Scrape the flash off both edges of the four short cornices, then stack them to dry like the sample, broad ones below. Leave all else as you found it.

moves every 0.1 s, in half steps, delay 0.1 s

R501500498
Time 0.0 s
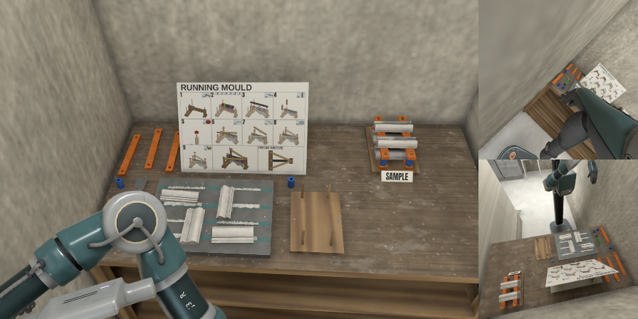C545 R376692335500600500492500600096t515488623i521606624m504606625r487607622l472604602e445637357

hold
Ri501500500r500489501l500498501
Ri502500500m501500500r500458494l502476507
Ri502500500m502500500r502437467l506446496
Rm502500500r503451448l507440468
Rl505463455
Rl501490466
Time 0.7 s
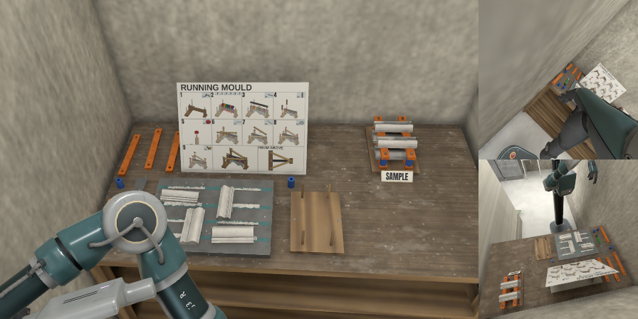C545 R376692335500600500492500600096t515488623i523605624m506606625r489542590l477549597e445637357

Rl500500486
Ri500498501r500500495l500501494
R512506507t500506501i500491501m500494500e516490500
R528514524t500511501i500486501m500488500e541476497
R547524542t500512501i501488500m500488500e566464495
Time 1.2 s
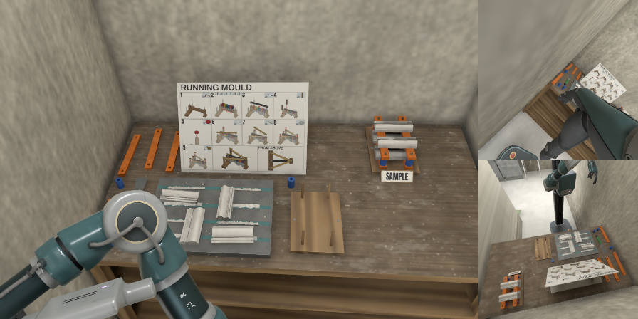C545 R377692336500600500492500600096t515489623i523602625m506605625r490540567l479539560e447637357

R561532557500502500500t500506500i501497500m500489500e583460493
R571536565t500505500i500498500m500495500e588470501
R571536568t500505500i500497500m500499500e581498527
R571536568t500518500i499490500m500494499r500501498l500500498
R570538570500502500500t500504500i500499500m500498500r500501500l500500499
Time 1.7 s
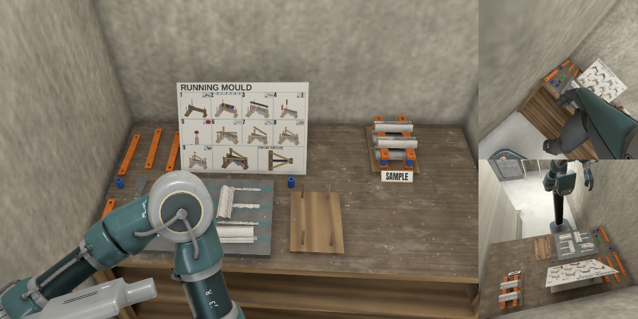C545 R393701351500600500493500600073t515503624i524590626m506591625r490540566l479539560e468630359

R570538567t500497500
R570538567m500502501r500500501l500500501
R570538567501502498500i500502500m500501500
R570538567
R568538566e583536517
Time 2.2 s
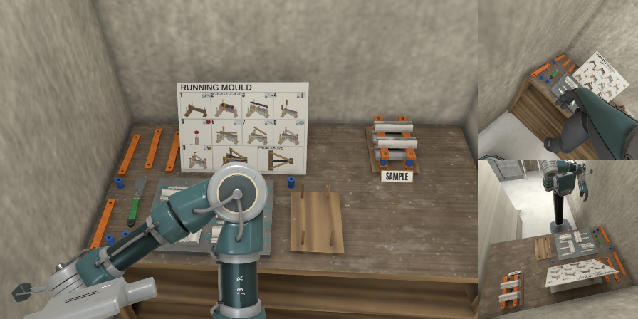C545 R413712371500600499494501600069t515505625i524589626m506589626r490541566l478539559e489638370

R567538568502502501500e584538510
R567538568e585544509
R569536569e584548503
R569538569
R567538568503502499500
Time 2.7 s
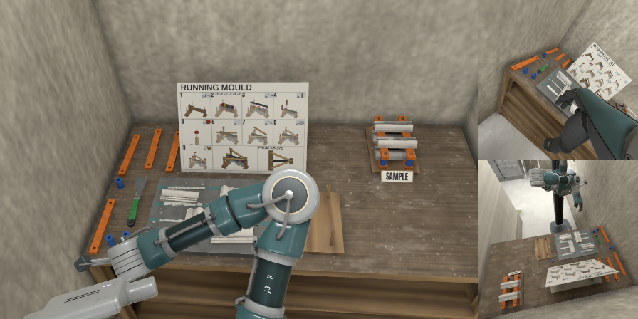C545 R432723389500600499495501600070t515505625i524589626m506589625r490541566l478539560e513650373

R567536568
R567536568
R563534563500502500500e559542479
R555530553
R533518534
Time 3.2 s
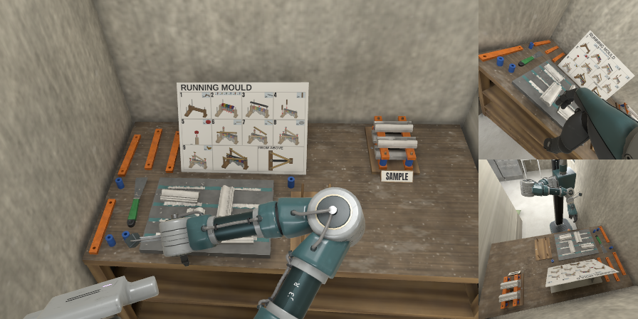C545 R451733408500600499496501600070t515505625i524589626m506589625r490541566l478539560e532664370

R513506513
hold
hold
hold
hold
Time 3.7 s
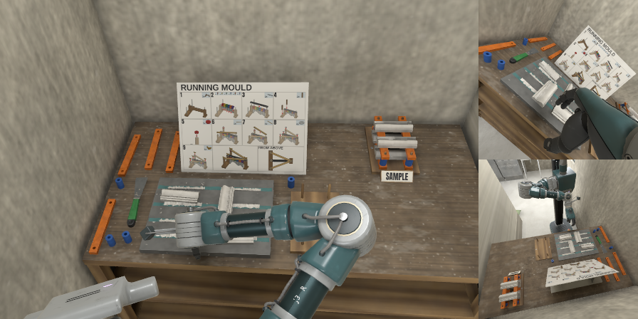C545 R456736413500600500497500600070t515505625i524589626m506589625r490541566l478539560e536666368

hold
R495498497
hold
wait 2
B501499499
B509494494
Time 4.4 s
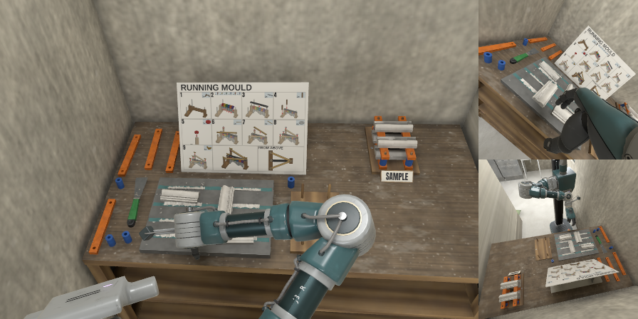C545 R456736412500600500497500600070t515505625i524589626m506589625r490541566l478539560e535666368

B521485487
B533476479
B540471475
B540470474
B533475478
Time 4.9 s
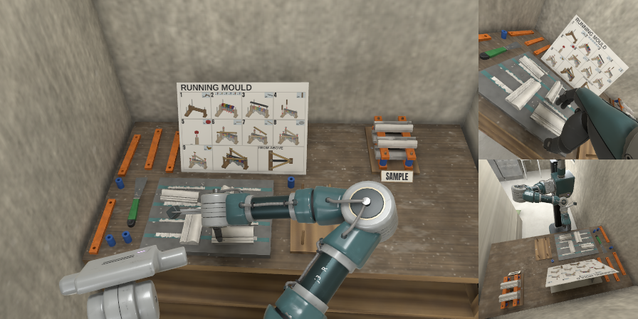C545 R473736427500600500503500600070t515505625i524589626m506589625r490541566l478539560e547667376

R493496491 B521484486
hold
hold
hold
hold
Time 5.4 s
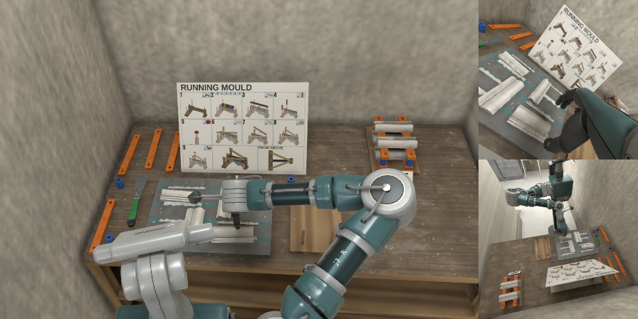C545 R482735433500600500506500600070t515505625i524589626m506589625r490541566l478539560e557666382

hold
hold
hold
hold
R497504498
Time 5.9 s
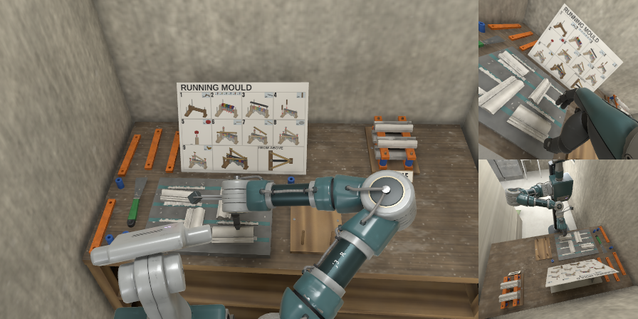C545 R483736433500600500507500600070t515505625i524589626m506589625r490541566l478539560e557666382

R499526502
R500552504
R500570504
R500580504e496538523
R499576502e494536522
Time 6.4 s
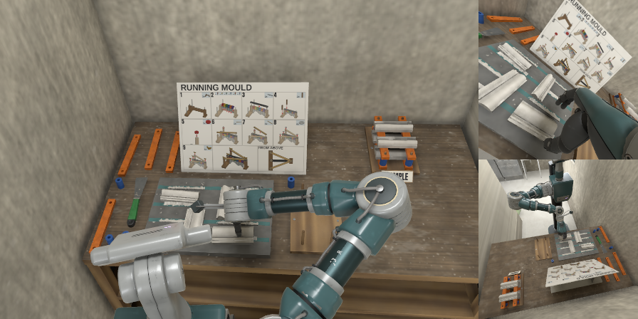C545 R483748434500600500506500600070t515505625i524589626m506589625r490541566l478539560e557672385

R498566499e493536519
R499548497e497528512
R498532496t500502500i500499500m500497500
R498516496t500508500i500493500m500492500
R498506499t500511500i500489500m500488500
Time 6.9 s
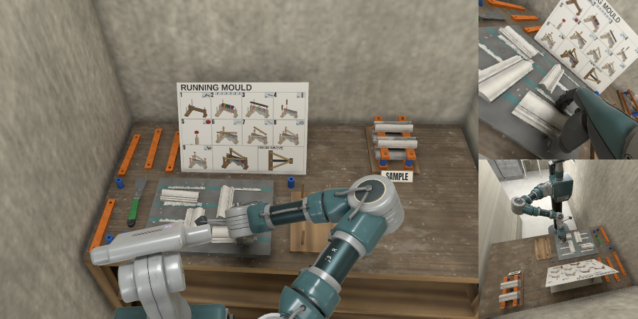C545 R483762434500600500506500600068t515506625i524589626m506588625r490541566l478539560e555679390

R498502499500498500500t500510500i500489500
Rt500502500i500502500m500501500
Rt501509499i500501499m500500499r500500497l501500498
Rt501517498i499497500m500496499
R499498497t501517498i499495500m500494499r500500497l501501497
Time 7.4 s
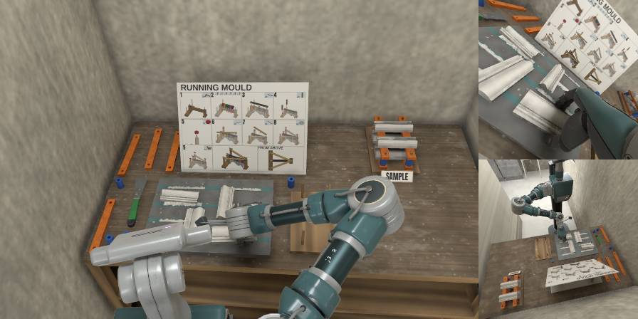C545 R483762435500600500505500600054t515513624i524581625m506581625r490541565l479539559e555680390

R499476497t501520497i499489499m500488498r500500497
R504448498500498500500t501519497i499488499m500487498l501500498
R522424494500490500500r500500497l500500498e534462450
R545414492501480498500t501520497r500500497l500500498
R571428491501468498500l500500498
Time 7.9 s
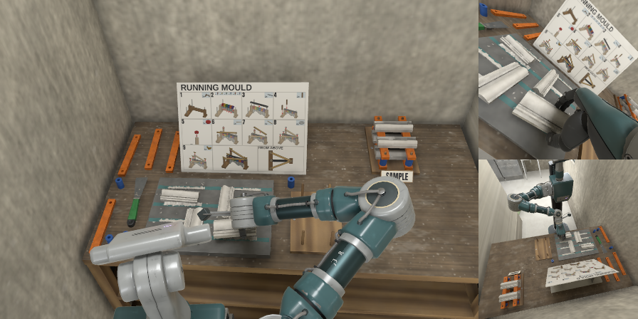C545 R487750434500600500500500600051t515514624i523580626m506580625r490540560l479540555e559675384

R589452490502458501500r500501497l500501498
R601474490502452501500e581564371
R607488489500450500500
R607496489501450498500i500490498r499501499l500501498
R604498489501450498500
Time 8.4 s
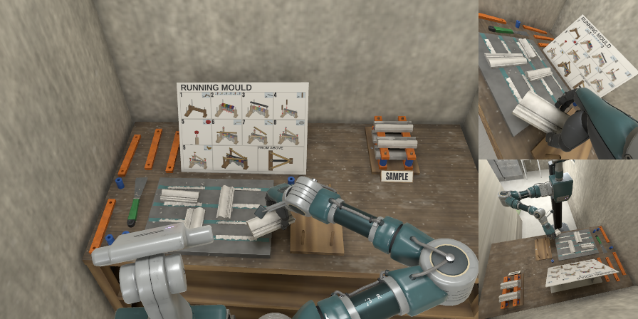C545 R513742431500600499461500592051t515514625i523580626m506580625r490541557l479541552e579684353

R604498489501450498500
R607500489501450498500r500501499
R607500489501448498500
R605500488501448498500
R604498489503450499500
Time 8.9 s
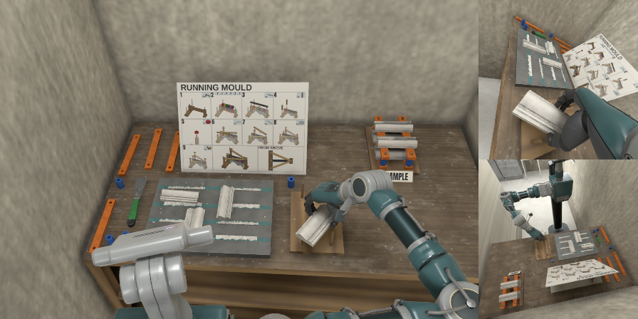C545 R542742429500600500424500565051t515514625i524580625m506580625r490543556l478542551e583695337

R605500488501450498500
R604508489501450498500
R600522492501452498500e491478546
R588546492499458497500e491486550
R571562493500464496500
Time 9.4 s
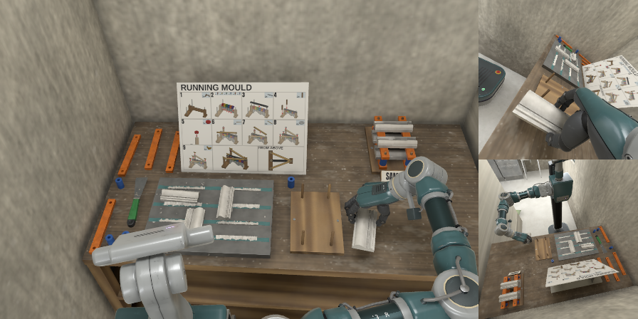C545 R571746426499600500403499526051t515514625i524579625m506580625r490543556l478542551e583693342

R541570494499478497500
R515562498501490498500
R504550498
R501538498t500516498i499493500m500492499
R498530499t500505500i500498500m500497500
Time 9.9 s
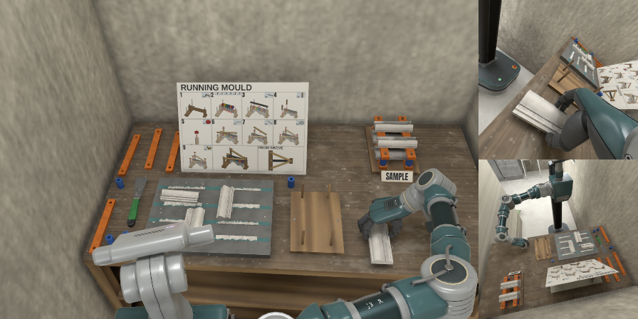C545 R580762425500600500401500512051t515514625i524579625m506580625r490543556l478542551e581694350

R497524498t500499500i500501500m500501500
R498512496t500499500
Rt500499500i500502500m500502500
Rt500498500i500502500m500502500
Rt500495500i500504500m500504500r500499501l500499501
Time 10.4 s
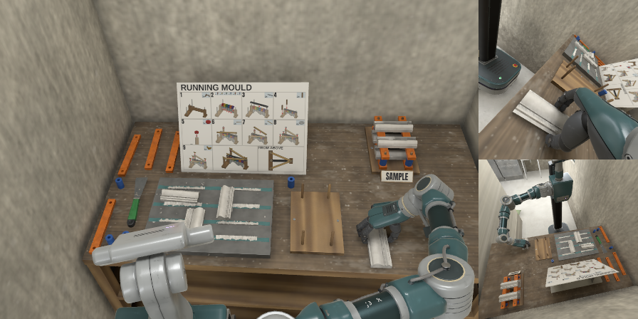C545 R580767425500600500401500512056t515511625i524582625m507582625r490543556l478542551e581696352

Rt500496500m500503500r500497503
Rt500498500r500498506l500499504
R497484498r500499504
R497458498r500500503l501499506
R489428498t500497500i500504500m500504500r500500502
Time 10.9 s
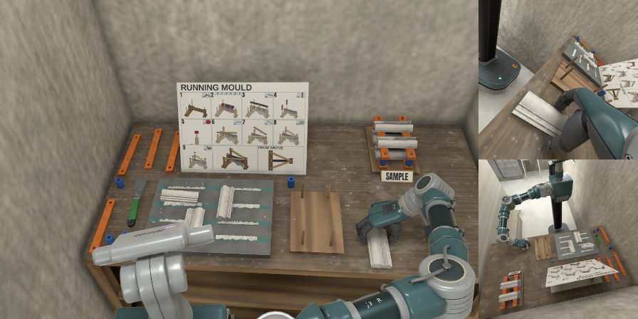C545 R579764425500600500401500512063t515508625i524585625m507585625r490540561l478540555e581695351

R475408499r500500502l501499504
R450406503498498499500r500500502
R424420506r500500502
R405444511r500500502
R395470512r500500502
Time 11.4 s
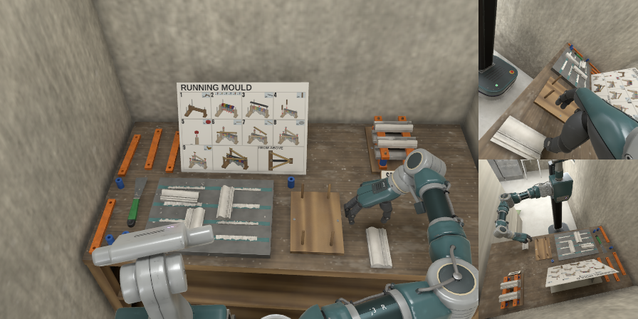C545 R567743427501600500401501511069t515505625i524589625m507589625r490540565l479539559e582692348

R388490513
R388502513e493488524
R387506514e491484527
R387508514
R385510513499502502500
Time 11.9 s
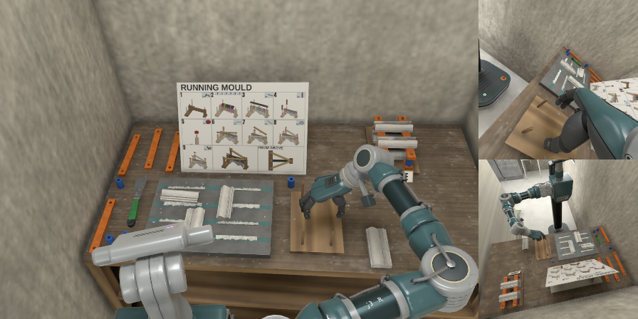C545 R537742431501600500401501511069t515505625i524589625m507589625r490540566l479539560e580690353

R387510514
R387508514e478482550
R388508513
R388508513
R387510514e459484566
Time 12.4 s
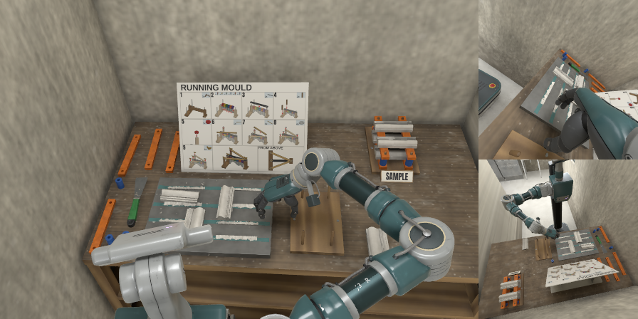C545 R507744436501600500401501512069t515505625i524589625m507589625r490540566l479539560e574685366

R387510514e454482566
R387508514e449486567
R388508513e441486568
R388510513
R388510513500502500500
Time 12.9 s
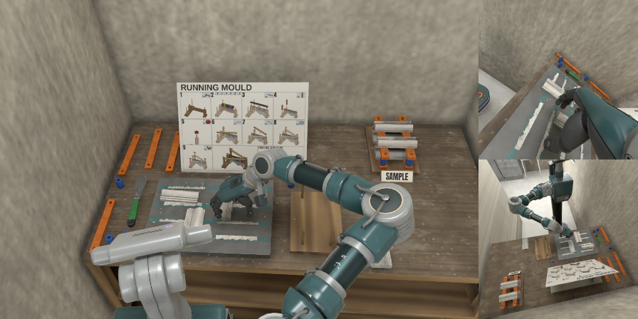C545 R477747441500600500401500512069t515505625i524589625m507589625r490540566l479539560e560681385

R387508514e424494562
R395508512e423494555
R410506511e431492543
R438506507
R471504502
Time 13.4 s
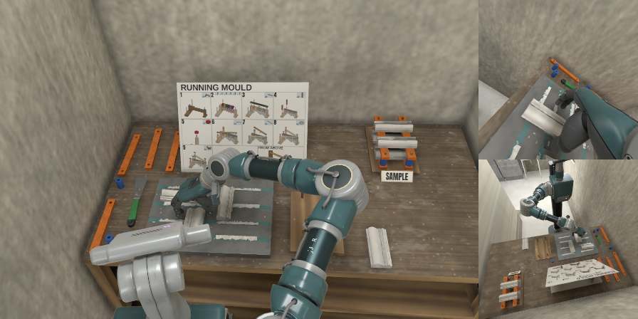C545 R449750445501600500401501513069t515505625i524589625m507589625r490540566l479539560e540678400

R495504497
hold
hold
hold
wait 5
R495520497
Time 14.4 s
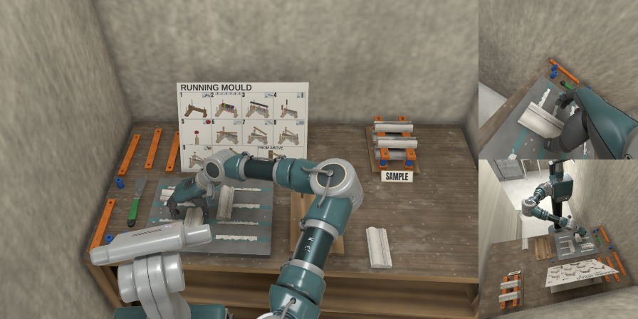C545 R448750445500600500401500513069t515505625i524589625m507589625r490540566l479539560e538678402

R495540497500498500500
R495546497
R497540498
R499532497
R499522497t500501500i500497500m500497500e495510504
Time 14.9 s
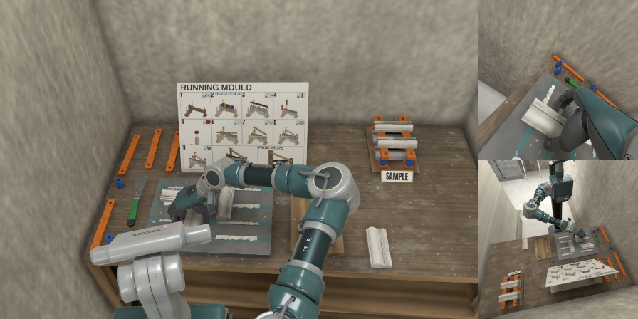C545 R447759445500600500401500512069t515505625i524589625m507589625r490540566l479539560e537683404

R498512499t500507500i500492500m500492500
Rt500510500i500488500m500488500
Rt500510500i500495500m500495500
Rt500508500i500495500m500495500
Rt500504499m500497499r500500499
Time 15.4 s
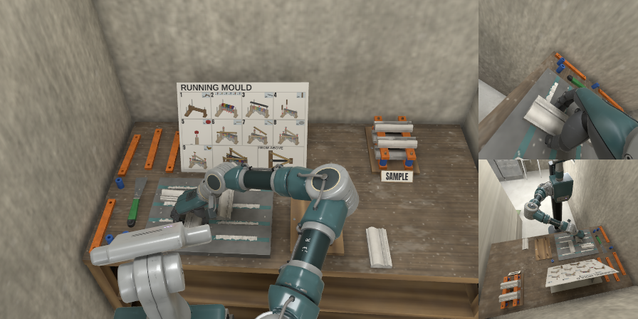C545 R447763444500600500401500512053t515512625i524580626m507580626r490540566l479539560e536684404

Rt501511498i499493499m500493498r500500497l500500498
R498496499t501519497i499490498m499490497
R501474498i499491499m499492498r500500497l501500497
R508448498500502500500t501522497i499489499m500489498r500500497
R537436496500510500500m500489498r500500497l501501497e535462472
R570440495500520500500r500500497e560458454
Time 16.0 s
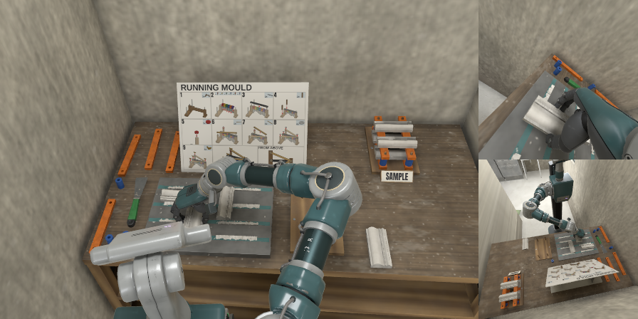C545 R449756445500600500401500513051t515512624i524578625m506578625r490540562l479539556e538682403

R594462498500528500500r500500497l500500498e573472443
R606484498500530500500r500501497l500500498e573486439
R608498499500530500500e573498436
R608502499501530498500e567502435
R608506499499530497500r499501499l500501499e565514434
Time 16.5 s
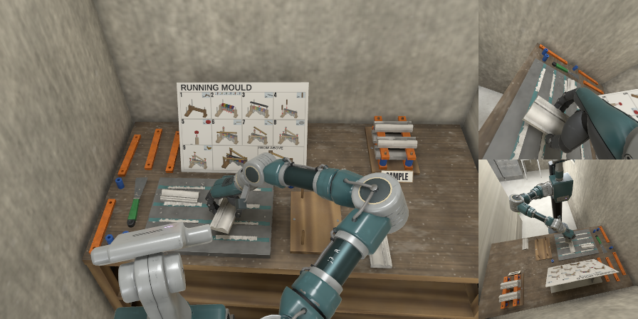C545 R476749444499600500408499539051t515512624i524578626m506578625r491541558l479540553e556675387

R610504498498532499500e564530431
R610504498500532500500e562540427
R610504498500530500500r500501499l500501499e552538428
R609504500501530498500e544534430
R609504500501532498500e535526433
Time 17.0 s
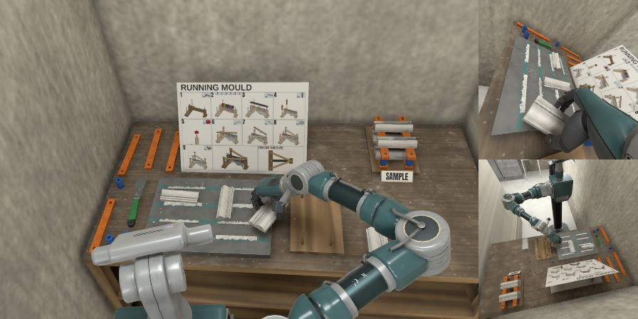C545 R507751444499600500423500564051t515512624i524578626m506578625r490542557l478541552e573682368

R608504499498532499500e529526438
R608502499498530499500e525536443
R610504498500530500500e521530441
R612504499501532498500
R609502500501532498500
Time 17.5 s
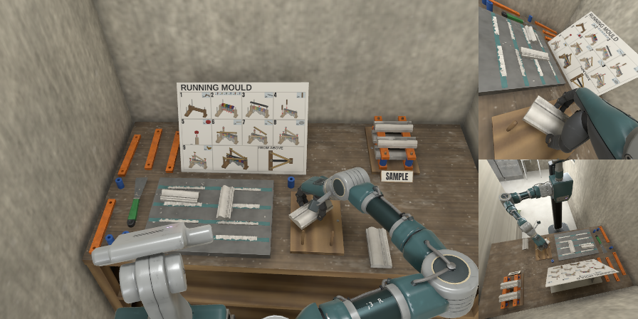C545 R538753444499600500445500584051t515512624i524578626m506578625r490542556l478542551e581690351

R608502499500530500500
R608504499500530500500
R609502500501532498500
R609502500501532498500
R610504498500530500500
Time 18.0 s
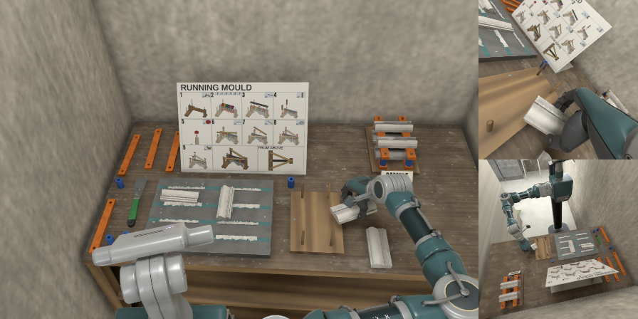C545 R568754444500600500472500596051t515512624i524578626m506578625r490542556l478542551e583695340

R609502500500530500500
R608504499500532500500
R608506499501532498500
R603510498501530498500e495494516
R577522499498522499500e495492520
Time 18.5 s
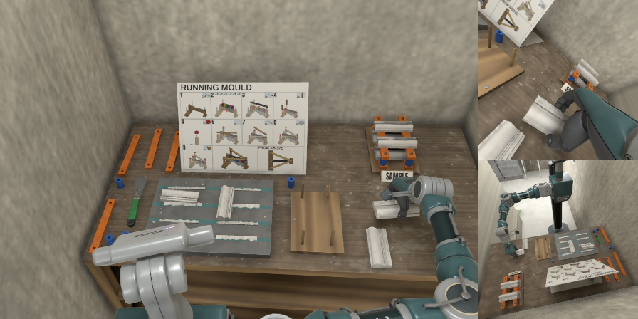C545 R599756443500600500501500600051t515512624i524578626m506578625r490542556l478542551e583696339

R547532500501514498500e497496521
R524536498501508498500
R513528498501504498500t501516499i499492499m500492499r500501500
R503524499t500506500i500497500m500497500
R499520497t500499500i500501500m500501500r500499500
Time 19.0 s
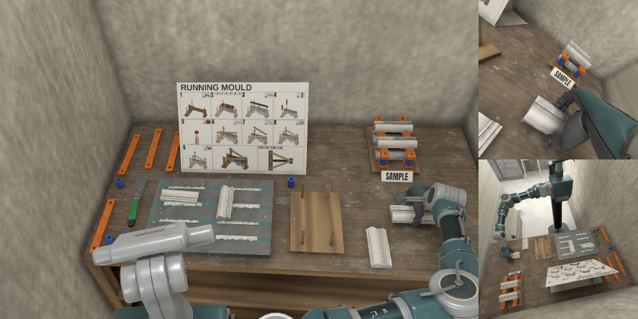C545 R609765443500600500511500599051t515512624i524578626m507578626r490542556l478542551e583696343

R497510498500502500500t500499500i500501500r500499500
R497500498t500499500i500502500m500502500
Rt500498500i500503500m500502500
Rt500496500i500506500m500506500r500500501l500499501
Rt500498500r500498503l500499504
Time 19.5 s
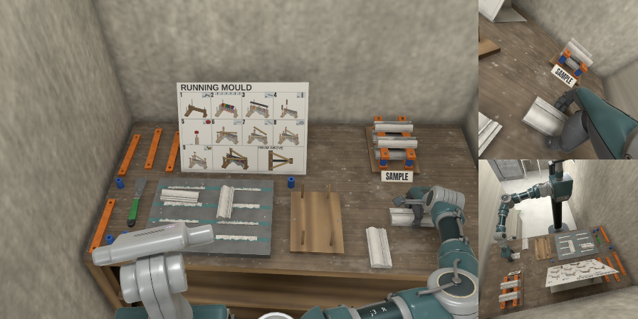C545 R609767443500600500512500599057t514509625i524581626m507581626r490542556l478542551e583696344

Rt501500500r500499506l500499503
Rl501499506
R495496497r500500503l501499504
Rt500501500r500500502l501499504
Rr500500502
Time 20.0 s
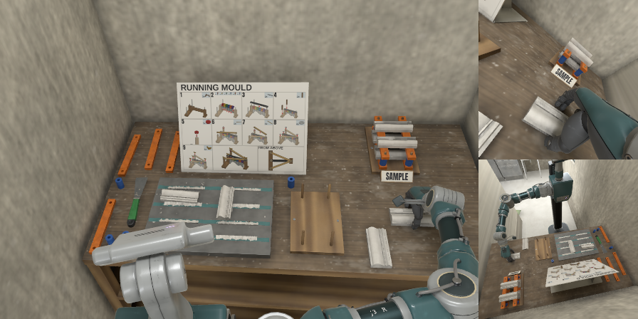C545 R609767443500600500512500599063t515508625i524585626m507585626r490540563l479539558e583696344

Rr500500502
Rr500500502
R498484496
R498458496
R488430497m500499500
R475410499t500506500i500498500m500497500l500500499
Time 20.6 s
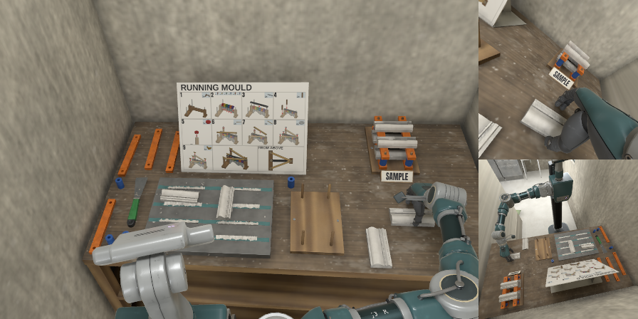C545 R609761443500600500512500599062t515508625i524585626m507585626r490540566l479539560e583696343

R454406503t500502500m500498500l500500501
R432418509t500504500m500498500l500501500
R411440513t500511499i499494500m500494499r500500498l500500498
R399464514t500503500i500499500m500498500r499500500l500500499
R393484516498500499500t500497500m500501500r500500501l500500501
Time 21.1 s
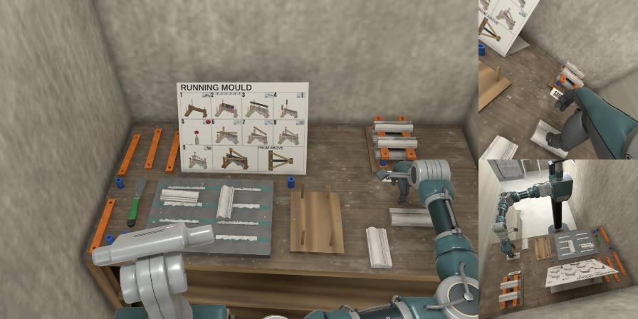C545 R593741446500600501512499599048t515517624i523581626m507580625r490540565l479539558e583694340

R390498516
R389504515499502502500e493480528
R389506515e492478533
R391504515
R391508515
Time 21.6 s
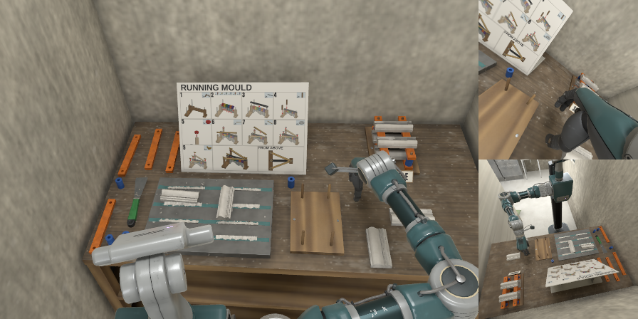C545 R563741451500600500513500599055t515512624i524582626m507582625r490540566l479539560e582690346

R390508516
R390508516500502500500
R390506516e471470564
R390506516
R391506515
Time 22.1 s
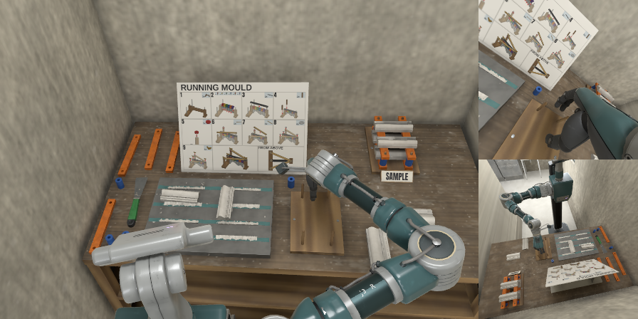C545 R534743457500600500514499599056t515512624i524582626m507582625r490540566l479539560e576684361

R391508515497502501500
R390506516
R390506516e443480573
R391506515e438482570
R391506515e431488569
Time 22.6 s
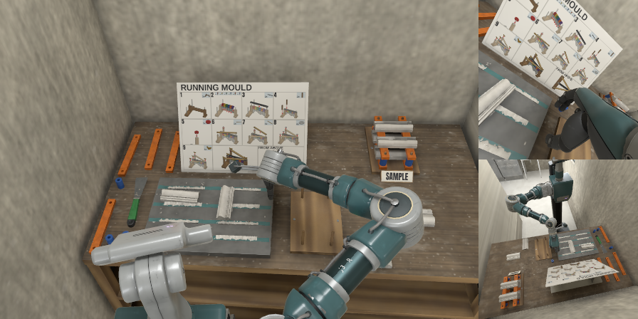C545 R505745462500600499515500599056t515512624i524582626m507582625r490540566l479539560e563679381

R391506515500502500500e428496567
R390506516e420496564
R390506516e416498559
R391506515e416502552
R393506516500502500500e411504548
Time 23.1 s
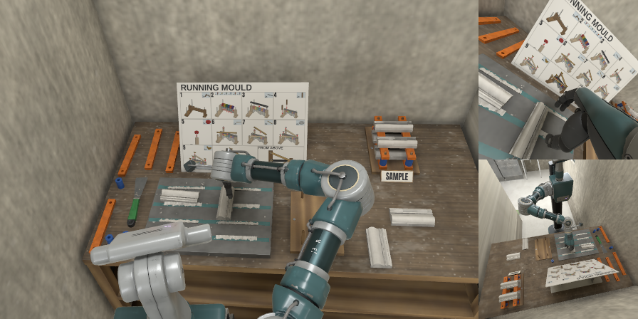C545 R475747467500600500516500599056t515512624i524582626m507582625r490540566l479539560e542676399

R393506516e407508543
R390506516e403512538
R391508515502502501500e402516532
R399506514e407516524
R413504514e418516517
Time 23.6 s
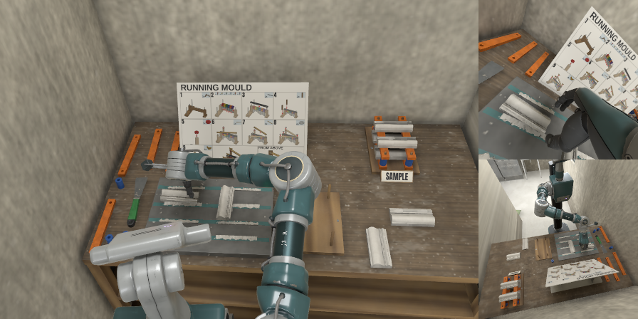C545 R446749472500600500518500598056t515512624i524582626m507582625r490540566l479539560e517678410

R439504508
R473504503
hold
hold
R499500497500500500500
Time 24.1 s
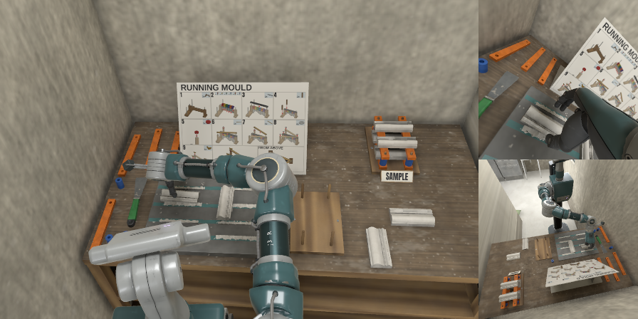C545 R436750474500600500518500598056t515512624i524582626m507582625r490540566l479539560e504681412

hold
hold
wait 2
R501500498
hold
hold
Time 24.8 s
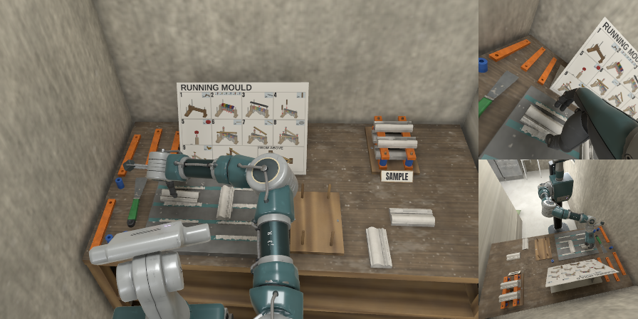C545 R436751474500600500518500598056t515512624i524582626m507582625r490540566l479539560e504681412

hold
R500518500
R500538500500498500500
R500544500
R500538500
R498528499
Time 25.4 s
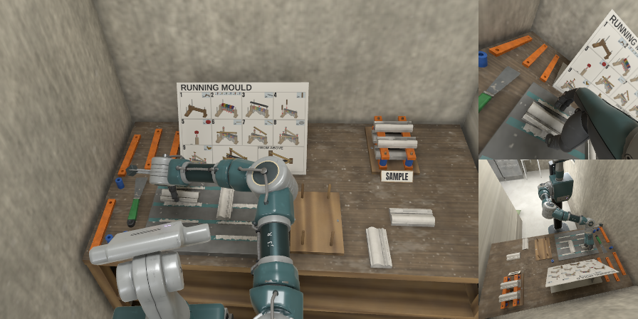C545 R436757474500600500517500599056t515512624i524582626m507582625r490540566l479539560e504685413

R498522496t500503500i500498500m500497500
R499512497t500509500i500492500m500492500e495506501
R498504499t500512500i500488500m500488500e496500500
Rt500502500i500499500m500499500e496498500
Rt500505499i500500499m500500499r500500498l500500498
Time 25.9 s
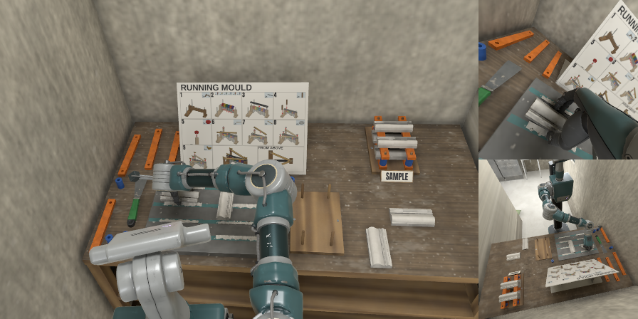C545 R436762474500600500517500599041t515519625i524575626m507575625r490540566l479539560e504687413

Rt501512497i499497499m499497498r500500497
R499500497t502521495i499489498m499489497r500500497l501500497
R499496497t501518496r500500497
R502476497i499489498m500489498r500500497l501501498
R512456495500504500500m500490498r500500497l500500498
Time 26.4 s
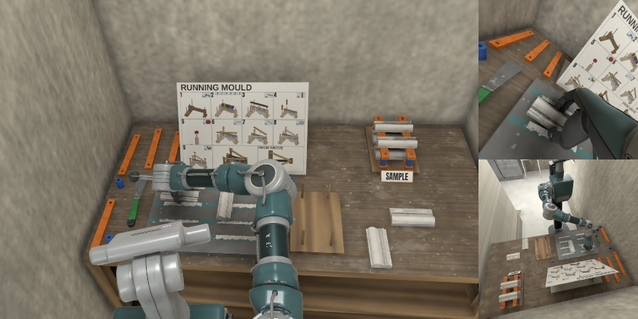C545 R436762474500600500517500599037t515522624i524574625m506574625r490540563l479540557e503687413

R545450492500516500500t501518496r500500497l500500498
R580456487500526500500r500500497l500500498e554466488
R601468486500532500500
R609476485500534500500r500501498l500501498
R610482484498534499500e568486480
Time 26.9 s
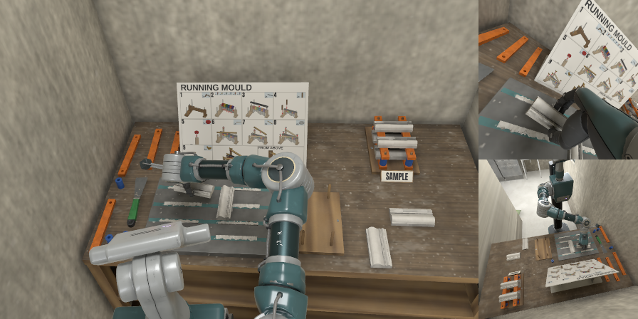C545 R452751472500600500533500594037t515522624i523574625m506574625r490540559l479540554e515680410

R608484483498536499500e565484476
R608484483499536497500r499501499l500501498e562488474
R610484484499536497500e561490471
R610482484500534500500e563492468
R610482484500534500500r500502499e563494465
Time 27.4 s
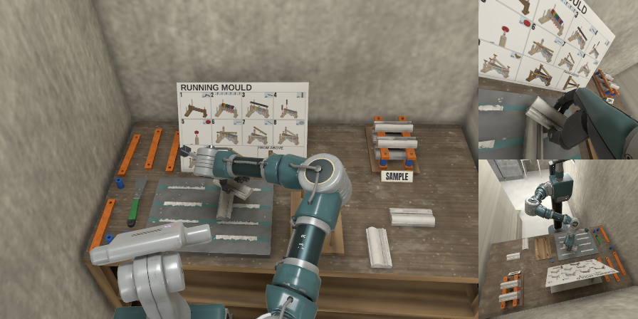C545 R482747468500600500562500578037t515522624i523574625m506574625r490542557l478542551e533676403

R610484484498536499500e554498467
R607484484498536499500e551498465
R607484484500534500500e549500464
R609482485501534498500e547502463
R610482484501536498500e545504464
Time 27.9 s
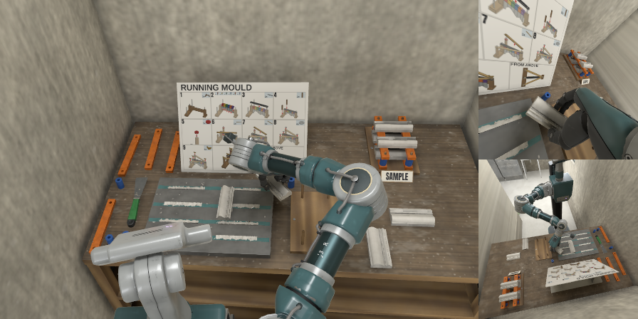C545 R512743464499600500584500554037t515522624i523574625m506574625r490543556l478542551e549674393

R608482483498536499500e539502465
R608482483498536499500e537504466
R607484484500534500500e534508467
R609488485500534500500e530510469
R610494484501536498500e524510475
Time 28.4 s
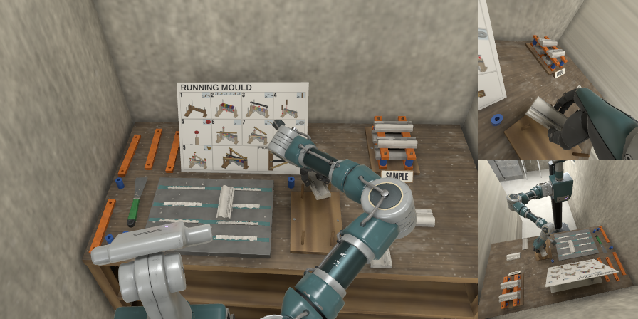C545 R543739460499600500597501523037t515522624i523574625m506574625r490543556l478542551e560675383

R605512483501534498500
R597534485500532500500
R578564490500526500500
R553584492501518498500
R526582495499510497500t500518496i499491499e497530512
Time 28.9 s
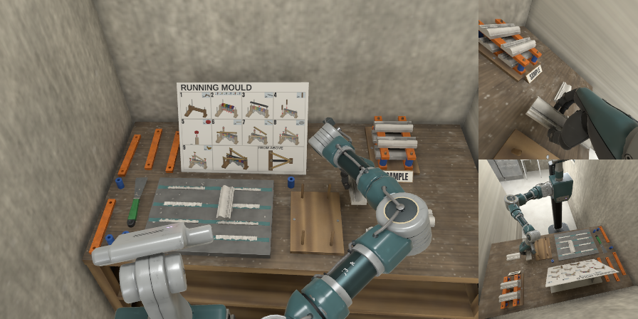C545 R570746456499600500600501493037t515522624i523574625m506574625r490543556l478542551e566681378

R509566496e494522515
R498548499e495520513
R498540499t500514497i500493499m500493498e496520511
R498532499502500501500t500505499i500498499m500497499e496512507
R498526496t501500500i500501500m500501500
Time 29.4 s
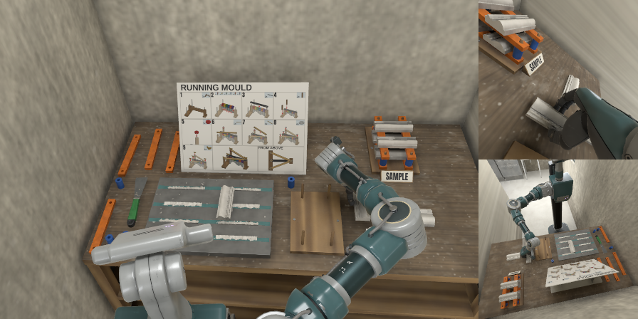C545 R574763455500600500599499489037t514522624i523574626m506574625r490543556l478542551e565688381

R497510498t501499500i500502500m500501500
Rt500498500i500502500m500502500
Rt500498500i500503500m500502500
R499500497t500495500i500505500m500505500r500499501l500499501
Rm500506500r500500503
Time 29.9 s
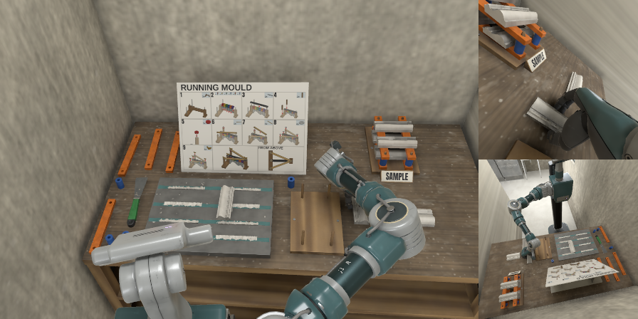C545 R574767455500600500599500489043t514518624i524577625m506576625r490543556l478542551e565689381

Ri500504500r500499505l500499504
R499488497m500504500r500497505l501499504
R498466499i500502500m500502501r500498505l501499506
R487438499t501497500i500502500m500502500r500499504
R467418501i500501500m500501500l500499504
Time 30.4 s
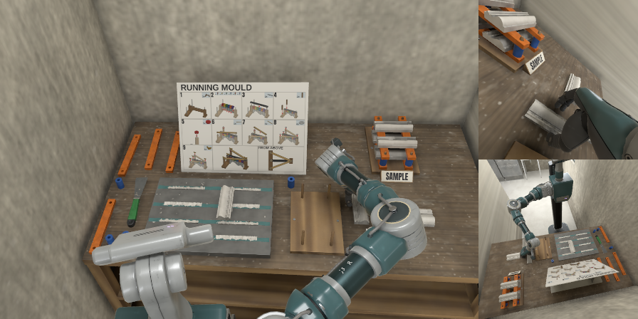C545 R574762455500600500599500489053t515514624i524581625m506583625r490540563l479540557e566688380

R446418505m500499500r500500502l500500502
R420438509m500499500l500500501e473470526
R405460511t500499500r500500501e464476537
R397476513498500499500e457482542
R395490512
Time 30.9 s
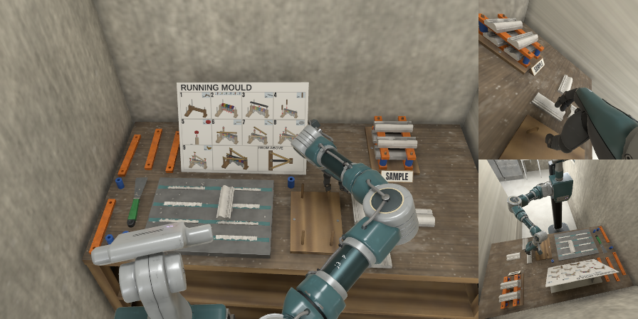C545 R555746458500600500599500489056t515512624i524582625m506582625r490540566l478539559e561680384

R393496511
R393498511
R392496513e440498546
R392498513e434496545
R394498514e431498543
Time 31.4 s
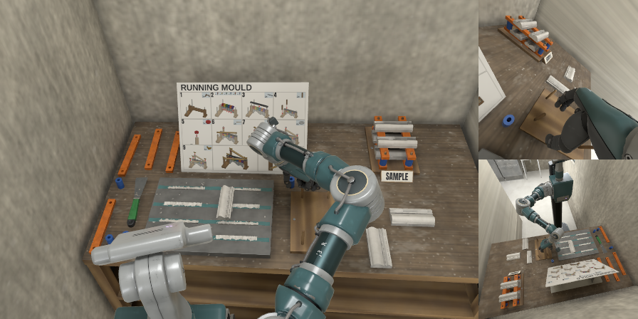C545 R526745462501600500599500489056t515511624i524582625m506582625r490540566l478539559e547678396

R395498512
R395496512
R393498511e417500534
R393498511e404490532
R394498514500500500500e403500526
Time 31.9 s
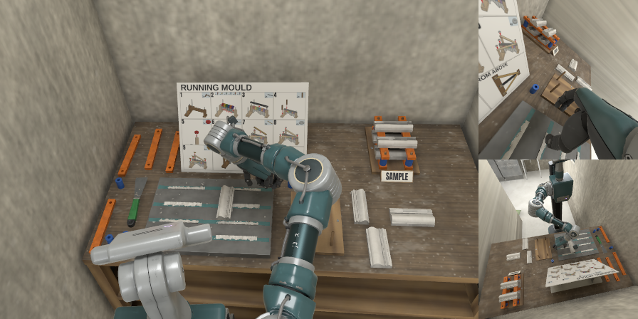C545 R498745467500600500599500489056t515511624i524582625m506582625r490540566l478539559e527678407

R395502512e405514523
R408514510
R430526508
R459530503
R481520500
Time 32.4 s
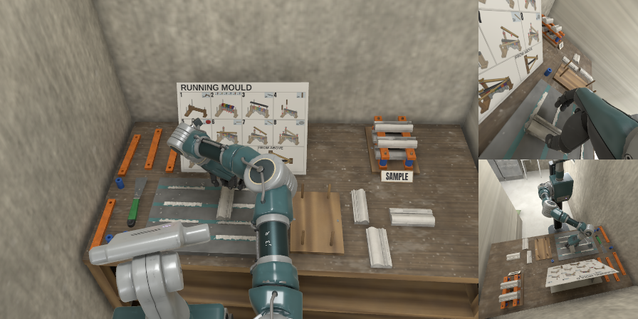C545 R474749470501600500599499489056t515511624i524582625m506582625r490540566l478539559e503682412

hold
R499502497
hold
hold
hold
R499518495
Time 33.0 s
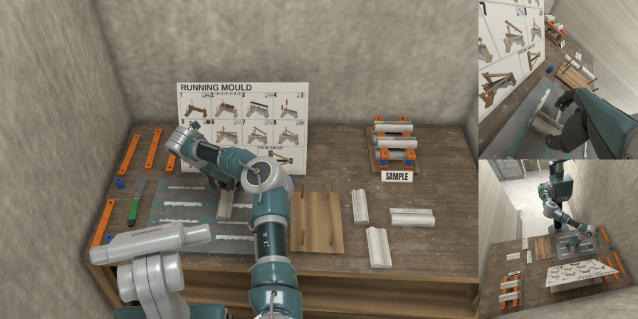C545 R473751470500600500599500489056t515511624i524582625m506582625r490540566l478539559e501684413

R497536494
R497542494
R498536496500498500500
R498530496
R498520499500500500500t500503500i500497500m500497500
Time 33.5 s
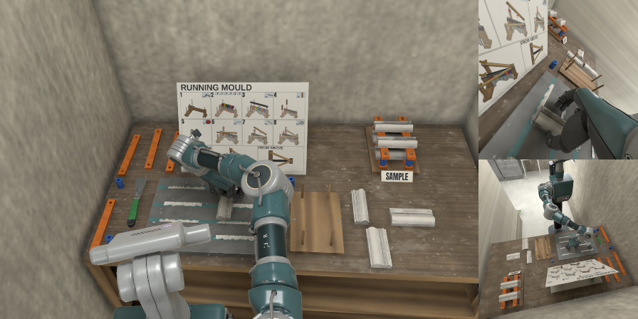C545 R473759469500600500599500489056t515511624i524582625m506582625r490540566l478539559e501688413

R498512499t500509500i500492500m500492500
Rt500512500i500488500m500488500
Rt500503500i500498500m500499500
Rt500508499i499495499m500497499r500500498l501500499
Rt501515497i499493499m500494498r500500497l501500497
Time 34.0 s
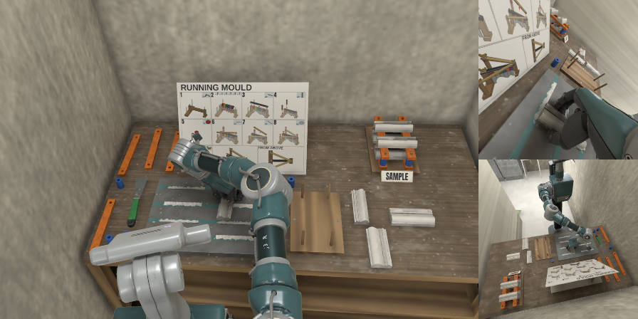C545 R473762470501600500599499489040t515519624i524575626m506574625r490540566l478539559e501690414

Rt501519496i499489499m500491498
R498500496i499489498r500500497l501500497
R499480497499498502500t501517496i499488498m499489497r500500497e501484498
R508460498499494502500t501518496l500500498e511470497
R539446505502478501500r500500497l500500498e546458493
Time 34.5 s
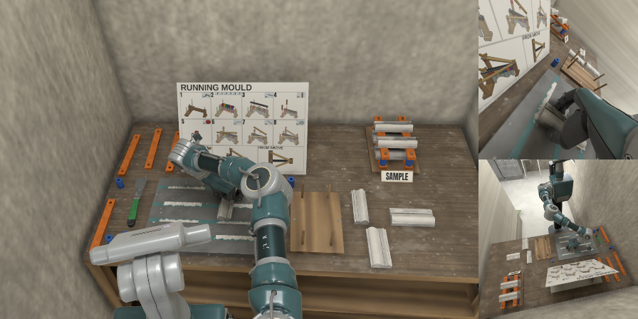C545 R473761470500600500599500490037t515522624i523574625m506574625r490540561l479539556e501689413

R570448511502460501500e578454486
R592456517500450500500r500501497l500501498e595458477
R600468520500446500500e600462469
R601472522503444499500
R599472521503444499500r499501499l500501499
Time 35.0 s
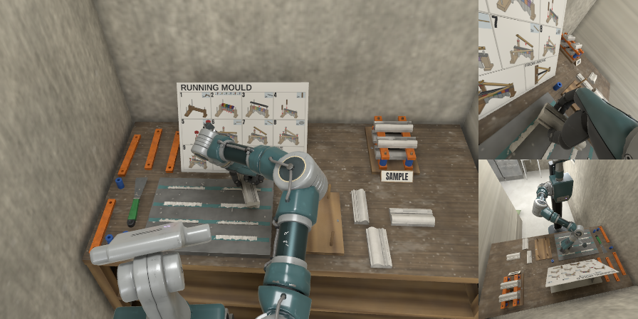C545 R493749473500600500597500526037t515522624i523574625m506573625r490541558l479540553e522677408

R600472520501444498500
R600472520500444500500e593494446
R600472520502444501500r500501499l500501499e586498442
R599474521503442499500e579508442
R602478521501442498500e570518444
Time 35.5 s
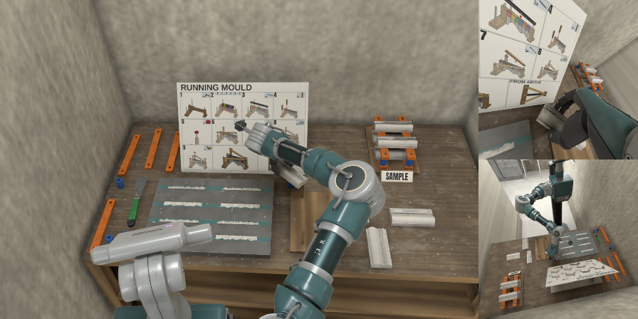C545 R520742480499600500570501571037t515522624i523574625m506573625r490542557l478541551e548674394

R602484521503444499500e561528452
R599506521503444499500e548536461
R593530520503448499500e533542475
R574558516503458499500
R549578511501470498500
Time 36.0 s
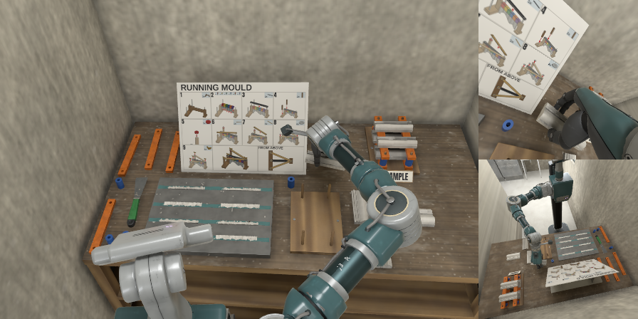C545 R548743485499600500526501597037t515522624i523574625m506573625r490542556l478542551e563681382

R525578505501484498500
R506564501
R499548497
R498540496t501515497i499492499m500493498r500501500
R497532498t500505499i500497499m500498499r500501500
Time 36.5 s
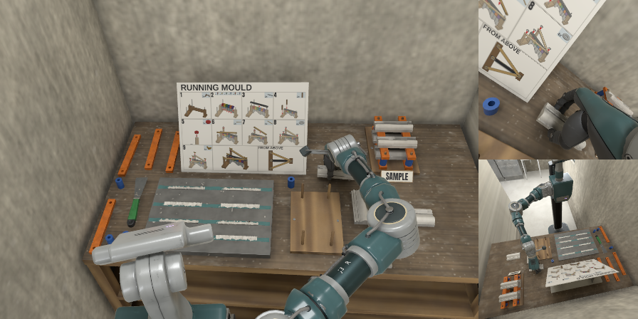C545 R555762487500600500511500599037t515522624i523574625m506573625r490542556l478542551e564692383

R497524498t500499500i500501500m500501500r500499500e492506509
R497512498t500499500i500501500m500501500r500499500
Rt500499500i500502500m500502500
Rt500498500i500502500m500502500
Rt500495500i500504500m500504500r500500501l500499501
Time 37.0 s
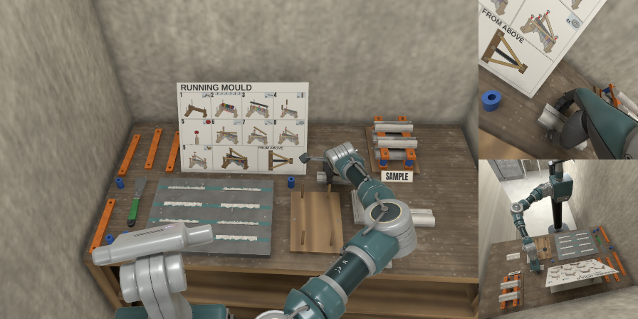C545 R555767487500600500511500599041t515519624i523576625m506575625r490542556l478542551e563693384

Rr500498503
Ri500502500r500499506l501498505
R498492496r500499504l501499503
R498478496l501499505
R498458496r500500502l500499504
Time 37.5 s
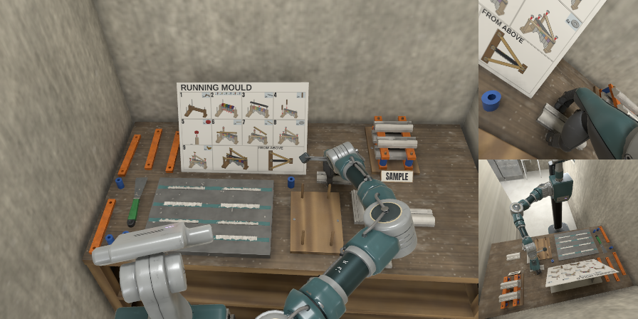C545 R555767487500600500512500599050t515515624i523579625m506579625r490540561l478540555e563693384

R498438496l500499504
R498424496500498500500r500500502l500500502
R497414498r500500502
R498414496r500500502e500468493
R498428496r500500502
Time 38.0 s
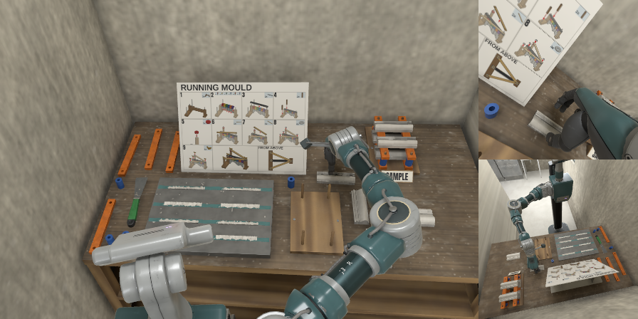C545 R555750487500600500511500599050t515514624i523579625m506579625r490540564l478539559e565687381

R498446496
R497472498
hold
hold
R499500497
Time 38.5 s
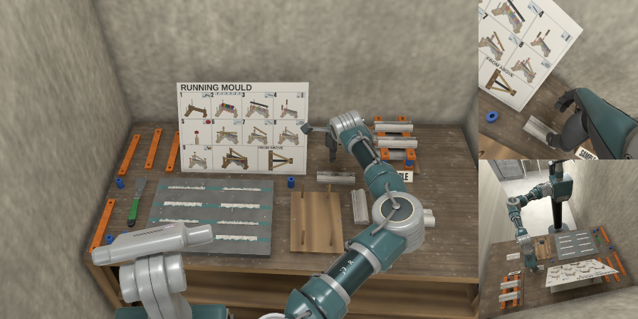C545 R555739487500600500511500599050t515514624i523579625m506579625r490540566l478539559e565683381

hold
Rt500496501i499505501m500493497
Rt500487501i496515501m499476484
Rt500479500i494521500m500467465
Rt501479498i494519497m500476459
Ri496511497m501490469
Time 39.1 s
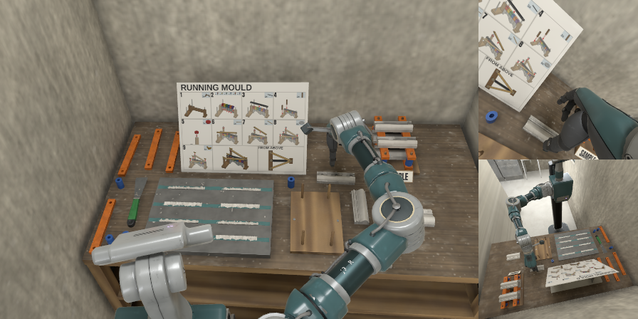C545 R555739487500600500511500599062t515497625i519599626m505549598r490540566l478539559e565683380

Rt500494498m501498485
Rm501499494
hold
Rm500500499
R497498498e501520505
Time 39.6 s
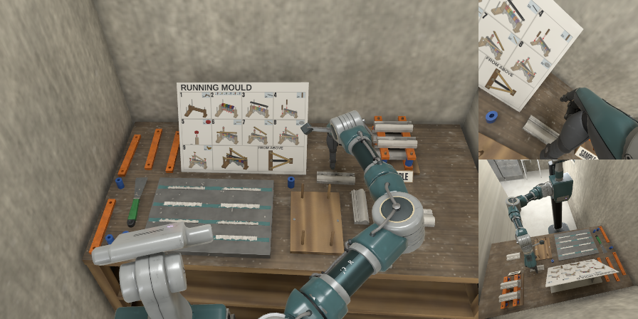C545 R555739487500600500511500599072t515488623i516606624m507544575r490540566l478539559e565683380

Re504534505
Re504538505
Re503538502
Re501538505
Re500536504
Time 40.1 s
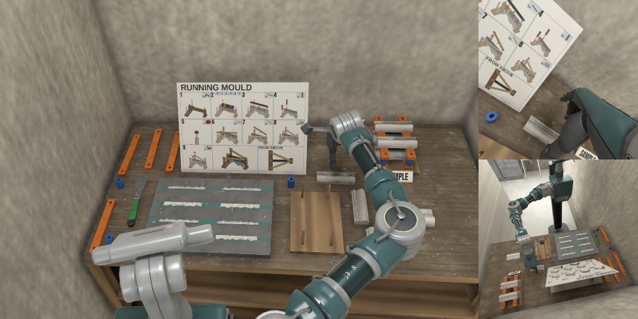C545 R555739487500600500511500599072t515488623i516606624m506544574r490540566l478539559e566690381

R499498497e499534506
Re499534506
hold
hold
hold
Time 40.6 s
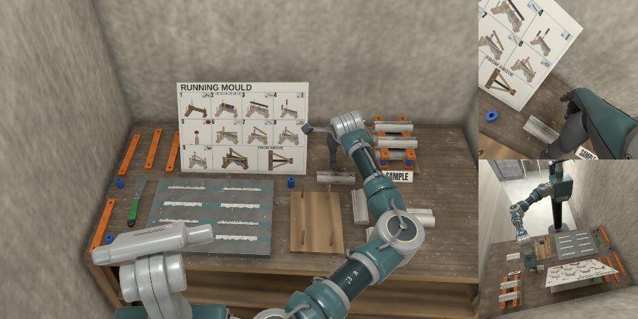C545 R555739487500600500511500599072t515488623i516606624m506544574r490540566l478539559e566698381

hold
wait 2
R495476497t500508502i499498501
R487458495501496498500t500513502i499493502
R457462491501488498500t500515500i499489502
R427480487500478500500t500512495i500487500
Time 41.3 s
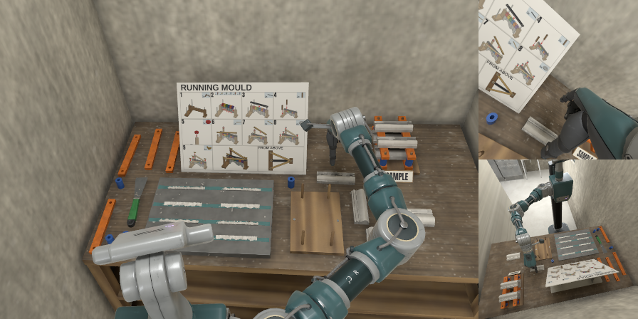C545 R554735487500600500510500599064t515495624i515603625m506544574r490540566l478539559e566696381

R404494482500472500500t500510489i500489495
R395506482500470500500t501511484i500490490e492504509
R393514481500468500500t501510487i501489483e489504514
R393514481500468500500i501489487e487508518
R393514481500468500500i501491493e482512522
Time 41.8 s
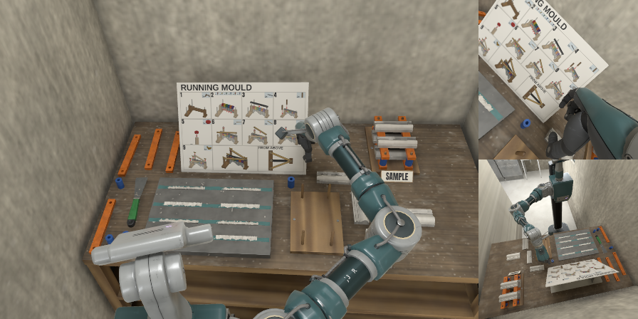C545 R530734483500600500485500599032t516515609i515581615m506544574r490540566l478539559e564697383

R392516482500468500500t501504499i501497498e478508526
R392516482500468500500t500501500
R392512482500468500500t500505499i500496499m500500498r500500499l501500499
R393514481500468500500t500501500i499500500m499500500r500500501l501500500
R393516481500468500500t500503499i500496499m500500499r500500499
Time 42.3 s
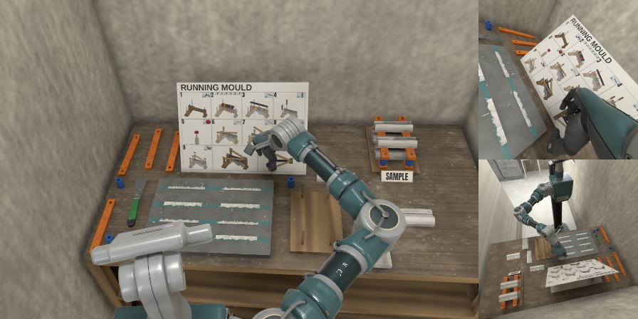C545 R501738479501600500456500590023t516520606i517573607m506544574r490540566l479539559e558699390

R393516481500468500500t500499501i500501501m500500501r500500501l500500501e458506536
R394514483500468500500t500500501
R394514483500468500500
R393514481500468500500
R393514481502468501500
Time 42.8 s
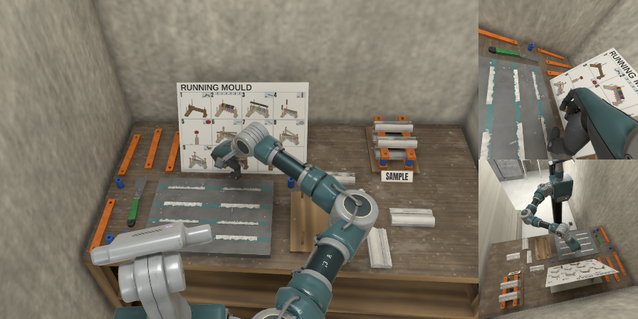C545 R472743475501600500431501573022t516522607i517573608m506544574r490540566l479539560e546701400

R394514483502468501500e436508534
R394516483500470500500
R395514482500470500500
R393516481500468500500
R393514481502468501500
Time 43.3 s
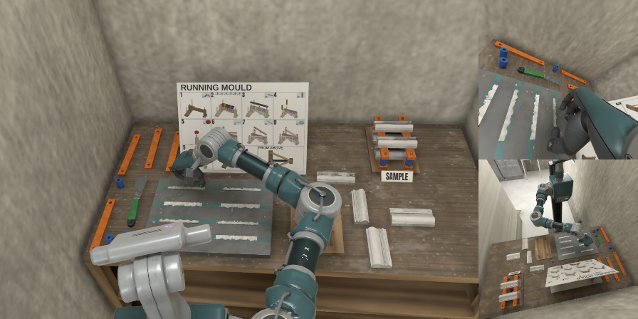C545 R443747471501600500413501549021t516522607i517573608m506544574r490540566l479539560e528704409

R393516481500468500500e407510519
R394516483500468500500e401508514
R394514483502470501500e394510510
R396516483502470501500e392508501
R408514483500472500500e395492496
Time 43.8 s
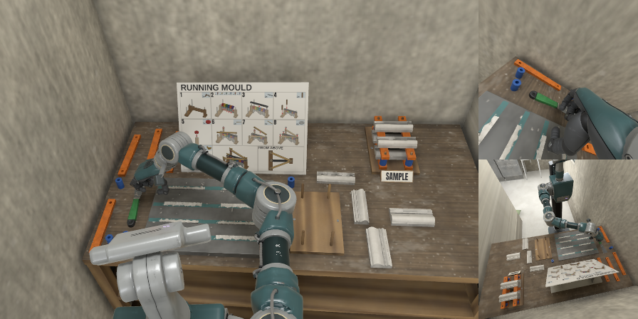C545 R414751467501600500402501521021t516522607i517573608m506544574r490540566l479539560e502707413

R425512486500478500500e407492492
R458506492502488501500e446498493
R486504496e481502496
hold
hold
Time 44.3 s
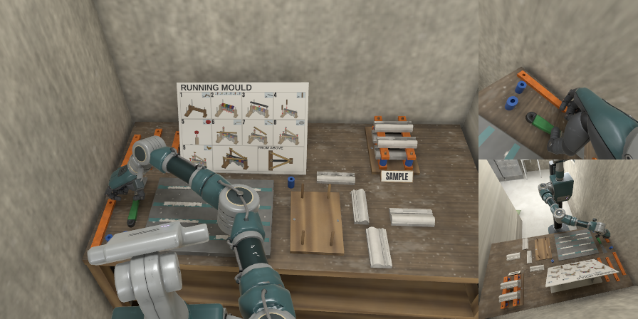C545 R398754464501600500400501504021t516522607i517573608m506544574r490540566l479539560e484706412

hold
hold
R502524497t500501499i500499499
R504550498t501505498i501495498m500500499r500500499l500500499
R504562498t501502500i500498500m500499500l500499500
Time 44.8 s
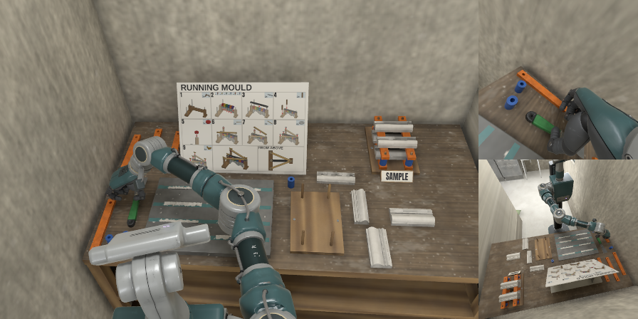C545 R399756464500600500400500505021t516522607i517572608m506544574r490540566l479539560e484707412

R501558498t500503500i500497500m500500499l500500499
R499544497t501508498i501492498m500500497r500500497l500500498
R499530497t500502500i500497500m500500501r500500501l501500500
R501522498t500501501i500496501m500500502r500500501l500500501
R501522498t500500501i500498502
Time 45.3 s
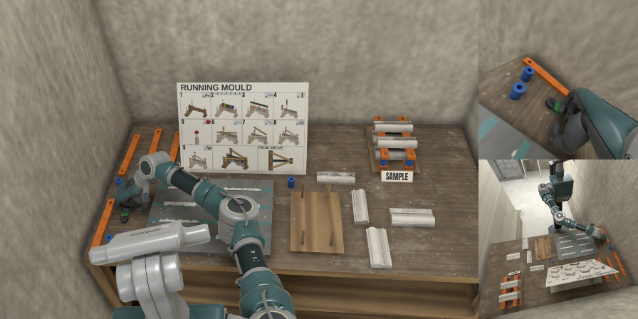C545 R399769464500600500400500504009t517530605i518564605m506543572r490540564l479539558e483715411

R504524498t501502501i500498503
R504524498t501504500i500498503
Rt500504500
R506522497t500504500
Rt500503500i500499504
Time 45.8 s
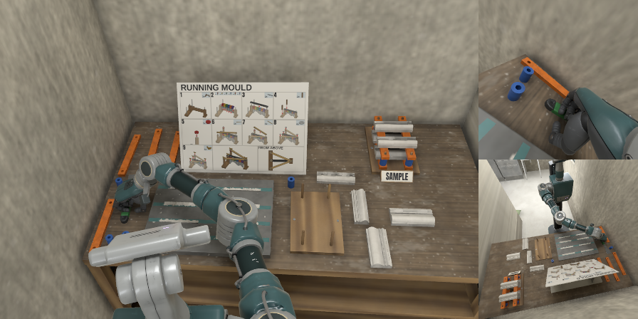C545 R398770464498600501400498505005t518532607i519561604m506543574r490540566l478539560e482716410

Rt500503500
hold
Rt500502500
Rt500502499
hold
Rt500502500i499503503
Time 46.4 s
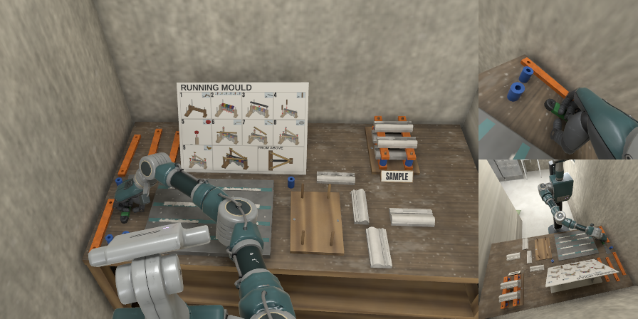C545 R398769464498600500400498505000t518537606i519561605m506543574r490540566l478539560e482716410

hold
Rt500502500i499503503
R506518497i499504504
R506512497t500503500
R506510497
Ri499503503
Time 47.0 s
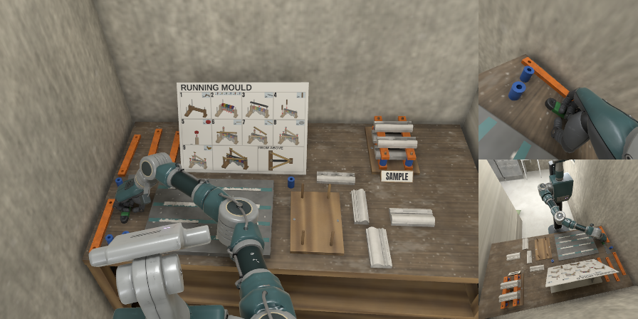C545 R399770464499600500400499505000t518540606i518563605m506544575r490540566l478539560e482716410

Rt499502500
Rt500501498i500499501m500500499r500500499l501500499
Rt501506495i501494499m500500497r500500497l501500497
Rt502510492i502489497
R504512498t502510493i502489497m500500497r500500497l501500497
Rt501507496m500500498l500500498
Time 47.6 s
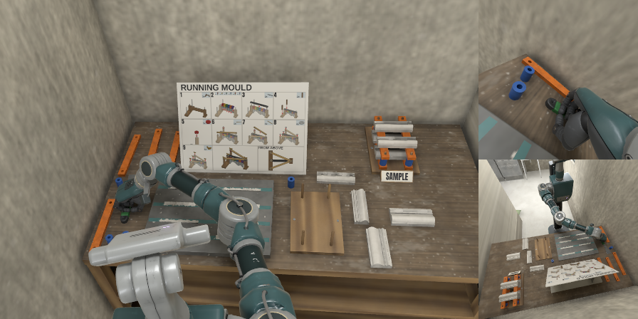C545 R399770464499600500400499504000t519547602i519559603m506544572r490540563l479539557e482716411

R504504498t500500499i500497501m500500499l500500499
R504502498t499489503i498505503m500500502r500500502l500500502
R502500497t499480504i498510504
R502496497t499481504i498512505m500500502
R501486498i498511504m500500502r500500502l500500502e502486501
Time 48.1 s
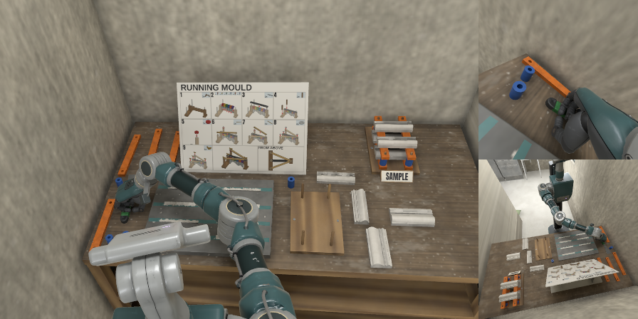C545 R399769464500600500400500504000t518537605i518561604m506543572r491540563l479539557e483715411

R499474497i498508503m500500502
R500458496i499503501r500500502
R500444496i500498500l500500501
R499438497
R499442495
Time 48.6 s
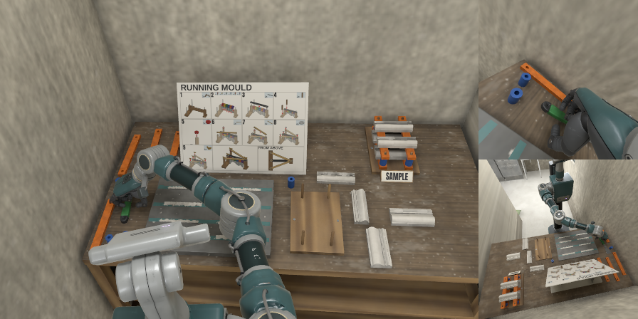C545 R399761464500600500400500505017t517525607i517572609m506543574r491540566l479539559e484710412

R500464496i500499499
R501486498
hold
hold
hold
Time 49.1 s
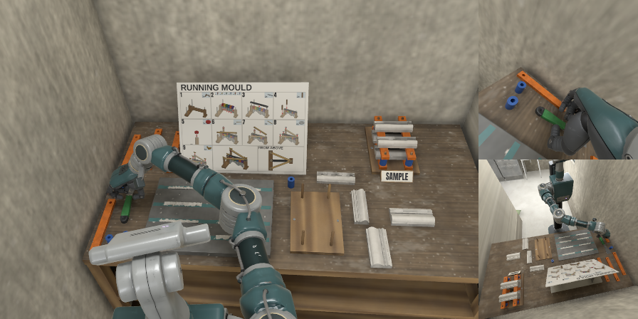C545 R399753464500600500400500505016t517525607i517569608m506543574r491540566l479539560e485706412

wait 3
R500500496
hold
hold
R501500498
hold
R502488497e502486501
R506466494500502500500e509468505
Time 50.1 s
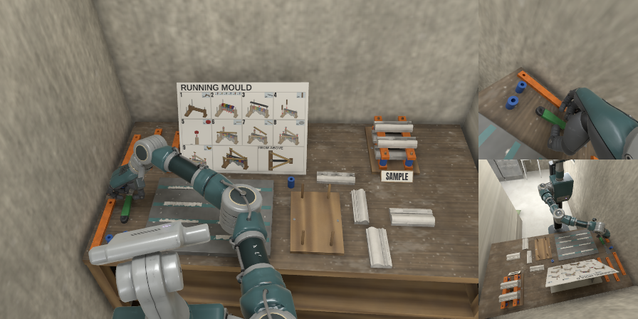C545 R399753464500600500400500505016t517525607i517569608m506543574r491540566l479539560e485706412

R528450491500506500500
R563454484500510500500
R592464478500514500500
R606474474500518500500
R609482474500520500500e622488486
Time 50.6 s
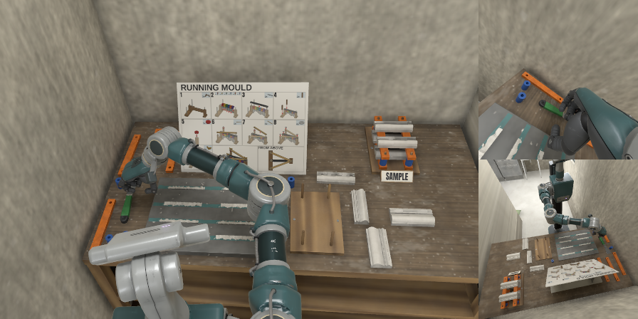C545 R414742461500600501401500514016t517525607i517569608m506543574r491540566l479539560e502700414

R609484474498520499500e614484477
R606484474498518499500e606490470
R606484474498518499500
R598486476498518499500
R587488479500516500500e575492460
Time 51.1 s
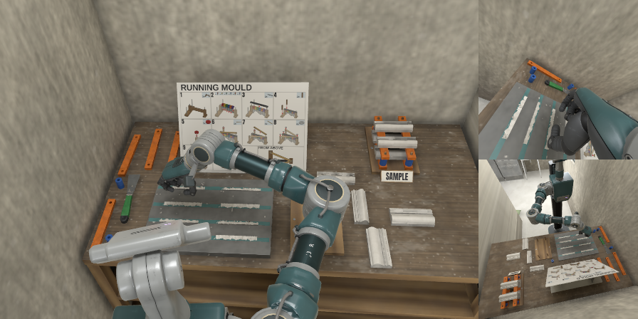C545 R444738454500600500405500532016t517525607i517569608m506543574r491540566l479539560e534696406

R558492485500510500500e550492471
R524496491
hold
hold
hold
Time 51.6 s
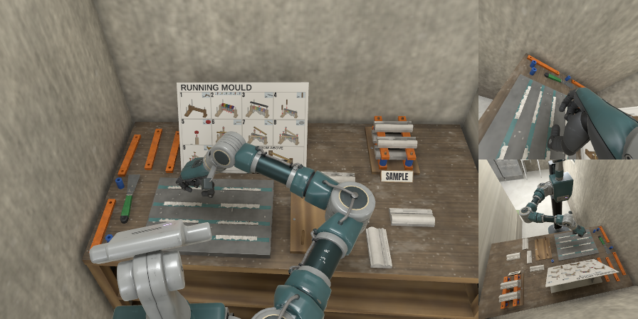C545 R454737452500600500407500538016t517525607i517569608m506543574r491540566l479539560e545695400

hold
R498498499
hold
hold
R498498499
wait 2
B500500501
B505502509
B513505525
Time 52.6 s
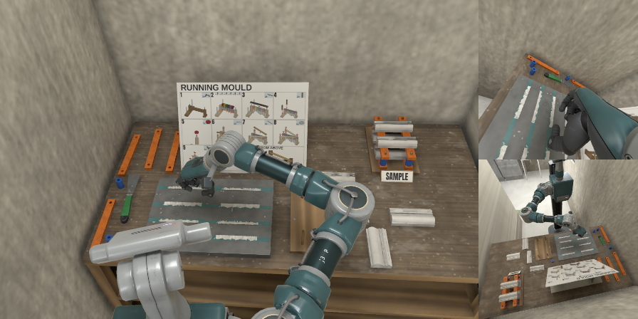C545 R454736452500600500407500537016t517525607i517569608m506543574r491540566l479539560e545695400

B522509542
B530513556
B535515564
B536515566
B533514563
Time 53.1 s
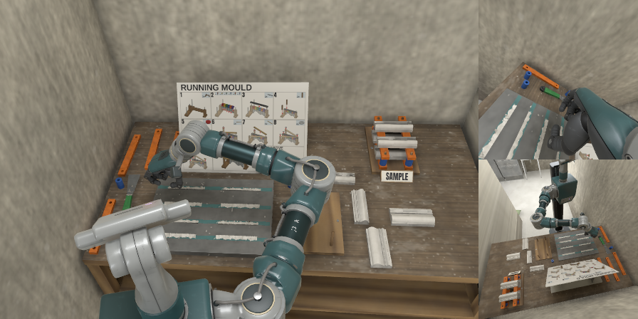C545 R426737462500600500402500522016t517525607i517569608m506543574r491540566l479539560e524695426

B529512555
B522509543
B514506527
hold
hold
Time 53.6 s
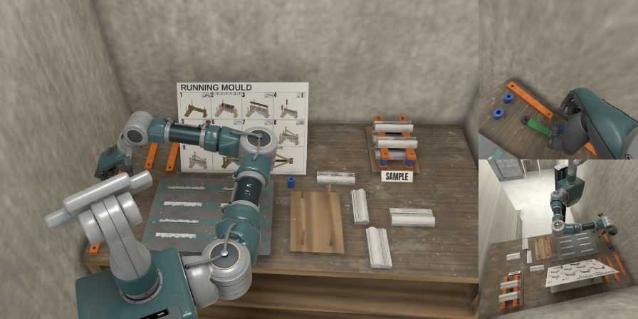C545 R393737468500600500400500503016t517525607i517569608m506543574r491540566l479539560e497695450

R500502496 B500500500
R498530499
R494560503
R497576501
R501574498
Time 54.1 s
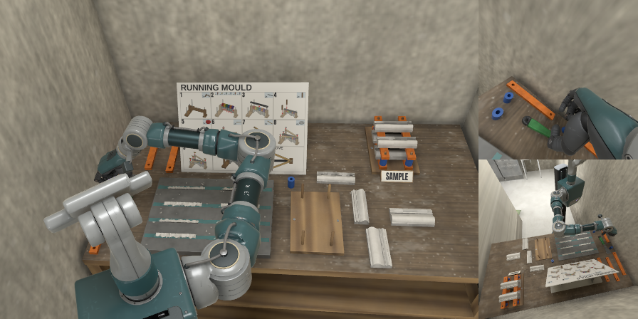C545 R393743468500600500400500503016t517525607i517569608m506543574r491540566l479539560e496698451

R501550498500502500500
R499520497
hold
hold
hold
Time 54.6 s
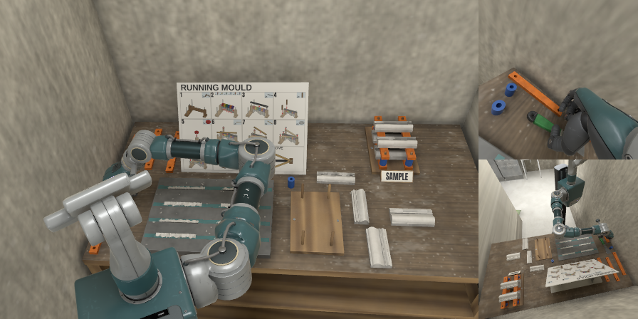C545 R393754468500600500400500504016t517525607i517569608m506543574r491540566l479539560e496704450

R496524500e497504501
R493550500
R494562499500498500500
R497558498
R498546499
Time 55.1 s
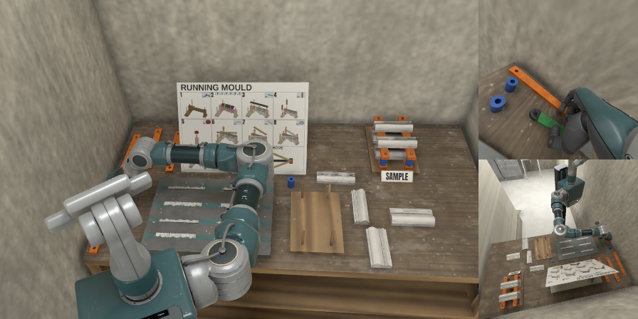C545 R392762468500600500400500503016t517525607i517569608m506543574r491540566l479539560e495707450

R499532497t500502500i500497500
R499522497t500504500i500495500
R499520497
R498514499t500503500i501495500
Rt500498500i500499500
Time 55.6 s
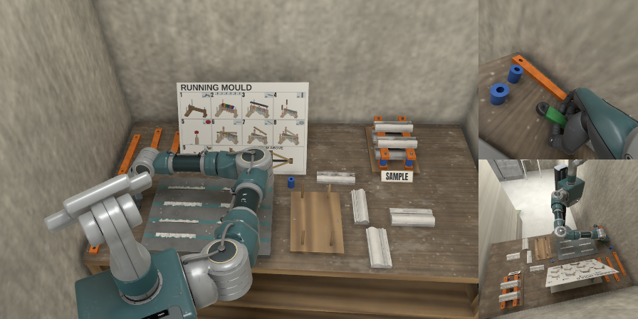C545 R392772468500600500400500503011t517528607i517565608m506543574r491540566l479539560e495712450

Rt500503498i501495498m500500499r500500499l500500499
R499498497t501510495i502490495m500500497r500500497l501500497
Rt501515493i502487493
R499500497i502487493m500500497r500500497l501500497
R499498497t502516493i503485492m500500497r500500497l500500497
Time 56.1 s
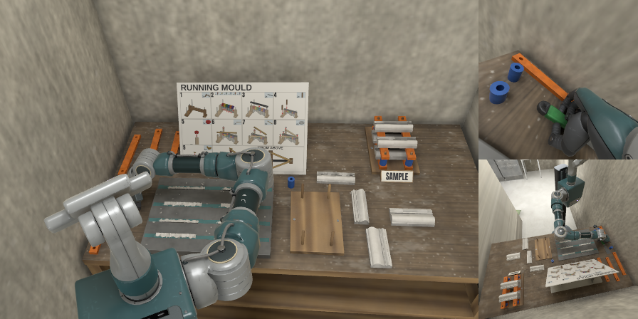C545 R392772468500600500400500503010t517529606i518564607m506544571r491540563l479539557e494713450

Ri503485493m500500497
Rm500500497r499500497l500501498
Ri503485492m500500497r499500497l500501498
hold
Rm500500497r500501498l500501498
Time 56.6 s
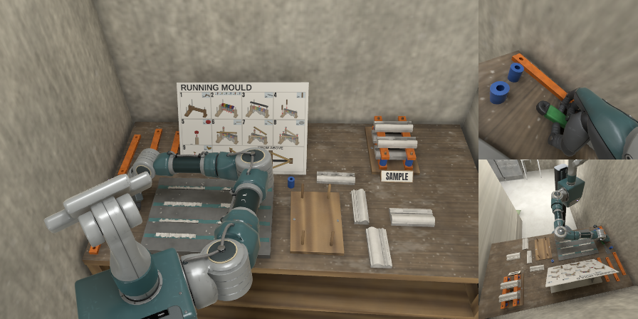C545 R392772468500600500400500503009t518529607i519563608m506544567r490540559l479540553e495713450

R499494497
R499474497
R499450497m500501498r500501499l500501499
R499424497e504458505
R500406496
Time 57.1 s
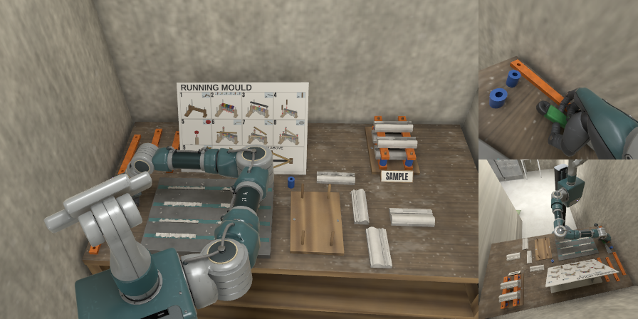C545 R392765468500600500400500503010t518529607i519563608m506544563r490541557l478541551e495710450

R500396496r500501499
R500398496
R500408496
R499426495
R498460496
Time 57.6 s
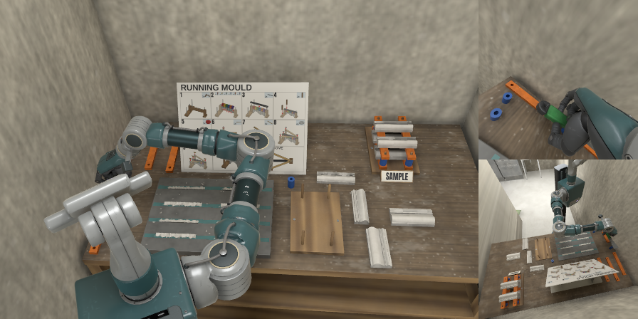C545 R392739468500600500400500503010t518529607i519563608m506545563r490542556l478542551e496698451

R498486499
hold
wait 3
R498500496
R498502496e500498500
Re500496500
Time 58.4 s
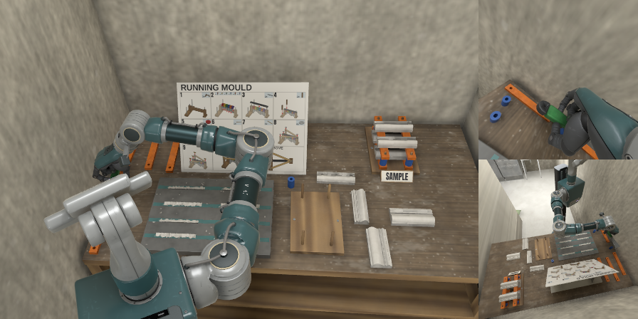C545 R392736468500600500400500503010t518529607i519563608m506545563r490542556l478542551e495696451

hold
hold
hold
B498499496
B491497484
B481494466
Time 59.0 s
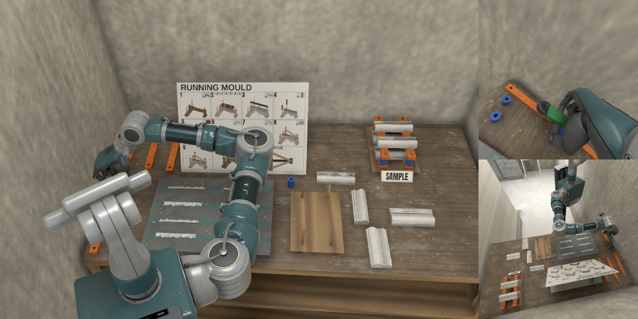C545 R392736468500600500400500503010t518529607i519563608m506545563r490542556l478542551e496695451

B472491450
B465489439
B462488434
B463488435
B467490441
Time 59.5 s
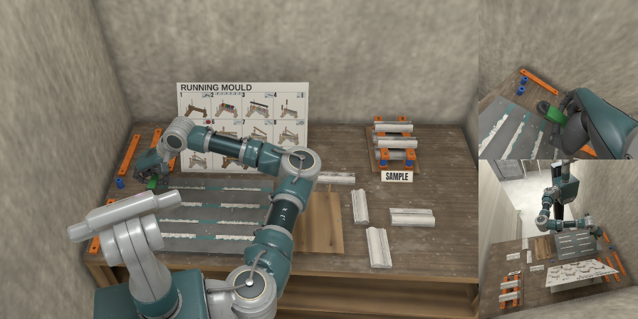C545 R427736462500600500402500522010t518529607i519563608m506545563r490542556l478542551e525695426

B473492452
B481494466
B491497484
hold
hold
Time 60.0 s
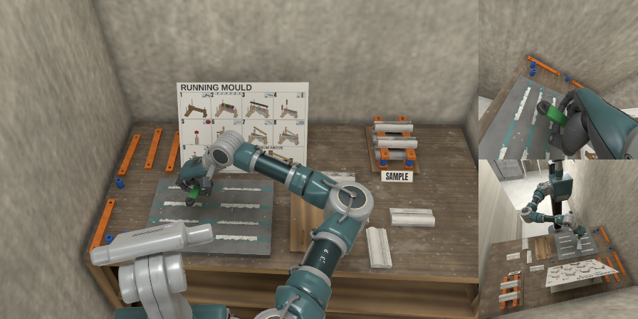C545 R454736452500600500407500537010t518529607i519563608m506545563r490542556l478542551e544695401

hold
hold
hold
hold
hold
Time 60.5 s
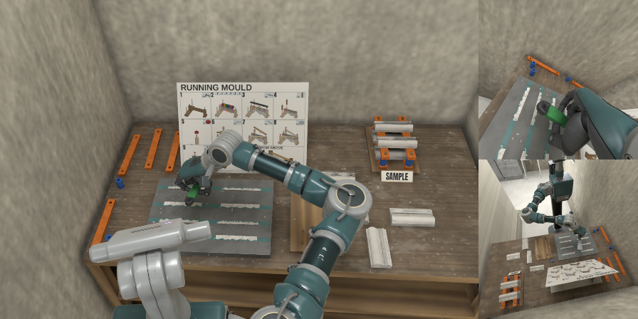C545 R453736452500600500407500537010t518529607i519563608m506545563r490542556l478542551e544695401

hold
R488496505496506502500
R478494513491514504500
R469494521485522505500
R462492524483526509500
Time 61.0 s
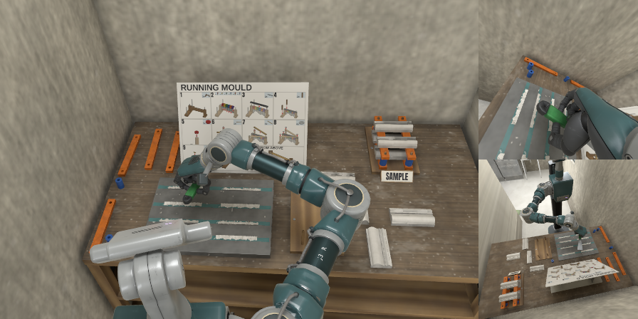C545 R451736454498600497409500541010t518529607i519563608m506545563r490542556l478542551e542695402

R460490528482528510500
R460490528483530513500
R460492528483530513500
R461492526483528513500
R460492528485528514500
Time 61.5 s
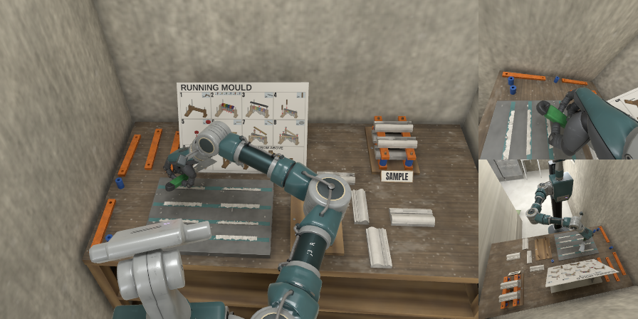C545 R441734461485597482423500564010t518529607i519563608m506545563r490542556l478542551e533695407

R460492528486530515500
R461492526488530516500
R462492524488528516500
R464492525489528519500
R461492526489530519500
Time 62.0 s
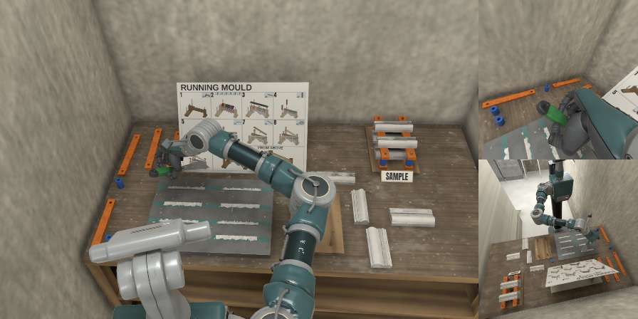C545 R430732469466591476443500582010t518529607i519563608m506545563r490542556l478542551e526697410

R461492523492530518500
R461494523492528518500
R462494524492528521500e479502508
R461494523492530521500
R462492524495530520500
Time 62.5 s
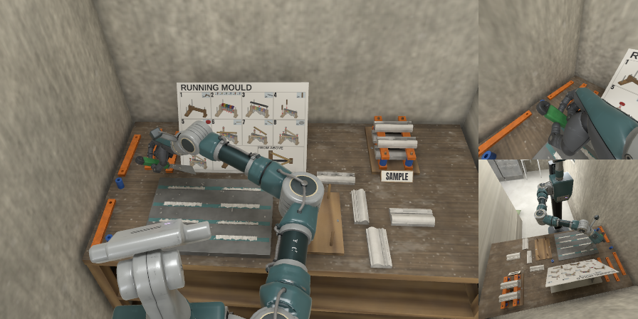C545 R419730476444580481467500595010t518529607i519563608m506545563r490542556l478542551e520698412

R461492523496530519500
R462496521497530521500
R460496520498530522500
R462500521499528521500t502515493r499501500
R463504520500526519500
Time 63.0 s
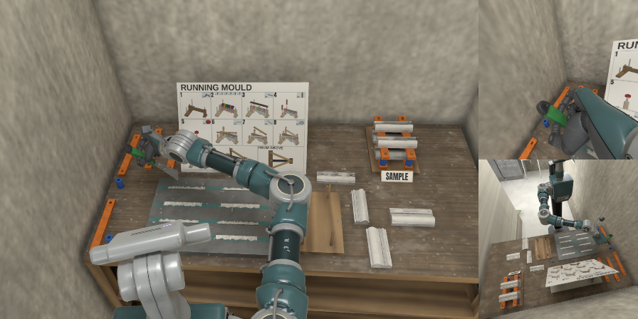C545 R408728484426567496495500600010t518529607i519563608m506545563r490542556l478542551e513698413

R471518513500522516500e473526503
R482528508500516512500
R491522504
R496512500
hold
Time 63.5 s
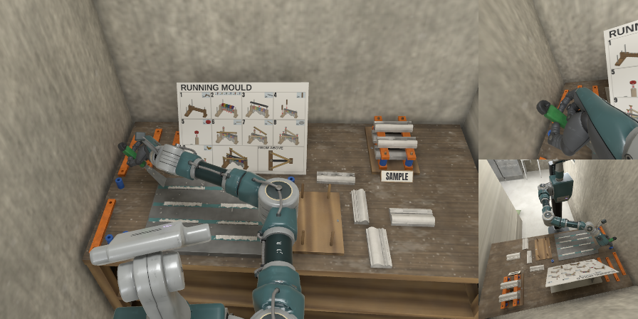C545 R401732488419557509511500599010t519529607i519563608m506545563r489543556l478542551e507705414

hold
hold
R499518497
R499532497499500502500
R500528500500500512500
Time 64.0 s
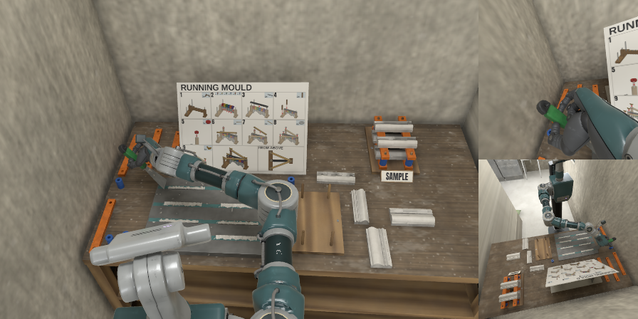C545 R401735488419557509511500599010t519529607i519563608m506545563r489543556l478542551e507706414

R500510500505500524500
R501504498503502530500
R499502497503500530500
R499502497503500530500
R501502498505500531500
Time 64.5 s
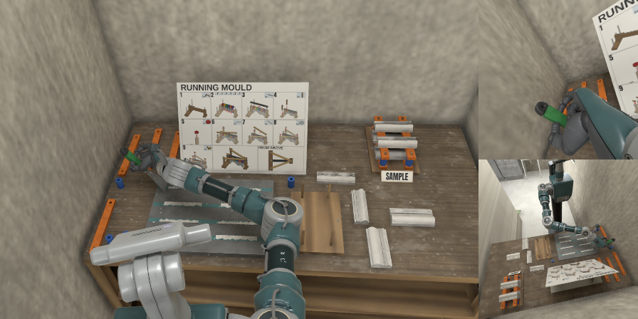C545 R401737488408537510511500599010t519529607i519563608m506545563r489543556l478542551e509719411

R500502500505500531500
R500504500503500530500
R499504497500502519500
hold
hold
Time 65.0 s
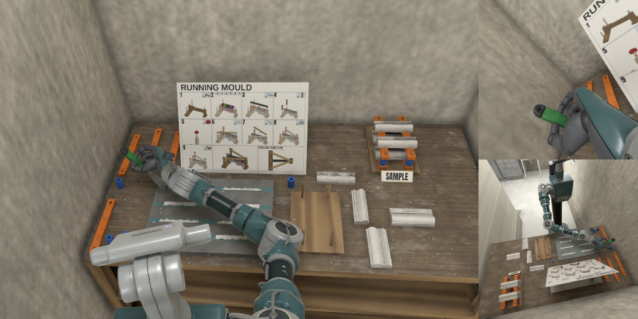C545 R401737489402516512512499599010t519528608i519562608m506545563r489543556l478542551e508734406

R495506497499500502500
hold
R499504497t501519489i502484490
R516506496t502522487i503482488
R538506495i501481488
R563506491t501523486i500481487
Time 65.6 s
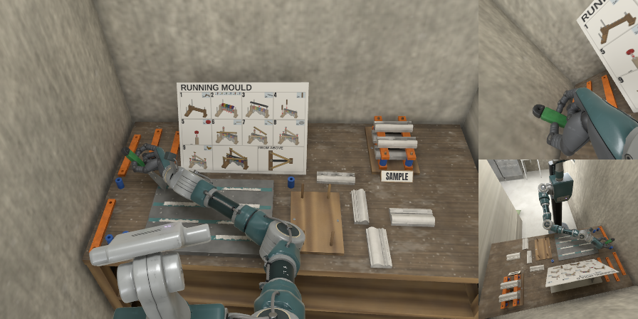C545 R403737488402516511511499599010t520528608i520562608m506545563r489543556l478542551e509735405

R581506490i503481488
R590508489
R590506489
R589504487
R588504489500500500500
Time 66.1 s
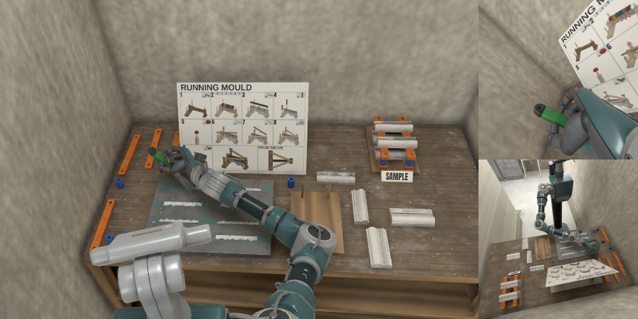C545 R425737486402516512512500599010t521528608i518562608m506545563r489543556l478542551e528734401

R588506489
R589506487
R589504487
R589506487
R588506489
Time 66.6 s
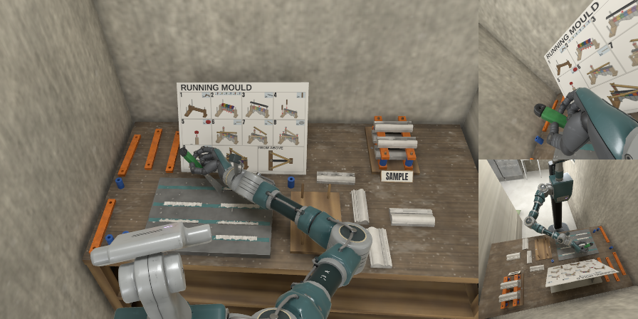C545 R449737483402516512512499599010t521528608i518562608m506545563r489543556l478542551e547725394

R589506490
R590506489t499523486
R589506487
R581506490
R567506493
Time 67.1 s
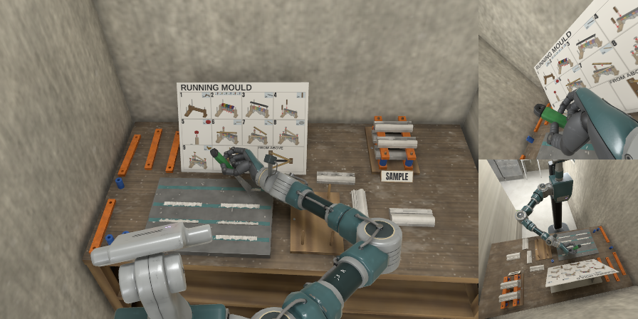C545 R472737480402516511512499599010t521528608i518562608m506545563r489543556l478542551e561712386

R540506496
R515506498
hold
hold
R499476497
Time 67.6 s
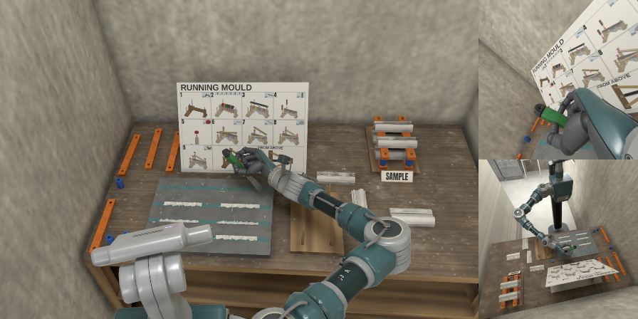C545 R479737479402516511511499599010t521528608i518562608m506545563r489543556l478542551e564707383

R497454498
R471450494
R440466492
R408482490
R392494487
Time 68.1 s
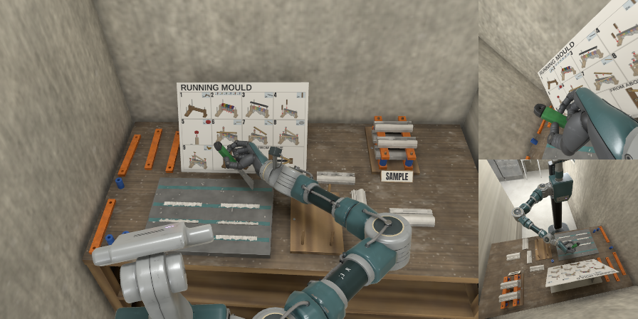C545 R471728479402516512512500599010t520529608i518562608m506545563r489543556l478542551e564705384

R385500486
R388498485
R390498486
R387498487t499522485e424558534
R387500487e418548533
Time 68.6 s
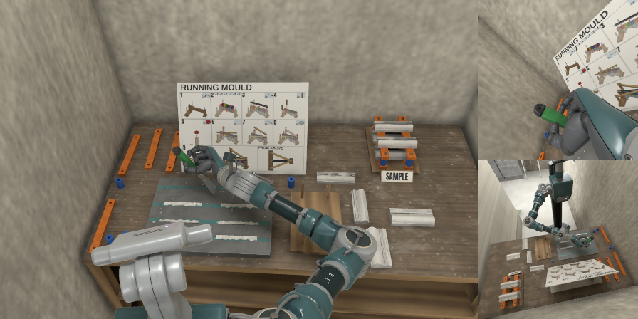C545 R441728476402516511512500599010t520529608i518562608m506545563r489543556l478542551e549727392

R387498487e411548529
R387500487500500500500e406544526
R387500487
R394504486
R407512489
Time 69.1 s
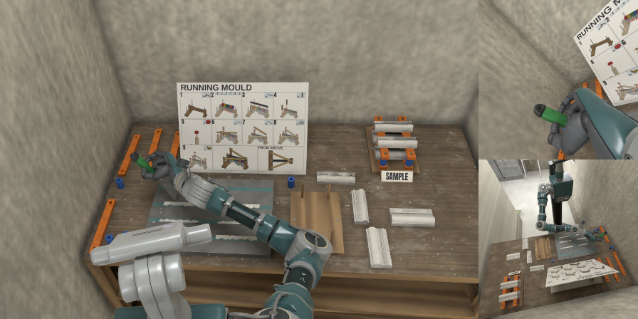C545 R410729473402516511511500599010t520529608i518563608m506545563r489543556l478542551e525739400

R440526492
R470538496
R489538498
R497530498
R499518497
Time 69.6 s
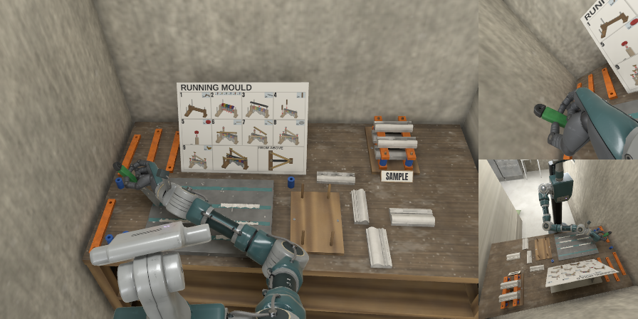C545 R398736472402515511511499599010t520529608i518563608m506545563r489543556l478542551e510746398

hold
hold
Rt498522485
R507510500
R523508497
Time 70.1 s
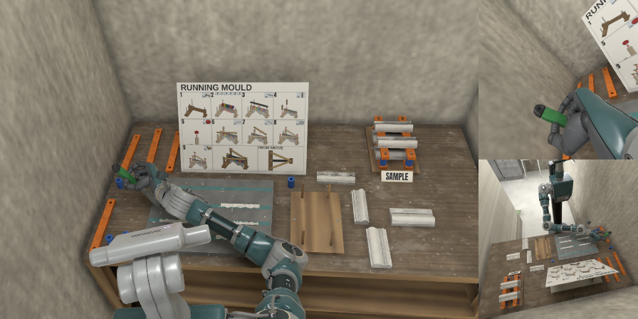C545 R398737471402516511511499599010t519529608i518563609m506545563r489543556l478542551e510747398

R543502495
R565502492
R582504491
R590504489
R590504489
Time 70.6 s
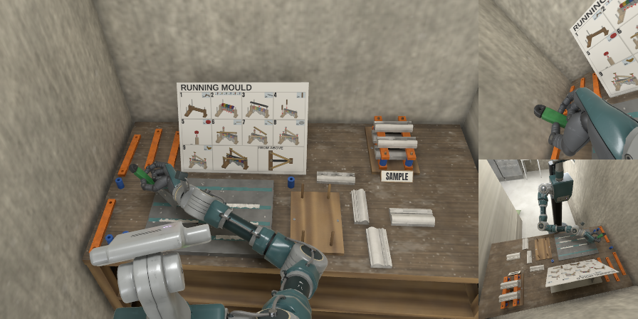C545 R413737470402516512512499599009t518529608i518563609m506545563r489543556l478542551e522747395

R589504487
R589506487
R590506489
R590506489
R590506489
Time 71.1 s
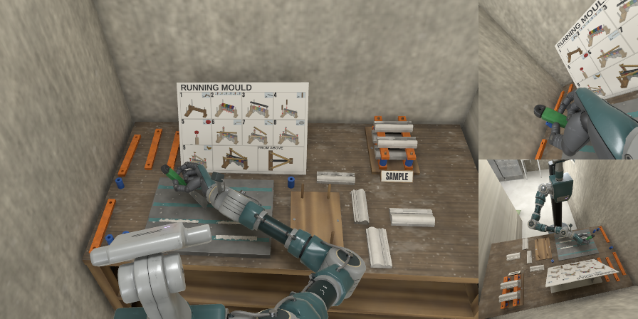C545 R437737467402516512512499599009t518529608i518563609m506545563r489543556l478542551e543742388

R590504489
R590504489
R590504489
R589504487
R589504487
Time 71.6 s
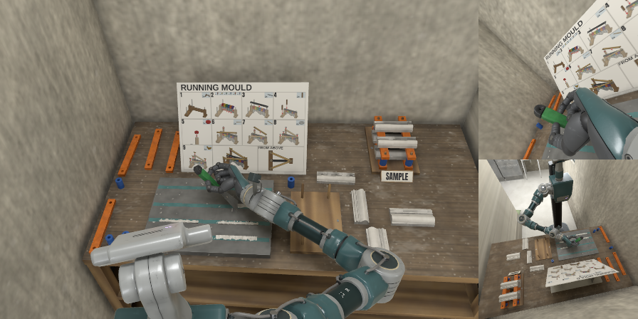C545 R461737465402516511511499599009t518529608i518563609m506545563r489543556l478542551e561729378

R581504490
R568504491
R541504494
hold
hold
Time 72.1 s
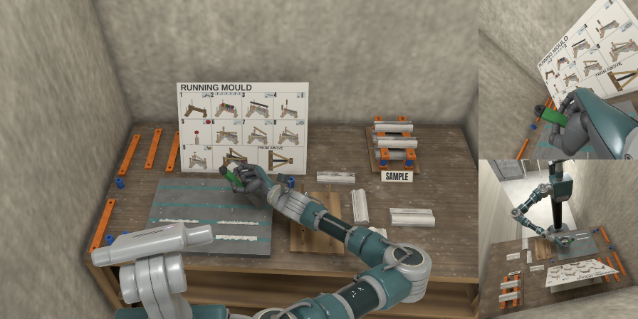C545 R478737463402516511511499599009t518529608i518563609m506545563r489543556l478542551e571715371

hold
R499474497
R496452495
R472450493
R441468490
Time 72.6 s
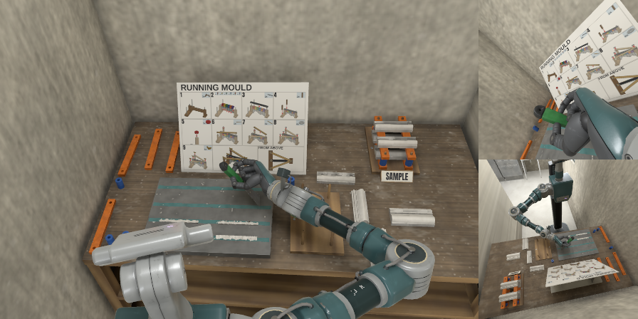C545 R477731463402516512512500599009t516530608i517564609m506545563r489543556l478542551e572711371

R411482489
R392492490
R388498489e435584543
R389498488e428572543
R387498487
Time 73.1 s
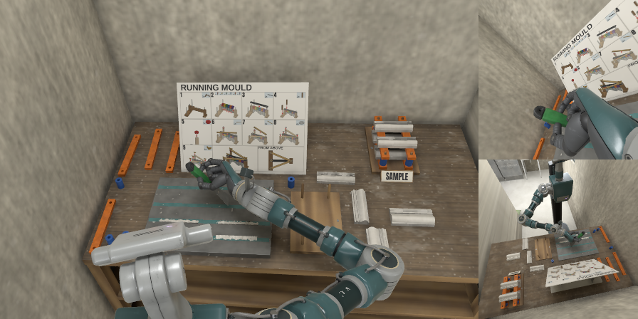C545 R451728461402516511511500599009t515530607i517564609m506545563r489543556l478542551e561728379

R386500488
R386500488t503520487
R386498488e405540539
R386498488
R388500489500500500500
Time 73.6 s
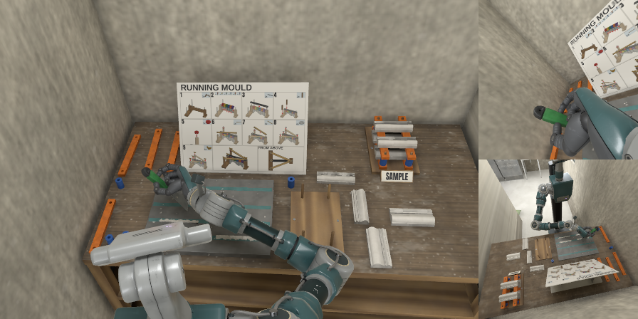C545 R420728458402515511512500599009t515530607i517564609m506545563r489543556l478542551e536744390

R395506489
R407512489e414518512
R437526493
R470538496
R491540499
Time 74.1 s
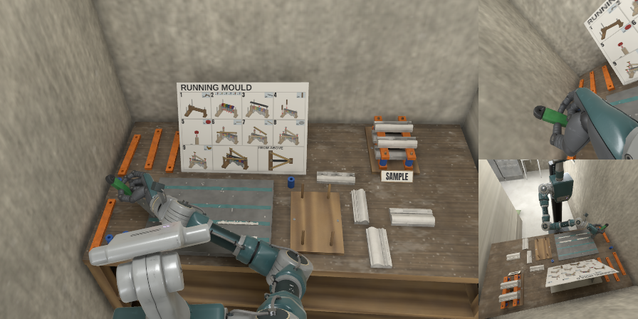C545 R397732456402515511511500599009t515530607i517564609m506545563r489543556l478542551e513751394

R498530499
R499518497
hold
R500508500
hold
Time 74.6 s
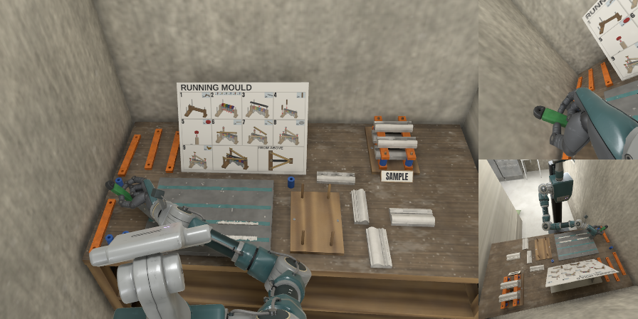C545 R397737456402516511511499599009t516530607i517564609m506545563r489543556l478542551e511754392

R503506499
R524504495
R548504494
R572506492
R585506490t503521487i505479485
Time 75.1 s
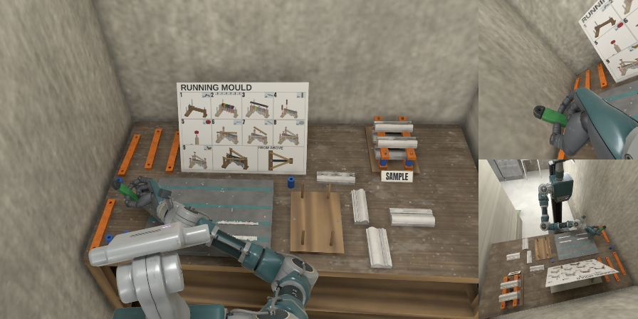C545 R403737455402516511511499599009t516530607i517564609m506545563r489543556l478542551e516754391

R589506490
R589506490
R589504487
R589504487
R589504487
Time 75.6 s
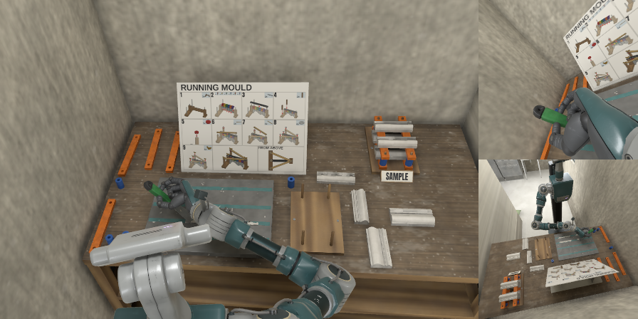C545 R427737453402516511511499599009t517530607i517564609m506545563r489543556l478542551e537752383

R588504489
R588504489
R588504489
R589504487
R589504487
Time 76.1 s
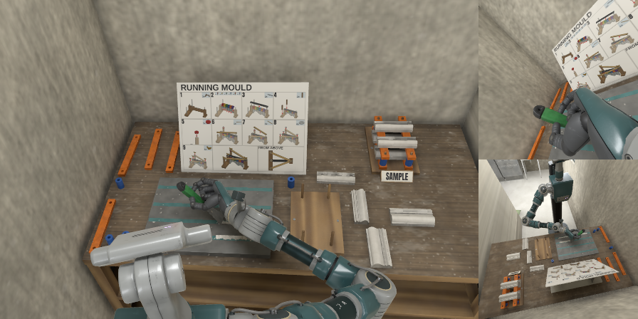C545 R450737450402516511511499599009t517530607i517564609m506545563r489543556l478542551e557743373

R589504487
R586504488
R578504490
R565504492
R540504496
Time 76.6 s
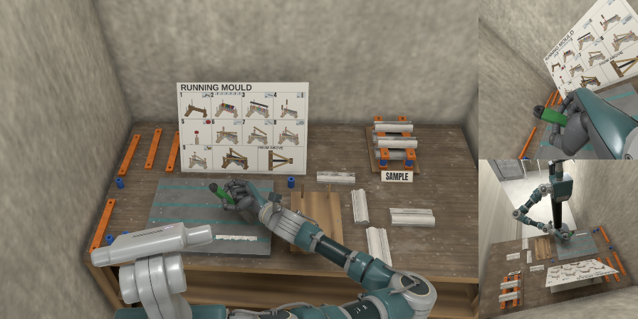C545 R472737447402516511511500599009t517530607i517563609m506545563r489543556l478542551e573727361

R515504498
hold
hold
R499474497
R495450497
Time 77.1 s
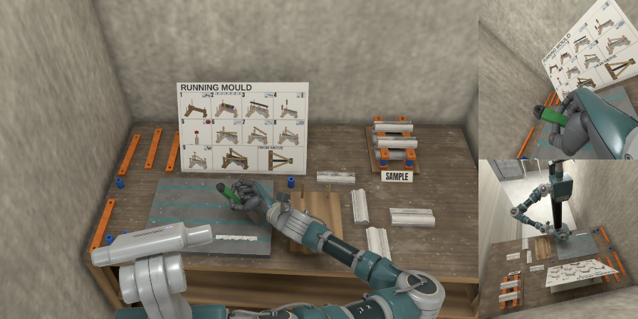C545 R476737447402516511511500599009t518530607i518563609m506545563r489543556l478542551e575722358

R471450494
R442466491
R412482492
R393492492
R387498491e429578558
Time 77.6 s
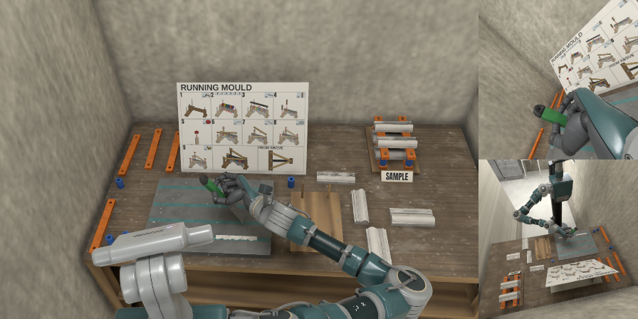C545 R462727446402515511511500599009t518530607i518563609m506545563r489543556l478542551e571727364

R387498491
R387498491
R387500491
R387500491e400548548
R387500491
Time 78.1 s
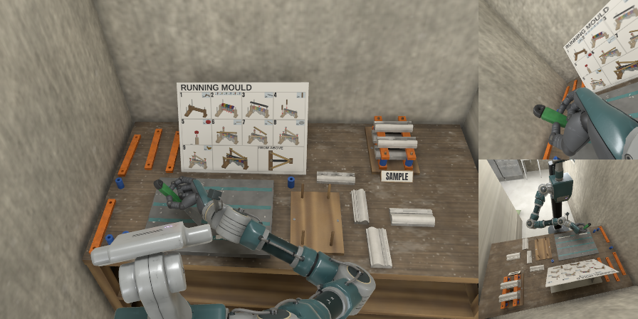C545 R431727445402515511511500599009t518530607i518563609m506545563r489543556l478542551e547747380

R388498492
R388500492e393526532
R396504492e400518524
R407512492e411518513
R439526494e442520496
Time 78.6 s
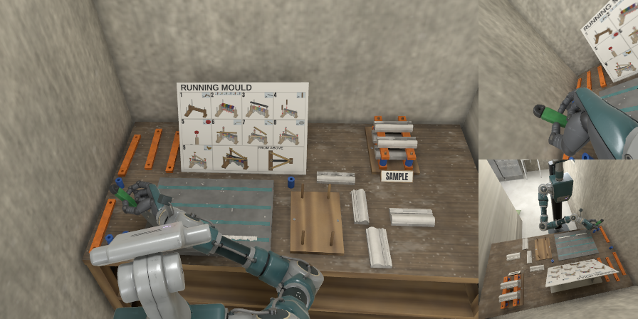C545 R402728443402515511511500599009t518530607i518563609m506545563r489543556l478542551e519755389

R470538496
R491538499
R498532499
R498518499
R498506499
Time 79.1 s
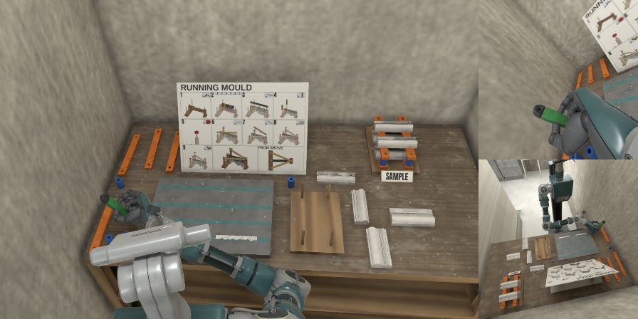C545 R395736443402515511511500599009t518530607i518563609m506545563r489543556l478542551e511761386

hold
hold
R511504497
R528506496
R552508494
R575506491
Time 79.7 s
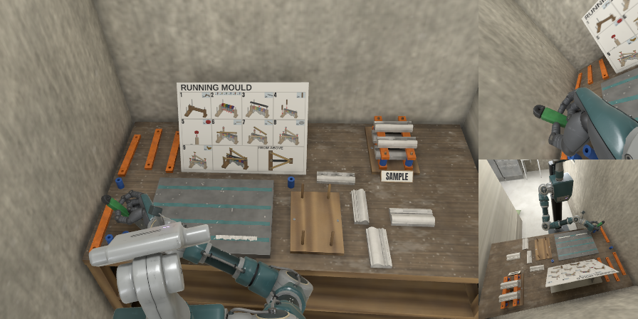C545 R398737442402516511511499599009t518530607i518563609m506545563r489543556l478542551e513761385

R588506489
R592506490
R590506489
R590506489
R590506489
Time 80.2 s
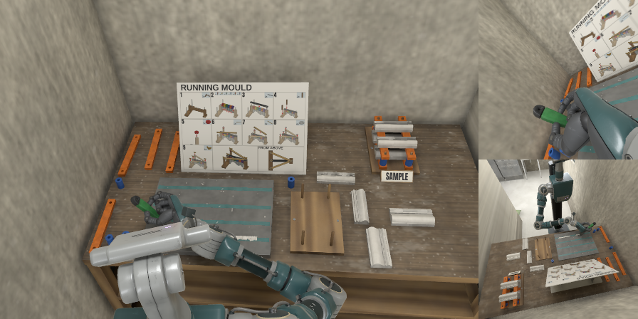C545 R420737440402516511511499599009t518530607i518563609m506545563r489543556l478542551e534759378

R590504489
R589504490
R589504490
R589504487
R590504489
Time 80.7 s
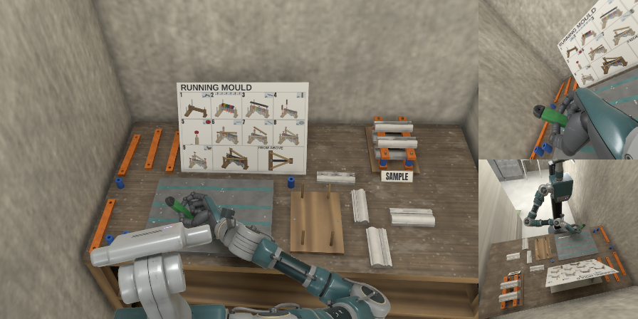C545 R444737437402516511511499599009t518530607i518563609m506545563r489543556l478542551e556750366

R590504489
R590504489
R583504489
R575504491
R552504494
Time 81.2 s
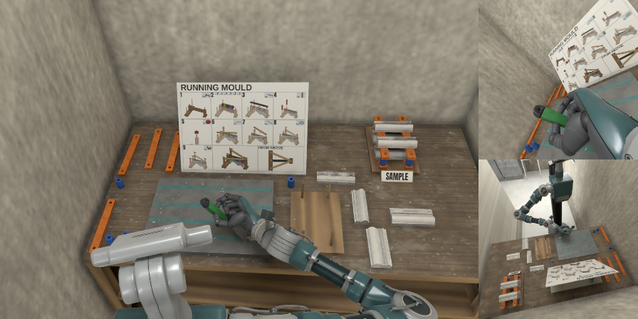C545 R467737434402516511511499599009t518530607i518563609m506545563r489543556l478542551e573733352

R525504496
hold
hold
hold
R499474497
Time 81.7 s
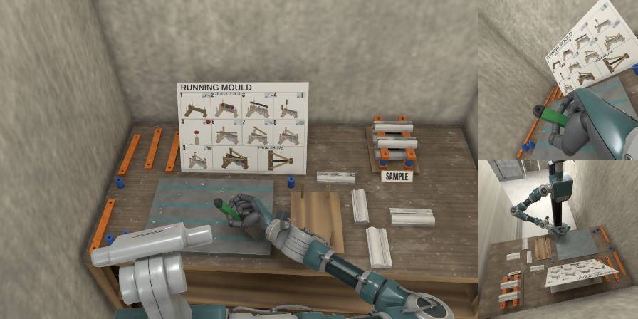C545 R474737434402516511511500599009t518530608i518563609m506545563r489543556l478542551e577727348

R501448498498500499500
R505444499501500491500
R513456498499500483500
R522472502496500475500
R530484504498500468500e511434493
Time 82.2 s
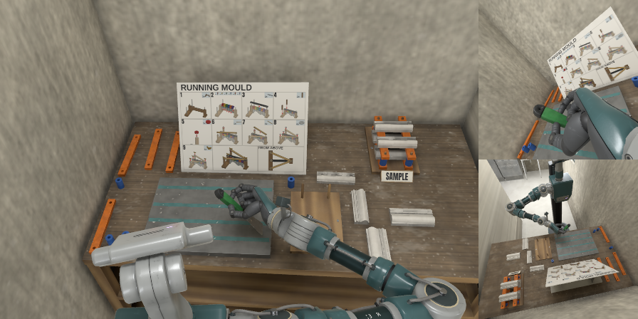C545 R477727434404525511511500599009t518530607i518563609m506545563r489543556l478542551e580715349

R532492505497500466500
R530494501495500465500
R528492503496500463500
R530494504496500463500
R534494506496500463500
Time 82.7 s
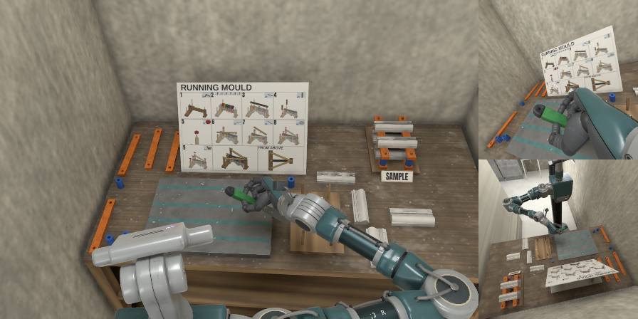C545 R487726436417555510512500599009t518530607i518563609m506545563r489543556l478542551e582703348

R538494506498500464500
R541494506497500466500
R543494507495500465500
R544494508496500463500
R544496508496500463500
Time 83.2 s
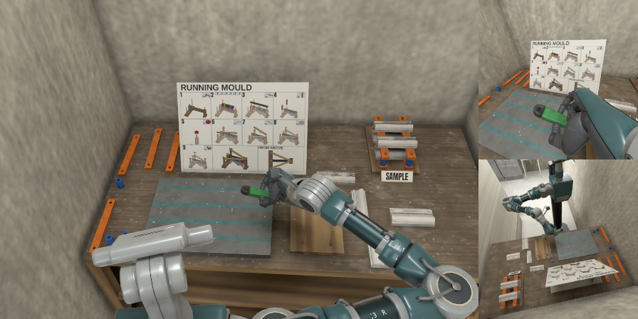C545 R500726438439579507512500599009t518530607i518563609m506545563r489543556l478542551e582701349

R546496509495500465500
R544494508497500466500
R536496505497500470500
R526498504497500477500
R515498502499500486500
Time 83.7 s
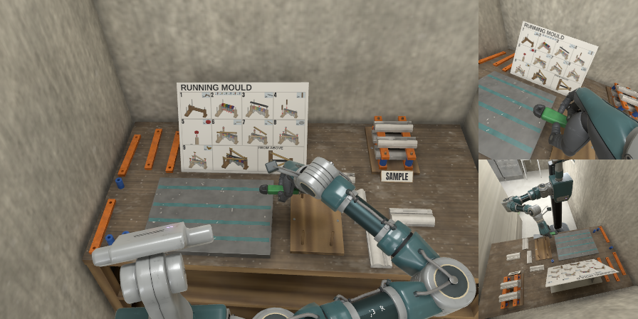C545 R513725440466594503511500599009t518530607i518563609m506545563r489543556l478542551e581699353

hold
hold
hold
hold
B501501501
B507505509
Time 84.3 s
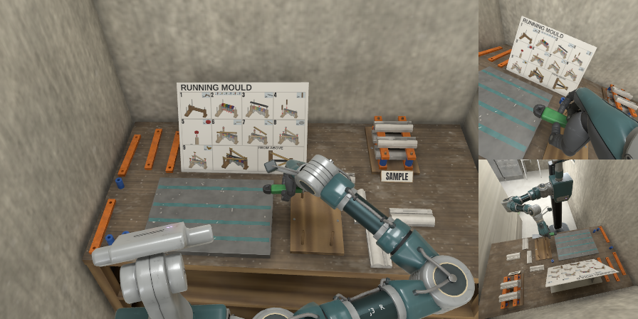C545 R514725440470595503511500599009t518530607i518563609m506545563r489543556l478542551e580699354

B519513523
B532523539
B541530550
B544533554
Rt501521488 B542531552
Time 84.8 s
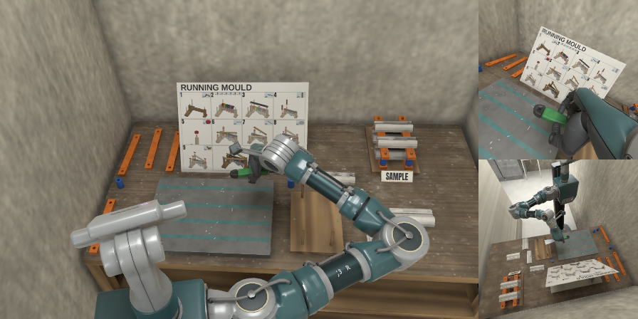C545 R487725461469595500499500600009t518530607i518563609m506545563r489543556l478542551e567699379

B535526543
B524517530
B511508513
hold
R503498495
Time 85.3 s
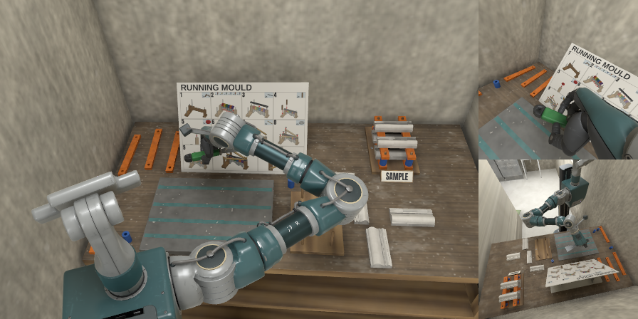C545 R459725477470595496487500599010t518529607i518563609m506545563r489543556l478542551e545699409

hold
hold
hold
hold
hold
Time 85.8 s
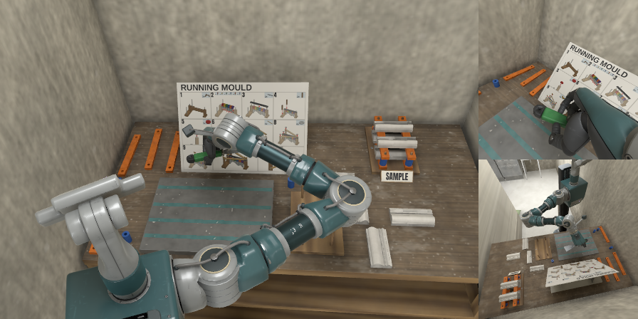C545 R460725477470595496487500599010t517529607i518563609m506545563r489543556l478542551e545699409

hold
R484504495500492500500
R469512493500482500500
R456520492500472500500
R447522492501466503500
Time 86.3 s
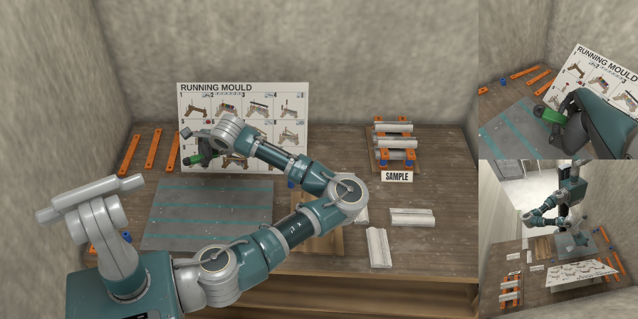C545 R456727476470595493479500598010t517529607i518563609m506545563r489543556l478542551e544700410

R441524490501464503500
R441524490500464500500
R442524489500464500500
R441524490499464502500
R441524490499464502500
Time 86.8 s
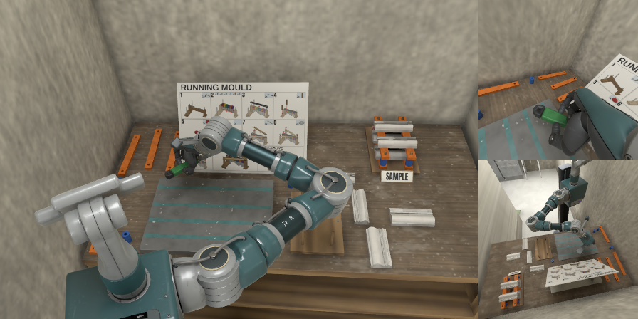C545 R441734474473595483447500585010t517529607i518563609m506545563r489543556l478542551e538703419

R441524490501464503500
R442524489501464503500e460512537
R442524489500464500500
R441524490500464500500
R439526489499464502500
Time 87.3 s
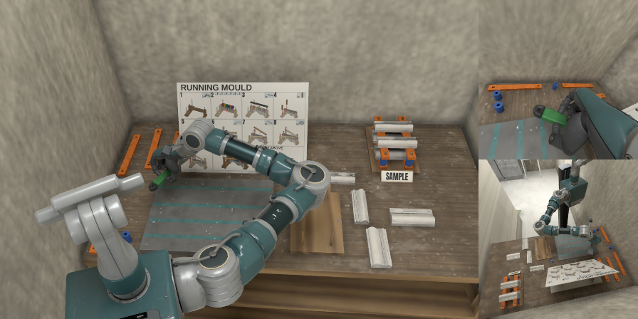C545 R425742471480594473421500562010t517529607i518563609m506545563r489543556l478542551e527707429

R439524489499464502500
R439524489500464500500
R442524489500464500500
R442524489499464502500
R439524489499464502500
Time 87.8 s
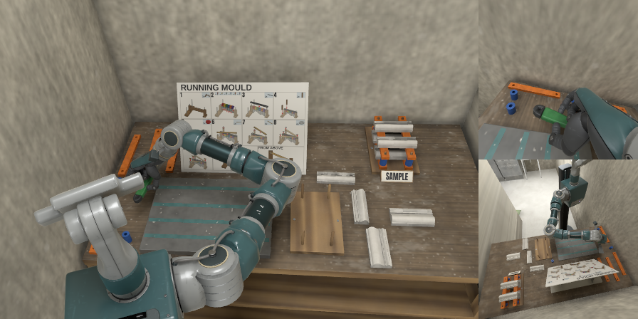C545 R409749469490594467405500531010t517529607i518563609m506545563r489543556l478542551e511714439

R439524489500466500500e426512526
R448522490500470500500e435508520
R458516492502476501500
R476512493502486501500
R493506496
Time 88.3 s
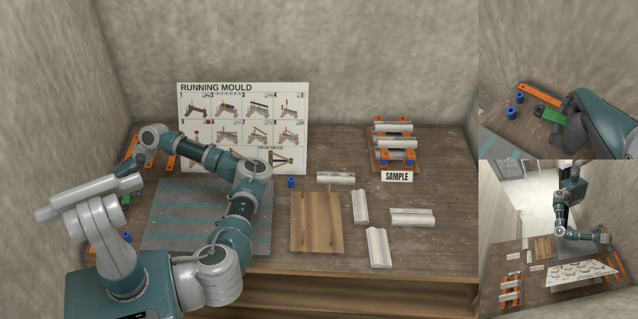C545 R396755467498593464400500504010t517529607i518563609m506545563r489543556l478542551e492717445

R501502498
R499500497500500500500
hold
hold
R498520499
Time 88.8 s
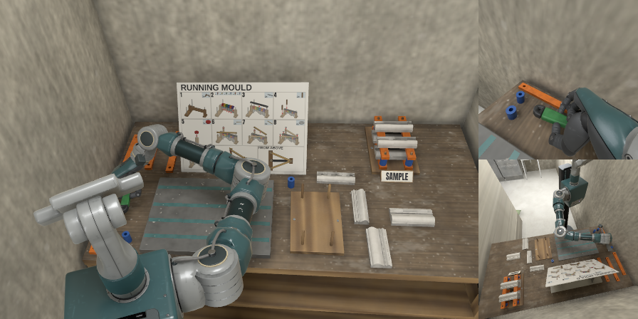C545 R396756466499593464400500503010t517529607i518563609m506545563r489543556l478542551e491718446

R498540499
R498548499
R498544499
R499534497
R499524497t501516492i503484490
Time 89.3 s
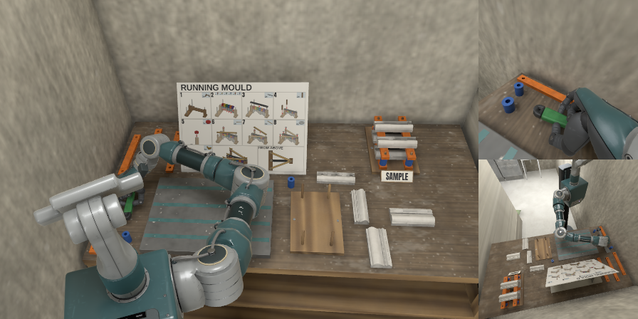C545 R396766467499593464400500503010t517529607i518563609m506545563r489543556l478542551e491723444

R498520499t500506497i501494497
R498518499t500499500i500501500
R499510497
Rt500498500i500502500
Rt500497500i500502500
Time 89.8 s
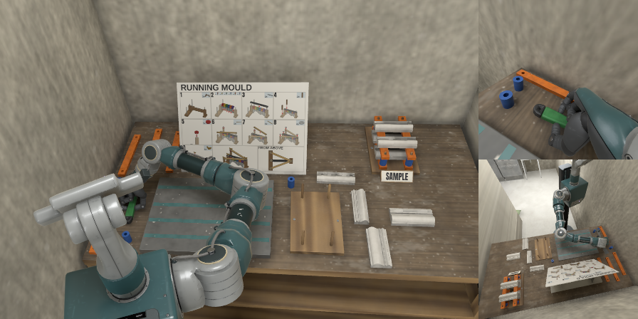C545 R396771466499593464400500503012t517528608i517565609m506545563r489543556l478542551e490726444

Rt499494501i499506500m500500502r500499501l500499501
R498500499t499492500i499508499m500499506r500500503
Rt499495500r501498506l501498505
Rt500498498m500500506r500499503l501499503
Rt500500499m500500506r501497504l501498504
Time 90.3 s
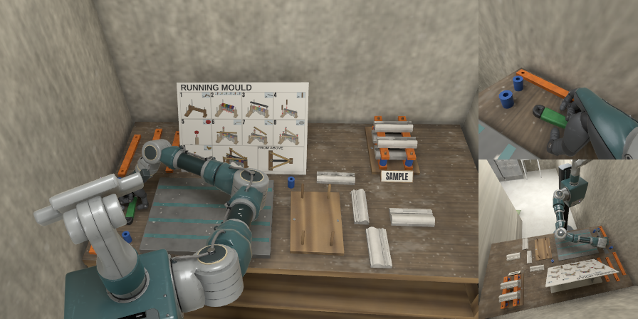C545 R396771467499593464400500503024t516520608i516573608m506544568r490541561l478540554e490726444

R499498497r500498503l501499504
R499492497m500500503r500499503
R499482497r500500502l500501503e501484505
R499472497e501482505
R499464497501500498500t500498500i500502500r500501501l500500501e501482505
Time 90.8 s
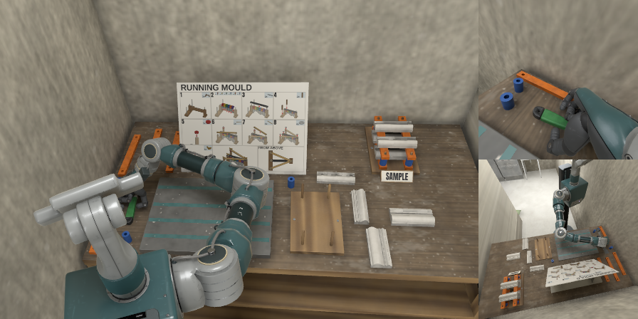C545 R396768467499593464400500503024t516520607i516574608m506544574r490539565l479539559e490724444

R499446495510500499500t499492505i499508505r500501501e508472507
R500432493519500500500t499488512i499513513
R501424491528500500500t499488515i499513515
R501426491532500498500i500507509
R498438492529500498500
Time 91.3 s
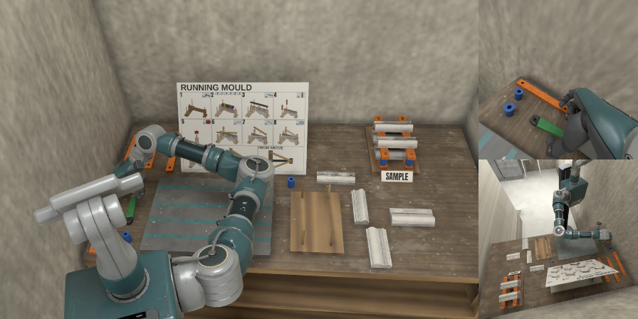C545 R396752466499598480400500503045t515507621i515589623m506544574r490540566l479539560e494716445

R497454494522500499500
R498474496512500500500t500499500
hold
Rt500499500
hold
hold
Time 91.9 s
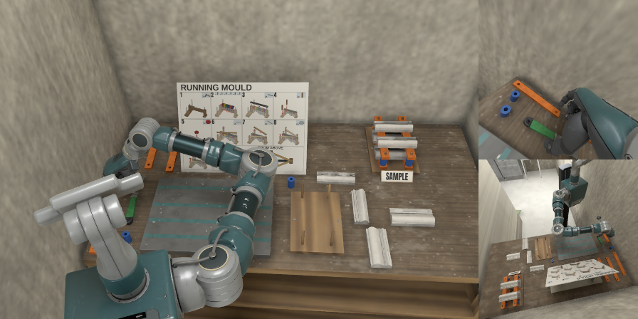C545 R396744467500600493400500503047t515504623i515589624m506544574r490540566l479539560e496709446

Rt516508502i500509499m500500505r500500501
Rt544531495i503526494m498510532r499500517l500500504
Rt555555479i507543482m497553551r496526548l496508530
Rt538570462i508537481m498597528r493578546l487542544
Rt499570455i508525482m500596492r493597514l479576523
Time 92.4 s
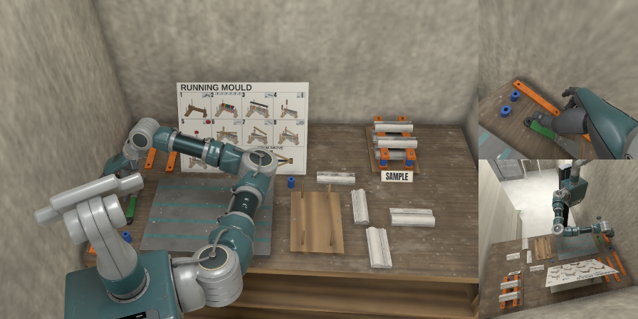C545 R396744466500600493400500503040t569544612i520625613m503574622r488551604l480542581e496709446

Rt484546470i505511490r496574483l485572494
Rt483524484i503503497m501511492r500523488l494535487
Rt492505499i501496504m500490508r501503497l499511491
Rt494493510i502489510m500448522r502472515l501495504
Rt490485517i502480516m501405496r505423507l508458514
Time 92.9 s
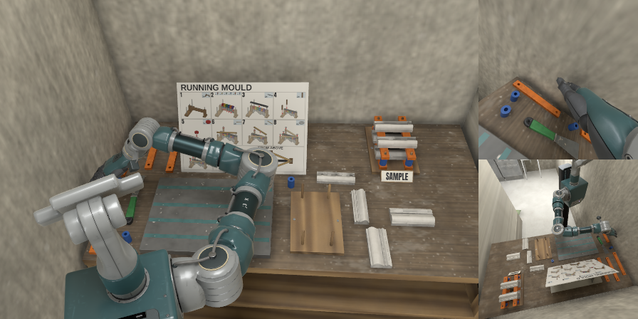C545 R396744466500600493400500503022t558602575i527638603m504641614r483635606l459618590e496709446

Rt481480516i502480514m501410454r506405467l517424492
Rt479484510i502487508m500448442r505435441l516432462
Rt486490504i500489505r502479453l516469454
Rt494496501i500492503m500499489l505496472
Rt499498501m500500494l501500491
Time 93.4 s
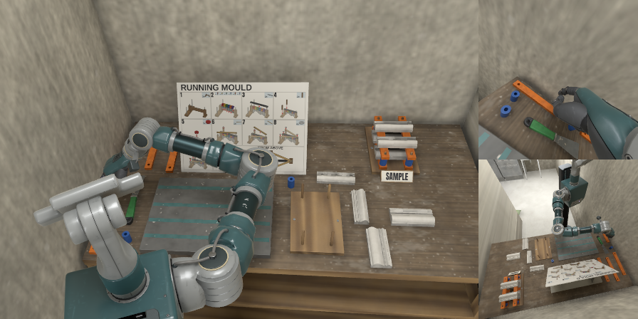C545 R396744466500600493400500503000t534580594i529614620m505539569r490536564l478537561e496709446

R497502494t500498500m500501495r500501496l500500496
R489516479503504499500r500501496
R482532464507510500500t500499500r500501497
R476542451510512499500t499500500
R477544449510512499500e496508500
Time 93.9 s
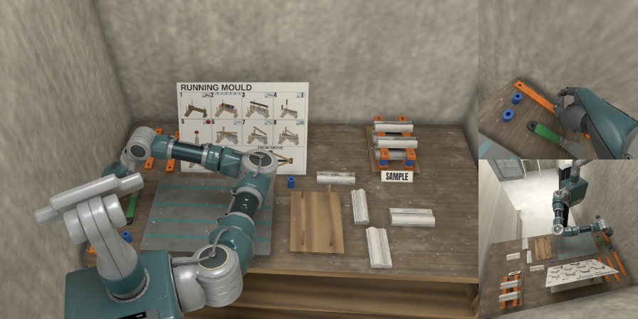C545 R393748462500600496400500507000t533578594i529610621m505540564r490538559l478537555e496711446

R484530468
R494512487
R498504496
hold
hold
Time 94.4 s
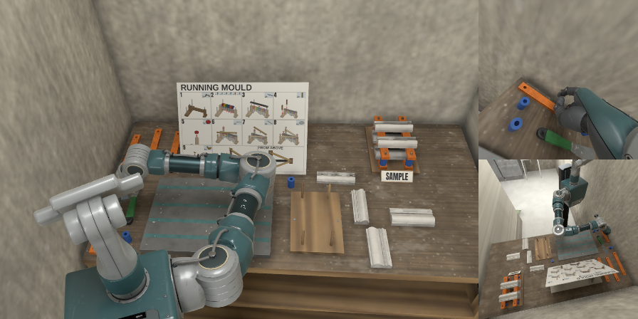C545 R391754456500600500401500511000t532578594i529610621m505540564r490538559l478537555e496712446

hold
R489522498
R479542499
R479548499
R485538498
R493532496
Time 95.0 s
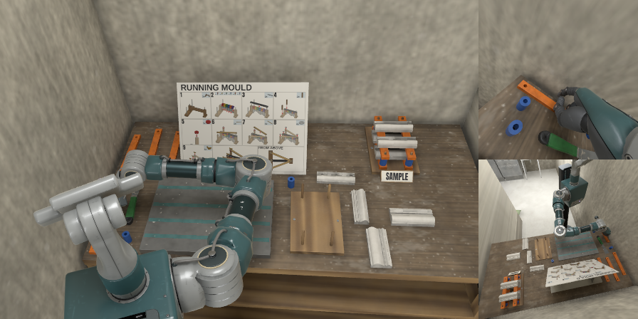C545 R388761456500600499401500511000t532578594i529610621m505540564r490538559l478537555e493716446

R498528499
R503522499
R509516496
R516508496
R521498496
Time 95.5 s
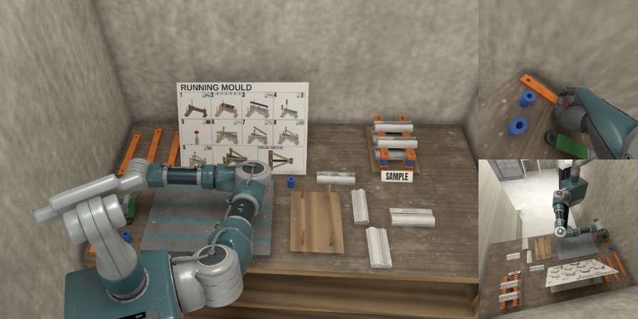C545 R388768456500600500401500511000t532578594i529610621m505540564r490538559l478537555e493720445

R514480496
R502462497
R498450496e500470507
R500448496
R502464497
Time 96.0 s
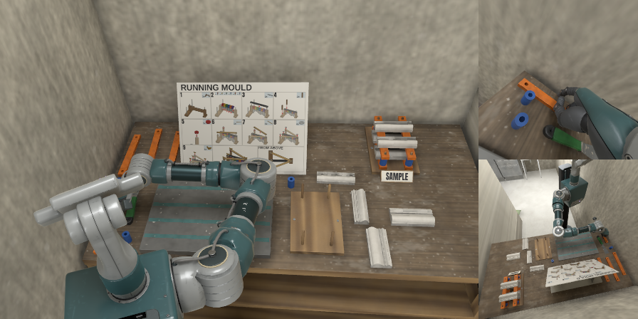C545 R391761456500600500401500511000t532578594i529610621m505540564r490538559l478537555e496716445

hold
hold
hold
R497478501500502500500
R499460509500504500500
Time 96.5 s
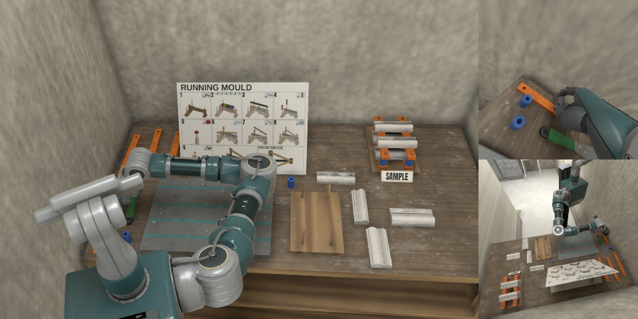C545 R391757456500600500401500511000t532578594i529610621m505540564r490538559l478537555e496714445

R501460538501514498500
R503474569501526498500
R505488594500532500500
R506500604500536500500
R506506604500538500500e483490506
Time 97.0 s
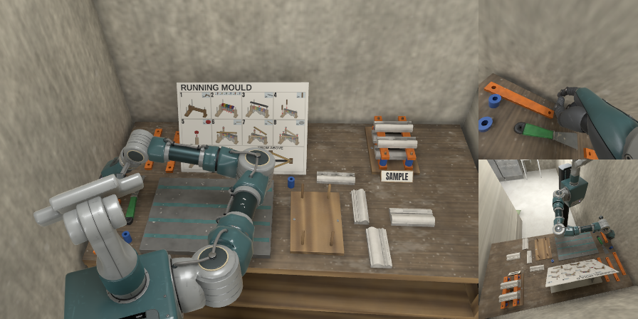C545 R393750473500600499405500531000t532578594i529610621m505540564r490538559l478537555e495710446

R506506604502538501500
R505506605502536501500
R505508605502536501500
R505508605500538500500
R506506604501538498500
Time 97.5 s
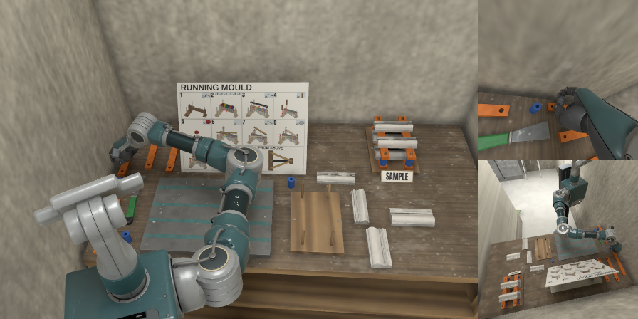C545 R395752502500600499421500562000t532578594i529610621m505540564r490538559l478537555e488708448

R504504591503534499500
R502504571503526499500
R502504540503514499500
R500504512
R499504497502502501500
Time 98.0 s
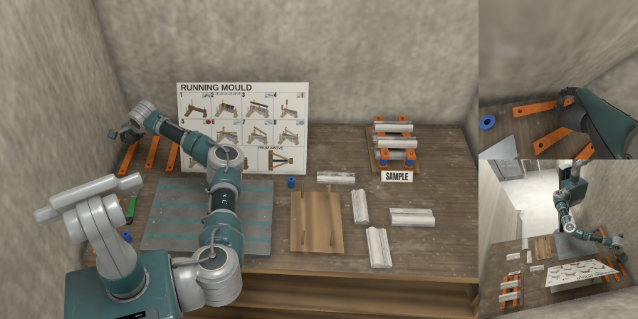C545 R396753521501600499438501578000t532578594i529610621m505540564r490538559l478537555e475708450

hold
hold
hold
R490520497e488506500
R484542495e481512500
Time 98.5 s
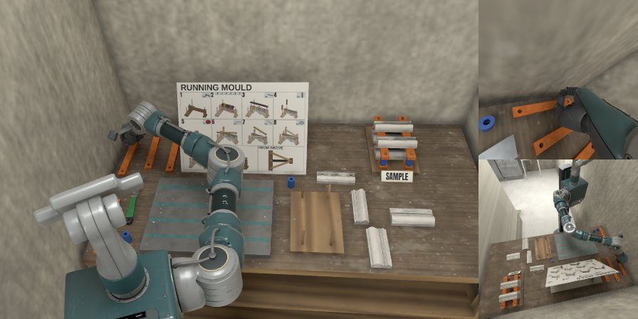C545 R396754521500600500438500579000t532578594i529610621m505540564r490538559l478537555e476708450

R484548495
R489538496
R495532497
R499526497
R505520496
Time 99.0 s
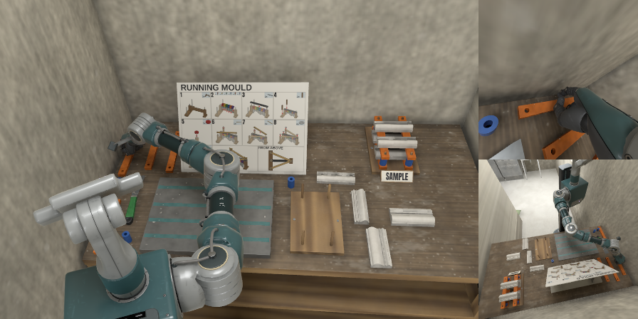C545 R393765521500600500438500578000t532578594i529610621m505540564r490538559l478537555e473712449

R509514496
R516504496
R516492496
R509472496
R502452497
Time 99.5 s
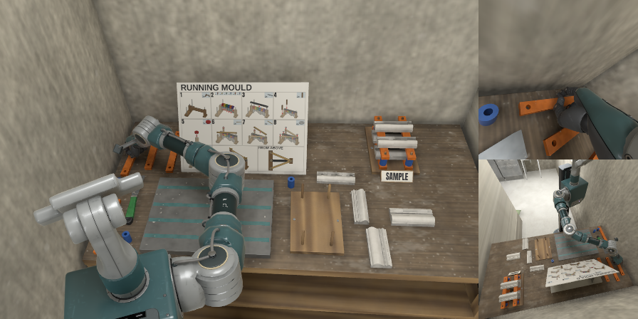C545 R397767520500600500438500578000t532578594i529610621m505540564r490538559l478537555e476714449

R498428496
R499412495
R500414496e500456504
R500430496
R499460497
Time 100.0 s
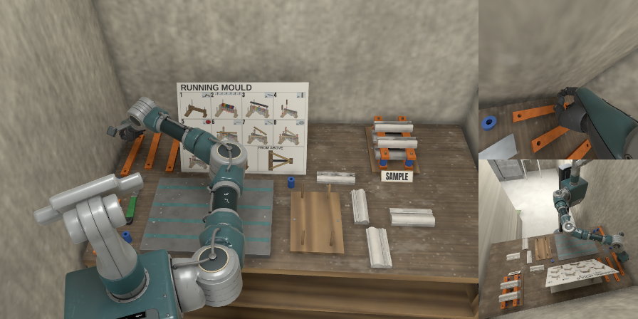C545 R397747520500600500438500579000t532578594i529610621m505540564r490538559l478537555e477705450

R499486497
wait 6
Rt500498503i499500501m500500501
Rt499485515i498499501m500499512
Rt494453531i496497503m500510540r500500502l500500501
Rt488427527i496496502m500541556r500501503l501500501
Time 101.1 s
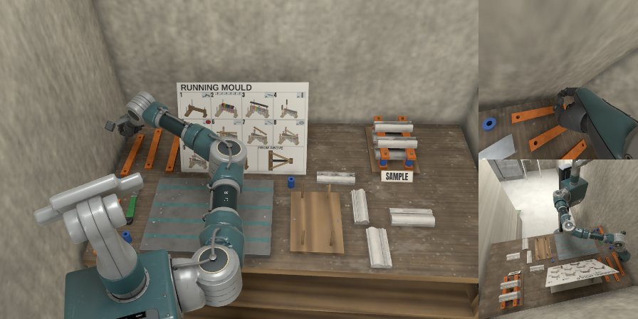C545 R397744520500600500438500579000t532574599i528610622m505539567r490538559l478537555e477702450

Rt486434513i497497502m501564544r500502506l501501504
Rt488454498m501555519
Rt493477495
Rt497489497m501510499
Rr500501501l500501501
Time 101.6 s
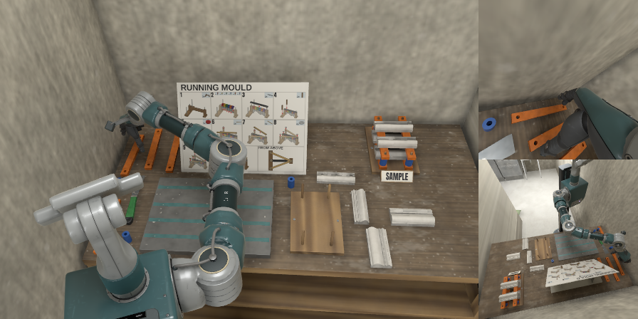C545 R397744520500600500438500579096t516492624i524607624m506603625r490539565l479538559e477702450

R498498496500498500500t500507501i500498501m500497500
R495502497501492498500t500514501i500492501m500490500
R492508498504484498500t500516501i500488501m500487500
R490512501505474496500t500513500i500488500m500487500
R487514502505466496500t500513500i500489500m500487500
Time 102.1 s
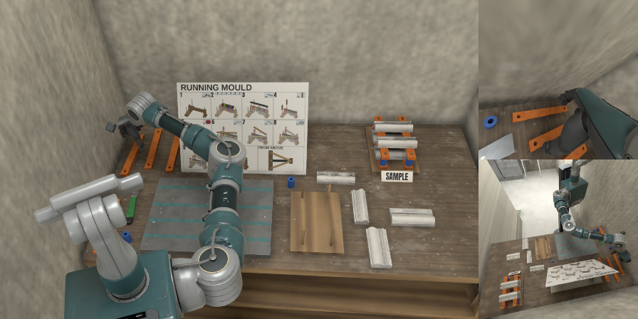C545 R396745520501600501433500574081t515501624i524597626m506597625r490540566l478539560e476703450

R486516501506464497500t500514500i500488500m500488500
R486518501508464495500t500512500i500488500m500488500
R487518502508462495500t500504500i500488500m500489500
R487516502506462497500t500502500i500495500m500495500
R488518500508464498500t500502500i500495500m500496500
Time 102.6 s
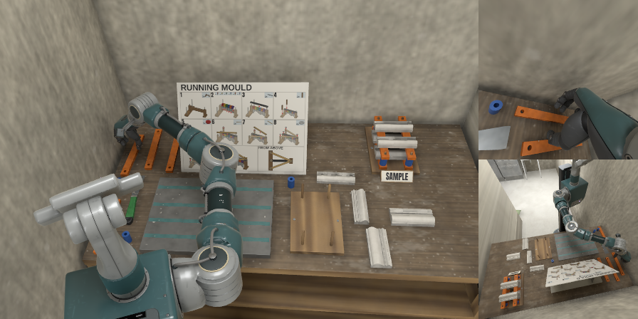C545 R393750521504600506412500548044t515518624i524578625m506577625r490540566l478539560e470707450

R487518499508464498500t500507499i499496499m500497499l501500499
R488516500508468498500t499500500i500498500m500499500l501500500
R488512500505472499500t500506500i500496500m500497500
R494508499503484499500t500498501i500500501m500501501
R498504496
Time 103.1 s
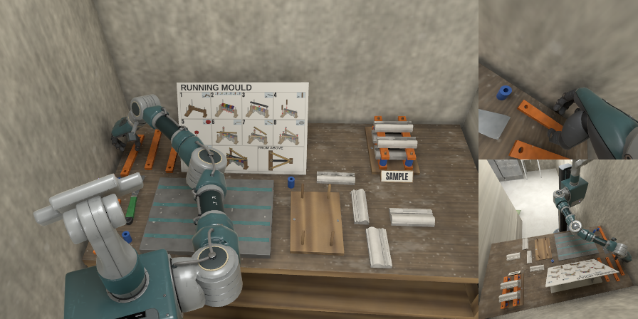C545 R390754522503599513402500519036t515522624i524573625m506573625r490540566l479539559e461709449

R502502497t500497500
hold
hold
R498500496
hold
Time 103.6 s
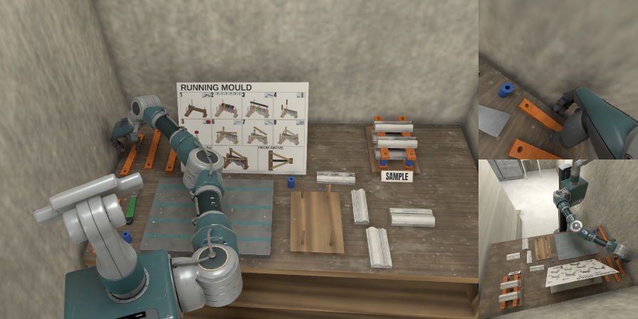C545 R390755523502599513401500517038t515520624i523573626m506574625r490540566l479539559e461709449

R498500496
R491516495
R481536493
R482548494501498498500
R489546496t500503500i500496499m500498500
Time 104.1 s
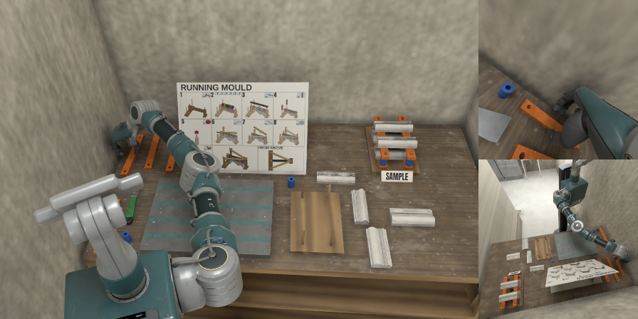C545 R388760522502599513401500517037t515520624i523573626m506572625r490540566l479539559e458711448

R491540495t500508500i500490499m500494500
R492530493500500500500t500512500i500488500m500489500
R496514495t500506499i500498499m500498499
R500504496t501514496i499495498m500495498r500500497l500500498
Rt503524492i499491497m500491496
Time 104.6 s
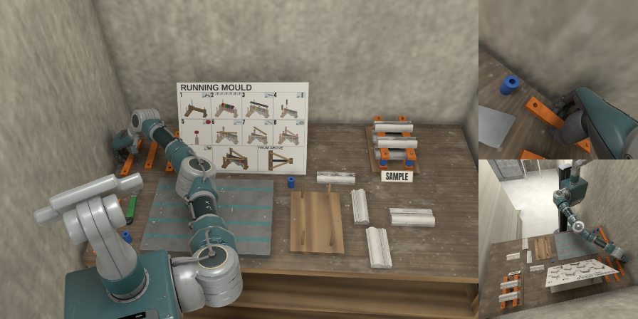C545 R387768522502599514401500516022t515528624i523564625m506564625r490540566l479539559e455714447

Rt503524491i499488496m499489495r500500497l501500497
R499500495t503524491i499487496m499488495r500500497
R500478493r500500497l501500498
R502452489r500500497l500500498e518476508
R506436471r500500497l500500498e553474513
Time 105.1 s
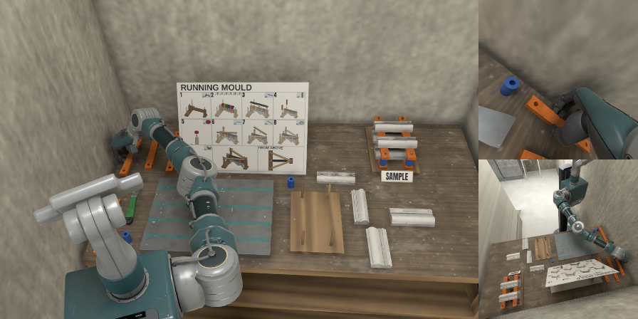C545 R387765522502599513401500516018t515530624i524564625m506564625r490540561l480539555e456714447

R513438447e579486512
R521450429r500501497l500501498
R525466410
R533482397
R549490397498498499500r499501499l500501499
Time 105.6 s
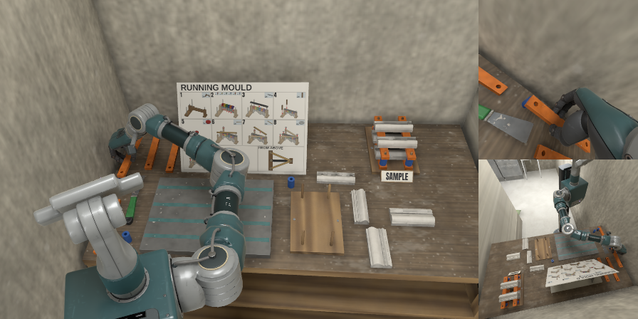C545 R392753505502599514401500516018t515530624i524564625m506564625r491541557l479540552e478711449

R565492406e598500479
R578490419
R587488431r500501499l500501499
R592488438500498500500
R596490443
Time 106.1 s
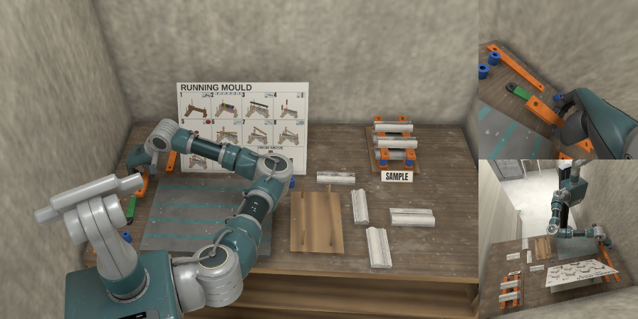C545 R412750483502599514401500516018t515530624i524564625m506564625r490542556l478542551e506711442

R599490447
R601488451499498497500
R604488454e587480428
R603486459e585476420
R603486459e576476415
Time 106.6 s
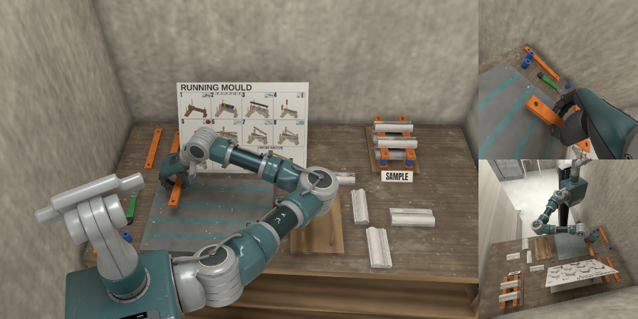C545 R439747469502599514401500514018t515530624i524564625m506564625r490542556l478542551e531709425

R604488462500498500500e571474407
R605488464
R605486464
R605486464
R604486466
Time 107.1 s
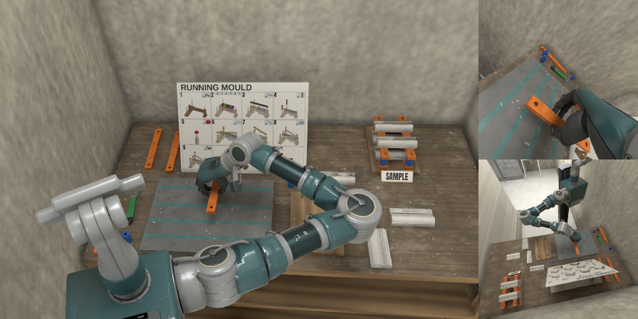C545 R468744459502599514401500514018t515530624i524564625m506564625r490542556l478542551e550701400

R604488466498498499500
R605488467
R605488467501498498500
R605488464
R605486464
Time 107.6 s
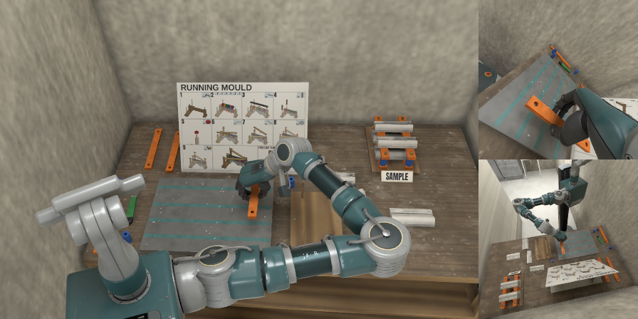C545 R497740450502599514401500512018t515530624i524564625m506564625r490542556l478542551e557692373

R604488466e499490432
R604492466
R594500470
R572518477
R545528487
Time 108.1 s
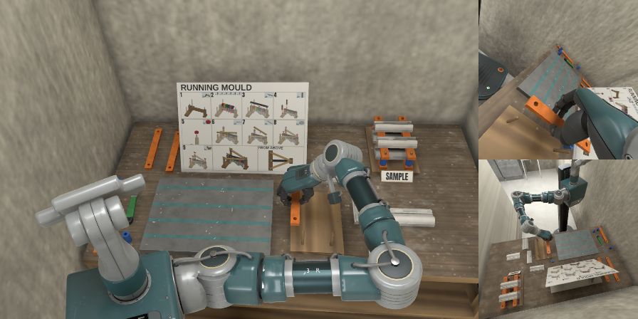C545 R525739441501599514401500512018t515530624i524564625m506564625r490542556l478542551e556689355

R520524493
R504514498500498500500
R497506501
hold
hold
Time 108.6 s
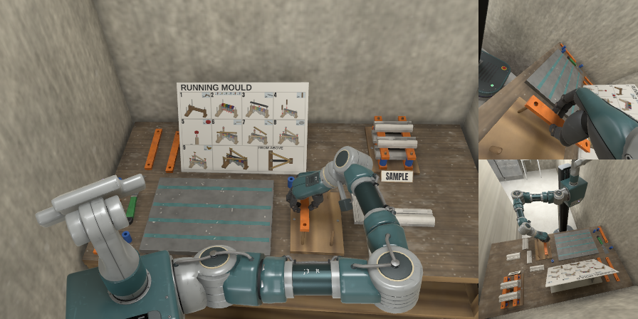C545 R529744439501599514401500511018t515530624i524564625m506564625r490542556l478542551e556688353

hold
hold
hold
R497500501
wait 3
R495506497501498498500
R494516494
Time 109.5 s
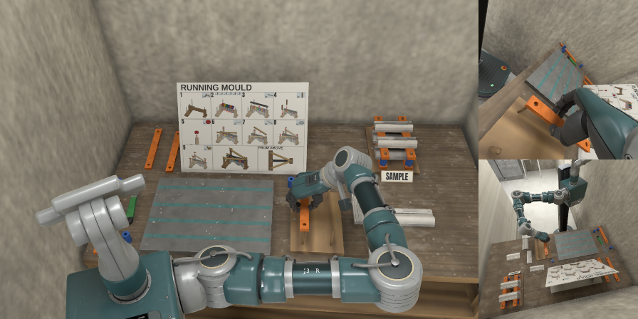C545 R529744440501599514401500511018t515530624i524564625m506564625r490542556l478542551e556689354

R496520495
R498518496
R498512499
hold
Ri497486496m500488495r500501500
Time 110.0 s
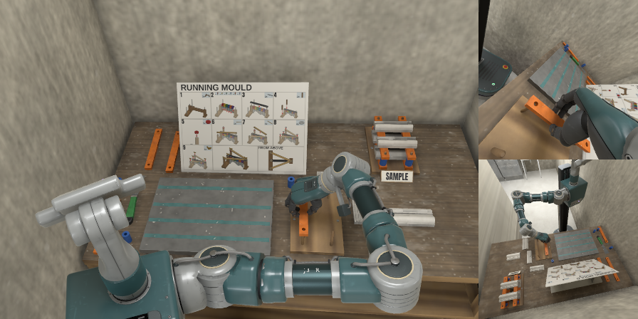C545 R528748439502599514401500510018t515530624i524564625m506564625r490542556l478542551e556689353

hold
hold
R498520499
R497542501
R497556501
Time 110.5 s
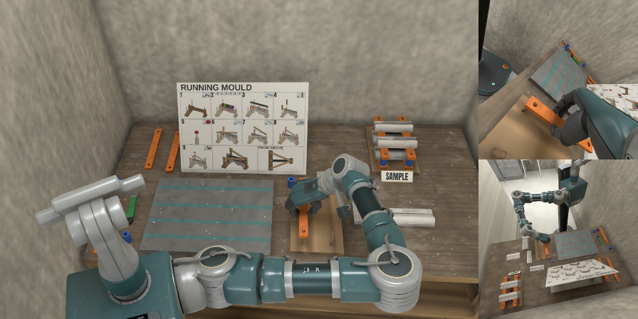C545 R528751439502599514401500510018t515530624i523563625m507564625r490543556l478542551e556689354

R498556499t502518495i499490497m499491497
R498544499t501506499i500497499m500497499
R498530499t500499500i500501500m500501500
R498514499
Rt500499500i500502500m500502500
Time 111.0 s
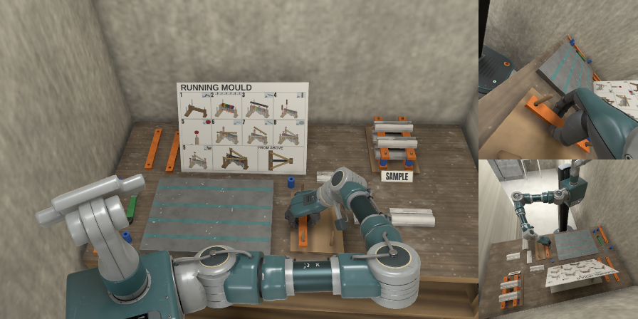C545 R528763439502599514401500510022t515528624i523565625m507565625r490543556l478542551e556690356

Rt500498500i500502500m500502500
Rt500495500i500505500m500505500r500499501l500499501
Rr500499502l500500503
Rr500498506l500499504
R497492501r500499504l501497504
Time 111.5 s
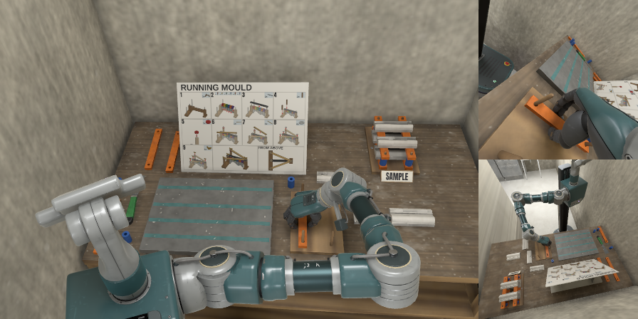C545 R528763439502599514401500510032t515523624i523570625m507570625r490542558l478542553e556690356

R495474501r500499507l501498505
R484458507t500497500i500503500m500503500
R456458523r500499503
R429468542r500500501l500500502
R413482553503500499500r500500501
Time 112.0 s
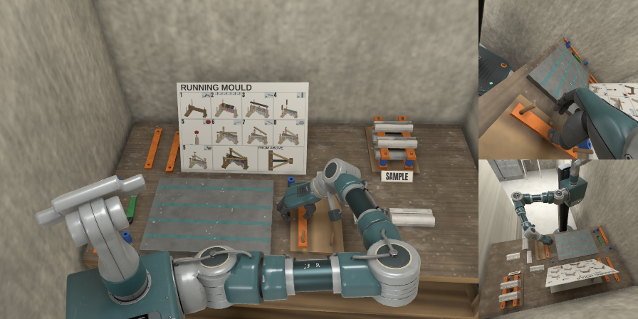C545 R522755443502599514401500510037t515521624i523573625m507573625r490540565l479539559e556689357

R408490557
R405492558503500499500
R405494558504498500500
R406494556
R407494554
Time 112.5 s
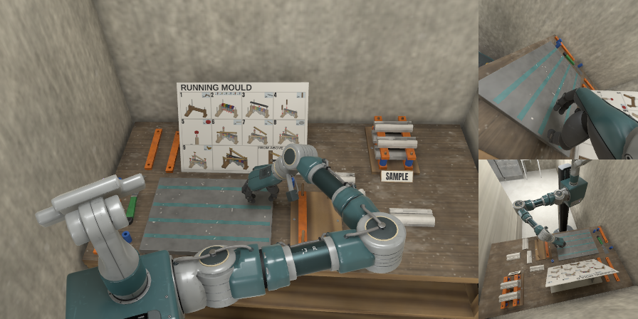C545 R497753459502599517400501509038t515520624i523573625m507573625r490540566l478539560e556694377

R406494556504500500500
R406494556
R407492554504500500500
R409492555e455520587
R407492554504500500500e449512586
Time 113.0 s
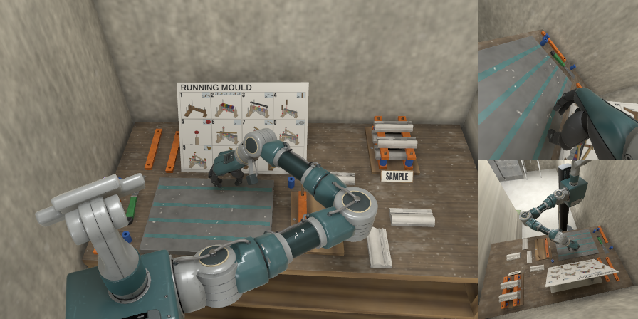C545 R472752475502598519400500509038t515520624i523573625m507573625r490540566l478539560e549703402

R407494554
R407494554504500500500
R406494556504500500500
R407494554504500500500
R407494554504500500500
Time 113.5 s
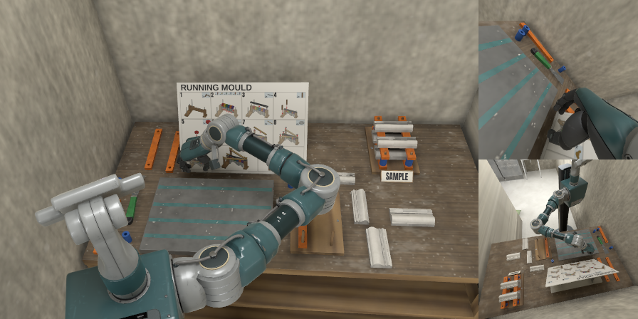C545 R447751492502598522400500509038t515520624i523573625m507573625r490540566l478539560e532706425

R407494554504500500500
R406494556504500500500e413496557
R408494557504500500500
R408492557504500500500
R409498555504500500500
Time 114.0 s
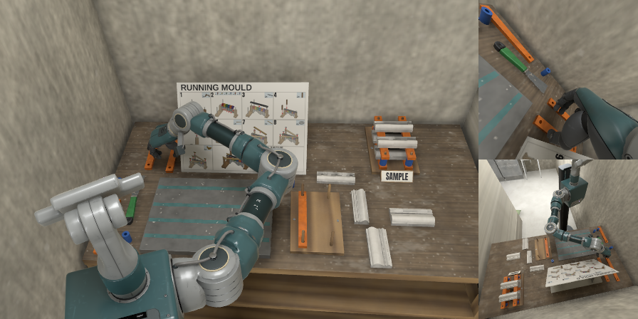C545 R422750508503597525400500509038t515520624i523573625m507573625r490540566l478539560e509707441

R414506551
R435522538504500500500
R458530524
R482522510
R496508502
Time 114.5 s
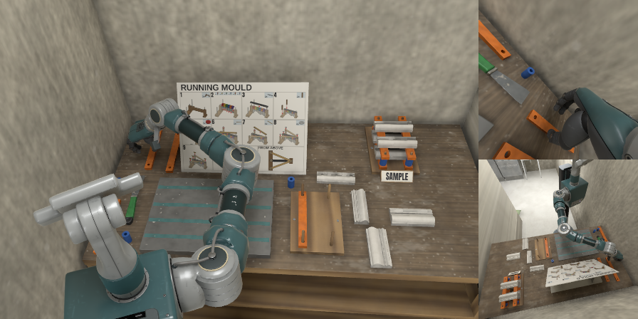C545 R405754519503596527400500509038t515520624i523573625m507573625r490540566l478539560e486708448

hold
hold
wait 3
R499500495
hold
R500498496
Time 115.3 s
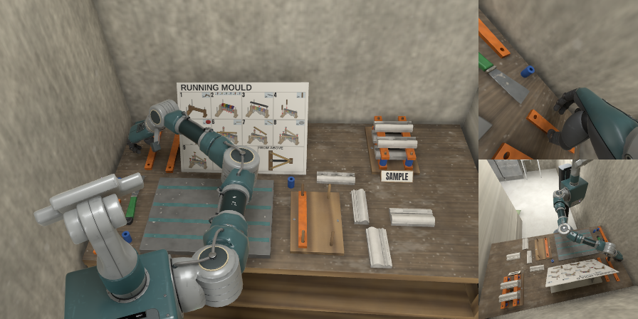C545 R405755519502596527400500509038t515520624i523573625m507573625r490540566l478539560e485709448

hold
R499498497
hold
R498514496500498500500
R497536494
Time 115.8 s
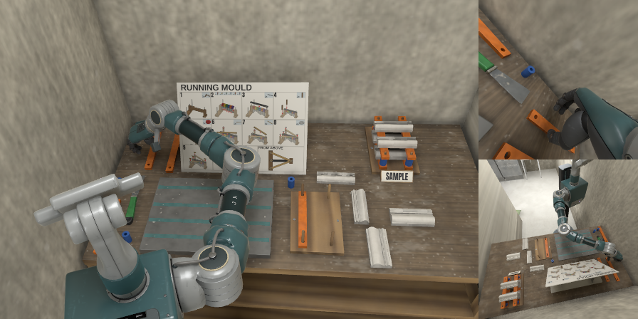C545 R405755519502596527400500509038t515520624i523573625m507573625r490540566l478539560e485709448

R497548494e497516498
R498544496t500501500i500499500m500499500e494516499
R499536497t500506500i500493500m500493500
R499530497t500511500i500488500m500488500
R498516499t500511500i500489500m500489500
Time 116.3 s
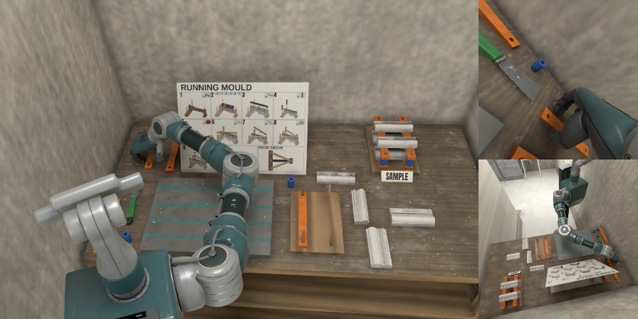C545 R405767518502596527400500508031t515524624i523569626m507569625r490540566l478539560e485714448

R499506497t500505499i500497499m499498499l501500499
Rt501516495i499493497m499494497r500500497l501500498
Rt503528489i498487495m499488494l501500497
Rt504531487i498483494m499485493r500500497
R500488496t504531487i498482494m499483493r500500497l500500497
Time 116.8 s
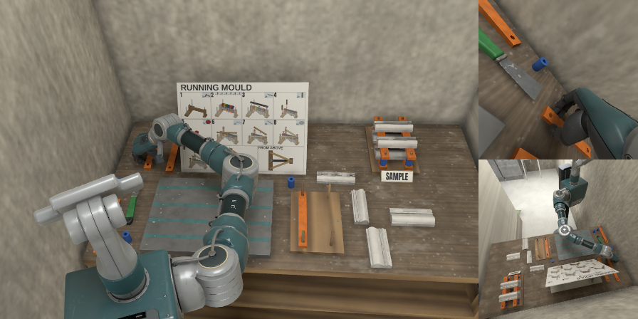C545 R405768518502596527400499508018t515531623i523564625m506564625r490540564l479539557e484715448

R502466492r500500497
R509452468t503526490i498484495m500488496r500500497l500500498
R521452438t502521492i498486495m500491496r500500497l501501498
R530462413t502522492l501501498e579476484
R532472403500502500500t503525490i498484494m500489494r500501497l500501498e580480478
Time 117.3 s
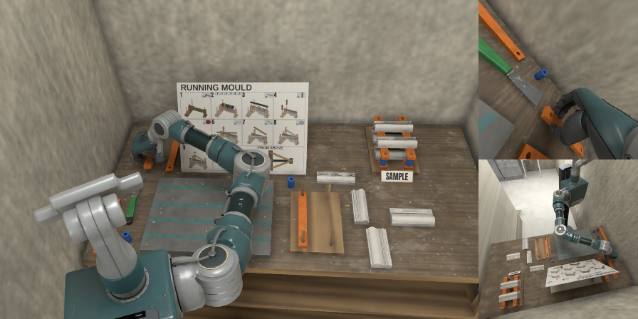C545 R408759510502596528400500508017t515531624i524564625m506562625r491540559l479540554e492711447

R532480398t503529488i497482494m500487494l500501498e576486473
R532484398498502499500t504531486i497481493m500486493
R532484398t504531487m499486493r499501499l500501499
R532484398t504530487
R533484397499502497500i497482493r499501499
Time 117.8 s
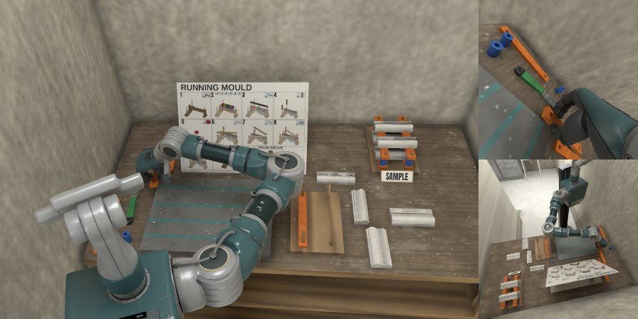C545 R417753483502596528400499510017t515531623i524564625m506562625r490541557l479541551e513707439

R535484398t504529487r500502499
R534488399
R531492400t504528488m500487493e548492461
R525512419e537494469
R516534449498502499500e525506478
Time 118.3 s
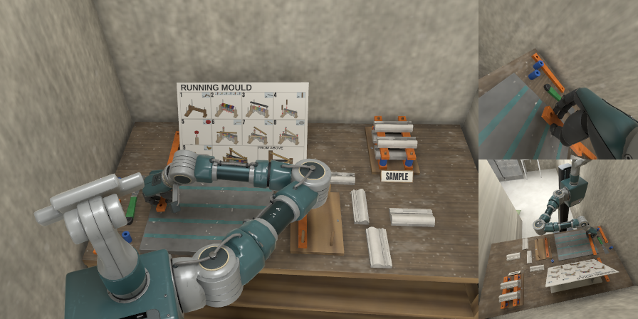C545 R426750456503596528401500511017t515532623i523564625m507562625r490543556l478542551e528705429

R506542474m499487494
R502534485t503520493i499487496m499491496
R501528491t501509497i499494498m499496498
R500524496t500499500i499500500m500501500
R499518497i499501500
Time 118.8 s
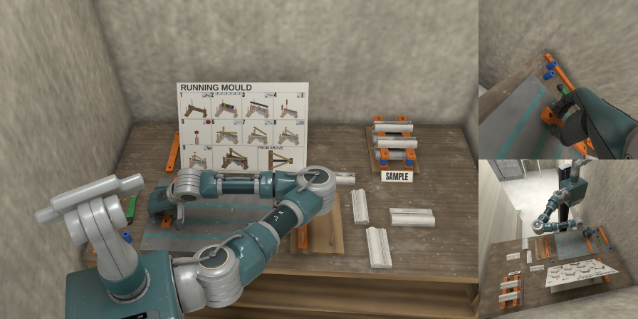C545 R428759451503596527401500512018t514531623i523565626m507562624r490543556l478542551e531708426

Rt500499500i500501500m501502500
Rt500499500i500502500m500503501
Rt500497500i500504500m500505501
Rt501493500i500505499m500507500r500498504l500499501
Rt501494501i501503500m500505500l501498505
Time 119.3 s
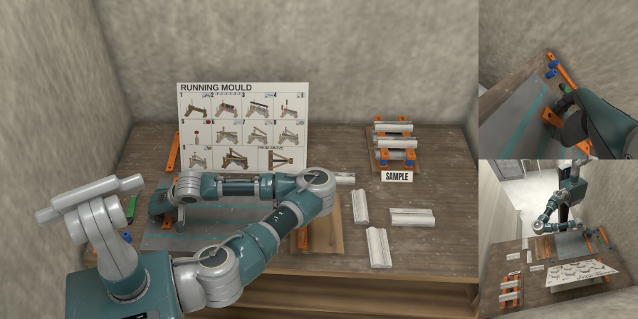C545 R428761451504596527401500512026t514527624i523569626m507567625r490543556l478542551e531709425

R498498499t501497501i501501500r500498507l500499504
R498480499m499501500r500500504l500499503
R498456499t500499500i500501500r500500503l500500502
R500440507497500501500t500498500i500502500m500503500r500500502
R501436522490500501500r500500502l500500502
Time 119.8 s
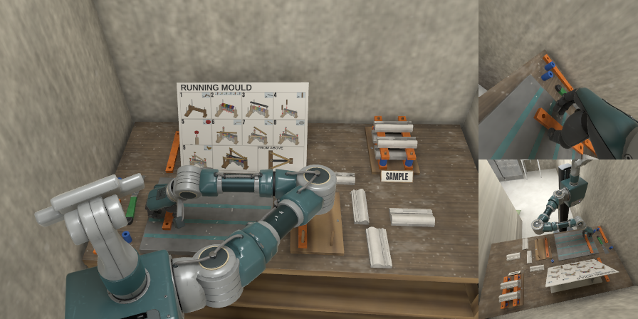C545 R428755451503596527401500512034t515522624i524571626m506571625r490541563l478540556e531707426

R501456545480500502500r500500502
R502486564472500504500t500499500l500500502
R503504569470500503500r500499501
R504510563473500503500
R503508539483500501500l501499501
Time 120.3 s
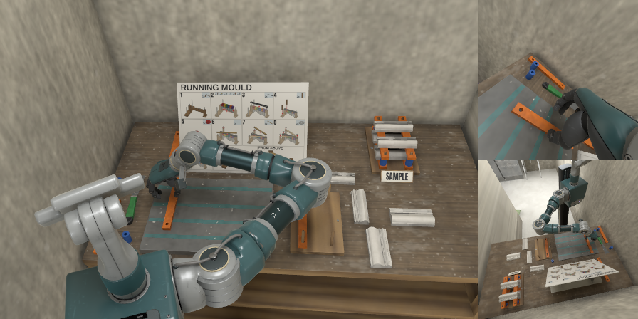C545 R429749465501600505401500512038t515521624i524573626m507574625r490540566l478540559e528705429

R500506512
R499502497500500500500
R498502496
hold
hold
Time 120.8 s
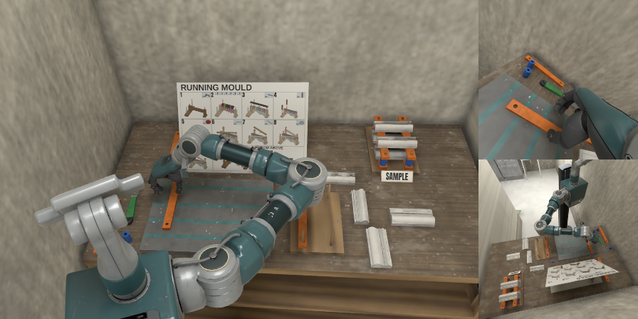C545 R429750468500600500401500512038t515521624i524573626m507574625r490540566l479539560e526706431

R499520497500498500500e501504498
R500540496500496500500e502512497
R500546496e502514497
R499542497t500503500i500497500m500497500
R498534499t500509500i500491500m500492500
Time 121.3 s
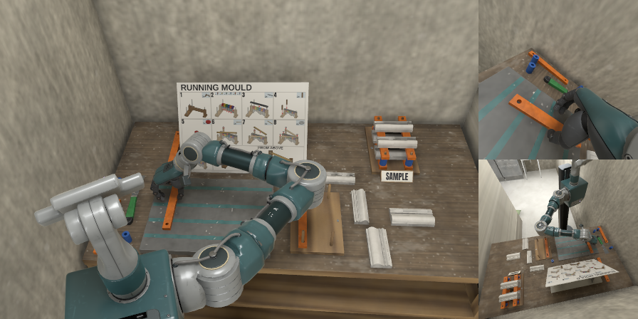C545 R430758468500600500400500510038t515521624i524573626m507574625r490540566l479539560e526708431

R498524499t500512500i500488500m500488500
R498512499t500502500i500498500m500499500
Rt501508498i499497499m499497499r500500499l500500499
R499502497t501515495i499493497m499495497r500500497l500500497
R499502497t502519494i499490497m499491497l501500497
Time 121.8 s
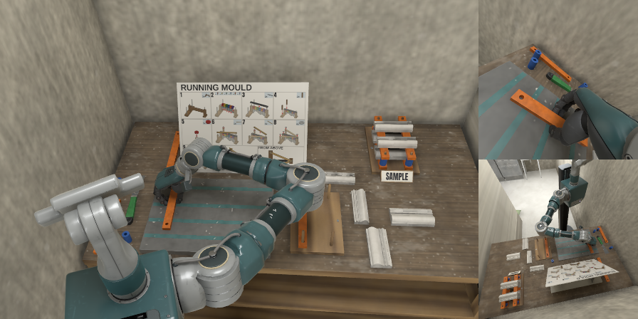C545 R430763468500600500400500510021t515529624i524565625m506566625r490540565l479539559e525710430

R499498497r500500497
R502478497t502518494i498490497m500492497r500500497l501501497
R510458494r500500497
R539450488r500500497l500500498
R571458482r500500497l500500498
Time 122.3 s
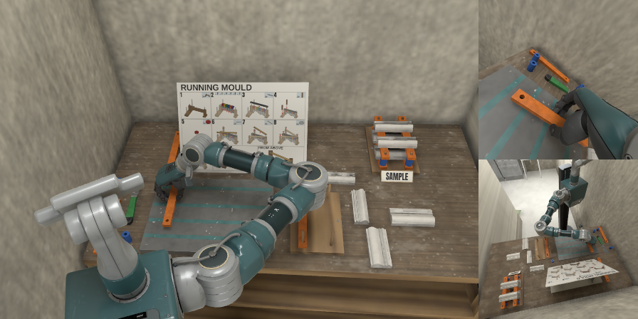C545 R432757468500600500400500510019t515531624i523564625m506565625r491540560l479540555e526708430

R594468479
R602478477
R605484476t501517495r499501499l500501499
R604484478500500500500
R604484478
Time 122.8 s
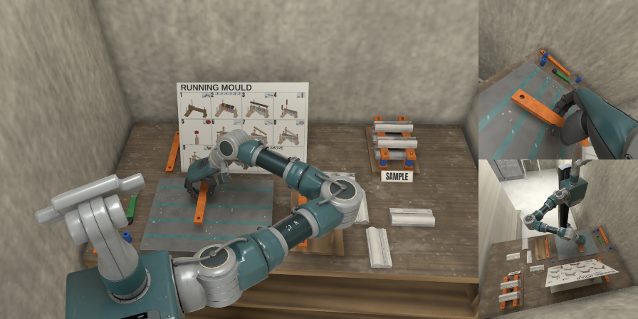C545 R459750462500600500401500510019t515531624i523564625m506565625r490540558l479540552e543704412

R604484478i499490497r500501499l500501499
R605486476
R604484478
R602484477r500501499
R604484478
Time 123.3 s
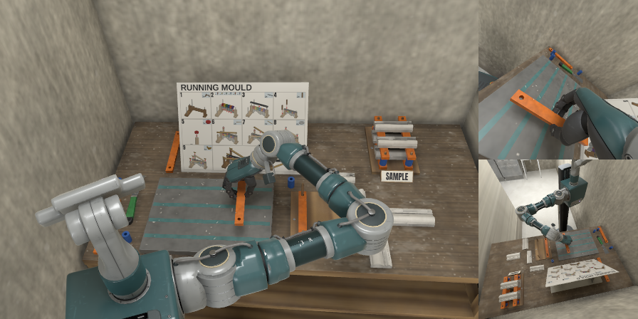C545 R487746456500600500401500510019t515530624i523564625m506565625r490541557l478541551e553698390

R604484478501500498500e515488439
R604484478e510494443
R604484478
R604484478
R604484478
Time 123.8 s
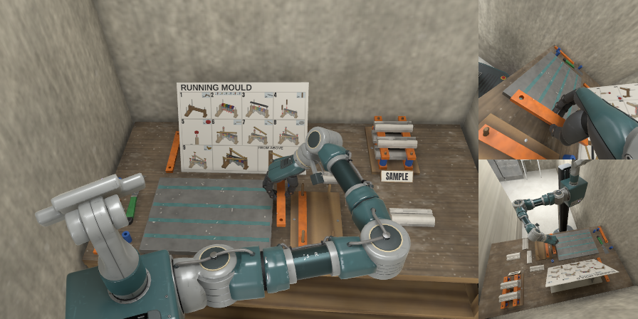C545 R516742450500600500401500510019t515530624i523564625m506565625r490542556l478542551e557695373

R604484478
R604488478
R598494479
R577510483
R553526489
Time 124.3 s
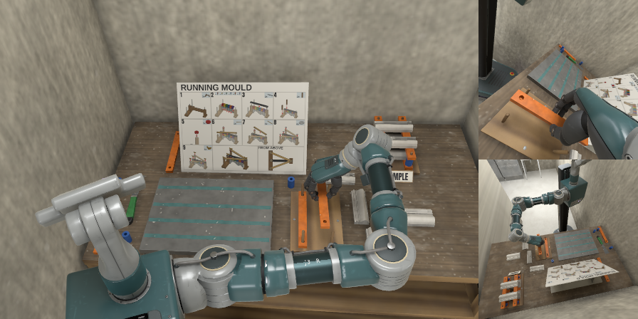C545 R544739445499600500401499510019t515530624i523564625m506565625r490542556l478542551e557693366

R525524494501500498500
R505516499
R497508498
R496504500
hold
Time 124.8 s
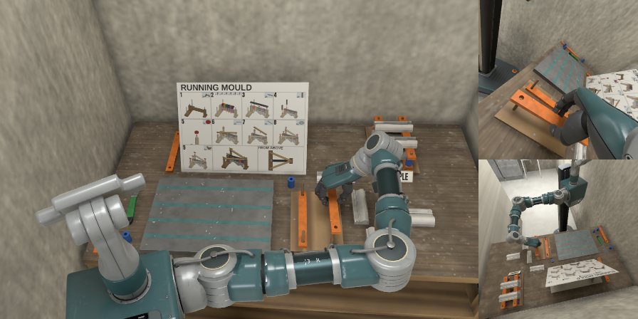C545 R549744443500600500401500510019t515530624i523564625m506565625r490542556l478542551e557693366

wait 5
R497498501
hold
hold
hold
R497508498497504501500
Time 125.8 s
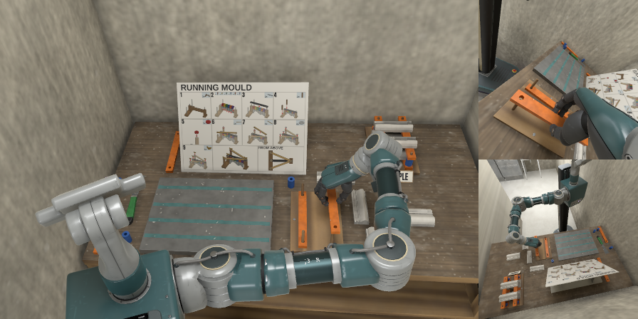C545 R549744444500600500401500510019t515530624i523564625m506565625r490542556l478542551e557693366

R497516498
R496520500
R496516500500502500500
R497510498
R499504497
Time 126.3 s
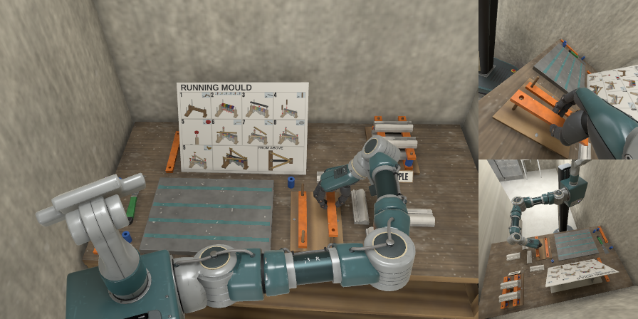C545 R549749444500600499401500513019t515530624i523564625m506565625r490542556l478542551e557693367

hold
R498500499
hold
hold
R498520499
R498542499
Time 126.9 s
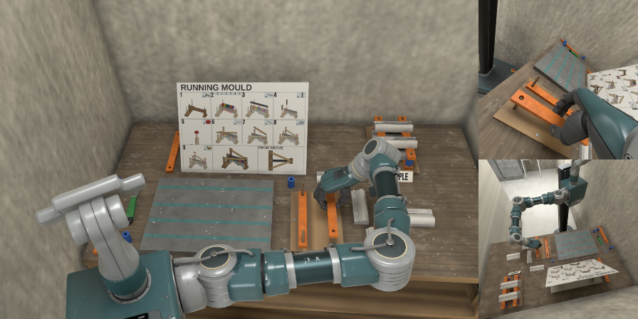C545 R549750444500600499401500513019t515530624i523564625m506565625r490542556l478542551e557693367

R497552501
R498554499t502513496i499493498m500493498r500501500
R498544499t501505499i500498499m500498499
R498530499t500499500i500501500m500501500r500499500
Ri500501500m500501500r500499500
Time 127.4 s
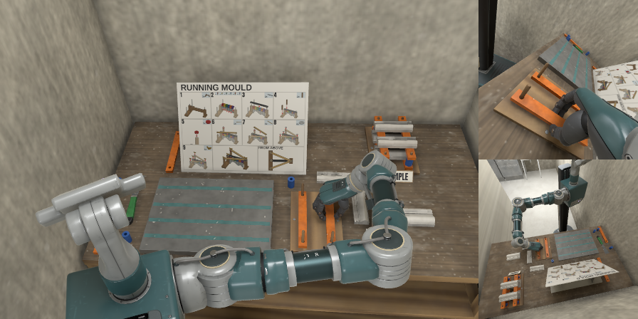C545 R549763444500600499401500513020t515530624i524565625m506565625r490542556l478542551e557694369

R498502499t500498500i500502500m500502500
Rt500498500i500502500m500502500
Rt500496500i500504500m500504500
Rt499495500i500503500m500503500
Rt499495500m500501500
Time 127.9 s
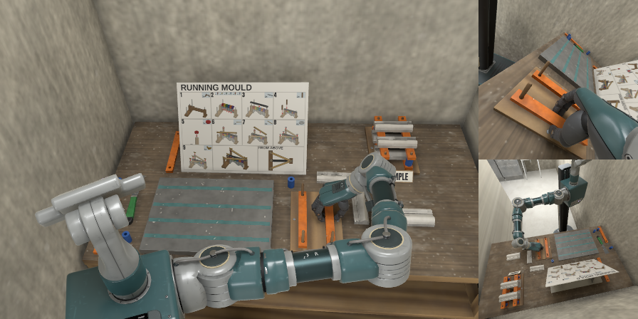C545 R549764444500600499401500513027t515527624i524569625m506569625r490541556l478542551e557694369

R497478498t499496500
R496452500t500495500i500501500m500501500r500500501l500500501
R487426513t500497500i500502500m500502500r500499504
R477414531l501498505
R463428555r500499506l500499503
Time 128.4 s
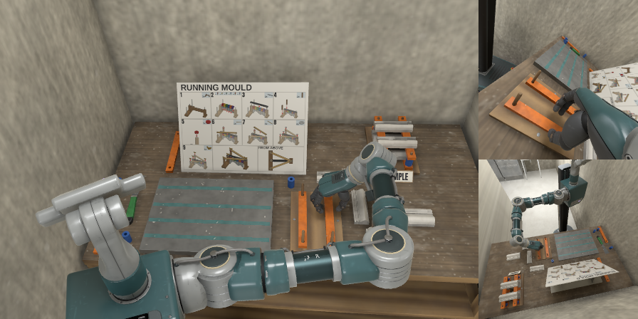C545 R547752446500600499401500513035t514521624i524571625m506571625r490541559l478541552e557693368

R450454577500498500500m500501500l501497504
R443478589r500500504l501498503
R441494593
R439504592r500500502
R440510590503500499500l500501501
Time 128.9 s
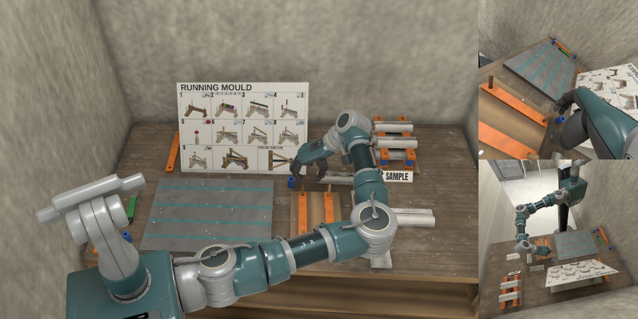C545 R534744469500600499401500512036t514521624i524572625m507572625r490540565l479538558e554697387

R450522573
R466534550
R483530525l500500501
R494516506l500500501
hold
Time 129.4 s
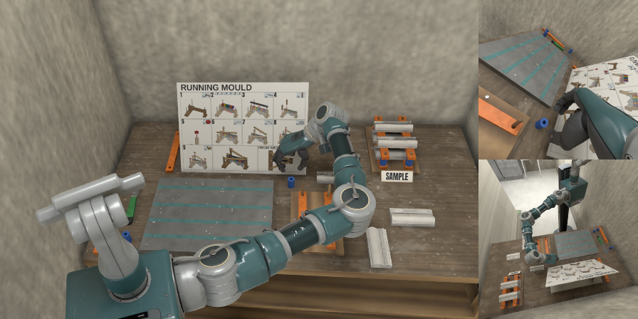C545 R525751484500600499401500512036t514521624i524572625m507572625r490540566l479539559e548702404

hold
hold
R497518494
R497538489
R497546489
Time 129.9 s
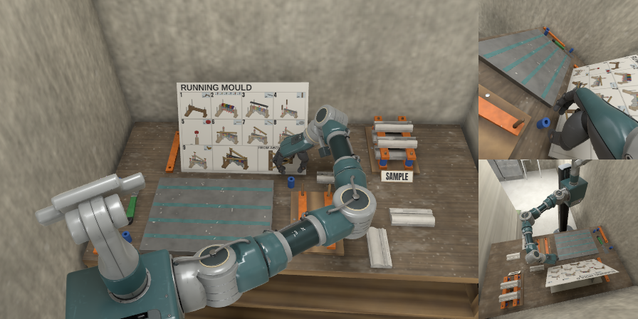C545 R524754483500600500401500512036t514521624i524572625m507572625r490540566l479539560e548702403

R499542495t501502500i500498500m500498500
R498534496t501507500i500492500m500492500
R498524496t501511500i500489500m500489500e499498506
R499512497t500510500i500489500m500489500
Rt500508500i500495500m500495500
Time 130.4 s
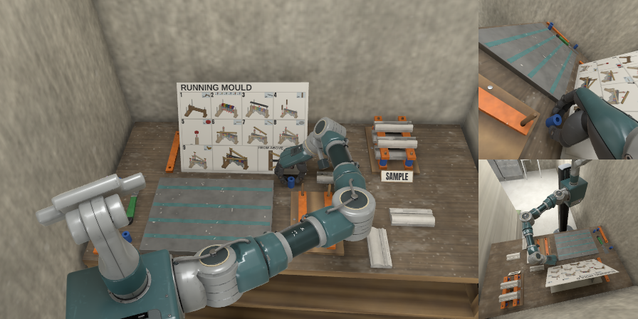C545 R524764482500600500401500512019t515529624i524563625m507563625r490540566l479539560e548703403

Rt500498500i500499500m500501500
Rt501503499i499497499m500499499r500500499l500500499
R497496498t501508497i499495498m499496498r500500497l500500497
R498478496t502511497i499494498m499495498l501500497
R500456493500496500500r500500497
R507436481500484500500t501511497i499492498m500495499r500500497l501501497
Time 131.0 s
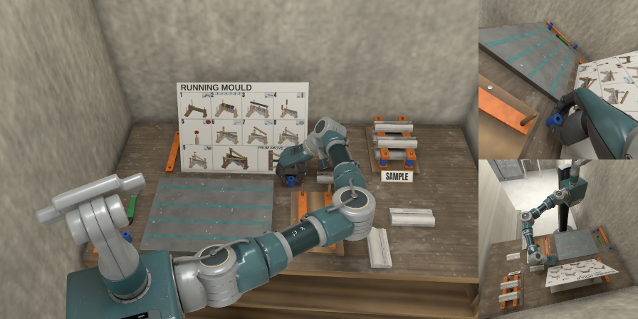C545 R524762482500600500401500512014t515531624i524561625m506560624r491540563l479539557e548703403

R512424468501470498500
R517422456501458498500r500500497l500500498
R520426451500452500500r499500497l500500498
R520438451500454500500
R517456456500460500500
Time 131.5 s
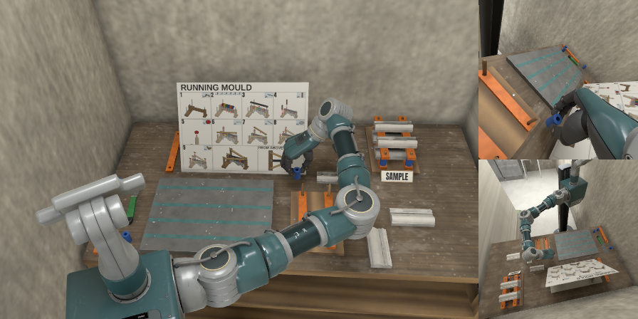C545 R528743474500600500402500483014t515531624i524560626m506559625r490540559l479539554e549700402

R511484469498470499500r500501498l500501499
R506506482498482499500
R501514491
R499512495r500502499l500501499
R498508496
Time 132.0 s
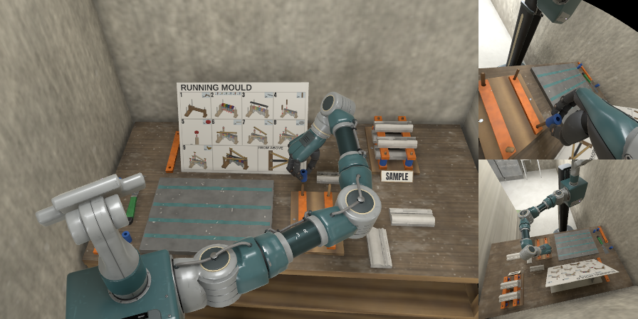C545 R531740467500600500408500460014t515531624i524560626m506559625r490541557l479541552e549699401

hold
hold
hold
R499510495
R498522492
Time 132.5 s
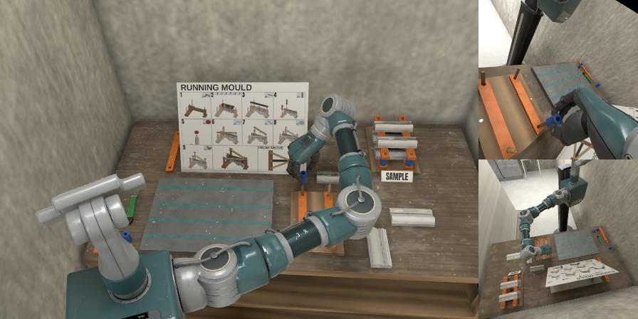C545 R531741467500600500408500461014t515531624i524560626m506559625r490542556l478542551e549699401

R499528495
R499530497502500501500
R498544499
R498554499t502509498i498494498m500497499r500501500
R497548498t501503499i499498499m500499499
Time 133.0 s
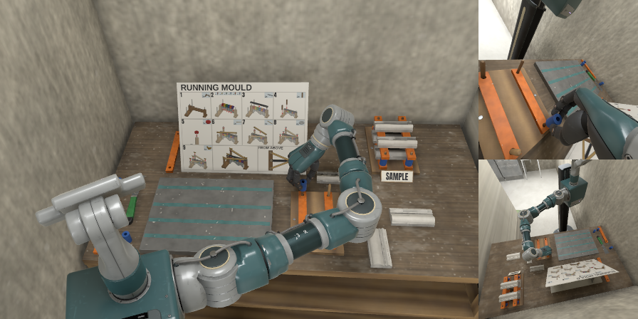C545 R531751467500600500408500460014t515531624i524560626m506559625r490542556l478542551e550701400

R498534496t500499500i500501500m500501500r500499500
R498516496i501501500m500502500r500499500
Rt500499500i500502500m500502500
Rt500498500i500503500m500503500
Rt500494500i500507500m500507500r500500501l500499501
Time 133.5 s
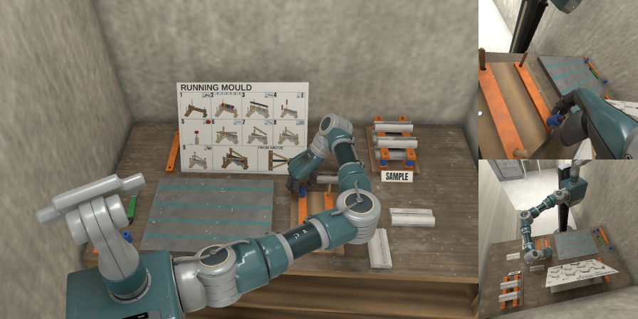C545 R531758466500600500408500460018t515529624i524562626m506561625r490542556l478542551e550702400

Rt500494500i500507500m500508500r500498503l501498503
Rt500497500r500499506l501498505
hold
R499484497r500500503
R499458497r500500502l500500502
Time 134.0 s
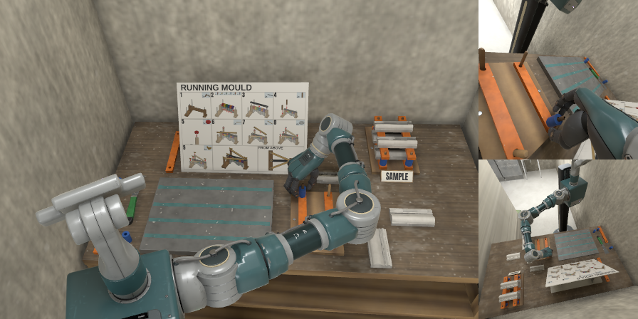C545 R531757466500600500408500460031t515524624i524570626m506569625r490541562l479539556e550702400

R494430494t500498501i499502500m500503501r500500502
R486406492l500500502
R470402484500502500500t500498500i500502500m500502500r500500502l500500502
R447412476498506499500
R425442470498508499500r500500502
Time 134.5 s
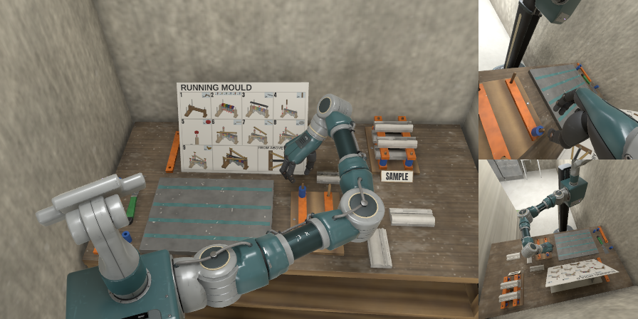C545 R526736465500600501408500462035t515522624i524572626m506572625r490540565l478539559e550699399

R405478467500508500500
R393504476500510500500
R389514490499512502500
R389516504499512502500
R389516511499512502500
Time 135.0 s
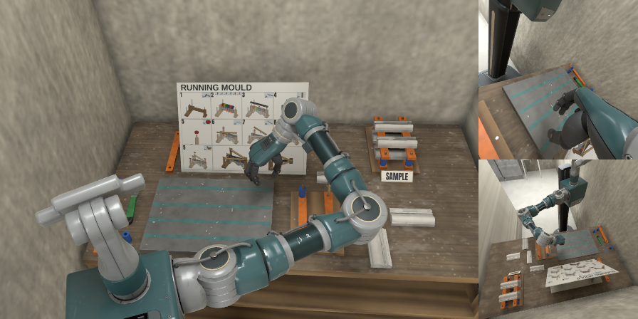C545 R500733460501600500404501471036t515521624i524572626m506572625r490541566l478539559e551699397

R389516515499512502500
R388516520500510500500
R391516524502510501500e468494558
R392516525501512503500e464490557
R393514527502512501500e458502559
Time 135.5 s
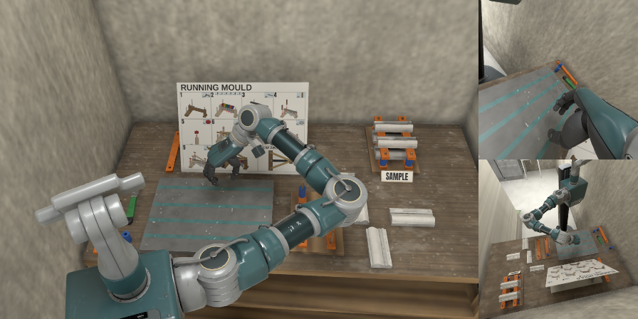C545 R470738466501600500402501480036t515521624i524572626m506572625r490541566l478539559e544701411

R394516530500512500500e452506562
R395516533500512500500e444508562
R395514533502512501500e437506563
R393516532502510501500
R395514533502510501500
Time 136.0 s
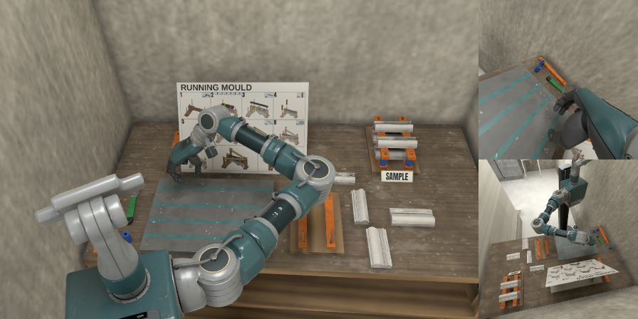C545 R442742475501600500400501491036t515521624i524572626m506572625r490541566l478539559e529702428

R396514534502512501500
R396516534502512501500
R395516533500512500500e416504543
R395516533500512500500e408500541
R396514534502512501500e407498536
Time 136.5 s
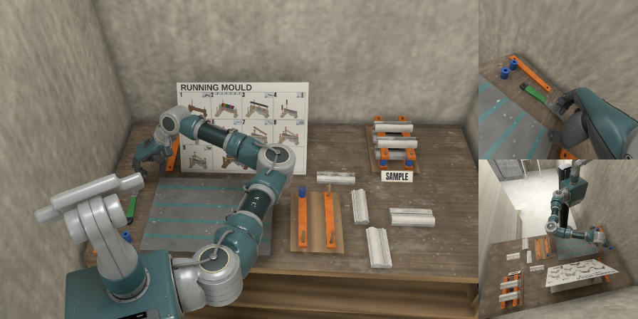C545 R413747485501600499400501502036t515521624i524572626m506572625r490541566l478539559e507703442

R396516534502510501500
R403512533502510501500
R415512529502510501500
R442510519
R474508508
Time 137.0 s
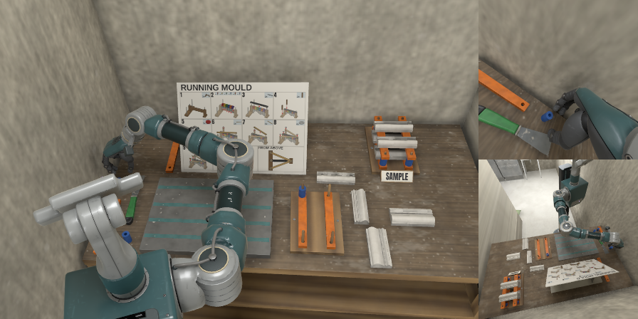C545 R388751494500600499401500511036t515521624i524572626m506572625r490541566l478539559e482704449

R497502501502502501500
hold
R499500497
hold
hold
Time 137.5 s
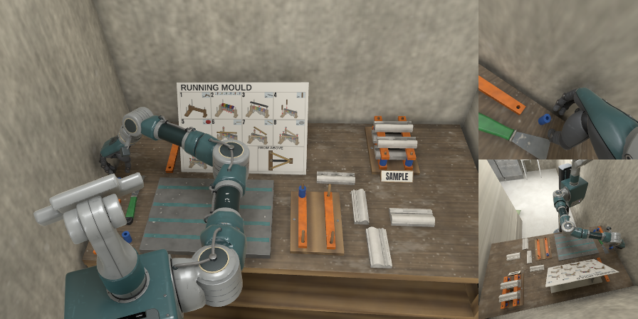C545 R386751494500600500401500512036t515521624i524572626m506572625r490541566l478539559e479704450

hold
hold
R502500497
hold
hold
hold
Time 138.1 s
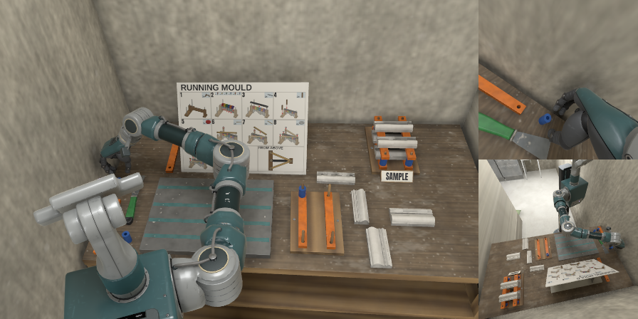C545 R387752494500600500401500512036t515521624i524572626m506572625r490541566l478539559e480704450

R489518496
R479538497
R481548496e478518501
R489542498t500502500i500496500m500498500
R492538498t500508500i500491500m500494500
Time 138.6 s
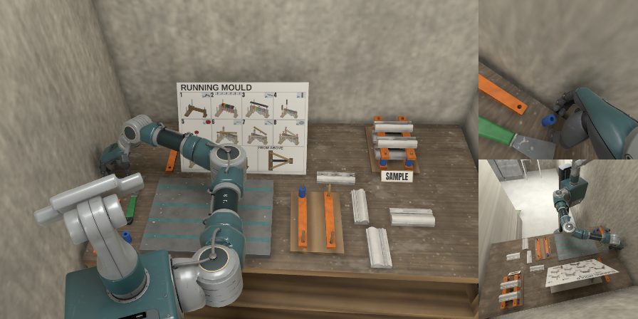C545 R384759494499600500401499512035t515521624i524572626m506570625r490541566l478539559e477707450

R493530496t500512500i500487499m500489500
R496514495499500497500t500511500i500494499m500496500
R499502497t500504500i500495500m500496500
Rt501501499i499499500m500499500
Rt501505498i499495499m500496499r500500498l500500499
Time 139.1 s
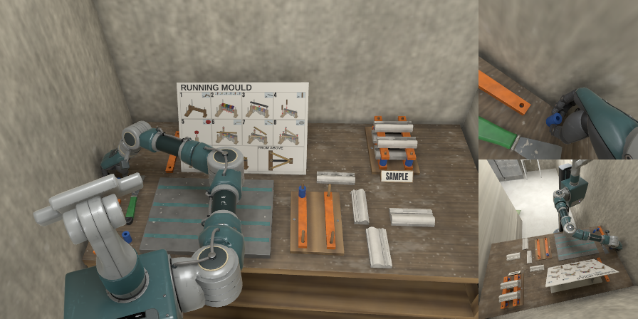C545 R383764494500600500401500511016t514531625i524562626m506562625r490541566l478539559e476710449

Rt502511497i499494498m500495498r500500497l501500497
Rt501512497i499494498
R502488497t501512497i499493498m500494498r499500497l501501497
R505466496r499500497
R523452485502502501500t501510497m500495498r500500497l500500498
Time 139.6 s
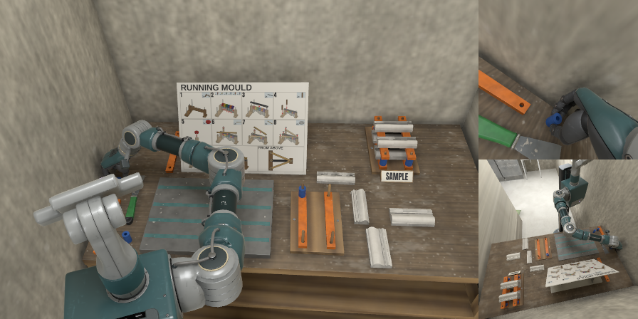C545 R384763494500600500401500512014t515531624i524561625m506560625r490540562l479540556e476710449

R553454469500506500500t501508498i499495499m500497499r500500497l500500498
R583464458500508500500l500500498
R594474451500510500500t501510497i498494498m500496498r500501497l500501498e609478476
R597482450498510499500t501511497i498493498m500495498l500501498
R595484449498510499500t501512496r500501498
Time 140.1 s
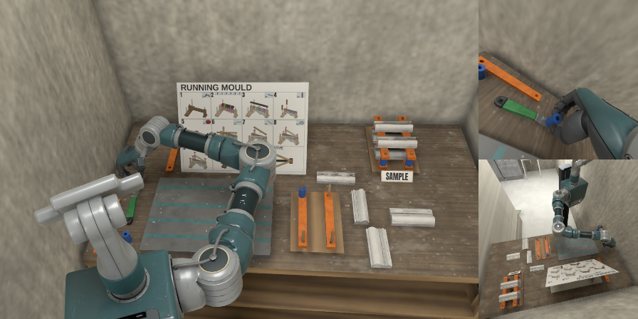C545 R402753485499600501402499519014t515531624i524561626m506560625r490541558l478540553e497704446

R597486450499510497500r500501498l500501499
R597486450499510497500
R597486450500510500500i499492497r499501499
R597486450500510500500
R597486450498510499500e587486424
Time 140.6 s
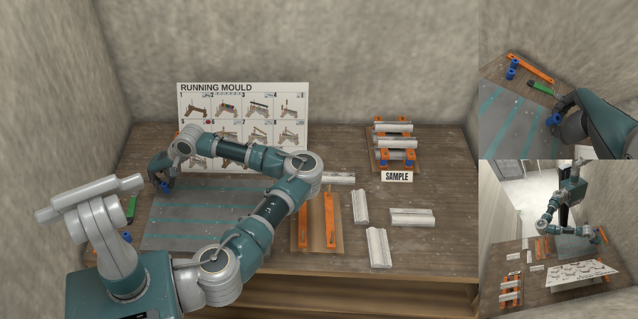C545 R429749472500600501404499528014t515531624i524561626m506560625r490542556l478542551e524701433

R597486450498510499500
R597484450498510499500
R597486450498510499500
R597486450498510499500
R597486450498510499500
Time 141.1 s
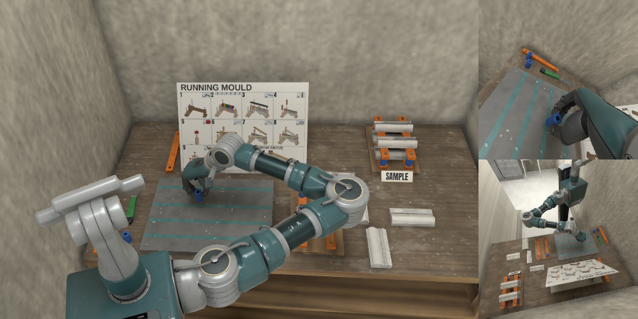C545 R456745458500600500407499538014t515531624i524561625m506560625r489542556l478542551e545699409

R596484452500510500500
R596484452501510498500
R596486452499510497500
R596484452498510499500
R597484450500508500500
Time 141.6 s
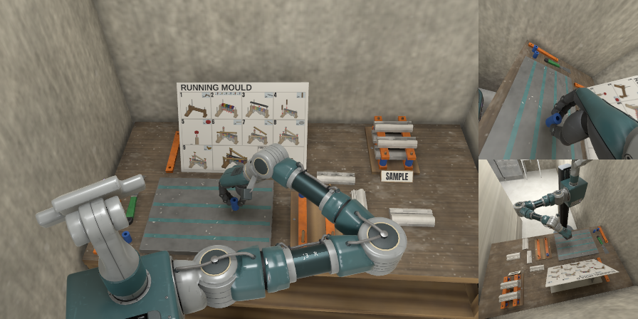C545 R483741445500600500411500547014t515531624i524560625m506560625r489542556l478542551e556698377

R597484450500510500500e499504388
R596486452498510499500e491510397
R596486452498510499500e485512403
R596488452500510500500e479510413
R595490454500510500500t502512497m499494497r500501500e478510420
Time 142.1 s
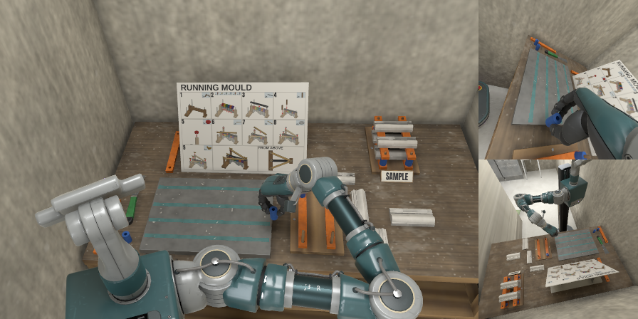C545 R510736432500600500416499555014t515531624i524560625m506560625r489542556l478542551e555699347

R583502461499508497500e481510442
R561520471499506497500
R535526484498504499500
R513520494t501508498i499494498m501498499
R500512500
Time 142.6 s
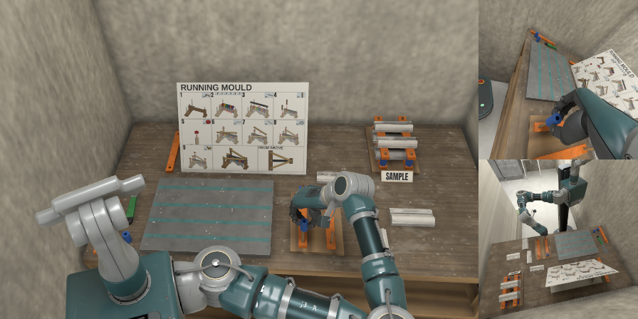C545 R527740423500600500420500559013t515531624i524561625m505558624r490543556l478542551e550702332

R496506502
R496504502
R497502501
hold
hold
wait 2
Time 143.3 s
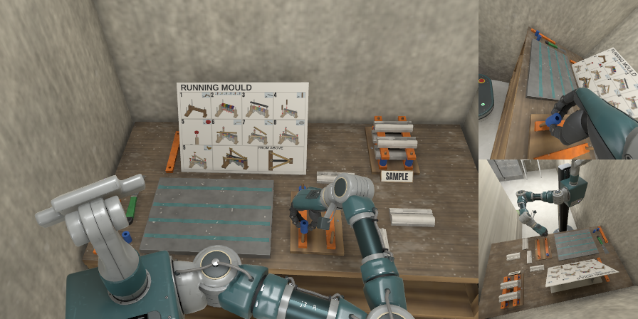C545 R527741424500600500420500559014t515531624i525561625m506559624r490543556l478542551e550702332

R496500502
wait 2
R499498502
hold
R497500501
R497510505
R498520508
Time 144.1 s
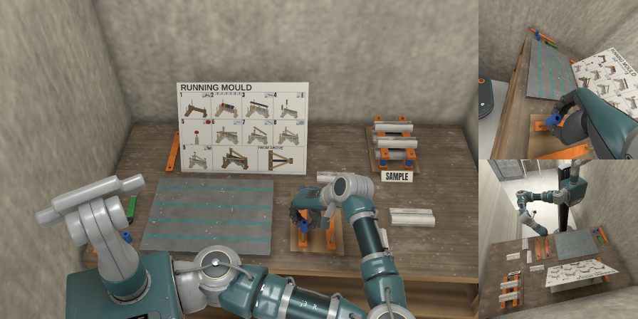C545 R527741424500600500420500559014t515531624i525561625m506559624r490543556l478542551e550701332

R499526506
R498532503
R497544501
R497552501t501506499i499496499m500498500
R498548499t500502500i500499500m500499500
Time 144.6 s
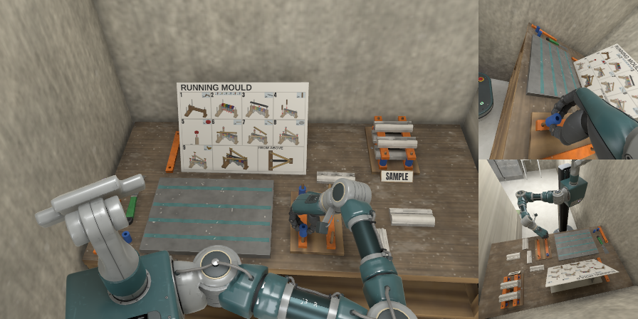C545 R527749425500600500419500559014t515531624i525561625m506559624r490543556l478542551e551702333

R497534501t500499500i500501500m500501500
R497518501i500501500
Rt500498500i500502500m500502500
Rt500498500i500502500m500503500
Rt500495500i500507500m500507500r500499501l500499501
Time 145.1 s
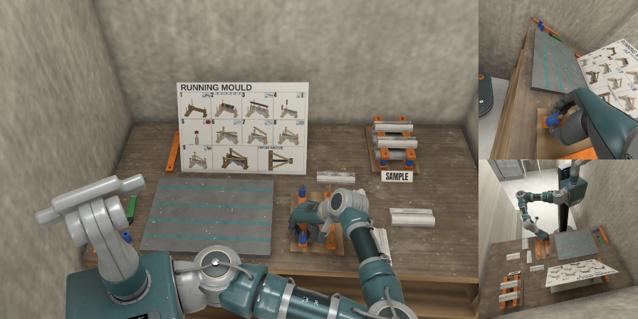C545 R527757425500600500419500559018t515529624i525563626m507561625r490543556l478542551e551702333

Ri499507500m500508500r500500503l500500503
Rr500500504l500499504
Rr500499503
R498490499r501497504l501498504
R498466499r500498504e499504497
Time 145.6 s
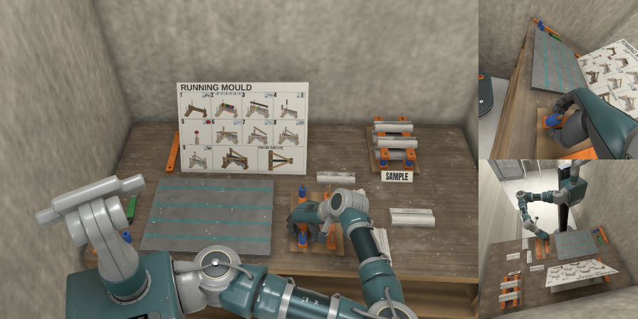C545 R527757425500600500419500559031t515524624i524570626m507569625r490542560l478541555e551702333

R494440503t500497500i500502500m500503500r500498503l501499503e502500501
R482416510r500500502e506496513
R465408519r500500502l500500502
R445420535
R425442548
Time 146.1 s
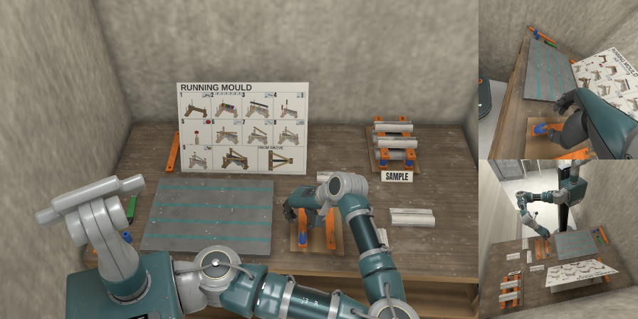C545 R523740427500600500420500559036t514521624i524572626m507572625r490540565l479539559e552701336

R413466557
R407486563
R407500563
R406508561
R402512556
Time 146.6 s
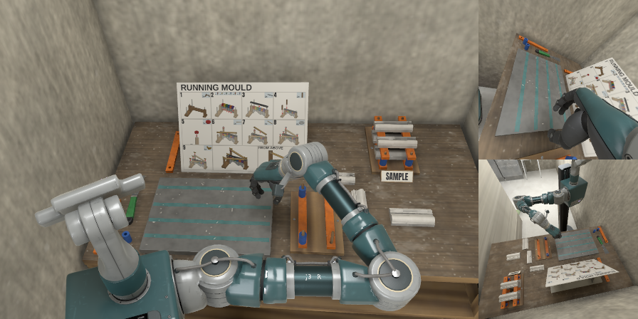C545 R501732443501600500420501559036t514521624i524572626m507572625r490540566l478539560e557697359

R399512549
R397512541
R395512533
R392512522
R390512514
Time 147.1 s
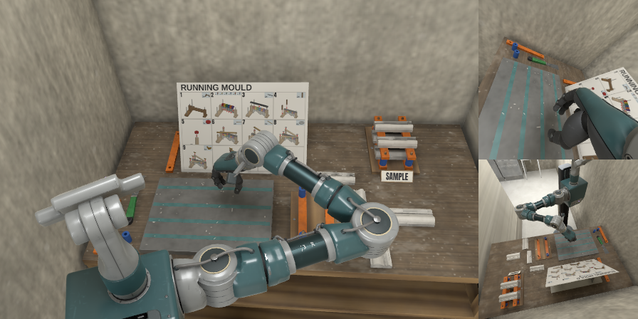C545 R474736457501600500420500559036t514521624i524572626m507572625r490540566l478539560e554697389

R389512504499500502500e457504596
R389512495e448500592
R390512486
R389512479
R391510473
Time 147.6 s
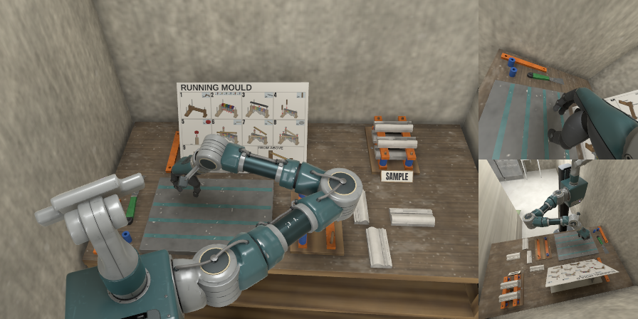C545 R444739458500600500419500559036t514521624i524572626m507572625r490540566l478539560e540699416

R392510466
R395512461500502500500e411502573
R397512458e407502566
R395510457e399502561
R395510457
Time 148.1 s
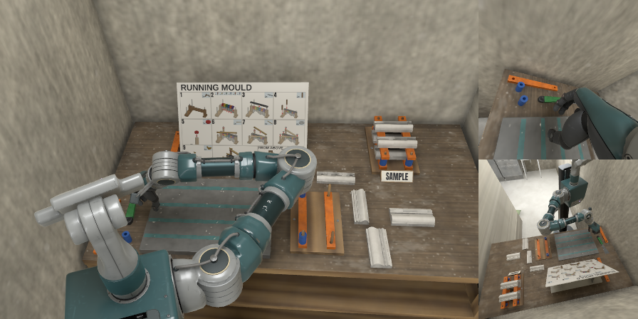C545 R415743449500600500420500560036t514521624i524572626m507572625r490540566l478539560e517700437

R397514458
R404522462
R425534470
R450538478
R477524488
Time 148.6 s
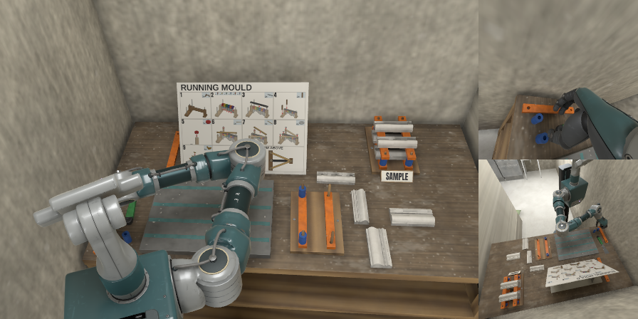C545 R389748440500600500420500560036t514521624i524572626m507572625r490540566l478539560e488704448

R493510496
hold
hold
hold
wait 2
R500500496
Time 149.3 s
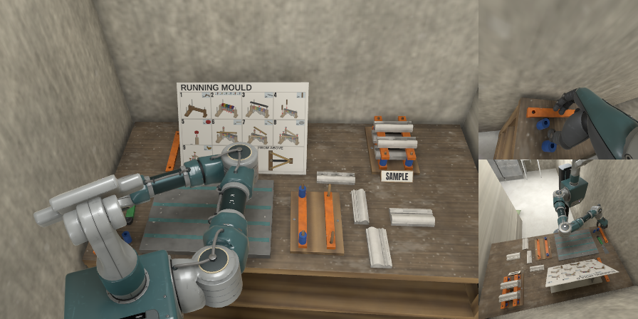C545 R386752439500600500420500560036t514521624i524572626m507572625r490540566l478539560e485706449

hold
hold
R498520496t501502500i500498500m500499500
R495538492
R496544495t501507499i499496499m500498500r500501499l501500499e499520497
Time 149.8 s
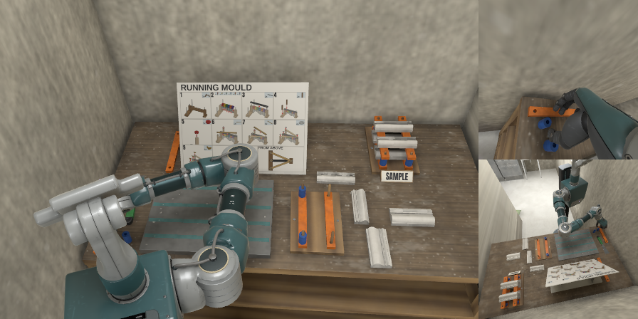C545 R386755438500600500420500560034t515522624i524571626m507572625r490540566l478539560e485707449

R497540498t500504500i500495500m500496500r500500501l501500500
R498532499t500509500i500491500m500491500r500500501
R499526497t500509500i500490500m500489500
R499512497t500503500i500494500m500495500
Rt500498500i500499500m500495500
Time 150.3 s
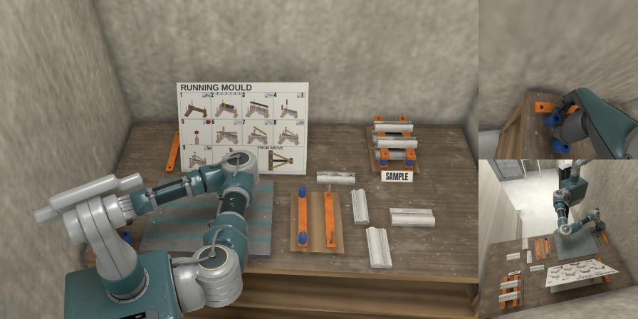C545 R386764438500600500420500560016t515531624i524562626m507562625r490540566l479539560e485712448

Rt501504499i499496499m500500499r500500499l500500499
Rt501510497i499495498m499498498r500500497l500500498
R499496497t502515496i499493498m499497498l500500497
R501474498t502513497r500500497l501500497
R508446498t502511497i498492497m500496499r500500497
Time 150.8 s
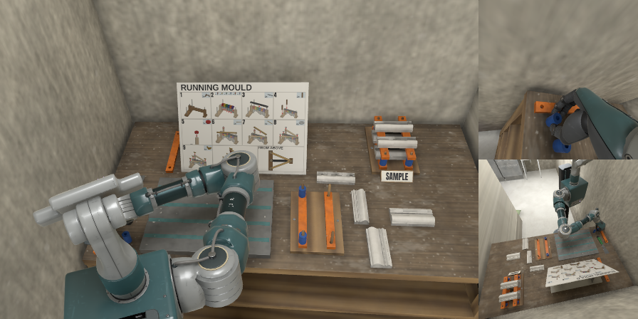C545 R386763437500600500420500560013t515533624i524562626m506560624r490540563l479539557e485713448

R537432501i498491497r500500497l501501497
R570434504t502508497m500497499r500500497
R595452508t501507498i499493498m500499500r500500497l500500498e604460473
R608470510t502509498m500498500r500501497l500500498
R609482511t502510497i499492498m500498499l500500498
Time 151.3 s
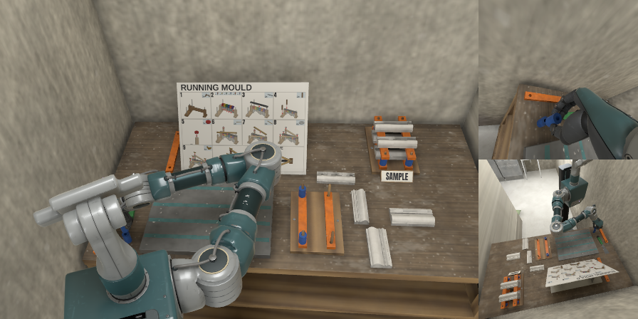C545 R402748439499600500420499560014t515532624i524562626m506560624r490540559l479540554e500703445

R609488511t502512497m500497499l500501498
R609492509i498491497m500497498r499501499
R609492509l500501499
R610490507t501507498i498493498m500499499r500501499l500501499e604484392
R611490505m500499500r500501499
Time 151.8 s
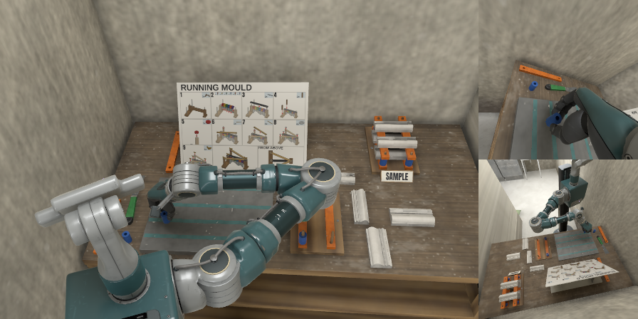C545 R433745442499600500420500560013t515532624i524561626m506559624r490541557l478541551e533701425

R612488503r500502499
R611490501
R610490498501500498500
R611488494
R611488489
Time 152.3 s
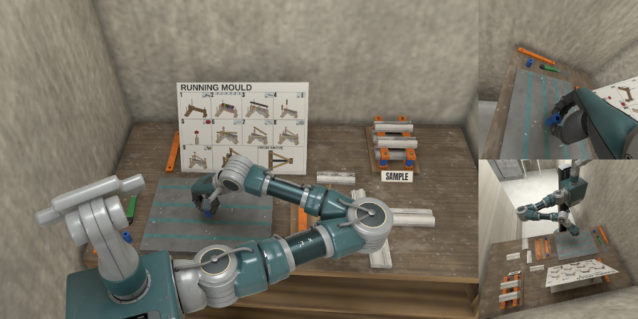C545 R464742443500600500420500560014t515532624i524562626m506560624r490543556l478541551e553698391

R609488488
R610490484
R611490482
R609488476
R609488474501498498500
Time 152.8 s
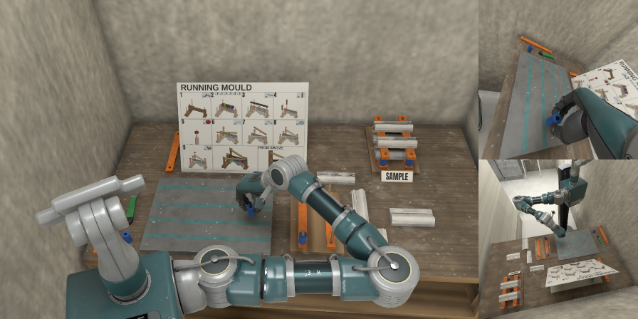C545 R495739438500600500420500560014t515532624i524562626m506559624r490543556l478541551e557696359

R608490471
R607490468t502510497i499492497m500498499
R605488467t502511497m500497499
R605490467i499491497
R605492467t502511497
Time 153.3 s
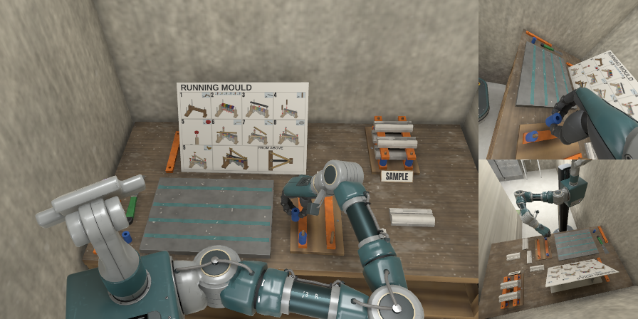C545 R525736430500600500420500560013t515532624i524561626m506559624r490543556l478541551e553697339

R602498470
R581514476
R554528483
R526526492e499536502
R505516499
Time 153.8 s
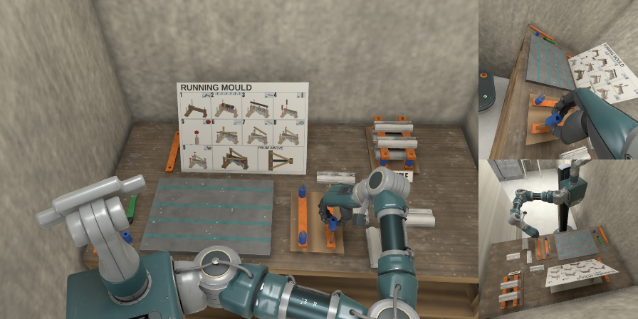C545 R547739422500600500420500560013t515532624i524561626m506559624r490543556l478541551e551698333

R498508503
R496504502
hold
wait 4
R496500502
hold
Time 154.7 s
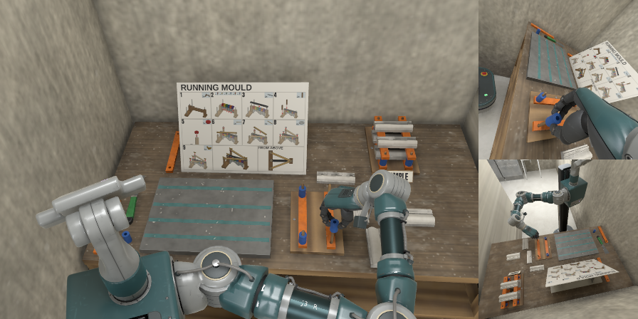C545 R547741423500600500420500559013t515532624i524561626m506559624r490543556l478541551e551702333

hold
hold
R497510498502500501500
R497520498
R497528498
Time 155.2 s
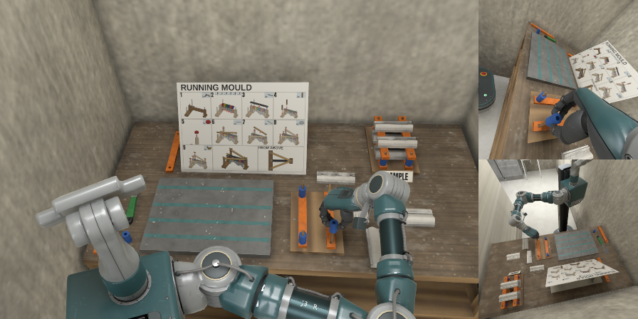C545 R546743423500600500420500559013t515532624i524561626m506559624r490543556l478541551e551703333

R497532501
R499542502t503511497i498491497m500497498
R499552502t502507498i498494498m500498499
R497548501t501502500i499498500m500499500
R497534501t499500500i500501500m500501501
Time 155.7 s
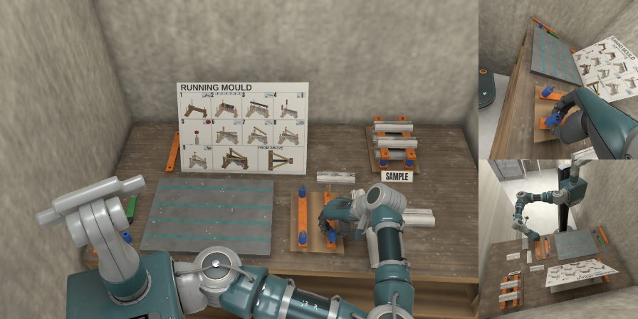C545 R546754423500600500419500559014t515532624i524561626m506559624r490543556l478541551e550704332

R497516501t499499500i501501500m500502500
Rt500499500i501502500m500503500
Rt500498500i500502500m500503500
Rt500495500i500506500m500506501r500499501l500499501
Rt500494500i499506500m500507501r500499502
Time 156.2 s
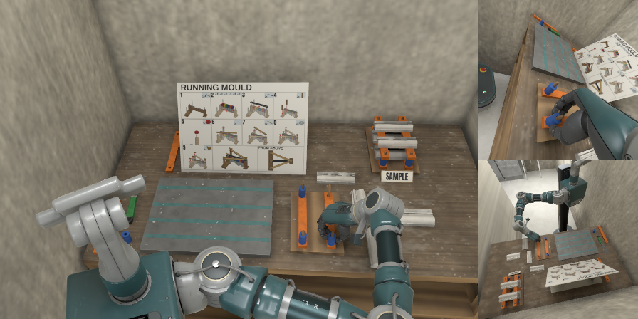C545 R546757423500600500419500559019t514529624i524564626m506563625r490543556l478541551e550705332

Rr500498506l500499504
Rt501498500m500503500r500499504
Rr500499507l501499506
R498486499i500500499
R498462499r500499503l501499504
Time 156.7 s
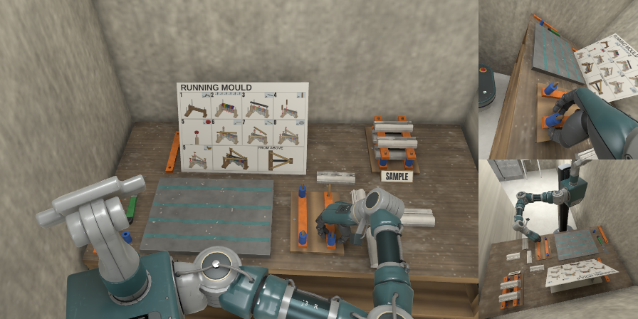C545 R546757423500600500419500559031t515524624i524570626m506569625r490541563l478539557e550705332

R488434500t500497500i500503500m500503500r500500502
R476414502500498500500r500500501
R456412504500492500500i500502500
R431426506500488500500e507496516
R412450508498484499500e510498527
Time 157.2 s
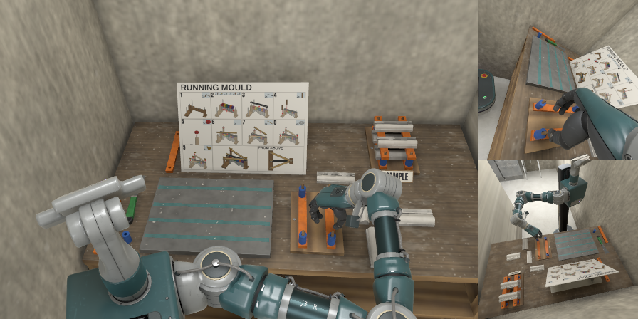C545 R540738423500600501417499556036t515521624i524572625m506572625r490540566l479539560e551702333

R398474512498482499500e511494528
R391494512500482500500e511496532
R391506512499482502500e513502540
R393512511499482502500
R392516513500482500500
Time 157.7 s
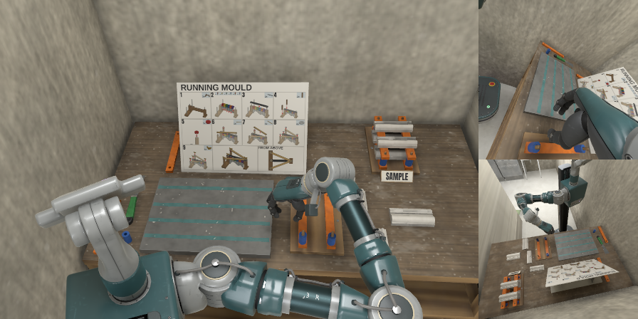C545 R512734427500600500409500542036t515521624i524572625m506572625r490540566l479539560e554701341

R391516512500484500500
R392516510500486500500
R393516511500486500500
R393514511501486503500
R393516511501488503500
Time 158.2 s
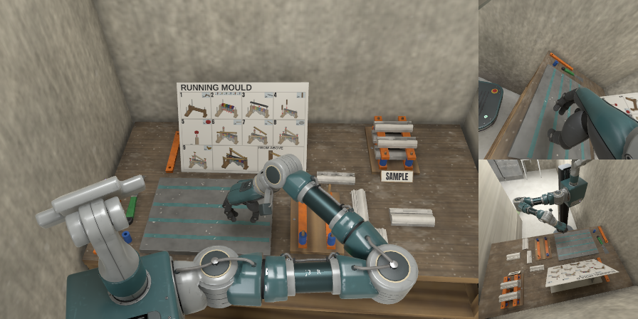C545 R483738430501600500404501528036t515521624i524572625m506572625r490540566l479539560e557698361

R392516510500490500500
R392516510500490500500
R393514511502492501500e469504619
R394514510502492501500e457500619
R393514509500494500500e446502619
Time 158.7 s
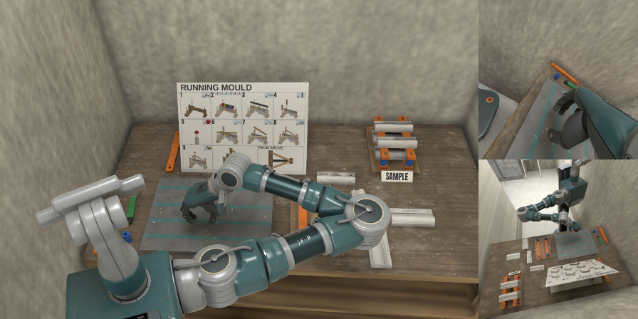C545 R454743434500600500402500519036t515521624i524572625m506572625r490540566l479539560e552698393

R392514510500494500500e436504616
R392514510e425504607
R393514509502496501500
R394514510
R394516510502498501500
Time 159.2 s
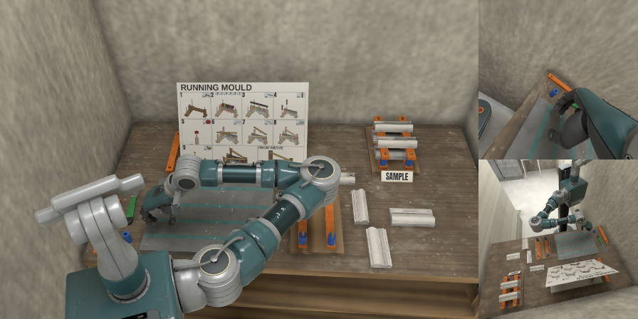C545 R425747437501600500401501514036t515521624i524572625m506572625r490540566l479539560e532699425

R393516509500496500500
R400514508
R414510507501498503500e425504540
R442508503
R477506500
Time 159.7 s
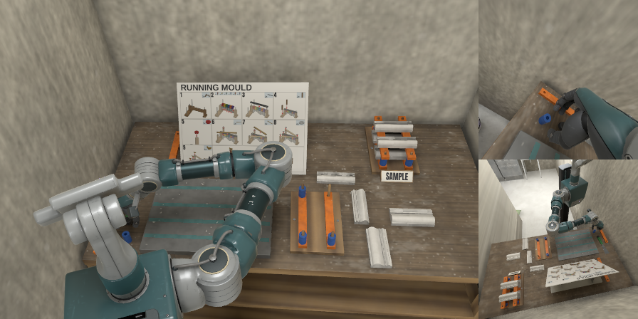C545 R399751440500600500401500512036t515521624i524572625m506572625r490540566l479539560e507702443

R496504500
hold
hold
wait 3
R501500494
hold
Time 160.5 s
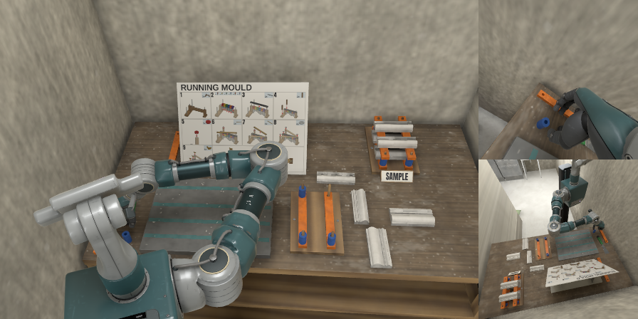C545 R398752441500600500401500512036t515521624i524572625m506572625r490540566l479539560e504702444

hold
hold
R496520495
R495540492
R496546495
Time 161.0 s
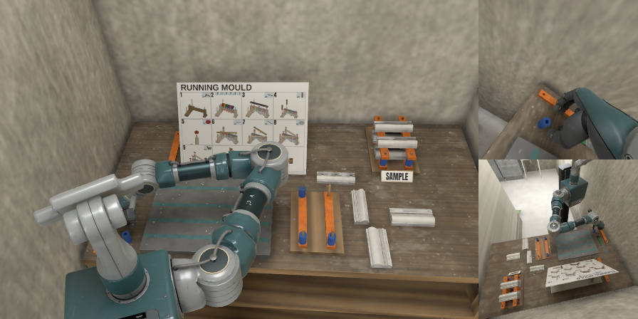C545 R398753440500600500401500512036t515521624i524572625m506572625r490540566l479539560e504703444

R497540498t500503500i500498500m500497500
R498532496t500509500i500492500m500492500
R498524496t500512500i500488500m500488500
R499514497t500511500i500489500m500489500
R499504497t500504499i500498499m500498499r500500499
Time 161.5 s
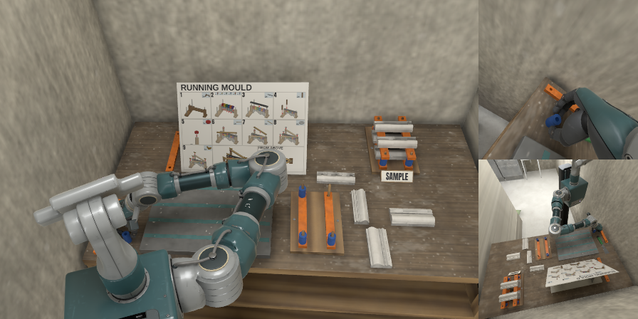C545 R397763439500600500401500512021t515529624i524565625m506565625r490540566l479539560e503709443

Rt501508497i499498498m500498498r500500497l500501498
Rt501512495i499496498m500497497l501500497
R498496499t501511497m500496498r500500497l501500497
R501478498t500507498m500496499r500500497l501500497
R510458499501502498500t501504499m500498500r500500497
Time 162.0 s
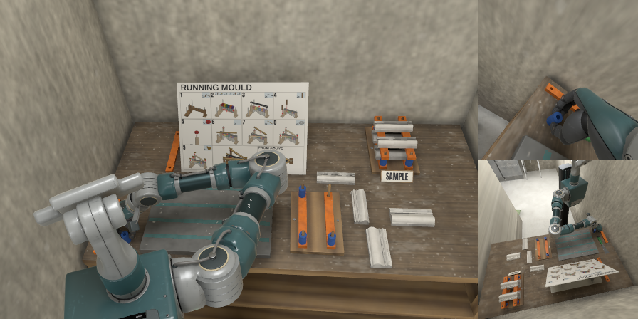C545 R398764439500600500401500512014t515534623i524564625m506561624r490540563l479539557e503709443

R540454503501508498500r500500497l500500498
R573460511500514500500t501505499i499495499r500500497l500500498e576468466
R594470514500518500500t501506499l500500498
R600478515500520500500
R602484516500520500500t501508498i499495498m500497499r500501498l500501499
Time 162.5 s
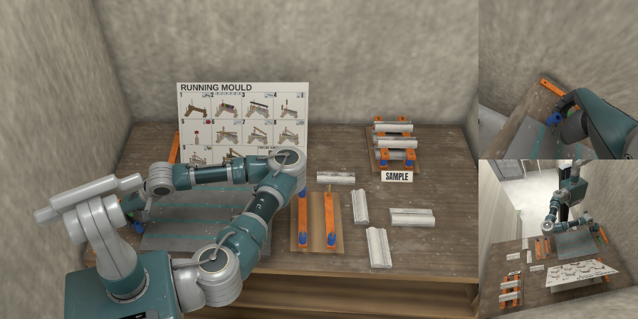C545 R412754442500600500402500521014t515533624i524563625m506561625r490540559l479539553e518702437

R602486516498520499500t501509497i499494498l500501499
R603486514499522497500t501507498i499495499m500498499l500501499
R603484514501522498500t501506498r499501499l500501499
R604484517500520500500
R604486517500520500500r499502499l500501499
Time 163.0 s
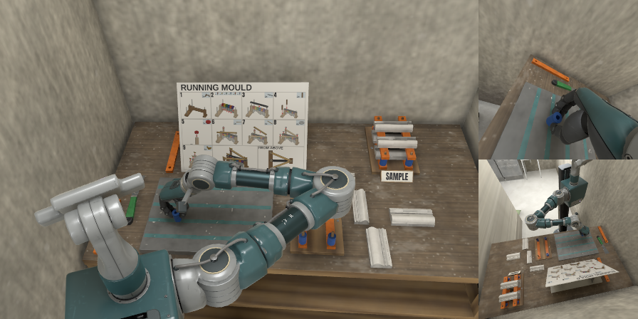C545 R440749446500600500408500540014t515533624i524563625m506561624r490541557l479541552e541700414

R604486517501520498500
R602486516501520498500
R602484516500520500500
R602484516498520499500
R604486517498522499500
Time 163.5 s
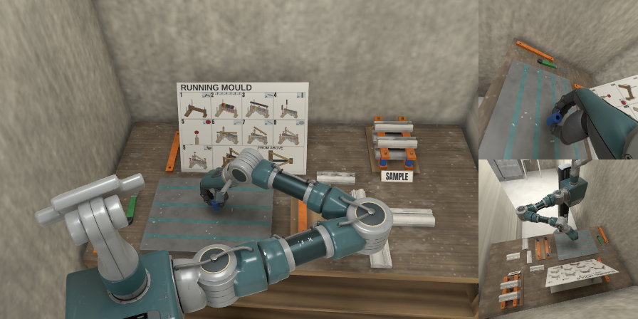C545 R469745451500600501418499557014t515533624i524563625m506561624r490543556l478542551e554698388

R604486517500522500500e512502428
R605484516501520498500e508506435
R602484516501520498500
R602484516500520500500
R604484517500520500500
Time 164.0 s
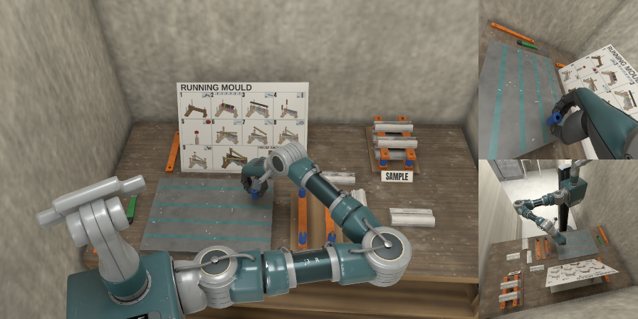C545 R498742456500600500430500572014t515533624i524563625m506561624r490543556l478542551e557698370

R604484517501522498500
R602484516501522498500e502508478
R602484516500520500500e501508487
R604484517500520500500e501504491
R604490517501522498500e500502500
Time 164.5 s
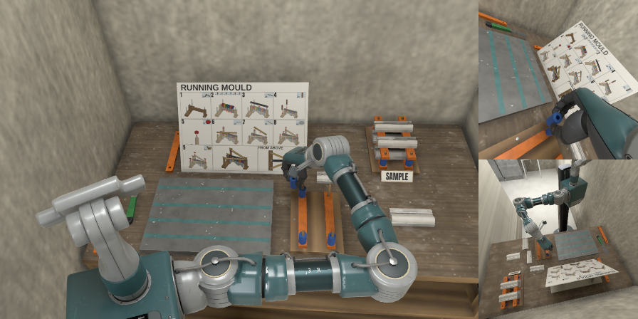C545 R527738461499600500446500584014t515533624i524563625m506561624r490543556l478542551e557698362

R598496516501520498500
R576510513500516500500t501508498i499494498
R550524509500510500500t502509498i499493498
R523522504t501508498i499494498
R504514500499502497500t501506498i499495498m500499500
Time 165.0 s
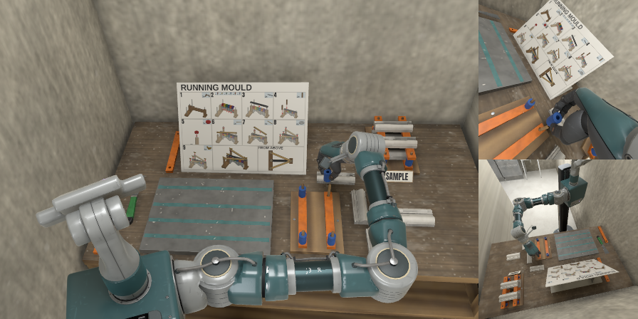C545 R550739464499600500460500591014t515533624i524563625m506561624r490543556l478542551e557698362

R497508498
R497504498
hold
R498500499
hold
hold
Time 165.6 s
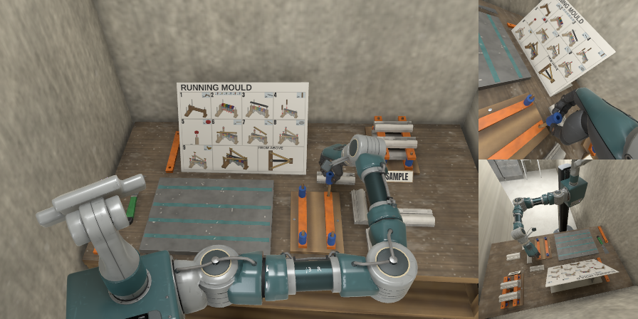C545 R551742465500600500460500592014t515533623i523563625m506561625r490543556l478542551e557698362

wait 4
R496498500
hold
R498498499
hold
R499504497502500501500
R503514495
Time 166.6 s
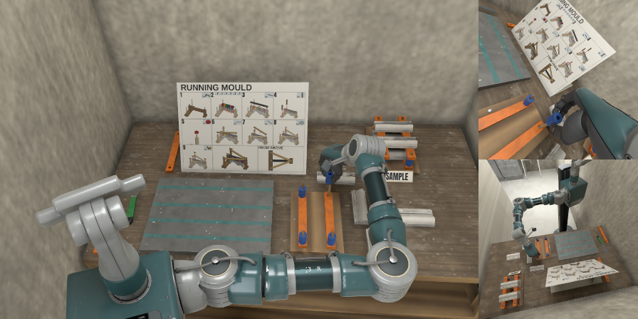C545 R551742465500600500460500592014t515533623i523563625m506561625r490543556l478542551e557698362

R505522496
R502526497
R498536499
R498548499
R498550499t501503500i500497500m500499500
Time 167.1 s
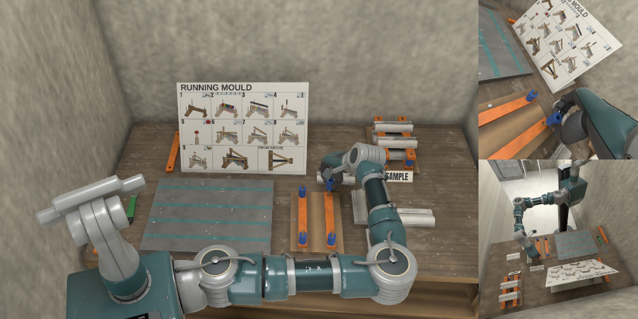C545 R552750464500600500460500592014t515533623i523563625m506561625r490543556l478542551e557698362

R498542499t499500500i500499500m500499500
R498526499t500499500i500501500m500501500
Rt500499500i500502500m500502500
Rt500498500i500503500m500503500
Rt500497500i500503500m500504500
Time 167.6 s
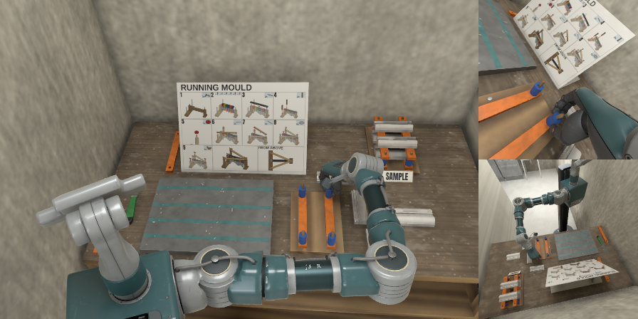C545 R552758464500600500460500592018t514531624i524565625m506562625r490543556l478542551e557698362

Rt500495500i500504500m500506500r500499504l500499503
Rt501495500m500506500
Ri500502500r501497504l501498506
Ri500501500r500499505
R497484498r500499505l500500503
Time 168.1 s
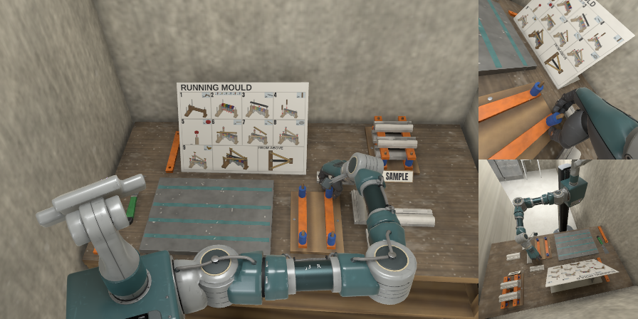C545 R552758464500600500460500592029t515525624i524569625m506570625r490540561l478540556e557698362

R497458498t500498500i500501500r500500504l500500502
R499430495t500493500i500507500m500506500l500500502e502504497
R502408489t500488500i500512500m500512500e500506493
R507404476500504500500t500484500i500516500m500516500r500500501e500504484
R513414462500506500500t500486500i500513500m500514500
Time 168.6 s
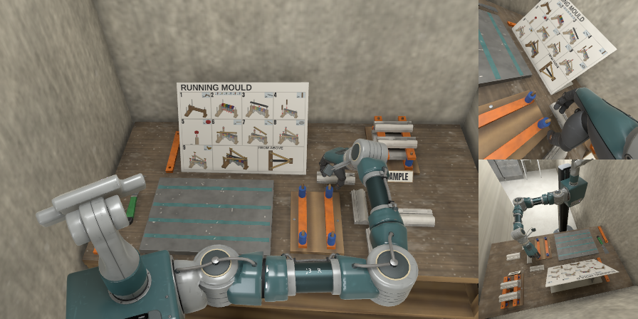C545 R552741463500600501461499592048t515516624i524579625m506579625r490540565l478540559e557699361

R526446444500508500500m500508500
R538486427500510500500
R557518431500516500500
R574532446500520500500
R586540465497522501500
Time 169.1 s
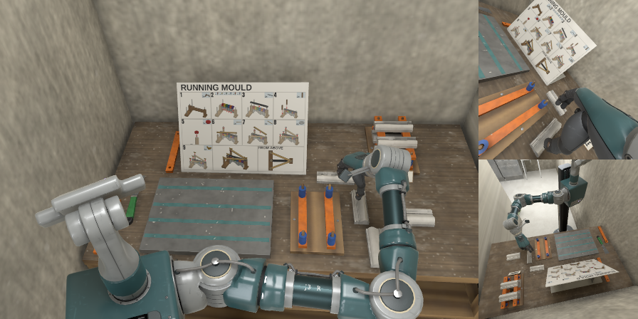C545 R564735447500600501472499596070t515504624i524589625m506589625r490540566l478540559e555699347

R594542479499524502500
R596544492500526500500
R596542499499526497500e505514524
R594540502499524497500
R596540503500524500500
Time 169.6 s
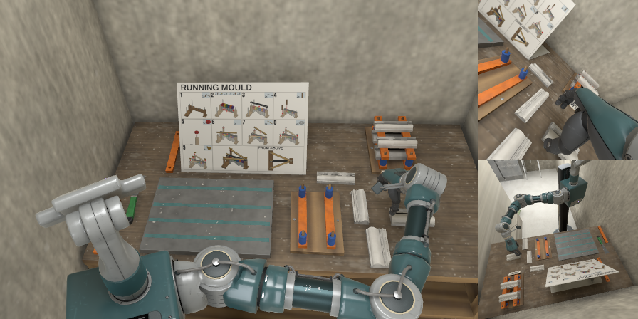C545 R590746443500600500494500600070t515504624i524589625m506589625r490540566l478540559e555701346

R589538504500522500500
R575532503501520498500
R547522502499514497500
R518510501
R500502500
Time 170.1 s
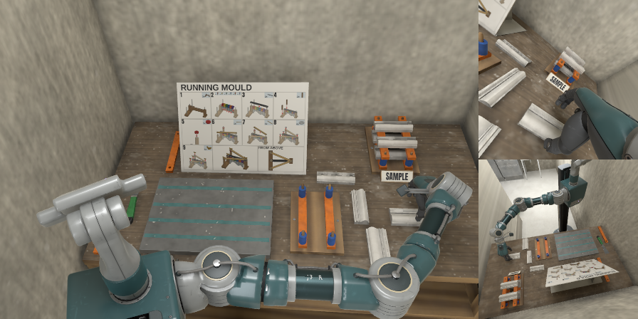C545 R609755443500600500511500599070t515504624i524589625m506589625r490540566l478540559e557702356

hold
hold
hold
R496520500
R496540500
R497546501
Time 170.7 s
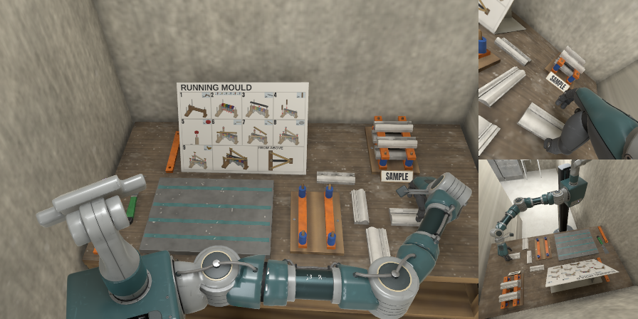C545 R609757443500600500510500599070t515504624i524589625m506589625r490540566l478540559e557703356

R497540501
R497530498
R497522498t500505500i500497500m500497500
R497512498t500511500i500492500m500492500
R497504501t500512500i500488500m500488500
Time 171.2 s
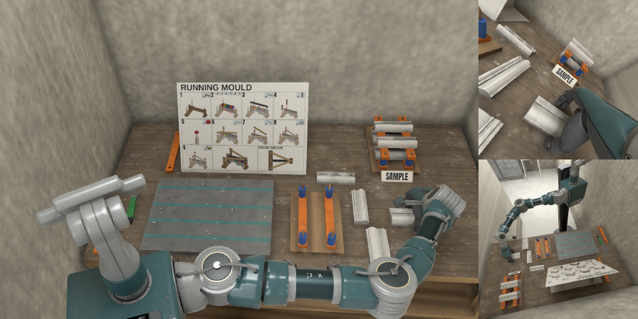C545 R609767443500600500510500599068t515505624i524588625m506589625r490540566l478540559e557705357

Rt500506501i500499500m500499500
Rt501512500i499498500m500498500r500500498l501500499
Rt501519498i499496499m500496499r500500497l501500497
Rt501524497i499491499m500491498r500500497
R496500502t501521497r500500497l501500498
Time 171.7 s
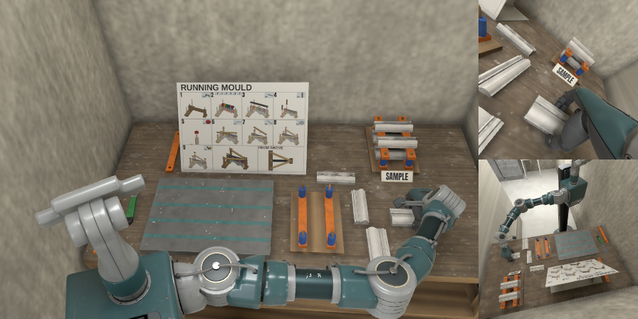C545 R609767442500600499511501599053t515513624i523580625m506581625r490540564l479540558e557705358

R493480500t501522496i500490499m500490498r500500497l500500498
R484458500r500500497l500500498
R453444493i499489499r500500497l500500498
R422444486r500501497l500501498
R404452485
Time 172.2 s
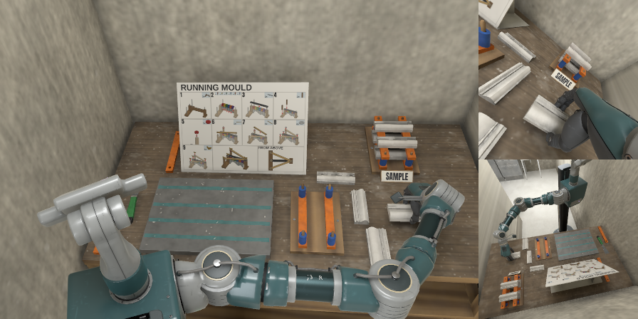C545 R605761443500600500510500599051t515515624i524580625m507580625r490540560l479540554e556702353

R397460486r500501498l500501498e487484443
R394466486
R394470486
R393470488r499501499l500501499
R393470488499500502500
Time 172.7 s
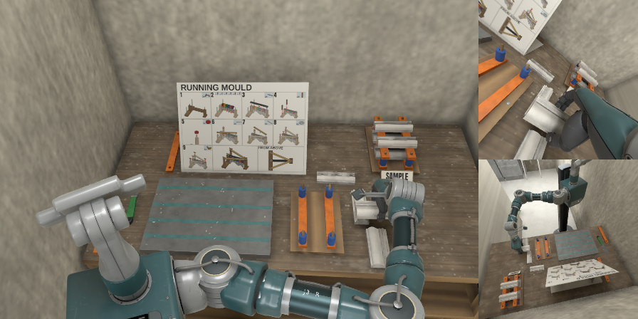C545 R578750439501600500511500599051t515515624i523580625m507580625r491541557l478541552e552696336

R394470486e489488472
R394470486r500502499
R394472486
R399482487
R422500491e498498496
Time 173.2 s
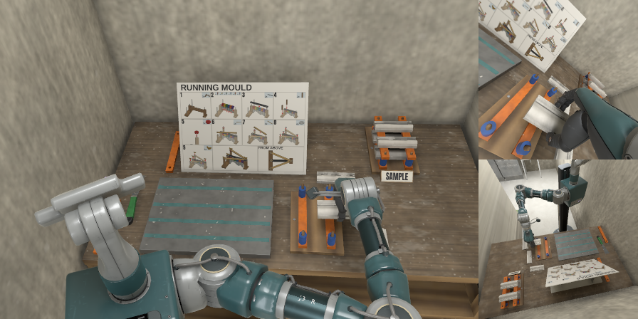C545 R550742436501600501511499599051t515515624i523580625m507580625r490543556l478542551e549691329

R447518494
R473520498499500502500
R491514499
R497508501
R500504500
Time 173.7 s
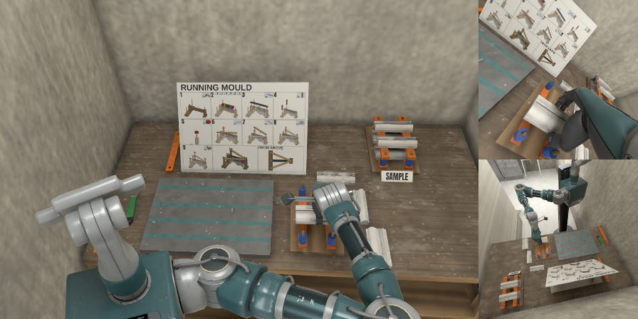C545 R538745434500600500511500599051t515515624i523580625m507580625r490543556l478542551e548690328

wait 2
R497500501
hold
R497502501
R499518502
R500538504500502500500
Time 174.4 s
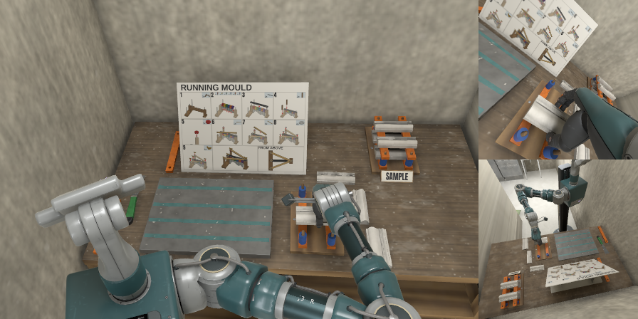C545 R538746434500600500511500599051t515515624i523580625m507580625r490543556l478542551e548690328

R500552504
R499558502t501516498i500492499m499492499e505512515
R497550501t500505500i500497500m500497500e506514510
R497534501t500499500i500501500m500501500e504512509
R497516501t500499500
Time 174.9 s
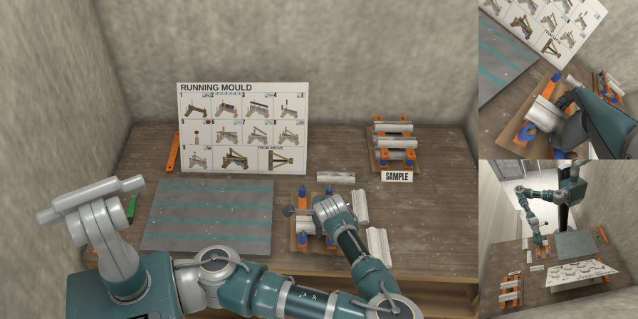C545 R538759435500600500512500599052t515514624i524580625m506581625r490543556l478542551e550692331

Rt500499500i500502500m500502500
Rt500498500i500503500m500502500
Rt500496500i500504500m500504500
Rt500496500i500502500m500503500r500499501l500500501
Rm500501500r500498504l501498503
R499500502t500499500r500499503l501497504
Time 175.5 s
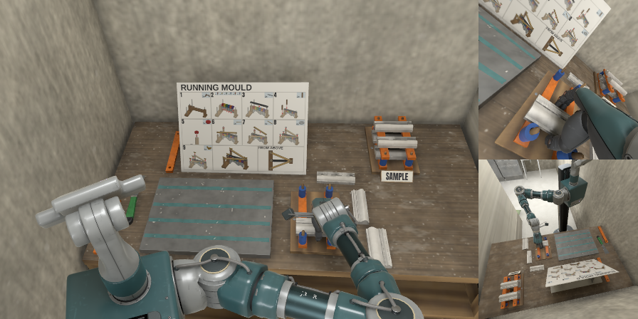C545 R538761435500600500512500599061t515509624i524585625m507585625r490543556l478542551e550693331

Rr500498506l500499503
Rr500499504l500500502
R497500501l500500502
Rr500500502
Rr500500502l500500502
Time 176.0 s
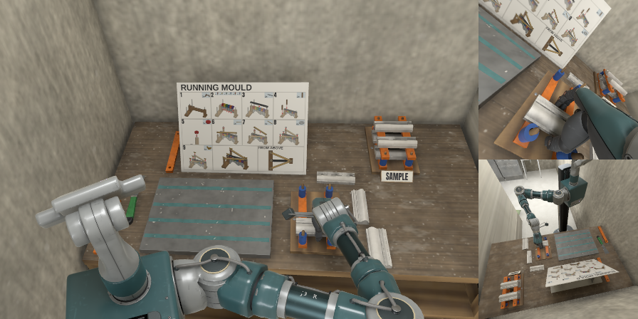C545 R538761435500600500512500599062t515508624i524585625m507585625r490541563l478540556e550693332

R498486499r500500502
R498460499r500500502l501500502
R501436498500506500500t500496500i500504500m500504500
R508420495498512499500e494490487
R517426491498522499500l500499501e494496483
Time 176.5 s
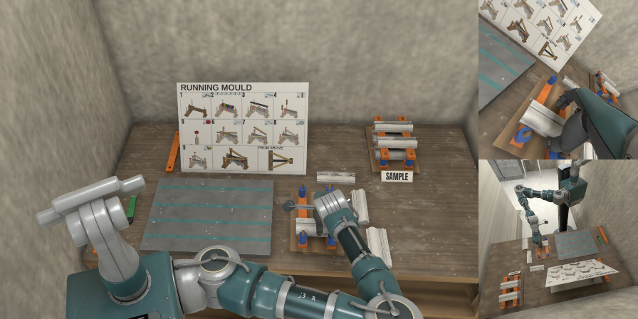C545 R539751435500600500515500599066t515506624i524587625m507587625r490540566l479540559e549691330

R526450488500530500500
R531476486500536500500
R533494487499538502500
R532502489500538500500
R532506489500538500500
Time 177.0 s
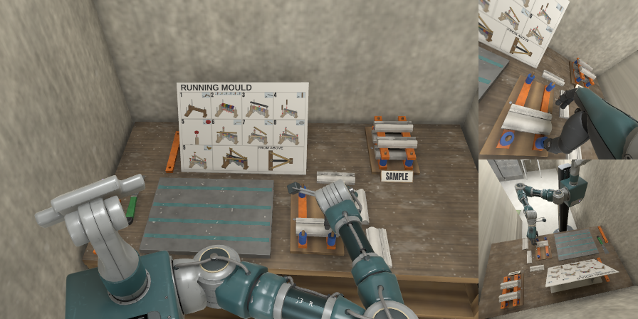C545 R547742431500600500544500590070t515504624i524589625m507589625r490540566l478539560e548689327

R530508488500538500500
R531508486498536499500e502502504
R530508488498536499500e505506508
R532508489500538500500e506504510
R532508489500538500500e506504513
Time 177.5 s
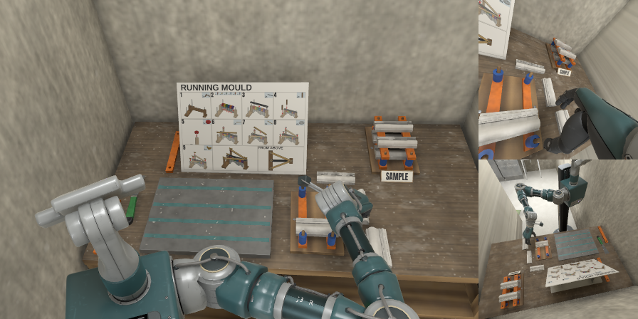C545 R556744428500600500572500569070t515504624i524589625m507589625r490540566l478539560e548689327

R530508488500538500500
R530508488500538500500
R533506487497536501500
R530506488497536501500
R530508488500538500500
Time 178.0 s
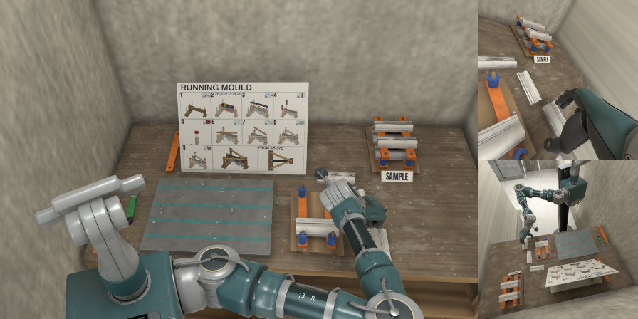C545 R566746424500600500592500540070t515504624i524589625m507589625r490540566l478539560e549689330

R530508488500538500500
R533508487498538499500
R530510488498536499500e509508519
R530512488500536500500
R527520490500532500500
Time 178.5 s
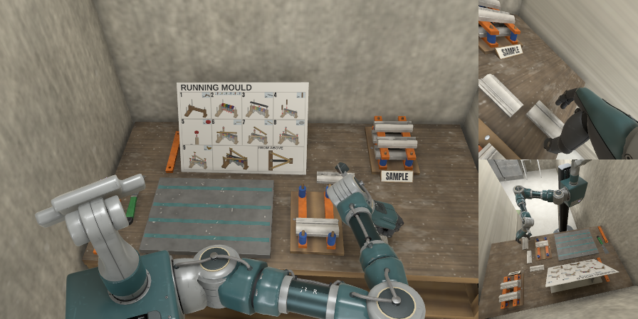C545 R575749421500600500600500505070t515504624i524589625m507589625r490540566l478539560e551689335

R518534492498522499500
R509532496498512499500
R503518499500506500500
R498506499
hold
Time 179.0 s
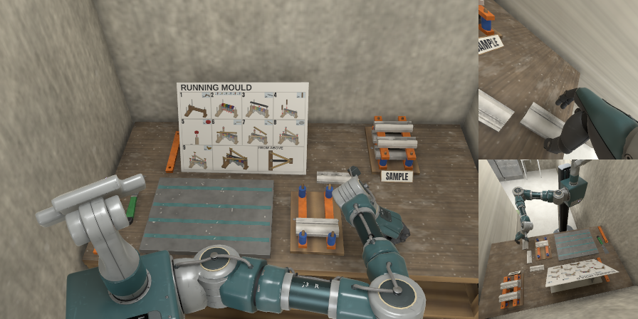C545 R579755419500600500599500490070t515504624i524589625m507589625r490540566l478539560e553690339

hold
hold
R500518500
R500536500
R498540499
R498536499
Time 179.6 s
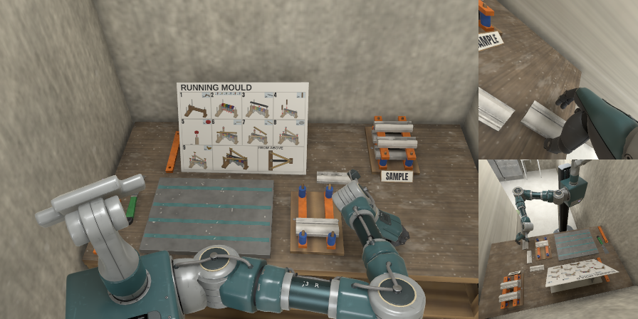C545 R579759419500600500600500490070t515504624i524589625m507589625r490540566l478539560e553690340

R498528499
R497520501t500503500i500497500m500497500
R497512501t500508500i500492500m500492500
Rt500512500i500488500m500488500
Rt500502500i500499500m500498500
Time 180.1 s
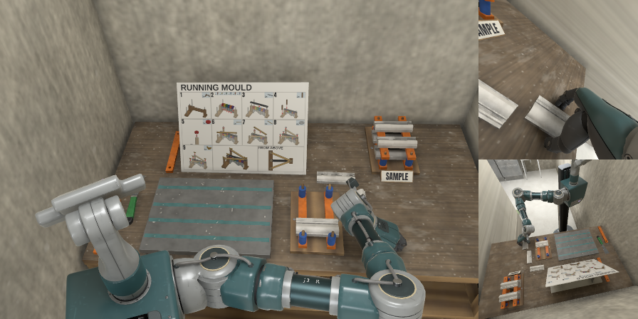C545 R579766419500600500600500490064t515507624i524585625m507586625r490540566l478539560e554691342

R497502501t501508500i500498500m499496500r500500499l500501499
Rt501515498i499494499m499494499r500500497l501500497
Rt501520497i499491499m500491498l501501497
R497496501t501517497i499491499r500500497
R494474503500496500500t501519497i499488499m500488498r500500497l501501498e498506492
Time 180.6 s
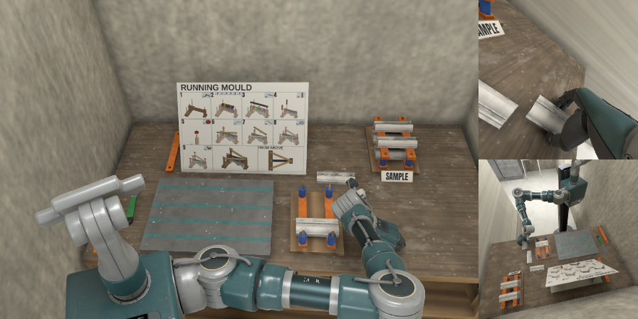C545 R579766419501600500600499490051t515515624i523581625m506581625r490540563l479539557e554691342

R489450507500488500500l500500498
R471442522500468500500r500500497l500500498
R453446537500450500500l500500498
R444456548500440500500r500501497l500501498
R443464550501436498500
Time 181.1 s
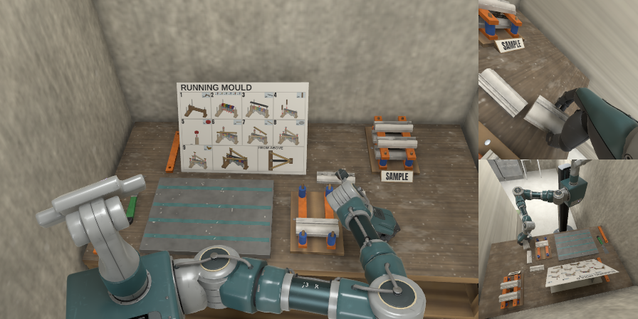C545 R573756424500600500599500513051t515514624i523580625m507580625r490540559l479540554e553690339

R443470550501436498500e500500493
R443470550502436501500i500489499r499501498l500501498e501506503
R443470550502436501500e502506504
R441470549501436498500
R442470547501436498500
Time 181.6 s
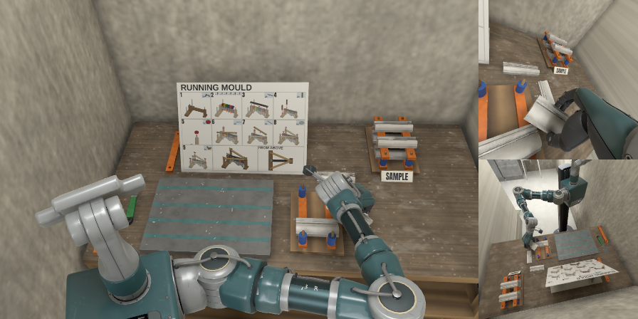C545 R558747438500600500575500567051t515514624i524580626m507580625r490542556l478542551e552690339

R444470548500436500500
R444474548502436501500
R447482546503440499500e509514536
R458500536501454498500
R472516523500470500500
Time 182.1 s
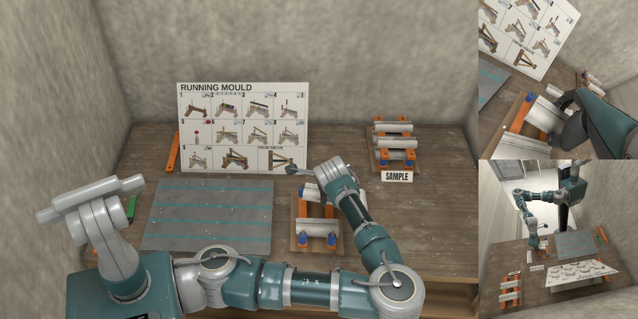C545 R543741451500600500525500597051t515514624i524580626m507580625r490542556l478542551e555690346

R485520510502486501500
R495514501
R499508497500500500500
R499504497
hold
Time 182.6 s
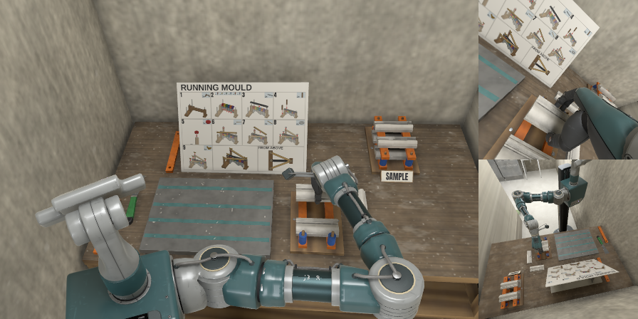C545 R540745454500600500511500599051t515514624i524580626m507580625r490542556l478542551e555691349

hold
hold
hold
R499520502
R501540503
R499554502
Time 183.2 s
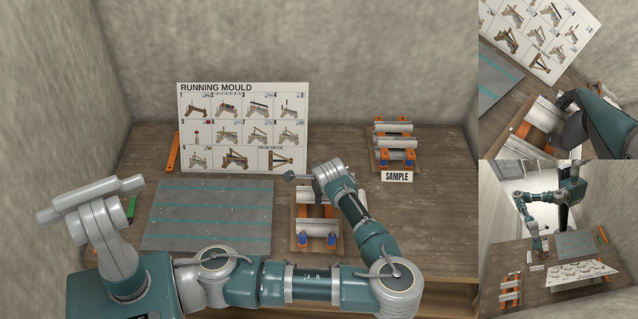C545 R540749454500600500511500599051t515514624i524580626m507580625r490542556l478542551e555691349

R497556501t500515498i499492499m500492499r500501500
R497548501t500505500i500497500m500497500
R498534499t500499500i500501500m500501500r500499500
R498516499501502498500t500499500i500502500r500499500
R498504499t500499500i500502500m500502500
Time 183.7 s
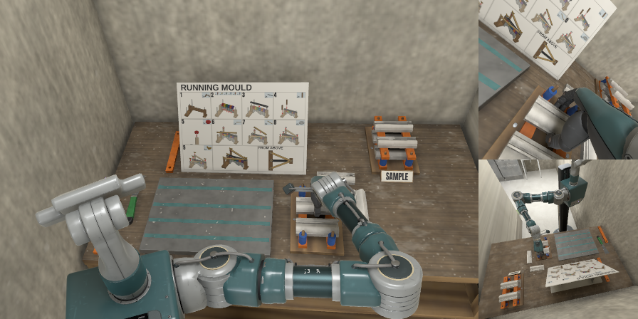C545 R540761454500600500511500599054t515512625i524581626m507581625r490542556l478542551e556691352

R498500499500500500500t500498500i500502500m500502500
Rt500495500i500504500m500505500r500500501l500499501
Rt500496500i500503500m500503500r500499504
R498494499t500498500l500499504
R498472499r500499507e500506493
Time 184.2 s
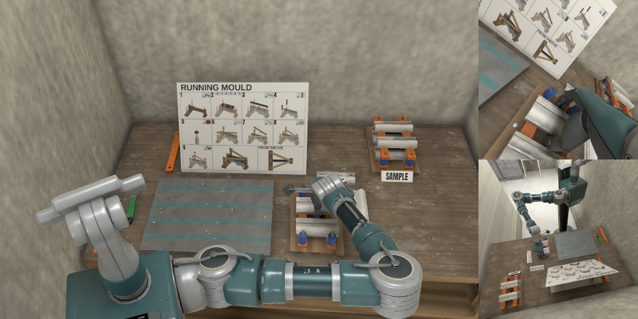C545 R540761454500600500511500599063t515508625i524585626m507585625r490541559l478541552e556691352

R497446498t500502500i500498500m499497500r500500507l501499507
R488420497500498500500t500508500i500492500m499492500
R476402497500494500500t500511500i500488500m500489500
R458402496500488500500t500510500i500495500m500495500
R439412497500482500500t500503500i499496500m500495500e503508511
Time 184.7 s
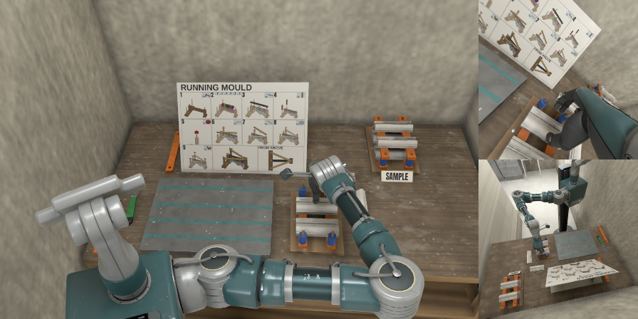C545 R537742454500600500509500600045t515516625i524576626m506576625r490540566l479539559e555691349

R418434498498476499500t500499500m500499500e506512525
R402458497498472499500t500504499i499495499m500497499r500500499e506508536
R393482500500470500500t500502500i500499500m500499500r500499500e505504543
R390500498500470500500t500505499i500497499m500497499r500500499e504510551
R390512498500470500500t500499500i501501500m500500501r500500501
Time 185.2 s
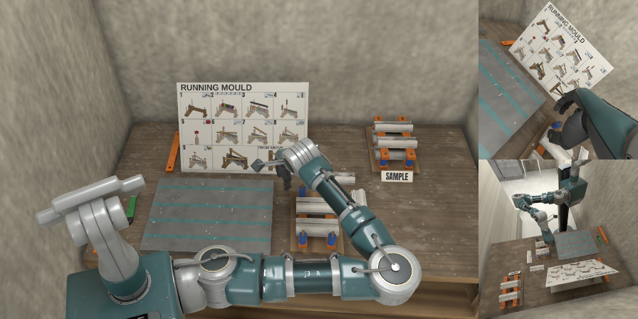C545 R513730454501600500484500599037t515520624i523573625m506573625r490540566l479539559e557692357

R392518499500468500500t500499500
R390522498500468500500
R390520498500470500500i500501500
R390520498499470502500r500500499
R392520499499470502500
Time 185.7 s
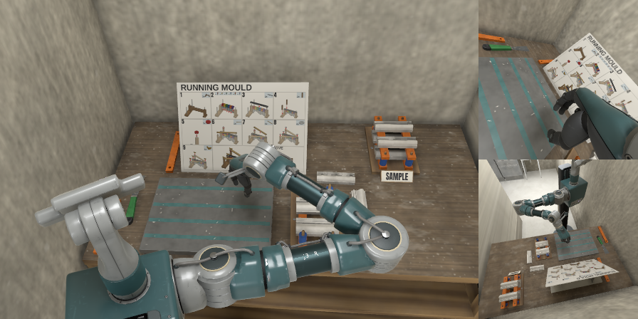C545 R483735454501600500457500590038t515520624i524573625m506573626r490540567l479539560e556695376

R391522496500470500500
R391520496502470501500
R393520497502468501500
R393520497500468500500
R391520496500470500500e442522594
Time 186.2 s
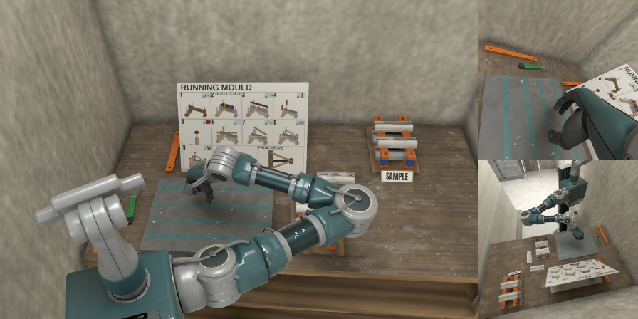C545 R454741454500600500432500574038t515520624i524573625m506573626r490540566l479539560e548701403

R391520496500470500500e433518590
R393518497502470501500
R393520497502470501500
R391520496500470500500
R391520496500468500500
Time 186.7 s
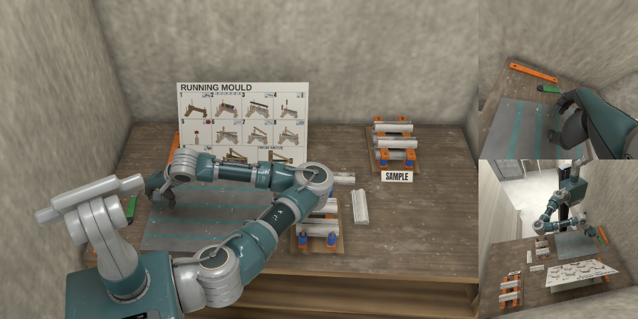C545 R425747454501600500414501551038t515520624i524573625m506573626r490540566l479539560e529707428

R391520496502468501500
R393520497501470503500e407514547
R393520497499470502500e406510542
R394518498502470501500
R406516498502474501500
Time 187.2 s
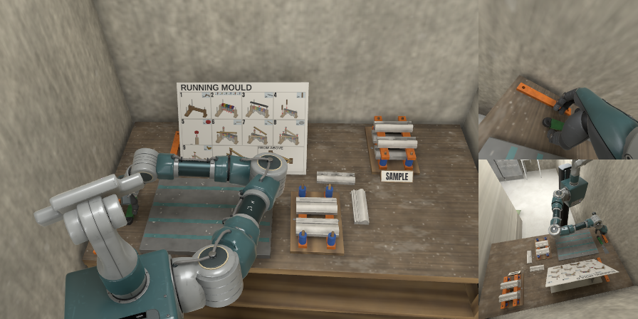C545 R395753454501600499403501524038t515520624i524573625m506573626r490540566l479539560e503712443

R423512496502480501500
R458510496502488501500
R486508496
R501502498499500502500
R501500498
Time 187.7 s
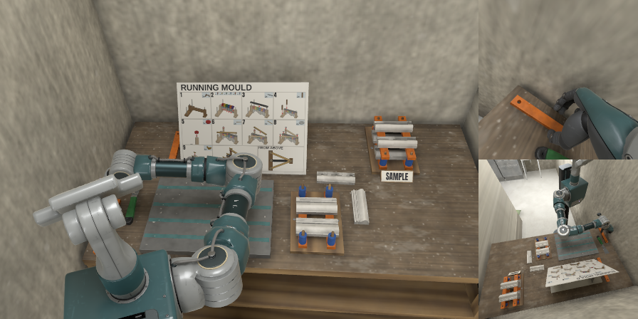C545 R382756453500600500401500511038t515520624i524574625m506573626r490540566l479539560e487714447

hold
hold
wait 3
R499500495
hold
hold
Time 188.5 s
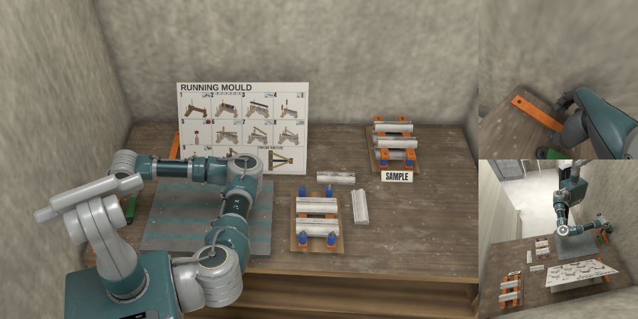C545 R382756453500600500401500512038t515520624i524574625m506573626r490540566l479539560e487715447

hold
R489518498
R482536499
R484544500
R493542500t500503500i500498500m500496499
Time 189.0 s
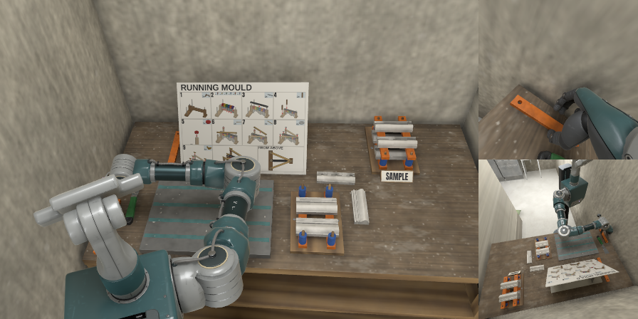C545 R380761453500600500401500511038t515520624i524574625m506573626r490540566l479539560e486717447

R497536498t500508500i500492500m500492499
R497528498t500512500i500489500m500489500
R499514497t500510500i500490500m500496500
Rt500501500i500495500m500499500
R499504497t501503499i499499500m500497499
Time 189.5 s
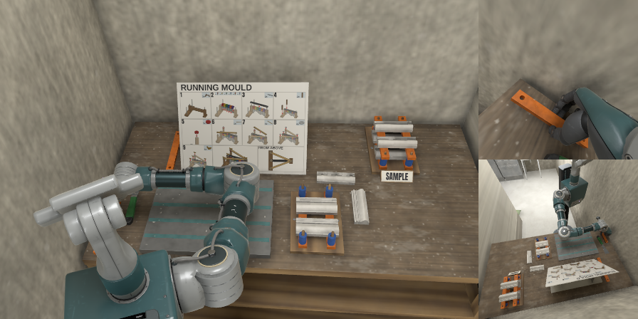C545 R380767453500600500401500511021t515528625i524564626m506565626r490540566l479539560e485721446

Rt501510497i499495498m500493498r500500498l500500498
R499500497t502518494i498492497m499490496r500500497
R504480498t502521493i499491497r500500497l501500497e505484503
R512458495m499490496r500500497
R545450494t502519494r500500497l501501498
R580458494r500500497l500500498
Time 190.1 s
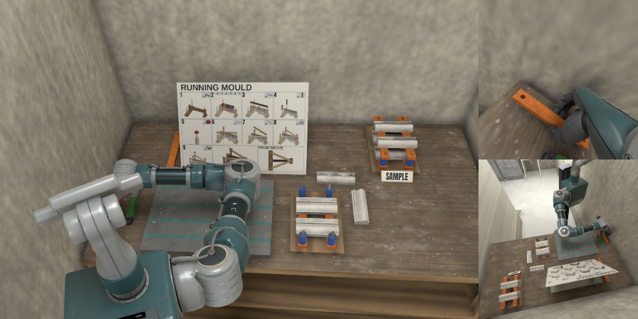C545 R381763453500600500401500511019t515529624i524563625m506563625r490540562l479540556e486718447

R601466495r500500497l500500498
R609476493
R609484493r500501497l500501498e604478457
R609486493501500498500
R609484493
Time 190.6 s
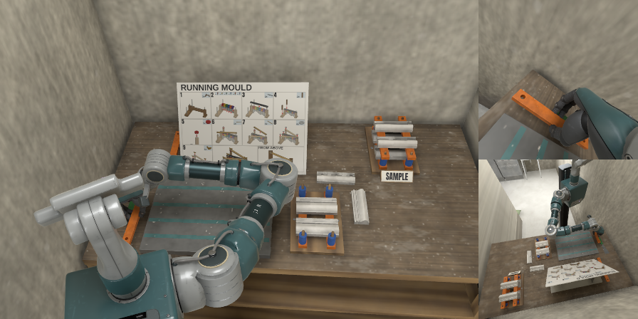C545 R407755452500600500401500512019t515529624i524563625m506563625r490540558l479540553e512713439

R609484493i498491497r500501499l500501498
R609484493
R609484493
R609484493t501519494r499502499
R609484493
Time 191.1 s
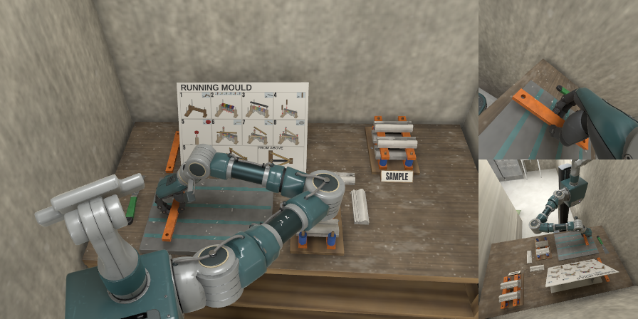C545 R437751450500600501401500512019t515529624i523563625m506563625r490541557l478542551e537708419

R608484494
R608484494
R608482494
R608482494
R608484494
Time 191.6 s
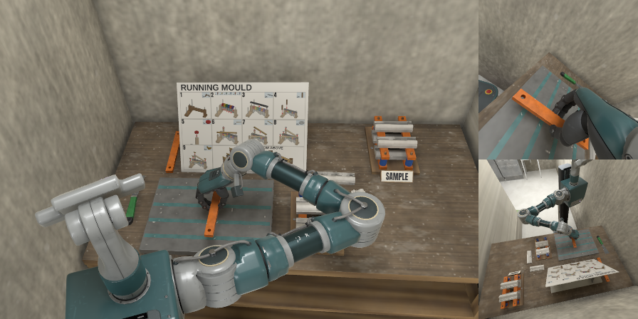C545 R468747449500600500401500512019t515529624i523563625m506563625r490543556l478542551e552700394

R609484493
R609484493
R610484495501498498500e510486441
R610484495e505492452
R608482494e503492460
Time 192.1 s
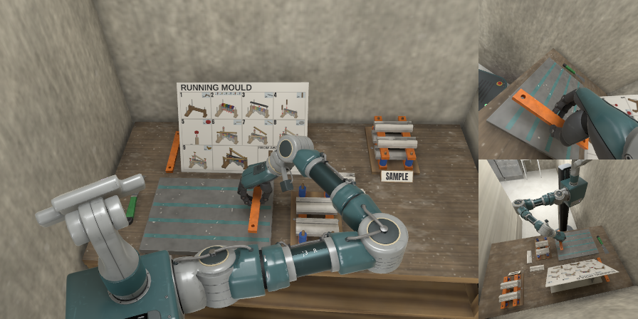C545 R498742447500600500401500511019t515529624i523563625m506563625r490543556l478542551e556693375

R609486493e502492466
R604494494e501498475
R582510495500500500500e500498488
R555524498
R526524499
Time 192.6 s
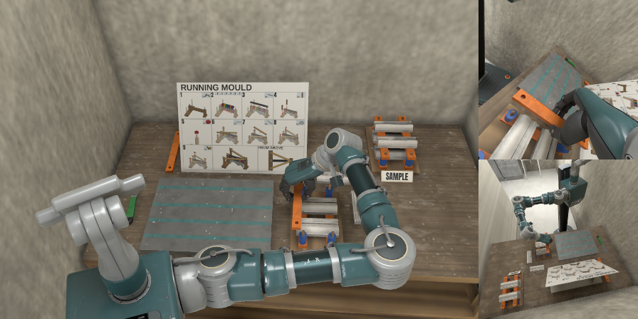C545 R526741446500600500401500511019t515529624i523563625m506563625r490543556l478542551e557692366

R507516500
R498508499
hold
R497500498
Rt500519494
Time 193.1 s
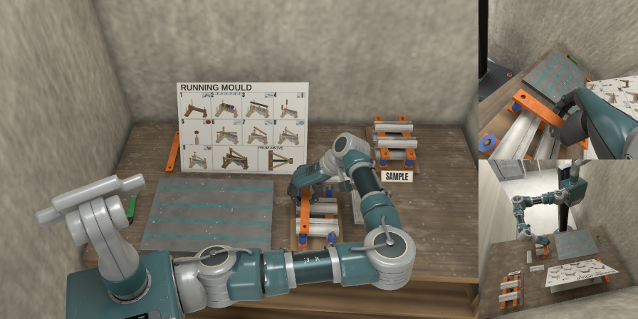C545 R530745446500600500401500511019t515529624i523563625m506563625r490543556l478542551e557691366

R498500499
hold
hold
R493504500
R490512501501498498500
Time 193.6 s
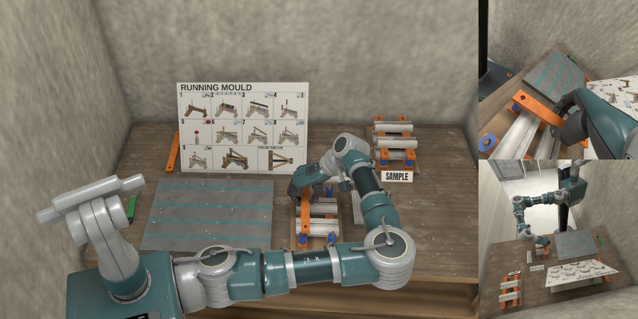C545 R530745446500600500401500511019t514529624i523563625m506563625r490543556l478542551e557691366

R493516500
R496514500500498500500
R498510499
hold
hold
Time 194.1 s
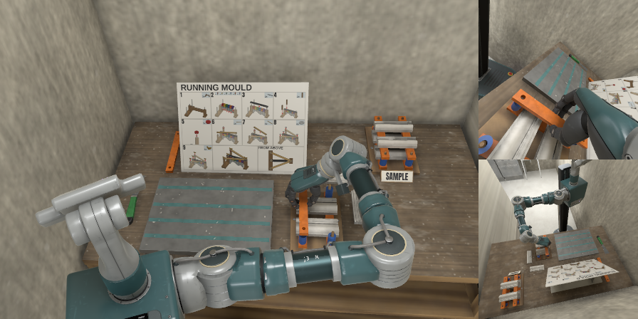C545 R529749446500600500400500509019t514529624i523563625m506563625r490543556l478542551e557692367

hold
R498512499t500510498i500495499m500495499
R498524499t501500500i500499500m500499500
R498518499t500499500i500501500m500501500
Rt500499500i500502500m500502500
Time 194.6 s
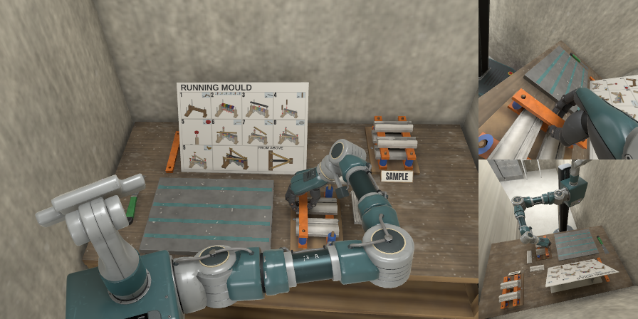C545 R529752446500600500400500509021t514528624i523564625m506564626r490543556l478542551e557692368

Rt499499500i500502500m500502500
Rt500498500i500503500m500503500
Rt500496500i500504500m500505500r500498504l500499503
Ri500504500r500499503
Rt501498500r500498507l501498506
Rl501499504
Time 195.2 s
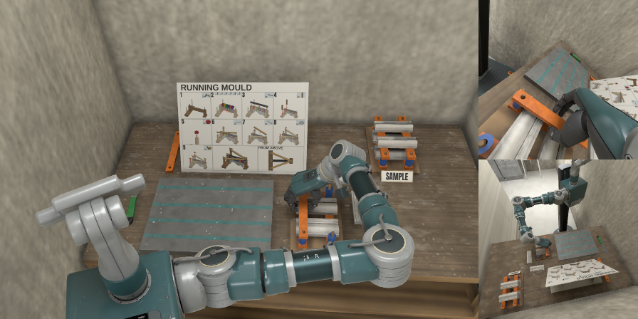C545 R529752446500600500400500509031t514524624i523569625m506569626r490542559l478541553e557692368

Rm501501499r500500504l500500503
Rr500500502l500500502
Rr500500502l501499502
Rl501499502
R496486500r500500501
R493466500
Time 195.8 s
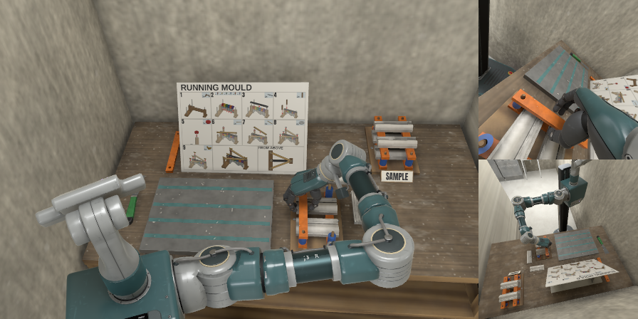C545 R529752446500600500400500509032t515523624i523570625m507571625r490541565l479539559e557692368

R474456512503500499500t500501500m500499500
R443462529504500500500
R418476544504500500500
R407490552507500500500
R403496554507500500500
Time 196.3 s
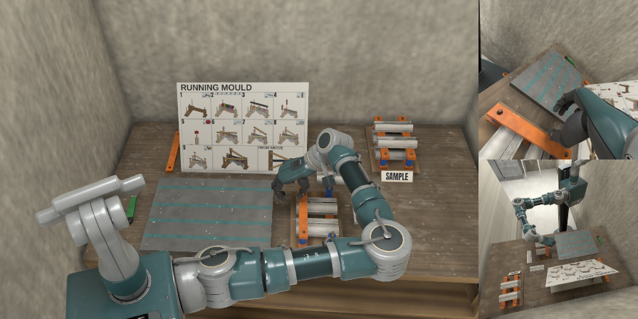C545 R518744452500600503400500510031t515524624i523570625m507570625r490541566l479539559e557693373

R403496554507500500500
R403498554507500500500
R403498554509502501500
R403498554509502501500
R404496552508500498500
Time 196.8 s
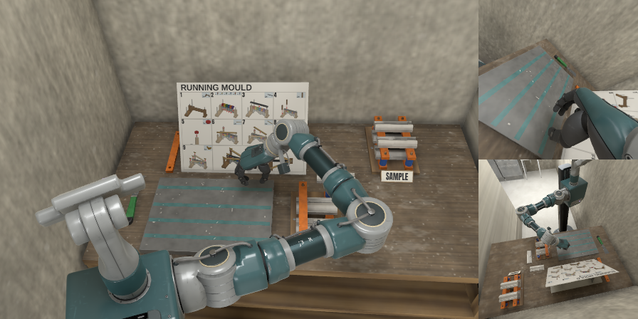C545 R492743469501600509400500510031t515524624i523570625m507570625r490541566l479539559e552699393

R403496554508500498500e462514580
R403498554509500501500e453514579
R404498552509500501500e452512574
R404500552507500500500
R403496554509500501500
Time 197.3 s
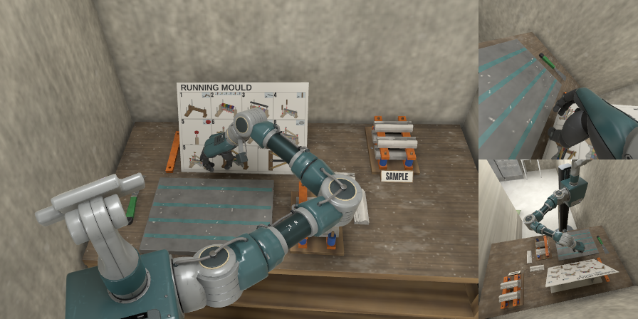C545 R466743484502599516400500510031t515524624i523570625m507570625r490541566l479539559e541704415

R401498553509500501500
R404498552508502498500
R404498552508502498500
R404506552509500501500
R407520552509500501500
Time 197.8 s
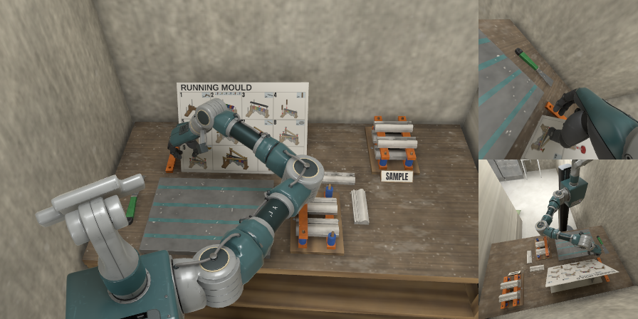C545 R440743500503597523401501511031t515524624i523570625m507570625r490541566l479539559e521706434

R426538542507500500500
R452556525
R478552513e477518507
R494528503
R499508497
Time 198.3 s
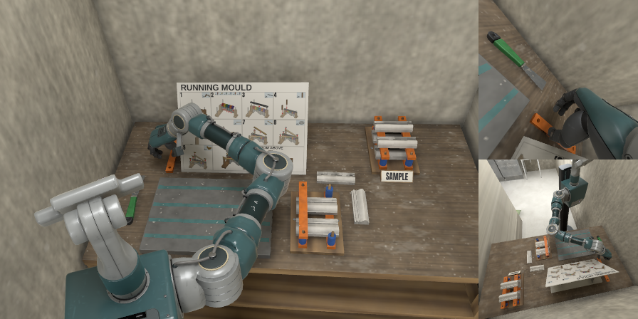C545 R423754510503596527401501510031t515524624i523570625m507570625r490541566l479539559e506710442

R499502495502500501500
hold
hold
hold
R498520496
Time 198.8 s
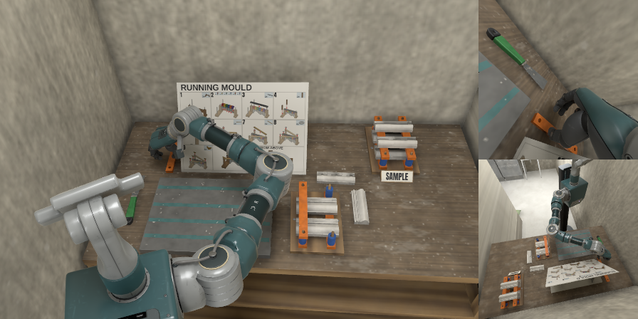C545 R423755510503596527401500510031t515524624i523570625m507570625r490541566l479539559e506710442

R497542494500498500500
R496548495
R498542496t500503500i500497500m500498500
R498534496t500505500i500492500m500492500
R499526497i500495500m500491500
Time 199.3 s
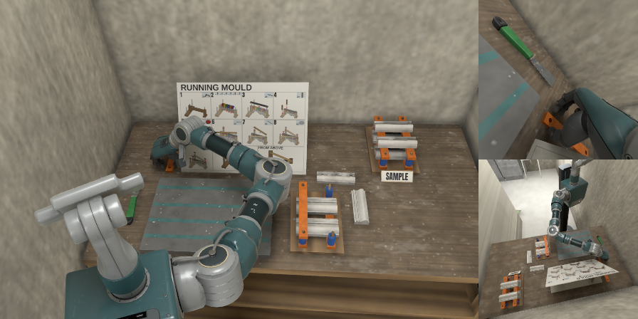C545 R423766510503596527400500509028t515526624i523569625m507569625r490541566l479539559e505715442

R499514497t500504500i500495500m500496500
Rt500501500i500499500m500501500
Rt501516496i499493498m499495498r500500499l500500499
Rt503529488i498487495m499487494r500500497l501500497
R501500498t505537483i498481493m499482492
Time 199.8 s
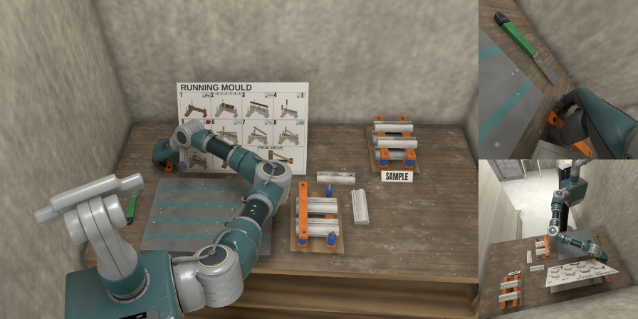C545 R423767510502596528400499509019t515529624i523564625m506564625r490541565l479539559e505717441

R501480498i498481493r500500497l501501497
R500452496i497480492r500500497l501500497
R499422486t503527489i497482494m499486494l500500498e510462503
R497406473t503522492i498484495m499488495r500500497l500500498
R499410451t503521493i498485495m499489495l500501498
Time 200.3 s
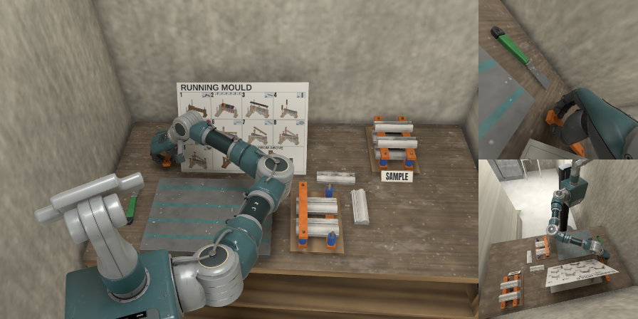C545 R423756508502596527400500509017t514532623i524564626m506562625r490540560l479539554e507712442

R500426430t503520493i498486495m499490495r500501497l500501498
R500456409t503519494m500491496l500501498
R500484398t503521492m500490495r500501498
R500504393499502497500t504525491i498485495m500489495r500501499l500501499e543492474
R499514395t504529488i497483494m499487494r500501499
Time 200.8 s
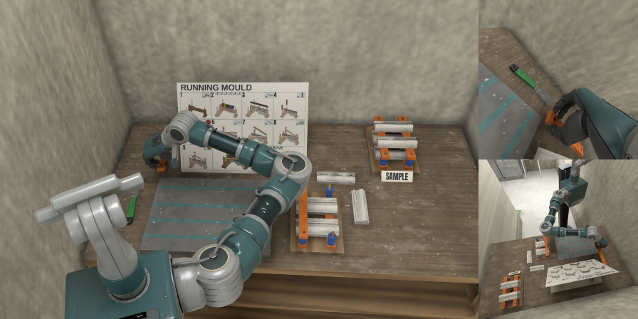C545 R423743487502596528400500510017t514531624i524564625m507562625r490541557l478541551e517706437

R499518395t505531487i497482493m499486493r500501499
R504522395t505530487
R508526396r499501499
R512532400
R514538422500502500500t505528489i496483494
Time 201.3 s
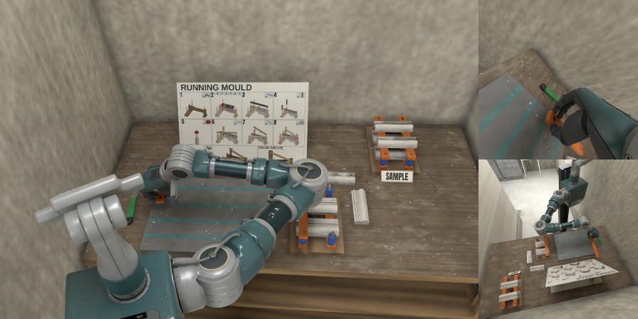C545 R425748459503596528401500511017t515531624i525563625m507562625r490543556l478541551e526707430

R512542444
R509538466t504526490i497484494m498487494
R505532480498500499500t503518494i499489496m499492496
R501528491t501506499i500496499m500497499e506504494
R499524495t500499500i500501500m501501500
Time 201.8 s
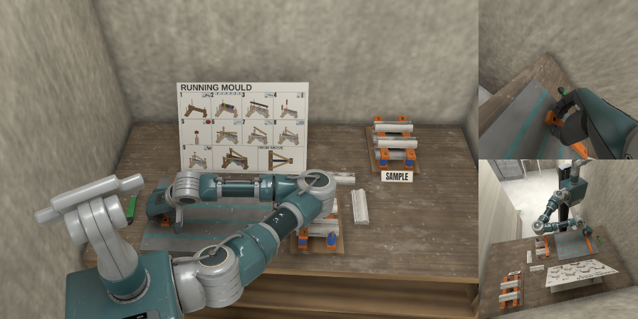C545 R427758447503596527401500511017t515531624i524564626m506562624r489543556l478541551e531711425

R499514497m501502501
Rt500499500i500502500m501503501
R498500499t500498500i500502500m500504501
Rt500494500i500505500m500507500r500499501l500499501
Rt500494500m499507500r500499502l501498503
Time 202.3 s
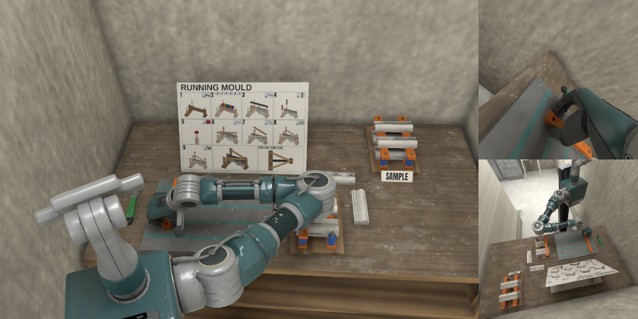C545 R427761447503596527401500511024t515528624i524567626m507565625r489543556l478541551e531711425

Rt500496500r500498506l501498505
R498494499m499502500r500499504l501499503
R498474499l500500502
R499454509497500501500t500497500i500502499m500502500r500500502l500500502
R504444537486500501500
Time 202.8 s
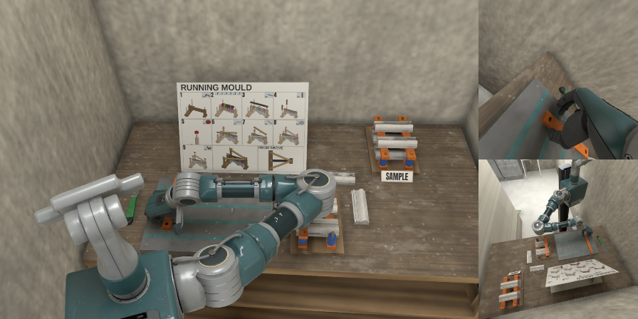C545 R427757448503596527401500511034t515523624i524571626m506571625r490541561l478539556e531711425

R505444566476500502500t500498500i500502500r500500502
R505454582470500503500r500500502l501500502
R503472581470500503500r500500502
R502500559477500503500r500500502l501500502
R500518535487500502500
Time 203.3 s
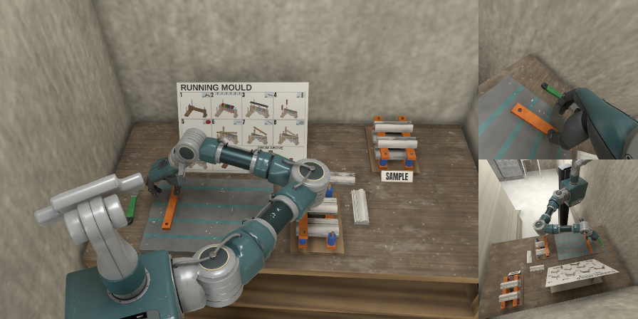C545 R429747466501600504401501512038t515520624i524574625m506573625r490541564l479539559e527706430

R501518514495500501500r500499501
R501510503
hold
hold
hold
hold
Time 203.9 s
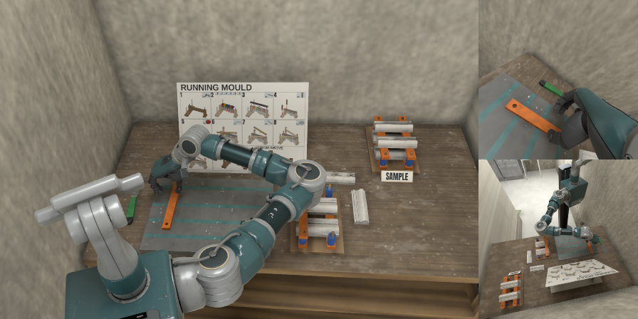C545 R429751469500600500401500512038t515520624i524573625m506573625r490540566l479539560e525708431

hold
R499500495
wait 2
R499502497
R500520496
R501538494
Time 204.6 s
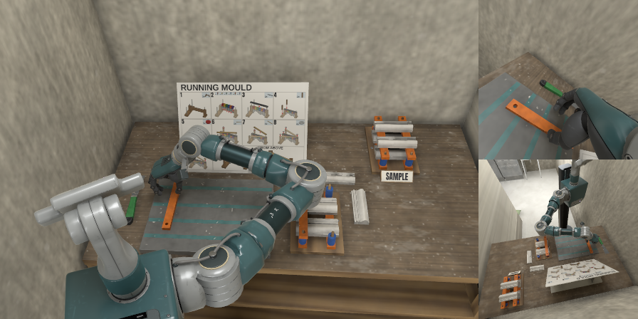C545 R429751469500600500401500512038t515520624i524573625m506573625r490540566l479539560e525708431

R501544494e506508494
R500540496t500502500i500497500m500497500e502508497
R499532497t500508500i500491500m500492500
R498524499t500511500i500488500m500488500
R498512499t500510500i500494500m500495500
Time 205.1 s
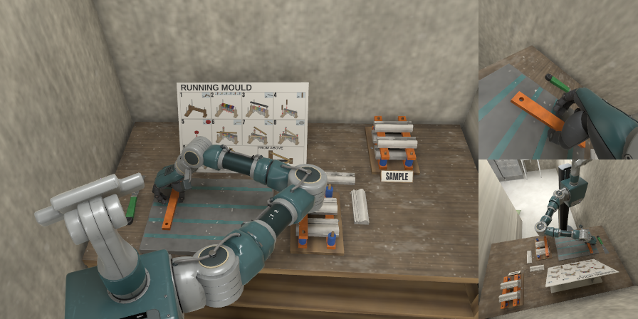C545 R430761468500600500401500511032t515523624i524570626m506570625r490540566l479539560e526711430

Rt500503500i500495500m500495500
Rt501505499i499496499m500497499l500500499
Rt501512496i499492497m499493497r500500497l500500498
R499498497t502520493i498490496m499491495l501500497
R502480497i499491497m500492496r500500497
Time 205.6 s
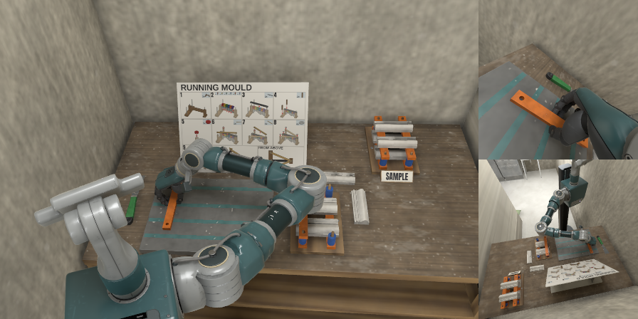C545 R430763468500600500401500511020t515528624i524563626m506563625r490540565l479539559e526712430

R510458494t502520494i498490497m500491497r500500497l501501497
R539452488
R573456483r500500497l500500498
R594468479r500501497l500500498
R602478477
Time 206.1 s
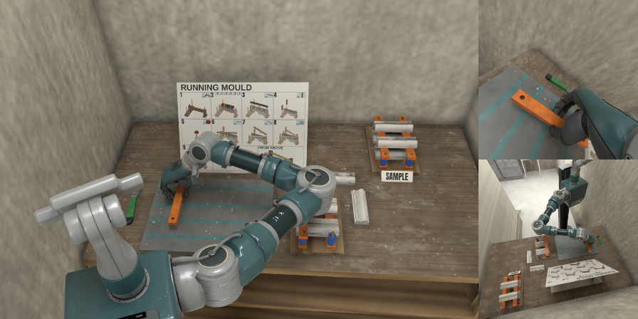C545 R439754466500600500401500512019t515529624i523563625m506563625r490540560l479540555e533708424

R602484477r500501498l500501498
R604484478
R604484478
R604486478r500501499l500501499
R604486478501500498500
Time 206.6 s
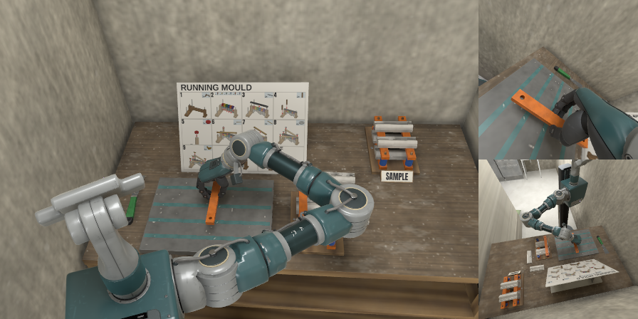C545 R467749460500600500401500512019t515529624i523563625m506563625r490541557l478540552e548703403

R604484478
R604484478r500501499
R602484477
R603484480e513486443
R603484480e509494445
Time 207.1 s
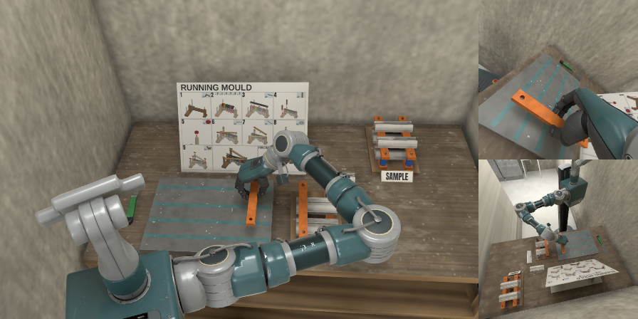C545 R496745454500600500401500512019t515529624i523563625m506563625r490542556l478541551e555695382

R604486478e505490452
R605486476e503486460
R604484478e503494464
R603484480
R603488480
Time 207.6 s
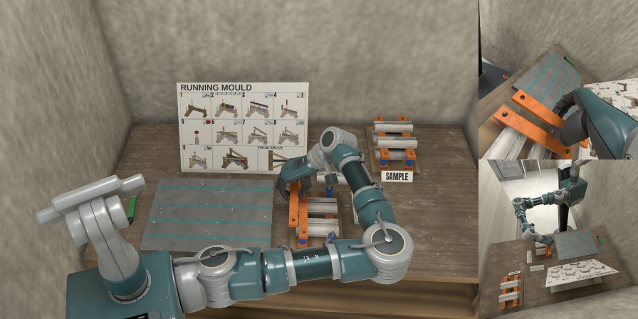C545 R525741448500600500401500512019t515529624i523563625m506563625r490542556l478541551e557693369

R598494479501500498500
R577510483
R551526488
R524524495
R505516499
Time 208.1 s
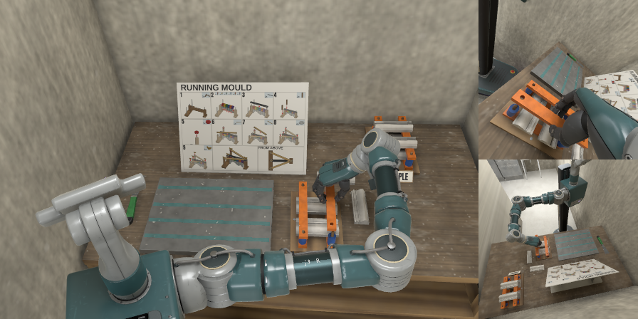C545 R548742444500600500401500512019t515529624i523563625m506563625r490542556l478541551e557692365

R497508498
R497504498
hold
hold
hold
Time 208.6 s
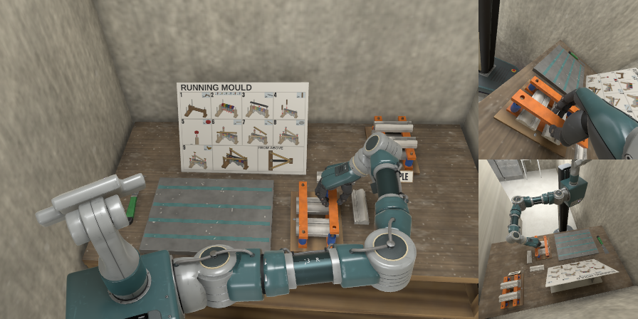C545 R549745444500600500401500512019t515529624i523563625m506563625r490542556l478541551e557692366

hold
hold
hold
R497498501
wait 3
R495506497500498500500t501520494i499490497m499490496r499501500
R494514499499496502500
R494516499
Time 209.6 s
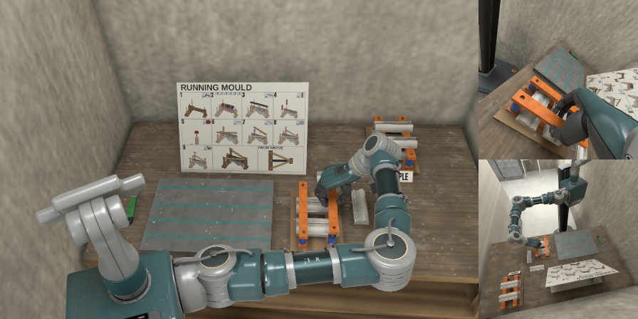C545 R549746444500600500401500511019t515529624i524563625m506563625r490543556l478541551e557692366

R497514498
R499510497
R498504499
hold
hold
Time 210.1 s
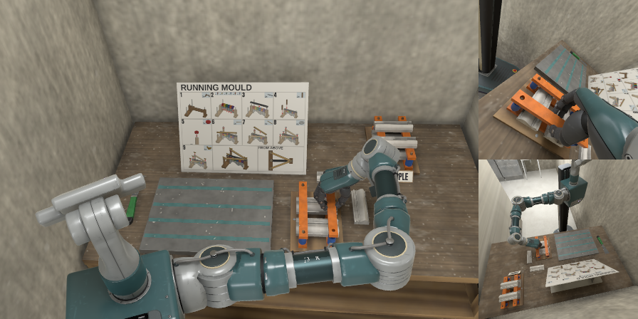C545 R548749444500600500400500510019t514529624i524563625m506563625r490543556l478541551e557692367

hold
R498512499t500510497i499495499m500495498
R498522499t500501500i500499500m500499500
R498518499t500499500i500501500m500501500
Rt500499500i500502500m500502500
Rt500499500i500502500m500502500
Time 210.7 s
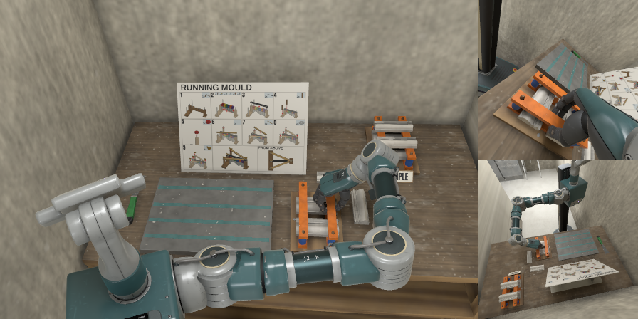C545 R548752444500600500400500510022t515527624i524564626m506564626r490543556l478541551e557692367

Rt500498500i500503500m500503500
Rt500495500i500506500m500506500r500498503l500499501
Rt500496500r500499503l501498505
Rt500498500r500498507l500499504
R499496497
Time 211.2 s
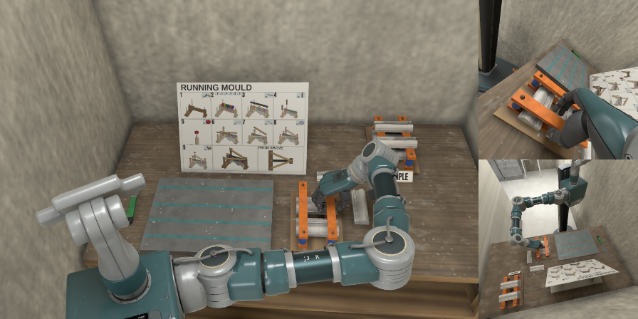C545 R548752444500600500400500510033t514523624i524570626m506570626r490542559l478540554e557692367

R501480498t501500500r500500503l500500502
R506460501i500501500m500501500r500500502
R531464514t500494500i500506500m500506500r500500502l501500502
R562482529t500489500i500511500m500511500
R584504543501500498500r500500501l501500502
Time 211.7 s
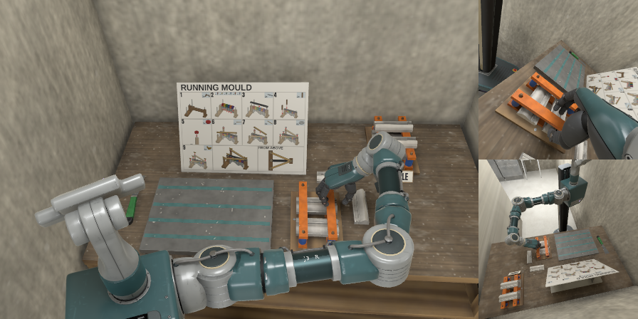C545 R554746446500600500401500510040t515519624i524575626m506575626r490541565l478540557e557693369

R591520547
R575536538
R553548524l500499501
R528538512501500498500
R510516503
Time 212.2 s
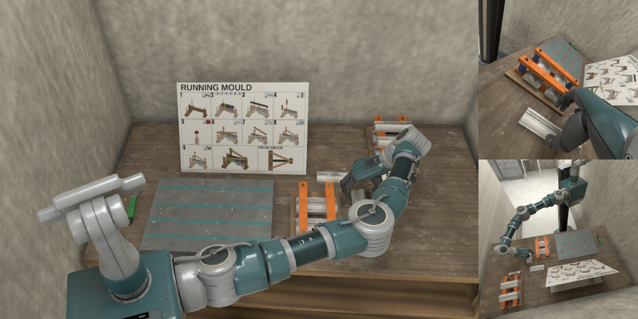C545 R573754456500600500400500510055t515512624i524582626m506582626r490541566l478539559e554698389

R499504497
R498500496
hold
hold
R496518495500502500500
R495538492500504500500
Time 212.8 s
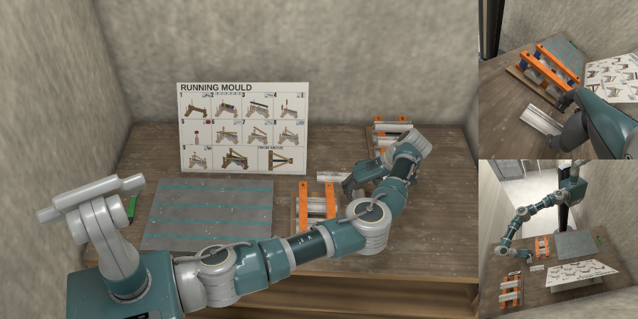C545 R574755456500600500400500510056t515511624i524582626m506582626r490541566l478539560e553699391

R496544491
R497538494
R497530498
R498522499t500503500i500497500m500497500
R497512498t500509500i500492500m500491500
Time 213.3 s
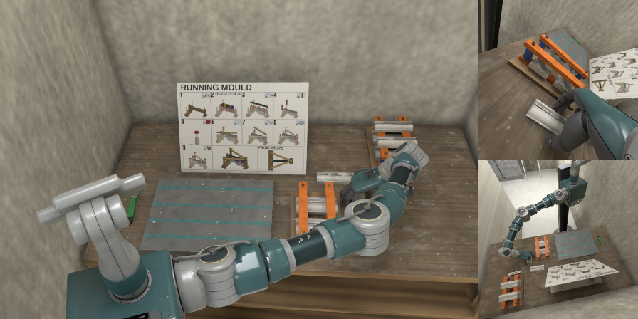C545 R574766455500600500401500512056t515511624i524582626m506582626r490541566l478539560e553700391

Rt500512500i500488500m500488500
Rt500505500i500499500m500499500
Rt501511498i499498499m500498498r500500498l501501498
Rt502519496i499493498m500493497r500500497
Rt502522495i499490498m500490497r500500497l501501497
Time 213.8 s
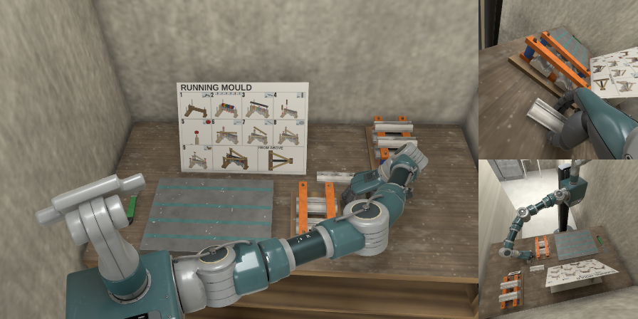C545 R574767455501600500401501512042t514518624i524575626m506574625r490541565l478539559e553701392

R497498498t502519496r500500497
R495476497t502520496i499491498m500491498r500500497l501500498
R493448496500504500500r500500497l500500498
R487418495500514500500t501519496l500500498
R476402493500528500500m500490497r500501497l500500498
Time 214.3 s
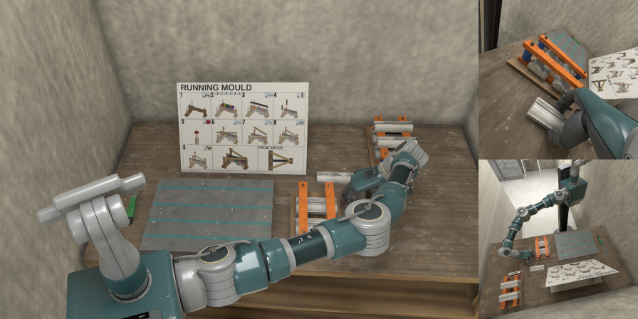C545 R573762455500600500401500513037t515521624i523573625m506573625r490541561l479540555e553699390

R465414493499544502500
R456438495499554502500r500501497l500501498e512482421
R453460498501560503500
R451474497501560503500
R452480495499560502500r500501499l500501499
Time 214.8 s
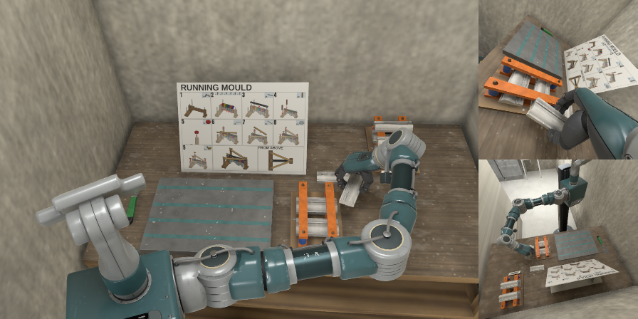C545 R564744455501600500414501552037t515521624i523573625m506573625r490542557l478541552e557693370

R452482495499562502500
R451484497499562502500
R451486497499562502500
R451486497501560503500
R451486497501560503500
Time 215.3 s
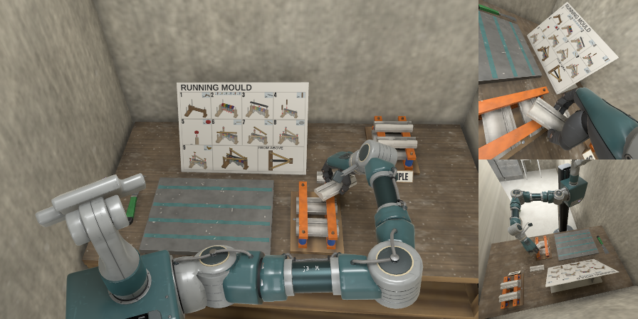C545 R552739454501600499456501590037t515521624i523573625m507573625r490542556l478542551e555684353

R453490498499560502500
R456496500499556502500
R466512498499542502500
R478526498500528500500
R489524498500516500500
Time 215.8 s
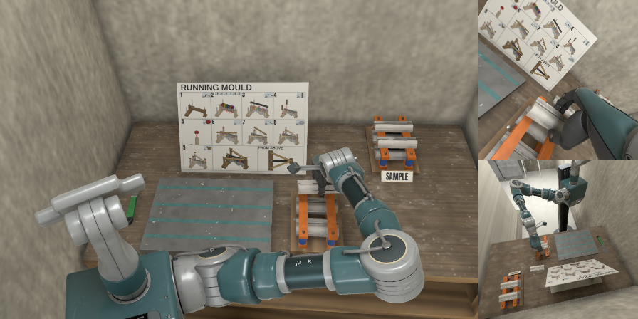C545 R540738454500600500504500600037t515521624i523573625m507573625r490542556l478542551e551669350

R496516500
R498508499
R498504499
hold
hold
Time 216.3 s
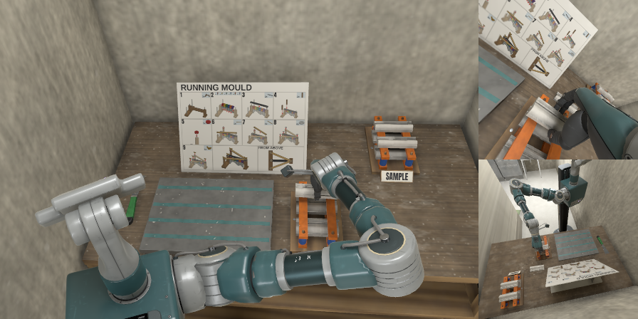C545 R539742454500600500511500599037t515521624i523573625m507573625r490542556l478542551e551668352

hold
R502512501499500497500
R503526502500500496500t501514497i500493499m499493498
R503532502t500505500i500498500m500497500
R500530500t500499500i500501500m500501500
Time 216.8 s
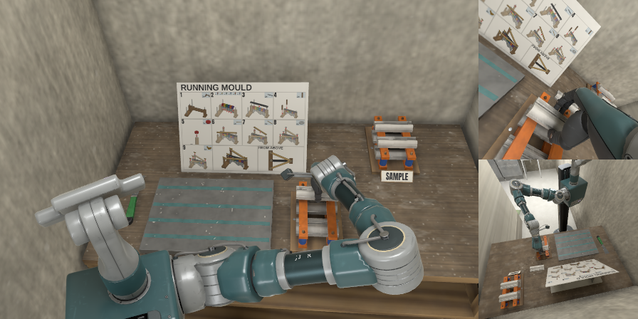C545 R540746454502600500511500599037t515521624i524573625m506573625r490542556l478542551e551669353

R498516499t500499500i500501500
Rt500499500i500502500m500502500
Rt500498500i500503500m500502500
R498500499t500495500i500505500m500505500r500499501l500499501
Rt500496500i500503500m500504500r500497503l500500503
Rr500499506l501498505
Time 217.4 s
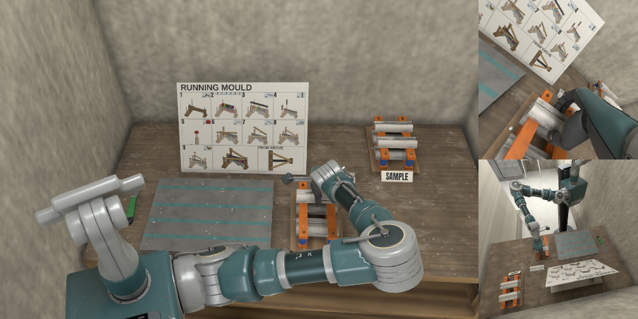C545 R540749454502600500511500599045t515517624i524577625m506577625r490542556l478541551e552670355

R498488499r500499505l501499503
R497466501i500501500l501498503
R506448510t500497500i500504500m500503500r500500502l501499503
R518442529r500500502
R531458553r500500502l500500502
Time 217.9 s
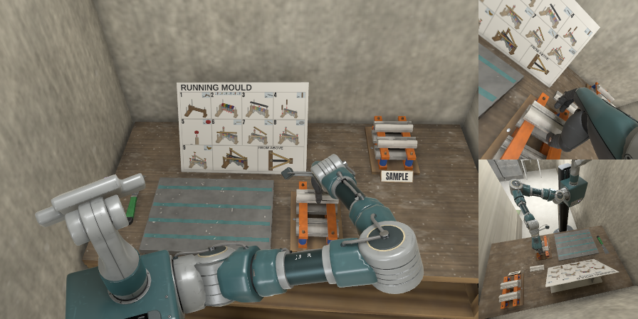C545 R541743455502600500511500599051t515514624i524580625m506580625r490540563l479539557e551669353

R543484572499502502500r500500502
R549508582r500500502l500500501
R549520582502502501500
R547530577502504501500
R544542570502504501500
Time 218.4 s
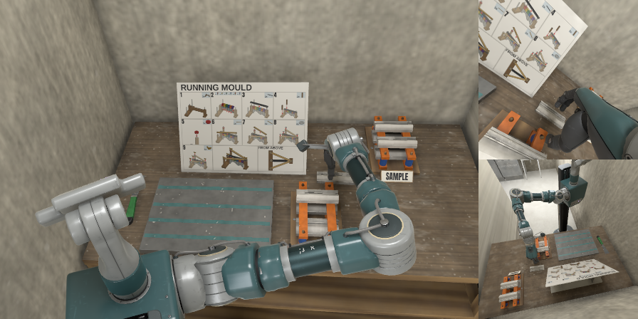C545 R553740474501600499512500599056t514512624i524582625m506582625r490540566l479539559e555679368

R533554554
R518560532
R507548511
R502526501
hold
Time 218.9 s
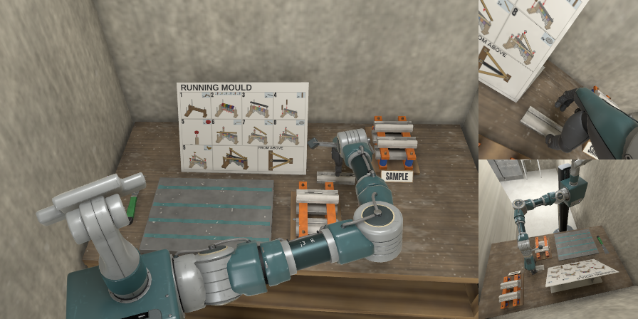C545 R561754487500600499514501599056t514512624i524582625m506582625r490540566l479539559e555690381

hold
hold
R499520497
R501540498
R501548498
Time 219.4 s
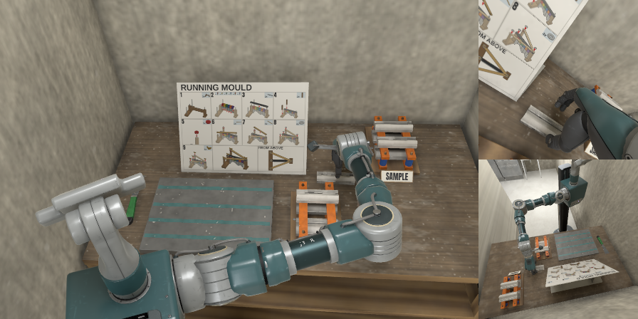C545 R561757486501600500514500599056t514512624i524582625m506582625r490540566l479539559e555691382

R499544497
R497532498
R497522498t501503500i500497500m500497500
R498512496t501509500i500492500m500492500
R498506496t500512500i500488500m500488500
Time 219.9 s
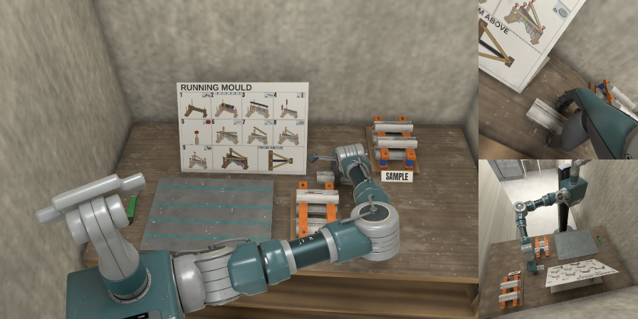C545 R561767487500600500514500599055t515512624i524582625m506581625r490540566l479539559e555693384

R498506499t500504500i500496500m500497500
Rt500507499i500499500m500499499r500500499
Rt501515497i499496499m500496498r500500497l500500498
Rt501523496i499491499m500491498l501500497
Ri499492498r500500497
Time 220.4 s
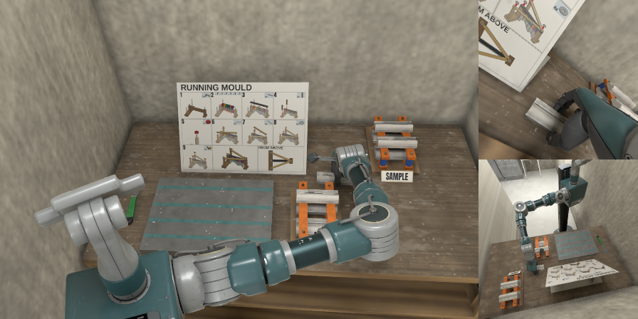C545 R561767486500600499514500599040t515518624i523573625m506573624r490540565l479539559e555693384

Rt501520496i500491498m499492498r500500497l501501497
R497502501t501521496m499491498r500500497
Rr500500497l500500498
Rr500500497l500500498
R497504498
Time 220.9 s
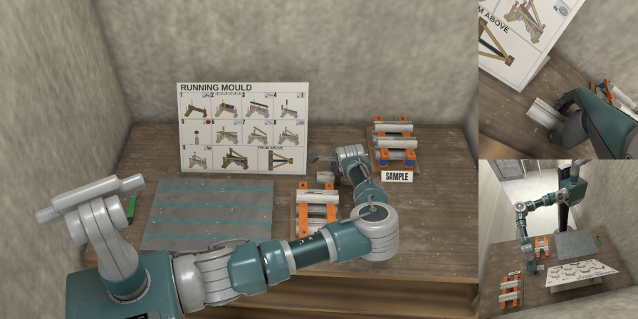C545 R562767486500600499514500599037t515519624i524571625m506571625r491540560l479540555e555693384

Ri499491498m500491497r500501498l500501498
hold
hold
R497480498t502521495r499501499l500501499
R496454495
R491424483
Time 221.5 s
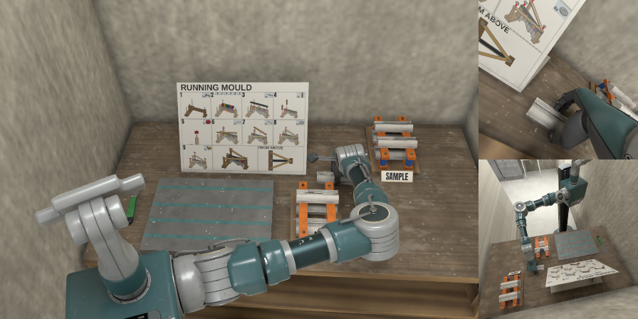C545 R561766486500600499514501599037t515520624i524572625m507571625r490541557l479541552e555693384

R483410466r500502499l500501499
R476412446e502454445
R470426433500498500500
R465442421
R460454414499498502500
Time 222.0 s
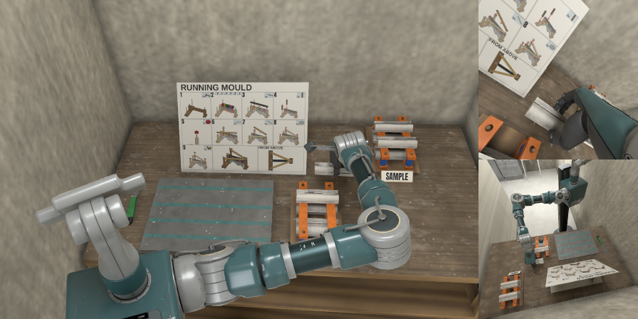C545 R557746476501600500514500599037t515520624i524572625m507571625r490543556l478542551e555681371

R459462408499498502500
R459468408500498500500
R459472408500498500500
R459476408
R459488408499498502500
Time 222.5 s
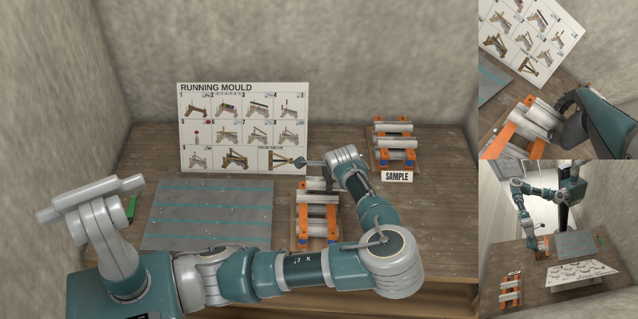C545 R546736453501600501512499599037t515520624i524572625m507571625r490543556l478542551e549666348

R461506417
R474530443
R485546470498498499500
R493538491
R496520500
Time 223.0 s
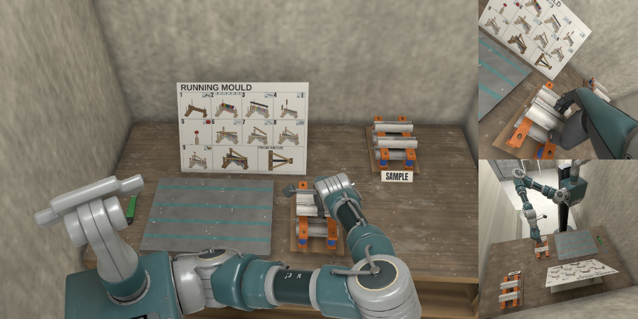C545 R539739434501600501511499599037t515520624i524572625m507571625r490543556l478542551e542662333

R497508501499500502500
R497504501
hold
hold
Rt503521496m499490497
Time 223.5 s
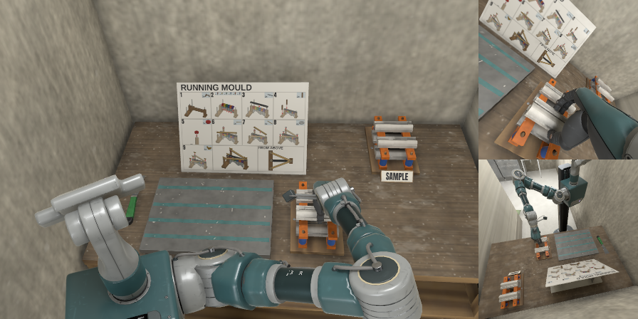C545 R538743434500600500510500599037t515520624i524572625m507571625r490543556l478542551e543662334

hold
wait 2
R497500501
hold
hold
R497500501
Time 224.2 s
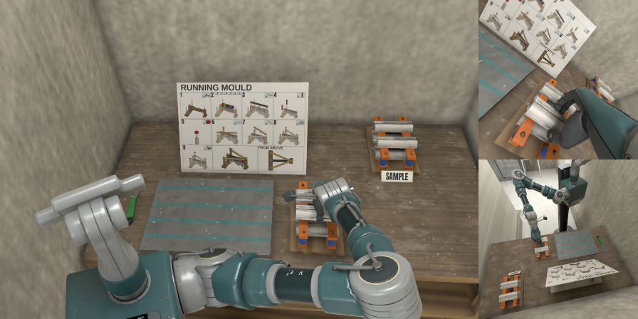C545 R538743434500600500510500599037t516520625i524572625m506571625r490543556l478542551e543662334

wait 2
R499512502501498498500t501521495
R501526503501494498500t500516497i499493499m500493498
R501530503t500505499i500498499m500497499
R499526502t500499500i500501500m500501500
R497516501t500499500i500501500m500501500
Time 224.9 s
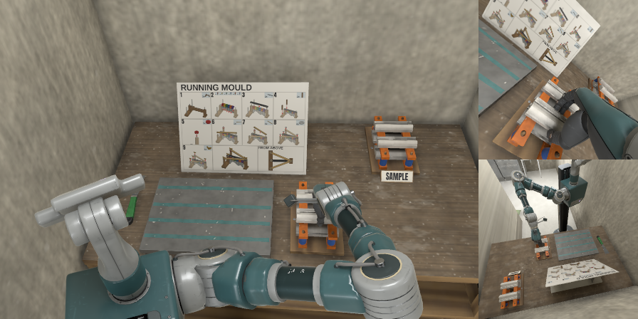C545 R539747435500600500508500600038t516519625i524572625m506572625r490543556l478542551e544663336

Rt500499500i500502500m500502500
R498502499t500498500i500502500m500502500
Rt500495500i500505500m500505500r500499501l500499501
Rt500496500m500505500r500499502l501497503
Rr500498506l500499504
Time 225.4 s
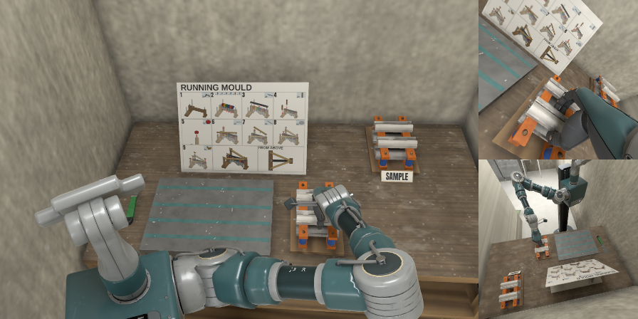C545 R539749435500600500508500600045t516516625i524576625m506575625r490543556l478542551e545664337

R497484501t499500500r500499504l501498504
R497458501l501499505
R505434491r500498503e483494469
R517414480r500498503l500500503e477504449
R536414463t500495500i500506500m500506500r500499503
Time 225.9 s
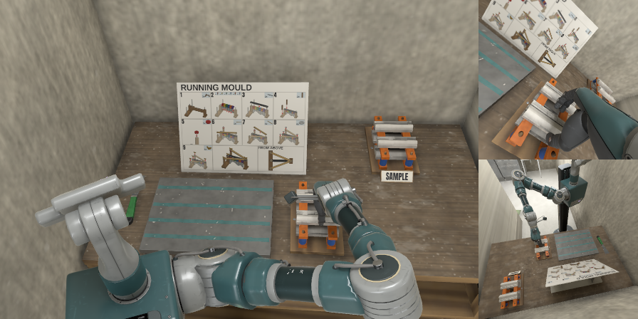C545 R540741435501600500508500600050t515514625i524579625m506579625r490540562l479539558e543662334

R555432447t500489499i500512500m500511500l500500501
R560454445t500485500i500516500m500516500r500501501e490560438
R551470453500498500500t500483500i500517500m500517500r500501501e502580453
R534484469t500484499i500512500m500516500r500501501e506564474
Re503526490
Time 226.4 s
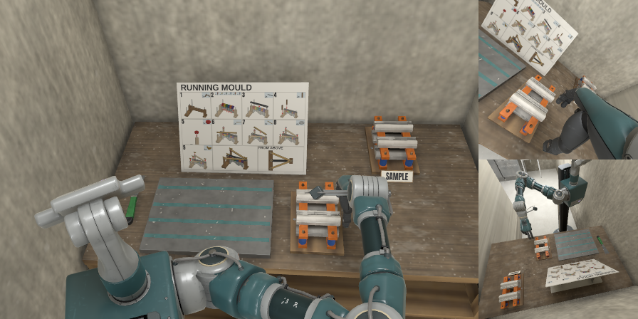C545 R553725422500600501508499600084t515498625i524597625m506596625r490540565l479539559e538674317

R498498499i500504499m500505500
Ri500503499
hold
R499500502
hold
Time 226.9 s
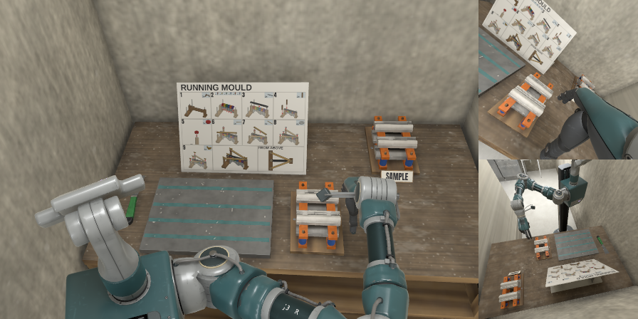C545 R555724420500600500507500600096t515488623i524605624m506606625r490540566l479539559e538677315

hold
hold
hold
hold
hold
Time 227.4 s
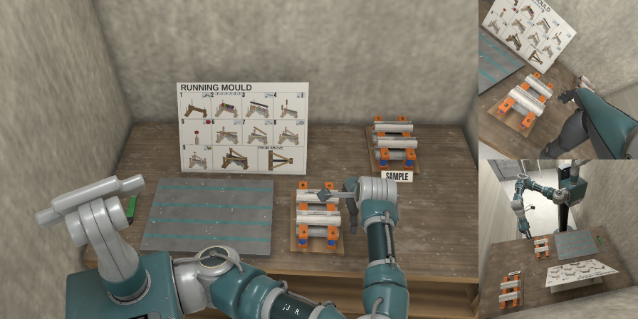C545 R555724420500600500507500600096t515488623i524605624m506606625r490540566l479539559e538677316

hold
hold
hold
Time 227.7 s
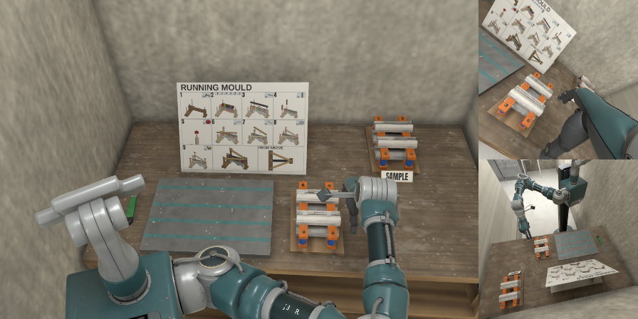C545 R555724420500600500507500600096t515488623i524605624m506606625r490540566l479539559e538677316

hold
hold
hold
hold
hold
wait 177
done
